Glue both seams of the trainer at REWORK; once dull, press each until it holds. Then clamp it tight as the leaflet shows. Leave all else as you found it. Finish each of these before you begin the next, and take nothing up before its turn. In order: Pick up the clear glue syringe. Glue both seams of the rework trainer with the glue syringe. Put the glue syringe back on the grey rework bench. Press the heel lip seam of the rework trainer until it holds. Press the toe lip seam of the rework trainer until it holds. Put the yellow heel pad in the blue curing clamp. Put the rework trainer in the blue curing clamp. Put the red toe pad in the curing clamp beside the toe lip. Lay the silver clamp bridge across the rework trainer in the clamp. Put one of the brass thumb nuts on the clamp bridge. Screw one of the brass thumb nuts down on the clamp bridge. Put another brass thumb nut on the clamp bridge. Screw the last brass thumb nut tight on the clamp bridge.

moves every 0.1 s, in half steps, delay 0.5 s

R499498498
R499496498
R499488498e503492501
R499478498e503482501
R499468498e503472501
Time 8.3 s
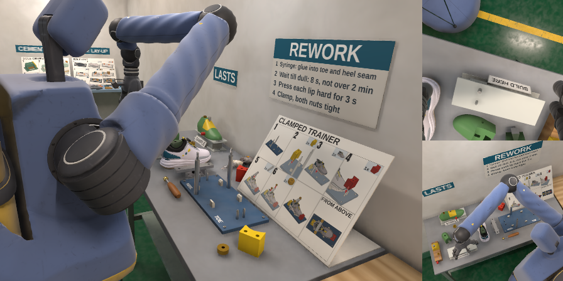C518 R422583565500600500438499578152t500408677i515590678m485590678e504492493

R499462498e503466501
R499454498e502458499
R499446498e501454497
R499444498e501454497
R499448498e502456499
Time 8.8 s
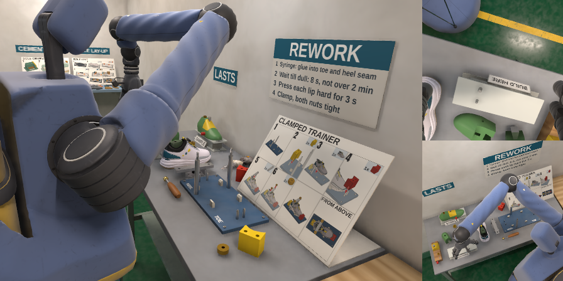C518 R422581565500600500438499578152t500408677i515590678m485590678e504490493

R499452498e502456499
R499456498e503460501
R499456498e503460501
R498454496e503458501
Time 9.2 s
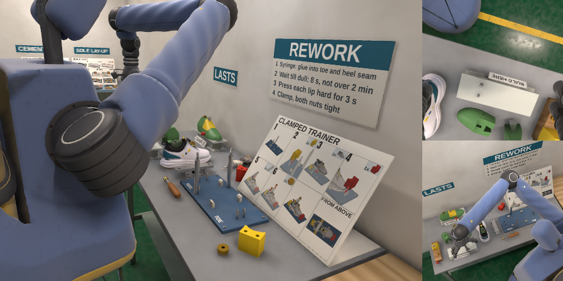C518 R422572565500600500438499578152t500408677i515590678m485590678e504481493

R498452496e502456499
R499454498e503458501
R499454498e503458501
R499452498e503456501
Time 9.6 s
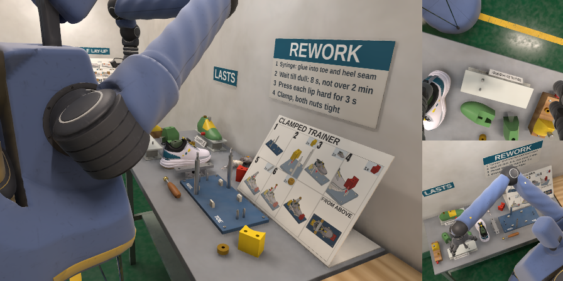C518 R422562565500600500438499578152t500408677i515590678m485590678e504472493

R499452498e502456499
R499454498e503460501
R498456496e503460501
R498454496e503458501
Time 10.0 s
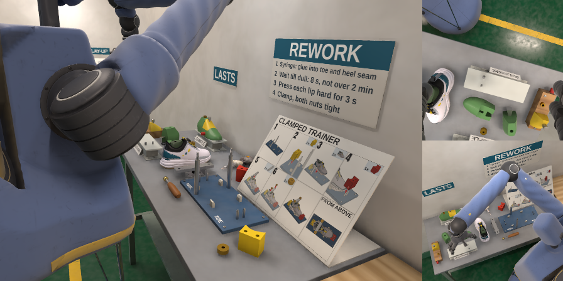C518 R422553565500600500438499578152t500408677i515590678m485590678e504462493

R499454498e503458501
R499456498e503458501
R499454498e503458501
R499452498e502456499
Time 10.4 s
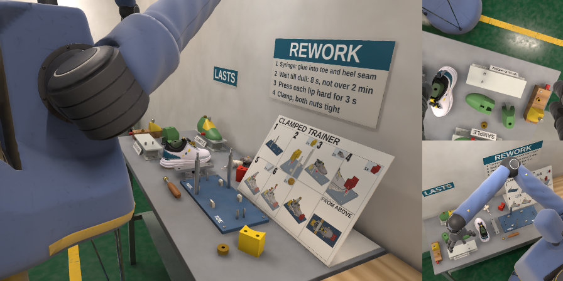C518 R422544565500600500438499578152t500408677i515590678m485590678e504453493

R499454498e502458499
R498456496e503460501
R498456496e503460501
R499458498e504462503
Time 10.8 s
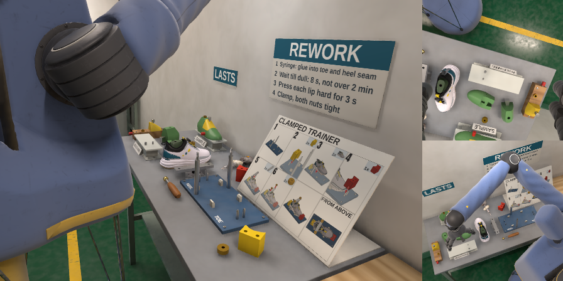C518 R422535565500600500438499578152t500408677i515590678m485590678e504444493

R499466498e505466504
R499476498e504476503
Re503488501
R498496496
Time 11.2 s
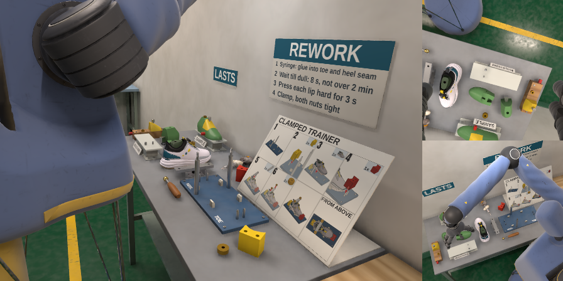C518 R422526565500600500438500578152t500408677i515590678m485590678e504435493

hold
hold
hold
R499496498 B498502500
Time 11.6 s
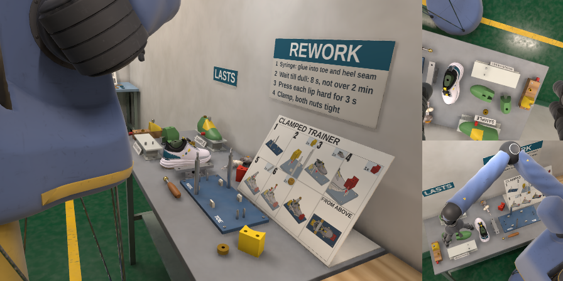C518 R422519565500600500438499578152t500408677i515590678m485590678e504427494

B490509500
B480519500
B470528501
R485498501 B462535501
B456541501
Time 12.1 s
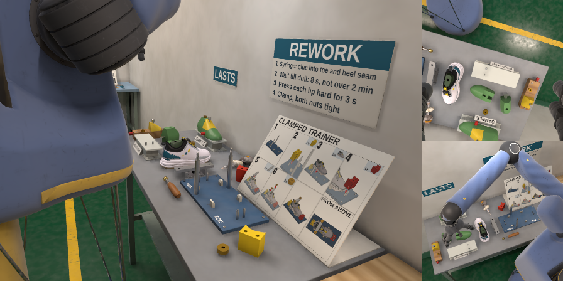C518 R422519565500600500438499578152t500408677i515590678m485590678e504427493

B454543501
B455541501
B459538501
B466532501
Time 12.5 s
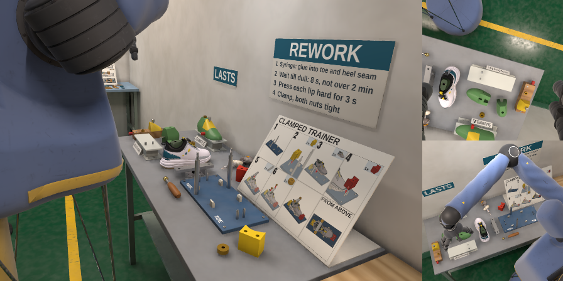C518 R413518565499600501438499578152t500408677i515590678m485590678e493427494

B475524501
B486513501
hold
hold
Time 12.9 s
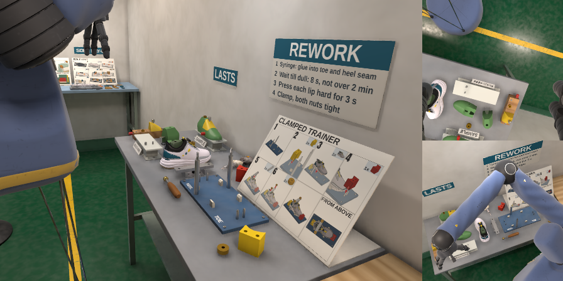C518 R386519568500600500437500578152t500408677i515590678m485590678e468427496

hold
hold
hold
R520508495500494500500t500508500i500492500m500492500e514478479
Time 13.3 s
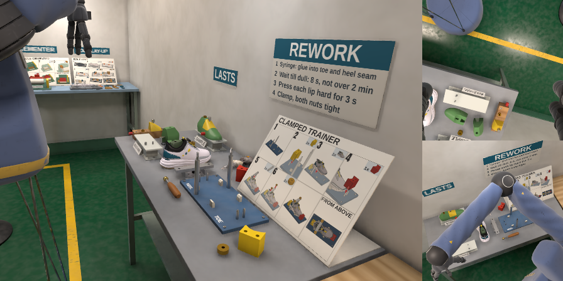C518 R370519569500600500437500578152t500408677i515590678m485590678e454427498

R550522493500488500500t500512500i500488500m500488500e523454457
R584534489500480500500t500511500i500489500m500489500e528434436
R602544484501474502500t500509499i500490499m500490499e545454439
R614548483501470502500t500507500i500489500m500489500e569488450
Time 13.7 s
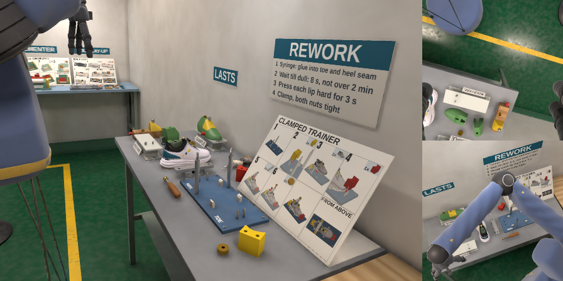C518 R372519569499600500437499578152t500408677i515590678m485590678e453427498

R619552483501470502500t500506500i500496500m500496500e580514459
R622554484500468500500t500506500i500496500m500496500e579520462
R620554484500468500500t500498500i500497500m500497500e573520463
R617554484500468500500t500508502i500488501m500488501e567520464
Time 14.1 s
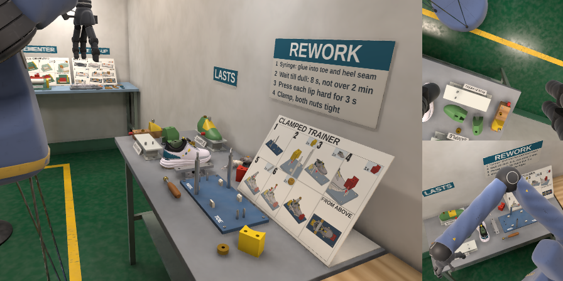C518 R380523568500600500431500573137t500419677i515579679m485579679e456419491

R616554486502470499500t500502500i500499500m500499500e568528466
R616554486501470497500t500510500i500494500m500494500e571538468
R618556485499470498500t500499498i500504499m500504499e567536468
R619556487499468498500t500498499e557528467
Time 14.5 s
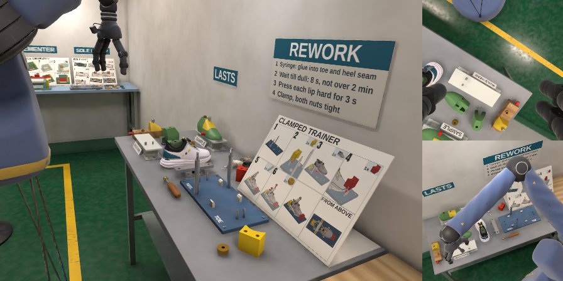C518 R405534565499600500417499555120t500428677i515571678m485571678e471418481

R618554485502468499500e550524466
R616554486502470499500e546524468
R616552486501470497500
R616554486501468497500i500501500m500501500
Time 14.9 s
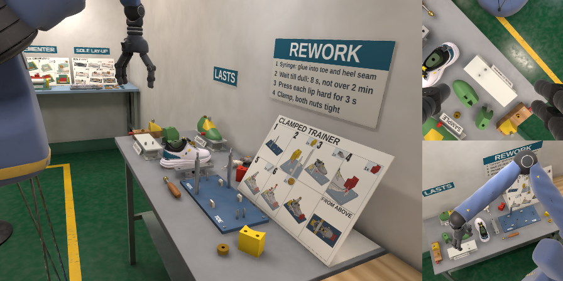C518 R430546562499600500406499535109t500433678i515565679m485565679e486424474

R617556488501468497500
R619556487502470499500e534528478
R617554488502470499500
R616552486502470499500
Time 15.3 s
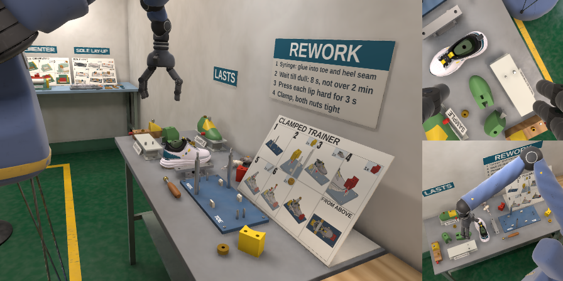C518 R456559559499600500401499513113t500431677i515567678m485567678e497429466

R616554486501468497500e538550483
R616554486501468497500e550572479
R616554486501470497500e555584477
R619554487502470499500e548582480
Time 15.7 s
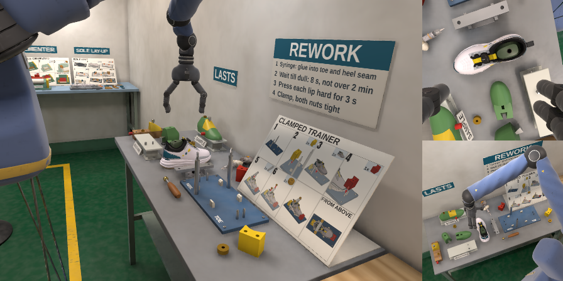C518 R481571556499600500401499490114t500431677i515568678m485568678e505434461

R617554488502470499500e545588482
R609554490501470497500e535582489
R596552490501474497500e529580492
R562548494501484497500e520566499
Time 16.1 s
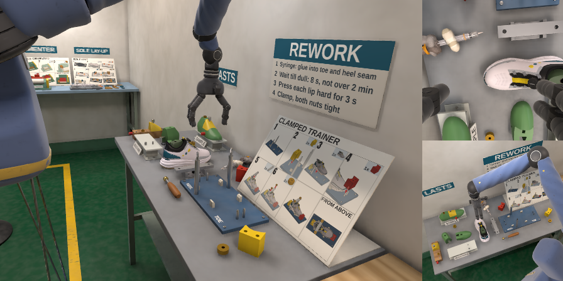C518 R506582554499600500406499467114t500431677i515568678m485568678e513444456

R539542498501494497500
R530536503t500492498
Rt500491497
R522512504t500489497
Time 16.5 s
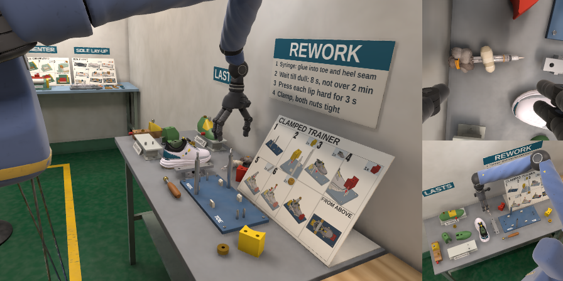C518 R531595551499600500415499447114t500431677i515568678m485568678e522460452

Rt500488496
R519506502t500497498i500496500m500496500
R504504494488514520500t500508499i500488500m500488500
R484504486488526522500t500509499i500488500m500488500
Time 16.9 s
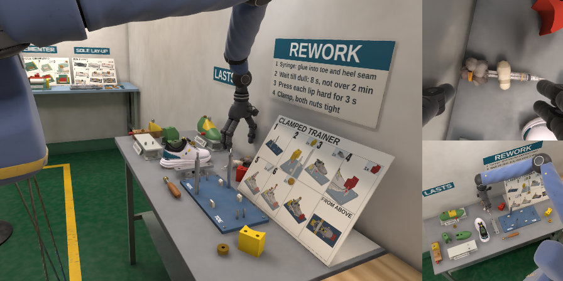C518 R537602549506600504421508439108t500437678i515568678m485568678e526467449

R467504479490546521500i500488500m500488500
R455500478496560513500t500504500i500495500m500495500
R465498484497568508500t500495500i500499500m500499500
R485500492498570505500t500501500i500494500m500494500e508534498
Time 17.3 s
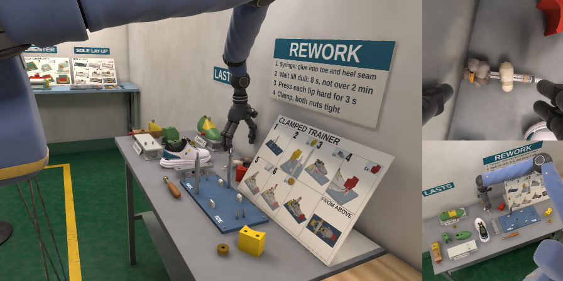C518 R537603550509599506422511439108t500436678i515567678m485567678e526467448

R498504501499572503500t500499500i500498500m500498500
R502508504498570501500t500504500
R505508502498570501500t500506500i500496500m500496500
R503506501500570500500t500516499i500489499m500489499
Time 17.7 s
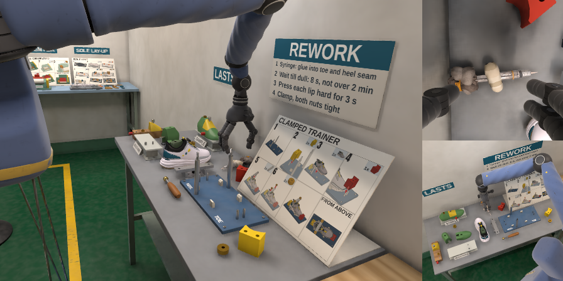C518 R533605546502600502408502462086t500445677i515554678m485554678e529471446

R502504499500570500500t500501500i500501500m500501500e505530497
R502504499499566498500
R500502500499552498500
R500502500500538500500
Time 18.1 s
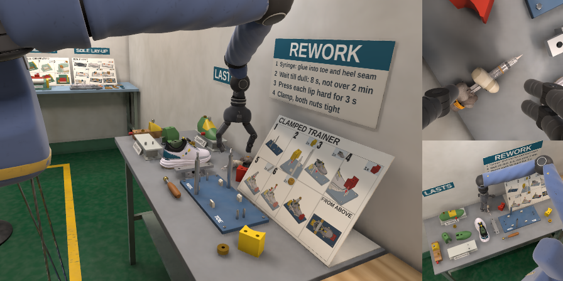C518 R532606545500600501401500512084t500444677i515551678m485551678e530477444

R500500500500520500500
hold
hold
hold
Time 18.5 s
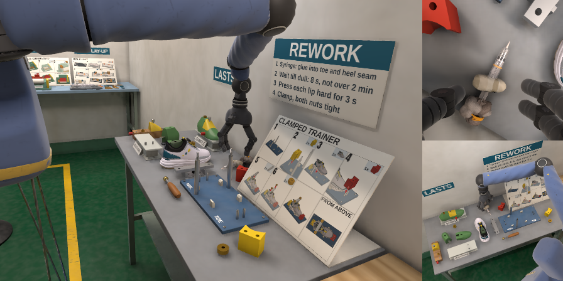C518 R533607545500600500419500559076t500450677i515549678m485549678e532483443

hold
hold
R496496500
R494494501
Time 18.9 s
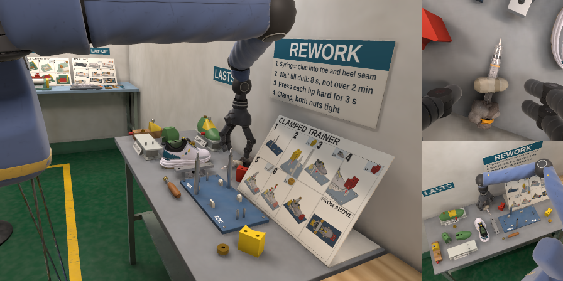C518 R533608545500600500431500572081t500447677i515551678m485551678e532486443

hold
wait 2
R504514500500502500500t500501500i500499500m500499500
R509532500500504500500t500507499i500494500m500494500
R506546499t500503500i500497500m500497500
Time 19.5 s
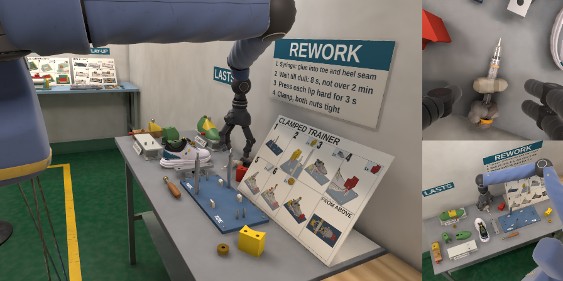C518 R533608545500600500430500572081t500447677i515551678m485551678e532485443

R501546502t500508500i500493500m500493500
R498540501t500499500i500500501m500500501
R496528502i500501500m500501500
R497512499t500497500i500502500m500502500
hold
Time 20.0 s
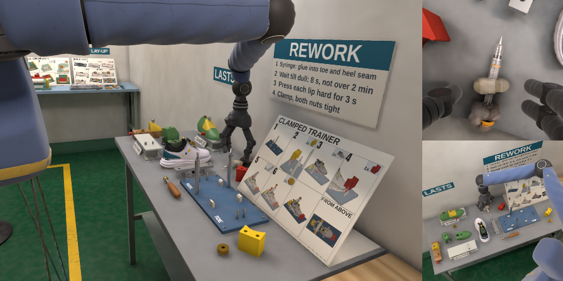C518 R534611545500600500431500573078t500449677i515550678m485550678e532488443

hold
hold
Rt500504500i500496500m500496500
Rt500512500i500488500m500488500
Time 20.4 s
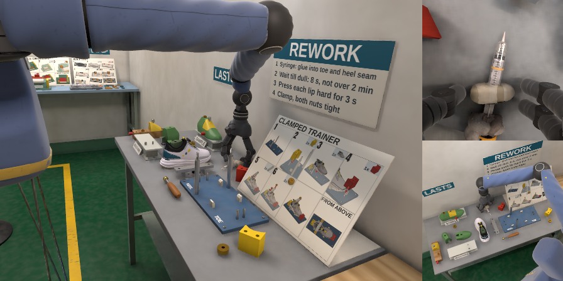C518 R534620545500600500432500573072t500452676i515547679m485547679e532493445

Rt500512500i500488500m500488500
Rt500512500i500488500m500488500
Rt500502499i500498499m500498499
Rt500504499i500497499m500497499
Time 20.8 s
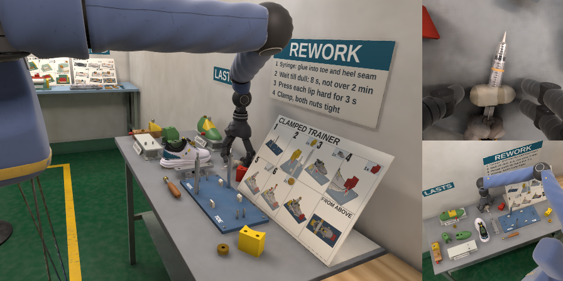C518 R534621545500600500432500573074t500451677i515547678m485547678e532494444

Rt500507498i500496498m500495498
Ri500496499m500494499
Rt500507499i500495500m500493499
Rt500507499i500495500
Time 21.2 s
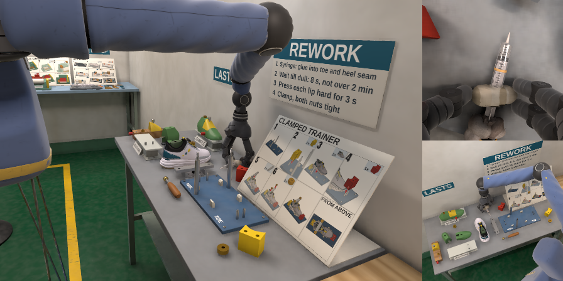C518 R534621545500600500432500573050t500463677i515535678m485536679e532494444

hold
Rt500507499i500495499
hold
R496498500
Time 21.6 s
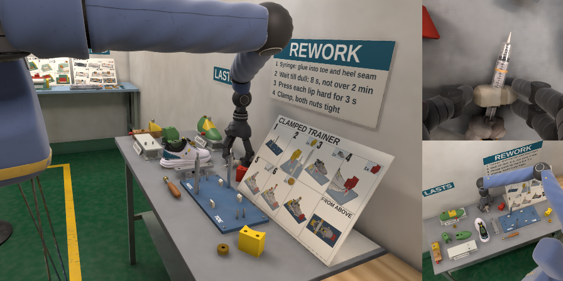C518 R534621545500600500432500573048t500464676i515534677m485536678e532494444

R489498496500494500500e499496503
R483498493500486500500
R478498491500482500500
R478498491500484500500
R479498490500484500500
R480498492500482500500
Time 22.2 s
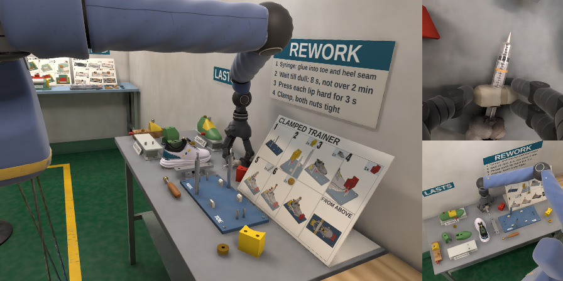C518 R534620545500600500432500573047t500465676i515533678m485535678e532494444

R480496492498482501500
R480496492498484501500
R487498496500490500500
hold
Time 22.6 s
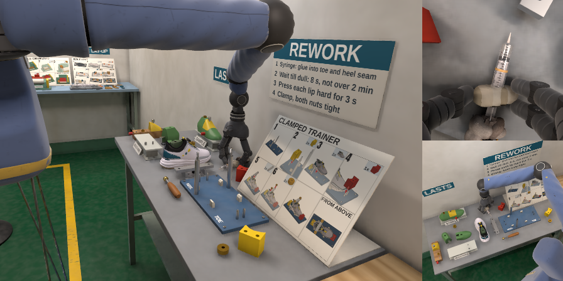C518 R531620543500600500424500565047t500465676i515533678m485535678e532492443

hold
hold
R496496500t500504499i500499500m500497500
R496494500t500490501i500511501m500509501
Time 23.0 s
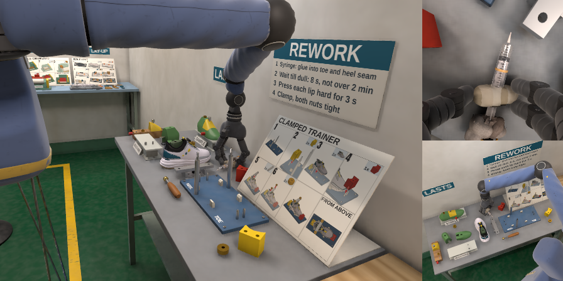C518 R527620542500600500417500555047t500465676i515533678m485535678e533491442

R497492499t500475501i500526501m500524501
R498486501t500471500i500529500m500527500
R498470501i500521499
R498452501500496500500
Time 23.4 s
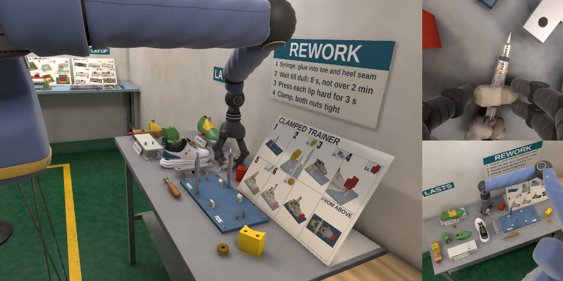C518 R527620541500600500416500554047t500465676i515533678m485535678e533491442

R500446504500474500500e494460505
R502454508500450500500
R504468512500434500500
R505480511499428498500
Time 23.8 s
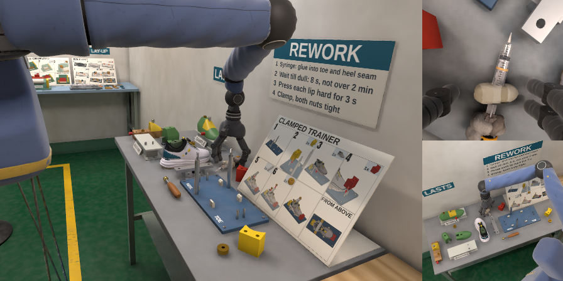C518 R527619541500600500416500554095t500440677i515558679m485558679e533490442

R506486513499428498500
R506486513500428500500e485472523
R505486511500428500500e483468524
R505486509500428500500
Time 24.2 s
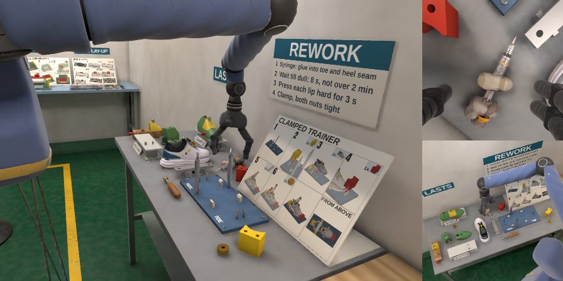C518 R527609543500600501403500526106t500435676i515564678m485563678e532480442

R505486511500430500500
R504488512500432500500
R503490510500446500500
R503492505500462500500
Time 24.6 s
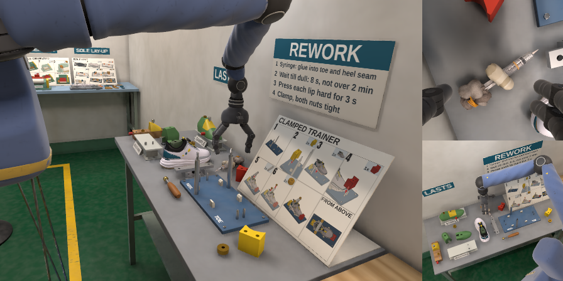C518 R529607545500600500402500480106t500435676i515564678m485563678e529476445

R499494503500480500500
R498494501502492499500
hold
hold
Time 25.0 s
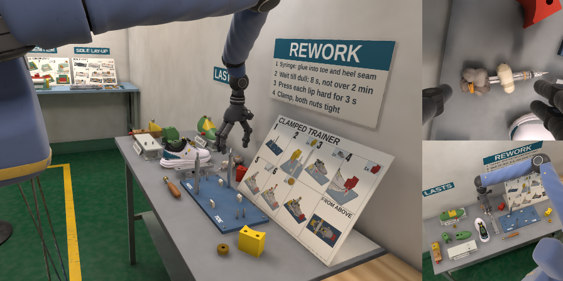C518 R530605547500600500423500436106t500435676i515564678m485563678e526469449

R503518505496502502500i500499500e492518524
R506540513495502503500e488532538
R504560512494500505500e494560537
R501564506496500504500e505582522
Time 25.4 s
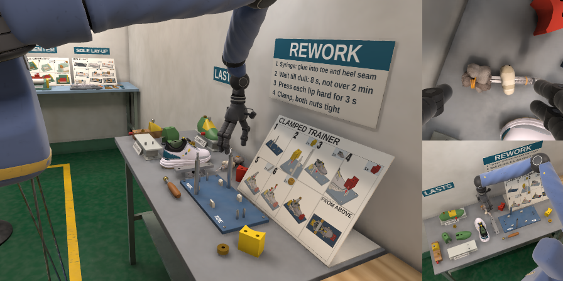C518 R531604548500600500433500426106t500435676i515564678m485563678e525467450

R499554498497502504500e506572513
R498536496
R497514499
hold
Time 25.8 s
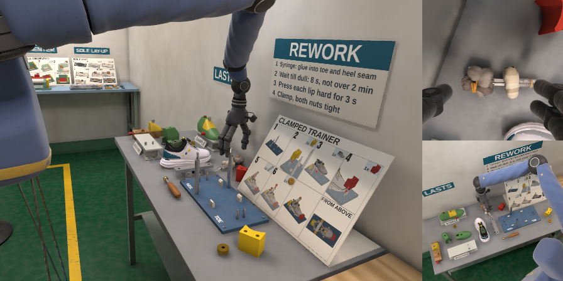C518 R532610549498600498432497427106t500435676i515563678m485563678e524469454

hold
hold
Rt500504500i500496500m500497500
Rt500505500i500495500m500496500
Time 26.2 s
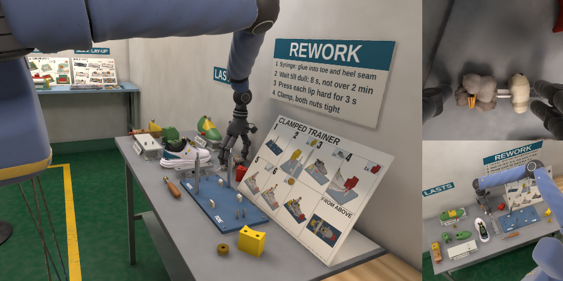C518 R532620549495600496432494427106t500435676i515563678m485563678e525481456

Ri500495500m500496500
Rt500503500i500496500m500496500
Rt500499500i500499500m500499500
hold
Rt500501500i500499500m500499500
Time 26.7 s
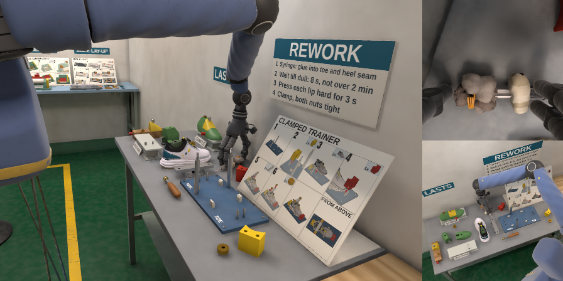C518 R532620549496600496432494427105t500436676i515563678m485563678e525482456

Ri500498500m500498500
hold
hold
Rt500502500
Rm500498500
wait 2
R496494502
hold
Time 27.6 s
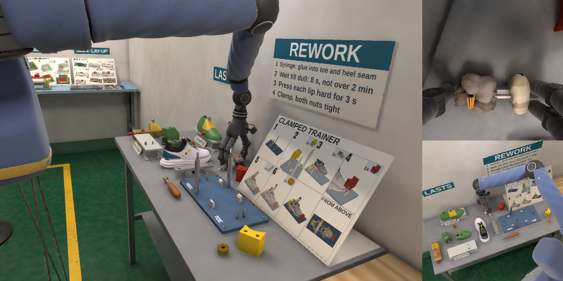C518 R532620549496600496432494427098t500438676i515558678m485560678e525482456

R497490499
R497488499
R497474499
R495456498499504498500
R484434490499520498500
R466422477501548497500
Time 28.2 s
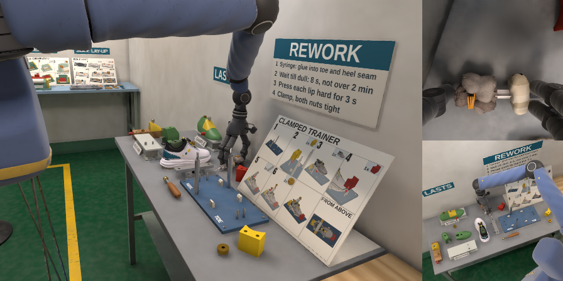C518 R532620549496600496432494427097t500438676i515557678m485560678e525482456

R452418466503568496500i500499500m500498500
R443418462503578496500t500501500i500498500e522476442
R441424463500578496500t500503500i500496500m500497500
R460452478499552498500t500511500i500489500m500489500
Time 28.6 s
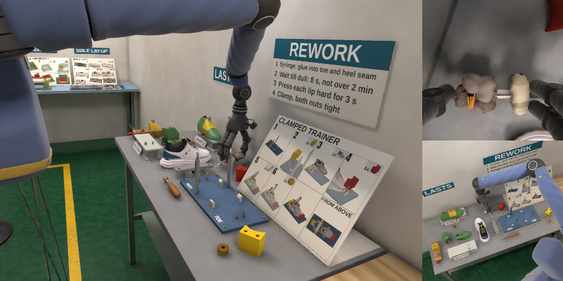C518 R532614549496600496430495429097t500438676i515557678m485560678e525479455

R483480493498520501500t500511500i500495500m500488500
Rt500505500i500495500m500495500
Rt500504500i500497500m500496500
R497496499500500500500t500501500i500498500m500499500
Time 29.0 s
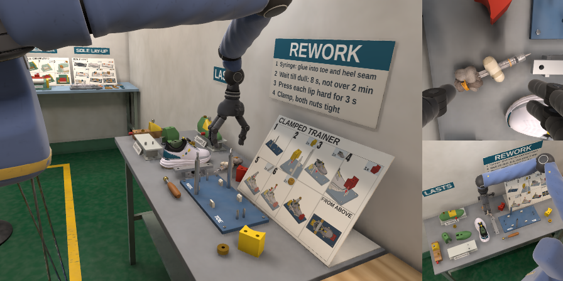C518 R522597542498600500405498470094t500440676i515556678m485558678e530472443

Rm500498500
Rt500501500i500499500
R502504504500490500500t500499500i500501500m500502500
R511512508501476497500t500492500i500509500m500509500
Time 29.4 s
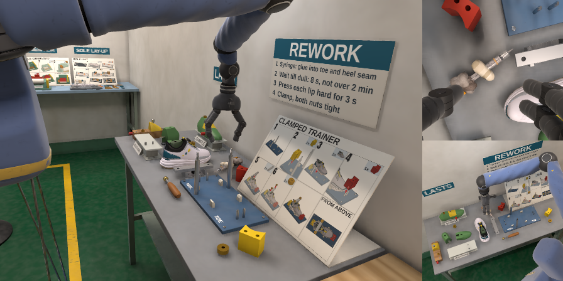C518 R519593540498600500401498486076t500450676i515549678m485548678e531470439

R521522514501460497500t500485500i500515500m500516500
R529530517502446499500t500485500i500515500m500515500
R534534519502438499500
R534534519501436497500t500496500e488502529
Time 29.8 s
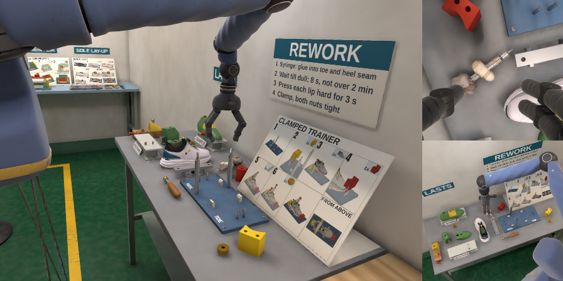C518 R519593540498600500401498485073t500451676i515547678m485547678e531470439

R526528516501448497500
R517518512502462499500
R512508505502478499500
hold
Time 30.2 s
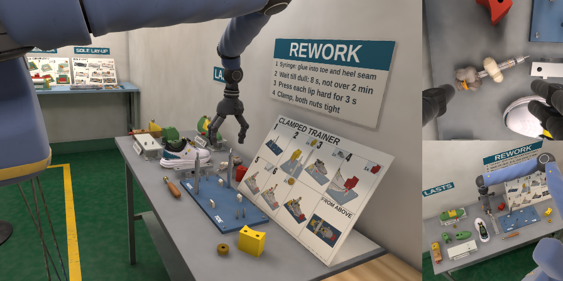C518 R524599543499600500411499455102t500437677i515561678m485562678e530471442

hold
hold
R497520504498500501500
R498544505495500503500
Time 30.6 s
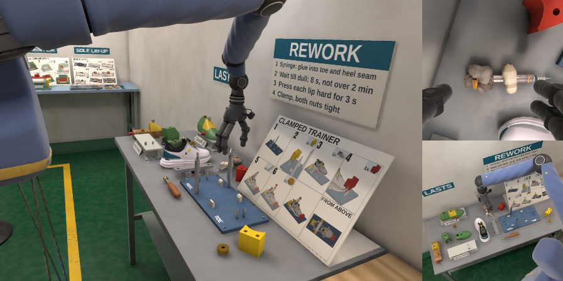C518 R530604546500600500431500427107t500435677i515564678m485564678e528471447

R497560504494500505500
R498560501494500505500
R500548500
R496534500
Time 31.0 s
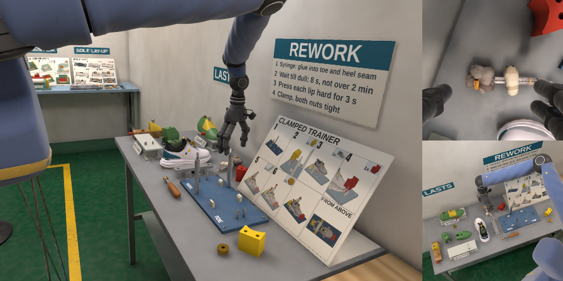C518 R530605546500600501433500426107t500435677i515564678m485564678e528471447

R496514500
hold
hold
hold
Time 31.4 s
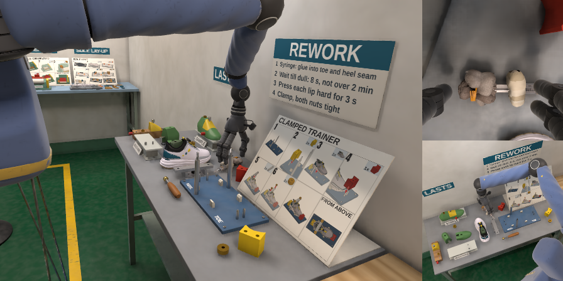C518 R531617547496600496433494426107t500435677i515564678m485564678e527479452

Rt500507500i500496500m500496500
Rt500513500i500488500m500489500
Rt500512500i500488500m500489500
Rt500498500i500501500m500501500
Rt500498500i500503500m500501500
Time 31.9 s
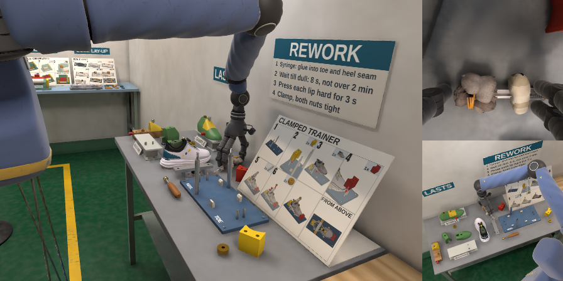C518 R530620547496600496433495426107t500435677i515564678m485564678e527483453

hold
Rt500501500i500499500m500498500
Rt500502500
hold
hold
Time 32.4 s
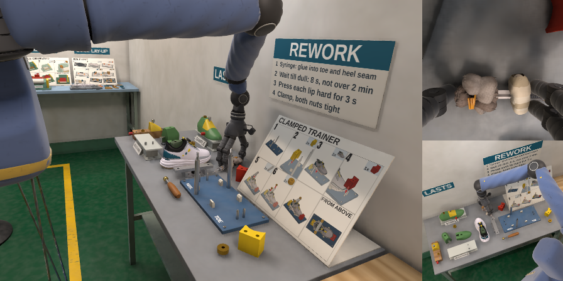C518 R530621547496600496433495426096t500440677i515558678m485560678e527483453

hold
hold
hold
hold
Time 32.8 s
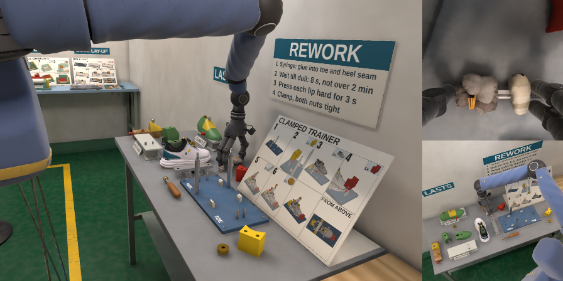C518 R530621547496600496433495426098t500439677i515559678m485560678e527483453

R498496501
hold
hold
R497496499
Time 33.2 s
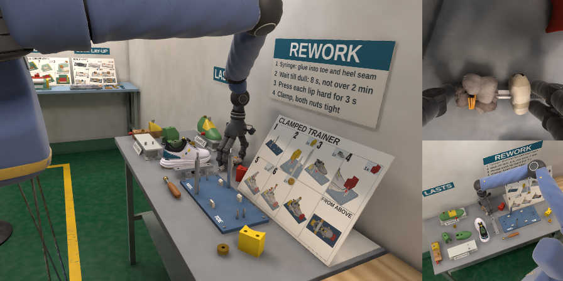C518 R530621547496600496433495426097t500439677i515559678m485560678e527483453

R497494499
hold
hold
R497496499
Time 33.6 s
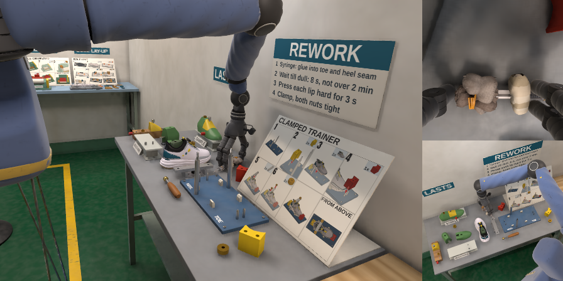C518 R530620547496600496433495426097t500439677i515559678m485560678e527482453

R497494499
R498492501
R496492502
hold
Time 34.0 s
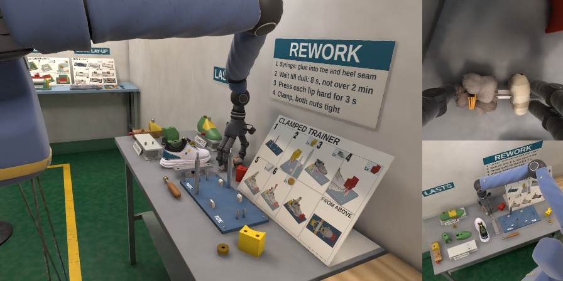C518 R530620547496600496433495426097t500439677i515559678m485560678e527482453

hold
hold
R497496499i500499500
R497494499m500498500
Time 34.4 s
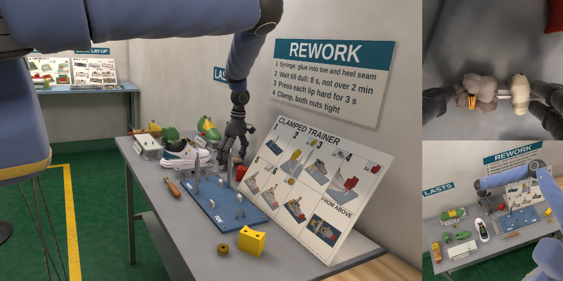C518 R530619547496600496433495426097t500439677i515559678m485560678e527482453

hold
R497494499t500502500
R497494499
R498492501i500499500
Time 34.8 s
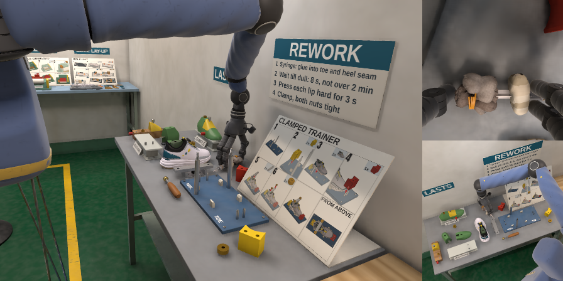C518 R530619547496600496433495426097t500439677i515559678m485560678e527482453

Rm500497500
hold
hold
Rt500502500
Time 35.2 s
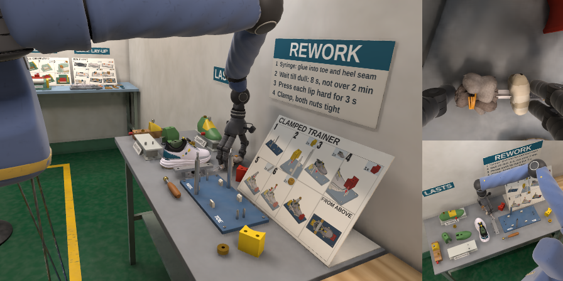C518 R530619547496600496433495426097t500440677i515558678m485560678e527481453

R497494499i500499500
R497490499
R497488499e496496506
R498484501e495490507
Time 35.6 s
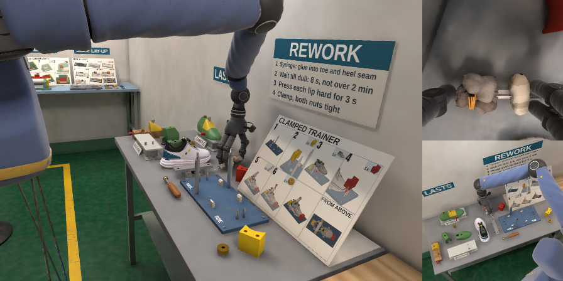C518 R530618547496600496433495426096t500440677i515558678m485560678e527481453

R498478501e497494504
R499474498e498492501
R499472498
R500472500
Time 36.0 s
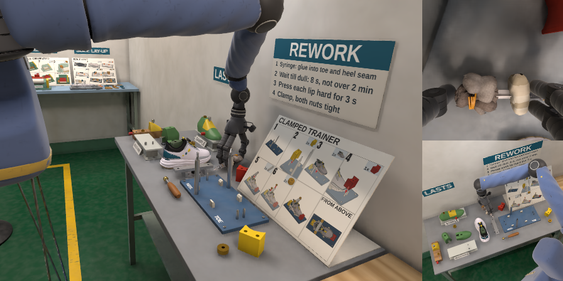C518 R530617547496600496433495426096t500440677i515557678m485560678e527481453

R500474500
R500476500498500501500
R497480499
R497488499
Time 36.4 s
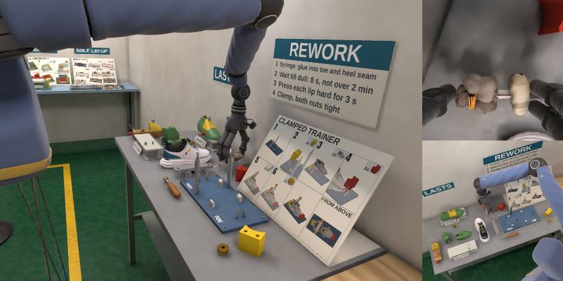C518 R531614547496600496433495426096t500440677i515557678m485560678e526478452

hold
hold
hold
R484478504
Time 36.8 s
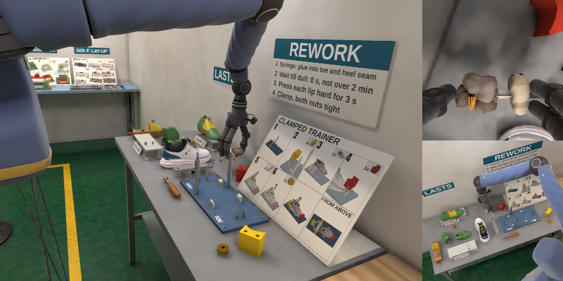C518 R531609546496600496433494426096t500440677i515557678m485560678e526474451

R469458505
R454436507
R448428508
R445422510
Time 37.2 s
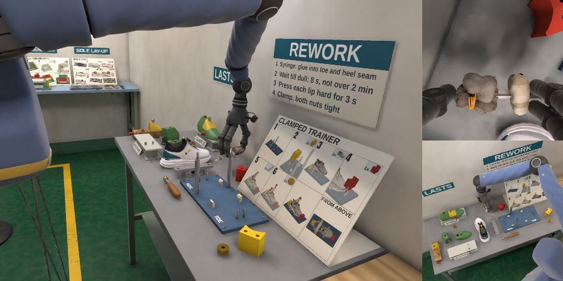C518 R531608546496600496433494426096t500440677i515557678m485560678e526474451

R445426512500502500500
R443430520503506496500e484460508
R443438529505510493500
R453458553512522485500
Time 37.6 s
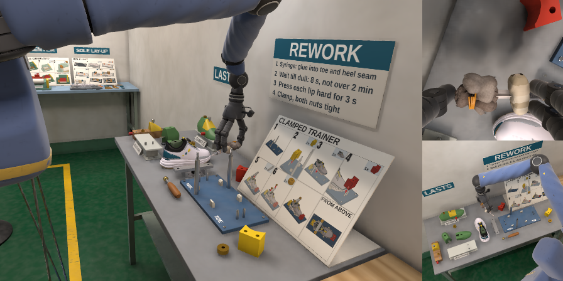C518 R526601547496600496433494426096t500440677i515557678m485560678e526469451

R471482571520532477500
R498496581522536473500
R515498580521536471500
R523500567516530474500
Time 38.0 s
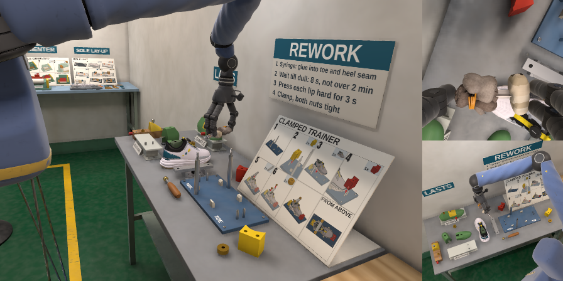C518 R515586550497600497431496427096t500440677i515557678m485560678e523460450

R518500549512522478500
R509498527507512487500
hold
hold
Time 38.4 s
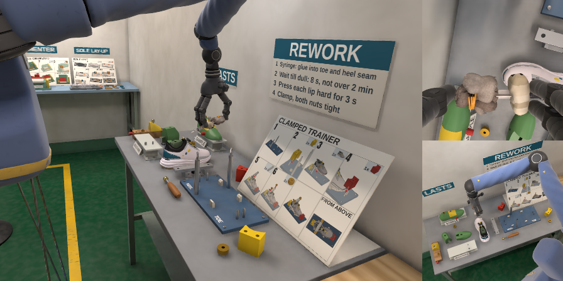C518 R510581563512599508419515443096t500440677i515557678m485560678e519458457

R499498498
Re496502506
hold
R504504498504500494500
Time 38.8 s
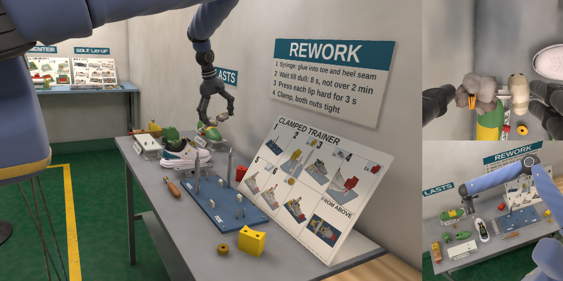C518 R514581574527595513414530459096t500440677i515557678m485560678e514459465

R519518493509500482500
R533530486512500471500
R538536483514500466500
R535536485515500468500
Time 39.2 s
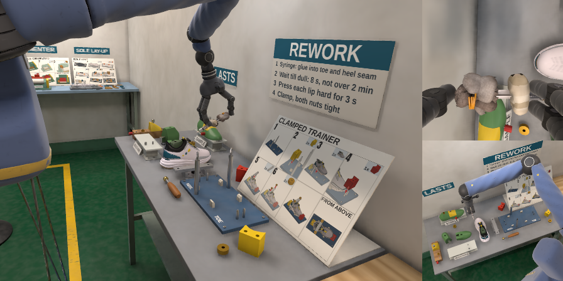C518 R514581574528595513414531459096t500440677i515557678m485560678e514459465

R522532487512500476500
R506526490506500486500e498516510
R495522494e496514513
R489516496
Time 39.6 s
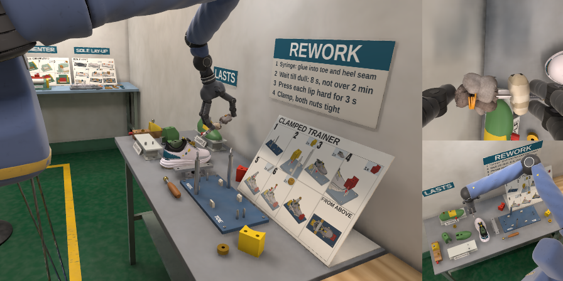C518 R520585573541589519419545462096t500440677i515557678m485560678e515460465

hold
hold
hold
R497496499
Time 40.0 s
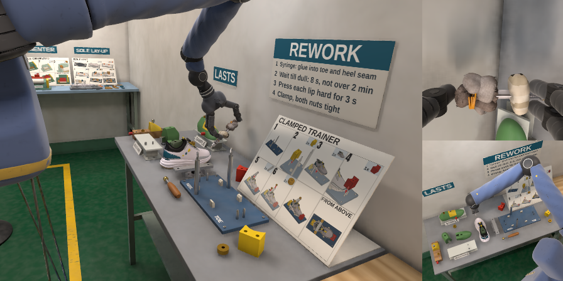C518 R524591571553581525426558465096t500440677i515557678m485560678e515463465

R496496497
hold
R495498498
hold
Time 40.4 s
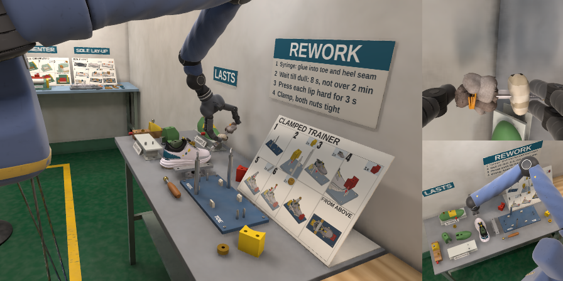C518 R524594570553581525427559466096t500440677i515557678m485560678e514463467

hold
hold
R496496500
R495496498
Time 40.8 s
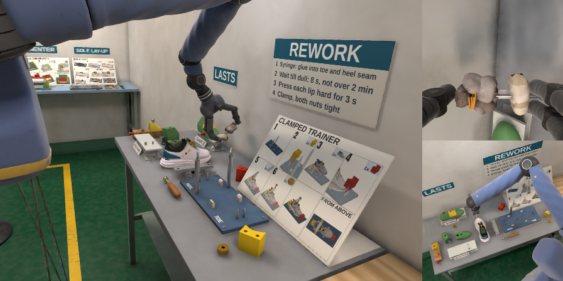C518 R524593570553581525427559465096t500440677i515557678m485560678e515463466

hold
hold
hold
R496498500
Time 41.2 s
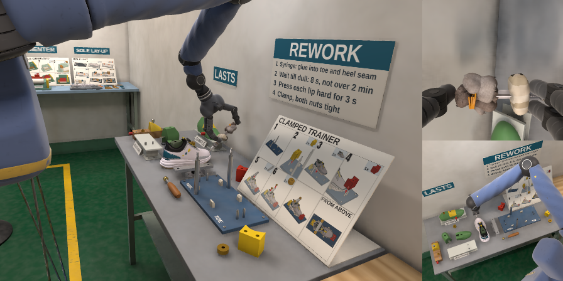C518 R523594570553581525427559465096t500440677i515557678m485560678e514463466

R493498499
hold
hold
hold
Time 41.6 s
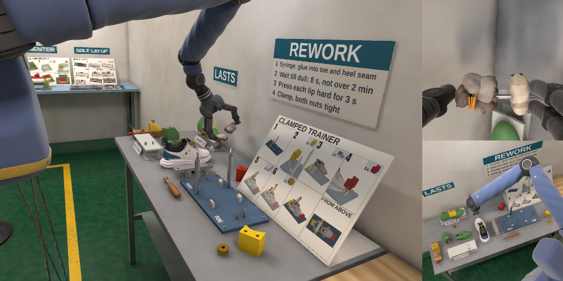C518 R523593569553581525427559465096t500440677i515557678m485560678e514463466

hold
hold
hold
Rt500503500
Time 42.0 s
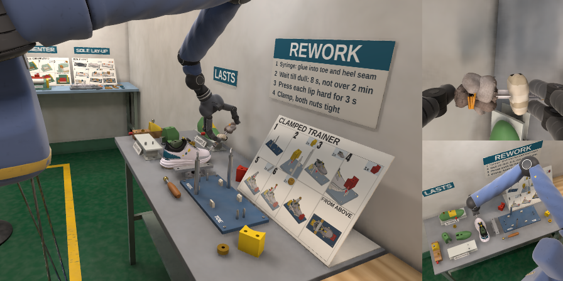C518 R523594569553581525427559466096t500440676i515557678m485559678e514463466

hold
hold
hold
hold
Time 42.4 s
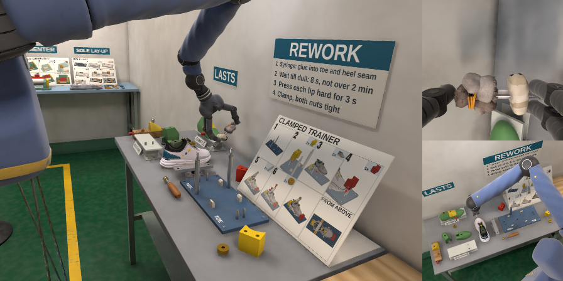C518 R522594569553581525427559465096t500440676i515557678m485559678e514463466

hold
hold
hold
hold
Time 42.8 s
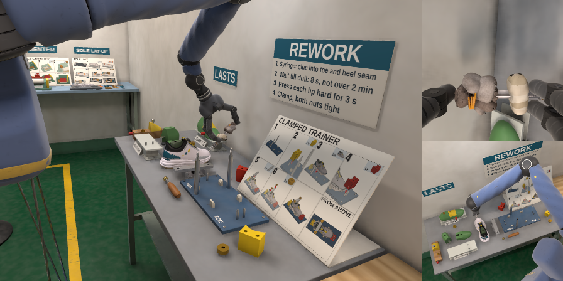C518 R522594569553581525427559465095t500440676i515557678m485559678e514463466

hold
hold
hold
hold
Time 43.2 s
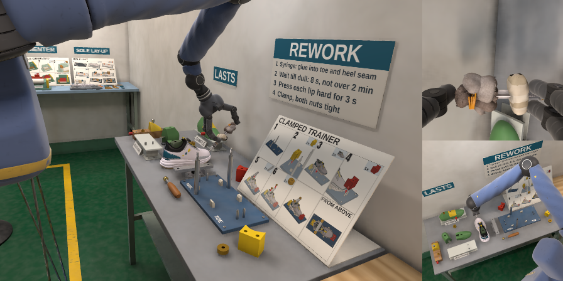C518 R522594569553581525427559465095t500440676i515557678m485559678e514463466

hold
hold
hold
hold
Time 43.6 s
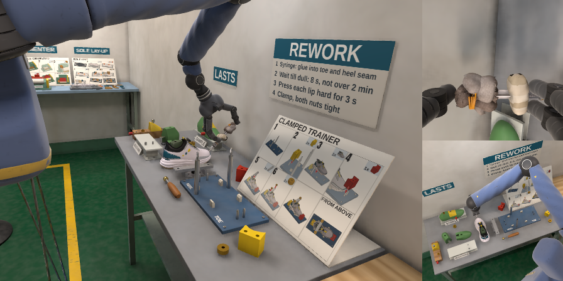C518 R522594569553581525427559465095t500440676i515557678m485559678e514463466

hold
hold
hold
hold
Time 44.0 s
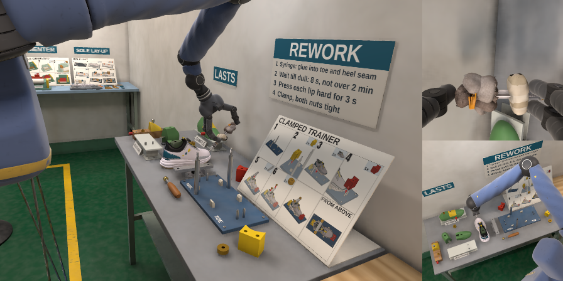C518 R522594569553581525427559465095t500440676i515557678m485559678e514463466

hold
hold
hold
hold
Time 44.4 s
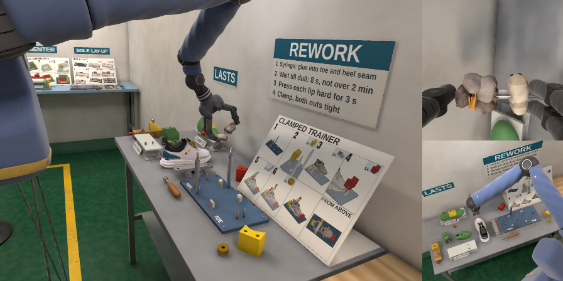C518 R522594569553581525427559465095t500440676i515557678m485559678e514463466

hold
hold
hold
R498498501
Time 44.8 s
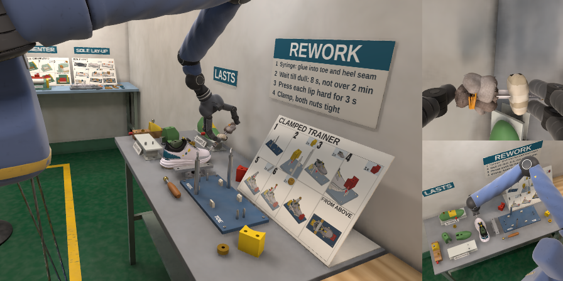C518 R522594569553581525427559465095t500440676i515557678m485559678e514463466

Rt500502500
R500500500
R500502500
R498502501
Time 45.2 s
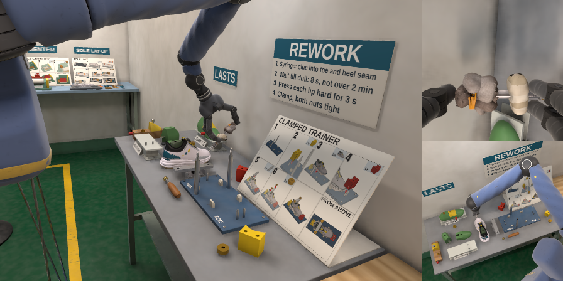C518 R522594569553581525427559465095t500440676i515557678m485559678e514463466

R498502501
hold
hold
hold
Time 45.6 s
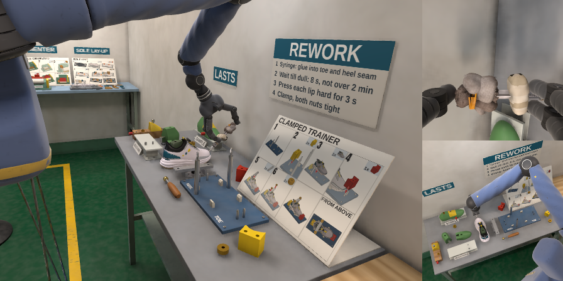C518 R523594569553581525427559465095t500441676i515557678m485559678e514463466

hold
hold
R498500501
hold
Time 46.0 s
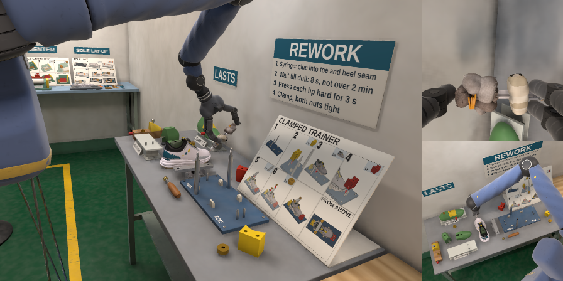C518 R523595569553581525427559466095t500440676i515557678m485559678e515464466

hold
hold
hold
hold
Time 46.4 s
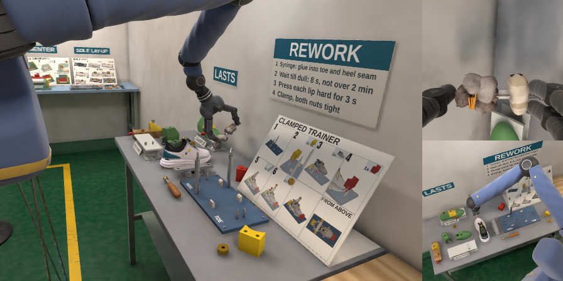C518 R523595569553581525427559466095t500440676i515557678m485559678e515464466

hold
hold
hold
hold
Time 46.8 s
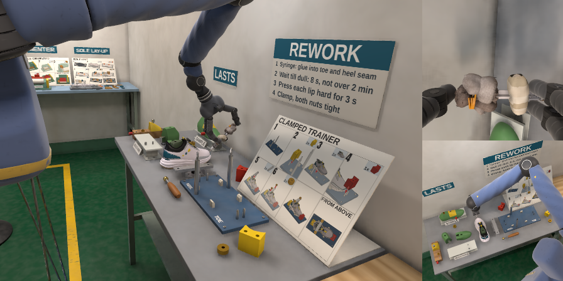C518 R523595569553581525427558466095t500440676i515557678m485558678e515464466

hold
hold
hold
hold
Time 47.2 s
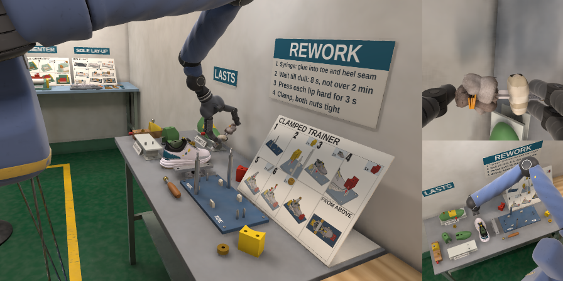C518 R523595569553581525427558466095t500440676i515557678m485558678e515464466

hold
hold
hold
hold
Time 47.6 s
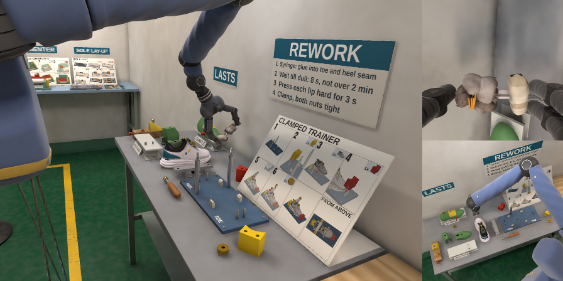C518 R523595569553581525427558466095t500440676i515557678m485558678e515464466

hold
hold
hold
hold
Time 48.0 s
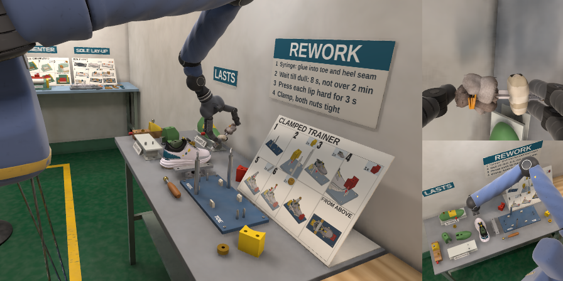C518 R523595569553581525427558466095t500440676i515557678m485558678e515464466

hold
hold
hold
hold
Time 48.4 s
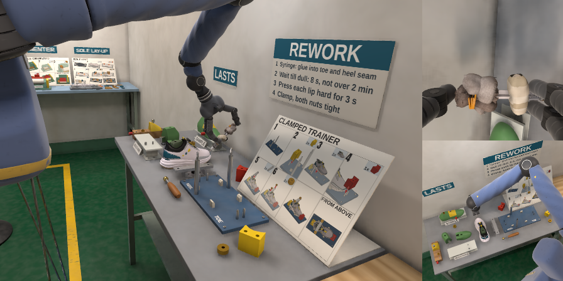C518 R523595569553581525427558466095t500440676i515557678m485558678e515464466

hold
hold
hold
hold
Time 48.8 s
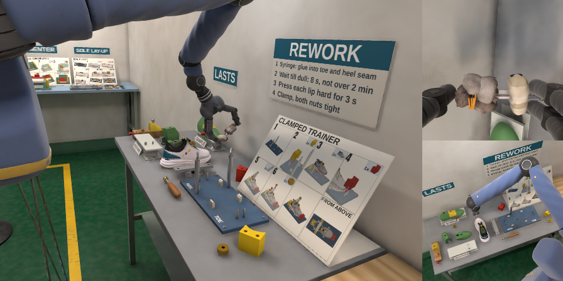C518 R523595569553581525427558466095t500440676i515557678m485558678e515464466

hold
hold
hold
hold
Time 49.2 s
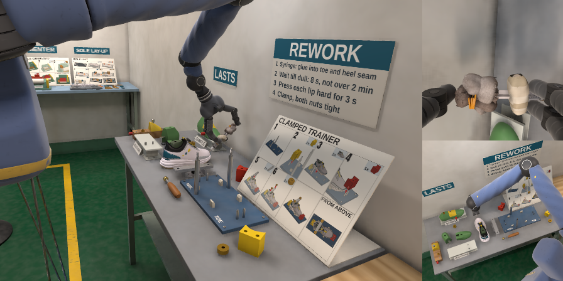C518 R523595569553581525427558466095t500440676i515557678m485558678e515464466

hold
hold
hold
hold
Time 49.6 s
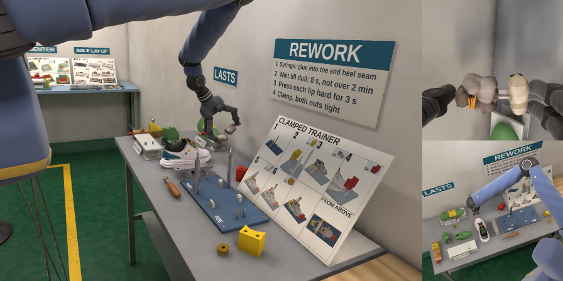C518 R523595569553581525427558466095t500440676i515557678m485558678e515464466

Rt500503500i500499500
Rt500504500i500498500m500498500
hold
hold
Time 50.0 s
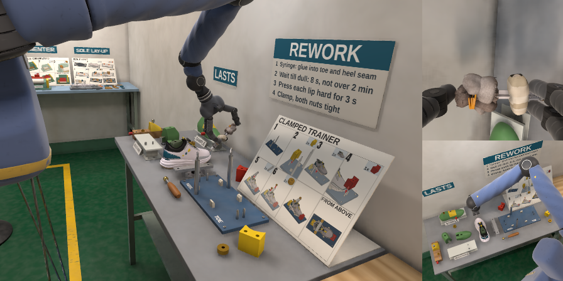C518 R523595569553581525427558466095t500440676i515557678m485558678e515464466

hold
hold
hold
hold
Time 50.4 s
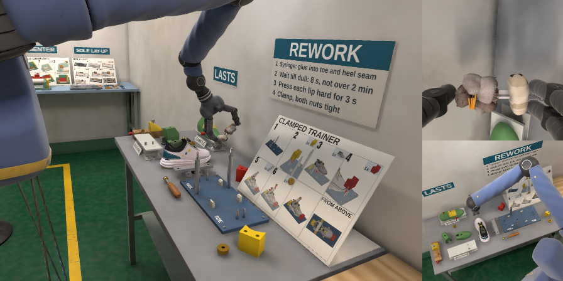C518 R523595569553581525427558466094t500441676i515557678m485558678e515464466

hold
hold
hold
Rm500497500
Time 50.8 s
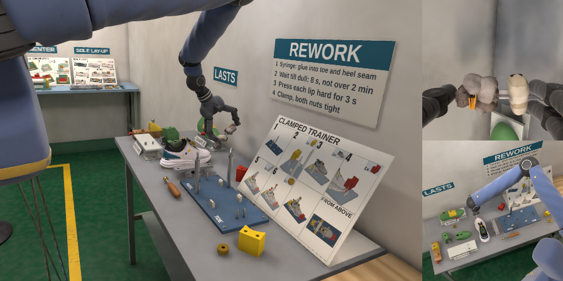C518 R523595569553581525427558466094t500441676i515556678m485558678e515464466

hold
hold
hold
hold
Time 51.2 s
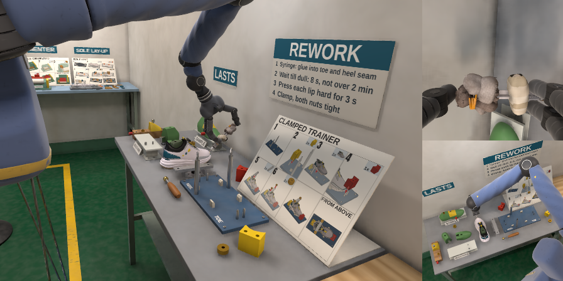C518 R523595569553581525427558466093t500441676i515556678m485558678e515464466

hold
hold
hold
hold
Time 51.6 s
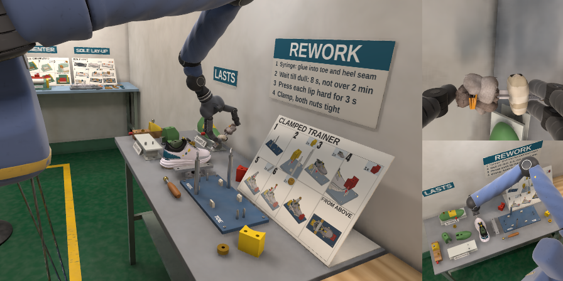C518 R523595569553581525427558465093t500441676i515556678m485558678e515464466

hold
hold
hold
hold
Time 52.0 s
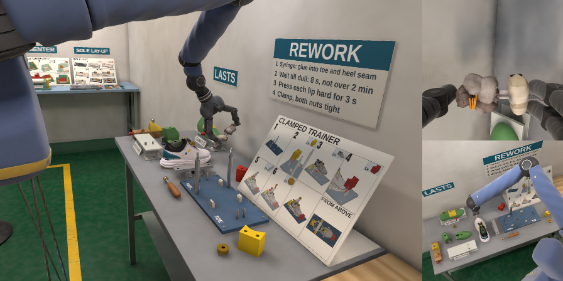C518 R523595569553581525427558465093t500442676i515556678m485558678e515464466

hold
hold
hold
hold
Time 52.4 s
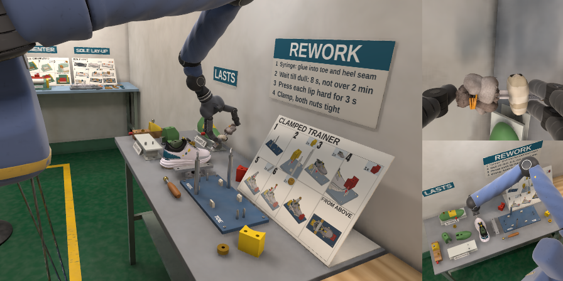C518 R523595569553581525427558465093t500442676i515556678m485558678e515464466

hold
hold
hold
hold
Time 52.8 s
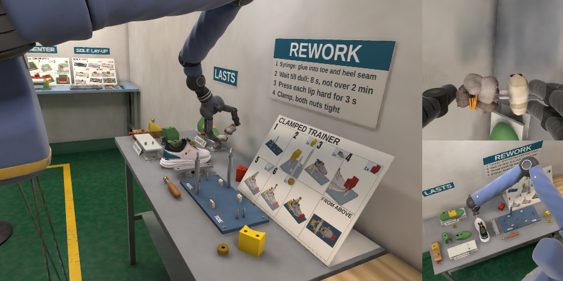C518 R523595569553581525427558465093t500442676i515556678m485558678e515464466

R497498499501500497500t500503500i500497500m500497500
hold
hold
Rt500504500i500498500
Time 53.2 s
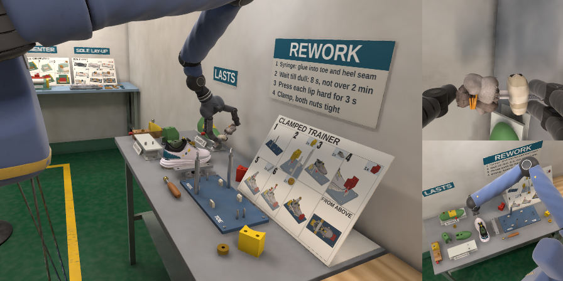C518 R523595569553581525427558465093t500442676i515556678m485558678e515464466

hold
hold
hold
hold
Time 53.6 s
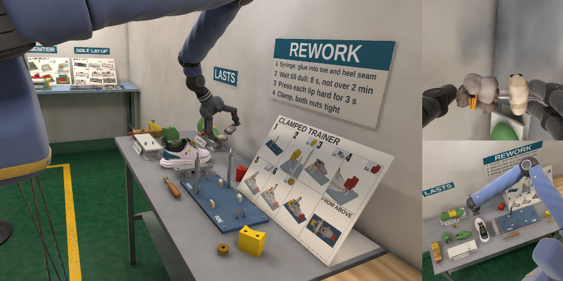C518 R523595569553581525427559466092t500442676i515556678m485558678e515464467

hold
hold
hold
hold
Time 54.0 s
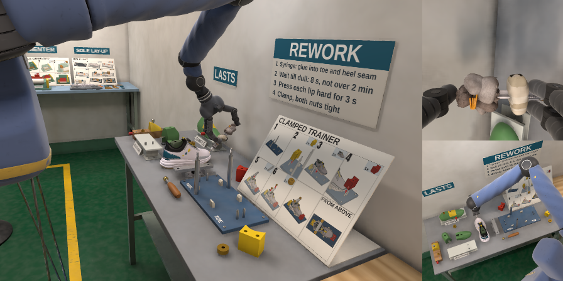C518 R523595569553581525427559466092t500442676i515556678m485558678e515464467

hold
Rt500502500
hold
Ri500499500
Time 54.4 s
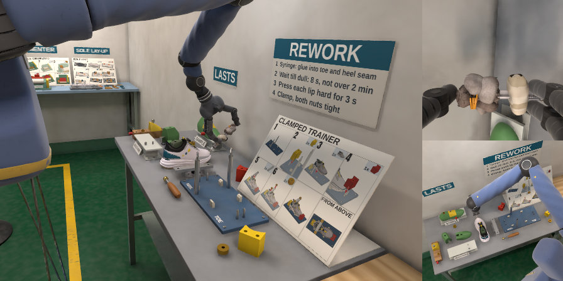C518 R523595569553581525427559466092t500442676i515556678m485558678e515464467

hold
hold
Rt500501500
hold
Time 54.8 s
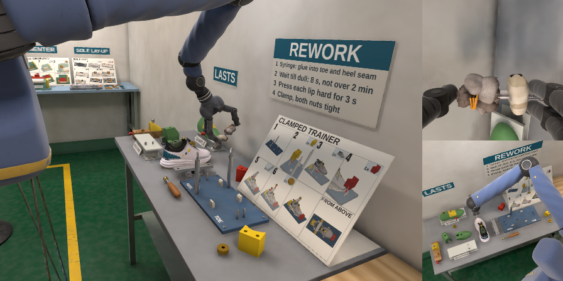C518 R523595569553581525427559466092t500442676i515556678m485558678e515464467

Rm500498500
hold
R496496502
hold
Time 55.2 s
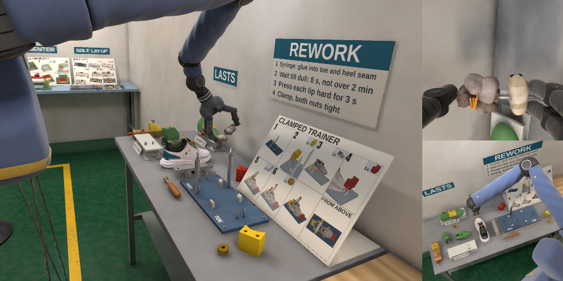C518 R523595569553581525427559466092t500442676i515556678m485558678e515464467

R498496501
R497496499
R497494499
hold
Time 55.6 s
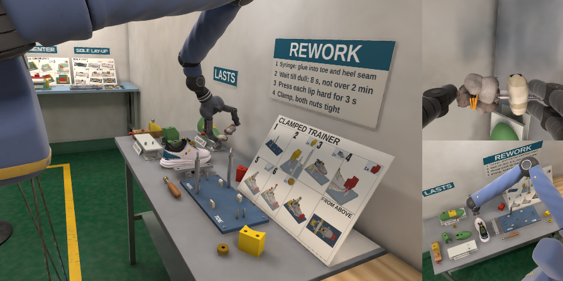C518 R523595569553581525427559466092t500442676i515556678m485558678e515464467

hold
R496496502
hold
R497494499
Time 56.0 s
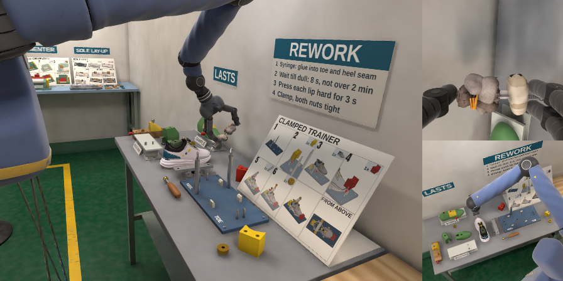C518 R523595569554581525427559466092t500442676i515556678m485558678e515464467

R497492499
R498490501
R498476505498500505500
R497462513495500512500
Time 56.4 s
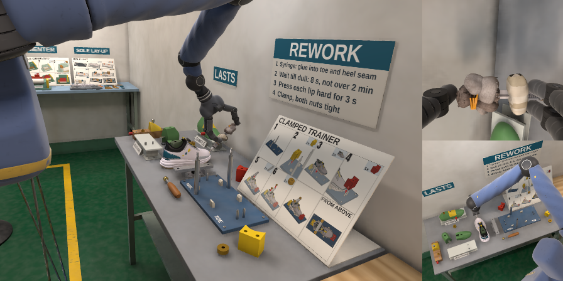C518 R523594569554581525427559466092t500442676i515556678m485558678e514464467

R480452519489500523500
R460450522485500532500
R454454521483500533500
R460464518486500530500e490496512
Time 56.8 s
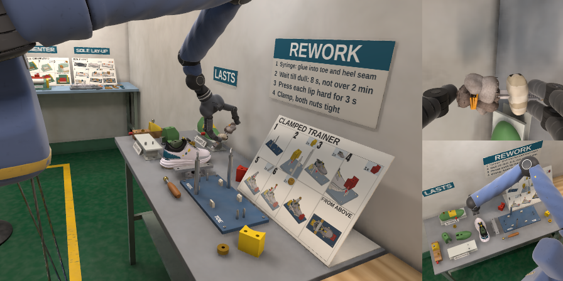C518 R523593570554581525427559466092t500442676i515556678m485558678e515463466

R474480511491500518500
R488490504
hold
hold
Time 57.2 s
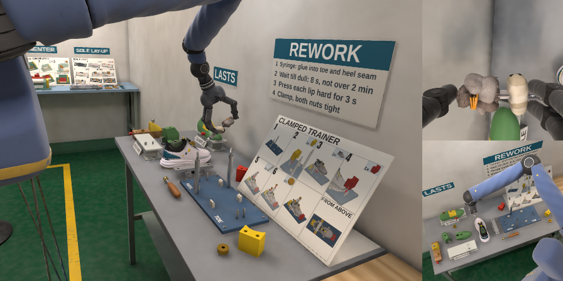C518 R519585573541589519419545462092t500442676i515555678m485558678e515460465

hold
hold
hold
hold
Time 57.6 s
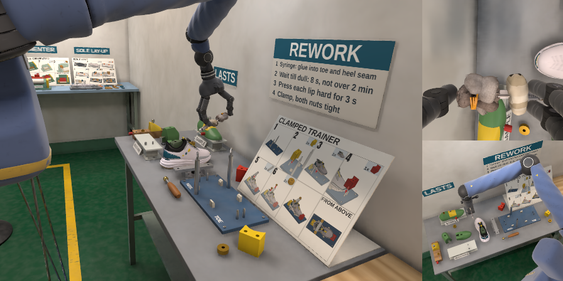C518 R514581575529595513414531459092t500442676i515555678m485558678e513459466

hold
hold
hold
hold
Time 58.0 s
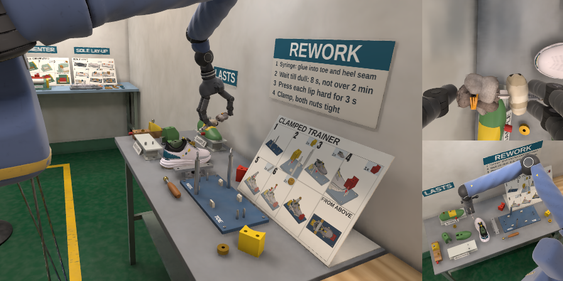C518 R514581575528595513414531459092t500442676i515555678m485558678e513459466

hold
hold
hold
hold
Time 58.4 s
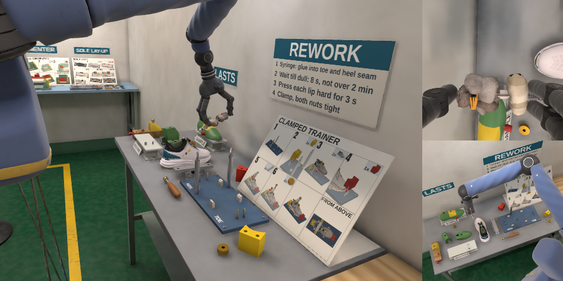C518 R514581575528595513414531459092t500442676i515555678m485558678e513459466

hold
hold
hold
hold
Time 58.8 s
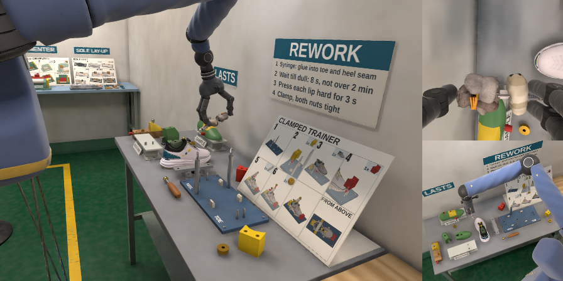C518 R514581575528595513414531460092t500442676i515555678m485558678e513459466

hold
hold
hold
hold
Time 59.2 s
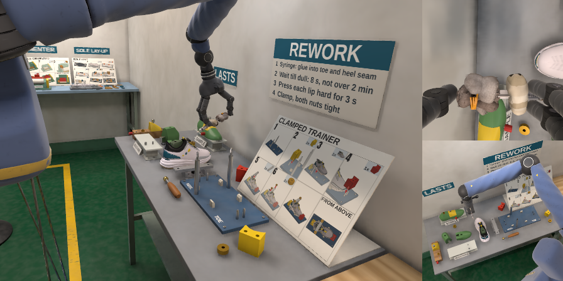C518 R514581575528595513414531460092t500442676i515555678m485558678e513459466

hold
hold
hold
hold
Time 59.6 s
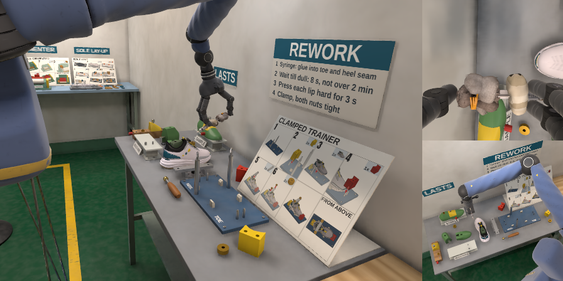C518 R514581575528595513414531460092t500442676i515555678m485558678e513459466

hold
hold
hold
hold
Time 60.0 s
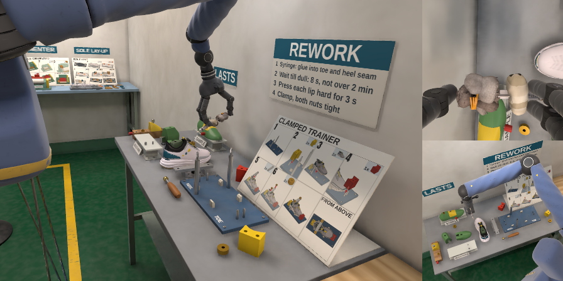C518 R514581575528595513414531460092t500442676i515555678m485558678e513459466

hold
hold
hold
hold
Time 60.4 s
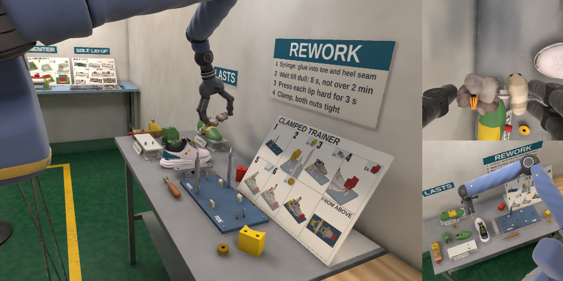C518 R514581575528595513414531460092t500442676i515555678m485558678e513459466

hold
hold
hold
hold
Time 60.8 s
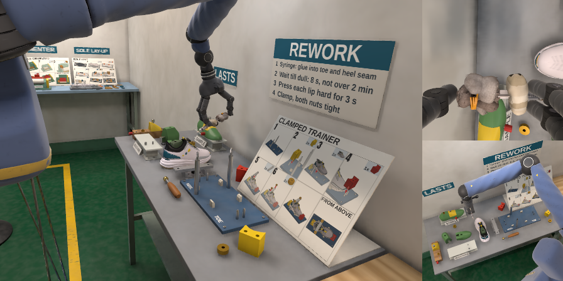C518 R514581575528595513414531460092t500442676i515555678m485558678e513459466

hold
hold
hold
hold
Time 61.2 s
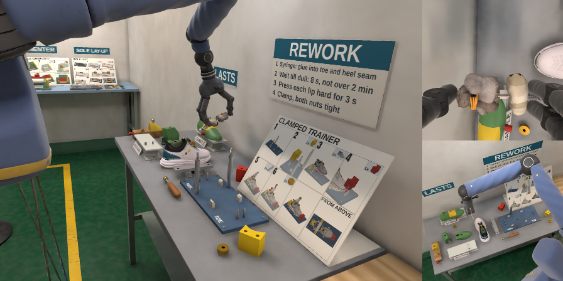C518 R514581575528595513414531460092t500442676i515555678m485558678e513459466

hold
hold
hold
Rt500502500i500499500m500497500
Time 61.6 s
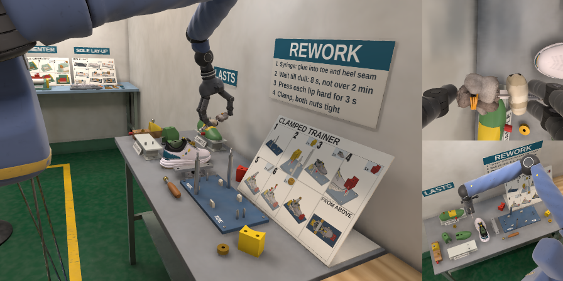C518 R514581575528595513414531460092t500442676i515555678m485558678e513459466

hold
hold
hold
hold
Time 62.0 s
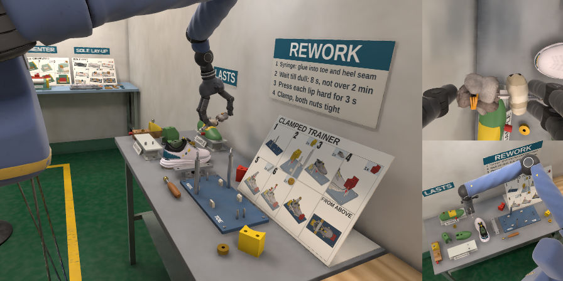C518 R514581575528595513414531460092t500442676i515555678m485558678e513459466

hold
hold
hold
hold
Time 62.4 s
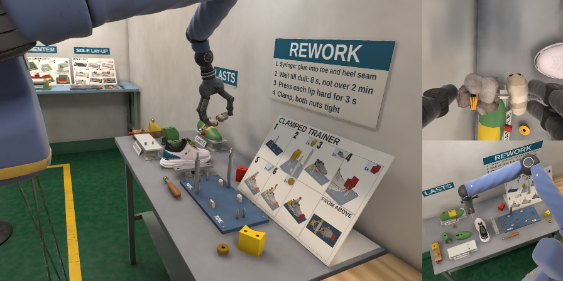C518 R514581575528595513414531460091t500442676i515555678m485557678e513459466

hold
hold
hold
hold
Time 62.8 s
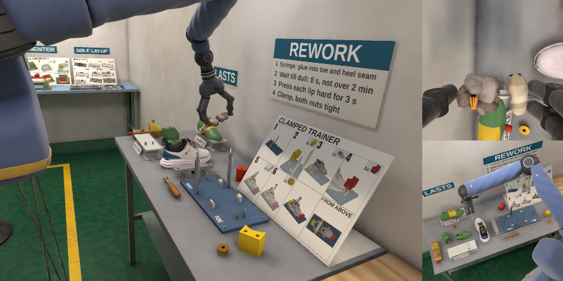C518 R514581575528595513414531460091t500442676i515555678m485557678e513459466

hold
hold
hold
hold
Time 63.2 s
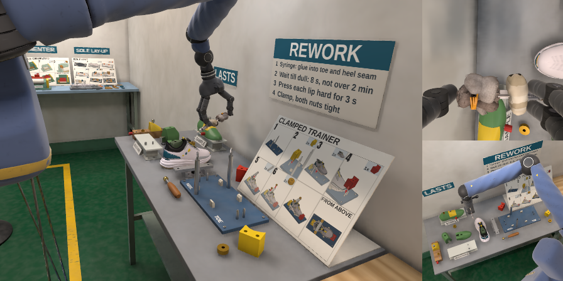C518 R514581575528595513414531460091t500442676i515555678m485557678e513459466

hold
hold
hold
hold
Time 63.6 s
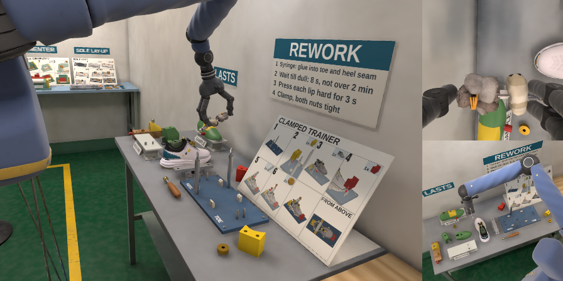C518 R514581575528595513414531460091t500442676i515555678m485557678e513459466

hold
hold
hold
R487498482499516503500
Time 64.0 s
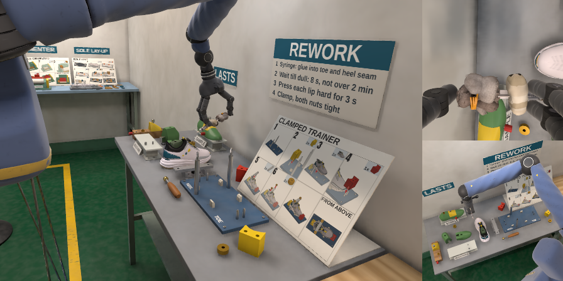C518 R514581575528595513414531460091t500442676i515555678m485557678e513459466

R474496462498534505500e499502503
R460496444496548506500e489482505
R454496431497558508500t500503500i500499500e480460505
R451496424497564508500e486462498
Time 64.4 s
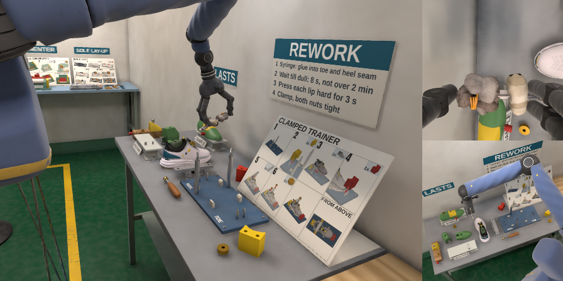C518 R514581575528595513414531460091t500442676i515555678m485557678e513459466

R451494421498566510500e493468490
R451494421499566512500e502476481
R451496421501566511500e517494471
R451496420501566511500e520492465
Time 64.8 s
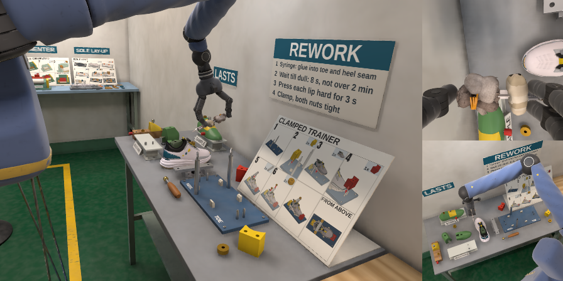C518 R510581568527596507407528478091t500442676i515555678m485557678e513457466

R451496420503566510500e520486459
R451496421503564510500e528496450
R451496420505564509500e541516439
R451496420506564508500e546526432
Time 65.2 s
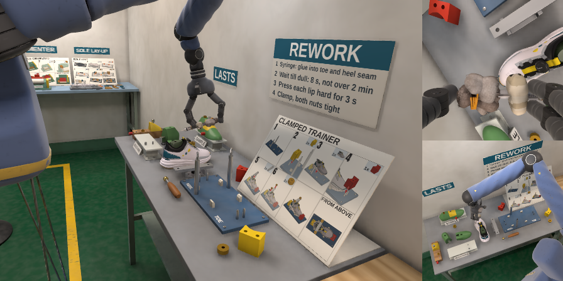C518 R500581552521598496405522522091t500443676i515555678m485557678e511449463

R449498421506566508500e545528430
R449498421506566508500e544528427
R449496421507566505500e541526426
R449496421508564503500e536524428
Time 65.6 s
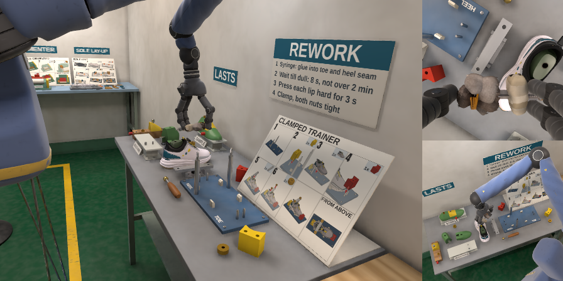C518 R490580535512599491424515563091t500443676i515555678m485557678e516446453

R451496424508560503500e531522433
R460498438506550504500e523518444
R470498454504536503500
R482498478501520502500
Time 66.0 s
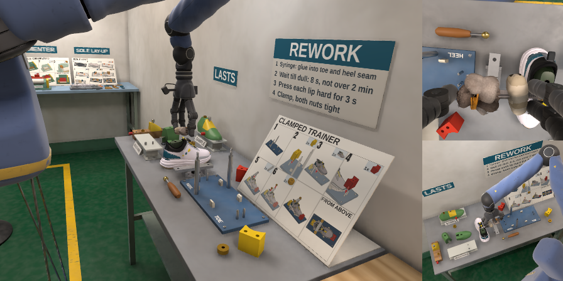C518 R480580519504600493461507592091t500443676i515555678m485557678e525450439

R492498493
hold
hold
hold
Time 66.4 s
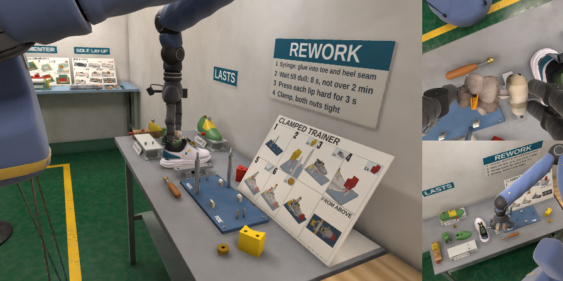C518 R470580502500600500505500600091t500443676i515555678m485557678e531454424

hold
hold
hold
hold
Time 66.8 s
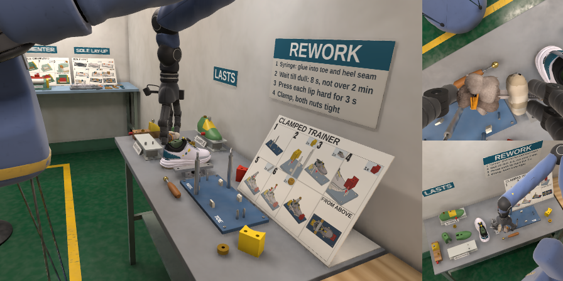C518 R469580501499600500511500599091t500443676i515555678m485557678e532454424

hold
hold
hold
hold
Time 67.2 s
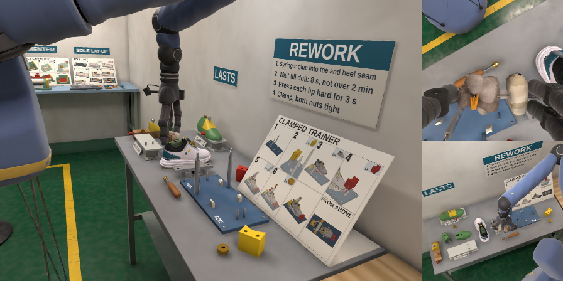C518 R469580500499600500511500599091t500443676i515555678m485557678e532454423

hold
hold
hold
hold
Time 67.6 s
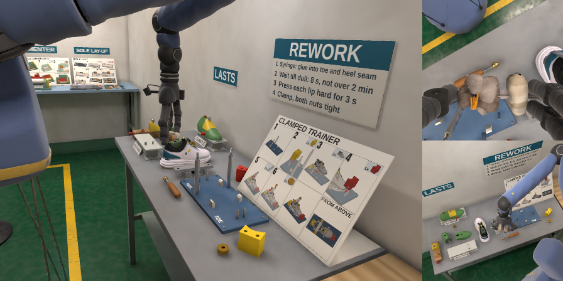C518 R469580501499600500511500599091t500443676i515555678m485557678e532454423

hold
hold
hold
hold
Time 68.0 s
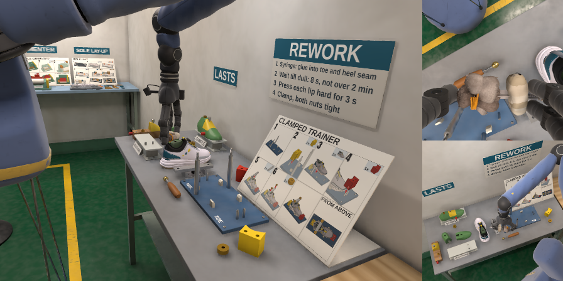C518 R469580501499600500511500599091t500443676i515555678m485557678e532454423

hold
hold
hold
hold
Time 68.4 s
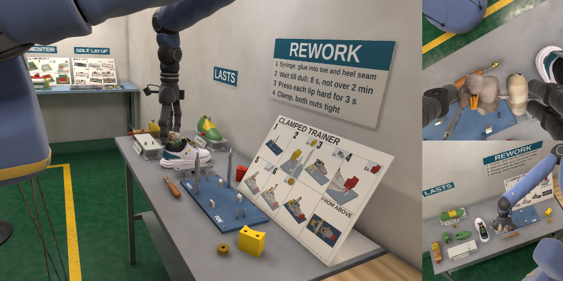C518 R469580501499600500511500599091t500443676i515555678m485557678e532454423

hold
hold
hold
hold
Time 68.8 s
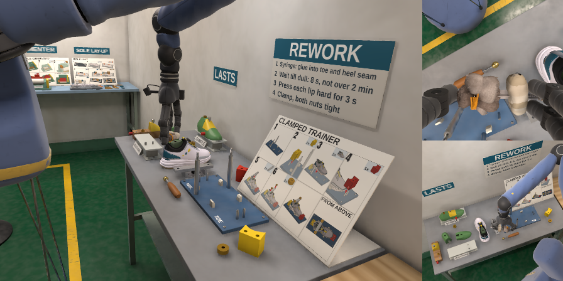C518 R469580501499600500511500599091t500443676i515555678m485557678e532454423

hold
hold
hold
hold
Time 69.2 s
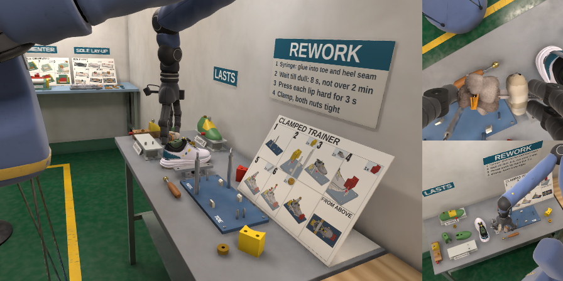C518 R469580501499600500511500599091t500443676i515555678m485557678e532454423

hold
hold
hold
hold
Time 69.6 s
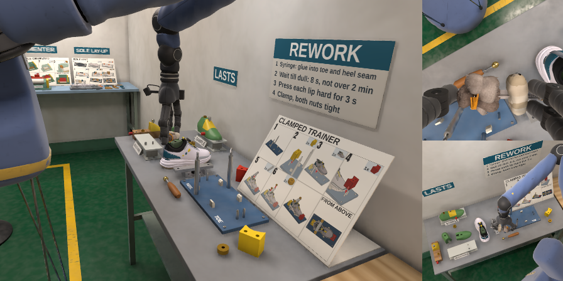C518 R469580501499600500511500599091t500443676i515555678m485557678e532454423

hold
hold
hold
hold
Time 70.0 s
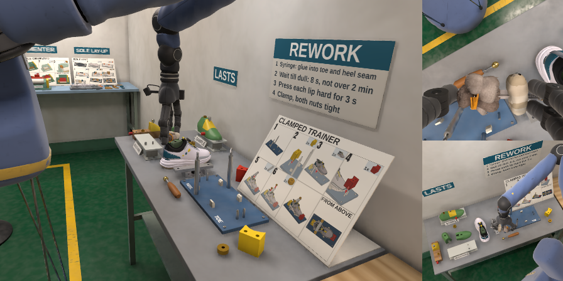C518 R469580501499600500511500599091t500443676i515555678m485557678e532454423

hold
hold
hold
hold
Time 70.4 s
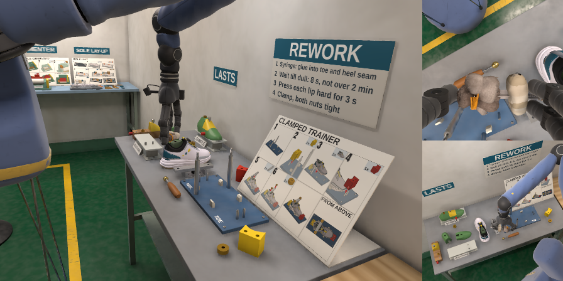C518 R469580501499600500511500599091t500443676i515555678m485557678e532454423

hold
hold
hold
hold
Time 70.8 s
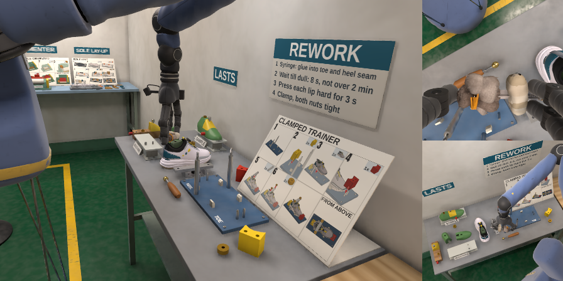C518 R469580501499600500511500599091t500443676i515555678m485557678e532454423

hold
hold
hold
R486516503495500498500
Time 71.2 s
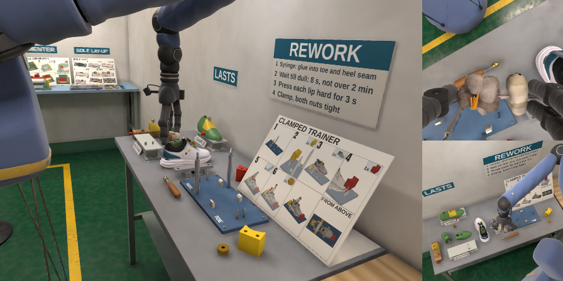C518 R469580501499600500511500599091t500443676i515555678m485557678e532454423

R476536505488500499500
R469552509483500502500t500502500
R467556510481500503500
R469560509480500501500e481540579
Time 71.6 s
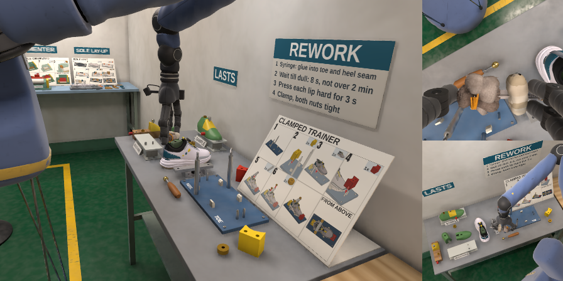C518 R469580501499600500511500599091t500443676i515555678m485557678e532454423

R471556508482500500500e480538575
R478544509489500501500e484534553
R488532511494500501500
R496522513
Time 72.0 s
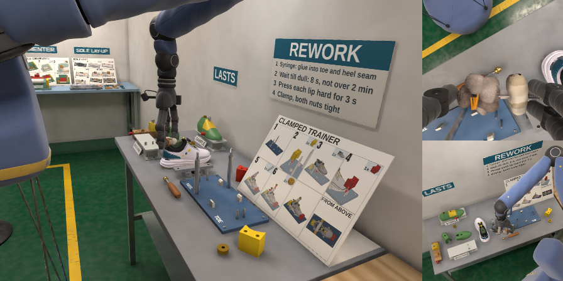C518 R465587501499600493511507599091t500443676i515555678m485557678e530458433

R500516513
R500510509
R498502505
hold
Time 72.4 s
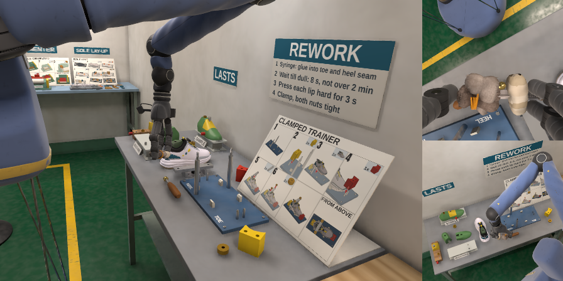C518 R460599503498598480511520597091t500443676i515555678m485557678e526466448

hold
hold
hold
R499498503
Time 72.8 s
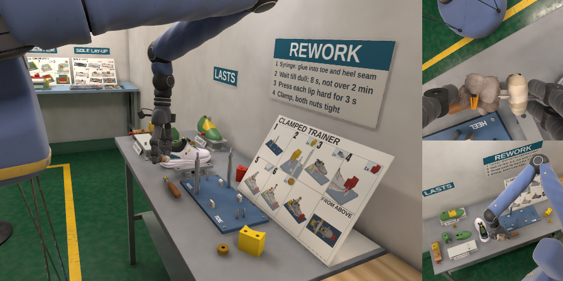C518 R460603505497598479511521597091t500443676i515555678m485557678e525469451

hold
R497498504
hold
hold
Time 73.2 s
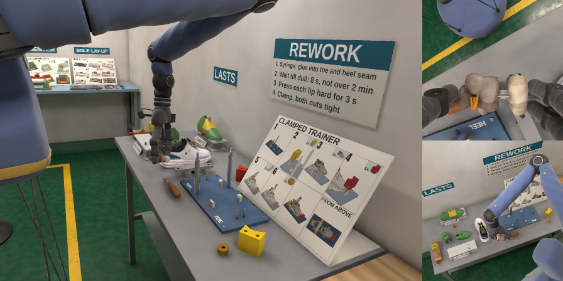C518 R460603505498598479511521597091t500443676i515555678m485557678e525469452

hold
hold
hold
R497498499
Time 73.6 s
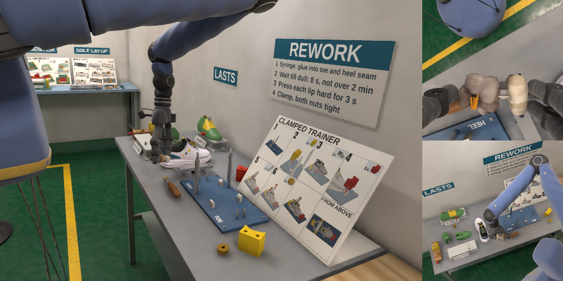C518 R460603506498598479511521597091t500443676i515555678m485557678e525469452

R497500499
R497504499
hold
R497502499
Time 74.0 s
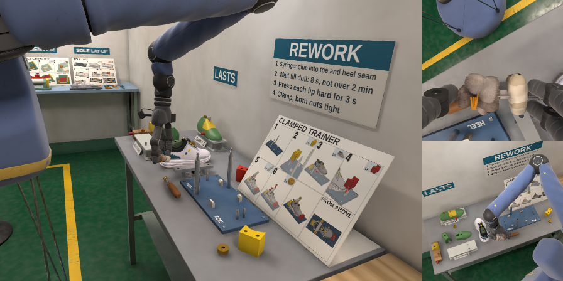C518 R460603506498598479511521597090t500443676i515555678m485557678e525469452

hold
hold
hold
hold
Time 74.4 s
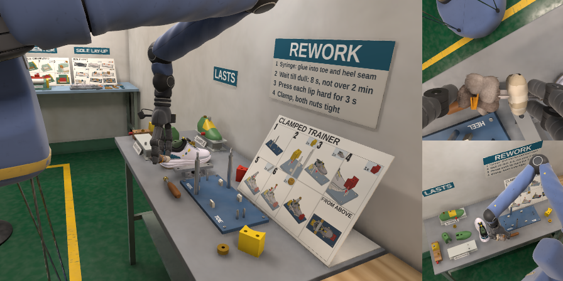C518 R460603506498598479511521597090t500443676i515555678m485557678e525470452

hold
R498500501
hold
hold
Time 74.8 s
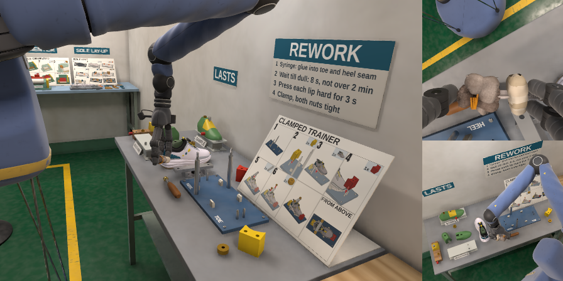C518 R460604506498598480511520597090t500443676i515555678m485557678e525470452

hold
hold
hold
hold
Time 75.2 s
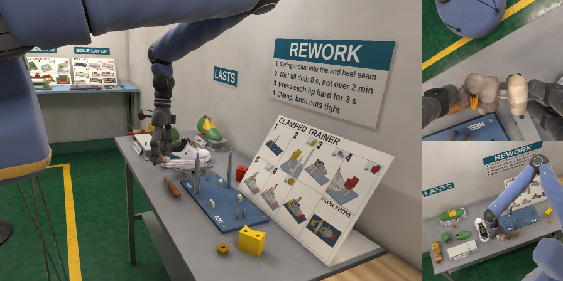C518 R460604506498598480511520597090t500443676i515555678m485557678e525470452

hold
Rt500503500i500498500m500497500
Rm500497501
Rt500504500m500496501
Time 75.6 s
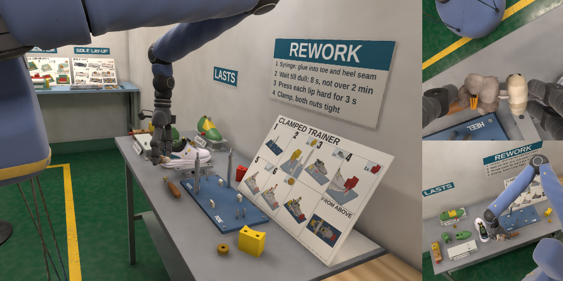C518 R460604506498598480511520597090t500443676i515555678m485557678e525470452

hold
hold
hold
hold
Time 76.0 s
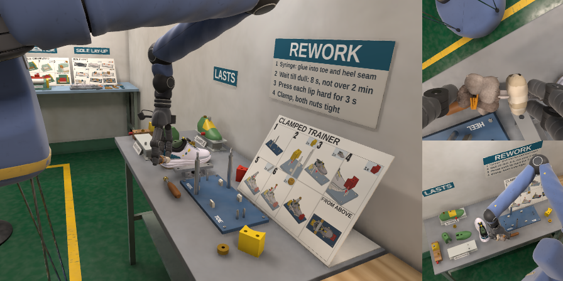C518 R460604506498598480511520597090t500443676i515555678m485557678e525470452

hold
hold
hold
hold
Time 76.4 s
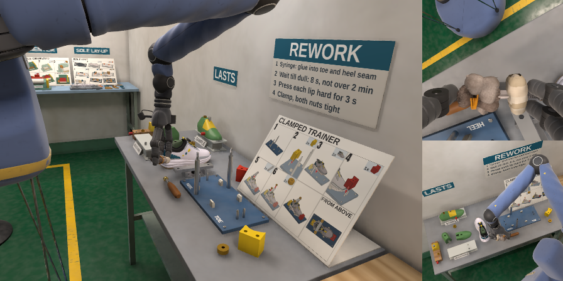C518 R460604506498598480511520597089t500443676i515554678m485556678e525470452

hold
R497498499
hold
hold
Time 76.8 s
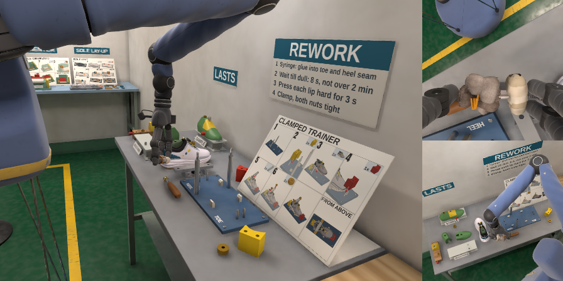C518 R460604506498598480511520597089t500443676i515554678m485556678e525470452

hold
hold
hold
hold
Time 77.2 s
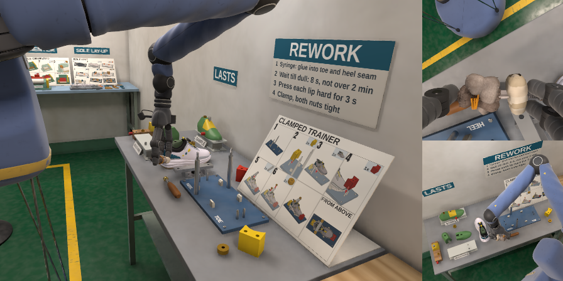C518 R460604506498598480511520597089t500444676i515554678m485556678e525470452

hold
hold
hold
hold
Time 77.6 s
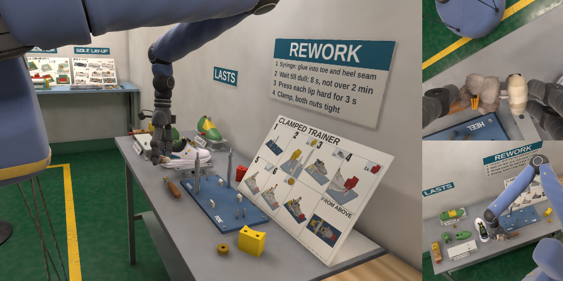C518 R460604506498598480511520597089t500444676i515554678m485556678e525470451

hold
hold
hold
hold
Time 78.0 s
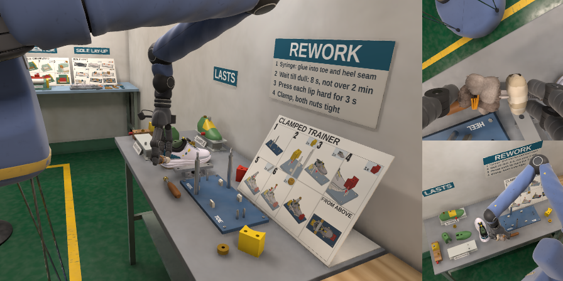C518 R460604506498598480511520597089t500444676i515554678m485556678e525470451

hold
hold
hold
hold
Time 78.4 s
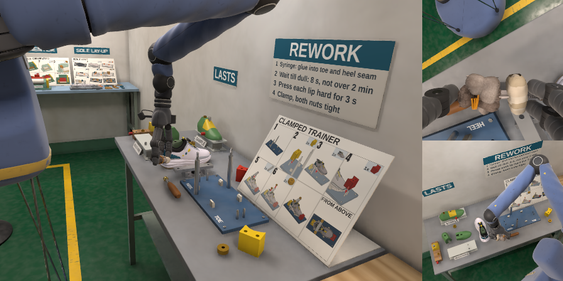C518 R460604506498598480511520597089t500444676i515554678m485556678e525470451

Ri500497500m500496500
hold
hold
hold
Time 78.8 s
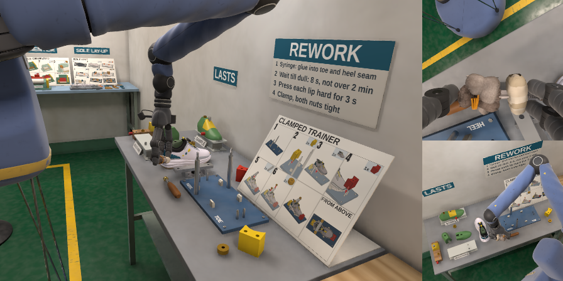C518 R460604506498598480511520597089t500444676i515554678m485556678e525470451

hold
hold
hold
hold
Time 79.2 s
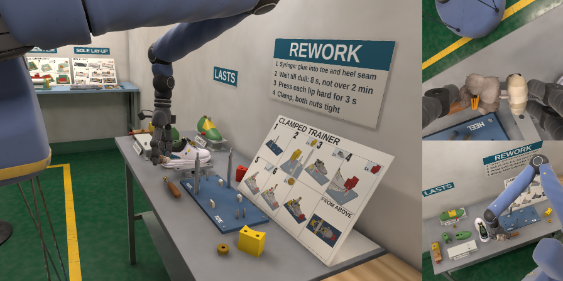C518 R460604506498598480511520597088t500444676i515554678m485556678e525470451

hold
hold
hold
hold
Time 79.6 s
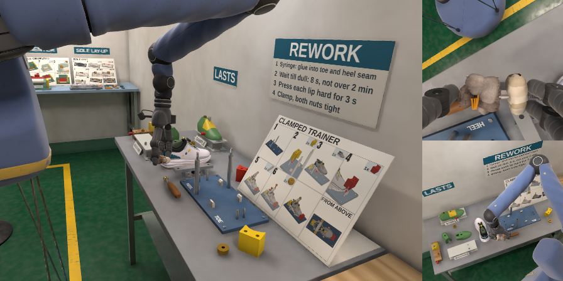C518 R460604506498598480511520597088t500444676i515554678m485556678e525470452

hold
hold
hold
hold
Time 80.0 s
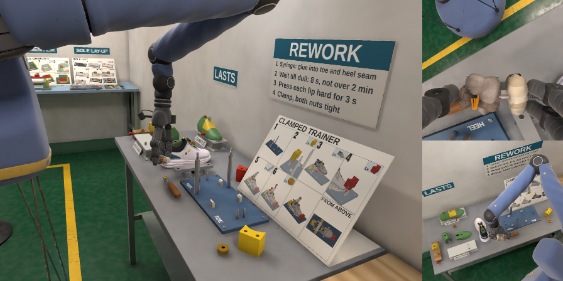C518 R460604506498598480511520597088t500444676i515554678m485556678e525470452

hold
hold
Rt500504500m500496500
hold
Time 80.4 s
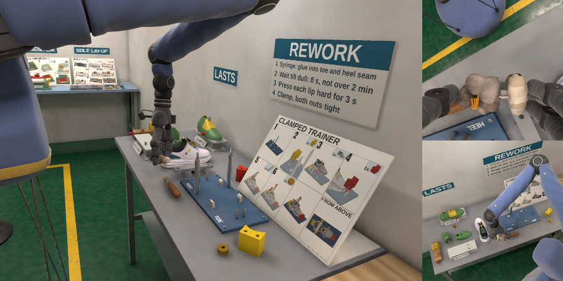C518 R460604506498598480511520597088t500444676i515554678m485556678e525470452

Rm500495500
Ri500497500
hold
hold
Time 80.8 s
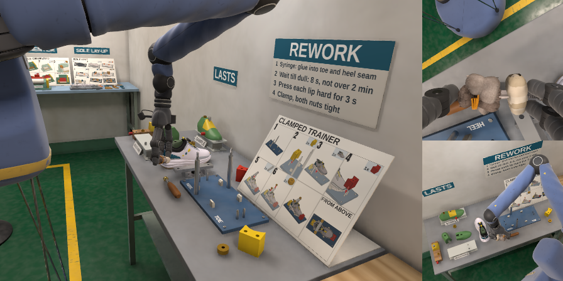C518 R460604506498598480511520597088t500444676i515554678m485556678e525470452

hold
hold
hold
hold
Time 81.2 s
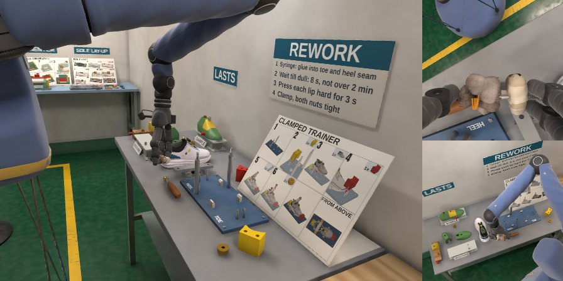C518 R460604506498598480511520597088t500445677i515554678m485556678e525470452

hold
hold
hold
Rm500496500
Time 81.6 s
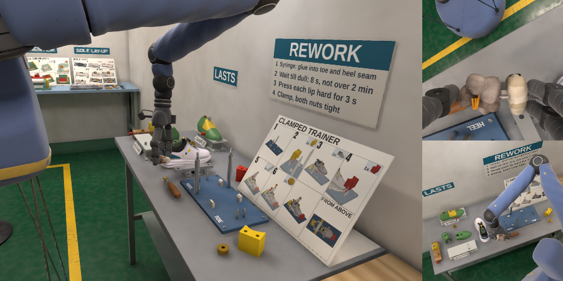C518 R460604506498598480511520597087t500445677i515554678m485556678e525470452

Rt500502500m500497500
Ri500498500
Rt500501500
hold
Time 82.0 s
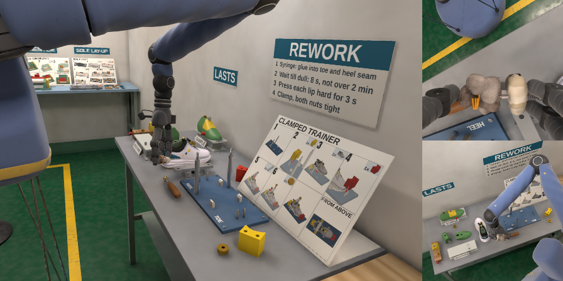C518 R460604506498598480511520597087t500445677i515554678m485556678e525470452

hold
hold
Ri500499500
hold
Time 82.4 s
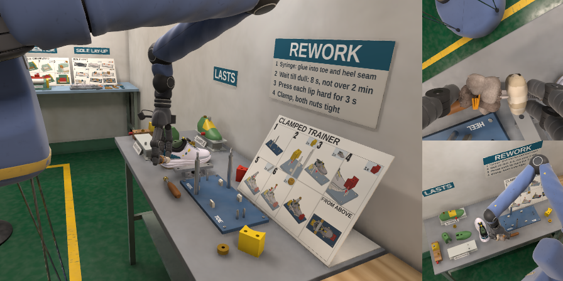C518 R460604506498598480511520597087t500445677i515554678m485556678e525470452

R497498499
hold
R497496499
hold
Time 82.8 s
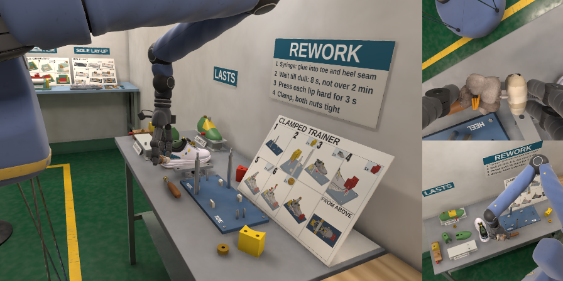C518 R460604506498598480511520597088t500445677i515554678m485556678e525470452

hold
R496496500
hold
R498496501
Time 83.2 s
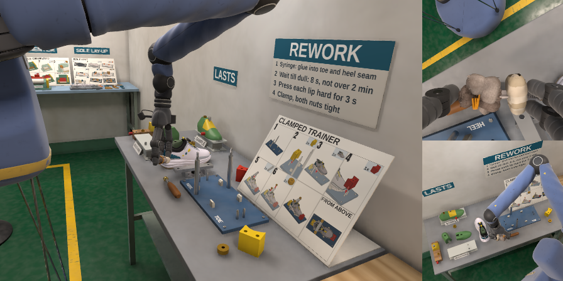C518 R460604506498598480511520597088t500445677i515554678m485556678e525470451

R498496501
R498494501
hold
R498494501
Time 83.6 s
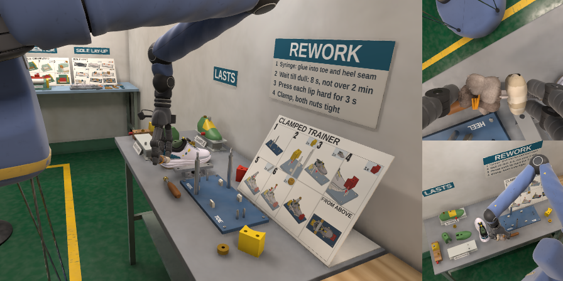C518 R460603506498598480511521597088t500444677i515554678m485556678e525470452

R497486495
R495472482502500499500
R499456476506500499500e512468458
R512442478513500498500e520458434
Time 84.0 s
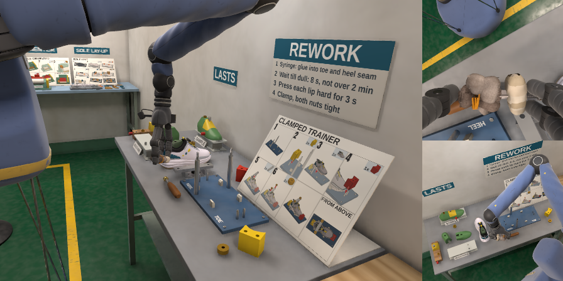C518 R460603506498598479511521597087t500444677i515554678m485555678e525470451

R523434484517500498500e525456416
R529432486519500497500e524460410
R526438489519500497500e522464410
R521448494515500499500
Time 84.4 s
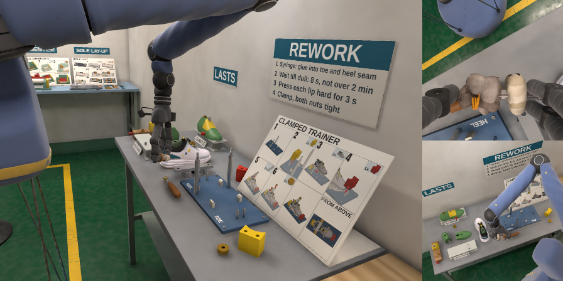C518 R460599503498598480511520597087t500444677i515554678m485555678e526466447

R513462495511500499500
R506480499
hold
hold
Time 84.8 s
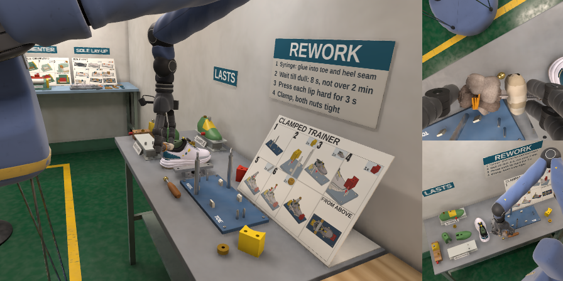C518 R464588500499600491511509599087t500444677i515553678m485555678e530459434

hold
hold
hold
hold
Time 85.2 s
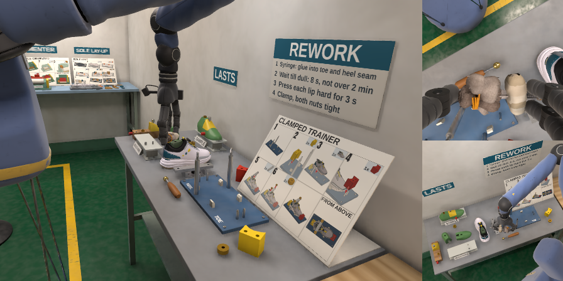C518 R468580500500600500511500599087t500444677i515553678m485555678e532454423

hold
hold
hold
hold
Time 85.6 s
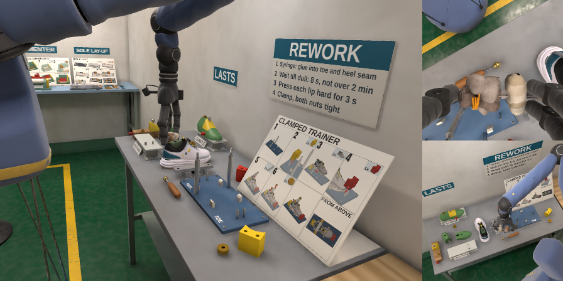C518 R468580500500600500511500599087t500444677i515553678m485555678e532454423

hold
hold
hold
hold
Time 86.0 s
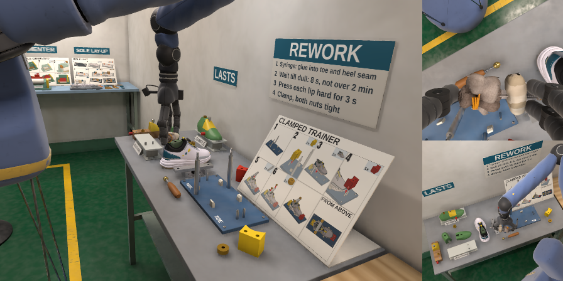C518 R468580500500600500511500599087t500444677i515553678m485555678e532454423

hold
hold
hold
hold
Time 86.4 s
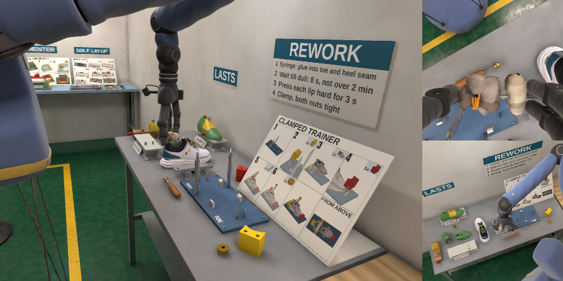C518 R468580500500600500511500599087t500444677i515553678m485555678e532454423

hold
hold
hold
hold
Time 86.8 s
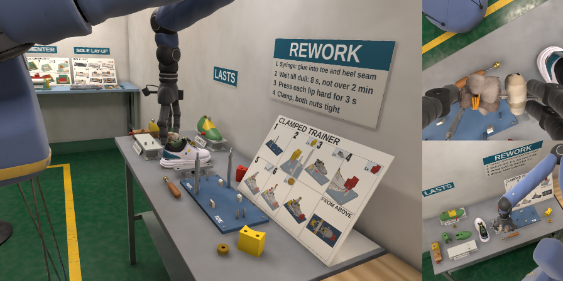C518 R468580500500600500511500599087t500444677i515553678m485555678e532454423

hold
hold
hold
hold
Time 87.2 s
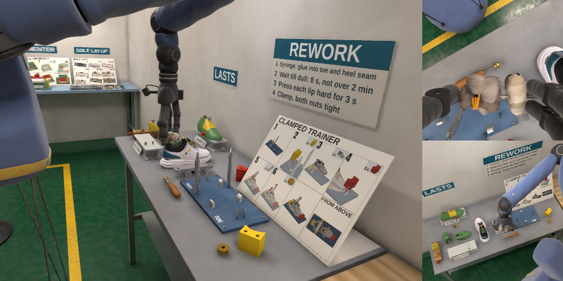C518 R468580500500600500511500599087t500444677i515553678m485555678e532454423

hold
hold
hold
hold
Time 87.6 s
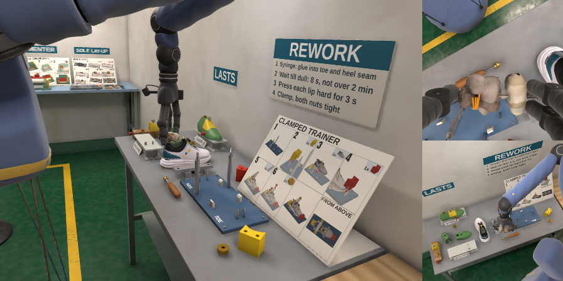C518 R468580500500600500511500599087t500444677i515553678m485555678e532454423

hold
hold
hold
hold
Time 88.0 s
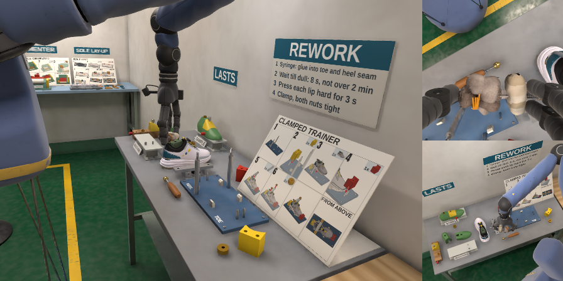C518 R468580500500600500511500599087t500444677i515553678m485555678e532454423

hold
hold
hold
hold
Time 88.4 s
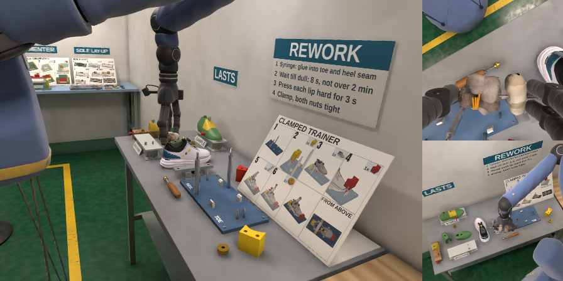C518 R468580500500600500511500599087t500444677i515553678m485555678e532454423

hold
hold
hold
hold
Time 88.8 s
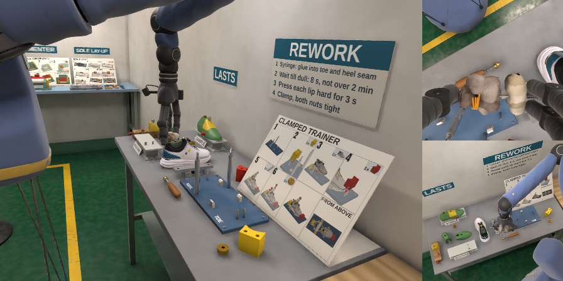C518 R468580500500600500511500599087t500444677i515553678m485555678e532454423

hold
hold
R512502510500486500500
R526506520502468499500
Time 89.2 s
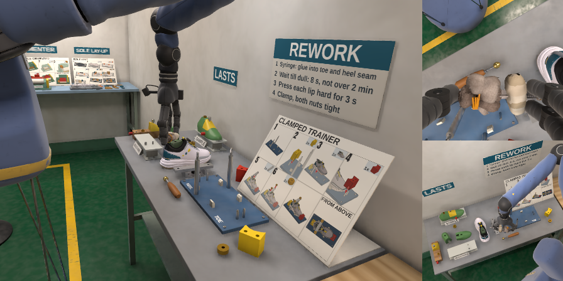C518 R468580500500600500511500599087t500444677i515553678m485555678e532454423

R541510533503452501500
R549510540503442501500e501506497
R555512542502438499500e500502500
R553510543502436499500e501502502
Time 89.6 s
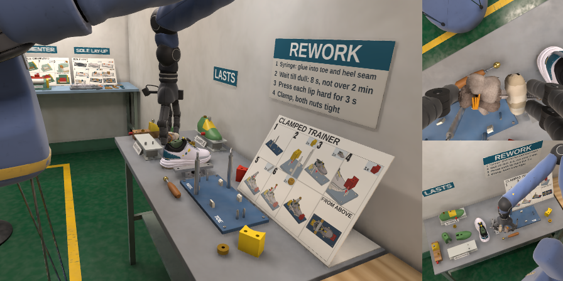C518 R468580500500600500511500599087t500444677i515553678m485555678e532454423

R553512543503436501500e500506504
R555512542503436501500
R555512542503436501500
R555512542502436499500
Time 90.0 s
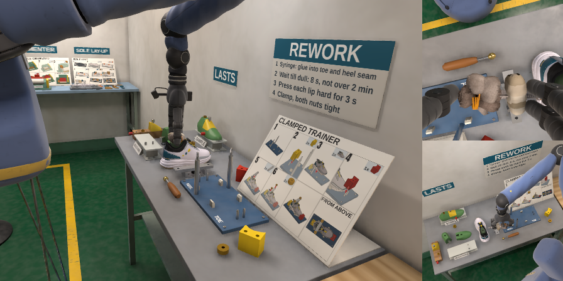C518 R476582506499600501479499598087t500444677i515553678m485555678e532456423

R553512543502436499500e495502521
R553514543503436501500e492498524
R553516543503436501500e491500527
R552520541503436501500e490506534
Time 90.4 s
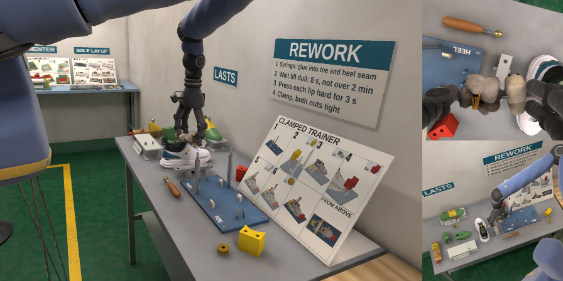C518 R488586514498600501438498578087t500444677i515553678m485555678e532456424

R552524541502436499500e489506537
R552522541502436499500e487504540
R550524542503436501500e483506547
R552522541503436501500e490524543
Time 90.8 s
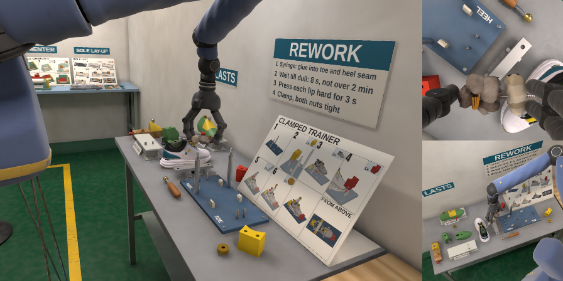C518 R500589523496600501409497542087t500444677i515553678m485555678e531456429

R552522541500438500500e496538540
R551524539500436500500e490536547
R550528542502436499500e490542547
R549530540502438499500e490548547
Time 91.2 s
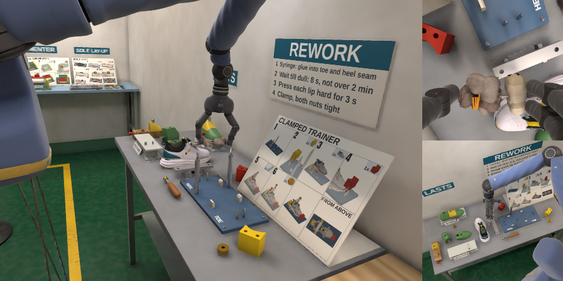C518 R512594532495600499400495497087t500444677i515553678m485555678e528456437

R541544533500452500500e495564543
R530560523500468500500e497568538
R515566512501484497500e500566527
R507558505501494497500e500552518
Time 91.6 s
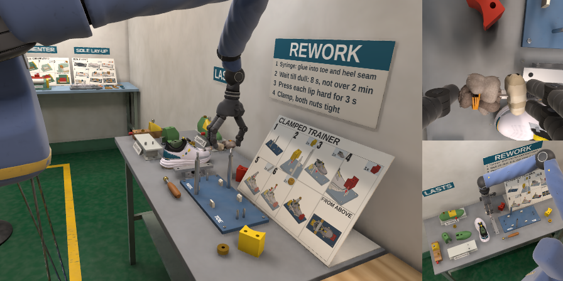C518 R523599540495600497412494452087t500444677i515553678m485555678e526461446

R499544503e498536514
R496530502e498524510
R496514500e500518504
hold
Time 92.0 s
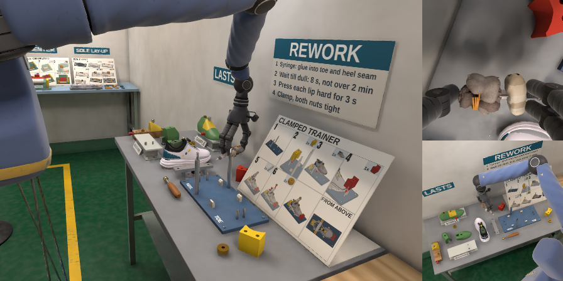C518 R532609547495600495434493425087t500444677i515553678m485555678e524472454

hold
hold
hold
hold
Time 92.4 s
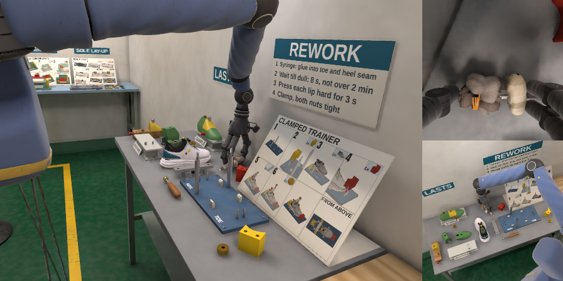C518 R534619548496600495437493423087t500444677i515553678m485555678e524479457

hold
hold
hold
hold
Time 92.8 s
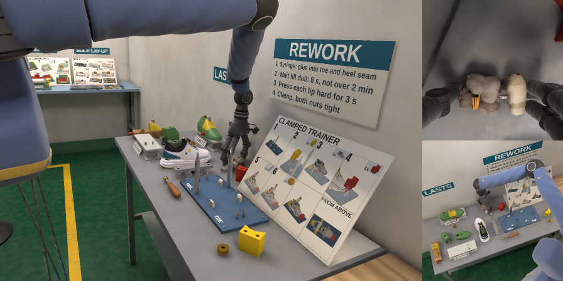C518 R534620548496600495436494423087t500444677i515553678m485555678e524479457

hold
hold
hold
Rt500501500m500499500
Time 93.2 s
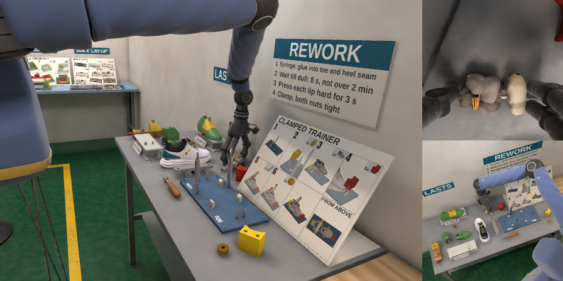C518 R534620548496600495436494423087t500444677i515553678m485555678e524479457

R497494499t500499500m500499500
R497492499t500498500i500502500m500502500
R496486500t500497500i500503500m500503500
R493468499t500496500i500505500m500505500
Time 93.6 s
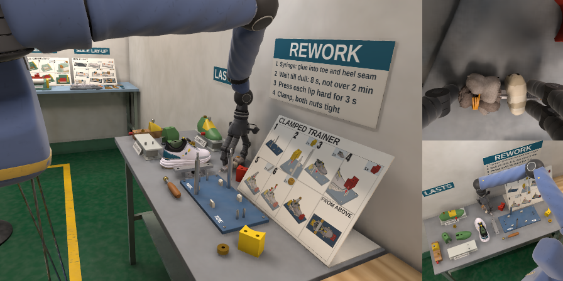C518 R534620548496600495436494423087t500444677i515553678m485555678e524479457

R487448497500506500500i500505500m500503500
R468434489502530499500m500501500
R448428481501556497500
R435430477499572498500
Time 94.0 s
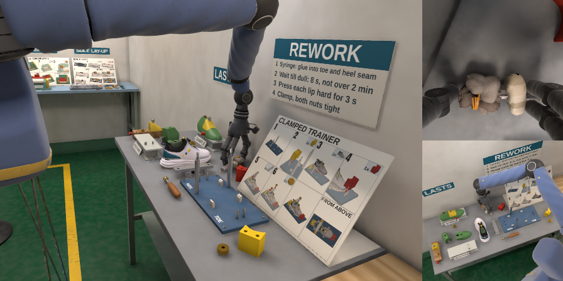C518 R534620548496600495436494423088t500443677i515553678m485556678e524479456

R429436480500580500500e516488461
R427440479500582500500e515492463
R427440479499582498500
R420452484497582499500
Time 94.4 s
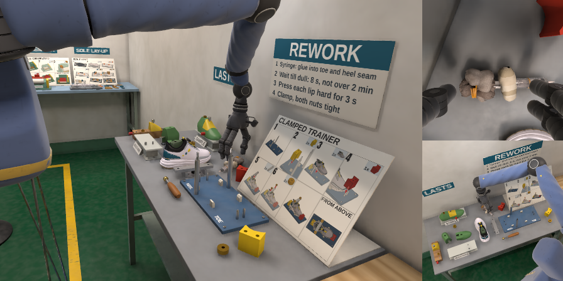C518 R531611547496600496430494429096t500440677i515558678m485559678e526474452

R415468491497580499500
R410484498497578499500e498518514
R407494502497578499500e496522522
R403498504497578499500e490524534
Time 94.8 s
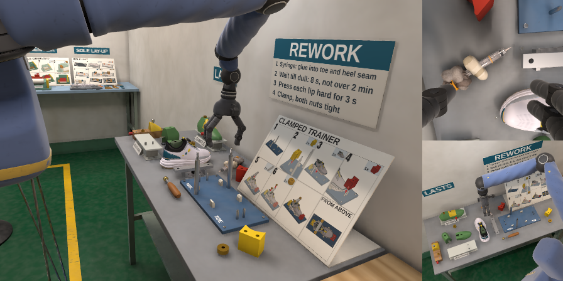C518 R517597543496600500403496476097t500440677i515559678m485559678e530470442

R405498503497578499500e490526534
R408496504499578498500e488524538
R407500502497578499500e485524541
R409500501498574501500e477492543
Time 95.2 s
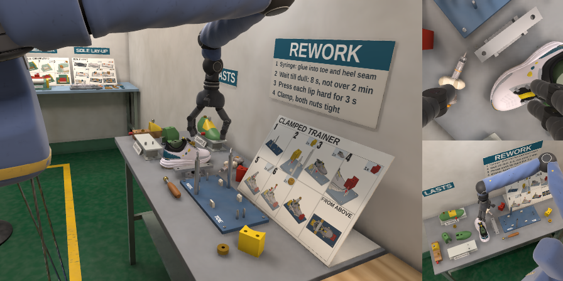C518 R501590540498600501406498533097t500440677i515559678m485559678e531472440

R413498497498572501500e465454547
R433502496498556501500e465438538
R455516496498536501500e472456530
R480518496500518500500e487480513
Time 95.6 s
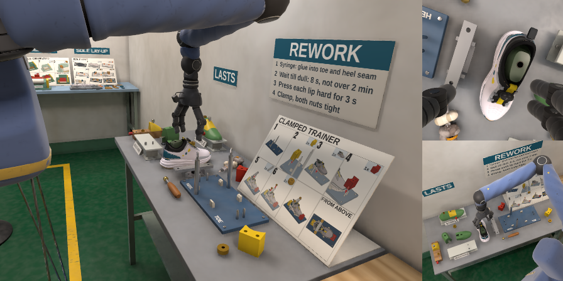C518 R481590541500600501439499579097t500440677i515559678m485559678e528476448

hold
hold
hold
hold
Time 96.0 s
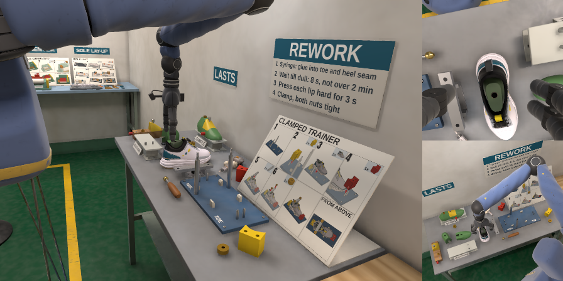C518 R464591541500600500483500599097t500440677i515559678m485559678e522469457

hold
hold
R495498503
hold
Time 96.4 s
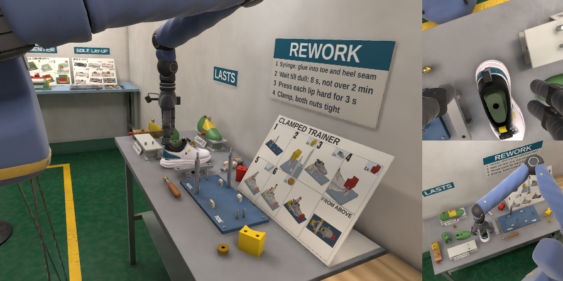C518 R462593540500600500492500600097t500440677i515559678m485559678e520466459

hold
hold
hold
hold
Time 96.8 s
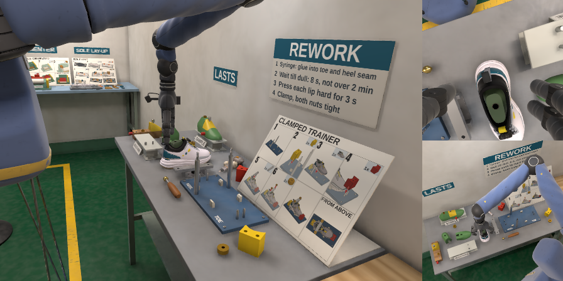C518 R462593540500600500491500600097t500440677i515559678m485559678e520466459

R497498499
hold
hold
hold
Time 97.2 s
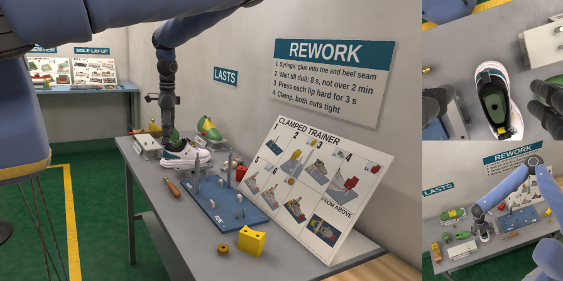C518 R462593541500600500491500600097t500440677i515559678m485559678e520466460

hold
R497516499t500505500i500495500m500496500
R497536499t500506500i500494500m500495500
R497550499m500495500
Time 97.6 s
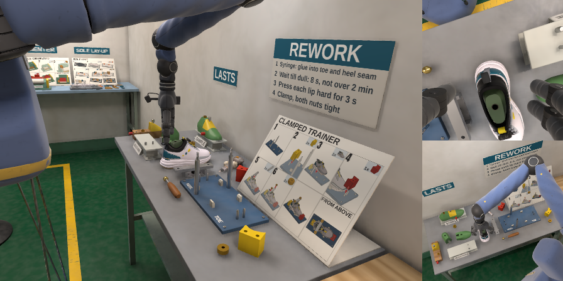C518 R462593540500600500491500600097t500440677i515559678m485559678e520466459

R496552502i500494500m500495500e505538509
R498554501500500500500m500495500e503538510
R497552499i500499500m500499500e501538511
R497548499t500508500i500494500m500494500e502536508
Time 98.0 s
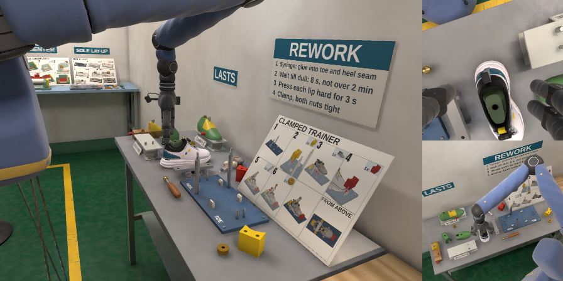C518 R462594540500600500491500600095t500440677i515558678m485559678e520467460

R497540499t500503500i500499500m500498500
R497524499t500506500i500494500m500494500
Rt500499500i500501500m500501500
Rm500501500
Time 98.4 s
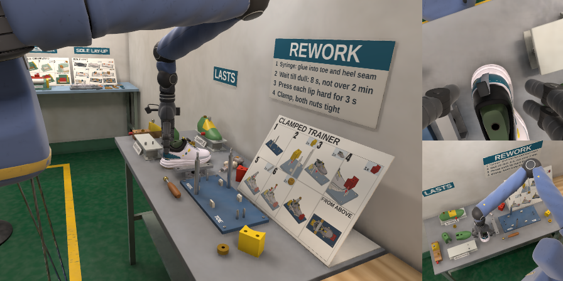C518 R462606540500600500491500600084t500445677i515551678m485552678e520474462

hold
hold
hold
hold
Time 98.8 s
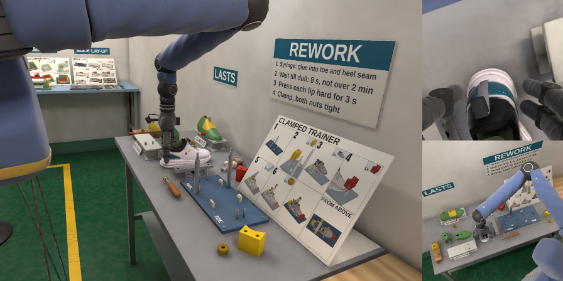C518 R462614540500600500491500600076t500450677i515548678m485549678e520480464

R500498500
hold
hold
hold
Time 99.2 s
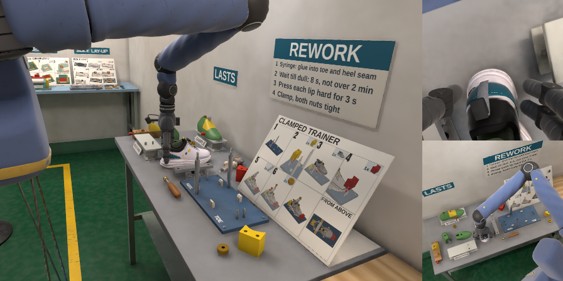C518 R462614540500600500491500600077t500449677i515549678m485549678e520480464

hold
Rt500504500i500496500m500496500
Rt500512500i500488500m500488500
Rt500512500m500488500
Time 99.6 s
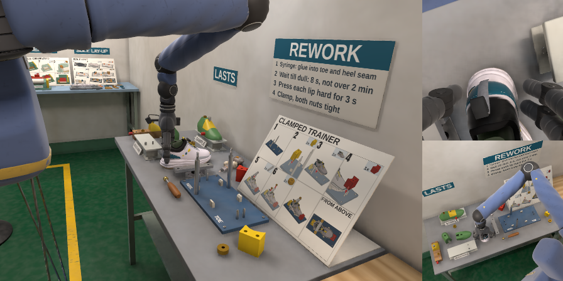C518 R462614540500600500491500600077t500449677i515549678m485549678e520480464

Rt500512500i500488500m500488500
Rt500499500i500488501m500500499
Ri500488500m500501499
Rt500511497i500496498m500490498
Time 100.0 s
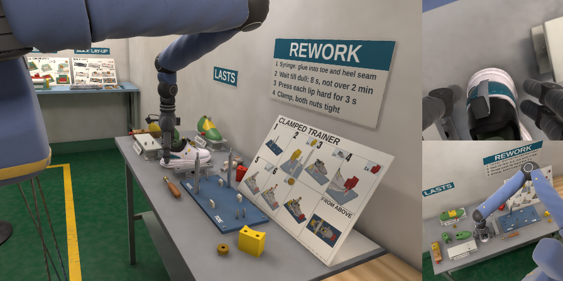C518 R462614540500600500491500600076t500450677i515548678m485549678e520480464

Rt500524494i500491496m500481497
Rt500533490i500486494m500474494
Rt500529491m500474494
Rt500530490i500485495m500471493
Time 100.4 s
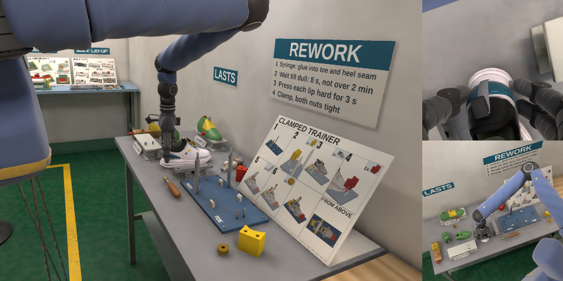C518 R462614540500600500491500600056t500459677i515534678m485542679e520480464

Rt500529491
hold
hold
hold
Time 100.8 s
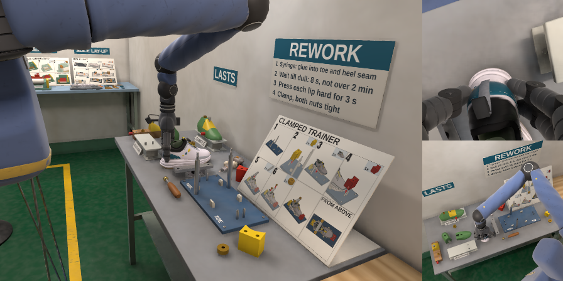C518 R462614540500600500491500600049t500462676i515527676m485542678e520480464

hold
hold
hold
hold
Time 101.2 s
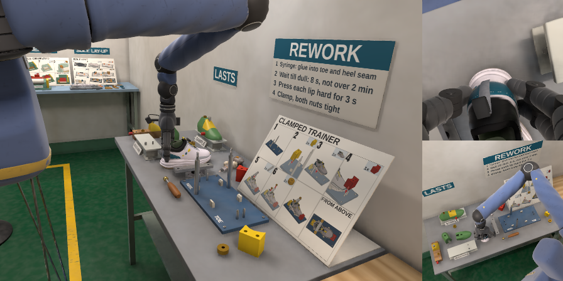C518 R462614540500600499491501600049t500463676i515527676m485541678e520480464

hold
hold
hold
hold
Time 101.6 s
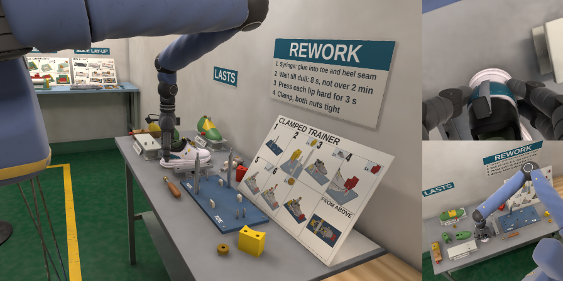C518 R462614540500600499491501600049t500463676i515527676m485541678e520480464

hold
hold
hold
hold
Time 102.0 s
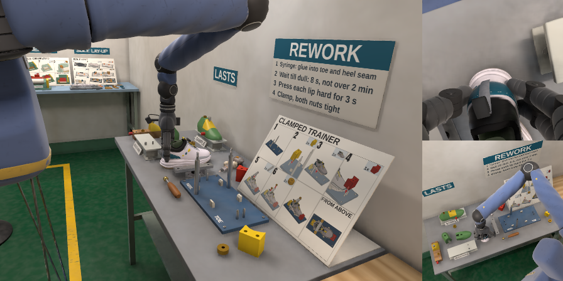C518 R462614540500600499491501600048t500463676i515527676m485541678e520480464

hold
hold
hold
hold
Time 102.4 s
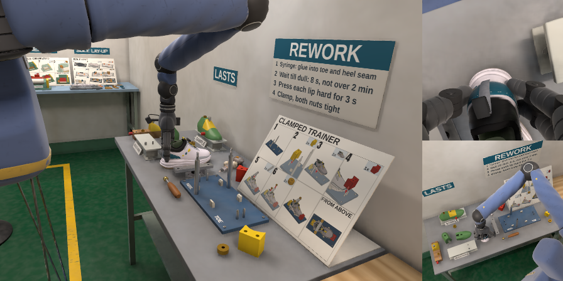C518 R462614540500600499491501600048t500463676i515527676m485541678e520480464

hold
hold
hold
hold
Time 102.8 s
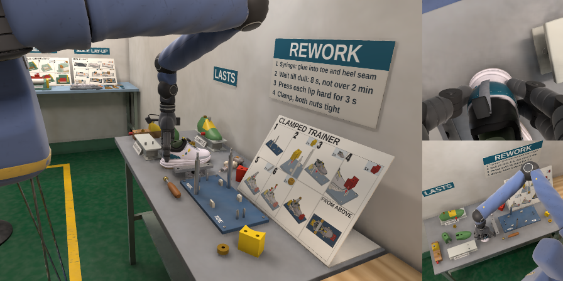C518 R462614540500600499491501600048t500463676i515527676m485541678e520480464

hold
hold
hold
hold
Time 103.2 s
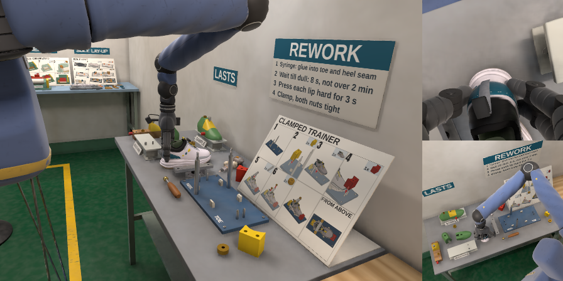C518 R462614540500600499491501600048t500463676i515527676m485541678e520480464

hold
hold
hold
hold
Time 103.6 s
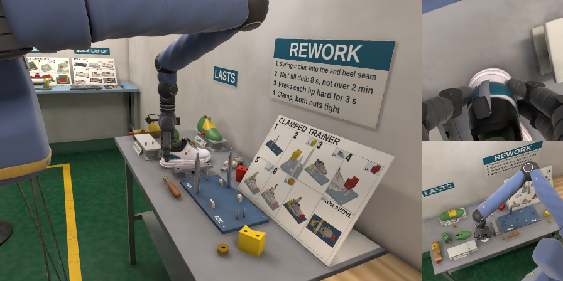C518 R462614540500600499491501600048t500463676i515527676m485541678e520480464

hold
R496498502
R490498498
R486498494
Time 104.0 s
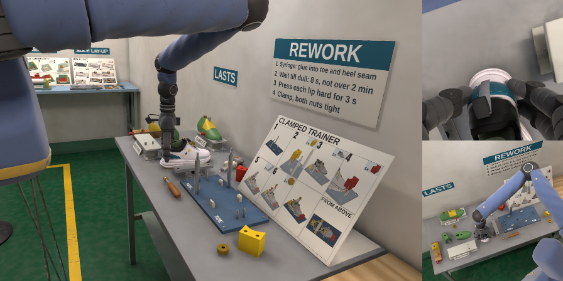C518 R462614540500600499491501600048t500463676i515527676m485541678e520480464

R480498492
R478500491
R475500490t500526492i500484495m500469492
R477500489
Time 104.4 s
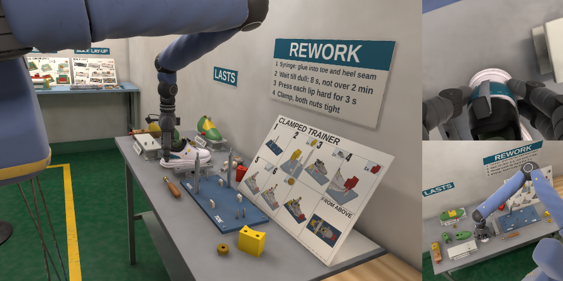C518 R462614540500600499491501600048t500463676i515527676m485541678e520480464

R477500489
R479500490
R485500492
hold
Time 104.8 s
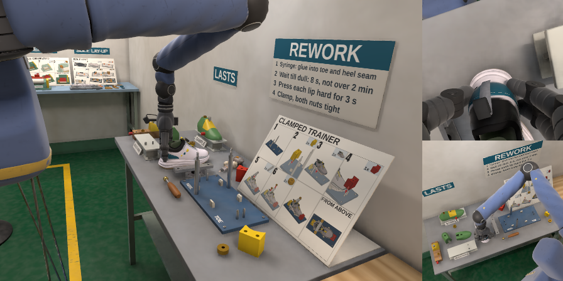C518 R460614539500600499491501600047t500465676i515527676m485543679e520480464

hold
hold
hold
Rt500513497i500492498m500484497
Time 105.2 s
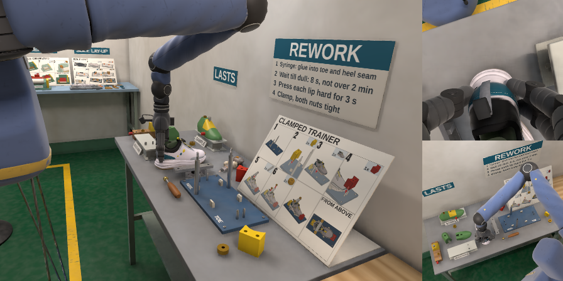C518 R456614537500600499491501600047t500465676i515527676m485542679e519480465

R492498497t500499500i500499500m500499500
R492496497t500498500i500502500m500501500
R495490498t500497500i500503500m500502500
R497476499t500497500i500504500m500503500e503482492
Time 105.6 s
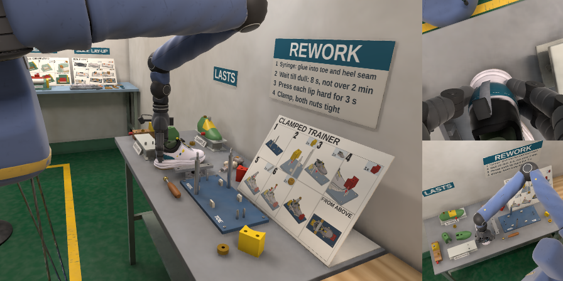C518 R456614537500600499491501600047t500465676i515526676m485542679e519480465

R498458501t500492500i500513500m500507499e502470490
R498436501t500488500i500518501m500511499e502458486
R499422498i500516501m500506499e500450482
R503422487t500493501i500510501m500501500e504450473
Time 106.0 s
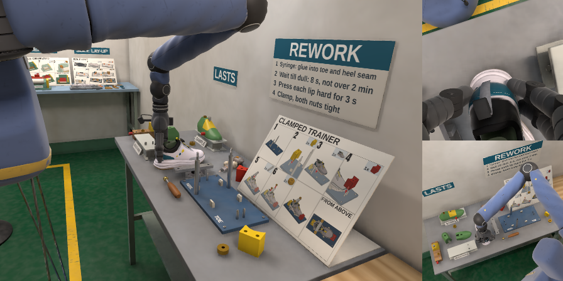C518 R456614537500600499491501600050t500463676i515528677m485545679e519480465

R508432476m500496500e512458462
R512454471m500496500e516472461
R511474472i500501500
R507490483
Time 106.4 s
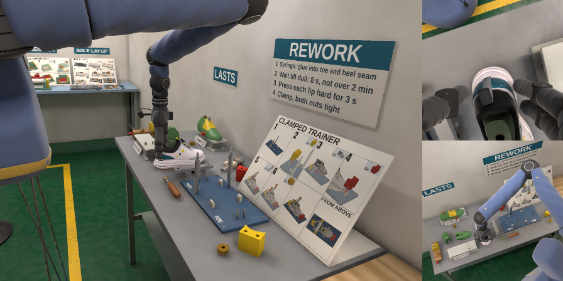C518 R456606537500600500491500600067t500456676i515539677m485551678e520474463

hold
hold
R496498500
hold
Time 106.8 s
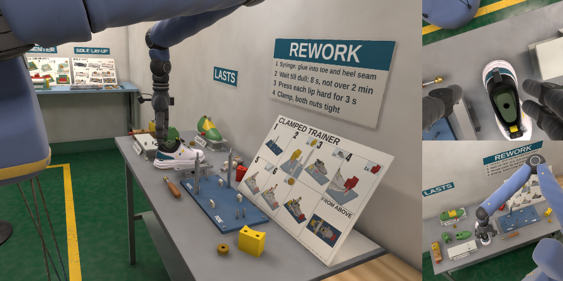C518 R457592532500600501491499600078t500449677i515549678m485551678e521465456

hold
hold
R497498499
hold
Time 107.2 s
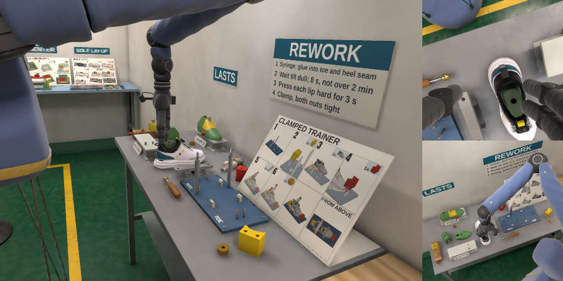C518 R459591530500600500491500600078t500449677i515549678m485550678e522464454

hold
hold
R505492506504486500500t500501500i500499500
R516488514508470503500t500508499i500494500m500494500
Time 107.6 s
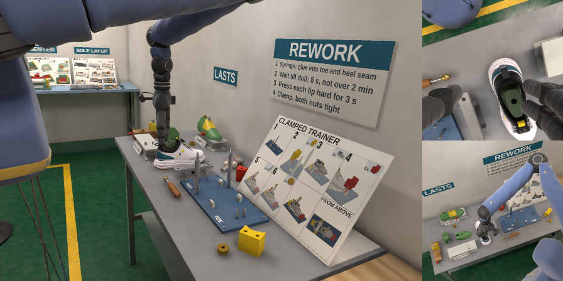C518 R458591530500600500491500600078t500449677i515549678m485550678e522464454

R528480524513454504500t500503500i500497500m500497500
R535478529516442505500t500508500i500494500m500494500e525492447
R542474535520432508500t500499500i500500501m500499500e528494436
R546476537520428512500t500499500i500501500e528504436
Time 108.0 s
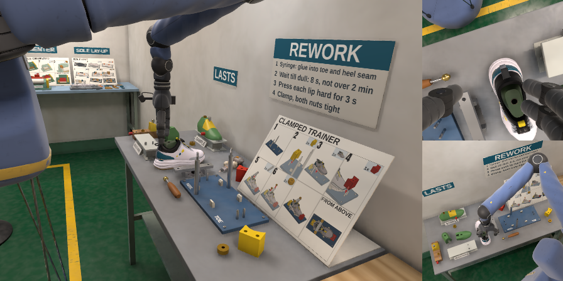C518 R458591530500600500491500600078t500449677i515549678m485550678e522464454

R548480541519426515500e526510444
R548484541515426517500
R548492543514426520500
R549500545513426521500e499514512
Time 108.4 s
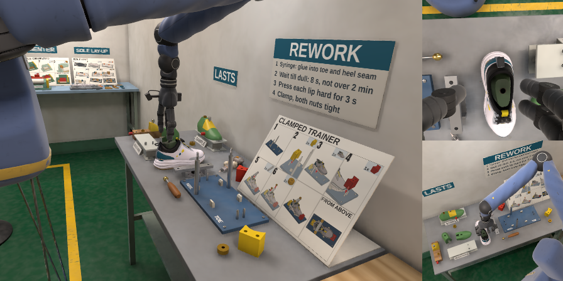C518 R464588535496600508462491592069t500454676i515545678m485546678e526462447

R549508545509426522500e484508544
R547512544506426521500e467502577
R540518540504432521500e454502599
R537520537500438518500e438496616
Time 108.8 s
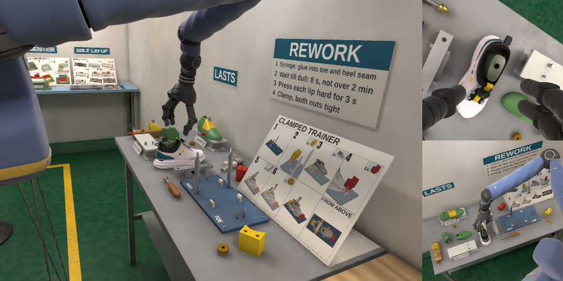C518 R474584543480597514422476558070t500453676i515546678m485546678e530463437

R532522533498444514500e428504624
R528518529497452513500e423520624
R524516526496456511500e415530626
R517520521496464509500e416532614
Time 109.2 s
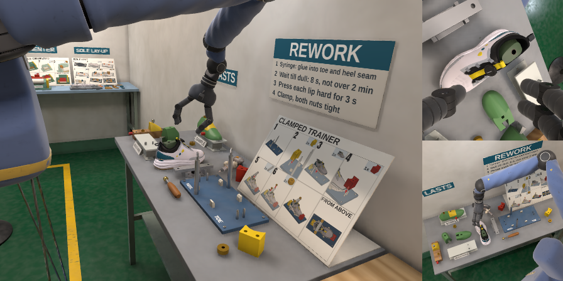C518 R484586552460592504409460510070t500453676i515546678m485546678e527464445

R510528515496474504500e426530593
R504524507498486501500
R501510502499494498500
hold
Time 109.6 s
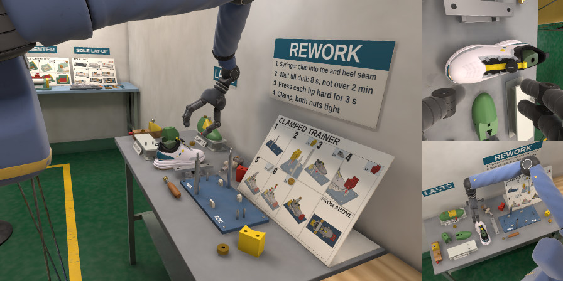C518 R492590558451586485418449474070t500453676i515546678m485546678e514464468

hold
hold
hold
hold
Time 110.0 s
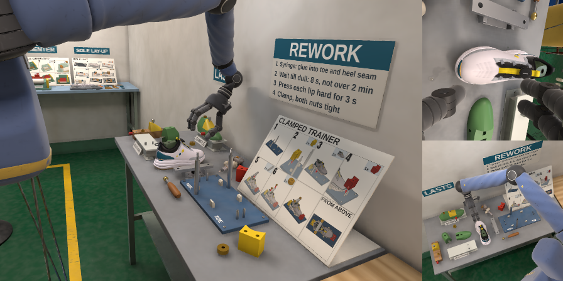C518 R495595561450583473428444460070t500453676i515546678m485546678e501469484

R496500500
hold
R496498500
hold
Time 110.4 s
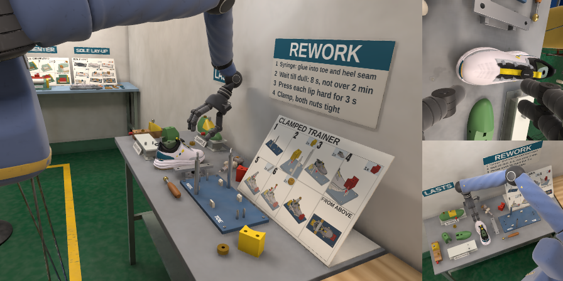C518 R495595561451583473428444459070t500453676i515546678m485546678e500469485

hold
R498516492
R501534484
R503546479
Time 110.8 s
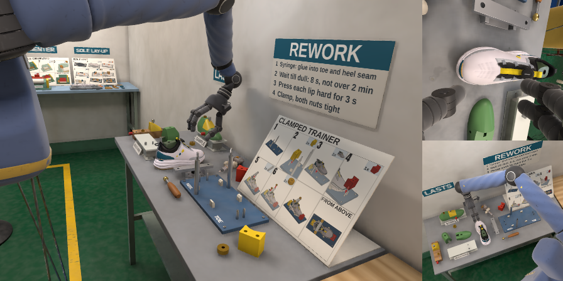C518 R495595561451583473428444459070t500453676i515546678m485546678e500469485

R504542480
R497530486
R490518489
R485508492
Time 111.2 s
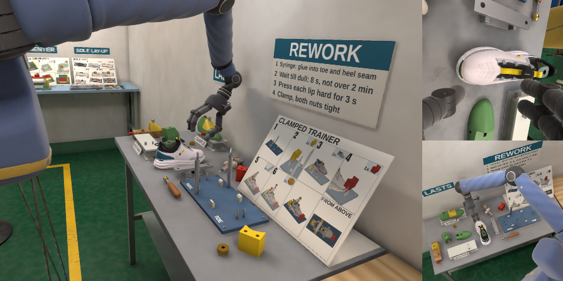C518 R495596561451583473428444459070t500453676i515546678m485546678e501470485

R484504495
R489502496
hold
hold
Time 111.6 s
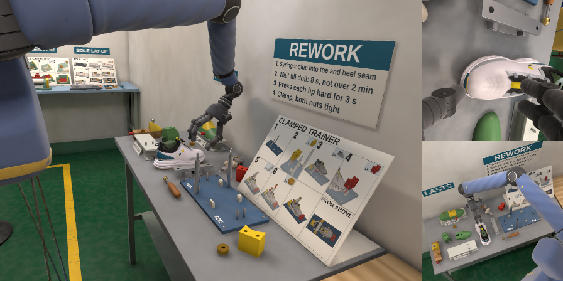C518 R496605557451583473428444459070t500453676i515546678m485546678e504475483

hold
hold
hold
R499496498
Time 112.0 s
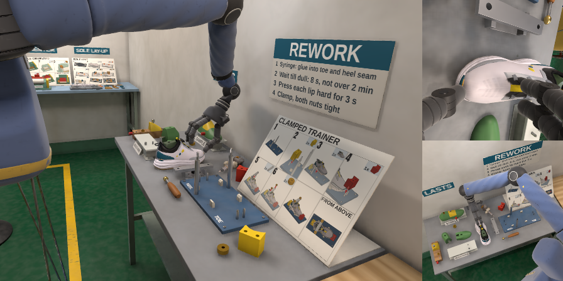C518 R494607556451583473428444459070t500453676i515546678m485546678e505476482

hold
hold
hold
hold
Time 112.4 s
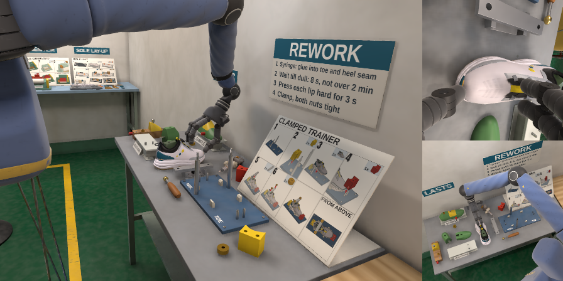C518 R494607556451583473428444459070t500453676i515546678m485546678e506476482

R496498500
R493502499
R492508497
R491510496
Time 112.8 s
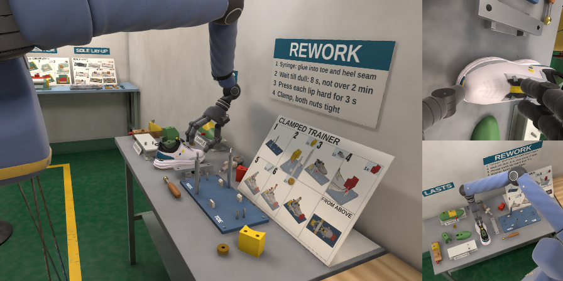C518 R494607556451583473428444459070t500453676i515546678m485546678e506476482

R491510496
R488514495
R487516496t500498501
R484518495
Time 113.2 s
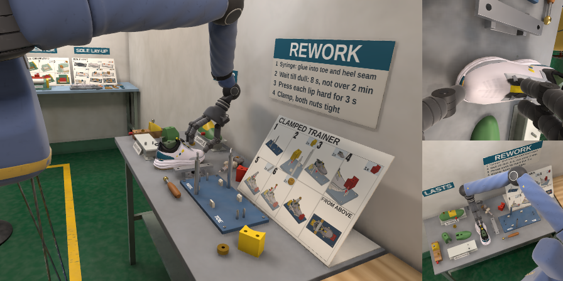C518 R494607556451583473428444459070t500453676i515546678m485546678e506476482

R483520493t500499501
R479524490
R477528489
R477532489t500498502m500499501
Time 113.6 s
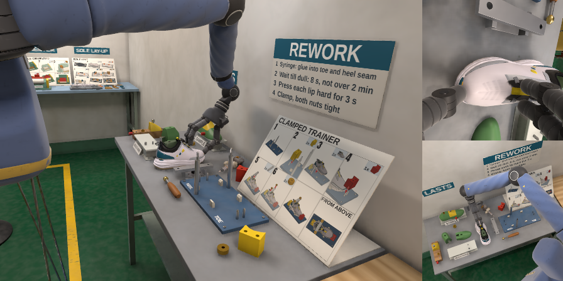C518 R493609555452584473427445459069t500454676i515546678m485546678e507477481

R474534488
R474534488m500497502
R473536487t500496503
Rm500496502
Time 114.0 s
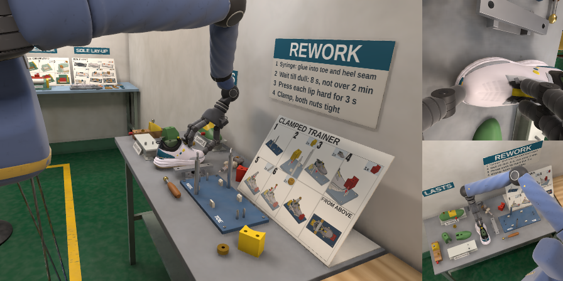C518 R493610555452584474427446459070t500454676i515546678m485547677e507477480

Rm500495502
Rt500495503
Rm500494502
R471536488t500494503
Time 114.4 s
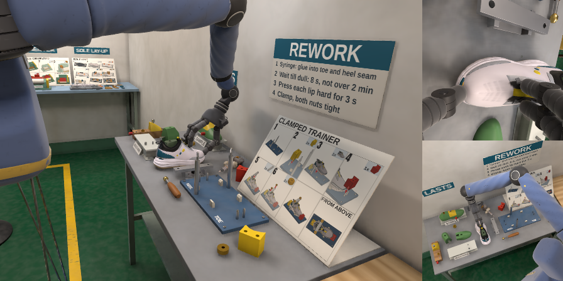C518 R493610555453584475426446459070t500455675i515546678m485548677e507478480

Rm500494502
R471536488m500494502
Rm500494502
R473536487m500494502
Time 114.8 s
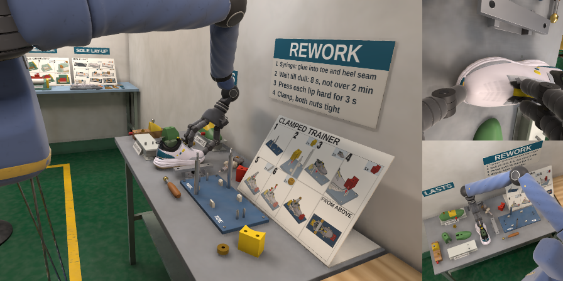C518 R493610555453584475426446459070t500455676i515546678m485548677e508478480

Rt500494502
Rm500493502
R474536488
Rm500493501
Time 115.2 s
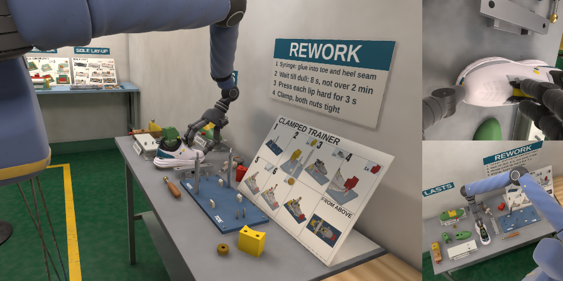C518 R493609555452584475427446459070t500454677i515546678m485547678e507478480

hold
hold
hold
R473536487
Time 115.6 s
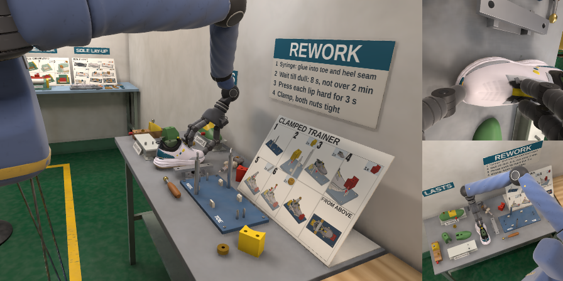C518 R493609555452584475427446459070t500453677i515546678m485547678e507478480

hold
hold
Rm500495501
hold
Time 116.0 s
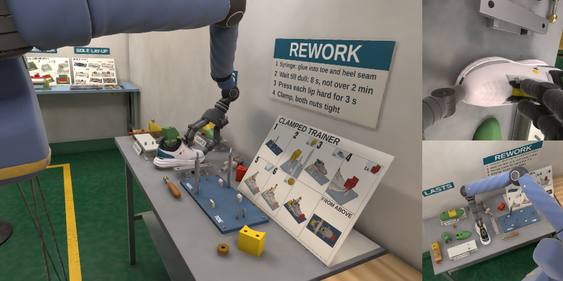C518 R493609555452584475427446459070t500453677i515546678m485545678e507478480

Rt500495501
Rt500496501
R474538488m500496501
hold
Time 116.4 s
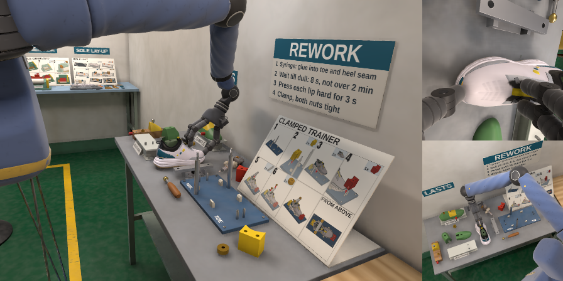C518 R493609555452584475427446459070t500453677i515546678m485545678e507478480

Rt500496502
R473536487
Rm500496501
hold
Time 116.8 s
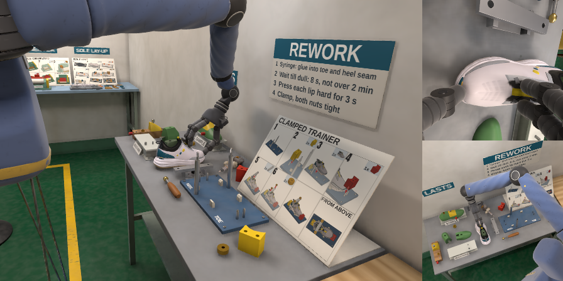C518 R493609555452584475427446459070t500453676i515546678m485545678e507478480

Rt500496503
hold
Rt500497503
R471538488
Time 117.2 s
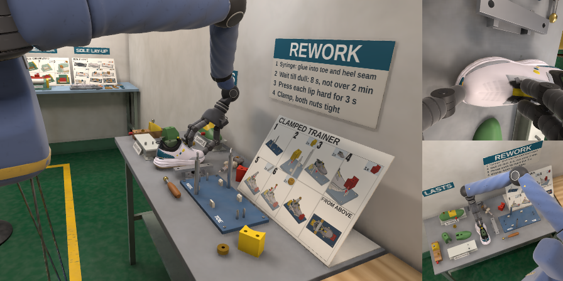C518 R493610555452584475427446459069t500454676i515546678m485545678e507478480

Rt500497502
R471536488
Rm500497502
hold
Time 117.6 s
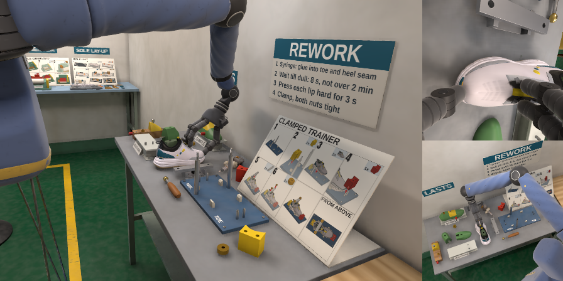C518 R493610555452584475426446459069t500453676i515546678m485545678e508478480

hold
hold
R480522492
R487504500
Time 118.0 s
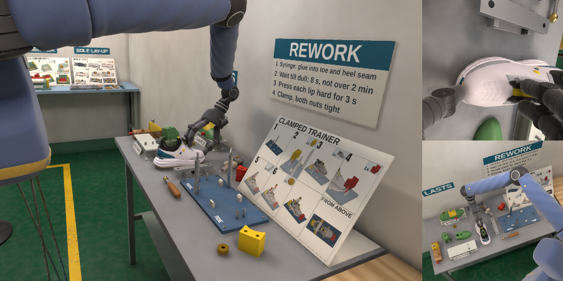C518 R493610555453584475426446459069t500454677i515546678m485545678e507478480

R488484508t500498501
R488464517
R490456521m500502499
R493460517t500501499m500503499
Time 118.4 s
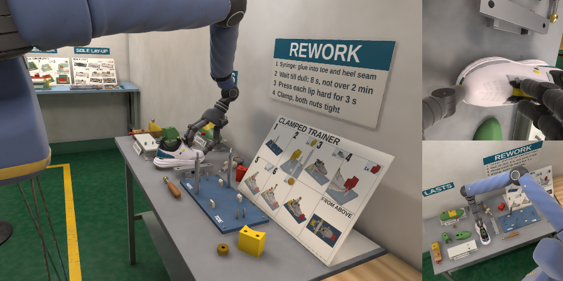C518 R493610555453584475426446459069t500454677i515546678m485545678e507478480

R496478509m500503499
R497492504t500501499
hold
hold
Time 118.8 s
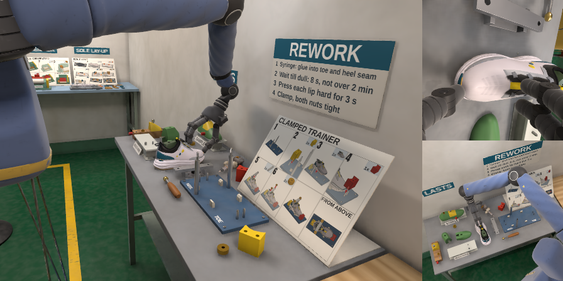C518 R492606557452583473427445459070t500452678i515546678m485543680e505476482

hold
hold
R503486479501498497500t500508500i500492500m500491500
R509472455502496495500t500503500i500498500m500498500
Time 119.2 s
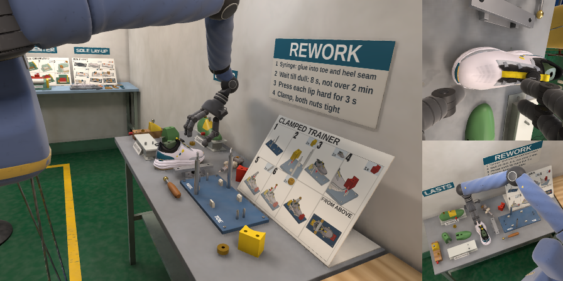C518 R492601560451583473428444459070t500453677i515546678m485545678e503473484

R518454428504492494500t500512498i500491499m500491498
R519446410505490493500t500505500i500495500m500494500e549446419
R525436398506490490500t500505500m500495500e555444401
R526434393505490488500t500502501i500496501m500497501e548440395
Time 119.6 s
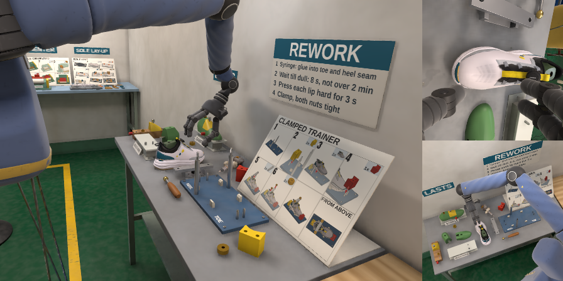C518 R492601560451583473428444459070t500453677i515546678m485546678e503473484

R526432391505488488500t500509498i500493499m500493499e535432397
R525434389506488490500t500501500i500497500m500498500e527428397
R525440389506488490500
R526448384506488490500
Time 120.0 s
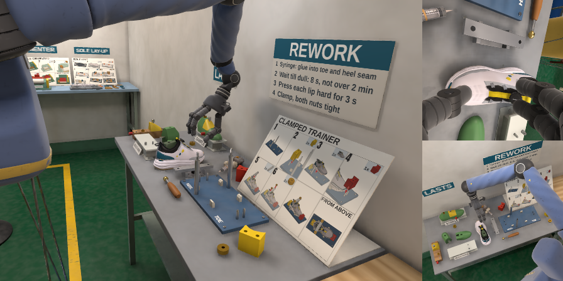C518 R495593547456586473427449454053t500462676i515538678m485537677e511462470

R529458380506488490500
R530468377506488490500m500501500e514456385
R531478375506488490500e511464385
R529486376506488490500e509474381
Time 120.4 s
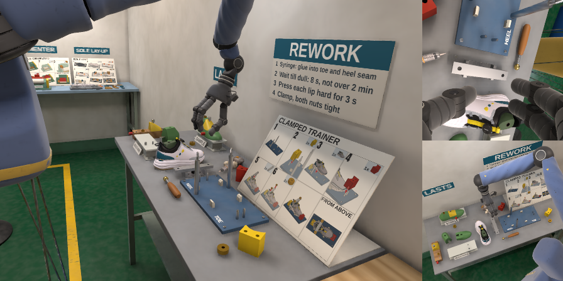C518 R501580524466591475427458446042t500468676i515533678m485532678e521448446

R530498373506488490500e509488377
R528506374507488492500e507496376
R529518376507488492500e508508373
R528528378506488490500e507518376
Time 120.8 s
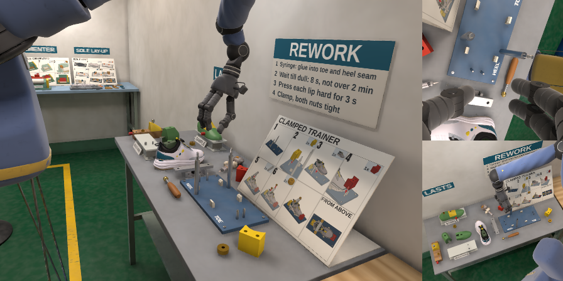C518 R508571500475594479429467438046t500465676i515534678m485533678e525436419

R527538381508490489500e503528377
R527544385509490491500e500536375
R525550393509490491500e499546382
R522552402507490492500e500558384
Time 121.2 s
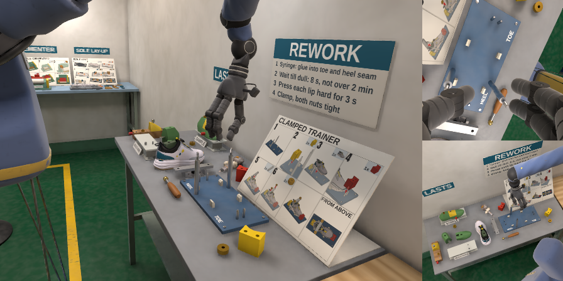C518 R515571473483597483433476430046t500465676i515534678m485534678e527432392

R520550407507490492500e498574380
R520550411507490492500e492588374
R520548411507490492500e483598369
R519548414508492494500e473602370
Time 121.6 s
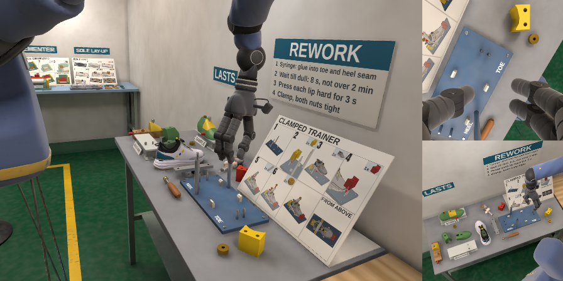C518 R522580446491599489438486423046t500465676i515534678m485534678e527439359

R518546419508492494500e466602378
R511544443e476588416
R505540470502498495500e488568454
R501524493e497538481
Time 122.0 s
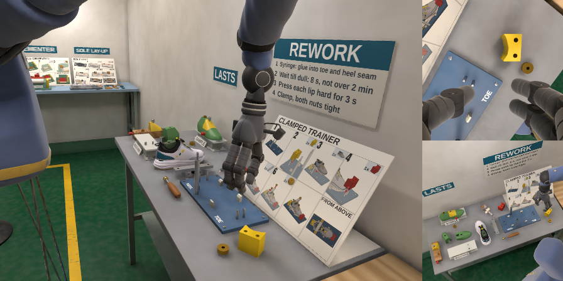C518 R527590429496600494442493419046t500465676i515534678m485534678e526451339

R500506500499500498500
R498496501
hold
R496500500
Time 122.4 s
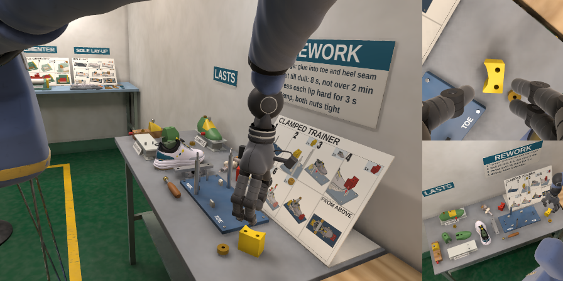C518 R531600413499600500447499415046t500465676i515534678m485534678e520471316

R496514502e503520496
R495530503e505536497
R495544503e507544501
R496548502e506544499
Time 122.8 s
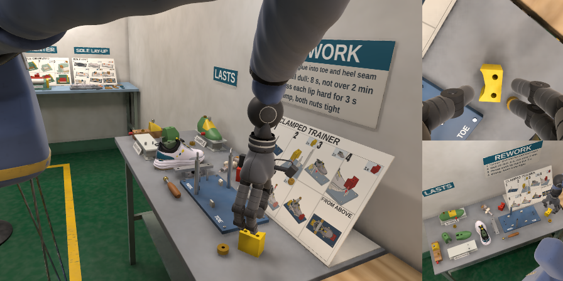C518 R532604411500600500447500415046t500465676i515534678m485534678e520475314

R496540500e504540498
R496528500e500528491
R496514500
R498502501
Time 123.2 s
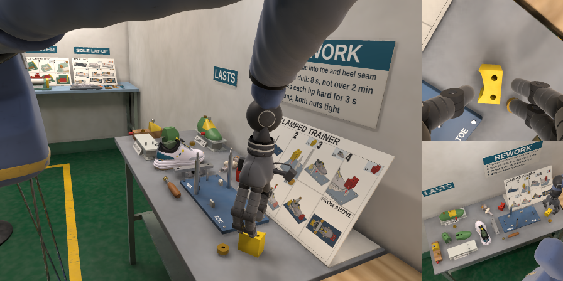C518 R531607411500600500447500415046t500465676i515534678m485534678e521478314

hold
hold
hold
hold
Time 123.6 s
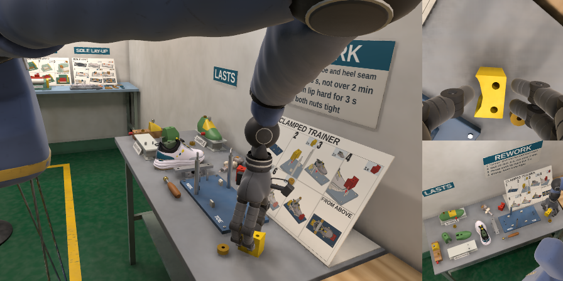C518 R531616412500600499447499415046t500465676i515534678m485534678e523485315

hold
R499496503
hold
hold
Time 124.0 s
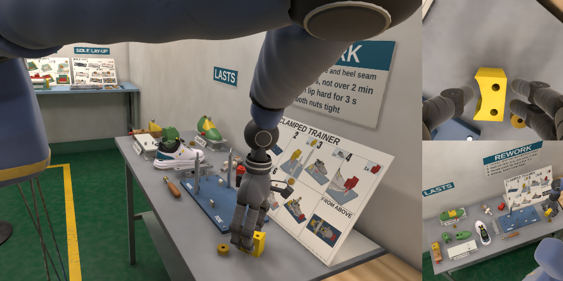C518 R531617412500600499447500415046t500465676i515534678m485534678e523486315

hold
Rt500508500i500492500m500492500
Rt500512500i500488500m500488500
Rt500512500i500488500m500488500
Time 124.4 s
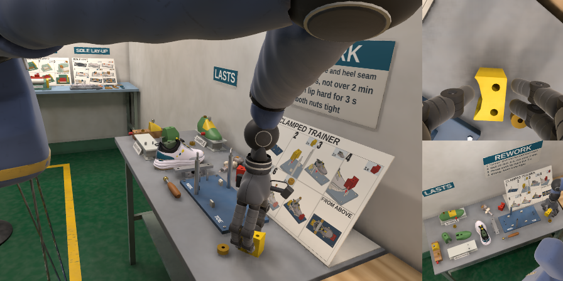C518 R531617412500600500447500415046t500465676i515534678m485534678e523485315

Rt500511500i500489500m500488500
Rt500501499i500499499m500499499
Rt500505497i500496498m500496498
Rt500511495i500492496m500493496
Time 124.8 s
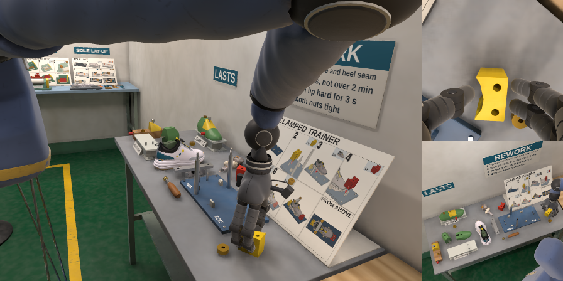C518 R531617412500600500447500415039t500469676i515530678m485530678e523485315

Rm500492497
Rt500513496i500490497m500490497
R496496500i500490497
hold
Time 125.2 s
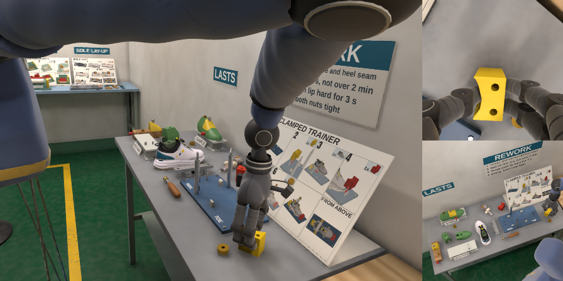C518 R531616412500600500447500415024t500476677i515523679m485523679e523485315

hold
hold
R497474504e494506487
R495448512
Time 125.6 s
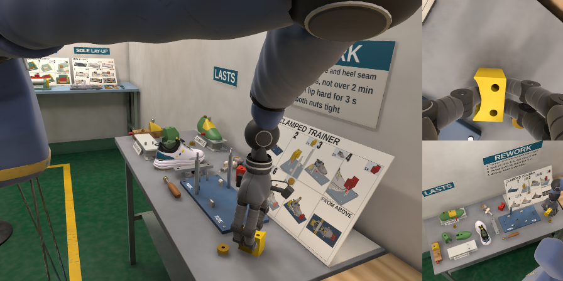C518 R531617412500600500447500415022t500477676i515522677m485522677e523485315

R486428534
R476420559
R472416579
R471416584e530446572
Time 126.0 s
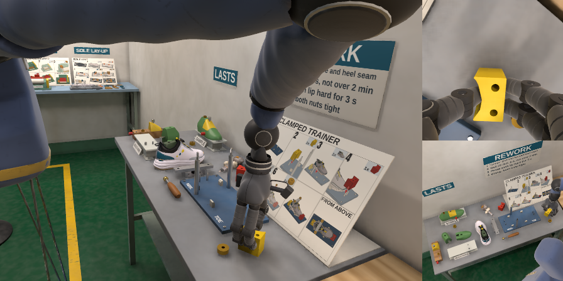C518 R531617412500600500447500415022t500478676i515522678m485522678e523486315

R469416585498502501500e528442573
R469416585500506500500e523442576
R466424589501514502500e520444580
R465432594501524502500
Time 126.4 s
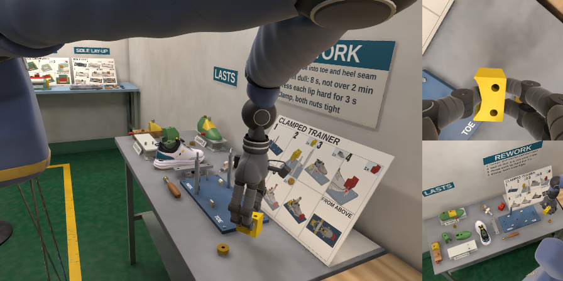C518 R529604418501600500447500415022t500478676i515522678m485522678e524482318

R462446602500542500500
R461460605500558500500e520464606
R464476601500570500500e517474605
R466488593501576502500e514486594
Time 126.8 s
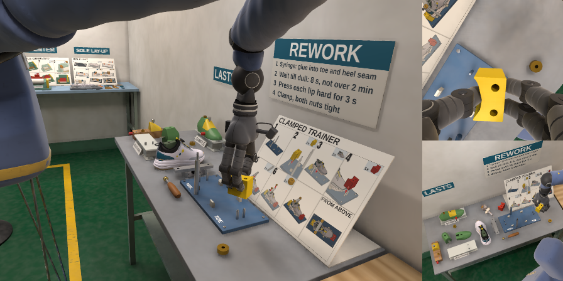C518 R523587436501600500445500416022t500478676i515522678m485522678e530470334

R468496588500580500500e513494592
R469498585502580499500e506486591
R468506583502580499500e504492588
R470514578502580499500e505506580
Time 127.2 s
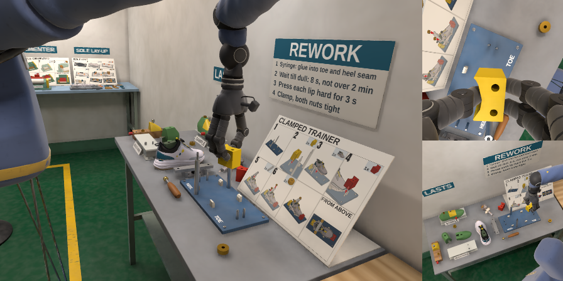C518 R515575459501600499420500440022t500478676i515522678m485522678e535457363

R473528570500580500500e508526574
R476538564502580499500e508536570
R478552558502580499500e510548564
R480562553502580499500e511554557
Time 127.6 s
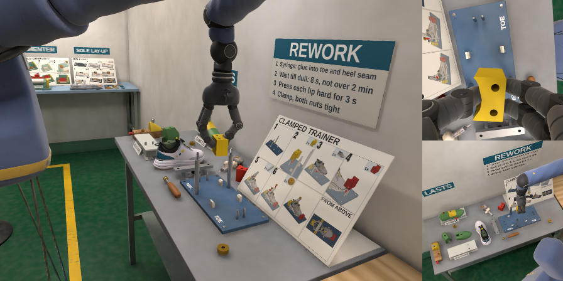C518 R510575476500600499401500486022t500478676i515522678m485522678e536455378

R481570543502576499500e510560551
R484568539502570499500e509562545
R487558527502550499500e505550533
R492544515502528499500
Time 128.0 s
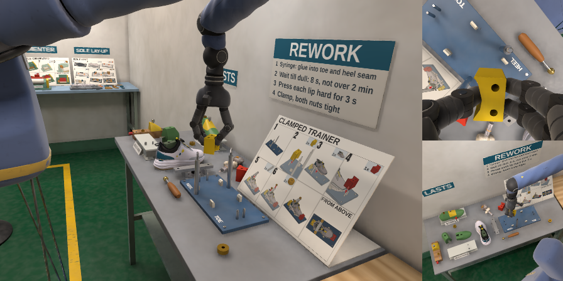C518 R504581491500600499409500542022t500478676i515522678m485522678e537458396

R496524504502512499500
hold
hold
hold
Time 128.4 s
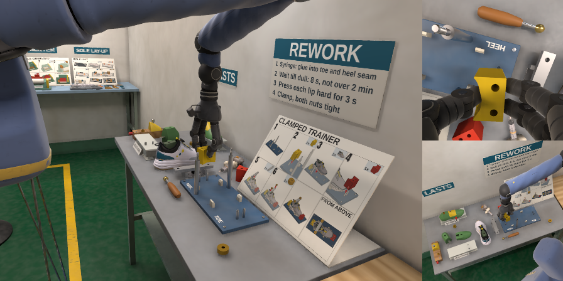C518 R501595501499600499445500583022t500478676i515522678m485522678e539469409

hold
R498500501
R497504499
R498506496
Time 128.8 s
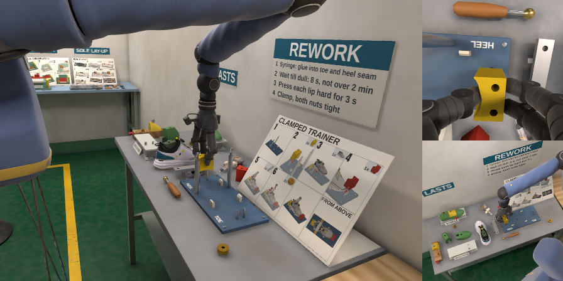C518 R500602503499600500457500590022t500478676i515522678m485522678e539474412

R498506496
R498506496
R497506499500502500500
R497506499
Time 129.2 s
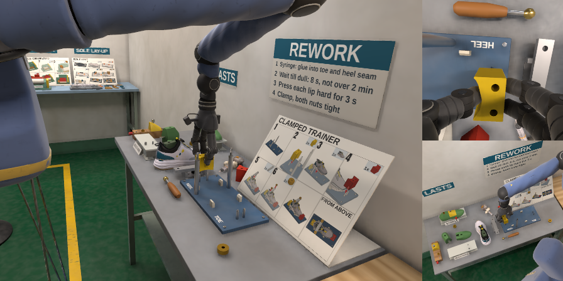C518 R500602503499600500456500590022t500478676i515522678m485522678e539474412

R496506497
R496506497
R497506499
R498508501
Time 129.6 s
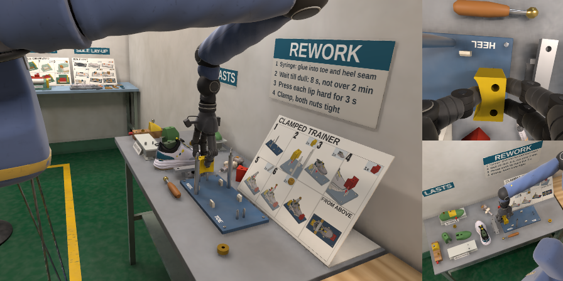C518 R500604502499600500456500590022t500478676i515522678m485522678e540475412

R498508501
R498508501
R496506500
R496508500
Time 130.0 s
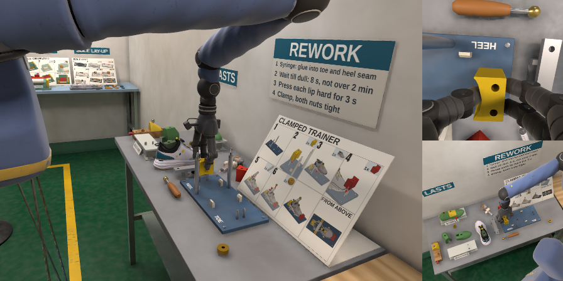C518 R500606502499600500457500590022t500478676i515522678m485522678e540476411

R497508499
R498508501
R498508501
R496508500
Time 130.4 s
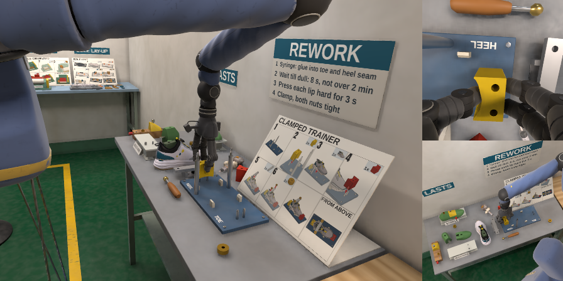C518 R501608502499600500457500590022t500478676i515522677m485522678e540478412

R496508500
R498508501
R498508501
R498506501
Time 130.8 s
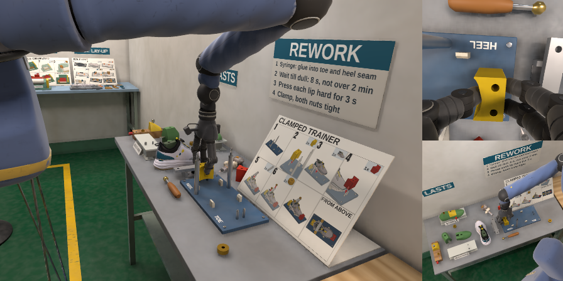C518 R501610502499600500457500590022t500478676i515522678m485522678e540480412

R498506501
R498508501
R497510499e503506496
R498496501e501504497
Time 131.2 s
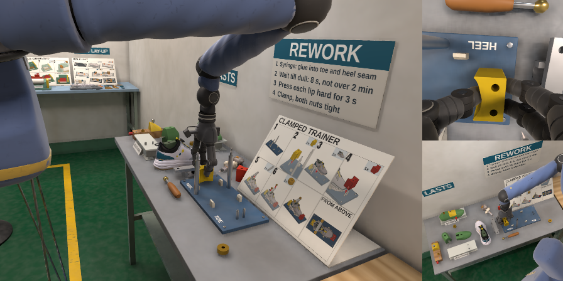C518 R501613502499600500457500590022t500478676i515522678m485522678e540481413

R498496501500500500500
hold
hold
hold
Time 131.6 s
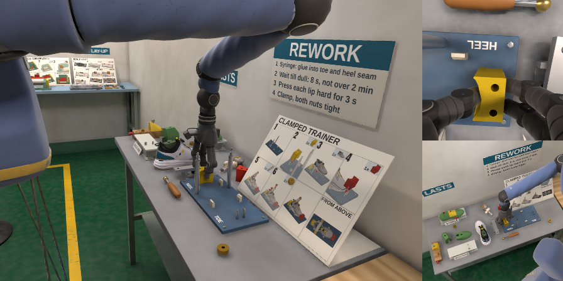C518 R501614502499600500457500590022t500478676i515522677m485522677e541482413

hold
Rt500510497i500492498m500492498
R496496502t500504499i500497499m500497499
R496494502t500499500i500501500m500501500
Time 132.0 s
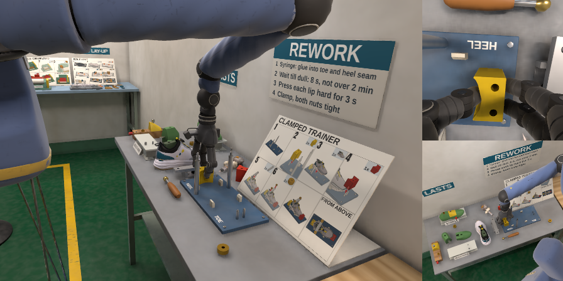C518 R501614502499600500457500590022t500478676i515522677m485522678e541482412

R498488501t500498500i500502500m500502500
R497468499t500497500i500503500m500503500
R495448503500494500500t500497500i500504500m500504500
R488442513500472500500t500489500i500511500m500511500
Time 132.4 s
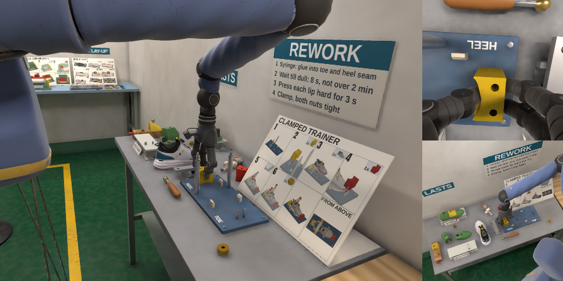C518 R501614502499600500457500590022t500477676i515522678m485522678e541482413

R482448527500446500500t500482500i500519500m500519500e490458521
R478462536500430500500t500479500i500521500m500521500e487462536
R477474539500422500500e484470544
R475482539500420500500e486476543
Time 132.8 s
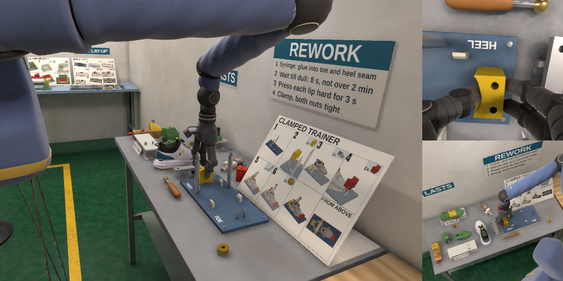C518 R501611502499600500457499590027t500474677i515524678m485524678e541481412

R477484539500420500500t500497500e484474544
R476484537500420500500
R474482538500420500500
R475482539500420500500
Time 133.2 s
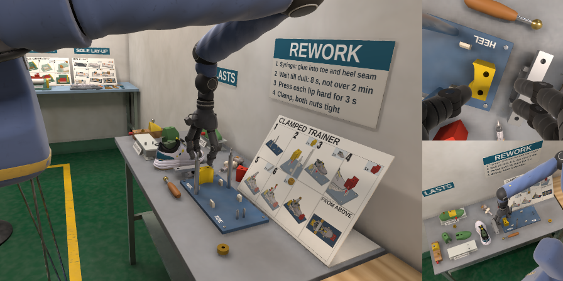C518 R498601506499600501430499572061t500457677i515541678m485541678e539473416

R475482539500420500500e478474545
R477482539500420500500e477470543
R477482539502420499500e476472541
R474484538500422500500e479474538
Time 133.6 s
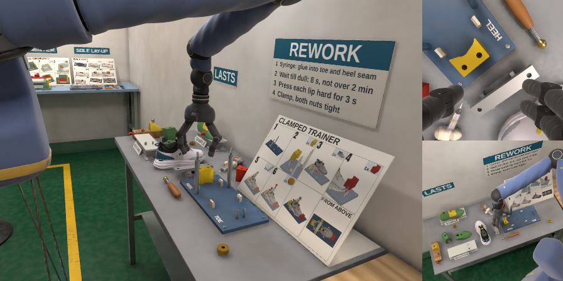C518 R493598514499600500402499521076t500450677i515548678m485548678e535467426

R474482538500420500500e475474539
R477480539500420500500e476474537
R476484537501420502500e472474539
R476484537501420502500
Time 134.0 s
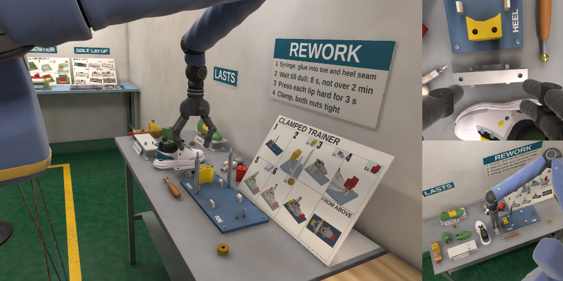C518 R489595522500600499407499464076t500450677i515548678m485549678e530461435

R474482538500420500500
R475482539502420499500
R477482539503422501500e468472534
R477484534501426502500
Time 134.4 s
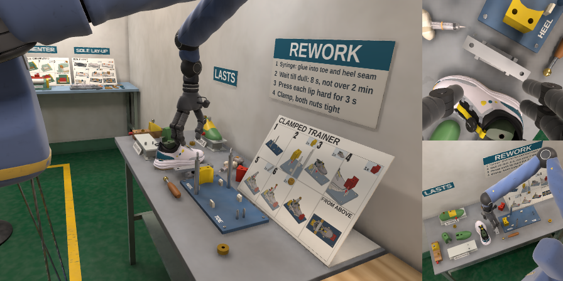C518 R484591530500600499442499419076t500450677i515548678m485549678e524455444

R479488533500434500500
R483504524500452500500
R490518512500472500500
R496516504
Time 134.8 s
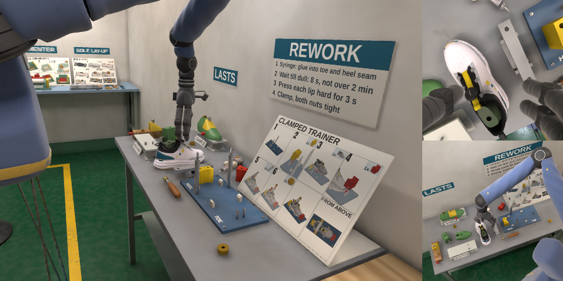C518 R480588538500600499496499400076t500450677i515548678m485549678e518448452

R498504501
hold
hold
R493518504502498499500
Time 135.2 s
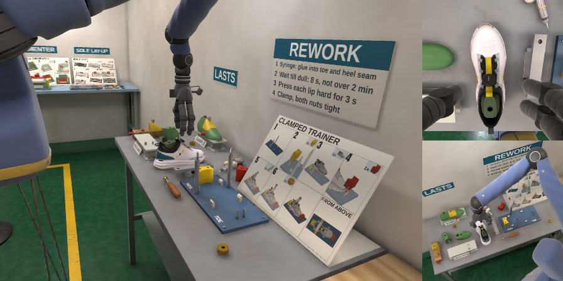C518 R476587545500600499542499409076t500450677i515548678m485549678e511444459

R491542505
R490566503501498502500e505546524
R494574501
R497576499
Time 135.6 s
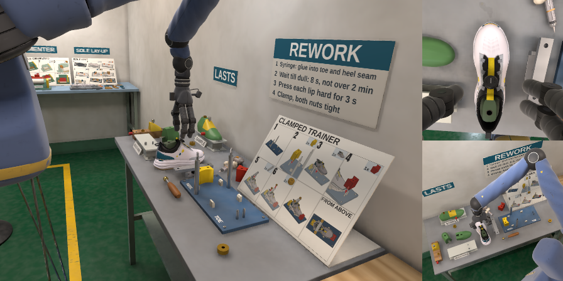C518 R476589545500600499546499411076t500450677i515548678m485549678e511445460

R497572499
R497556499
R497538499
R496518500
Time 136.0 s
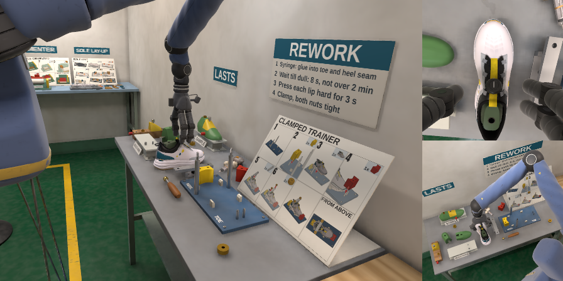C518 R475597546500600500547500412076t500450677i515548678m485549678e512450463

hold
hold
hold
Rt500508500i500492500m500492500
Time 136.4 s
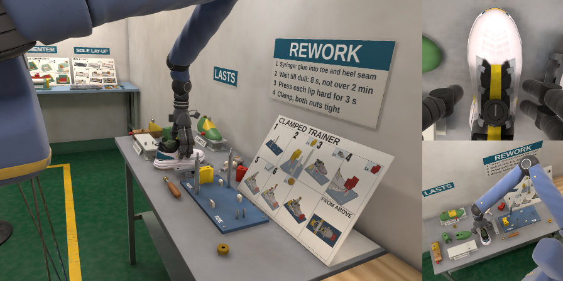C518 R475612546499600500547500412076t500450677i515548678m485549678e513461467

Rt500512500i500488500m500488500
Rt500512500i500488500m500488500
Rt500512500i500501500m500488500
R496498502t500501500i500499500m500499500
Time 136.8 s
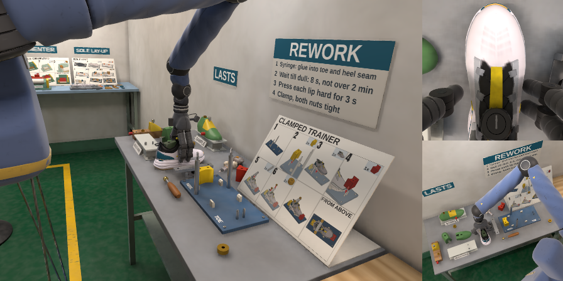C518 R474615546500600500547500412076t500450677i515548678m485549678e513463468

Rt500511497i500490498m500492498
Rt500522493i500480496m500482495
Rt500530490i500474494m500476494
Rt500528491m500476494
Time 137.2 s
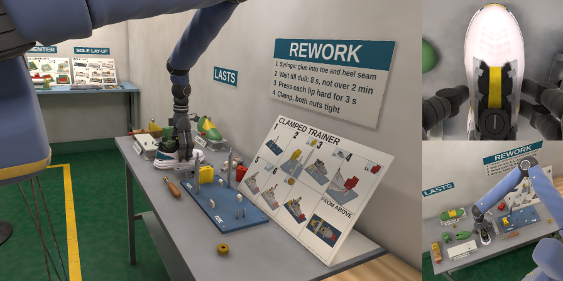C518 R475615546500600500547500412060t500459677i515543678m485540678e513463468

Rt500529491i500474495m500475494
hold
hold
R499472498500502500500
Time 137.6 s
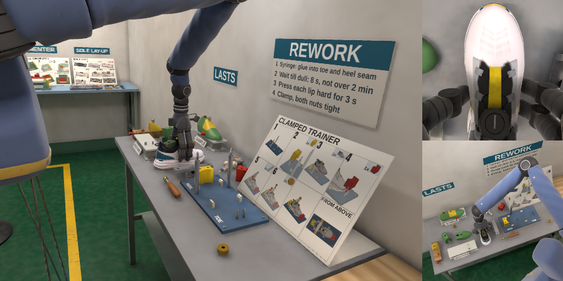C518 R474615546500600500547500412057t500462677i515543678m485540678e513463468

R503446492500508500500
R514420470500524500500e515450450
R526404444499540498500
R535396431499550498500
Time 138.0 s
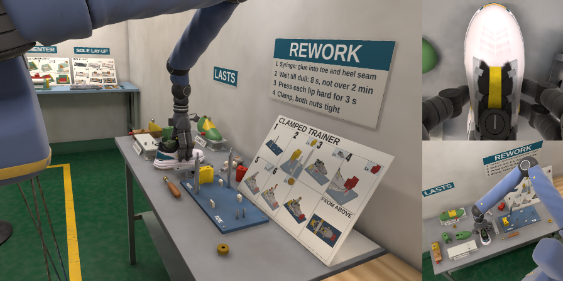C518 R474615546500600500547500412056t500462676i515543678m485539678e513463468

R537398427500554500500
R539404427498558501500
R539406427498558501500e526458397
R542414418498560501500e524460392
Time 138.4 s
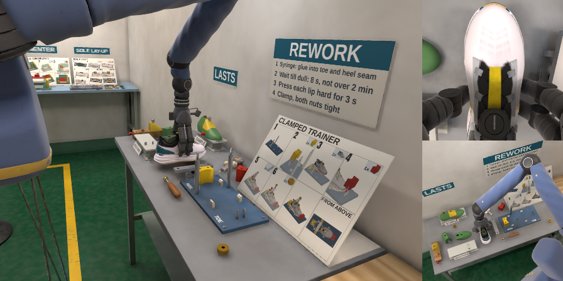C518 R476607543500600500540500408056t500462676i515542678m485539678e515457463

R544426410498560501500e525470385
R550444399498560501500e526488379
R553460397498560501500e525498380
R556478393498560501500e522506379
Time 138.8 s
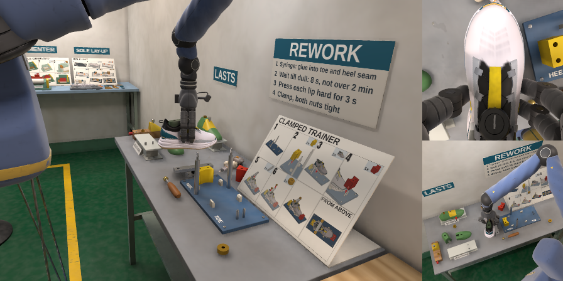C518 R484587528500600501503501400056t500462676i515542678m485539678e522446442

R558488392498558501500e519514378
R554494390498556501500e516522376
R553496392497554499500e513526379
R549518401497550499500e511536398
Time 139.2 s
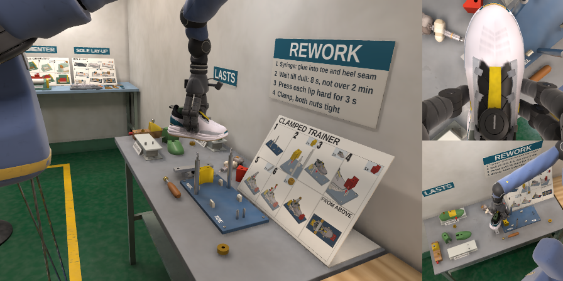C518 R494572510500600501461501408056t500462676i515542678m485539678e527439417

R541546421498542501500e514548421
R523578453498524501500e519558466
R507594483499510498500e523562502
R497582499499502498500e524568512
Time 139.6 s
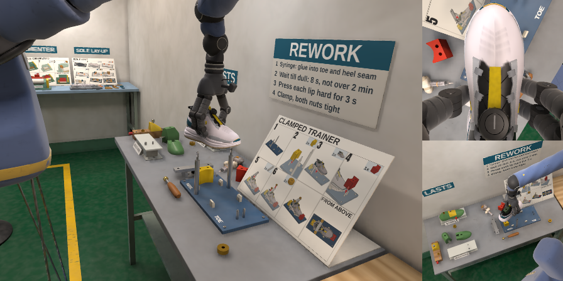C518 R506570488500600501427501432056t500462676i515542678m485539678e531441390

R496556502e521570501
R496524500
R495504498
hold
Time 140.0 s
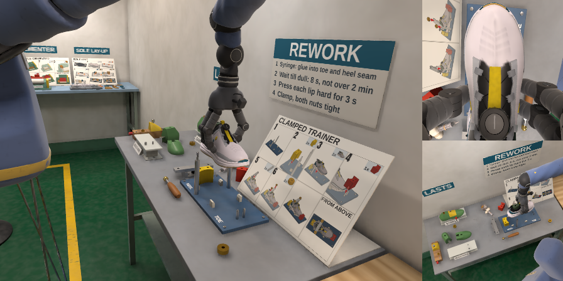C518 R515580471499600501410500456056t500462676i515542678m485539678e534450374

hold
hold
hold
hold
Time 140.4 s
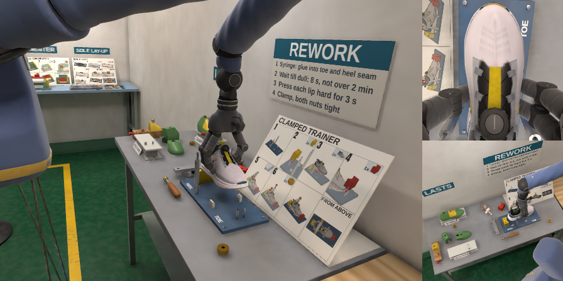C518 R515594470500600500410500457056t500462676i515542678m485539678e538462376

hold
hold
hold
hold
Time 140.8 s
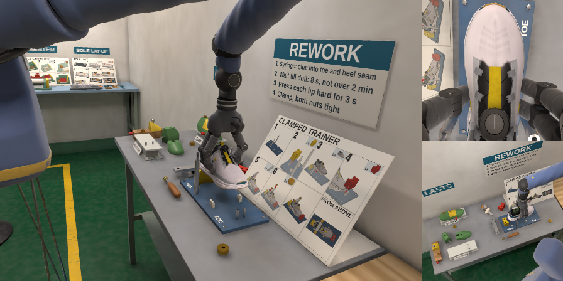C518 R515594471500600500410500456056t500462676i515542678m485539678e538462376

hold
hold
R497514504
R496536506498500501500
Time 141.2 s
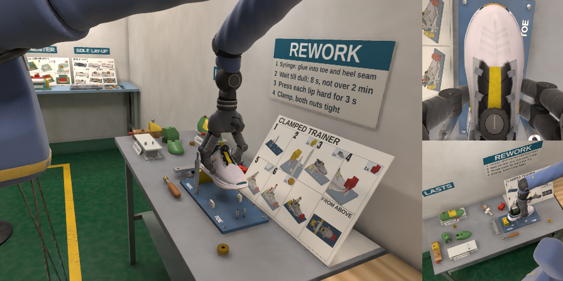C518 R515594471500600500410500456056t500462676i515542678m485539678e538462376

R496550504
R496546504
R495538503
R494528505e508536503
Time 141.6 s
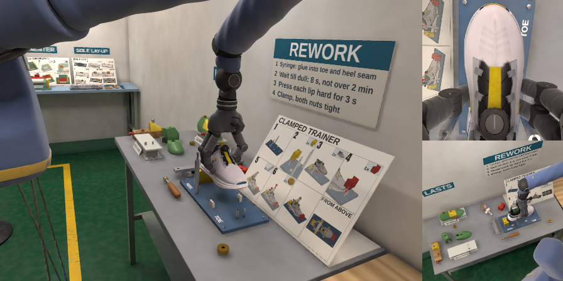C518 R515594471500600500410500456056t500462676i515542678m485539678e538462376

R494512505
hold
hold
hold
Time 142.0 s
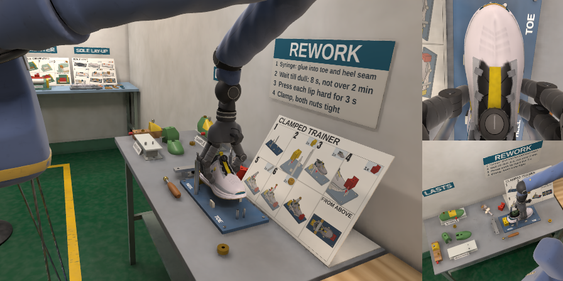C518 R515604472500600499410499456056t500462676i515542678m485539678e540468381

hold
hold
R498496501
R496500502
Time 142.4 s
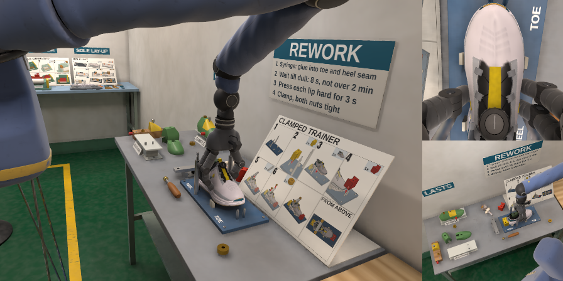C518 R514609472500600499410499456056t500462676i515542678m485539678e541472382

R496502504
R496502504
R496504504
R496504500
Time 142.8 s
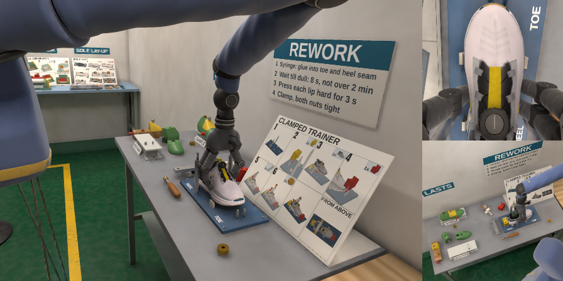C518 R514609472500600499410499456056t500462676i515542678m485539678e541472382

R496506500
R496506500
R496504502
R498508501
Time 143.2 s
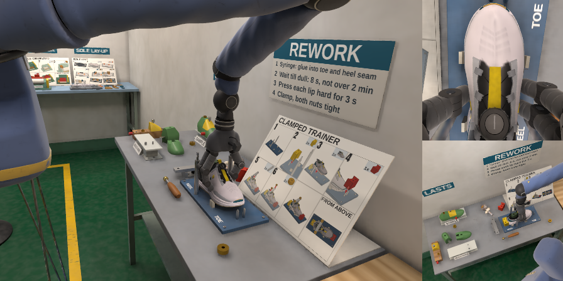C518 R514610473500600499410499457056t500462676i515542678m485539678e541473383

R498510501
R498494501
hold
hold
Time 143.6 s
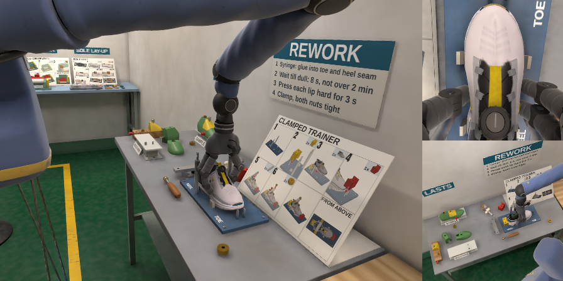C518 R514612473500600499410499457056t500462676i515542678m485539678e542475384

hold
hold
hold
hold
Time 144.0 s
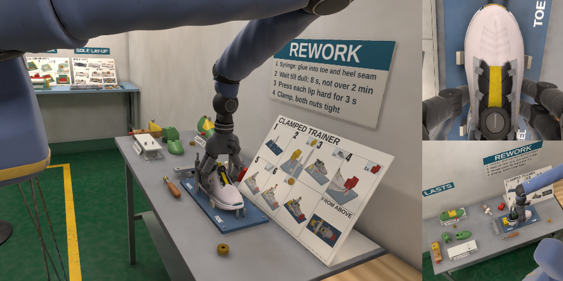C518 R514612473500600499410500457056t500462676i515542678m485539678e542475383

hold
hold
R496498500t500521494i500482496m500483496
R496496500t500506499i500495499m500495499
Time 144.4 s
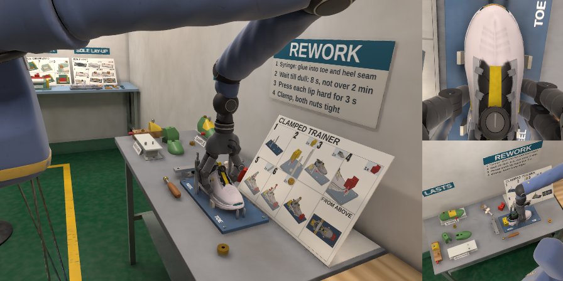C518 R514612473500600499410500456056t500462676i515542678m485539678e542475383

R496492500t500499500i500501500m500501500
R498486501t500498500i500502500m500502500
R498468501t500498500i500504500m500503500
R499446498t500496500i500504500m500504500
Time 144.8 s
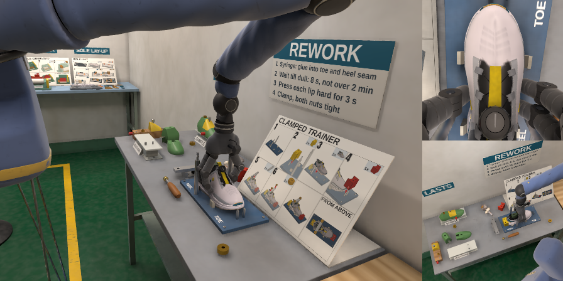C518 R514612473500600499410500456056t500462676i515542678m485539678e542475383

R498420496t500492500i500506500m500507500e490458476
R499398498i500502500e486442471
R497388504498502501500e483438479
R496388513497508499500i500499500m500501500e482438496
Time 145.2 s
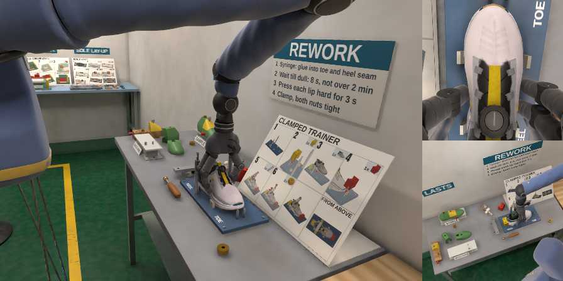C518 R514611473500600499410499456060t500459677i515544678m485541678e542475383

R493404544494520496500
R488426573489532496500
R492466600485542496500
R502498611485548496500
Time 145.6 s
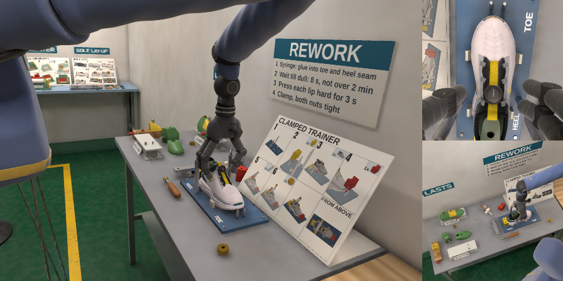C518 R514596473500600500410500456072t500453677i515549678m485546678e540466378

R516524611486550498500e489516647
R526536601486550498500e485522635
R534546595487548500500e475516636
R541552589487546500500e466508632
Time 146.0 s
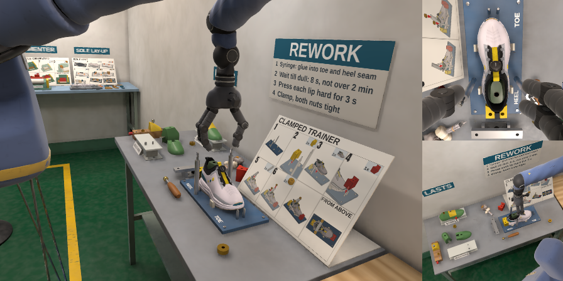C518 R513577480501600497405500468074t500451677i515548678m485547678e536454386

R548558572489540501500e469516612
R555562551493532499500e483542582
R562564516497518499500e501552538
R560564490499508498500e510550511
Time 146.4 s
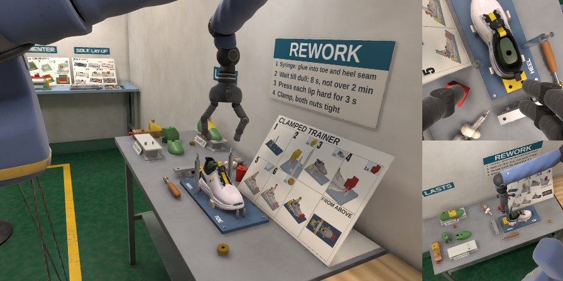C518 R516580503499599485400499504074t500451677i515548678m485547678e534455416

R550550479
R535536480
R517516489
R503504496
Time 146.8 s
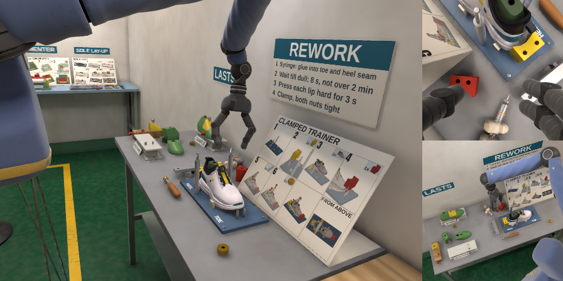C518 R526592518491597477405499532074t500451677i515548678m485547678e528458439

hold
hold
hold
hold
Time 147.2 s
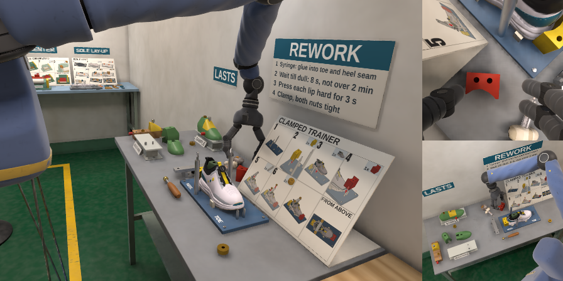C518 R537604516491597477407500536074t500451677i515548678m485547678e529466441

R499498498
hold
hold
hold
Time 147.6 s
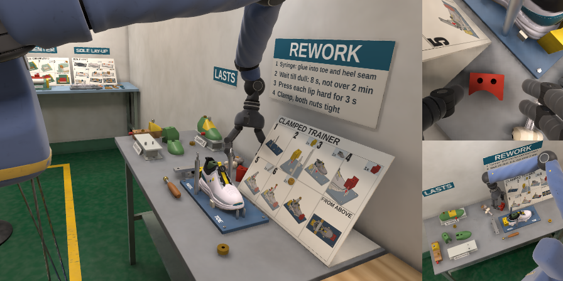C518 R537604515491597477407500536074t500451677i515548678m485547678e530466440

R500510491
R504524480
R504538480
R502544490502502499500
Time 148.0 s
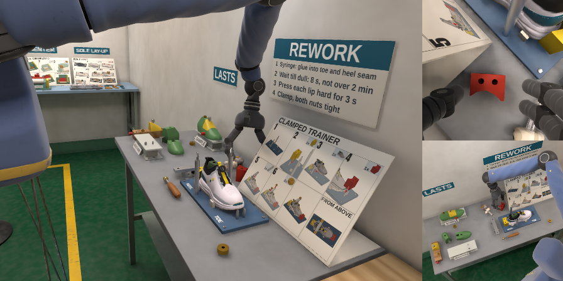C518 R538604515491597477407500536074t500451677i515548678m485547678e530466440

R498540496
R497530499500500500500
hold
R497502499
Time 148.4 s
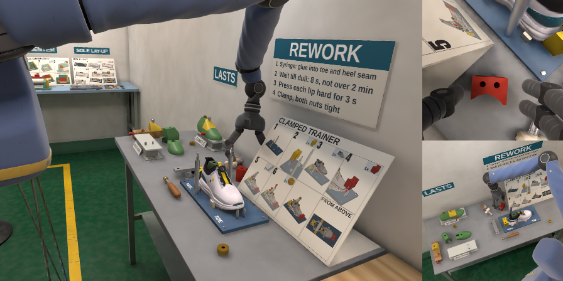C518 R538607513491597477407500536074t500451677i515548678m485547678e531468439

hold
R497498499
Rt500504500i500496500m500496500
Rt500512500i500488500m500488500
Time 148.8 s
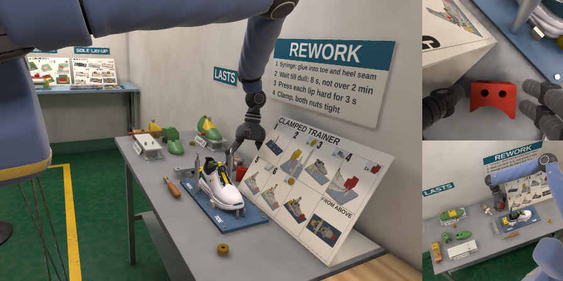C518 R539616512491597478407500536074t500451677i515548678m485547678e532474439

Rt500512500i500488500m500488500
Rt500512500i500488500m500488500
Rt500512500i500488500
Rt500503499i500497499m500497499
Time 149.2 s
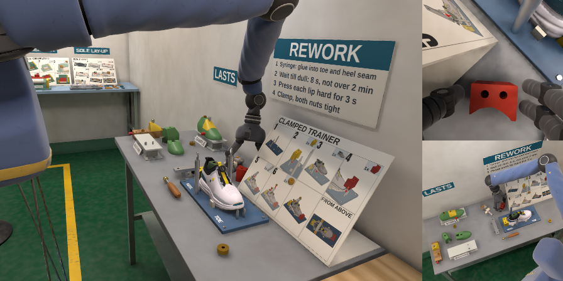C518 R539616511491597478407500536074t500451677i515548678m485547678e532474438

Rt500510497i500493498m500492498
Rt500517494i500488496m500487496
Rt500518495i500486497m500486497
Rt500519495i500485497m500485497
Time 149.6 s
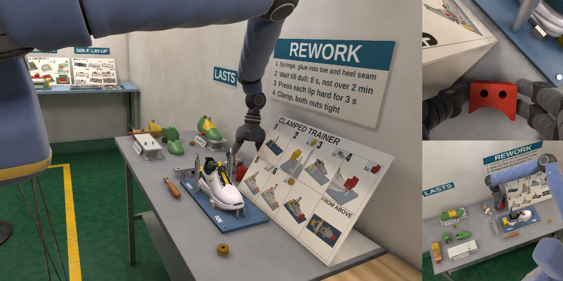C518 R539616512491597478407500536053t500462677i515538678m485537678e532474439

hold
hold
hold
hold
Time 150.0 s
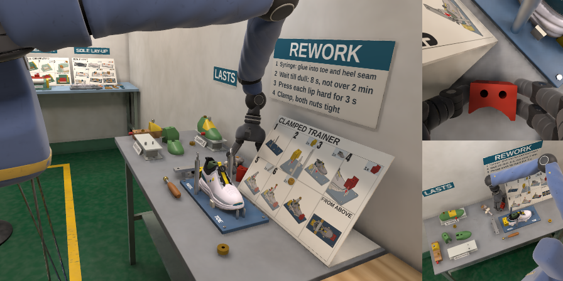C518 R539616512491597478407500536051t500463677i515537678m485537678e532474439

R496496502
hold
hold
hold
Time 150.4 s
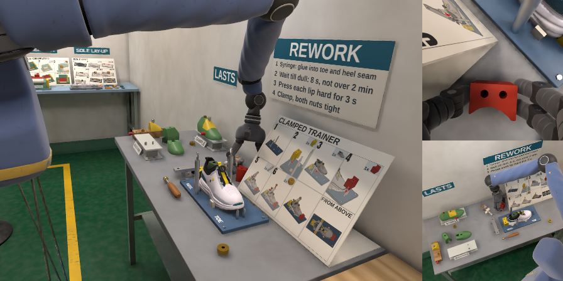C518 R539616512491597478407500536050t500464676i515537678m485536678e532474439

R493472504e496486504
R483446511e491466505
R460424527
R436418537500498500500
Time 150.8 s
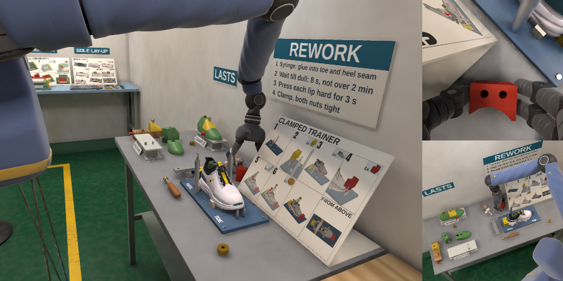C518 R539616512491597478407500536050t500464676i515537678m485536678e532474439

R421408526500492500500
R421404504498484501500
R425400475498476501500e482424482
R428402456498470501500
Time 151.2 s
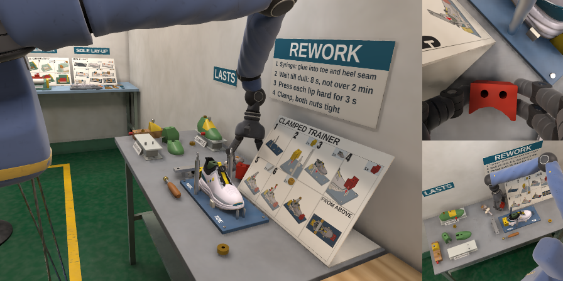C518 R538612513491597478407500536050t500464676i515537678m485536678e531470439

R440408434498466501500
R454418418498464501500
R478436399499464503500e500442415
R501454387499464503500
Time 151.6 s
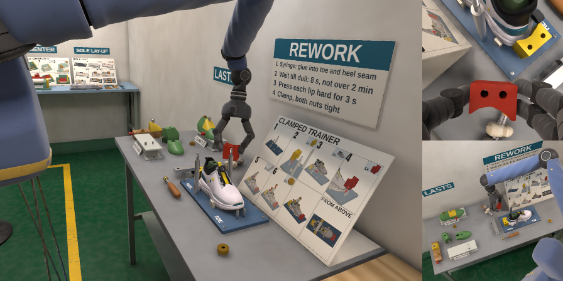C518 R523594517493597478405500530050t500464676i515537678m485536678e528459439

R520472380496464502500
R531484379496466502500e510482392
R535490379498466501500e509488385
R537492378498468501500e508496382
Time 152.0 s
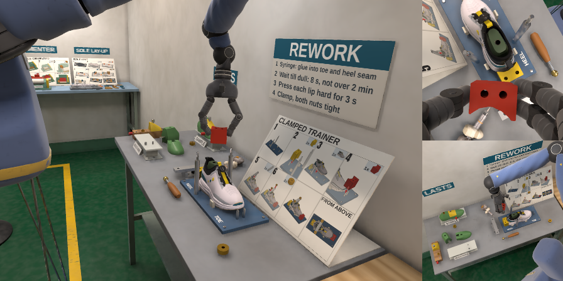C518 R511574502500597477400501504050t500464676i515537678m485536678e525439423

R536508381498470501500e509510385
R534532389498474501500e510526396
R529564411497482499500e519546427
R523590435499490498500e525564461
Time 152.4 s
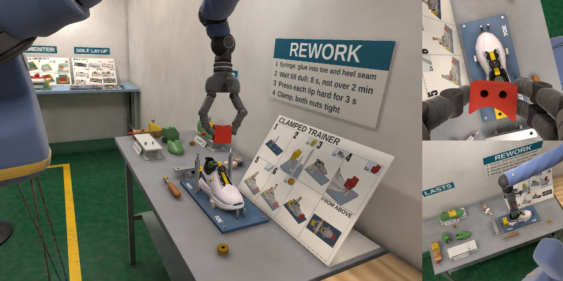C518 R515569481505597477402500482050t500464676i515537678m485536678e527435406

R516606456e529568483
R511606468499498498500e528568497
R506584481
R500558491e521558496
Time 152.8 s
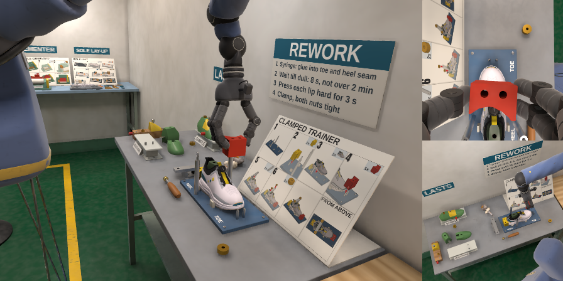C518 R523572457509597479408500461050t500464676i515537678m485536678e529436382

R496528497e513542491
hold
hold
hold
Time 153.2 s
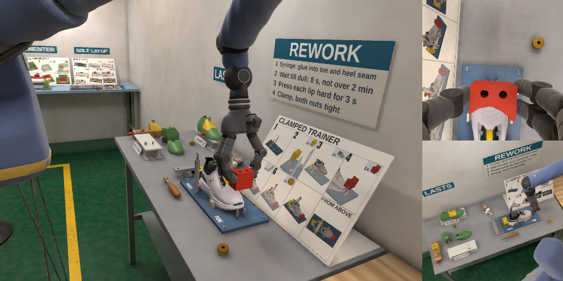C518 R527592446510597478410500456050t500464676i515537678m485536678e534448377

hold
R498502501
R498506501
R496508502
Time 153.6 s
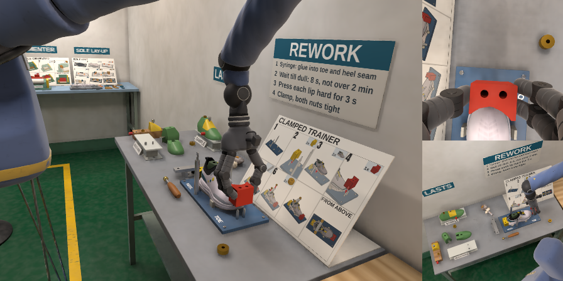C518 R528601444511597478410500456050t500464676i515537678m485536678e536456377

R496506502
R496506502
R497506504
R497508504
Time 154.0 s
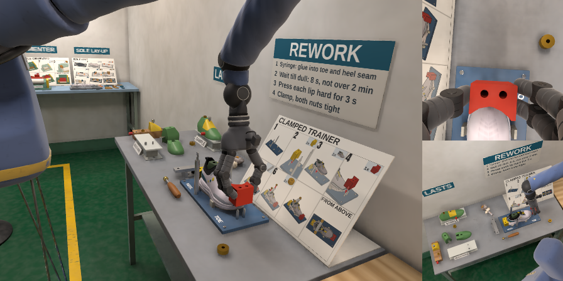C518 R528601444511597478410500456050t500464676i515537678m485536678e537456377

R496508502
R496506500
R496506500
R496508502
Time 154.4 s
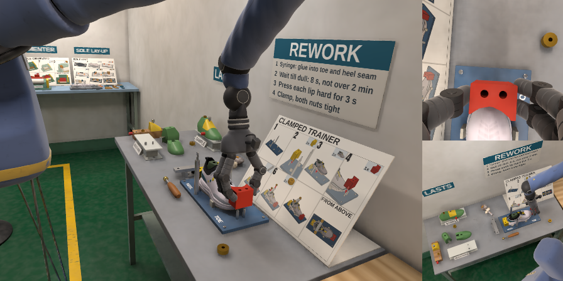C518 R528604445511597478410500456050t500464676i515537678m485536678e537458378

R496508502e507524492
R496508502e509534487
R498508501e508536489
R498508501e505526493
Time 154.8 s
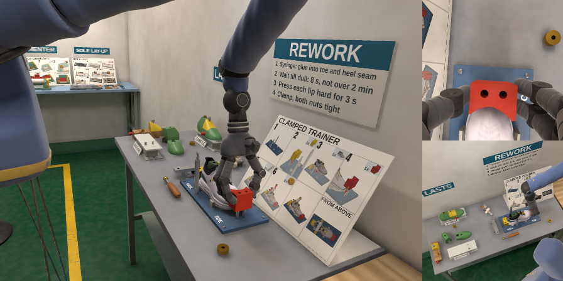C518 R528606445511597478410500456050t500464676i515537678m485536678e538459379

R498508501
R498508501
R498508501
R496508502
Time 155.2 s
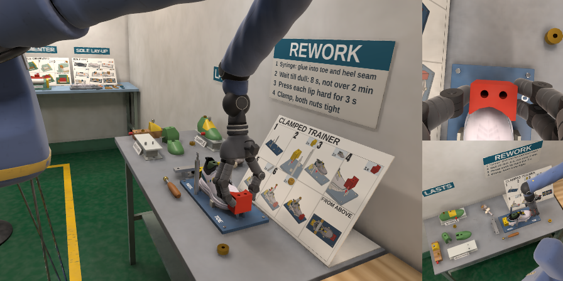C518 R527608445511597478410500456050t500464676i515537678m485537678e539462379

R496508502
R498508501
R498508501
R496508502
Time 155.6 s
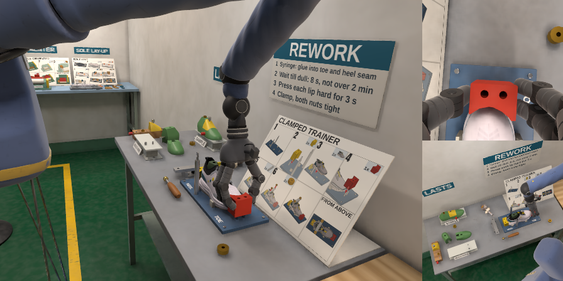C518 R528610445511597478410500456050t500464676i515537678m485537678e539466378

R496508502
R496508502
R496510502
hold
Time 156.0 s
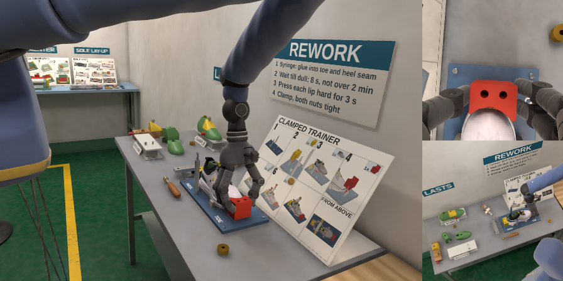C518 R528612445511597478410500456050t500464676i515537678m485537678e540467379

R496510502
R498498501
hold
hold
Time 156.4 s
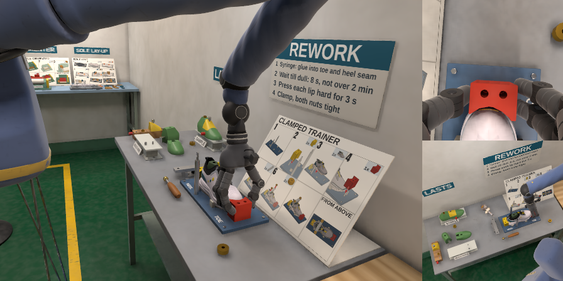C518 R528614445511597478410500456050t500464676i515537678m485536678e540468379

hold
hold
hold
hold
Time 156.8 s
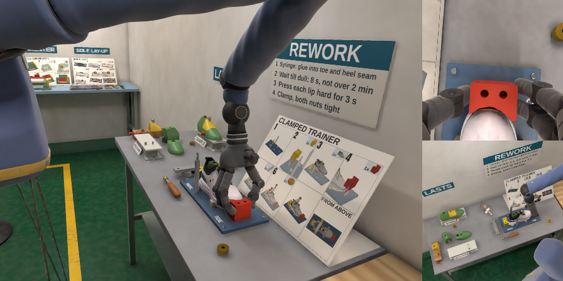C518 R528614445510597478410500456050t500464676i515537678m485537678e540468379

R496498502t500510497i500491498m500491498
R496496502t500501500i500499500m500499500
R496494502t500499500i500501500m500501500
R496488502t500498500i500502500m500502500
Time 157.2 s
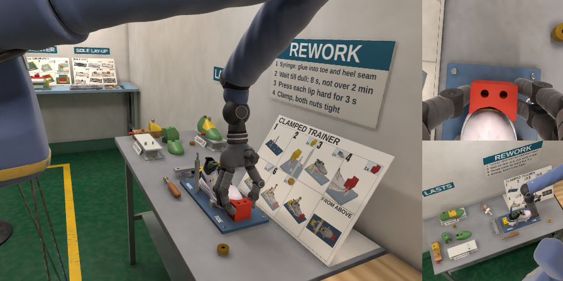C518 R528614445510597478410500456050t500464676i515537678m485537678e540468379

R496466502t500497500i500503500m500503500
R496442504500504500500t500495500i500504500m500505500
R490414516502516499500t500495500m500504500e488458486
R482394531503530501500i500501500m500501500e485446492
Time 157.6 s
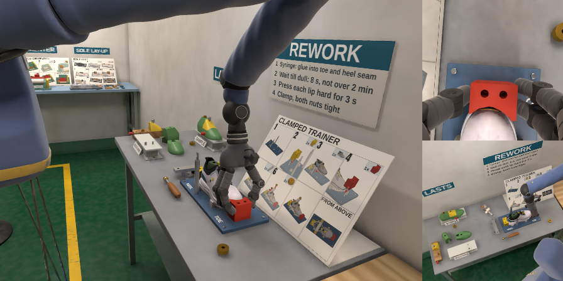C518 R528614445510597478410500456051t500463676i515537678m485537678e540468379

R473386554505544502500e485448505
R464396570506554504500e487456518
R455420592508560503500e493468539
R448446607507562501500
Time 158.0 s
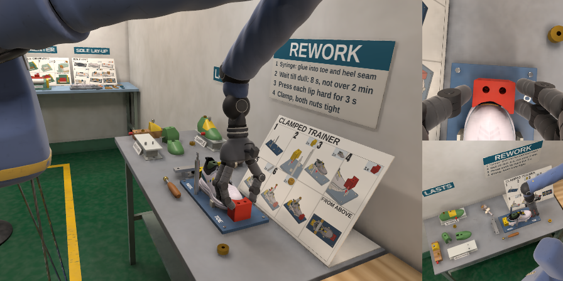C518 R528608446510597479410500457058t500460677i515541679m485541678e539465377

R443472618508560498500
R438488621508556498500e505514585
R438498621508554498500e502516589
R438500621510556497500e498514589
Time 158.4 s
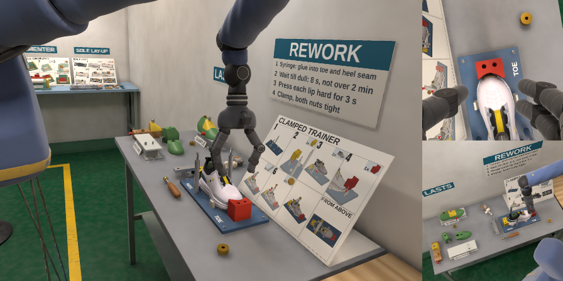C518 R523586455504598481401501484063t500456677i515542679m485542678e536454377

R437508619510556497500e498524589
R440520616509558495500e499538590
R444548607508560494500e499554592
R449574595510560493500e498568589
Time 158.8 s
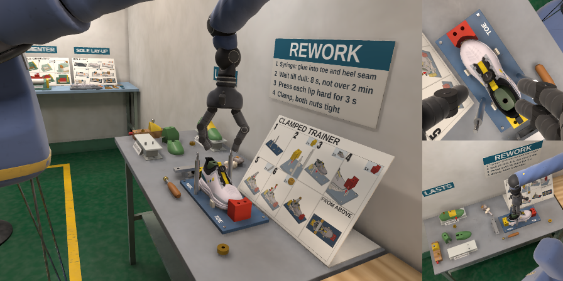C518 R512579479498599486404501527063t500456676i515542679m485542678e536452394

R459592574508556494500e498576577
R470598556508548494500
R481582534506532495500
R489560514504516496500
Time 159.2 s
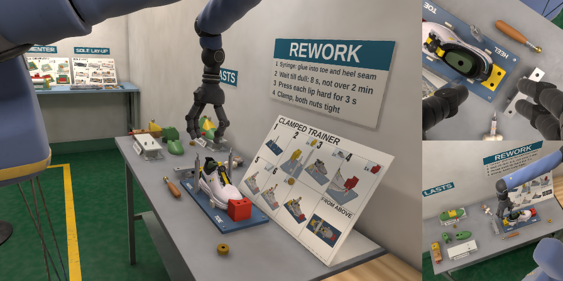C518 R499581503496600493422501563063t500456676i515542679m485542678e535456414

R496530504
R496510500502502499500
hold
hold
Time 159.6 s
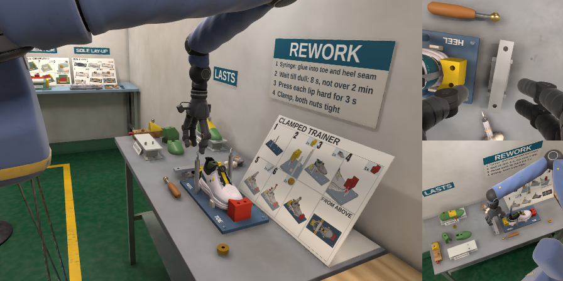C518 R491598520499600498453501588063t500456676i515542679m485542678e533470432

hold
hold
R498500501
hold
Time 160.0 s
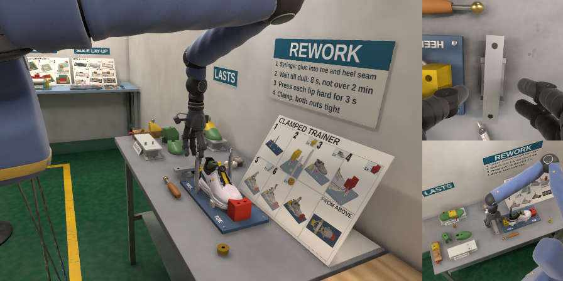C518 R490607522500600499460501592063t500456676i515542679m485542678e534476435

hold
R497498499
hold
hold
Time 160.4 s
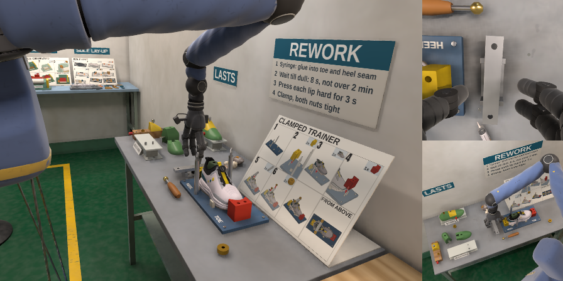C518 R490607522500600499460501592063t500456676i515542679m485542678e534476435

R496524497500498500500t500505500i500494500m500495500
R496548497e504534504
R496556497t500505500i500494500m500495500e504538507
R497542499t500505500i500494500m500494500e500528509
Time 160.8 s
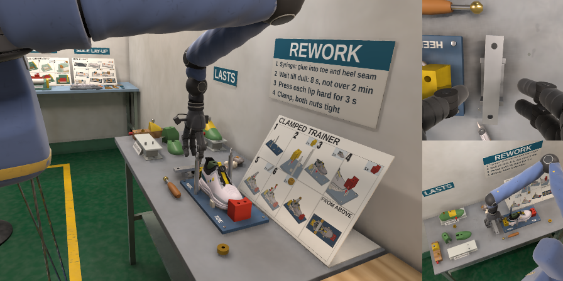C518 R490607522500600499460501592063t500456676i515542679m485542678e534477435

R497524499t500505500
Rt500504499i500496499m500496499
Rt500511498i500491498m500491498
Rt500501500i500500499m500499500
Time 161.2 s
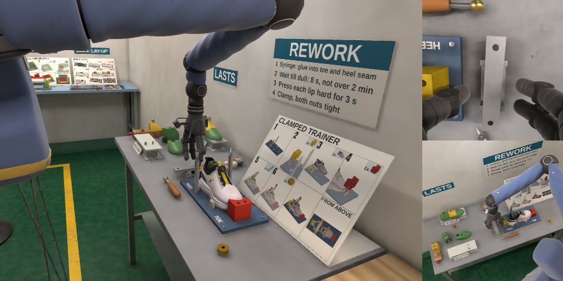C518 R490612522500600499459501591056t500460677i515538679m485539678e534480436

Rt500501501i500497501m500497501
Rt500507501i500491501m500491501
Rt500511500m500488500
Rt500512500i500489500m500488500
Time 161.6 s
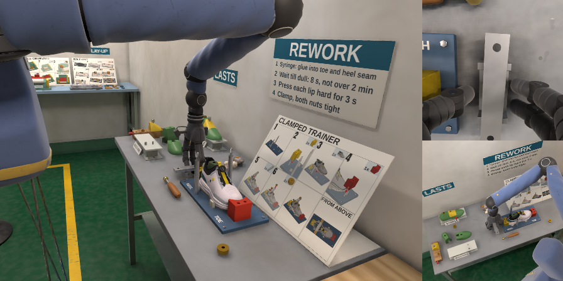C518 R490618521500600499459501591045t500465676i515533678m485534678e534483437

Rt500503498i500497498m500497498
Rt500513494i500489495m500490495
Rt500523488i500482491m500482491
Rt500525488i500481492m500481492
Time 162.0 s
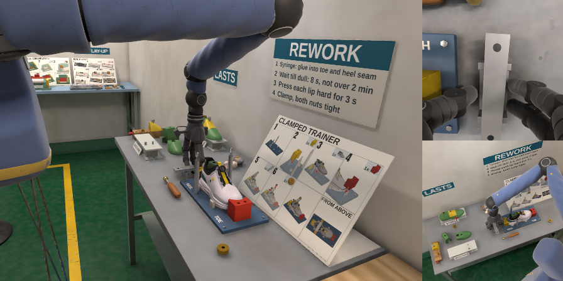C518 R490618521500600499459501591035t500470677i515527678m485528678e534483437

Rt500526488i500479492m500479492
hold
hold
hold
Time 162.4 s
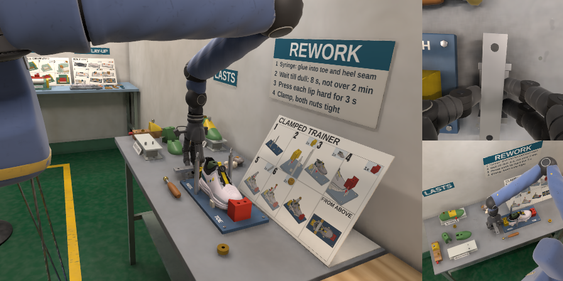C518 R490618521500600499459501591024t500476676i515522678m485522678e534483437

hold
R496496502
hold
hold
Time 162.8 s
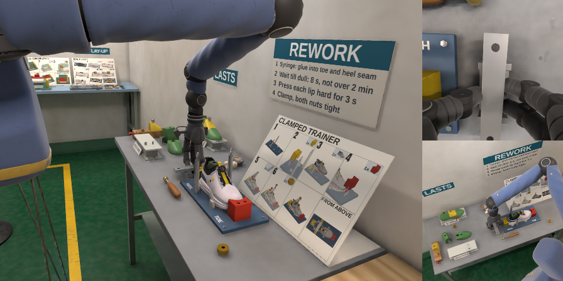C518 R490618521500600499459501591021t500477675i515521677m485522677e534483437

hold
R497476499
R500450496
R504424487
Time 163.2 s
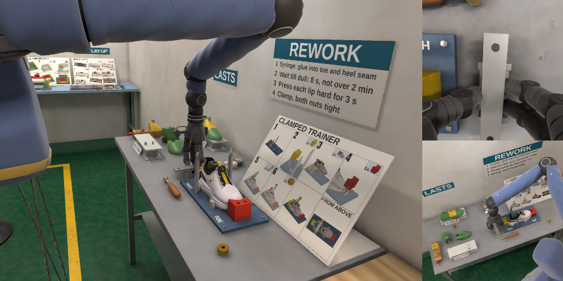C518 R490618521500600499459501591021t500477675i515521677m485522677e534483437

R508408476e505442457
R515398468500498500500e504432446
R516394465e503434440
R518396460e502438436
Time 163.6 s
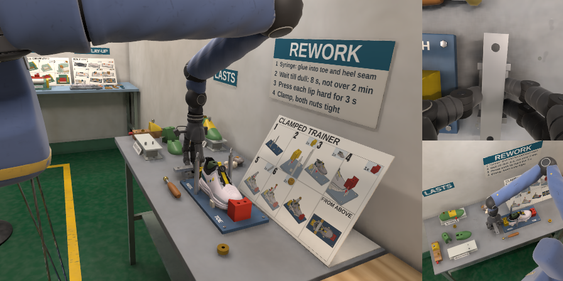C518 R490617521500600499459501591021t500477675i515521677m485522677e534483437

R521400453498498501500e500442433
R528416439e503454418
R536438424e504464406
R540466415497498499500e500454406
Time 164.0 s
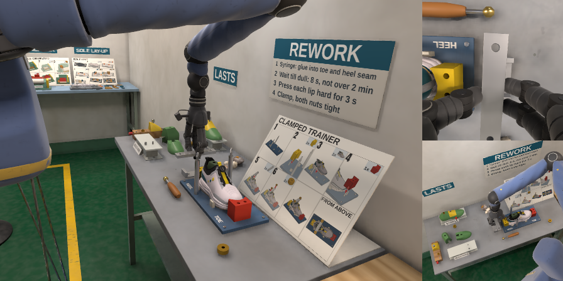C518 R492600517500600500459500591021t500477675i515521677m485522677e535471428

R539486418e498466416
R527506442e503492440
R512518467498500501500e506514468
R504516489e505512488
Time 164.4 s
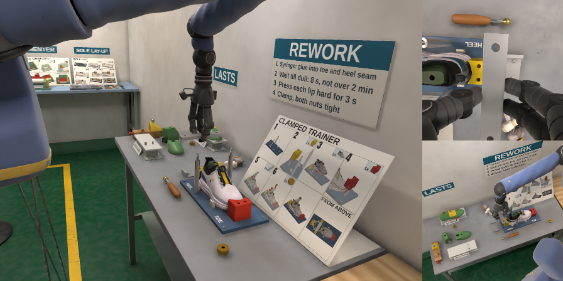C518 R497580507500600500457500590021t500477675i515521677m485522677e536458413

R499504498
hold
hold
R497496499
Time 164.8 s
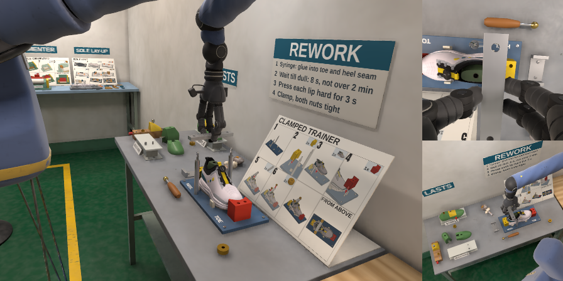C518 R505577491500600500456500590021t500477675i515521677m485522677e536452396

hold
R499498498
R498500496
R499502494
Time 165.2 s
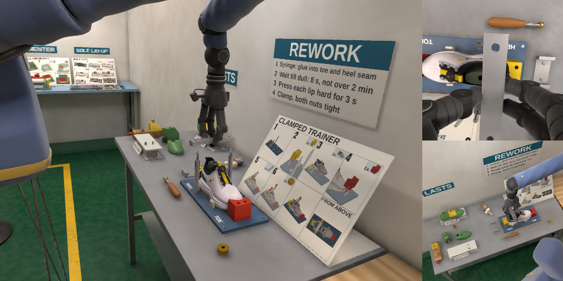C518 R506579490500600499456500590021t500477675i515521677m485522677e536453395

R501504493
R501504493
R501504493
R501502493
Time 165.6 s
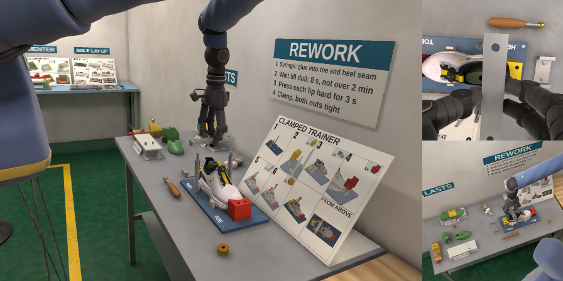C518 R506579489500600499457501590021t500477675i515521677m485522677e536453394

R501502493
R500502491
R500504491
R501502493
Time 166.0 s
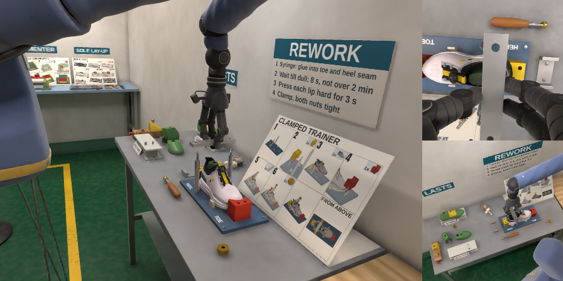C518 R507580488500600499456501590021t500477675i515521677m485522677e536454393

R501502493500502500500
R501502493
R498504492
R497504495
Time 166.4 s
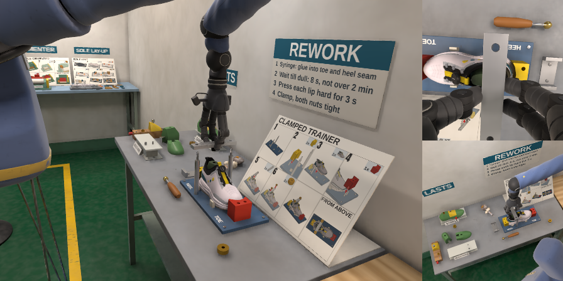C518 R508582486500600499456501590021t500477675i515521677m485522677e537455391

R498506496
R498508501
R496508502
R496508502
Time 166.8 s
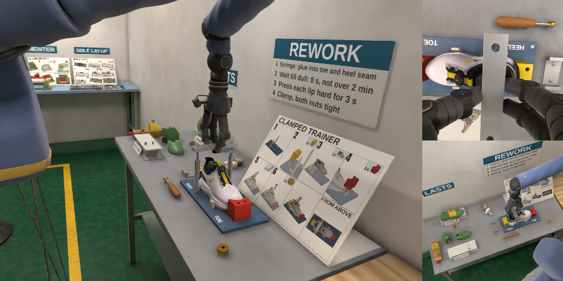C518 R509583484500600499457500590021t500477675i515521677m485522677e537457389

R497508499
R497508499
R497508499
R496508502
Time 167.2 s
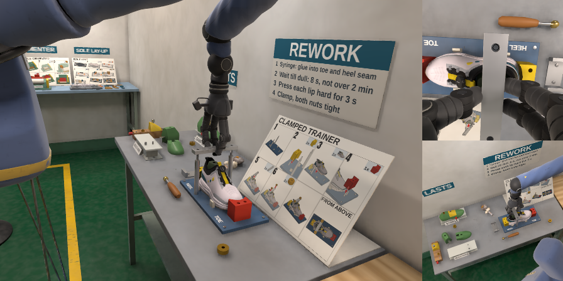C518 R509585484500600499457500590021t500477675i515521677m485522677e538458389

R496508502e503508501
R496508502e503508501
R497508499e503508496
R497508499e503508496
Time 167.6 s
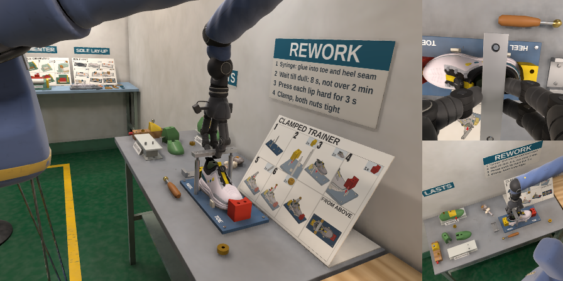C518 R509587484500600499457501590021t500477675i515521677m485522677e538459390

R497510499e504512498
R497496499t500524490i500477491m500478491e502506495
hold
hold
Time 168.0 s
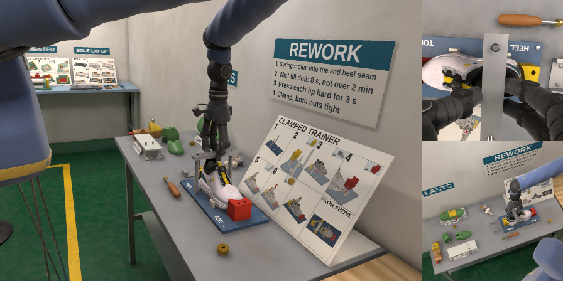C518 R509590484500600499457501590022t500477675i515521677m485522678e538461391

hold
hold
hold
Rt500517493i500484494m500484494
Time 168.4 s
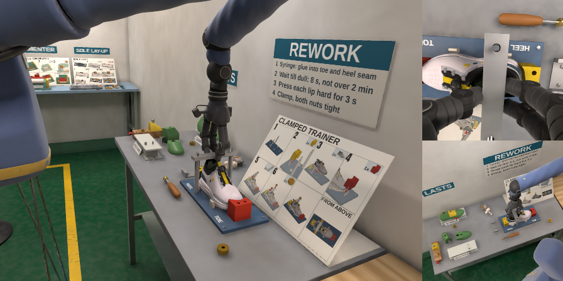C518 R509590484500600499457501590021t500478675i515522678m485522678e539461391

R497496499t500505499i500495499m500495499
R497492499t500499500i500501500m500501500
R497486499t500498500i500502500m500502500
R497468499t500496500i500503500m500503500
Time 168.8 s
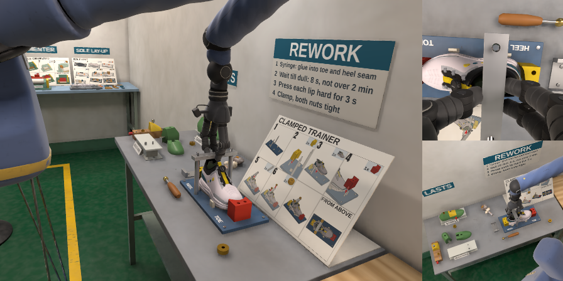C518 R509590484500600499457501590021t500478675i515522678m485522678e539461391

R497452495500496500500t500496500i500504500m500504500
R499448462500474500500t500492501i500509500m500509500
R502458425500452500500t500492501m500507500e490480409
R508474395501434502500e487492381
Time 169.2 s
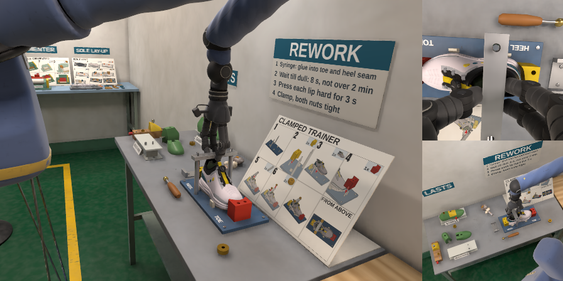C518 R509590484500600499457501590024t500477675i515523678m485523678e539461390

R508488382501424502500m500502500e484508371
R508500377498420501500e483518368
R508504382498420501500e478526372
R508514386497420499500e476536373
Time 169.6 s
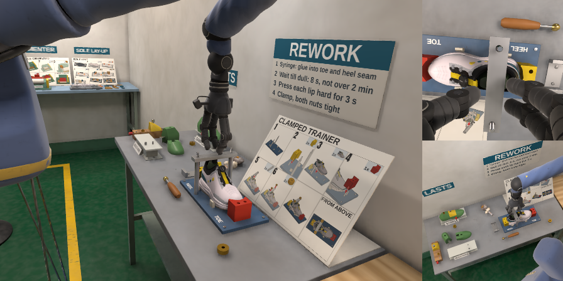C518 R509582481500600500451500587034t500472675i515528678m485529678e537457385

R507526389499422498500e472546378
R507542394498422501500e471556385
R507556398498422501500e468562393
R504566406497422499500
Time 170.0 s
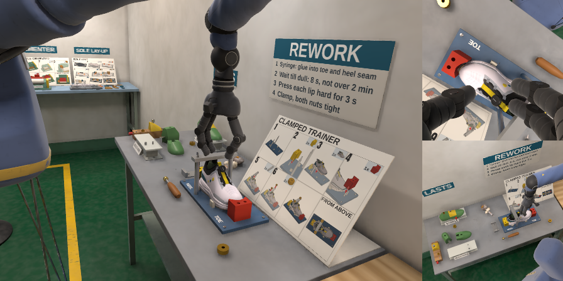C518 R511579458500600501414499551045t500466676i515533678m485533678e534457359

R502570411499424498500
R503572418500428500500
R503572427500436500500
R502562454499458498500
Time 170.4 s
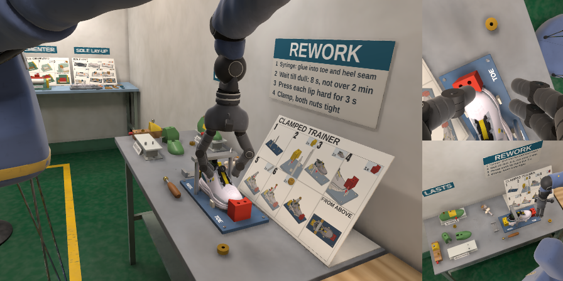C518 R513585434499600501400499496045t500466676i515534678m485533678e528465333

R499550480499482498500e494536487
R499528498499496498500e499524494
hold
hold
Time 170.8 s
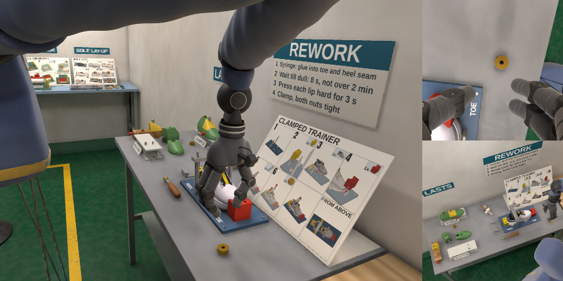C518 R515602413499600500420499440045t500466676i515534678m485533678e520483311

R496496500
hold
hold
hold
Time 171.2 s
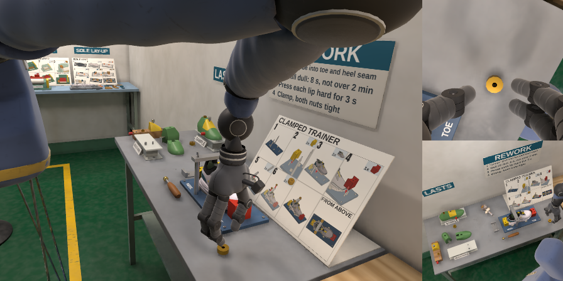C518 R515611409499600499429499430045t500466676i515534678m485533678e519487310

R497498504
hold
hold
hold
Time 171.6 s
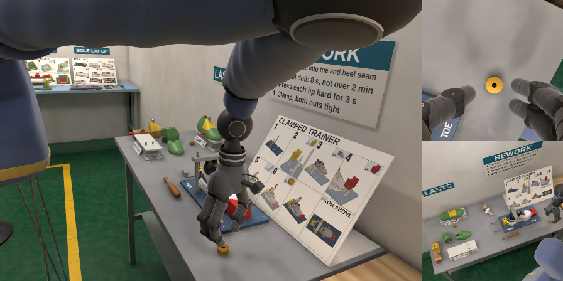C518 R515611409499600500428499430045t500466676i515534678m485533678e519487309

R495520498500508500500e497524495
R492542497502514499500e497536495
R492550497e498540496
R496538500502504499500e498534496
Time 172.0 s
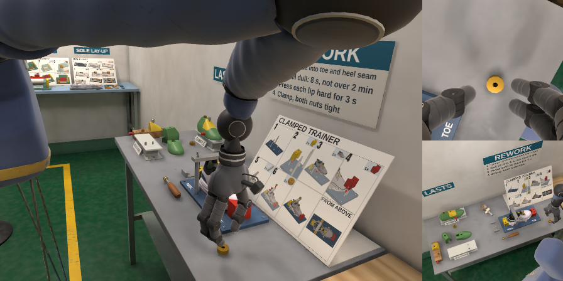C518 R515611409499600500428499430045t500466676i515534678m485533678e520487310

R498522501e496526493
R498506501
hold
hold
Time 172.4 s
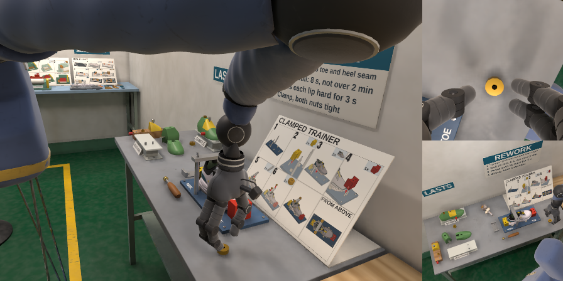C518 R514616409499600500425499434045t500466676i515534678m485533678e520490310

hold
hold
Rt500508501i500491500m500491500
Rt500511501i500488500m500488500
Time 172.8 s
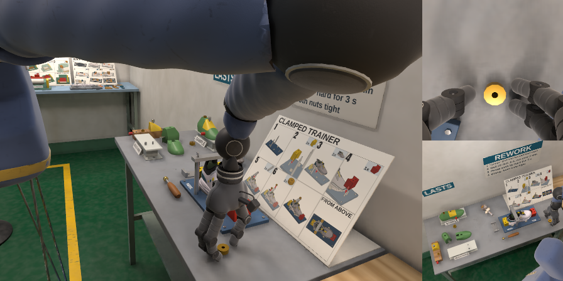C518 R515622409500600500424500435045t500466676i515534678m485533678e520495310

Rt500512500i500488500m500487500
Rt500513500i500487500m500487500
Rt500503499i500498499m500498499
Rt500507497i500495498m500496498
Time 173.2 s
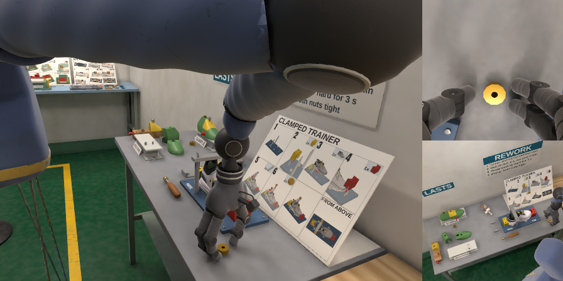C518 R514622409500600500424500435045t500466676i515534678m485533678e520495310

Rt500512494i500491496m500492496
Rt500514494i500489496m500490496
Rt500514494i500487495m500489496
Rt500513495
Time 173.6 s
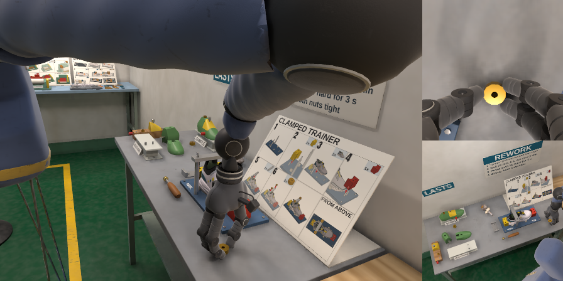C518 R514622409500600500424500435021t500478677i515522679m485521679e520495310

hold
Ri500488496
hold
R498484501500498500500
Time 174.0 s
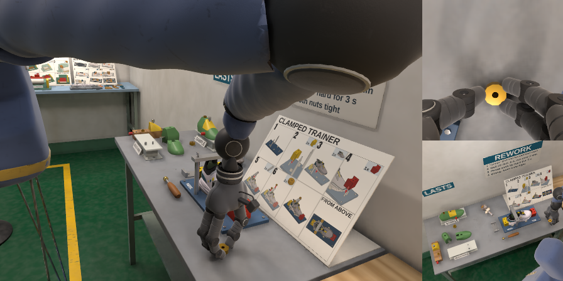C518 R514622409500600500424500435018t500480676i515521678m485520678e520495310

R498462505500494500500
R500436522499480498500
R501414547499456498500
R502402566498436501500e530452550
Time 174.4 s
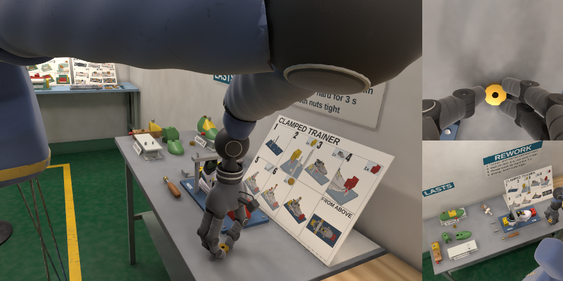C518 R514622409500600500424500435018t500480676i515521678m485520678e520495310

R502396575498428501500e532442564
R505394580500424500500e530442568
R503394581500424500500e527442567
R505404585498422501500e528438578
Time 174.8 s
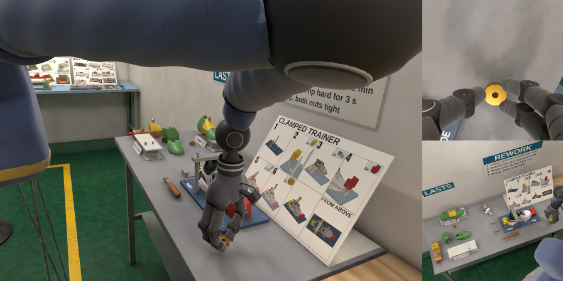C518 R515615411500600501428500431018t500480676i515521678m485520678e520493310

R506418596500420500500e527440589
R506440609500420500500e529446602
R506460618500422500500e529456615
R505478625500422500500e528466622
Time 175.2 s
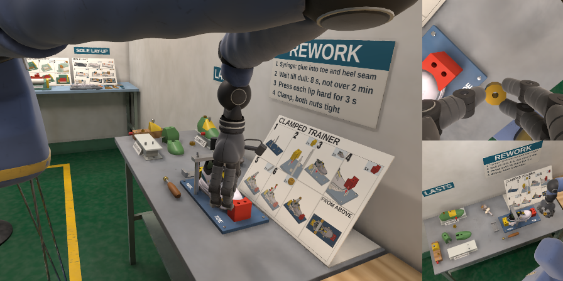C518 R516594425500600500470500405018t500480676i515521678m485520678e527482323

R507490629501422502500e523476625
R505496625501426502500e512462626
R506496618502432499500e501452618
R504502592502446499500e499470592
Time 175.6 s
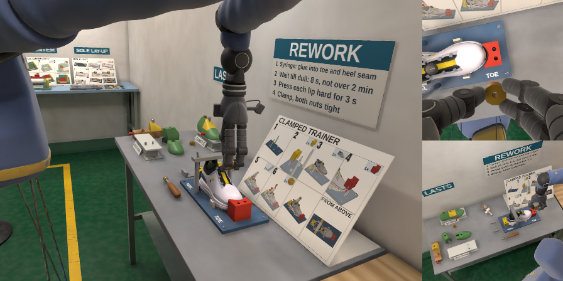C518 R517578445500600500526500403018t500480676i515521678m485520678e533469342

R501518555502466499500e504500552
R500522522504486498500e505512518
R500512504504496498500
hold
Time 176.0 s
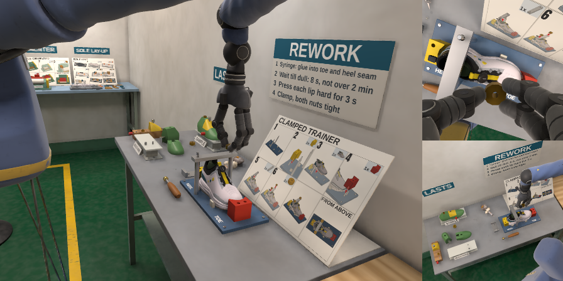C518 R519575471499600499573500432018t500480676i515521678m485520678e537460371

hold
hold
hold
hold
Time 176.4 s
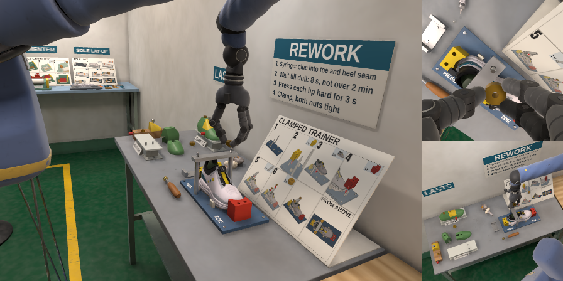C518 R520578485500600499589500454018t500480676i515521678m485520678e537456385

R496498497
hold
hold
hold
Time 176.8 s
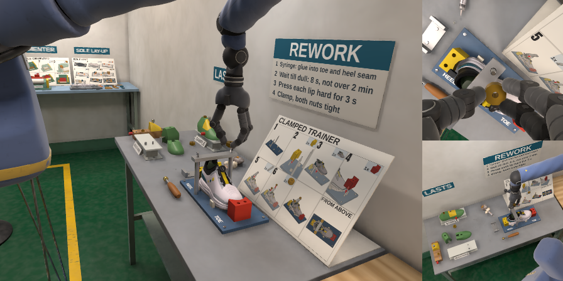C518 R520579485500600500589500455018t500480676i515521678m485520678e537457385

R500500513
R505504527
R505508529
R505510522
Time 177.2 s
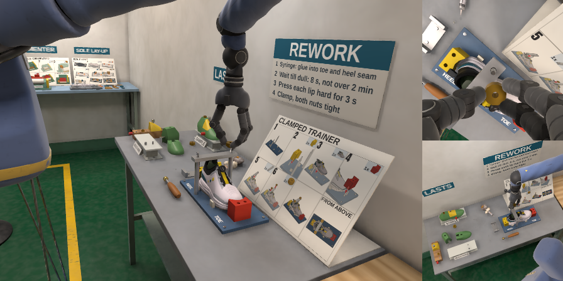C518 R520579485500600500589500455018t500480676i515521678m485520678e537457385

R499506512
R497500504
hold
hold
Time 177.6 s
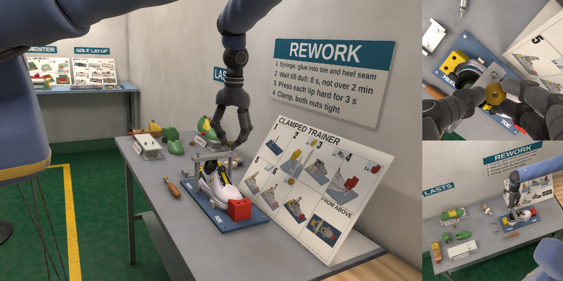C518 R521580487500600500589500455018t500480676i515521678m485520678e537457388

hold
R496498502
R496500502
R496502502
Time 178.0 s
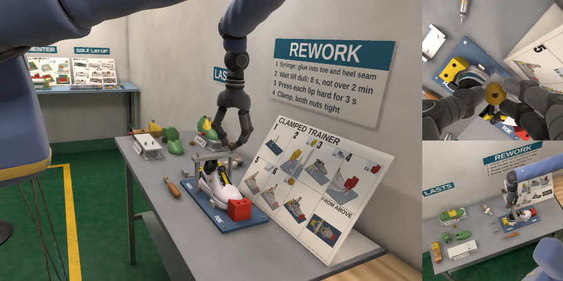C518 R521581490500600500589500455018t500480676i515521678m485520678e538458390

R496506502
R496510502i500487496m500490497
R496510500
R496508500
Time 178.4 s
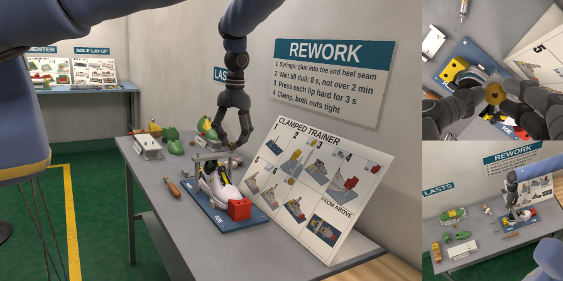C518 R521581490500600500589500455018t500480676i515521678m485520678e538458390

R496508500
R496508500
R497496499
R496496500
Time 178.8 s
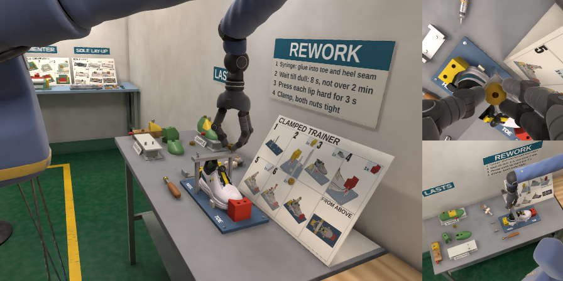C518 R521583491500600500589500455018t500480676i515521678m485520677e538459391

hold
hold
hold
hold
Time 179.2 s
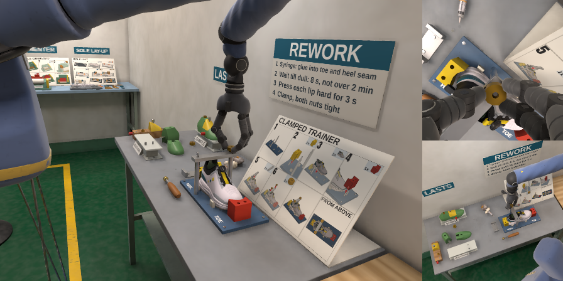C518 R522585491501600500589500455018t500480676i515521678m485520678e538460391

hold
R496498502
R496500502
R496502502
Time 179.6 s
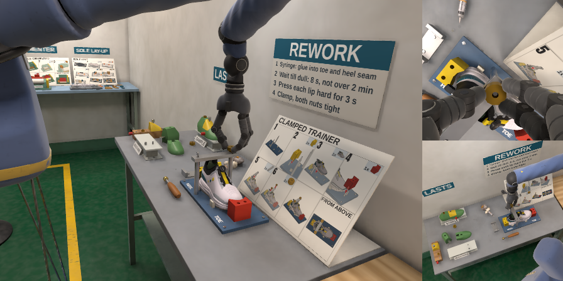C518 R522585491501600500589500455018t500480676i515521678m485519678e538460391

R496504502
R496506502
R498496501
hold
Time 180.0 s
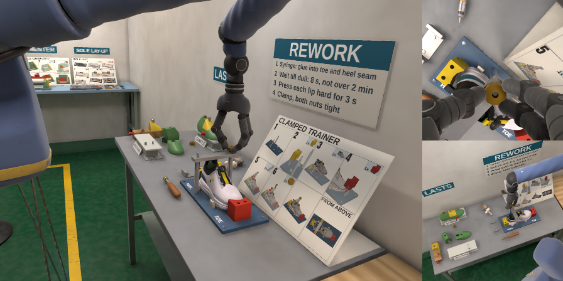C518 R522585491501600500589500455018t500480676i515521678m485519678e538460391

hold
hold
R496498502
hold
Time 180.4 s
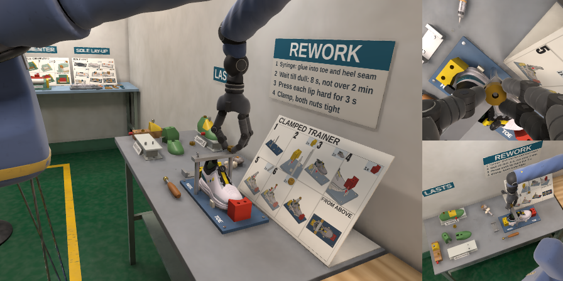C518 R522585491501600500589499455018t500480676i515521678m485519678e538460392

R496498502500504500500t500512496i500487495m500491497
R496498502501516502500
R496498502499530503500t500511497i500488496m500492498
R496498502500544500500
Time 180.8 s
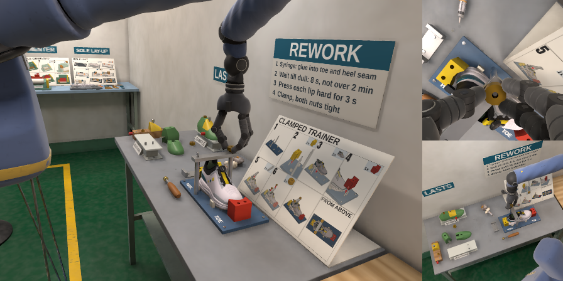C518 R522585491500600500589500455018t500480676i515521678m485519678e538460391

R495500503500556500500t500511496i500489496
R496500502500568500500e504516496
R496498502500578500500
R496498502500588500500
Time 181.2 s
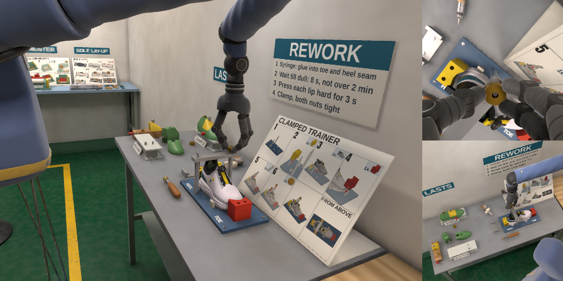C518 R522585491500600500587500450018t500480676i515521678m485519678e539461391

R498500501500594500500e504520496
R497498499500598500500
R497498499499600498500
R497498499500600500500e504522496
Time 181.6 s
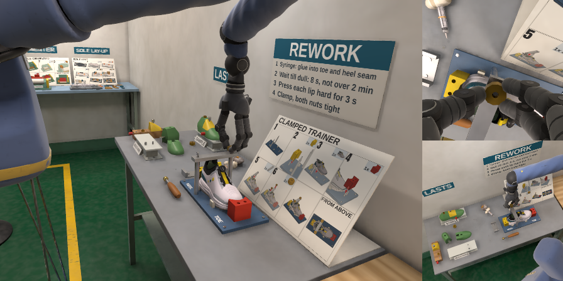C518 R522585491499600500562501422018t500480676i515521678m485519678e539463391

R496498497500600500500
R496498497500600500500
R496498497499600498500t500511496m500494497e504520498
R495498498498600501500
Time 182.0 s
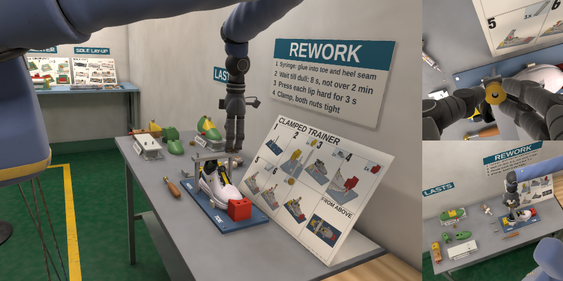C518 R522585491500600501501501400018t500480676i515521678m485519678e540466390

R495498498498600501500e503514496
R494498496500598500500
R494498496499598498500i500491497m500495499
R494498496500596500500e497490504
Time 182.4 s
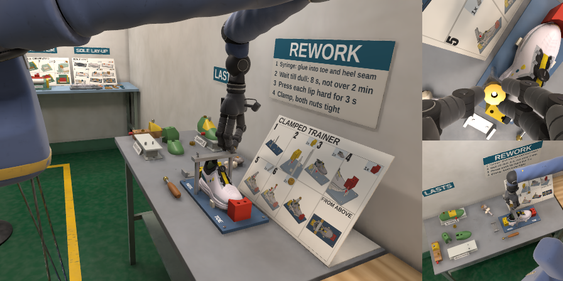C518 R523585491500600501435501424018t500479677i515520677m485518678e541470388

R494498496498596501500e496476504
R492496497498598501500
R492498497500600500500
R492498497500600500500e504520496
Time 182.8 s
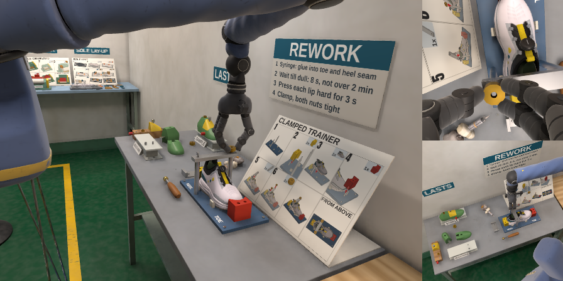C518 R523585491500600501401500484018t500478677i515519677m485518677e541472388

R490498498500600500500e502508499
R490498498500598500500e496482502
R490498498500596500500e496484502
R490498498500596500500
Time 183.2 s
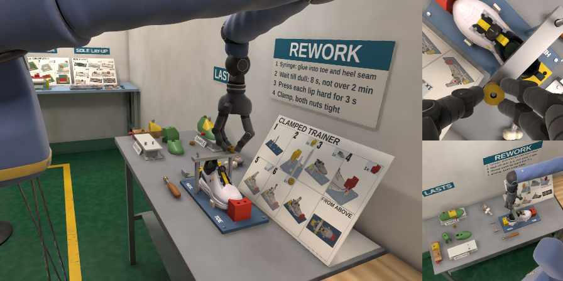C518 R523585491501600500414501551018t500477677i515519677m485518678e541470389

R489498501500598500500e504516498
R489498501501600502500e503516496
R489498501501600502500e503516496
R490496503500592500500e503514501
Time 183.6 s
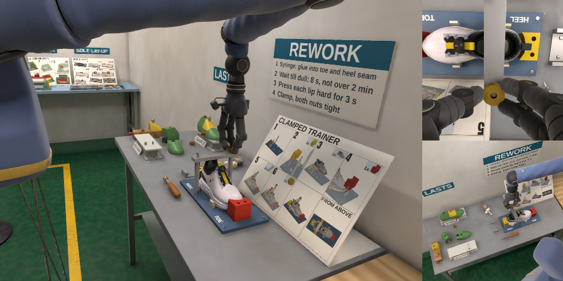C518 R523585490501600500469500595018t500478677i515519677m485518678e541471389

R490496503500576500500e496484506
R491498505500554500500e493464508
R493496504500528500500e494474505
Rm500492497e498494501
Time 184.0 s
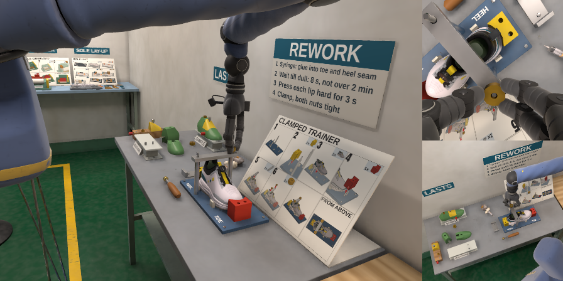C518 R522585490501600500537500593018t500478677i515519677m485519678e541471389

hold
R494498501501500502500
hold
Rt500507497i500494498m500495498
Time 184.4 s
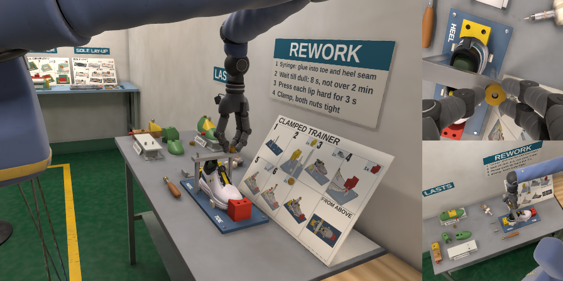C518 R522585490501600500580500560018t500479676i515520677m485520678e540468390

R493494504t500501500i500498500m500499500e497490504
R493494504500494500500t500499500i500501500m500501500e493474508
R495492503500476500500t500497500i500502500m500502500e492470506
R496494500500454500500t500496500i500503500m500503500e493476504
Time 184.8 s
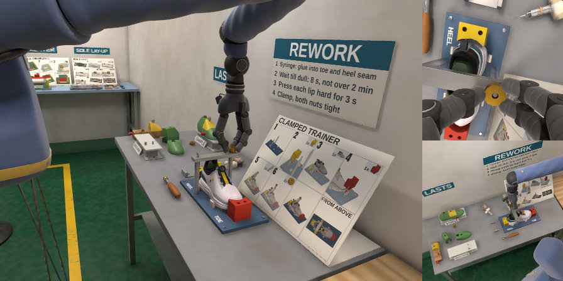C518 R522585490500600500583500556018t500479676i515520677m485520678e540467390

R496494502500428500500t500494500i500505500m500504500
R497496499500408500500t500494500i500505500m500505499e496486502
R499496498500400500500
R501496497500398500500i500502500e496484500
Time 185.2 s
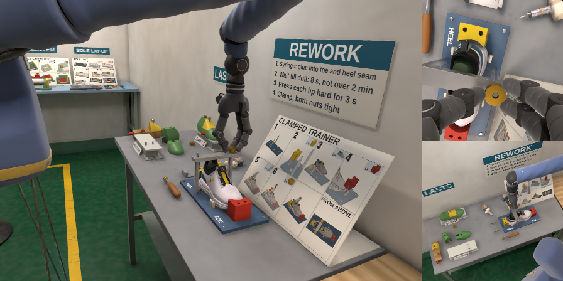C518 R522585490500600500582500557021t500478677i515522678m485522678e539464390

R500498500500400500500t500499500m500501500
R498496501500406500500e501502497
R498498501500408500500
R500498500500406500500e497492499
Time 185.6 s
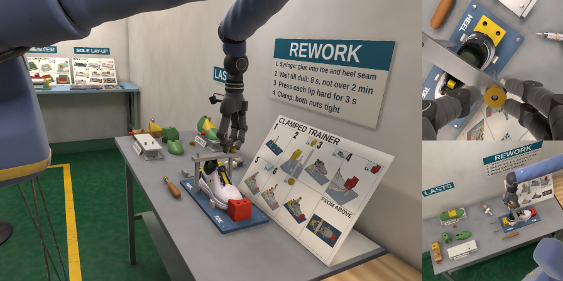C518 R521584490500600500547500588031t500472677i515526678m485526678e538459392

R498498501500402500500
R497494504500398500500
R498496501500398500500e493482508
R498498501500398500500
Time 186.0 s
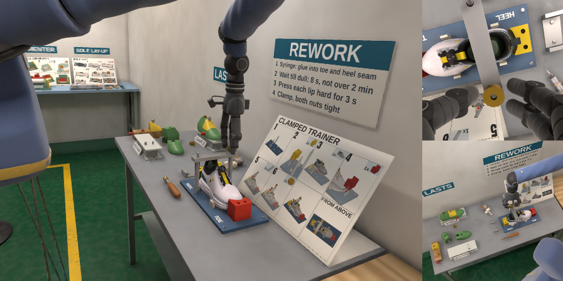C518 R522584490501600500478500597035t500470677i515528678m485529678e537457392

R496498502500398500500
R497496504500398500500e495486507
R498496501500400500500
R496496502500400500500e493482508
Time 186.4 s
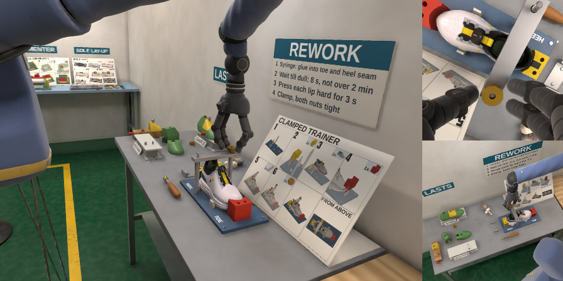C518 R522584490501600500420500560036t500470677i515528678m485529678e536454392

R495498503500398500500e492478511
R496496502500398500500
R496498502500398500500e493484508
R496498500500400500500e491480509
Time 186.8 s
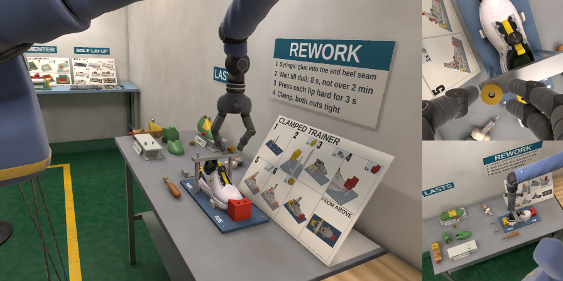C518 R522584491500600500400500490036t500470677i515528678m485529678e535450394

R496496500500398500500
R496496500500398500500e490480512
R496498500501398502500
R496496500501398502500e488478511
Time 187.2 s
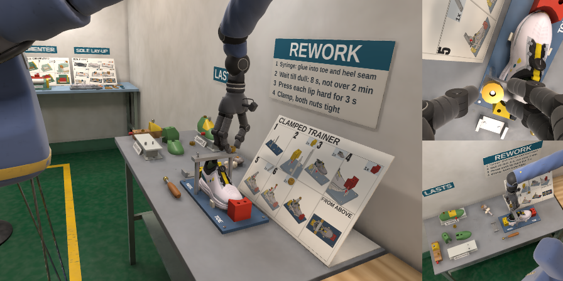C518 R522584491500600500433500426036t500470677i515528678m485529678e533445396

R495496498500400500500
R495496498500400500500
R496498500500398500500e489480514
R497498499501398502500
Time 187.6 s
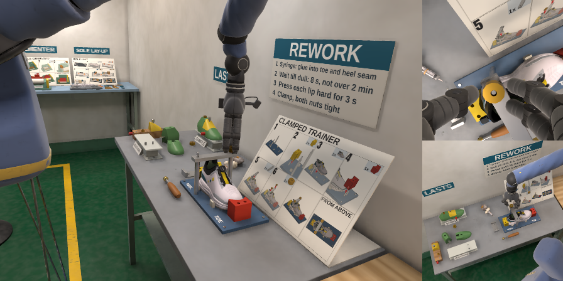C518 R522584491500600500500500400036t500470677i515528678m485529678e531440399

R497496499501398502500e486476516
R497496499500402500500
R495500498500418500500e504508500
R496504500500440500500e524540481
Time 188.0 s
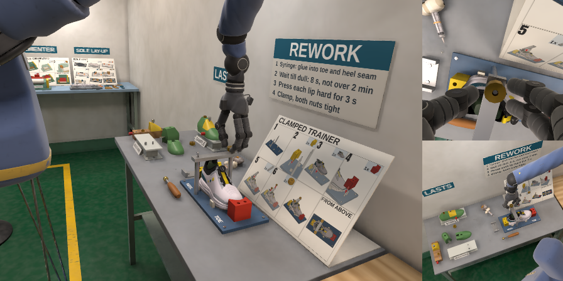C518 R521584491500600500566500425036t500470677i515528678m485529678e528435401

R499504498500468500500
R500500500500488500500
R496496502
hold
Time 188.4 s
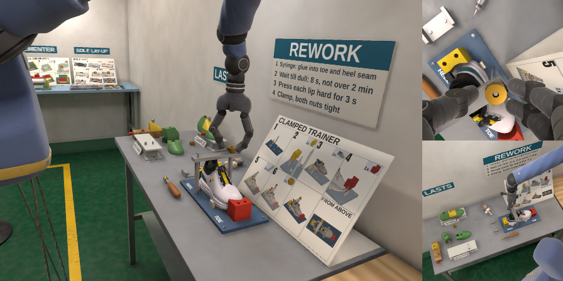C518 R521584491499600500599500489036t500470677i515528678m485529678e524429405

hold
hold
R498498501500512500500t500508500i500492500m500492500e517530485
R496498502500526500500t500512500i500488500m500489500e529554474
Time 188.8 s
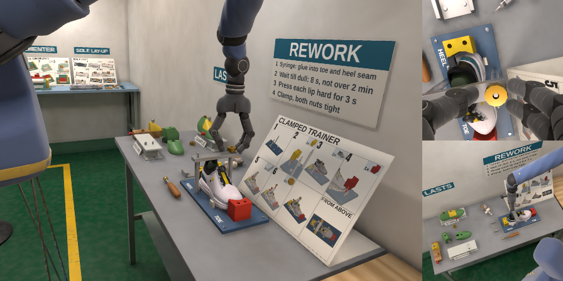C518 R522585490499600500598501518036t500470677i515528678m485529678e527434403

R497500499500542500500t500512500i500488500m500489500e530558471
R497498499500554500500t500500499i500500499m500500499
R496498500499566498500t500501498i500499498m500499498
R494498501499576498500t500507496i500496497m500496497
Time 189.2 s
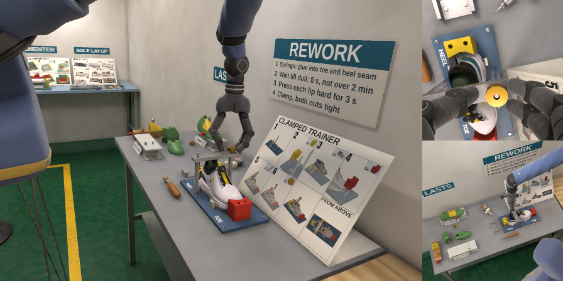C518 R521585490500600499598501517036t500470677i515528678m485529678e527434403

R496498500499586498500t500510496i500493497m500493498
R496498500500594500500t500508497i500492497
R497496499500600500500t500508497i500491497m500492498e511526490
R497496499500602500500
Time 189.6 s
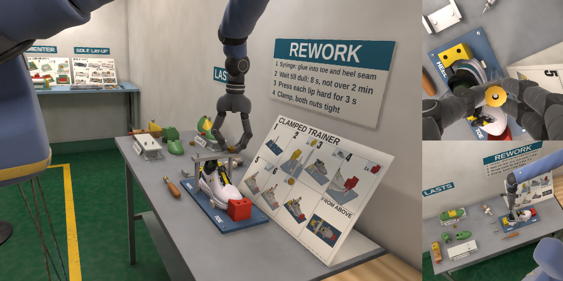C518 R522585491499600500600501490020t500479677i515521679m485522679e532442398

R495496498499602498500i500492498
R495496498500602500500m500494498e508524494
R495496498498602501500
R495496498498602501500
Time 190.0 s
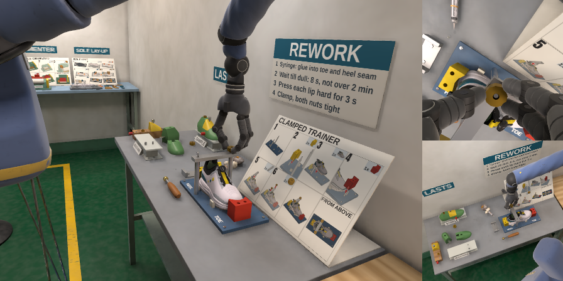C518 R522585491500600500577500436019t500480675i515521677m485522677e534448396

R493496499500602500500e508526494
R492496497499602498500
R493496499499602498500
R493496499500604500500e506522495
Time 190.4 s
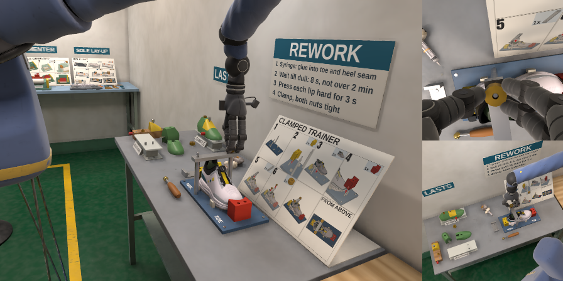C518 R522585491500600501514501401019t500479675i515521677m485521677e536452394

R493496499500604500500t500511496i500495498m500497499
R493496499500602500500
R493496499500602500500e506522495
R493496499500602500500
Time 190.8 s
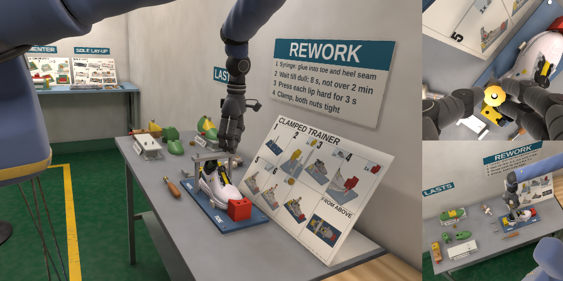C518 R523585491500600501445501417019t500478676i515520677m485520677e537456392

R491496500498602501500e505518497
R491496500500602500500e504516496
R491496500500602500500e504518496
R491496500500602500500e506524495
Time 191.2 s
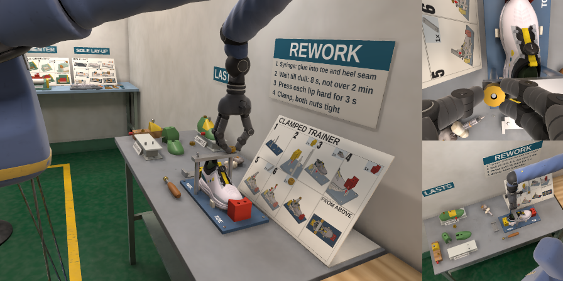C518 R523585491501600501403501476019t500478676i515519677m485520677e539461391

R491496500500602500500e505522497
R492496502500602500500e505522497
R492496502500602500500e504518496
R492496502500602500500e504518496
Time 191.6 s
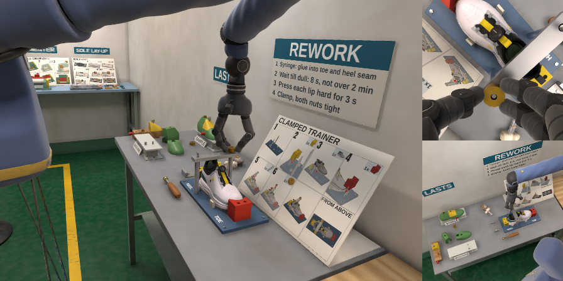C518 R523585490501600500412501547019t500478676i515519677m485520677e539464390

R492496502500602500500e504518496
R492496502500602500500e504520496
R493496504500602500500e504518498
R493496504500590500500e499498503
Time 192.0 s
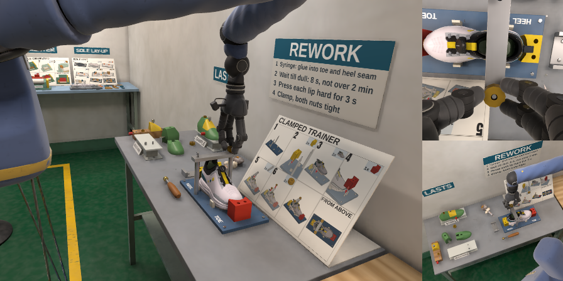C518 R522585490501600500466501594019t500478676i515519677m485520677e540467389

R493496504500568500500e493468508
R495494503500542500500e492464506
Ri500493498m500493498
hold
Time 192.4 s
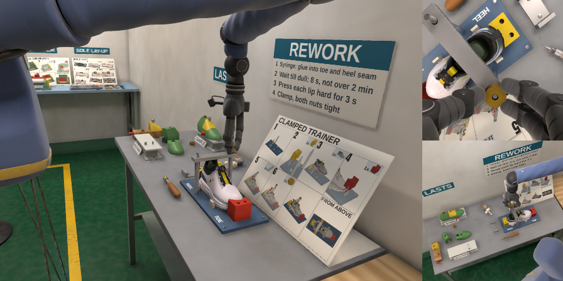C518 R522585490500600499537500593019t500479676i515520677m485522677e541470389

hold
Rt500505498i500495499m500495499
R496492500500496500500t500501500i500499500m500499500
R496490500500482500500t500499500i500501500m500501500
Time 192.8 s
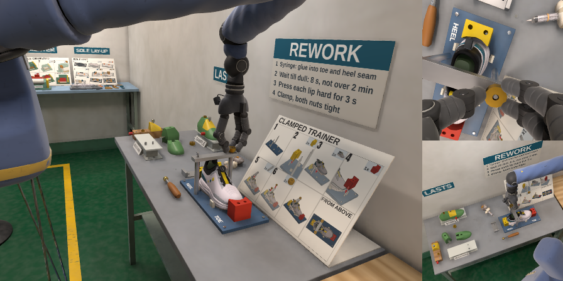C518 R522585490500600499577501563019t500480675i515520677m485522677e540466390

R496492500500462500500t500498500i500502500m500502500
R498494501500434500500t500497499i500503499m500503499e497488499
R498496501500412500500t500494500i500505500m500504500
R499498498500402500500t500494501i500505500m500505500e496482500
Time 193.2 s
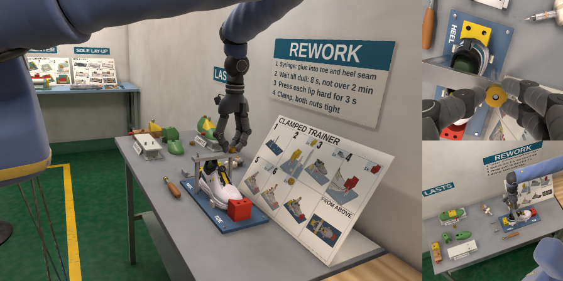C518 R522585490500600499578501562019t500480675i515520678m485522677e540466390

R499498498500400500500t500495501m500502500
R500496500500398500500i500502500m500501500
R498498501500398500500t500498500e496488502
R498498501500400500500i500501500
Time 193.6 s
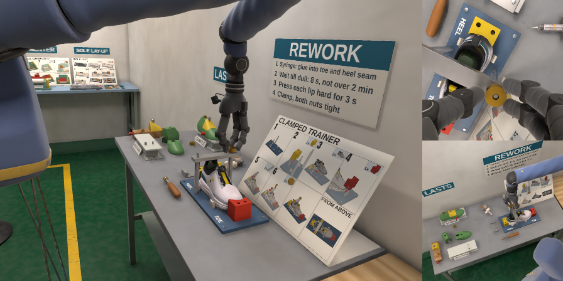C518 R521584490500600500559500581024t500478675i515523678m485525678e539464390

R498496501500400500500e496484504
R498496501500400500500
R498498501500400500500e495482503
R498498501500400500500
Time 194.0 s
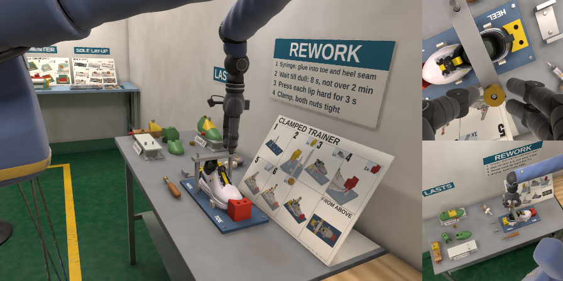C518 R522584490500600500492500600034t500472676i515527678m485529678e538460391

R499496503500400500500e494484505
R497496504500400500500
R496498502500400500500e495484507
R496496502500400500500
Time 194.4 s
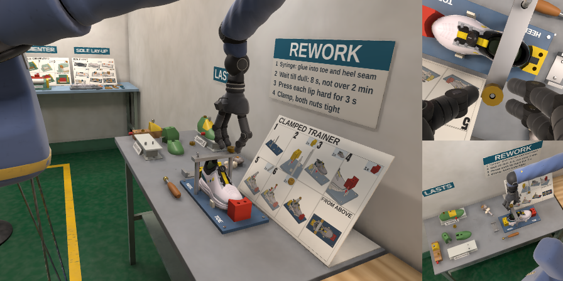C518 R522584490501600500427500569035t500470676i515528678m485529678e537456392

R496496502500398500500e494482505
R496498500500400500500
R496496502501400502500e491480509
R496496502500400500500
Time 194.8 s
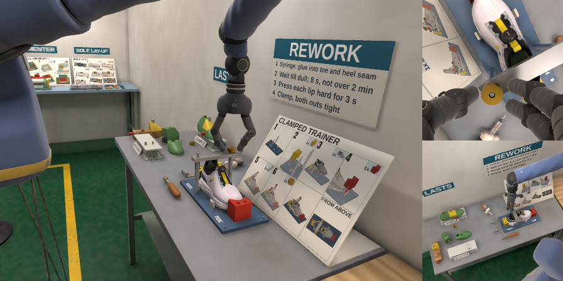C518 R522585491500600500400500503035t500470676i515528678m485529678e536453393

R495496503500400500500
R496498500500400500500e491482509
R496496500501400502500
R496496500501400502500e491480509
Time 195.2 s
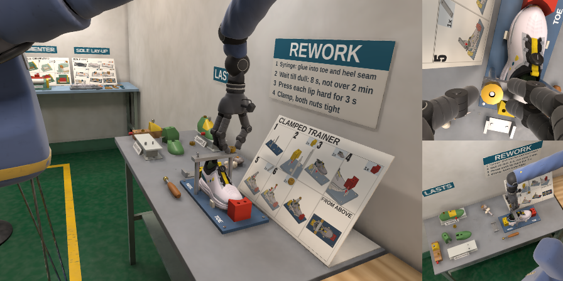C518 R522585491500600500423500436035t500470676i515528678m485529678e534448395

R496498500500398500500
R496498500500398500500e490478512
R495498498500400500500
R495496498500400500500e488478513
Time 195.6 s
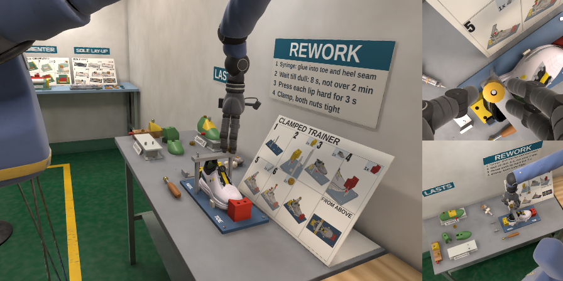C518 R522585491500600500485500401035t500470676i515528678m485529678e532443397

R495496498501400502500
R497496499501400502500e487478513
R499498498500404500500
R497500499500420500500e507512496
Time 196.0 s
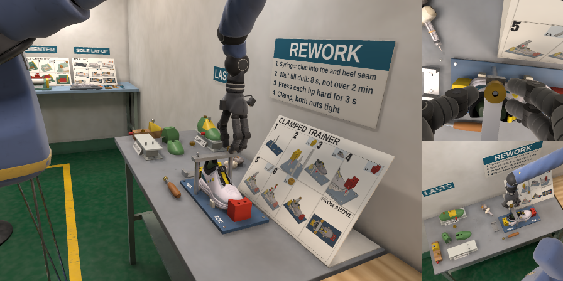C518 R522585491499600500555500417036t500470676i515528678m485529678e530438400

R496504500500444500500e524542481
R499504498500470500500
hold
hold
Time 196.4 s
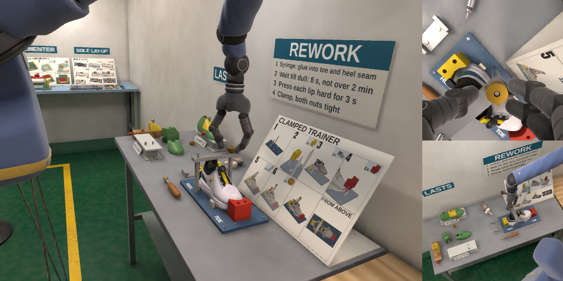C518 R521585491499600500597501474036t500470676i515528678m485529678e527433403

hold
R496498500
hold
hold
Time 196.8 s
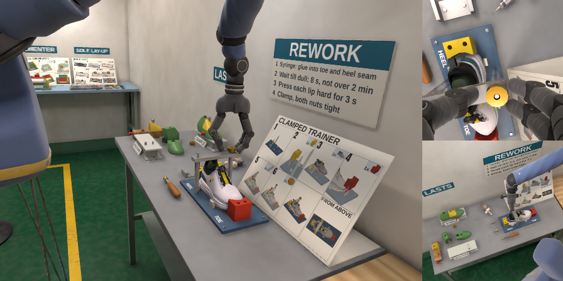C518 R521586490500600499599500517036t500470676i515528678m485529678e528436401

R497498499
hold
hold
R496498502500502500500e508512494
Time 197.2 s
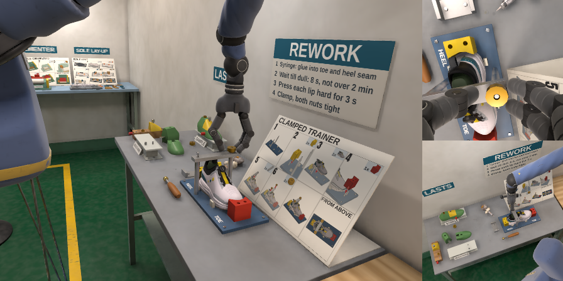C518 R521585491500600499598500518036t500470676i515528678m485529678e528436402

R496498502500512500500t500508500i500491500m500492500e517530485
R498498501500524500500t500511500i500489500m500489500e526550476
R497498499500540500500t500511500i500488500m500489500e533570468
R497498499500554500500t500501500i500499499m500501500
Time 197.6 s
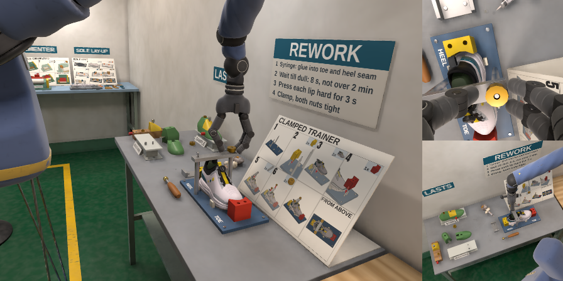C518 R521586490500600499598500518036t500470676i515528678m485529678e528436402

R496498500499566498500t500500499i500498498m500499499
R494498501499576498500t500505497i500495497m500496497
R495498503500586500500t500509496i500492497m500492497
R496498502500594500500
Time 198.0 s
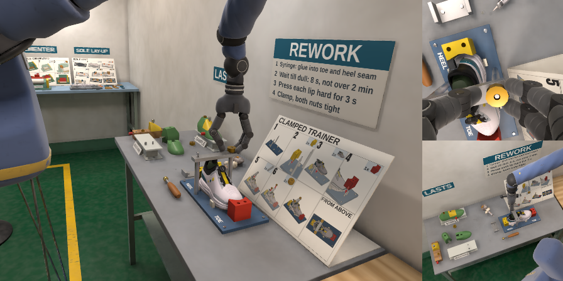C518 R521586491499600500600501509025t500476676i515524678m485524678e531441399

R497496499500600500500t500508497i500490497m500493498e508526494
R497496499499602498500
R496496500499602498500
R496496500500602500500m500495499e507522492
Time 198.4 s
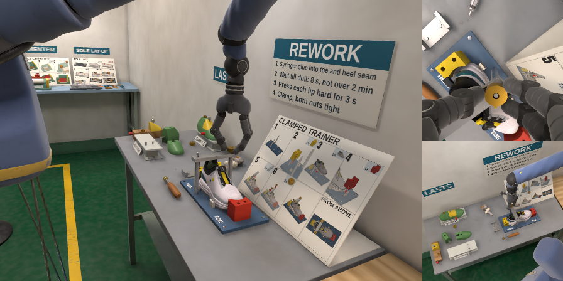C518 R521586491500600500593500465021t500479676i515523678m485523678e535449395

R496496497500602500500t500509497
R496496497500602500500
R495496498500602500500e504514498
R495496498498598501500e501502502
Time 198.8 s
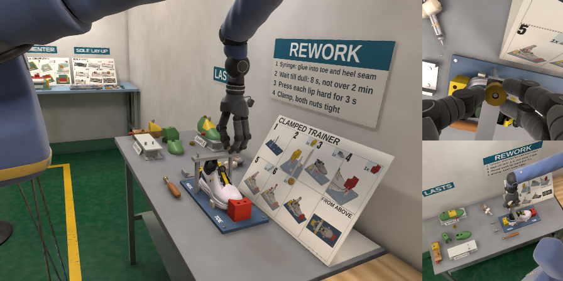C518 R522586491500600500549501413019t500480675i515521678m485520677e536454393

R495496498497596499500
R495498498499598498500e505518497
R494498496500600500500i500494498m500498499
R494496496500600500500
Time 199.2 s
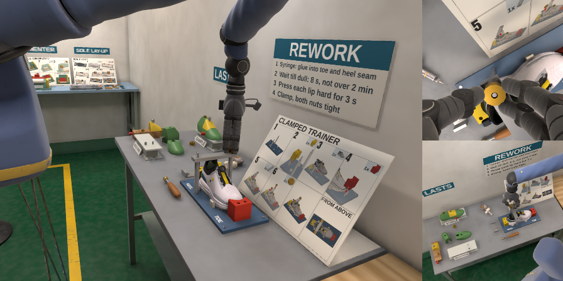C518 R522586491500600501478501402018t500479676i515520678m485519677e538459391

R494498496498602501500e505520497
R494498496498602501500
R492496497500602500500
R492496497500602500500e505520493
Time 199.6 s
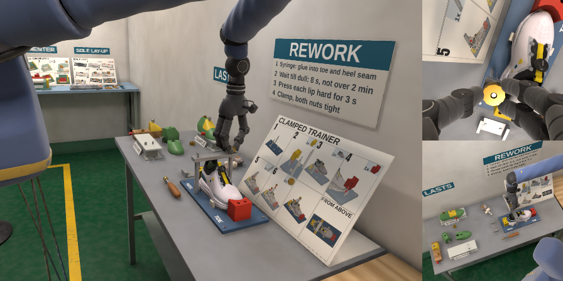C518 R523586491501600501420501440019t500478676i515520677m485518677e538460391

R492498497500602500500
R490498498498602501500t500512496i500496499
R490496498498602501500e505522497
R490498498500602500500e504518498
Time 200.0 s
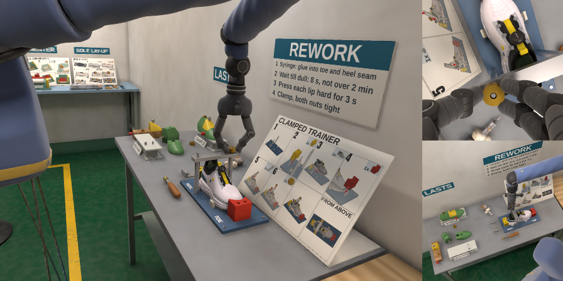C518 R523586491500600500400500509019t500477676i515519677m485518677e539463390

R488496499500602500500t500512495e503514496
R488496499500602500500e504520498
R489498501500602500500e504520498
R492498502500602500500t500510496i500495498m500493498e504518498
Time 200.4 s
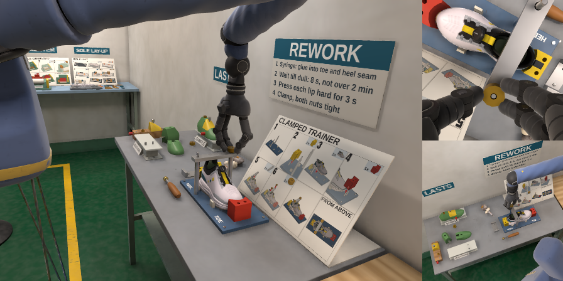C518 R523586490501600500439500579019t500477676i515519677m485519677e540468389

R493498504500602500500e504518498
R495498503500592500500e501504502
R495496503500572500500e495476507
R495496503500548500500e492462506
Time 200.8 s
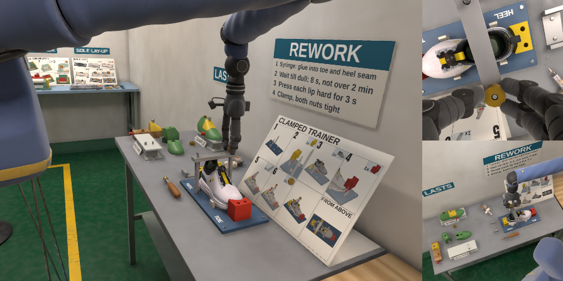C518 R522586490501600500498500600019t500479675i515519678m485522677e541470389

hold
R496496500t500508497m500491497
hold
hold
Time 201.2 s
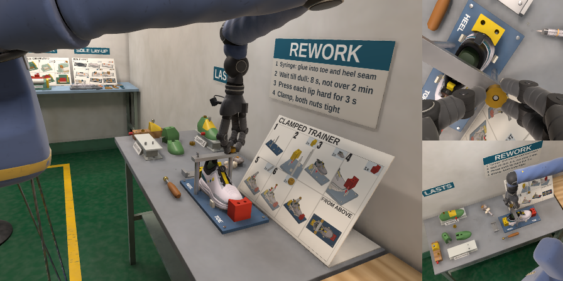C518 R522586490500600500564500577018t500480675i515520678m485523678e541472389

R496496500t500504499i500497499m500495499e499494498
R496494500500498500500t500501500i500499500m500500501e495478503
R496492500500482500500t500499500i500501500m500502500e492468506
R497492499500460500500t500497500i500503500m500503500e493476504
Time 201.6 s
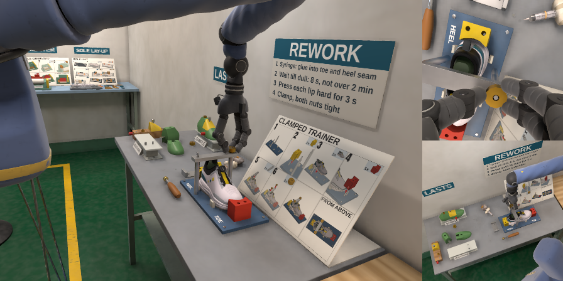C518 R521586490500600500579500561018t500480675i515520678m485523678e540467390

R497494499500434500500t500496499i500504499m500503499e495482503
R499496498500414500500t500494500i500506500m500504500
R500496500500406500500t500494501
R500496500500406500500m500501500e496488502
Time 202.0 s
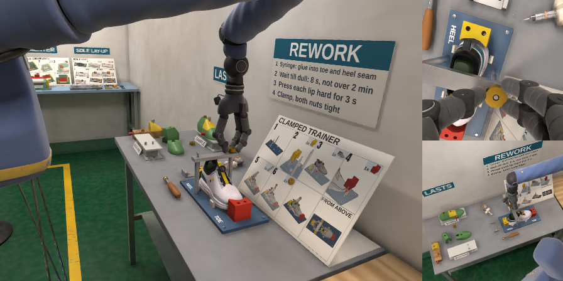C518 R521585490500600500579500562020t500480675i515520678m485524678e539464390

R498496501500406500500t500497501i500502500e499500503
R498496501500406500500
R499500498498404501500
R500498500500402500500e496486504
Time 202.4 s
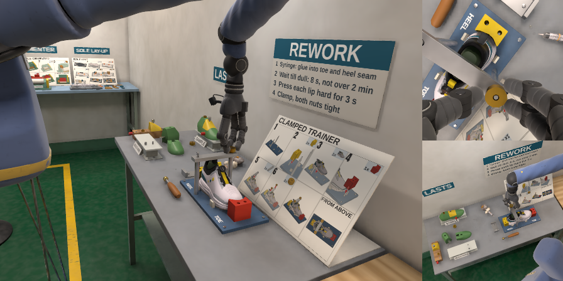C518 R521585490500600500546500589028t500476675i515525678m485527678e538459391

R498498501500400500500
R497496504500402500500e494482505
R498496501500402500500t500499500
R497496504500402500500e494482505
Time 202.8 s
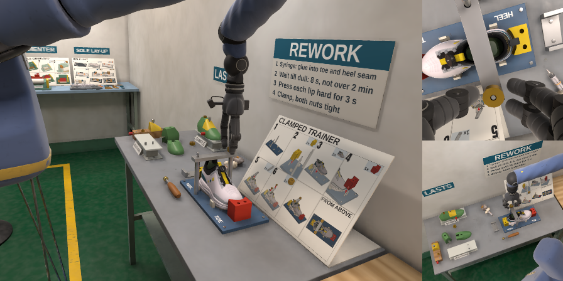C518 R522585490500600500479500598035t500471676i515528678m485529678e538458391

R496498502500400500500
R497496504500400500500e495484507
R498496501500402500500
R498496501500402500500e493482508
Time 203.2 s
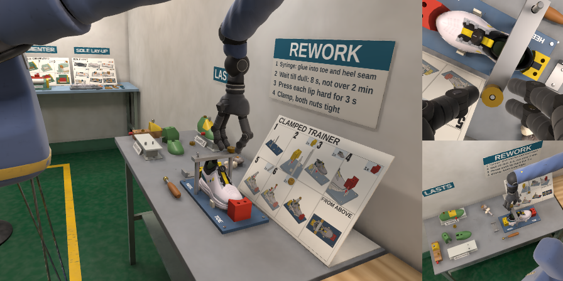C518 R522585490500600500420500561035t500471676i515528678m485529678e537454393

R496498502500400500500
R495496503500398500500e491478509
R494498501501398502500
R496498500500398500500e491480509
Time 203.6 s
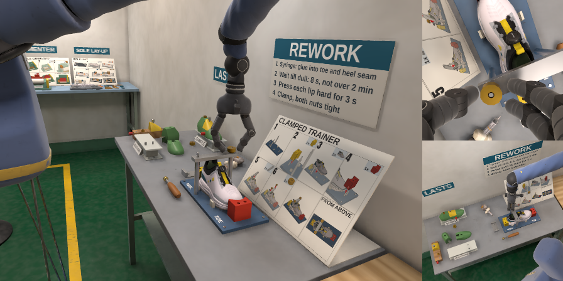C518 R522585491500600500400500493036t500470676i515528678m485529678e535450394

R496496502500396500500
R496496500500396500500e488476513
R496498500501396502500
R496496500501398502500e489478510
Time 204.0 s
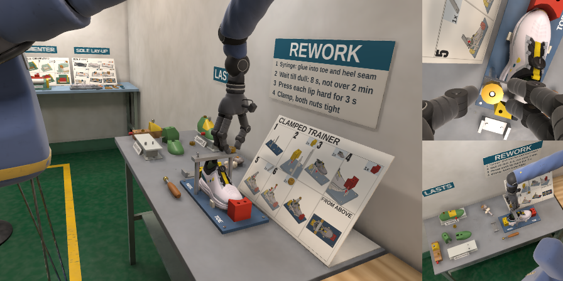C518 R522585491500600500430500429036t500470676i515528678m485529678e533446396

R496496500500400500500
R496500500500416500500e504508500
R496504500500438500500e521540483
R496504497500466500500
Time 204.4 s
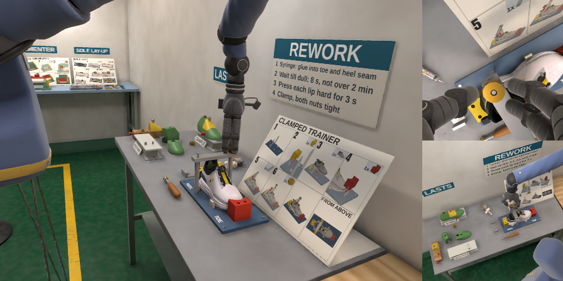C518 R522585491500600500497500400036t500470676i515528678m485529678e531441399

R497502499
R496496502500498500500
hold
hold
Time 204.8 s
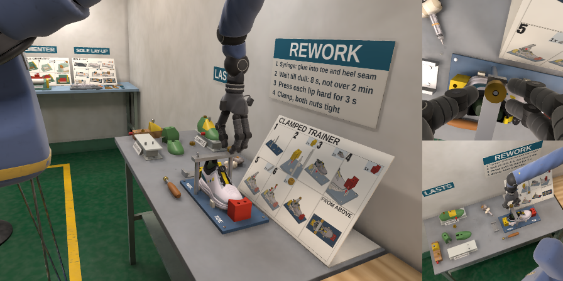C518 R521585491499600500566500425036t500470676i515528678m485529678e530440400

hold
hold
hold
R498496501
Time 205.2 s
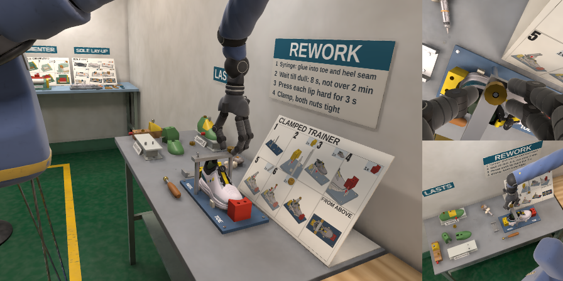C518 R521586491499600500573500432036t500470676i515528678m485529678e531441399

hold
hold
hold
R498498501500512500500t500507500i500493500m500493500e517534485
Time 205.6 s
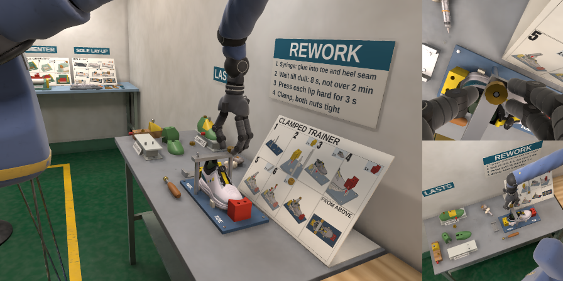C518 R521586491499600500573500432036t500470676i515528678m485529678e531441399

R498498501500524500500t500511500i500489500m500488500e526554476
R497500499500540500500t500511500i500489500m500488500e530570471
R496498502499552498500t500504500i500499500m500497500e523558479
R496498502499564498500t500501499i500498499m500501499
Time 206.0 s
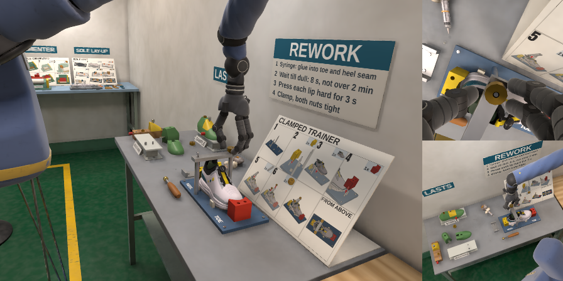C518 R521586491499600500573500432036t500470676i515528678m485529678e531441399

R496498502499574498500t500505497i500495497m500498498
R498498501500584500500t500509496i500492497m500494497
R498498501500592500500e507522492
R497496499500598500500t500510496i500491497m500494498
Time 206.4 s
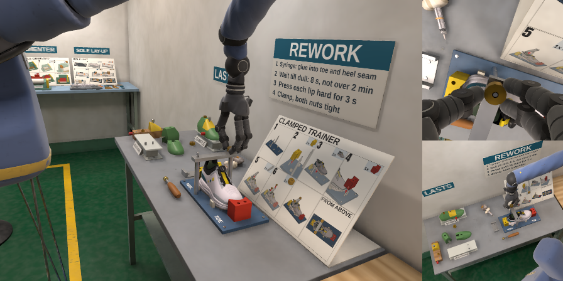C518 R522586491499600500561501421021t500478677i515523679m485520678e535449395

R497496499499600498500
R497496499499598498500e504512496
R496496497499594498500t500511496i500492498m500497499e500498500
R496496497500594500500
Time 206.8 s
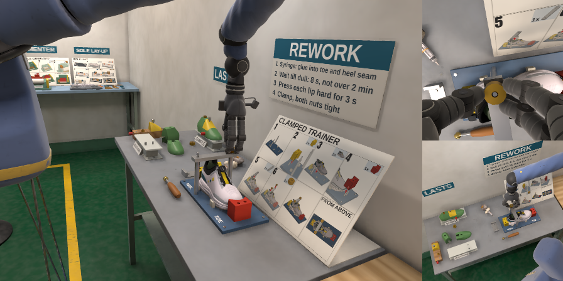C518 R522586491499600500514500401019t500479676i515522678m485519677e537456393

R496496497500596500500e504514491
R496496496500598500500
R496496496498598501500
R494496496498600501500e506520495
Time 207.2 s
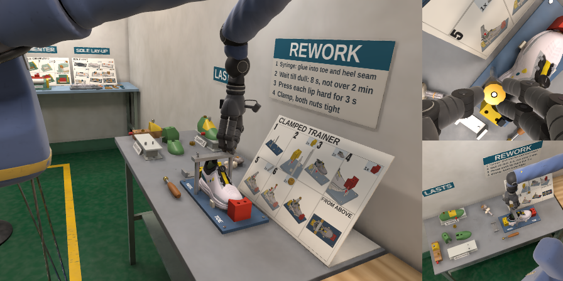C518 R522586491500600501446500416018t500478676i515521677m485517676e538459392

R494496496499600498500
R493496495499600498500
R491496496498592501500e503508496
R491496496498574501500e496482504
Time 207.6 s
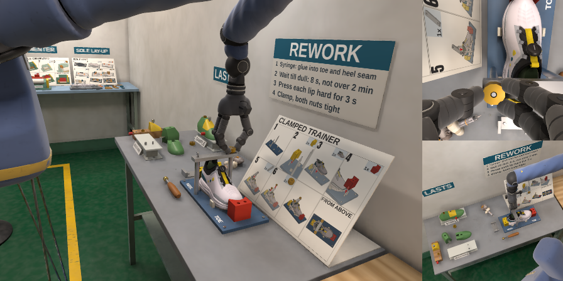C518 R523586491500600501405501469018t500478676i515520678m485517676e539461391

R491496496500550500500e494478505
R490496498500526500500
hold
hold
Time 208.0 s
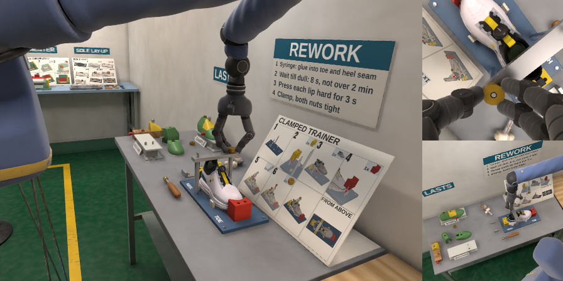C518 R523586491501600501412501548018t500478676i515520678m485517676e540465390

R490496498500508500500
R490496498500522500500t500519492i500488496m500490497
R490496498498540501500t500528487i500482492m500484494
R490496498498554501500i500481493m500483494
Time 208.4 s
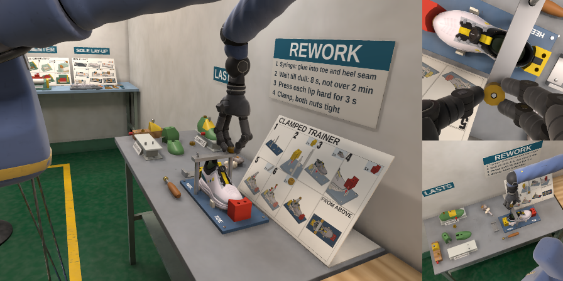C518 R523586490501600500431500572018t500478676i515520678m485518677e539461391

R488496499500562500500t500528486i500481492e503510496
R488496499500566500500t500528487m500483493
R488496499500566500500
R487496500500566500500e499496503
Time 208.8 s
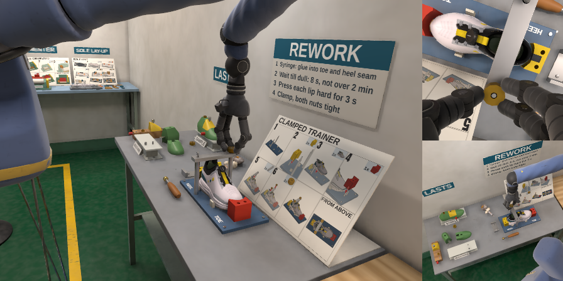C518 R523586490501600500437500578018t500478676i515520678m485518677e539462390

R487496502500564500500e495478507
R487496502498562501500e496484506
R487496502498550501500
R490496503500536500500
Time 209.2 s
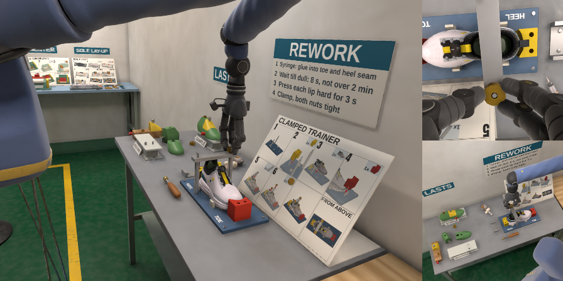C518 R523586490501600500475500597016t500479676i515519677m485517677e539464390

R490496503501518502500
hold
hold
R490496503500506500500
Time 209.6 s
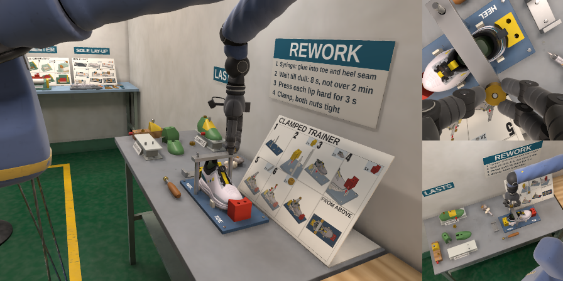C518 R523586490501600500522500598016t500480676i515520678m485518677e539461391

R490496503500512500500
R488496504498522501500
R489496505498530501500
R491496505500528500500t500526487i500479491m500480492
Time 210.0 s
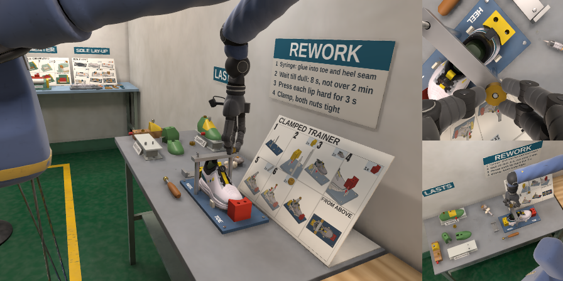C518 R522586490500600500538500592016t500480676i515520678m485518677e539463390

R491496505500520500500
hold
hold
hold
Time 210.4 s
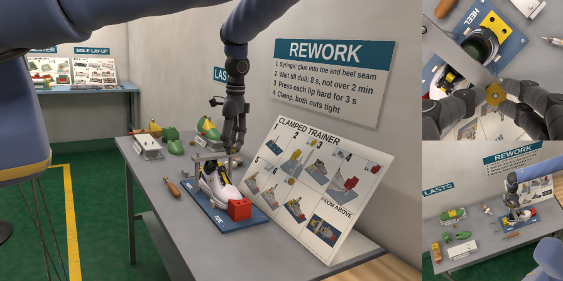C518 R522586490500600500546500589016t500481676i515520678m485518677e539463390

R493496504501508502500e500500500
R493496504501520502500
R493496504500534500500
R494496505500544500500
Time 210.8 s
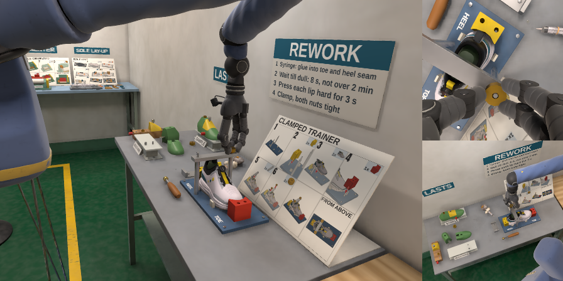C518 R522586490501600499559500581016t500480676i515520677m485518677e539464390

R494496505500550500500
R494496505500550500500
R494496505500536500500i500481493m500477491e512554492
R495496503500520500500e519600484
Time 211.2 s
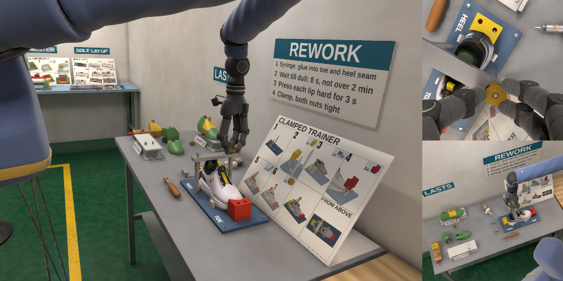C518 R522586490500600500564500577016t500480675i515520677m485518677e539464390

R497496499501510502500t500525488i500485494m500475490e516596478
R499496498e508564489
R500496500500504500500e504536491
Re502520495
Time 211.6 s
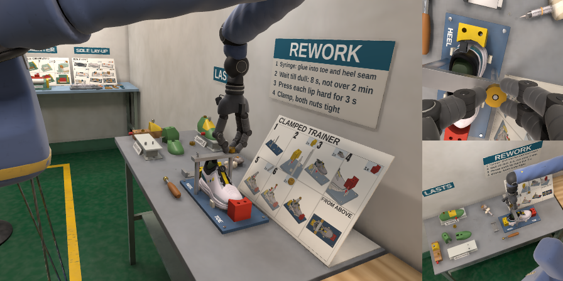C518 R522586490500600499585500552016t500481675i515518677m485521678e540466390

hold
hold
hold
Rt500516494i500491497m500484495
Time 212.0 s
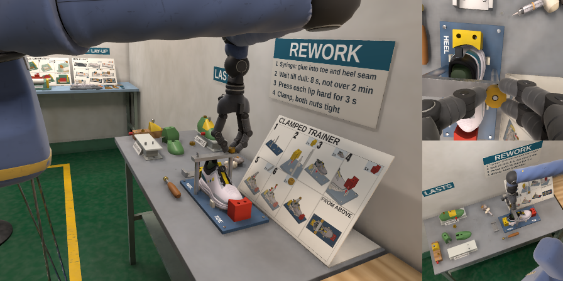C518 R521586491499600500590501544016t500481675i515517677m485522678e543482388

R499494498t500503499i500498499m500497499
R499490498t500499500i500501500m500501500
R499486498t500498500i500502500m500502500
R498468501500500500500t500497500i500503500m500503500e498478496
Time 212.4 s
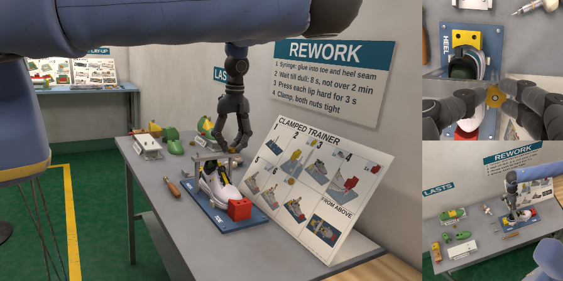C518 R521586491500600500590500543016t500480675i515517677m485522678e543484388

R492452511500496500500t500495500i500507500m500506500e495452507
R480456548500482500500t500489500i500513500m500510500e488424551
R465474587500468500500t500490500m500508500e477404597
R455486610500460500500e468402624
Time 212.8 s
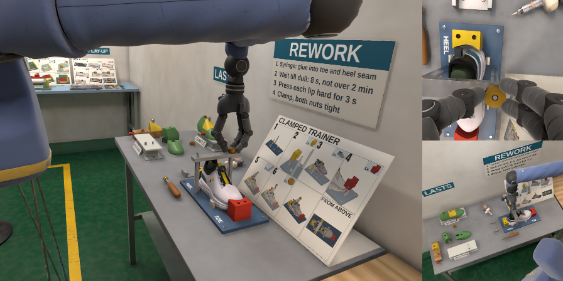C518 R522585491500600500590501543019t500479676i515518677m485523678e543484388

R447492612500458500500e468438624
R440496608500456500500e472474617
R432498606502456499500e471492615
R429498608502456499500e467494613
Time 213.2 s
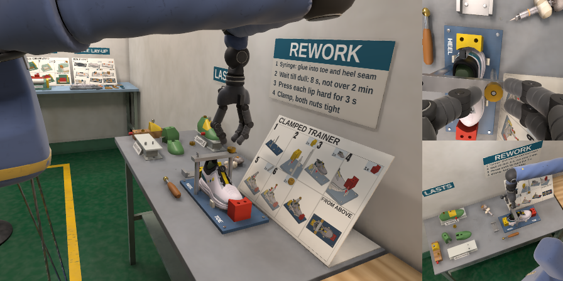C518 R520578494499600500588501548032t500472676i515526678m485529678e542475391

R427498609503454501500e461496614
R429502612501454502500e455500615
R435506611502454499500e451504612
R446516615502454499500e447512612
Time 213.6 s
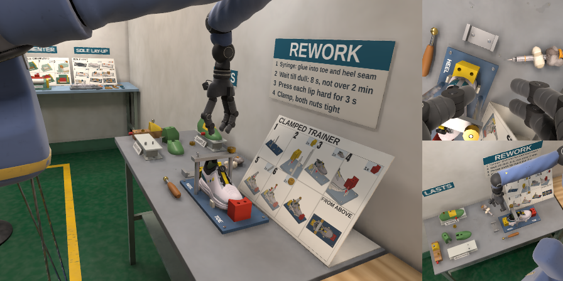C518 R509577520499600499567501574045t500466676i515533678m485534678e533459424

R456526616502454499500e441514610
R469538616503454501500
R480546615503454501500
R489554615502454499500
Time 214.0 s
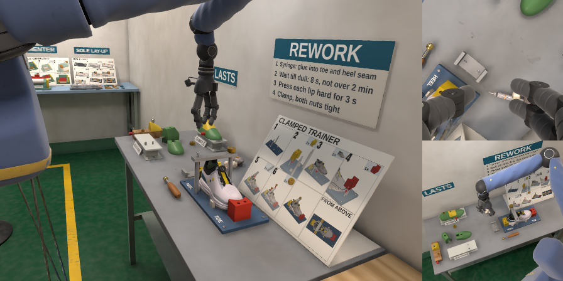C518 R496577540499600499543502590045t500466676i515533678m485534678e526458442

R493558615502456499500
R495558615504456498500
R496558612504456498500
R496558603504460498500
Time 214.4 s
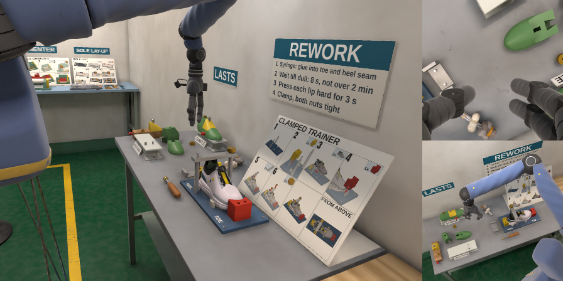C518 R487583564500600498511502599045t500466676i515533678m485534678e513460466

R497558591504464498500
R500554558504476498500
R499548525e477566525
R504530503e502548504
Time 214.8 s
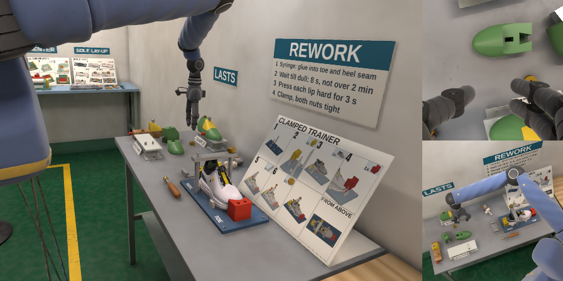C518 R485595588499600498478502598045t500466676i515533678m485534678e498470488

Re503526501
hold
hold
hold
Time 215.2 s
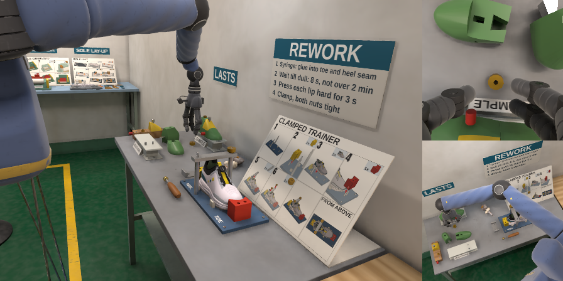C518 R484607607499600498454501589045t500466676i515533678m485534678e481482504

hold
hold
hold
R498498496
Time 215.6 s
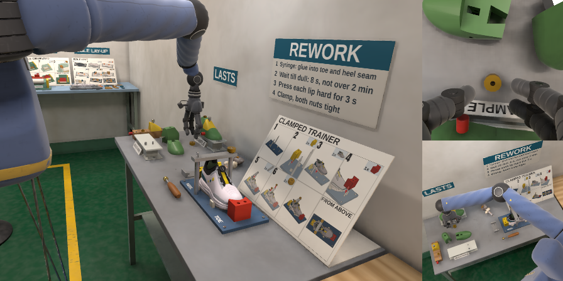C518 R485611608500600499454500589045t500466676i515533678m485534678e482486504

hold
hold
hold
R499506498500490500500
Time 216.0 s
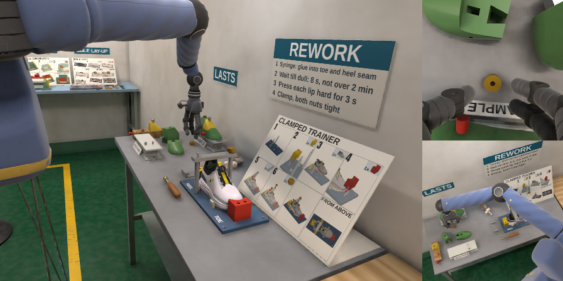C518 R485611607500600499454500589045t500466676i515533678m485534678e482487504

R498516496500482500500
R496530497500482500500
R497538499500486500500e496540509
R497536499502492499500e495548507
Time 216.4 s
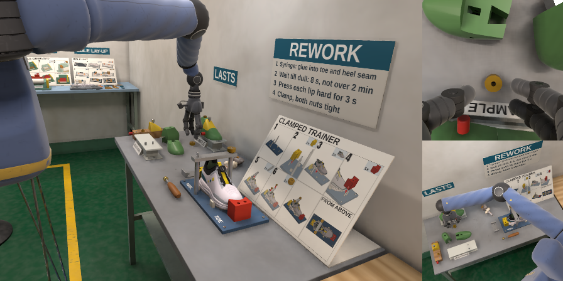C518 R485611607500600500454500589045t500466676i515533678m485534678e482487504

R497528499e497540504
R499514498e496526504
Re495518503
hold
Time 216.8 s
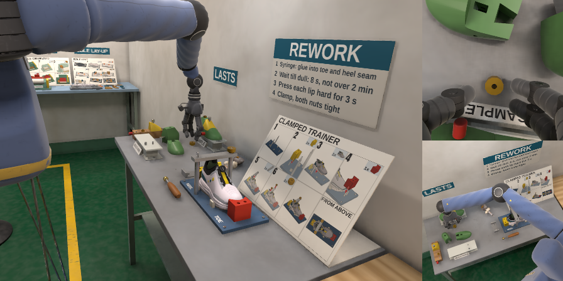C518 R485615607500600499446500584045t500466676i515533678m485534678e482488504

hold
hold
hold
Rt500508501i500493501m500491500
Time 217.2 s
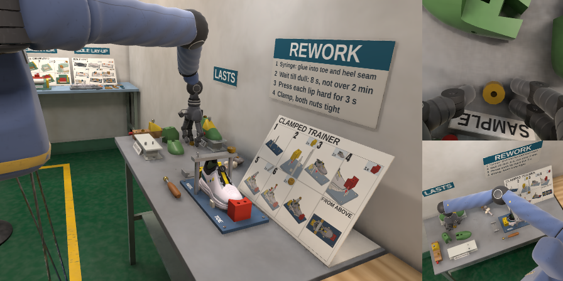C518 R485622607500600500443500582045t500466676i515533678m485534678e482495504

Rt500511501i500489501m500488500
Rt500512500i500488500m500487500
Rt500513500i500487500m500487500
Rt500503499i500498499m500498499
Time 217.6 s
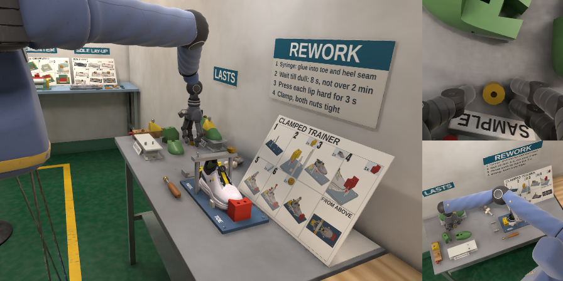C518 R485621607500600500443500582045t500466676i515533678m485534678e482495504

Rt500506497i500496498m500497498
Rt500511494i500492496m500494496
Rt500514494i500489496m500491496
Rt500512495
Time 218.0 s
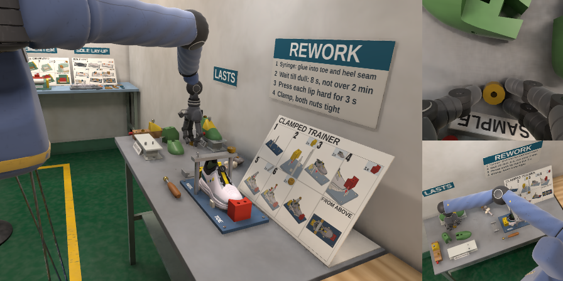C518 R485621607500600500443500582025t500476677i515524679m485523678e482495504

Rt500510497m500492498
Rt500508497i500491497m500494498
hold
hold
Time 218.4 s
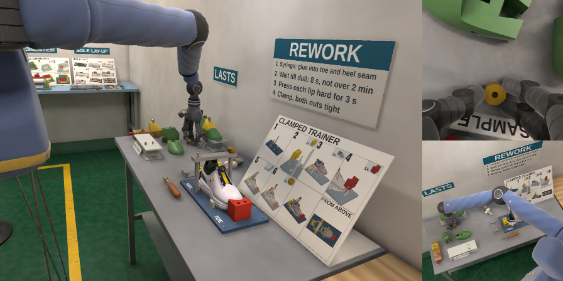C518 R485621607500600500443500582019t500479676i515522678m485520678e482495504

R494472496
R487446488500496500500
R489422465500474500500t500510497m500493498
R493414441498450501500
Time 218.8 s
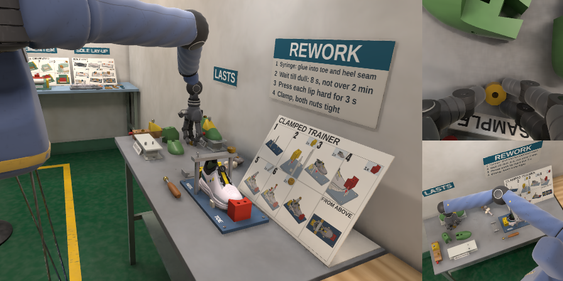C518 R485621607500600500443500582019t500479676i515521678m485520677e482495504

R502418420498432501500t500511497i500490497m500492498e554402443
R504430411498422501500t500512495i500488496m500491497e552404438
R506438405498416501500t500513495m500490497e547406434
R504440406498414501500e540408433
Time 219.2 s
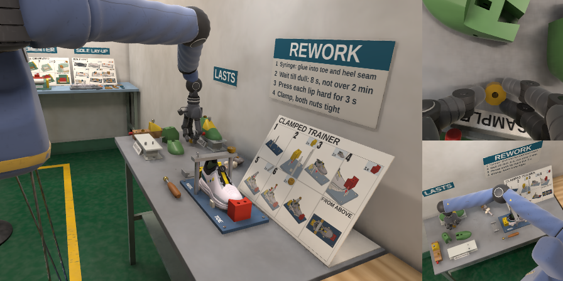C518 R484616606501600500442500582019t500479676i515521678m485520677e484491503

R507438407496414502500e532410435
R505438408496416502500e527414433
R505438408496416502500e521414431
R505442408498416501500e515416432
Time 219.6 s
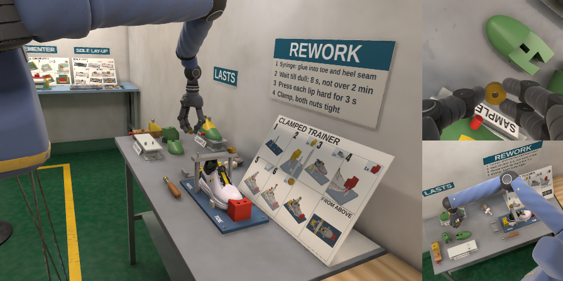C518 R484601592501600501413501549018t500479676i515521678m485520678e496471491

R506448405498416501500e512420431
R504456402496416502500e511428429
R505466399496414502500e529458420
R507476398497414504500e536476417
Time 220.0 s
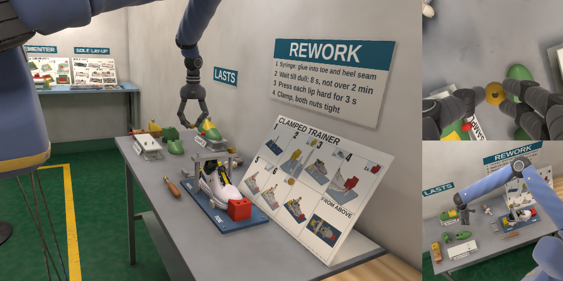C518 R486587570501600501401502483018t500480676i515521678m485520678e505446472

R508488395499416503500e548498413
R507490394498416501500e545498412
R506496392498416501500e549514410
R504498393498416501500e541510412
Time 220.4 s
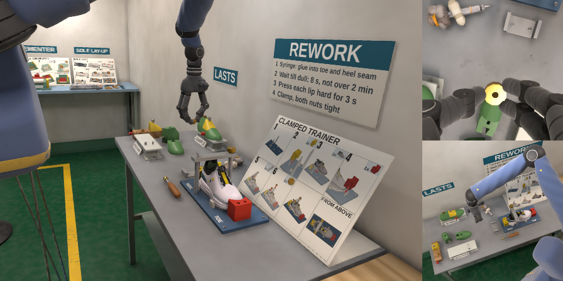C518 R487578553501600501423502436018t500480676i515521678m485520678e507433460

R504498393498416501500e539510409
R506496392497418499500e539516404
R506496392497418499500
R506498392498416501500
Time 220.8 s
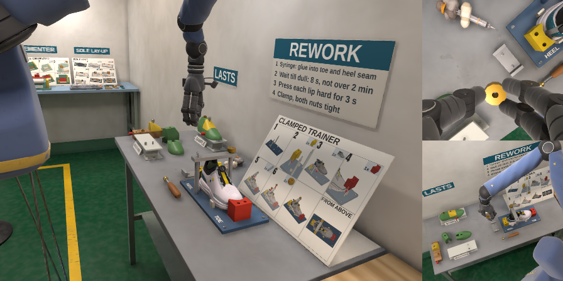C518 R489575528500600501482501402018t500480676i515521678m485520678e518429436

R507498394498416501500
R504498393498416501500
R503496400498420501500e525528393
R503500409498428501500e538568389
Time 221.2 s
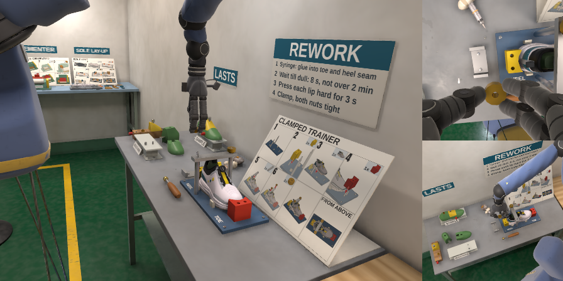C518 R491575508500600501534501406018t500480676i515521678m485520678e524431421

R503514436498450501500e540586415
R502524463497472499500e531576455
R498518487497488499500e517546485
Re506520495
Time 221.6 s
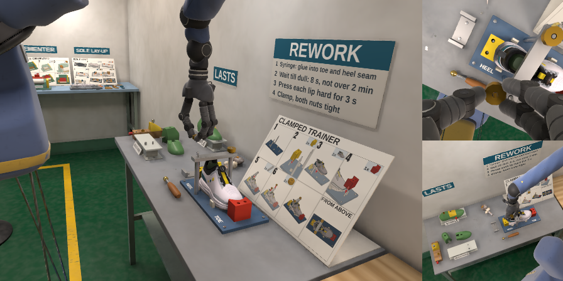C518 R493575486500600501582501442018t500480676i515521678m485520678e527430401

hold
hold
hold
hold
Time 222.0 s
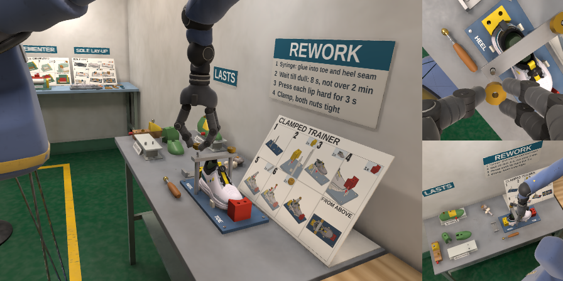C518 R494578471499600501597501477018t500480676i515521678m485520678e534444384

hold
R496498502
hold
R496498502
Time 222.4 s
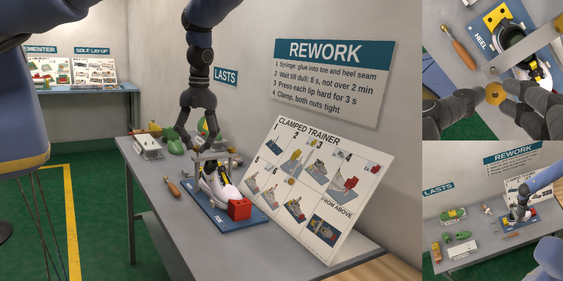C518 R493579471499600500598501478018t500480676i515521678m485520678e535446383

hold
hold
R496498515e497510504
R497500529
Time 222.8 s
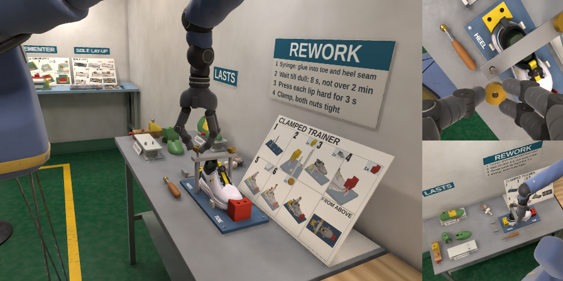C518 R494579471499600500598501478018t500480676i515521678m485520678e535446383

R498504532
R498504528
R496506513
R497500504
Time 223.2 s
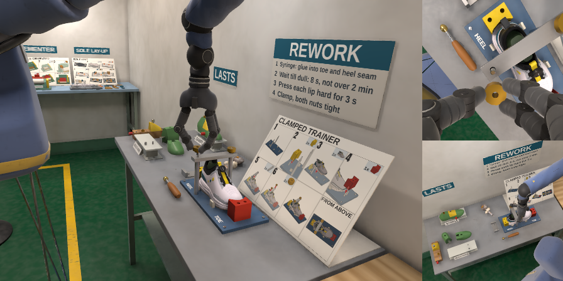C518 R494579471499600500598501478018t500480676i515521678m485520678e535446384

hold
hold
hold
hold
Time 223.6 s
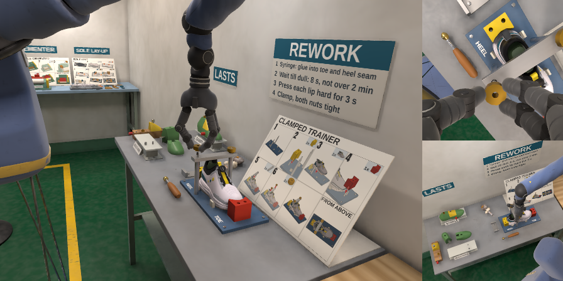C518 R494580477499600500598501478018t500480676i515521678m485520678e534447389

hold
R496496502
hold
R496496502
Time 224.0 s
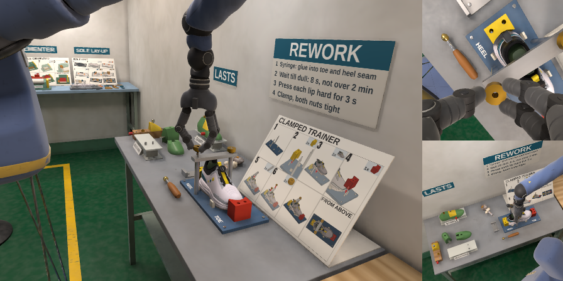C518 R494581477499600500598501478018t500480676i515521678m485520678e535447389

hold
Ri500487495m500491497
hold
R497500499
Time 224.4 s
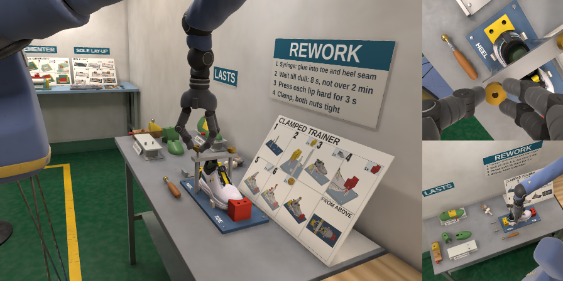C518 R494581477499600500598501478018t500480676i515521678m485520678e535447390

R497502499
R497506499
R498508501
R496508502
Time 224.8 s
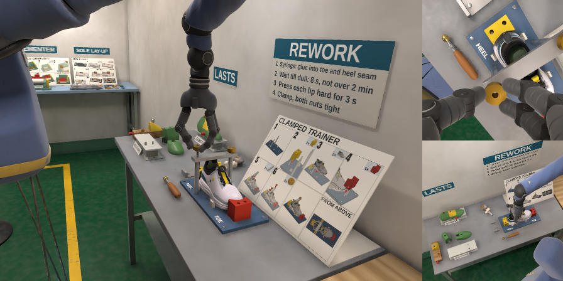C518 R493580477499600500598501478018t500480676i515521678m485520678e535447390

R496508502
R496508502
R496508500
R496508502
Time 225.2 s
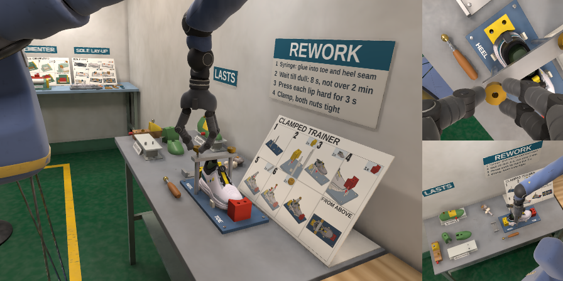C518 R494581477499600500598501478018t500480676i515521678m485520678e535448390

R496508502
R497496499
R496496502
hold
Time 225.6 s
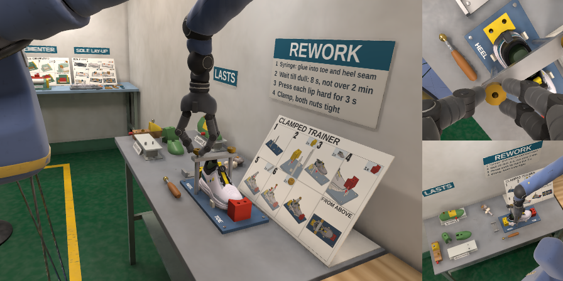C518 R494584477499600500598501478018t500480676i515521678m485520678e535449391

hold
hold
hold
R496498502502510499500
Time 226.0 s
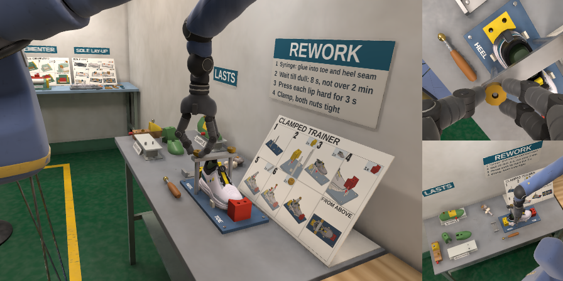C518 R494585477499600500598501478018t500480676i515521677m485520678e536450391

R498498501501524497500
R498498501501540497500t500511496i500489497m500492498
R499498503500552500500
R499498503500564500500t500510496e504508494
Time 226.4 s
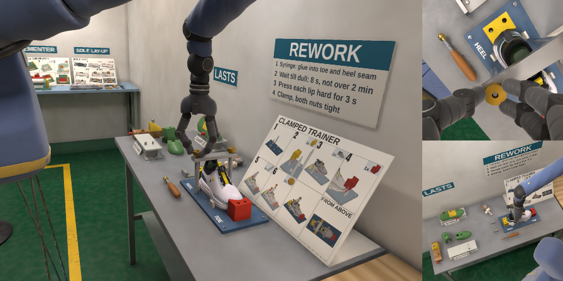C518 R494585477499600500598501478018t500480676i515521677m485520678e536450391

R499498503500574500500
R499498503499584498500m500493497
R500498500500592500500i500490496e503514492
R500498500500596500500
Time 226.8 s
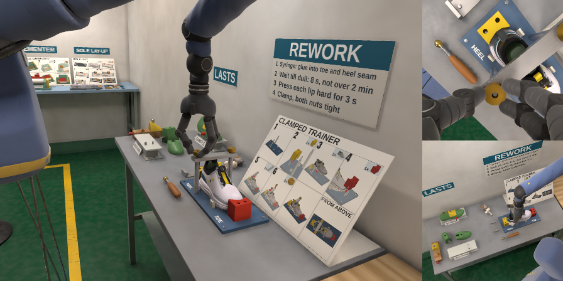C518 R494585477500600500593500463018t500480676i515521677m485520678e536451391

R500498500500598500500
R500498500499600498500e504512496
R500498500499600498500
R500498500499598498500i500492497m500494498e504510494
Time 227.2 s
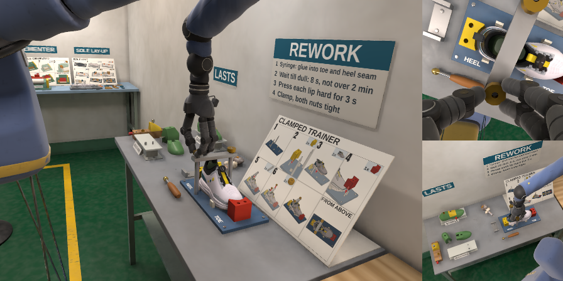C518 R494585478500600500563500422018t500479676i515521678m485520678e537453391

R499498498500598500500
R499496498500598500500e503514492
R498498496499600498500
R498498496499600498500e504510494
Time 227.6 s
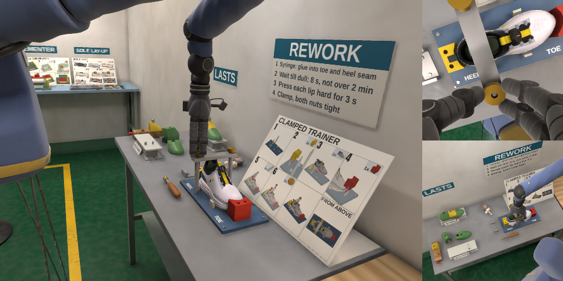C518 R494585478500600500489500401018t500479676i515520677m485519677e537455390

R498496496500598500500
R498496496500598500500e502512490
R496498496498598501500
R496496496498598501500e503512492
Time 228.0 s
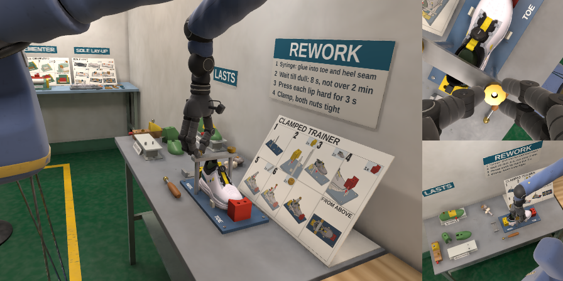C518 R495585478500600500433500426018t500479676i515520677m485519677e538457389

R496496496500598500500
R494498496499598498500e504510494
R494496496499600498500
R493496499500600500500e502510495
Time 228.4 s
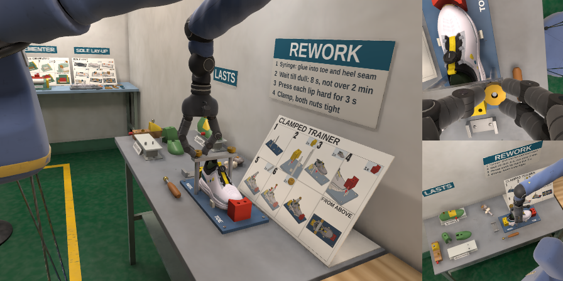C518 R495585477500600500401500488018t500479676i515520677m485519677e538459388

R493498499500598500500
R493496499500598500500e503510492
R493496499500598500500
R491496500500598500500e503512492
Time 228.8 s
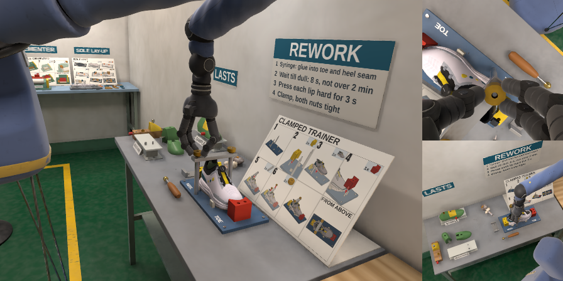C518 R495585477500600500417500556019t500479676i515521677m485520677e539461387

R492496502500598500500e502510495
R492496502500596500500e502510495
R494496501500580500500e502510495
R495496503500558500500
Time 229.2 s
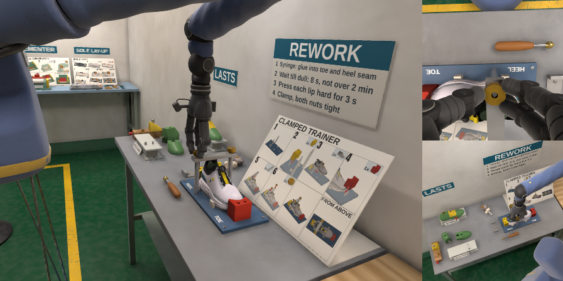C518 R495585476500600500483500598019t500479676i515521677m485520677e540463386

R495496503500532500500
hold
hold
hold
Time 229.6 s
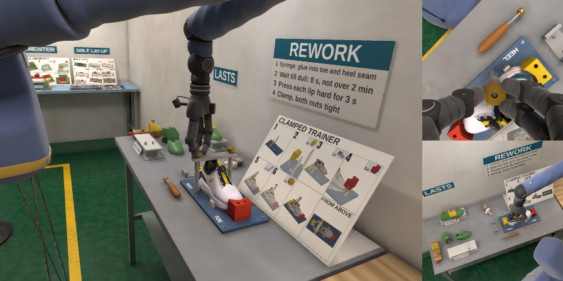C518 R494585476500600500543500590019t500479676i515521677m485520677e540464386

Rt500505498i500496499m500497499e498490496
R495492503500496500500t500501500i500499500m500499500e495476498
R496492502500480500500t500499500i500502500m500501500e491466500
R496492502500460500500t500497500i500503500m500503500e493476499
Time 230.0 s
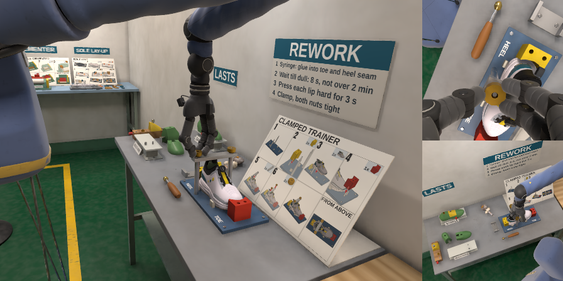C518 R494585476500600500566500575019t500479676i515521677m485520677e540465386

R497492499500434500500t500496500i500504500m500504500e496486496
R497496499500414500500t500494500i500505500m500507500e500494491
R500498500500404500500
R500498500500402500500i500503500e498496496
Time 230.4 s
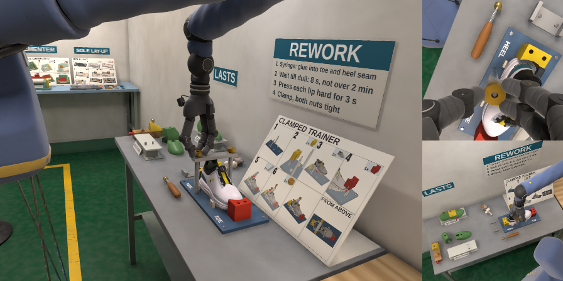C518 R494585476500600500566500575020t500478676i515521677m485520678e539462387

R498498501500402500500
R498496501500402500500e498492496
R498498501500402500500
R498498501500404500500e497492499
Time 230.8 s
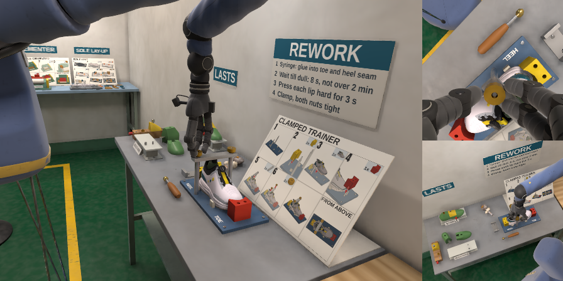C518 R494584477500600500528500596029t500474677i515525678m485525678e538458387

R498498501500406500500
R499496503500406500500e504512494
R499496503500404500500
R497498504500404500500e501502497
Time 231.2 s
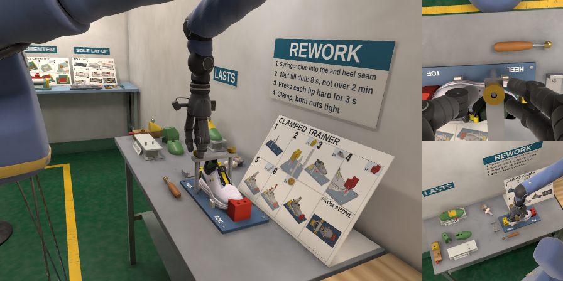C518 R495584477500600500459500591035t500471677i515528678m485528678e538456388

R496498502500402500500
R496498502500400500500e498492501
R496496502500398500500
R496496502500398500500
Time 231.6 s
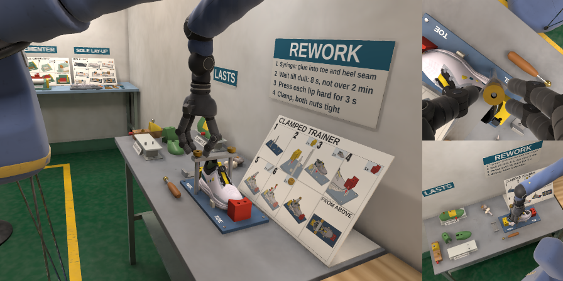C518 R495584477500600500410500544035t500471677i515528678m485528678e537455388

R496498500500398500500e496494502
R496498502500398500500
R495496503500398500500e496490502
R494498501500398500500
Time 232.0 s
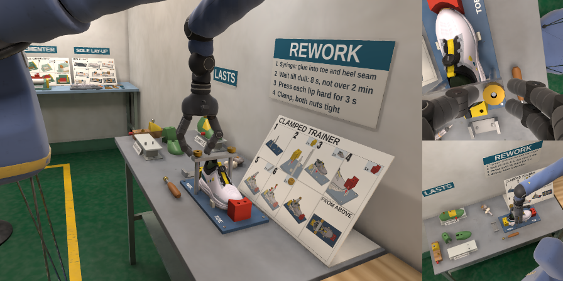C518 R495584477500600500403500475035t500471677i515528678m485528678e537455389

R496498500500398500500e497492499
R496498500500398500500
R496496500500398500500e498492496
R496496500501398502500
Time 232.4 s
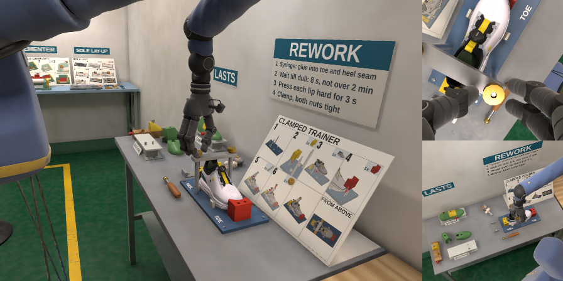C518 R495584477500600500445500416035t500471677i515528678m485528678e536452390

R496496500501400502500e497492495
R496498500500400500500
R495498498500400500500e496490497
R496498497500402500500
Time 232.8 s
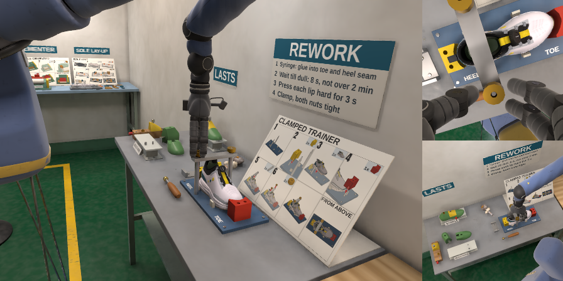C518 R494584478500600500516500401035t500471677i515528678m485528678e536450391

R497496499500402500500e497492495
R497496499500402500500
R497500499500408500500e498494496
R496504497500426500500
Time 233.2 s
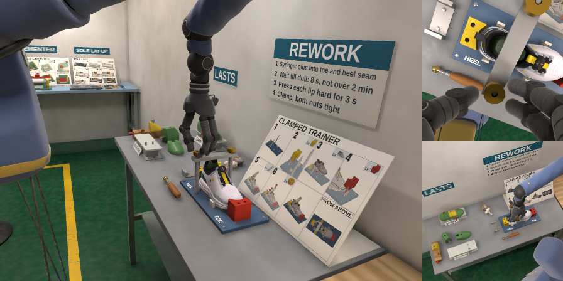C518 R494584478500600500578500437035t500471677i515528678m485528678e535448392

R497504499500448500500
R497500499500474500500
hold
hold
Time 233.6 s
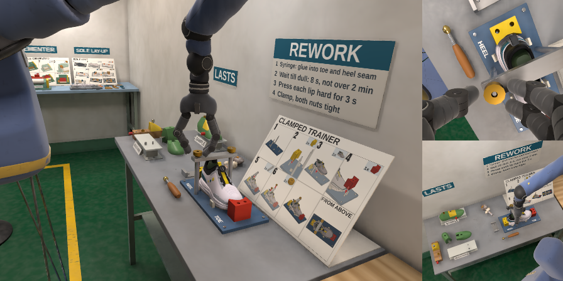C518 R494584477500600500600500503035t500471677i515528678m485528678e534446392

R496498502
R496498502500506500500t500507500i500494500m500494500
R496498502500516500500t500512500i500489500m500489500
R498498501500530500500t500512500i500489500m500489500
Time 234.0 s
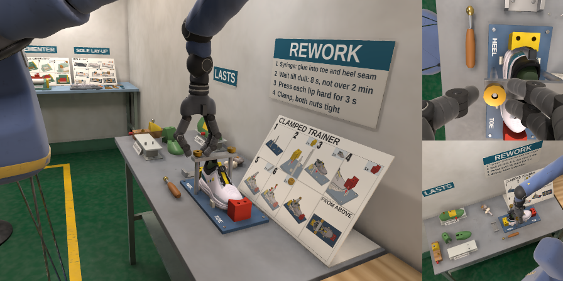C518 R494585477500600500591500542035t500471677i515528678m485528678e534445392

R498498501500544500500t500505500i500490500m500489500e503504496
R498498501500558500500t500503498i500500499m500498499
R496498502500570500500t500508496i500497498m500496497
R496500500500580500500t500513494i500494497m500493496e503514496
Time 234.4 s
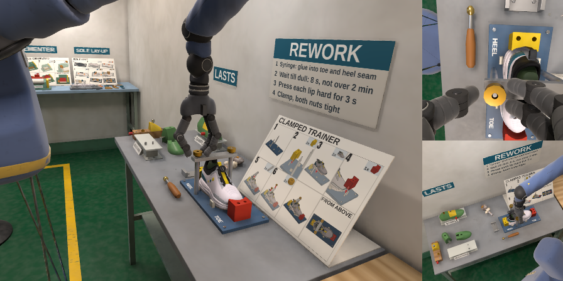C518 R494585477500600500591500541033t500472677i515527678m485527678e534445392

R498498501499590498500
R498496501499596498500t500512495i500492497m500492497
R498496501500598500500t500512496e505516493
R498496501500598500500
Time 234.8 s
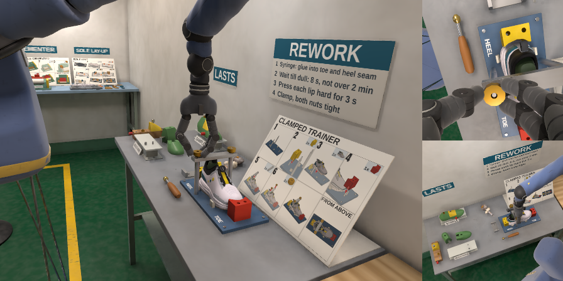C518 R494585477500600500599500512020t500477678i515520679m485520679e534446392

R498496501499598498500
R500496500499598498500e504512494
R500496500500598500500
R499496498500598500500e504512489
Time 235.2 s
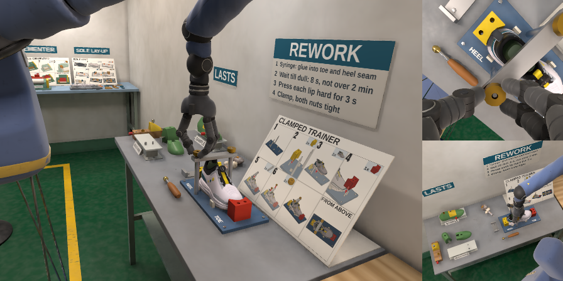C518 R494585478500600500583500444019t500479676i515520678m485521678e535449392

R499496498499598498500
R497496499499600498500e504510496
R497496499499600498500
R496496497500598500500
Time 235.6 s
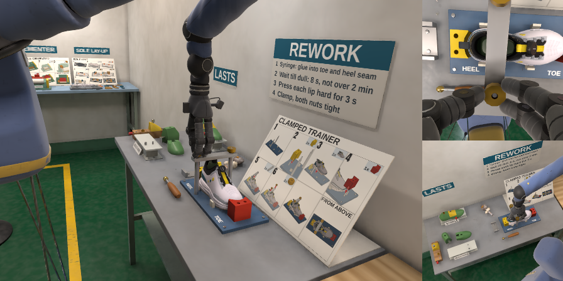C518 R494585478500600500534500406019t500479677i515520677m485520677e536451391

R496496497500598500500e504514489
R496496497500598500500
R496496497499598498500e504510494
R496496497500598500500
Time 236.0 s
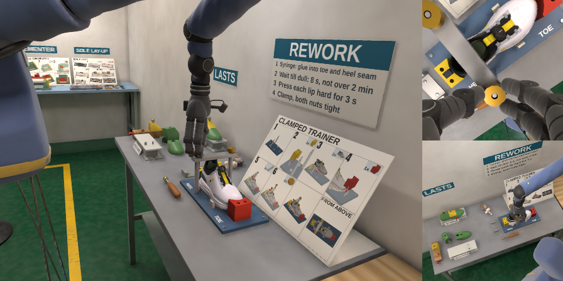C518 R495585478500600500465500406019t500479677i515520677m485520677e536452391

R495496498500598500500e503510492
R495496498500600500500
R495496498498598501500
R495496498498598501500e504512491
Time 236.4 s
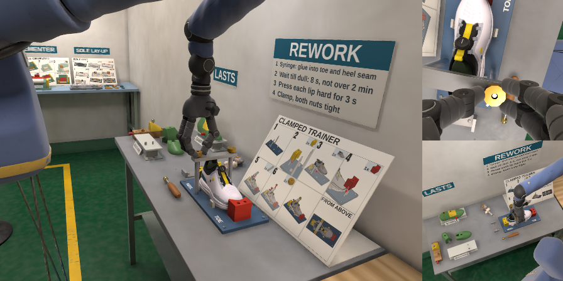C518 R495585477500600500412500452019t500479677i515520677m485520677e537455389

R495496498500598500500
R493494499499598498500e503508492
R493494499500598500500
R494496501500598500500e503512492
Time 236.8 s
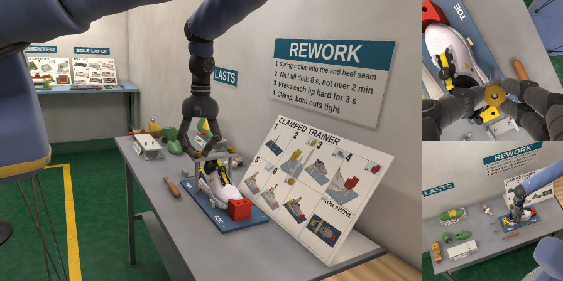C518 R495585477500600500402500521019t500479677i515520677m485520677e538457388

R494496501500598500500
R494494501500598500500e502512495
R494496501500600500500
R495496503500598500500e503510492
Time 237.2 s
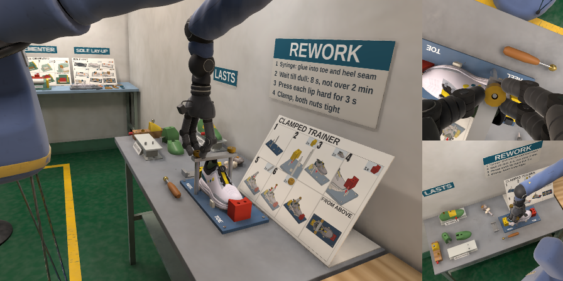C518 R495585477500600500440500580019t500479677i515520677m485521677e538459388

R495494503499582498500
R496494502499562498500
R496496502502536499500
hold
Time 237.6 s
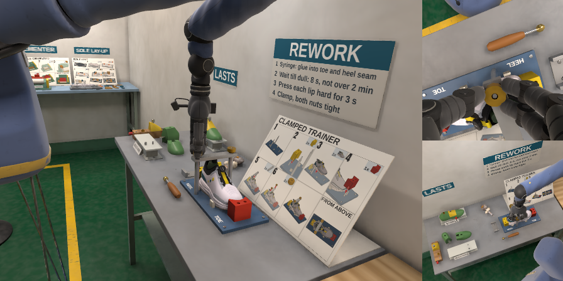C518 R494585476499600500506500600019t500479677i515520677m485521677e539461387

R496494502500502500500
hold
hold
Rt500510496i500494498m500493498
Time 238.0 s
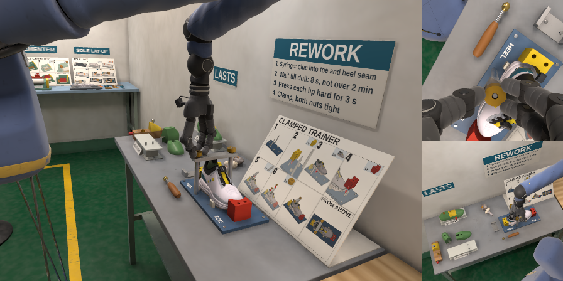C518 R494585477500600500561500579019t500479677i515520677m485521677e539462387

R498492501502496499500t500504499i500498500m500498500
R498490501500480500500t500499500i500501500m500501500
R498490501500460500500t500498500i500502500m500502500e497492495
R498494501500436500500t500497499i500503499m500503499e497490495
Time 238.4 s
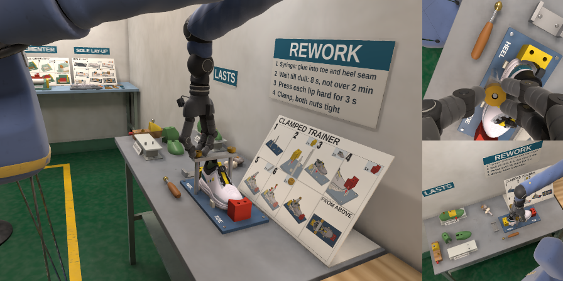C518 R494585477500600500566500575019t500479677i515520677m485521677e539463387

R497496499500414500500t500497500i500504500m500504500
R499498498500404500500t500493499i500505500m500505500e499498494
R500498500500402500500t500494500
R500498500500404500500t500496500i500503500m500503500e498494496
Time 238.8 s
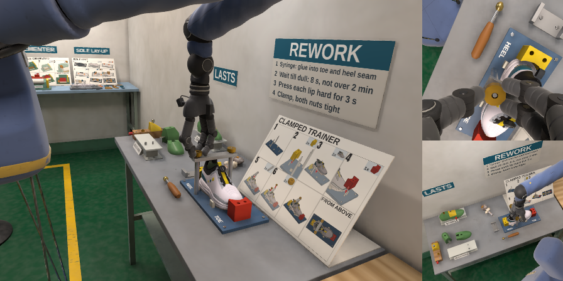C518 R494585477500600500562500579021t500478677i515522678m485521678e539463387

R498498501500404500500t500499500
R498496501500402500500e497492499
R498498501500402500500
R498496501500402500500e497492499
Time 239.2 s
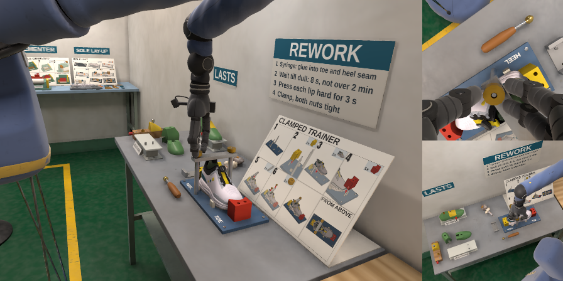C518 R494584477500600500510500599029t500473677i515525678m485525678e539460387

R498498501500402500500
R499496503500404500500e499494498
R496498502500402500500
R496496502500400500500e496490502
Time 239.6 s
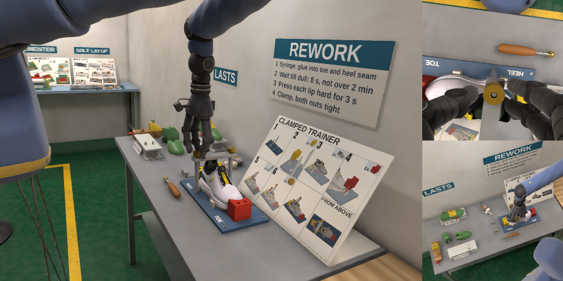C518 R495584477500600500443500582036t500470676i515528678m485528678e538459387

R496498502500400500500
R496498502500400500500e498492501
R495498503500398500500
R496496502500398500500e497492499
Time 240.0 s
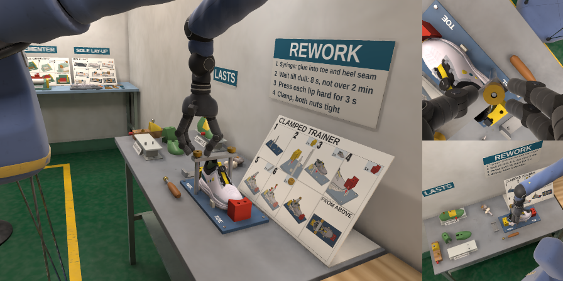C518 R495584477500600500403500526036t500470676i515528678m485528678e538457388

R496498502500398500500
R496496500500398500500e498492496
R494496501500398500500
R494496501500398500500e497490499
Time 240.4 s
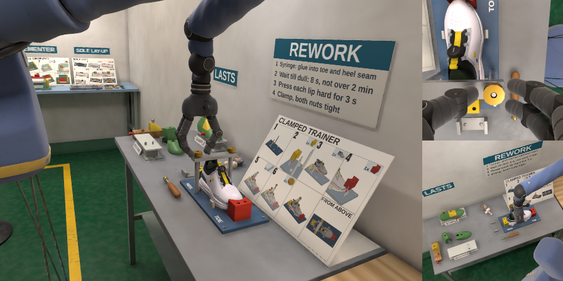C518 R495584477500600500410500456036t500470676i515528678m485528678e537455389

R496498500501400502500
R496498500501400502500e497492495
R497498499500398500500
R496496500500398500500e497490499
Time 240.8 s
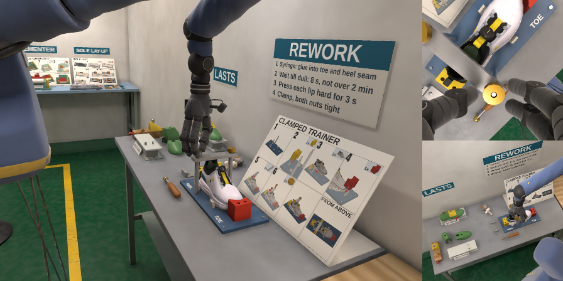C518 R495584477500600500463500407036t500470676i515528678m485528678e536452390

R496498500500398500500
R496498500500400500500e498492496
R496498497500402500500
R496496497500404500500e497492495
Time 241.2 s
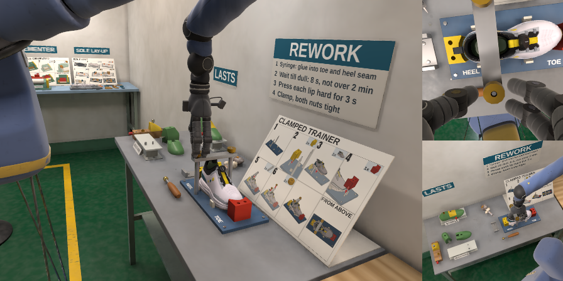C518 R494584477500600500535500406036t500470676i515528678m485528678e536450391

R497496499501402502500
R497498499501410502500e497496495
R497504499500428500500
R497504499500452500500
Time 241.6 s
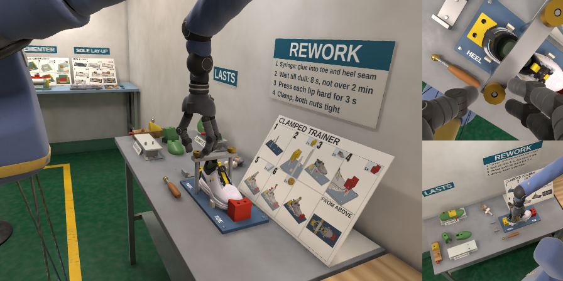C518 R494584477500600500589500454036t500470676i515528678m485528678e535448392

R497502499500478500500
R497498499500494500500
hold
hold
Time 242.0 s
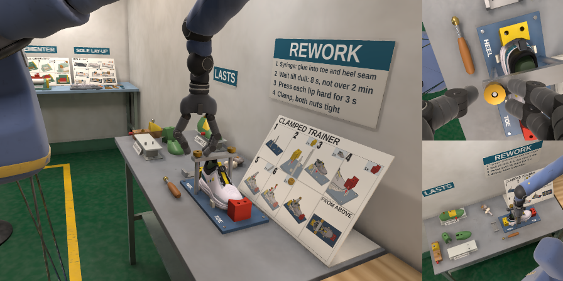C518 R494584477500600500598500521036t500470676i515528678m485528678e534446391

R496498502500512500500t500507500i500493500m500493500
R496498502500526500500t500512500i500489500m500489500
R498498501499542498500t500512500i500489500m500489500e502504499
R498498501499554498500t500504500i500497500m500497500
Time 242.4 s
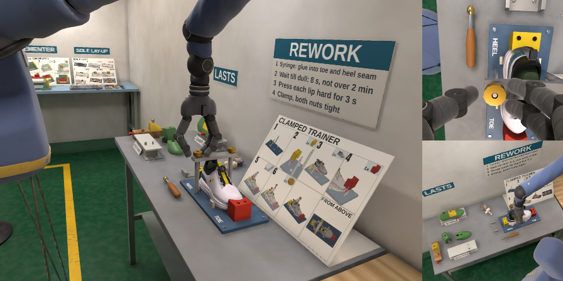C518 R494585477500600500591500542036t500470676i515528678m485528678e534446392

R496498502500566500500t500501498i500500499m500500499
R496498502500576500500t500506497i500497498m500497498e505512493
R498498501499588498500t500509496i500494497m500493497
R497496504499596498500e504510496
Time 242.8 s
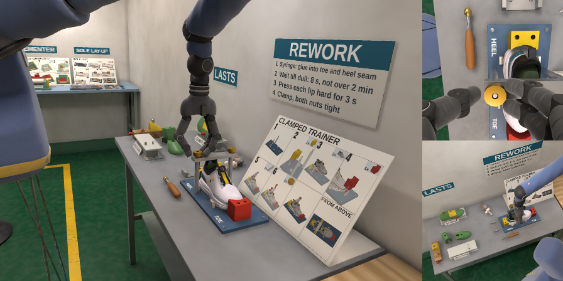C518 R494585477499600500594500534025t500476676i515523678m485523678e534446392

R499496503500598500500t500511496i500492498m500492498
R498496501500598500500m500493498e504512491
R498496501499598498500
R498496501499598498500i500493498
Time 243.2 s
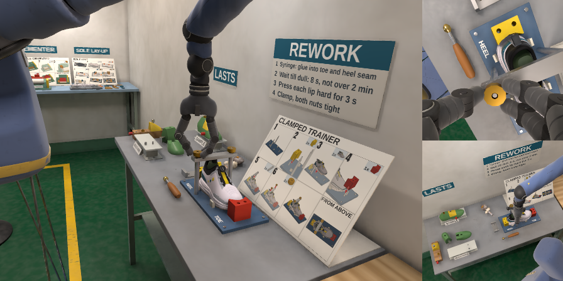C518 R494585477500600500599500489021t500478676i515521678m485521678e535448392

R498496501499600498500e506514490
R500496500501600497500
R499496498499598498500e504510491
R499496498500598500500
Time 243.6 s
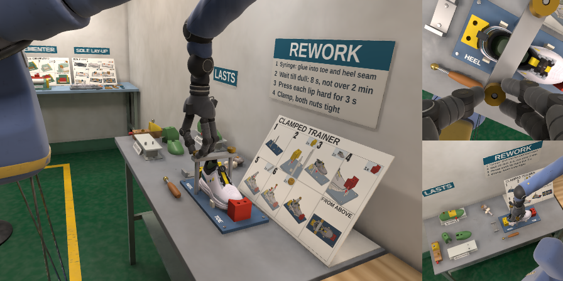C518 R494585477499600500569500427019t500478676i515520677m485520677e535450391

R499496498500598500500e504512489
R499496498500600500500
R497496499499598498500e504514496
R496496497499598498500e504512494
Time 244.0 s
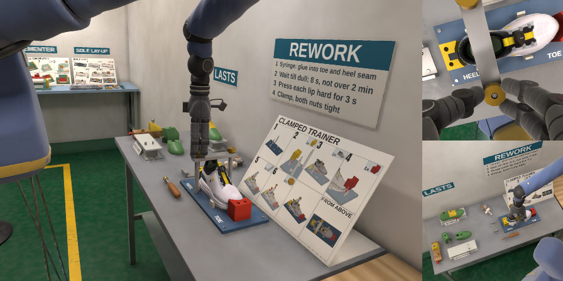C518 R494585478500600500504500400019t500479676i515520678m485520677e536452391

R496496497500598500500
R496496497500598500500e504512489
R496496497500598500500
R496496497500598500500e501508493
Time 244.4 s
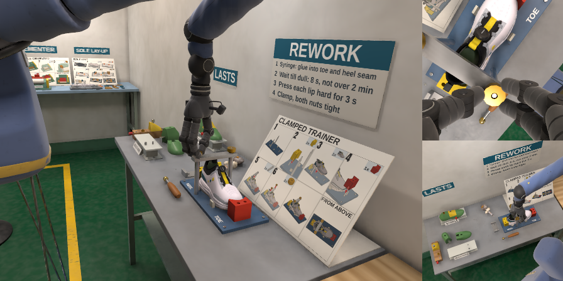C518 R495585478500600500438500421019t500478676i515520678m485520677e537454390

R496496497500600500500
R495496498500600500500
R495496498500598500500e503512492
R495496498498598501500
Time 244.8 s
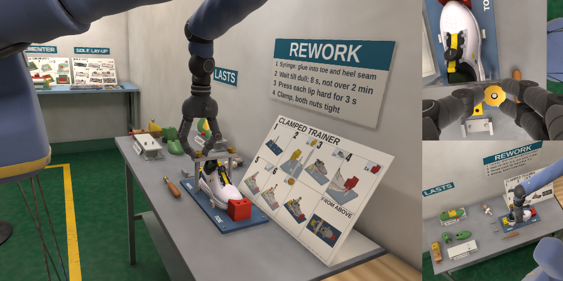C518 R495586477500600500402500481019t500478676i515520678m485520677e538456389

R493496499497598499500
R493496499499598498500e505514493
R493496499500598500500
R493496499500598500500e504510489
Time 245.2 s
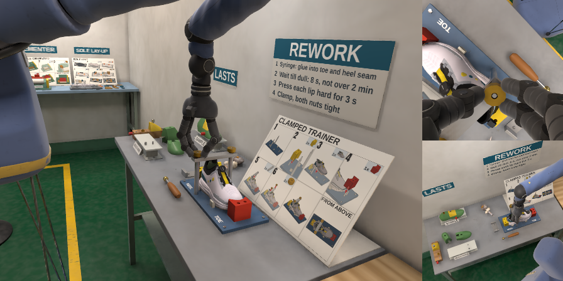C518 R495586477500600500413500550019t500478676i515520678m485520677e538458387

R494496501500598500500
R494494501499598498500e502506495
R495496503500588500500
R495496503500570500500
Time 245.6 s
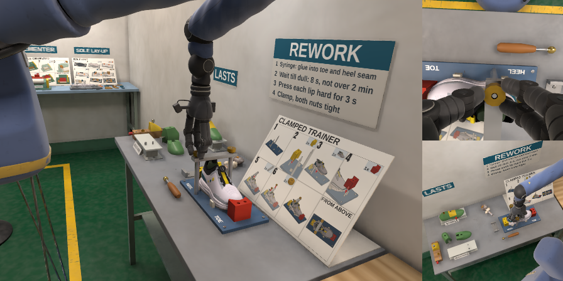C518 R495586477500600500466500594019t500479676i515520678m485520677e539460388

R496494502500544500500
hold
R496496502500504500500
hold
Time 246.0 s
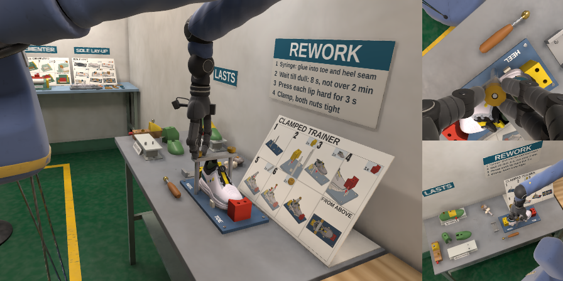C518 R494586476500600500536500593019t500479676i515520678m485520678e539462387

Rt500509497
R496494502t500505499i500496499m500497499
R496492502t500499500i500501500m500501500
R496492502500488500500t500499500i500502500m500502500
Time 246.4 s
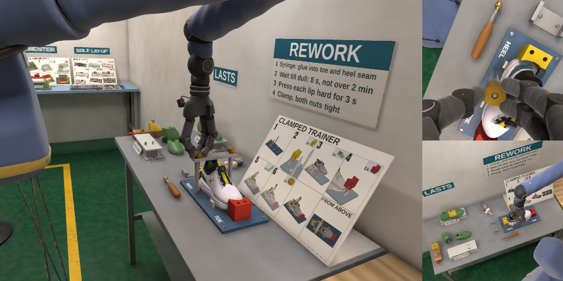C518 R494586476499600500566500575019t500479676i515520678m485520678e540463387

R496490500500470500500t500498500i500503500m500503500e497490495
R497492499500444500500t500497500i500504500m500504500e497490495
R499496498500420500500t500494500i500506500m500506500e499494494
R499498498500408500500
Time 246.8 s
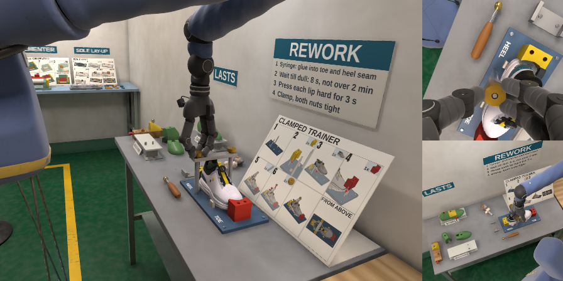C518 R494586477499600500566500575019t500478676i515520678m485520678e540463387

R500498500500404500500e498494496
R500498500500402500500
R498496501500402500500t500499500
R498498501500400500500e499494498
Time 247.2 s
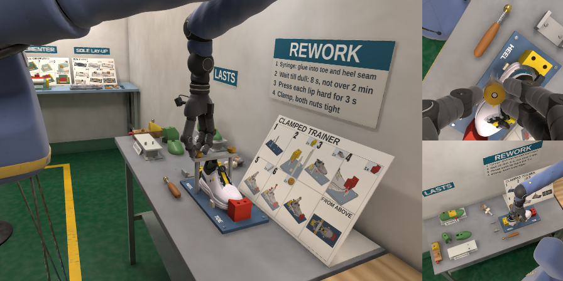C518 R494584477499600500548500588025t500476677i515523678m485524678e539461387

R498498501500400500500
R499498503500400500500e498494501
R498498501500400500500
R498496501500398500500e497492499
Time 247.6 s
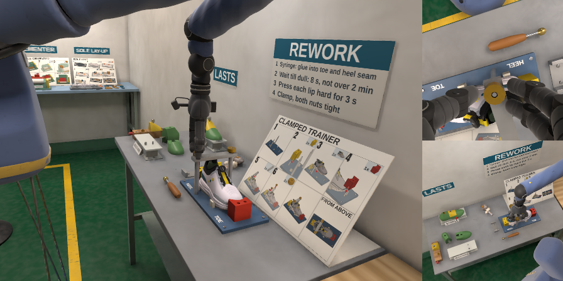C518 R495585477499600500482500598035t500471677i515528678m485528678e539460387

R496496502500398500500
R497496504500400500500e498490501
R496498502500400500500
R496498502500400500500e499494498
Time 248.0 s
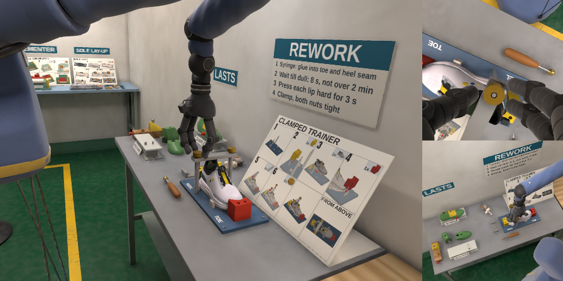C518 R495585477500600500422500562036t500470677i515528678m485528678e538458388

R495498503500400500500e499494498
R495496503500398500500e497490499
R496496502500398500500
R496498502500400500500e497490499
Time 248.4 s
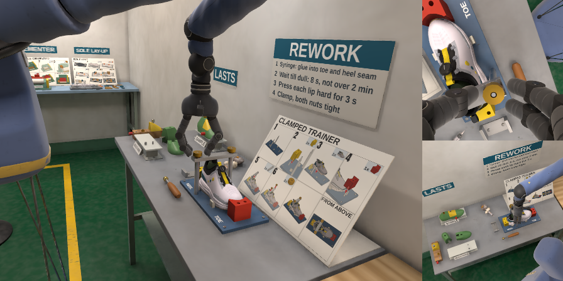C518 R495584477500600500400500494036t500470677i515528678m485529678e538456389

R496498500500400500500
R496496500501400502500
R496498500501398502500e496494497
R496498500500400500500
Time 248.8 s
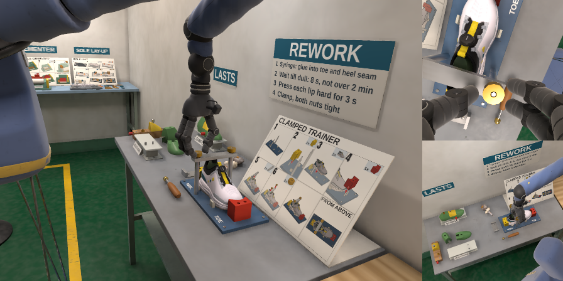C518 R495584477500600500430500429036t500470677i515528678m485529678e537454390

R496496500500400500500
R496496500500400500500e498494496
R496498500500398500500
R496498500500402500500e498492496
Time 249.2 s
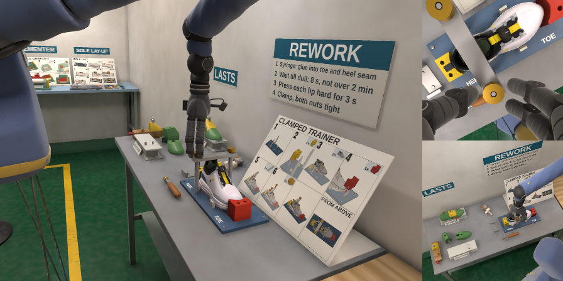C518 R494584478500600500495500400036t500470677i515528678m485529678e536452390

R495502498500418500500
R496504497500438500500
R497502499500466500500
R498500501500488500500
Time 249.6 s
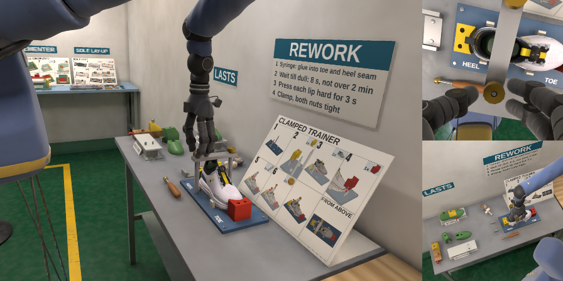C518 R494584477500600500563500422036t500470677i515528678m485529678e535449391

hold
hold
R496496500500512500500t500504500i500496500m500496500
R496496502500524500500t500512500i500488500m500488500e502502495
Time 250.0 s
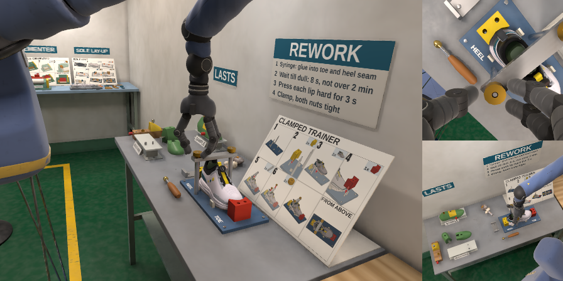C518 R494585477500600500596500471036t500470677i515528678m485529678e535448392

R498498501500538500500t500512500i500488500
R498498501500550500500t500511500i500489500m500488500
R498498501500562500500t500502498i500499498m500501499e504510494
R498498501500572500500t500506496i500496497m500498497
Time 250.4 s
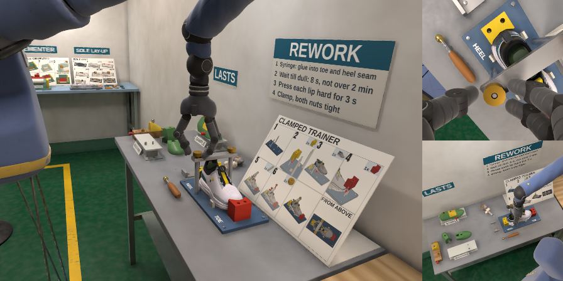C518 R494586477500600500597500477036t500470677i515528678m485529678e535448392

R498500501499582498500t500511494i500493496m500495496
R498498501499590498500m500494497e504512496
R498496501500594500500t500511496i500492497m500493498
R497496499500598500500e504512489
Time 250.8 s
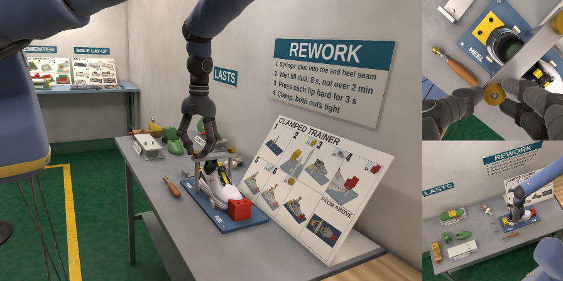C518 R494585477500600500588500453020t500478678i515521679m485520679e535449392

R499496498499600498500
R499496498499600498500t500511496e504510494
R497496499499600498500
R497496499500600500500
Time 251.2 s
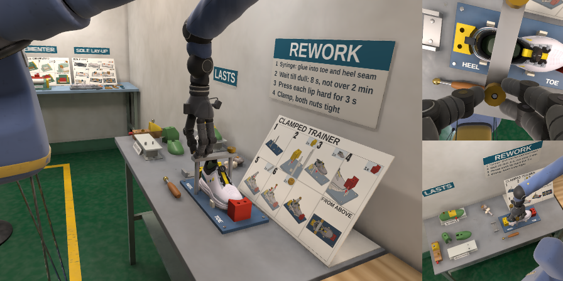C518 R494586478500600500549500413019t500479676i515520678m485520677e536451392

R497496499500600500500e505514488
R498496496500600500500
R496496497499600498500e504512491
R496496497499600498500
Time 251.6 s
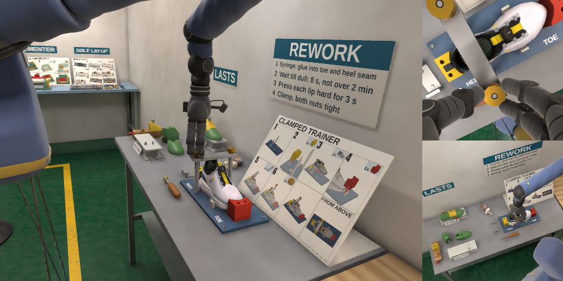C518 R495586478500600500480500402019t500478676i515520677m485520677e536453391

R496496497499600498500e503510492
R495496498500600500500
R495494498500598500500e504510489
R495496498500584500500
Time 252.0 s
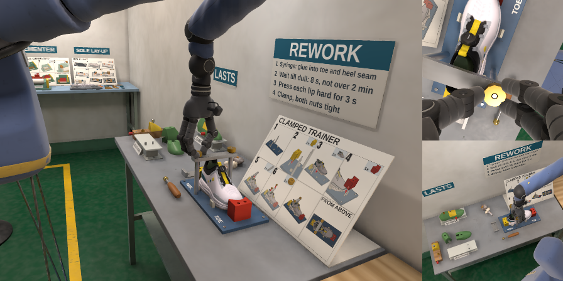C518 R495586478500600500420500440019t500478676i515520677m485520677e537455389

R496496500500562500500
R496496500500536500500
hold
hold
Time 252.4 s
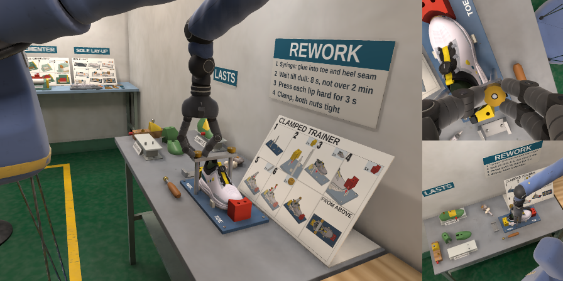C518 R495586477500600500400500508019t500478676i515520677m485520677e538457388

R496496502500508500500
R496496502500518500500t500519493i500489497m500487496
R496496502500526500500t500527487i500482493m500480492e500500496
R496496500500534500500t500527487
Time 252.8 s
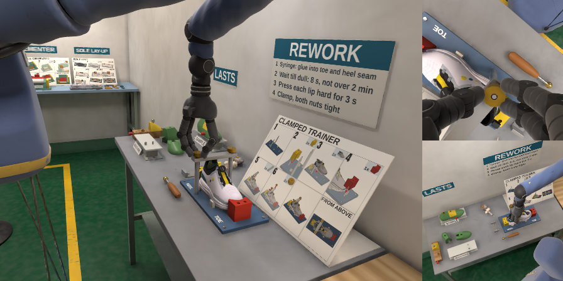C518 R495586477500600500415500552019t500478676i515519677m485520677e539459388

R496494500500542500500t500527487i500481493m500479492
R496494502500548500500t500527487
R496496502499556498500e504508494
R496496500499562498500
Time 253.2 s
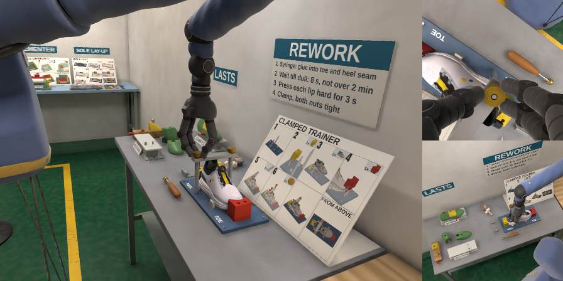C518 R495586477500600500418500558018t500479676i515519677m485520677e539460387

R496496500500568500500e501506493
R496496502500572500500
R499496503499574498500i500484493m500477491
R499496503499576498500e504510494
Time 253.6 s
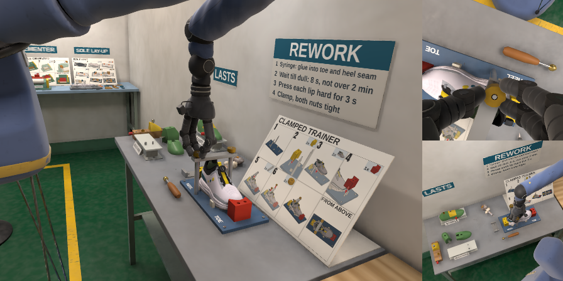C518 R495586476499600500437499578017t500479676i515518677m485520677e539460387

R502496504500576500500i500488494m500475490
R504496503500574500500e500504491
R506496499499560498500i500494497m500472489
R506496499499544498500
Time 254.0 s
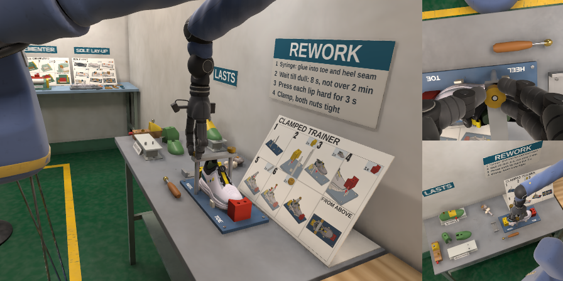C518 R494586476499600500485500599015t500480676i515514677m485522678e539461387

R508496498499524498500i500492496m500475491
R508496498500510500500
hold
hold
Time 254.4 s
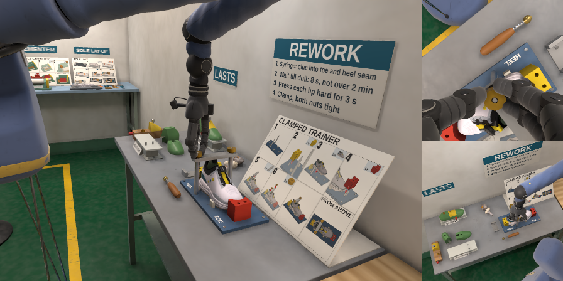C518 R493586477499600500530500595013t500481675i515509675m485524678e539462387

R508494498t500513495i500498499m500487496
R510494497499500498500t500499500i500501501m500499500
R510494497499488498500t500499500i500502501m500501500
R510494497499470498500t500498499i500505501m500503499
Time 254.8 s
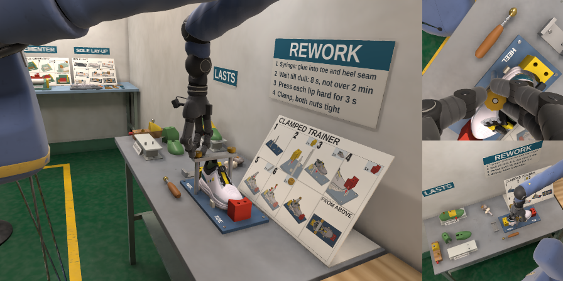C518 R493586477500600500547500588011t500481675i515505673m485524678e539463387

R507498496499444498500t500498499i500507501m500504499e498494496
R507498496499428498500t500494500i500517503m500506500e498490496
R508500498499432498500t500493501i500523505m500502500
R509502500499450498500t500495501i500526506m500499500
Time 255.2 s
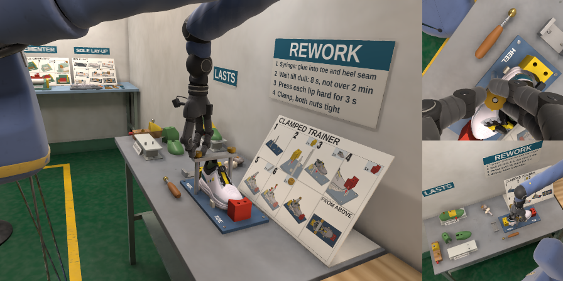C518 R493585477499600501548500588012t500480676i515504672m485525679e539463387

R504502500499474498500t500498501i500524506
R498500501499490498500i500509503
R494496501i500498501
Ri500493500
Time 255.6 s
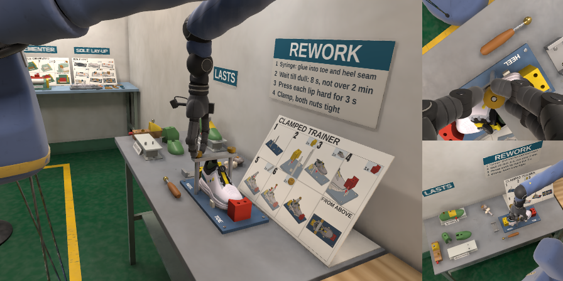C518 R493585477499600501515500599020t500476675i515508672m485529678e539461386

Ri500494499
hold
Rt500509500i500492500m500491500
Rt500512500i500488500m500487500
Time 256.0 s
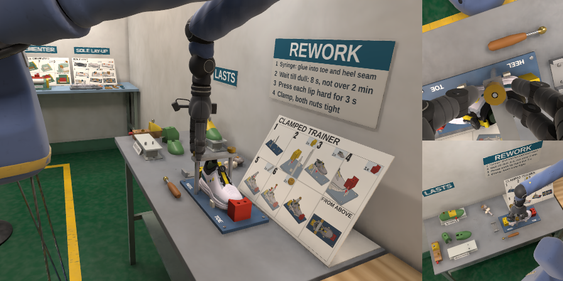C518 R495586477499600500492500600038t500471677i515535679m485528678e539461387

Rt500512500i500488500m500487500
Rt500502499i500499499m500498499
Rt500512494i500493496m500492495
Rt500523488i500485492m500483491
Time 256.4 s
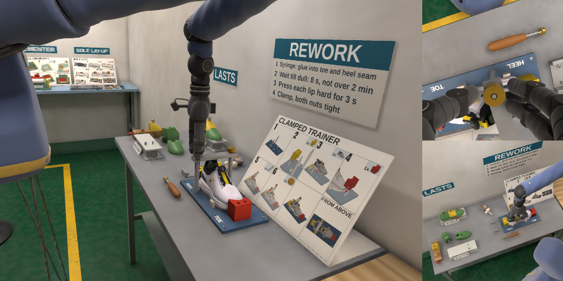C518 R494585477500600500491500600034t500471677i515528678m485528678e539461387

Rt500527486i500481492m500479491
hold
Rt500527487i500481492m500478491
hold
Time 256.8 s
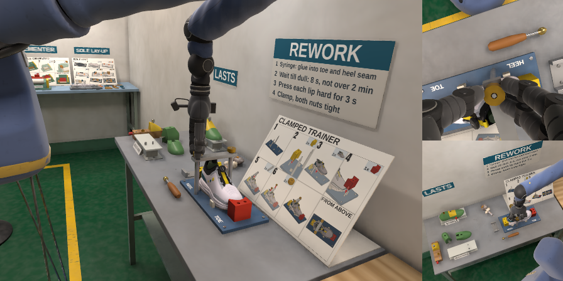C518 R494585477500600500491500600020t500478678i515520679m485520680e539461387

hold
hold
R496494502500504500500
R496494502500510500500
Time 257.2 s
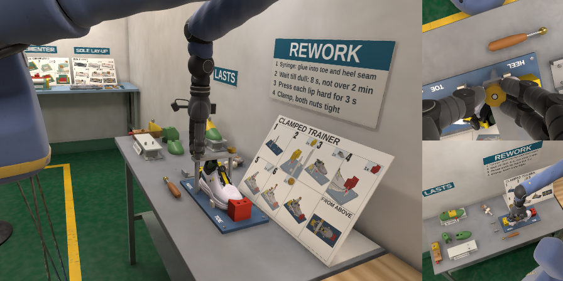C518 R494586476500600500491500600017t500480676i515519677m485520677e539461387

R496494502500522500500
R496494502500534500500
R496494502500542500500e501504493
R495494503500546500500
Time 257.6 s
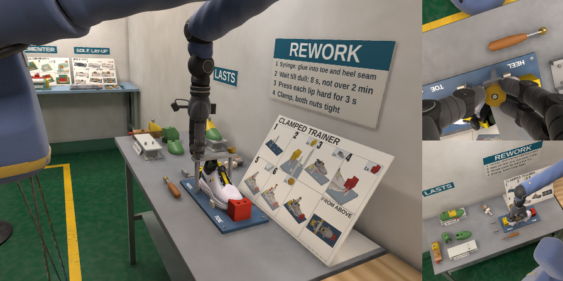C518 R494586476500600500491500600017t500480676i515519677m485520677e539461387

R495494503499540498500
R496496502499532498500
R498496501500520500500i500484494
hold
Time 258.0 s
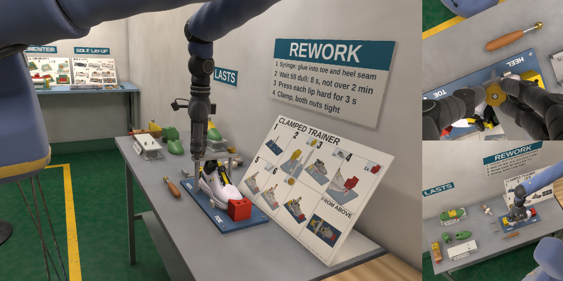C518 R495586476499600500505500600017t500480676i515519677m485520677e539462387

R500496500500504500500
hold
hold
R500494500t500514494i500493497m500488496
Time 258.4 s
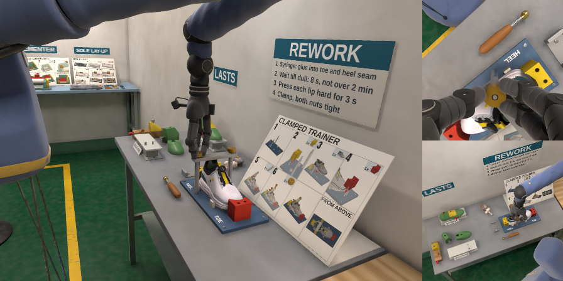C518 R494586477500600500531500595016t500480676i515517676m485520678e539462388

R500492500t500501500i500500501m500499500
R500490500t500499500i500501500m500501500
R500484500t500497500i500502500m500502500
R500468500t500497499i500503499m500503499e495480487
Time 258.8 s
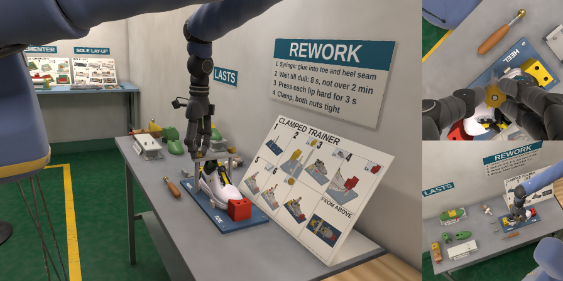C518 R494586477500600500535500594016t500480676i515517677m485521678e540463387

R492450497500496500500t500492500i500508500m500507500e490468485
R464434491500474500500t500484500i500518500m500515500e487460488
R433428482500450500500t500484501i500518501m500515501e484452495
R412424477500432500500m500511500e482446500
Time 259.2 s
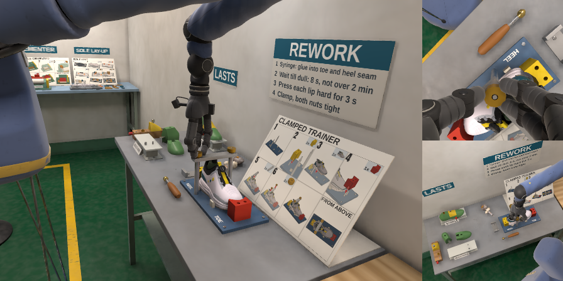C518 R494585477499600500535500594020t500478676i515518678m485523678e539463387

R406428473500424500500t500495500i500506500e479446506
R409434474498426501500t500498500e479448508
R418442479498434501500e477446512
R437466491496454502500i500501500e463422521
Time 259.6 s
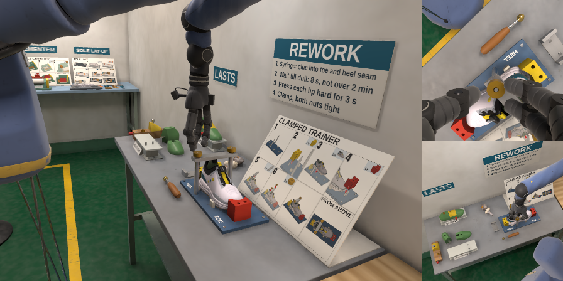C518 R490574475500600500524500597043t500466676i515531678m485533678e537453385

R459488503497476504500e444392522
R474498506497488504500e427376519
R487496500e418372510
R498492492e409376501
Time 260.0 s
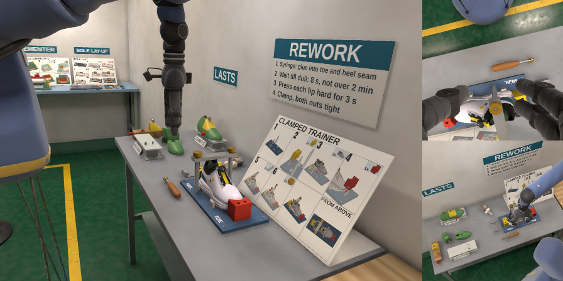C518 R474562471500600501478499598059t500459677i515540678m485540678e533443387

R508486489e402382496
R505486493e411404500
R496490497500496500500e429432511
R491494500498494501500e443450520
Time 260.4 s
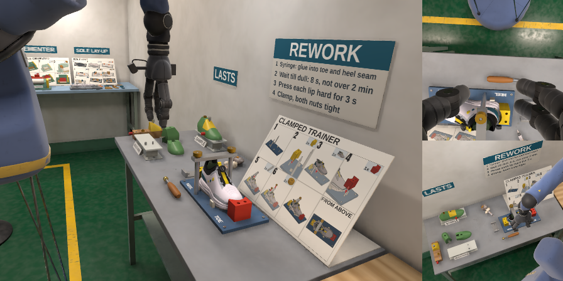C518 R464558470500600500457500590059t500459677i515540678m485541678e522422394

Re444454522
R493494499498496501500e441454521
R494492496e440456519
R495490498500496500500e454468512
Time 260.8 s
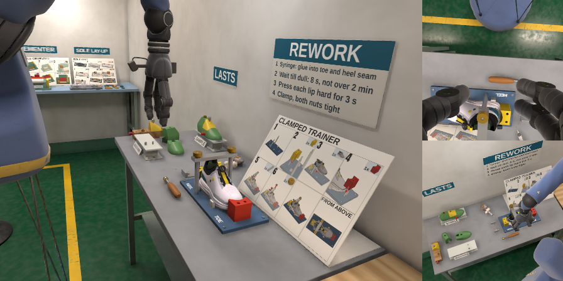C518 R465556469500600500456500590059t500459677i515540678m485541678e502397396

R497494499e479486504
hold
hold
hold
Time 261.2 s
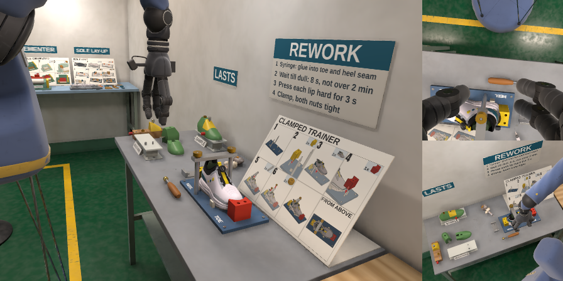C518 R464556469499600498453501588059t500458677i515540678m485541678e488386401

hold
hold
hold
hold
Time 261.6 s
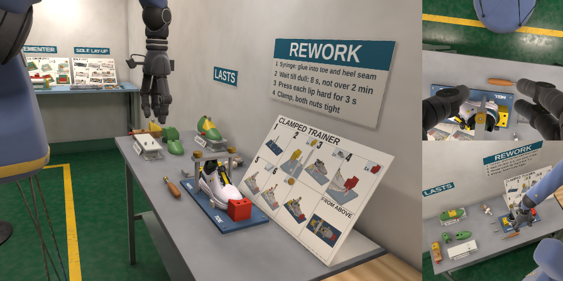C518 R464555468499600498451501587059t500458677i515540678m485541678e481382403

hold
hold
hold
hold
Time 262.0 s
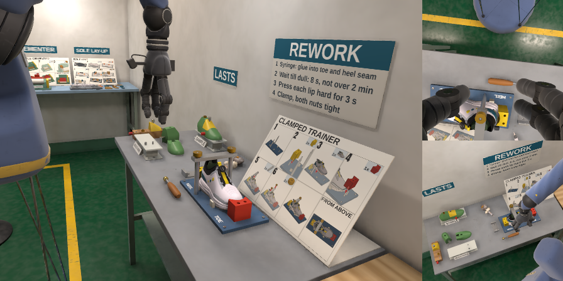C518 R464555468499600498451501587059t500458677i515540678m485541678e481382403

hold
hold
hold
hold
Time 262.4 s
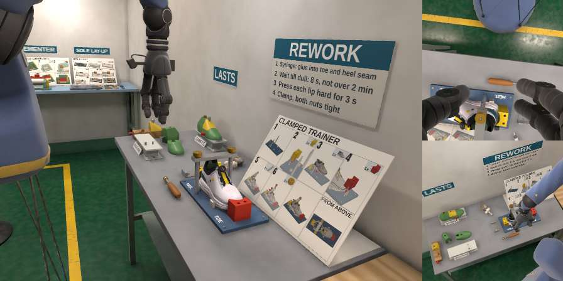C518 R464555468499600498451501587059t500458677i515540678m485541678e481382403

hold
hold
hold
hold
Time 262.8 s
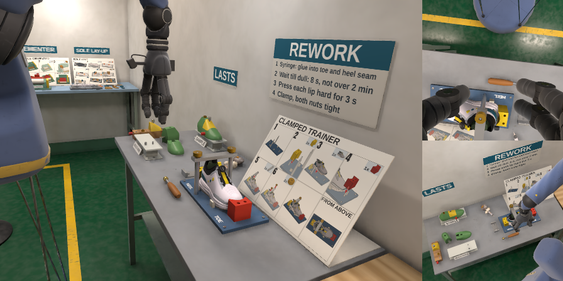C518 R464555468499600498451501587059t500458677i515540678m485541678e481382403

hold
hold
hold
hold
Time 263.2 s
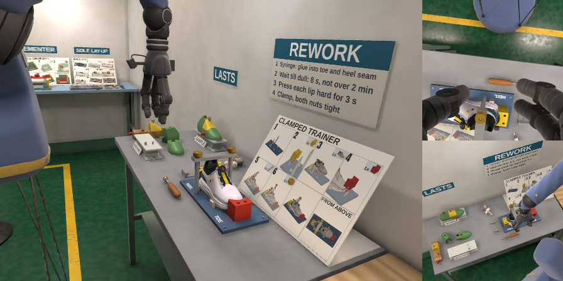C518 R464555468499600498451501587059t500458677i515540678m485541678e481382403

done
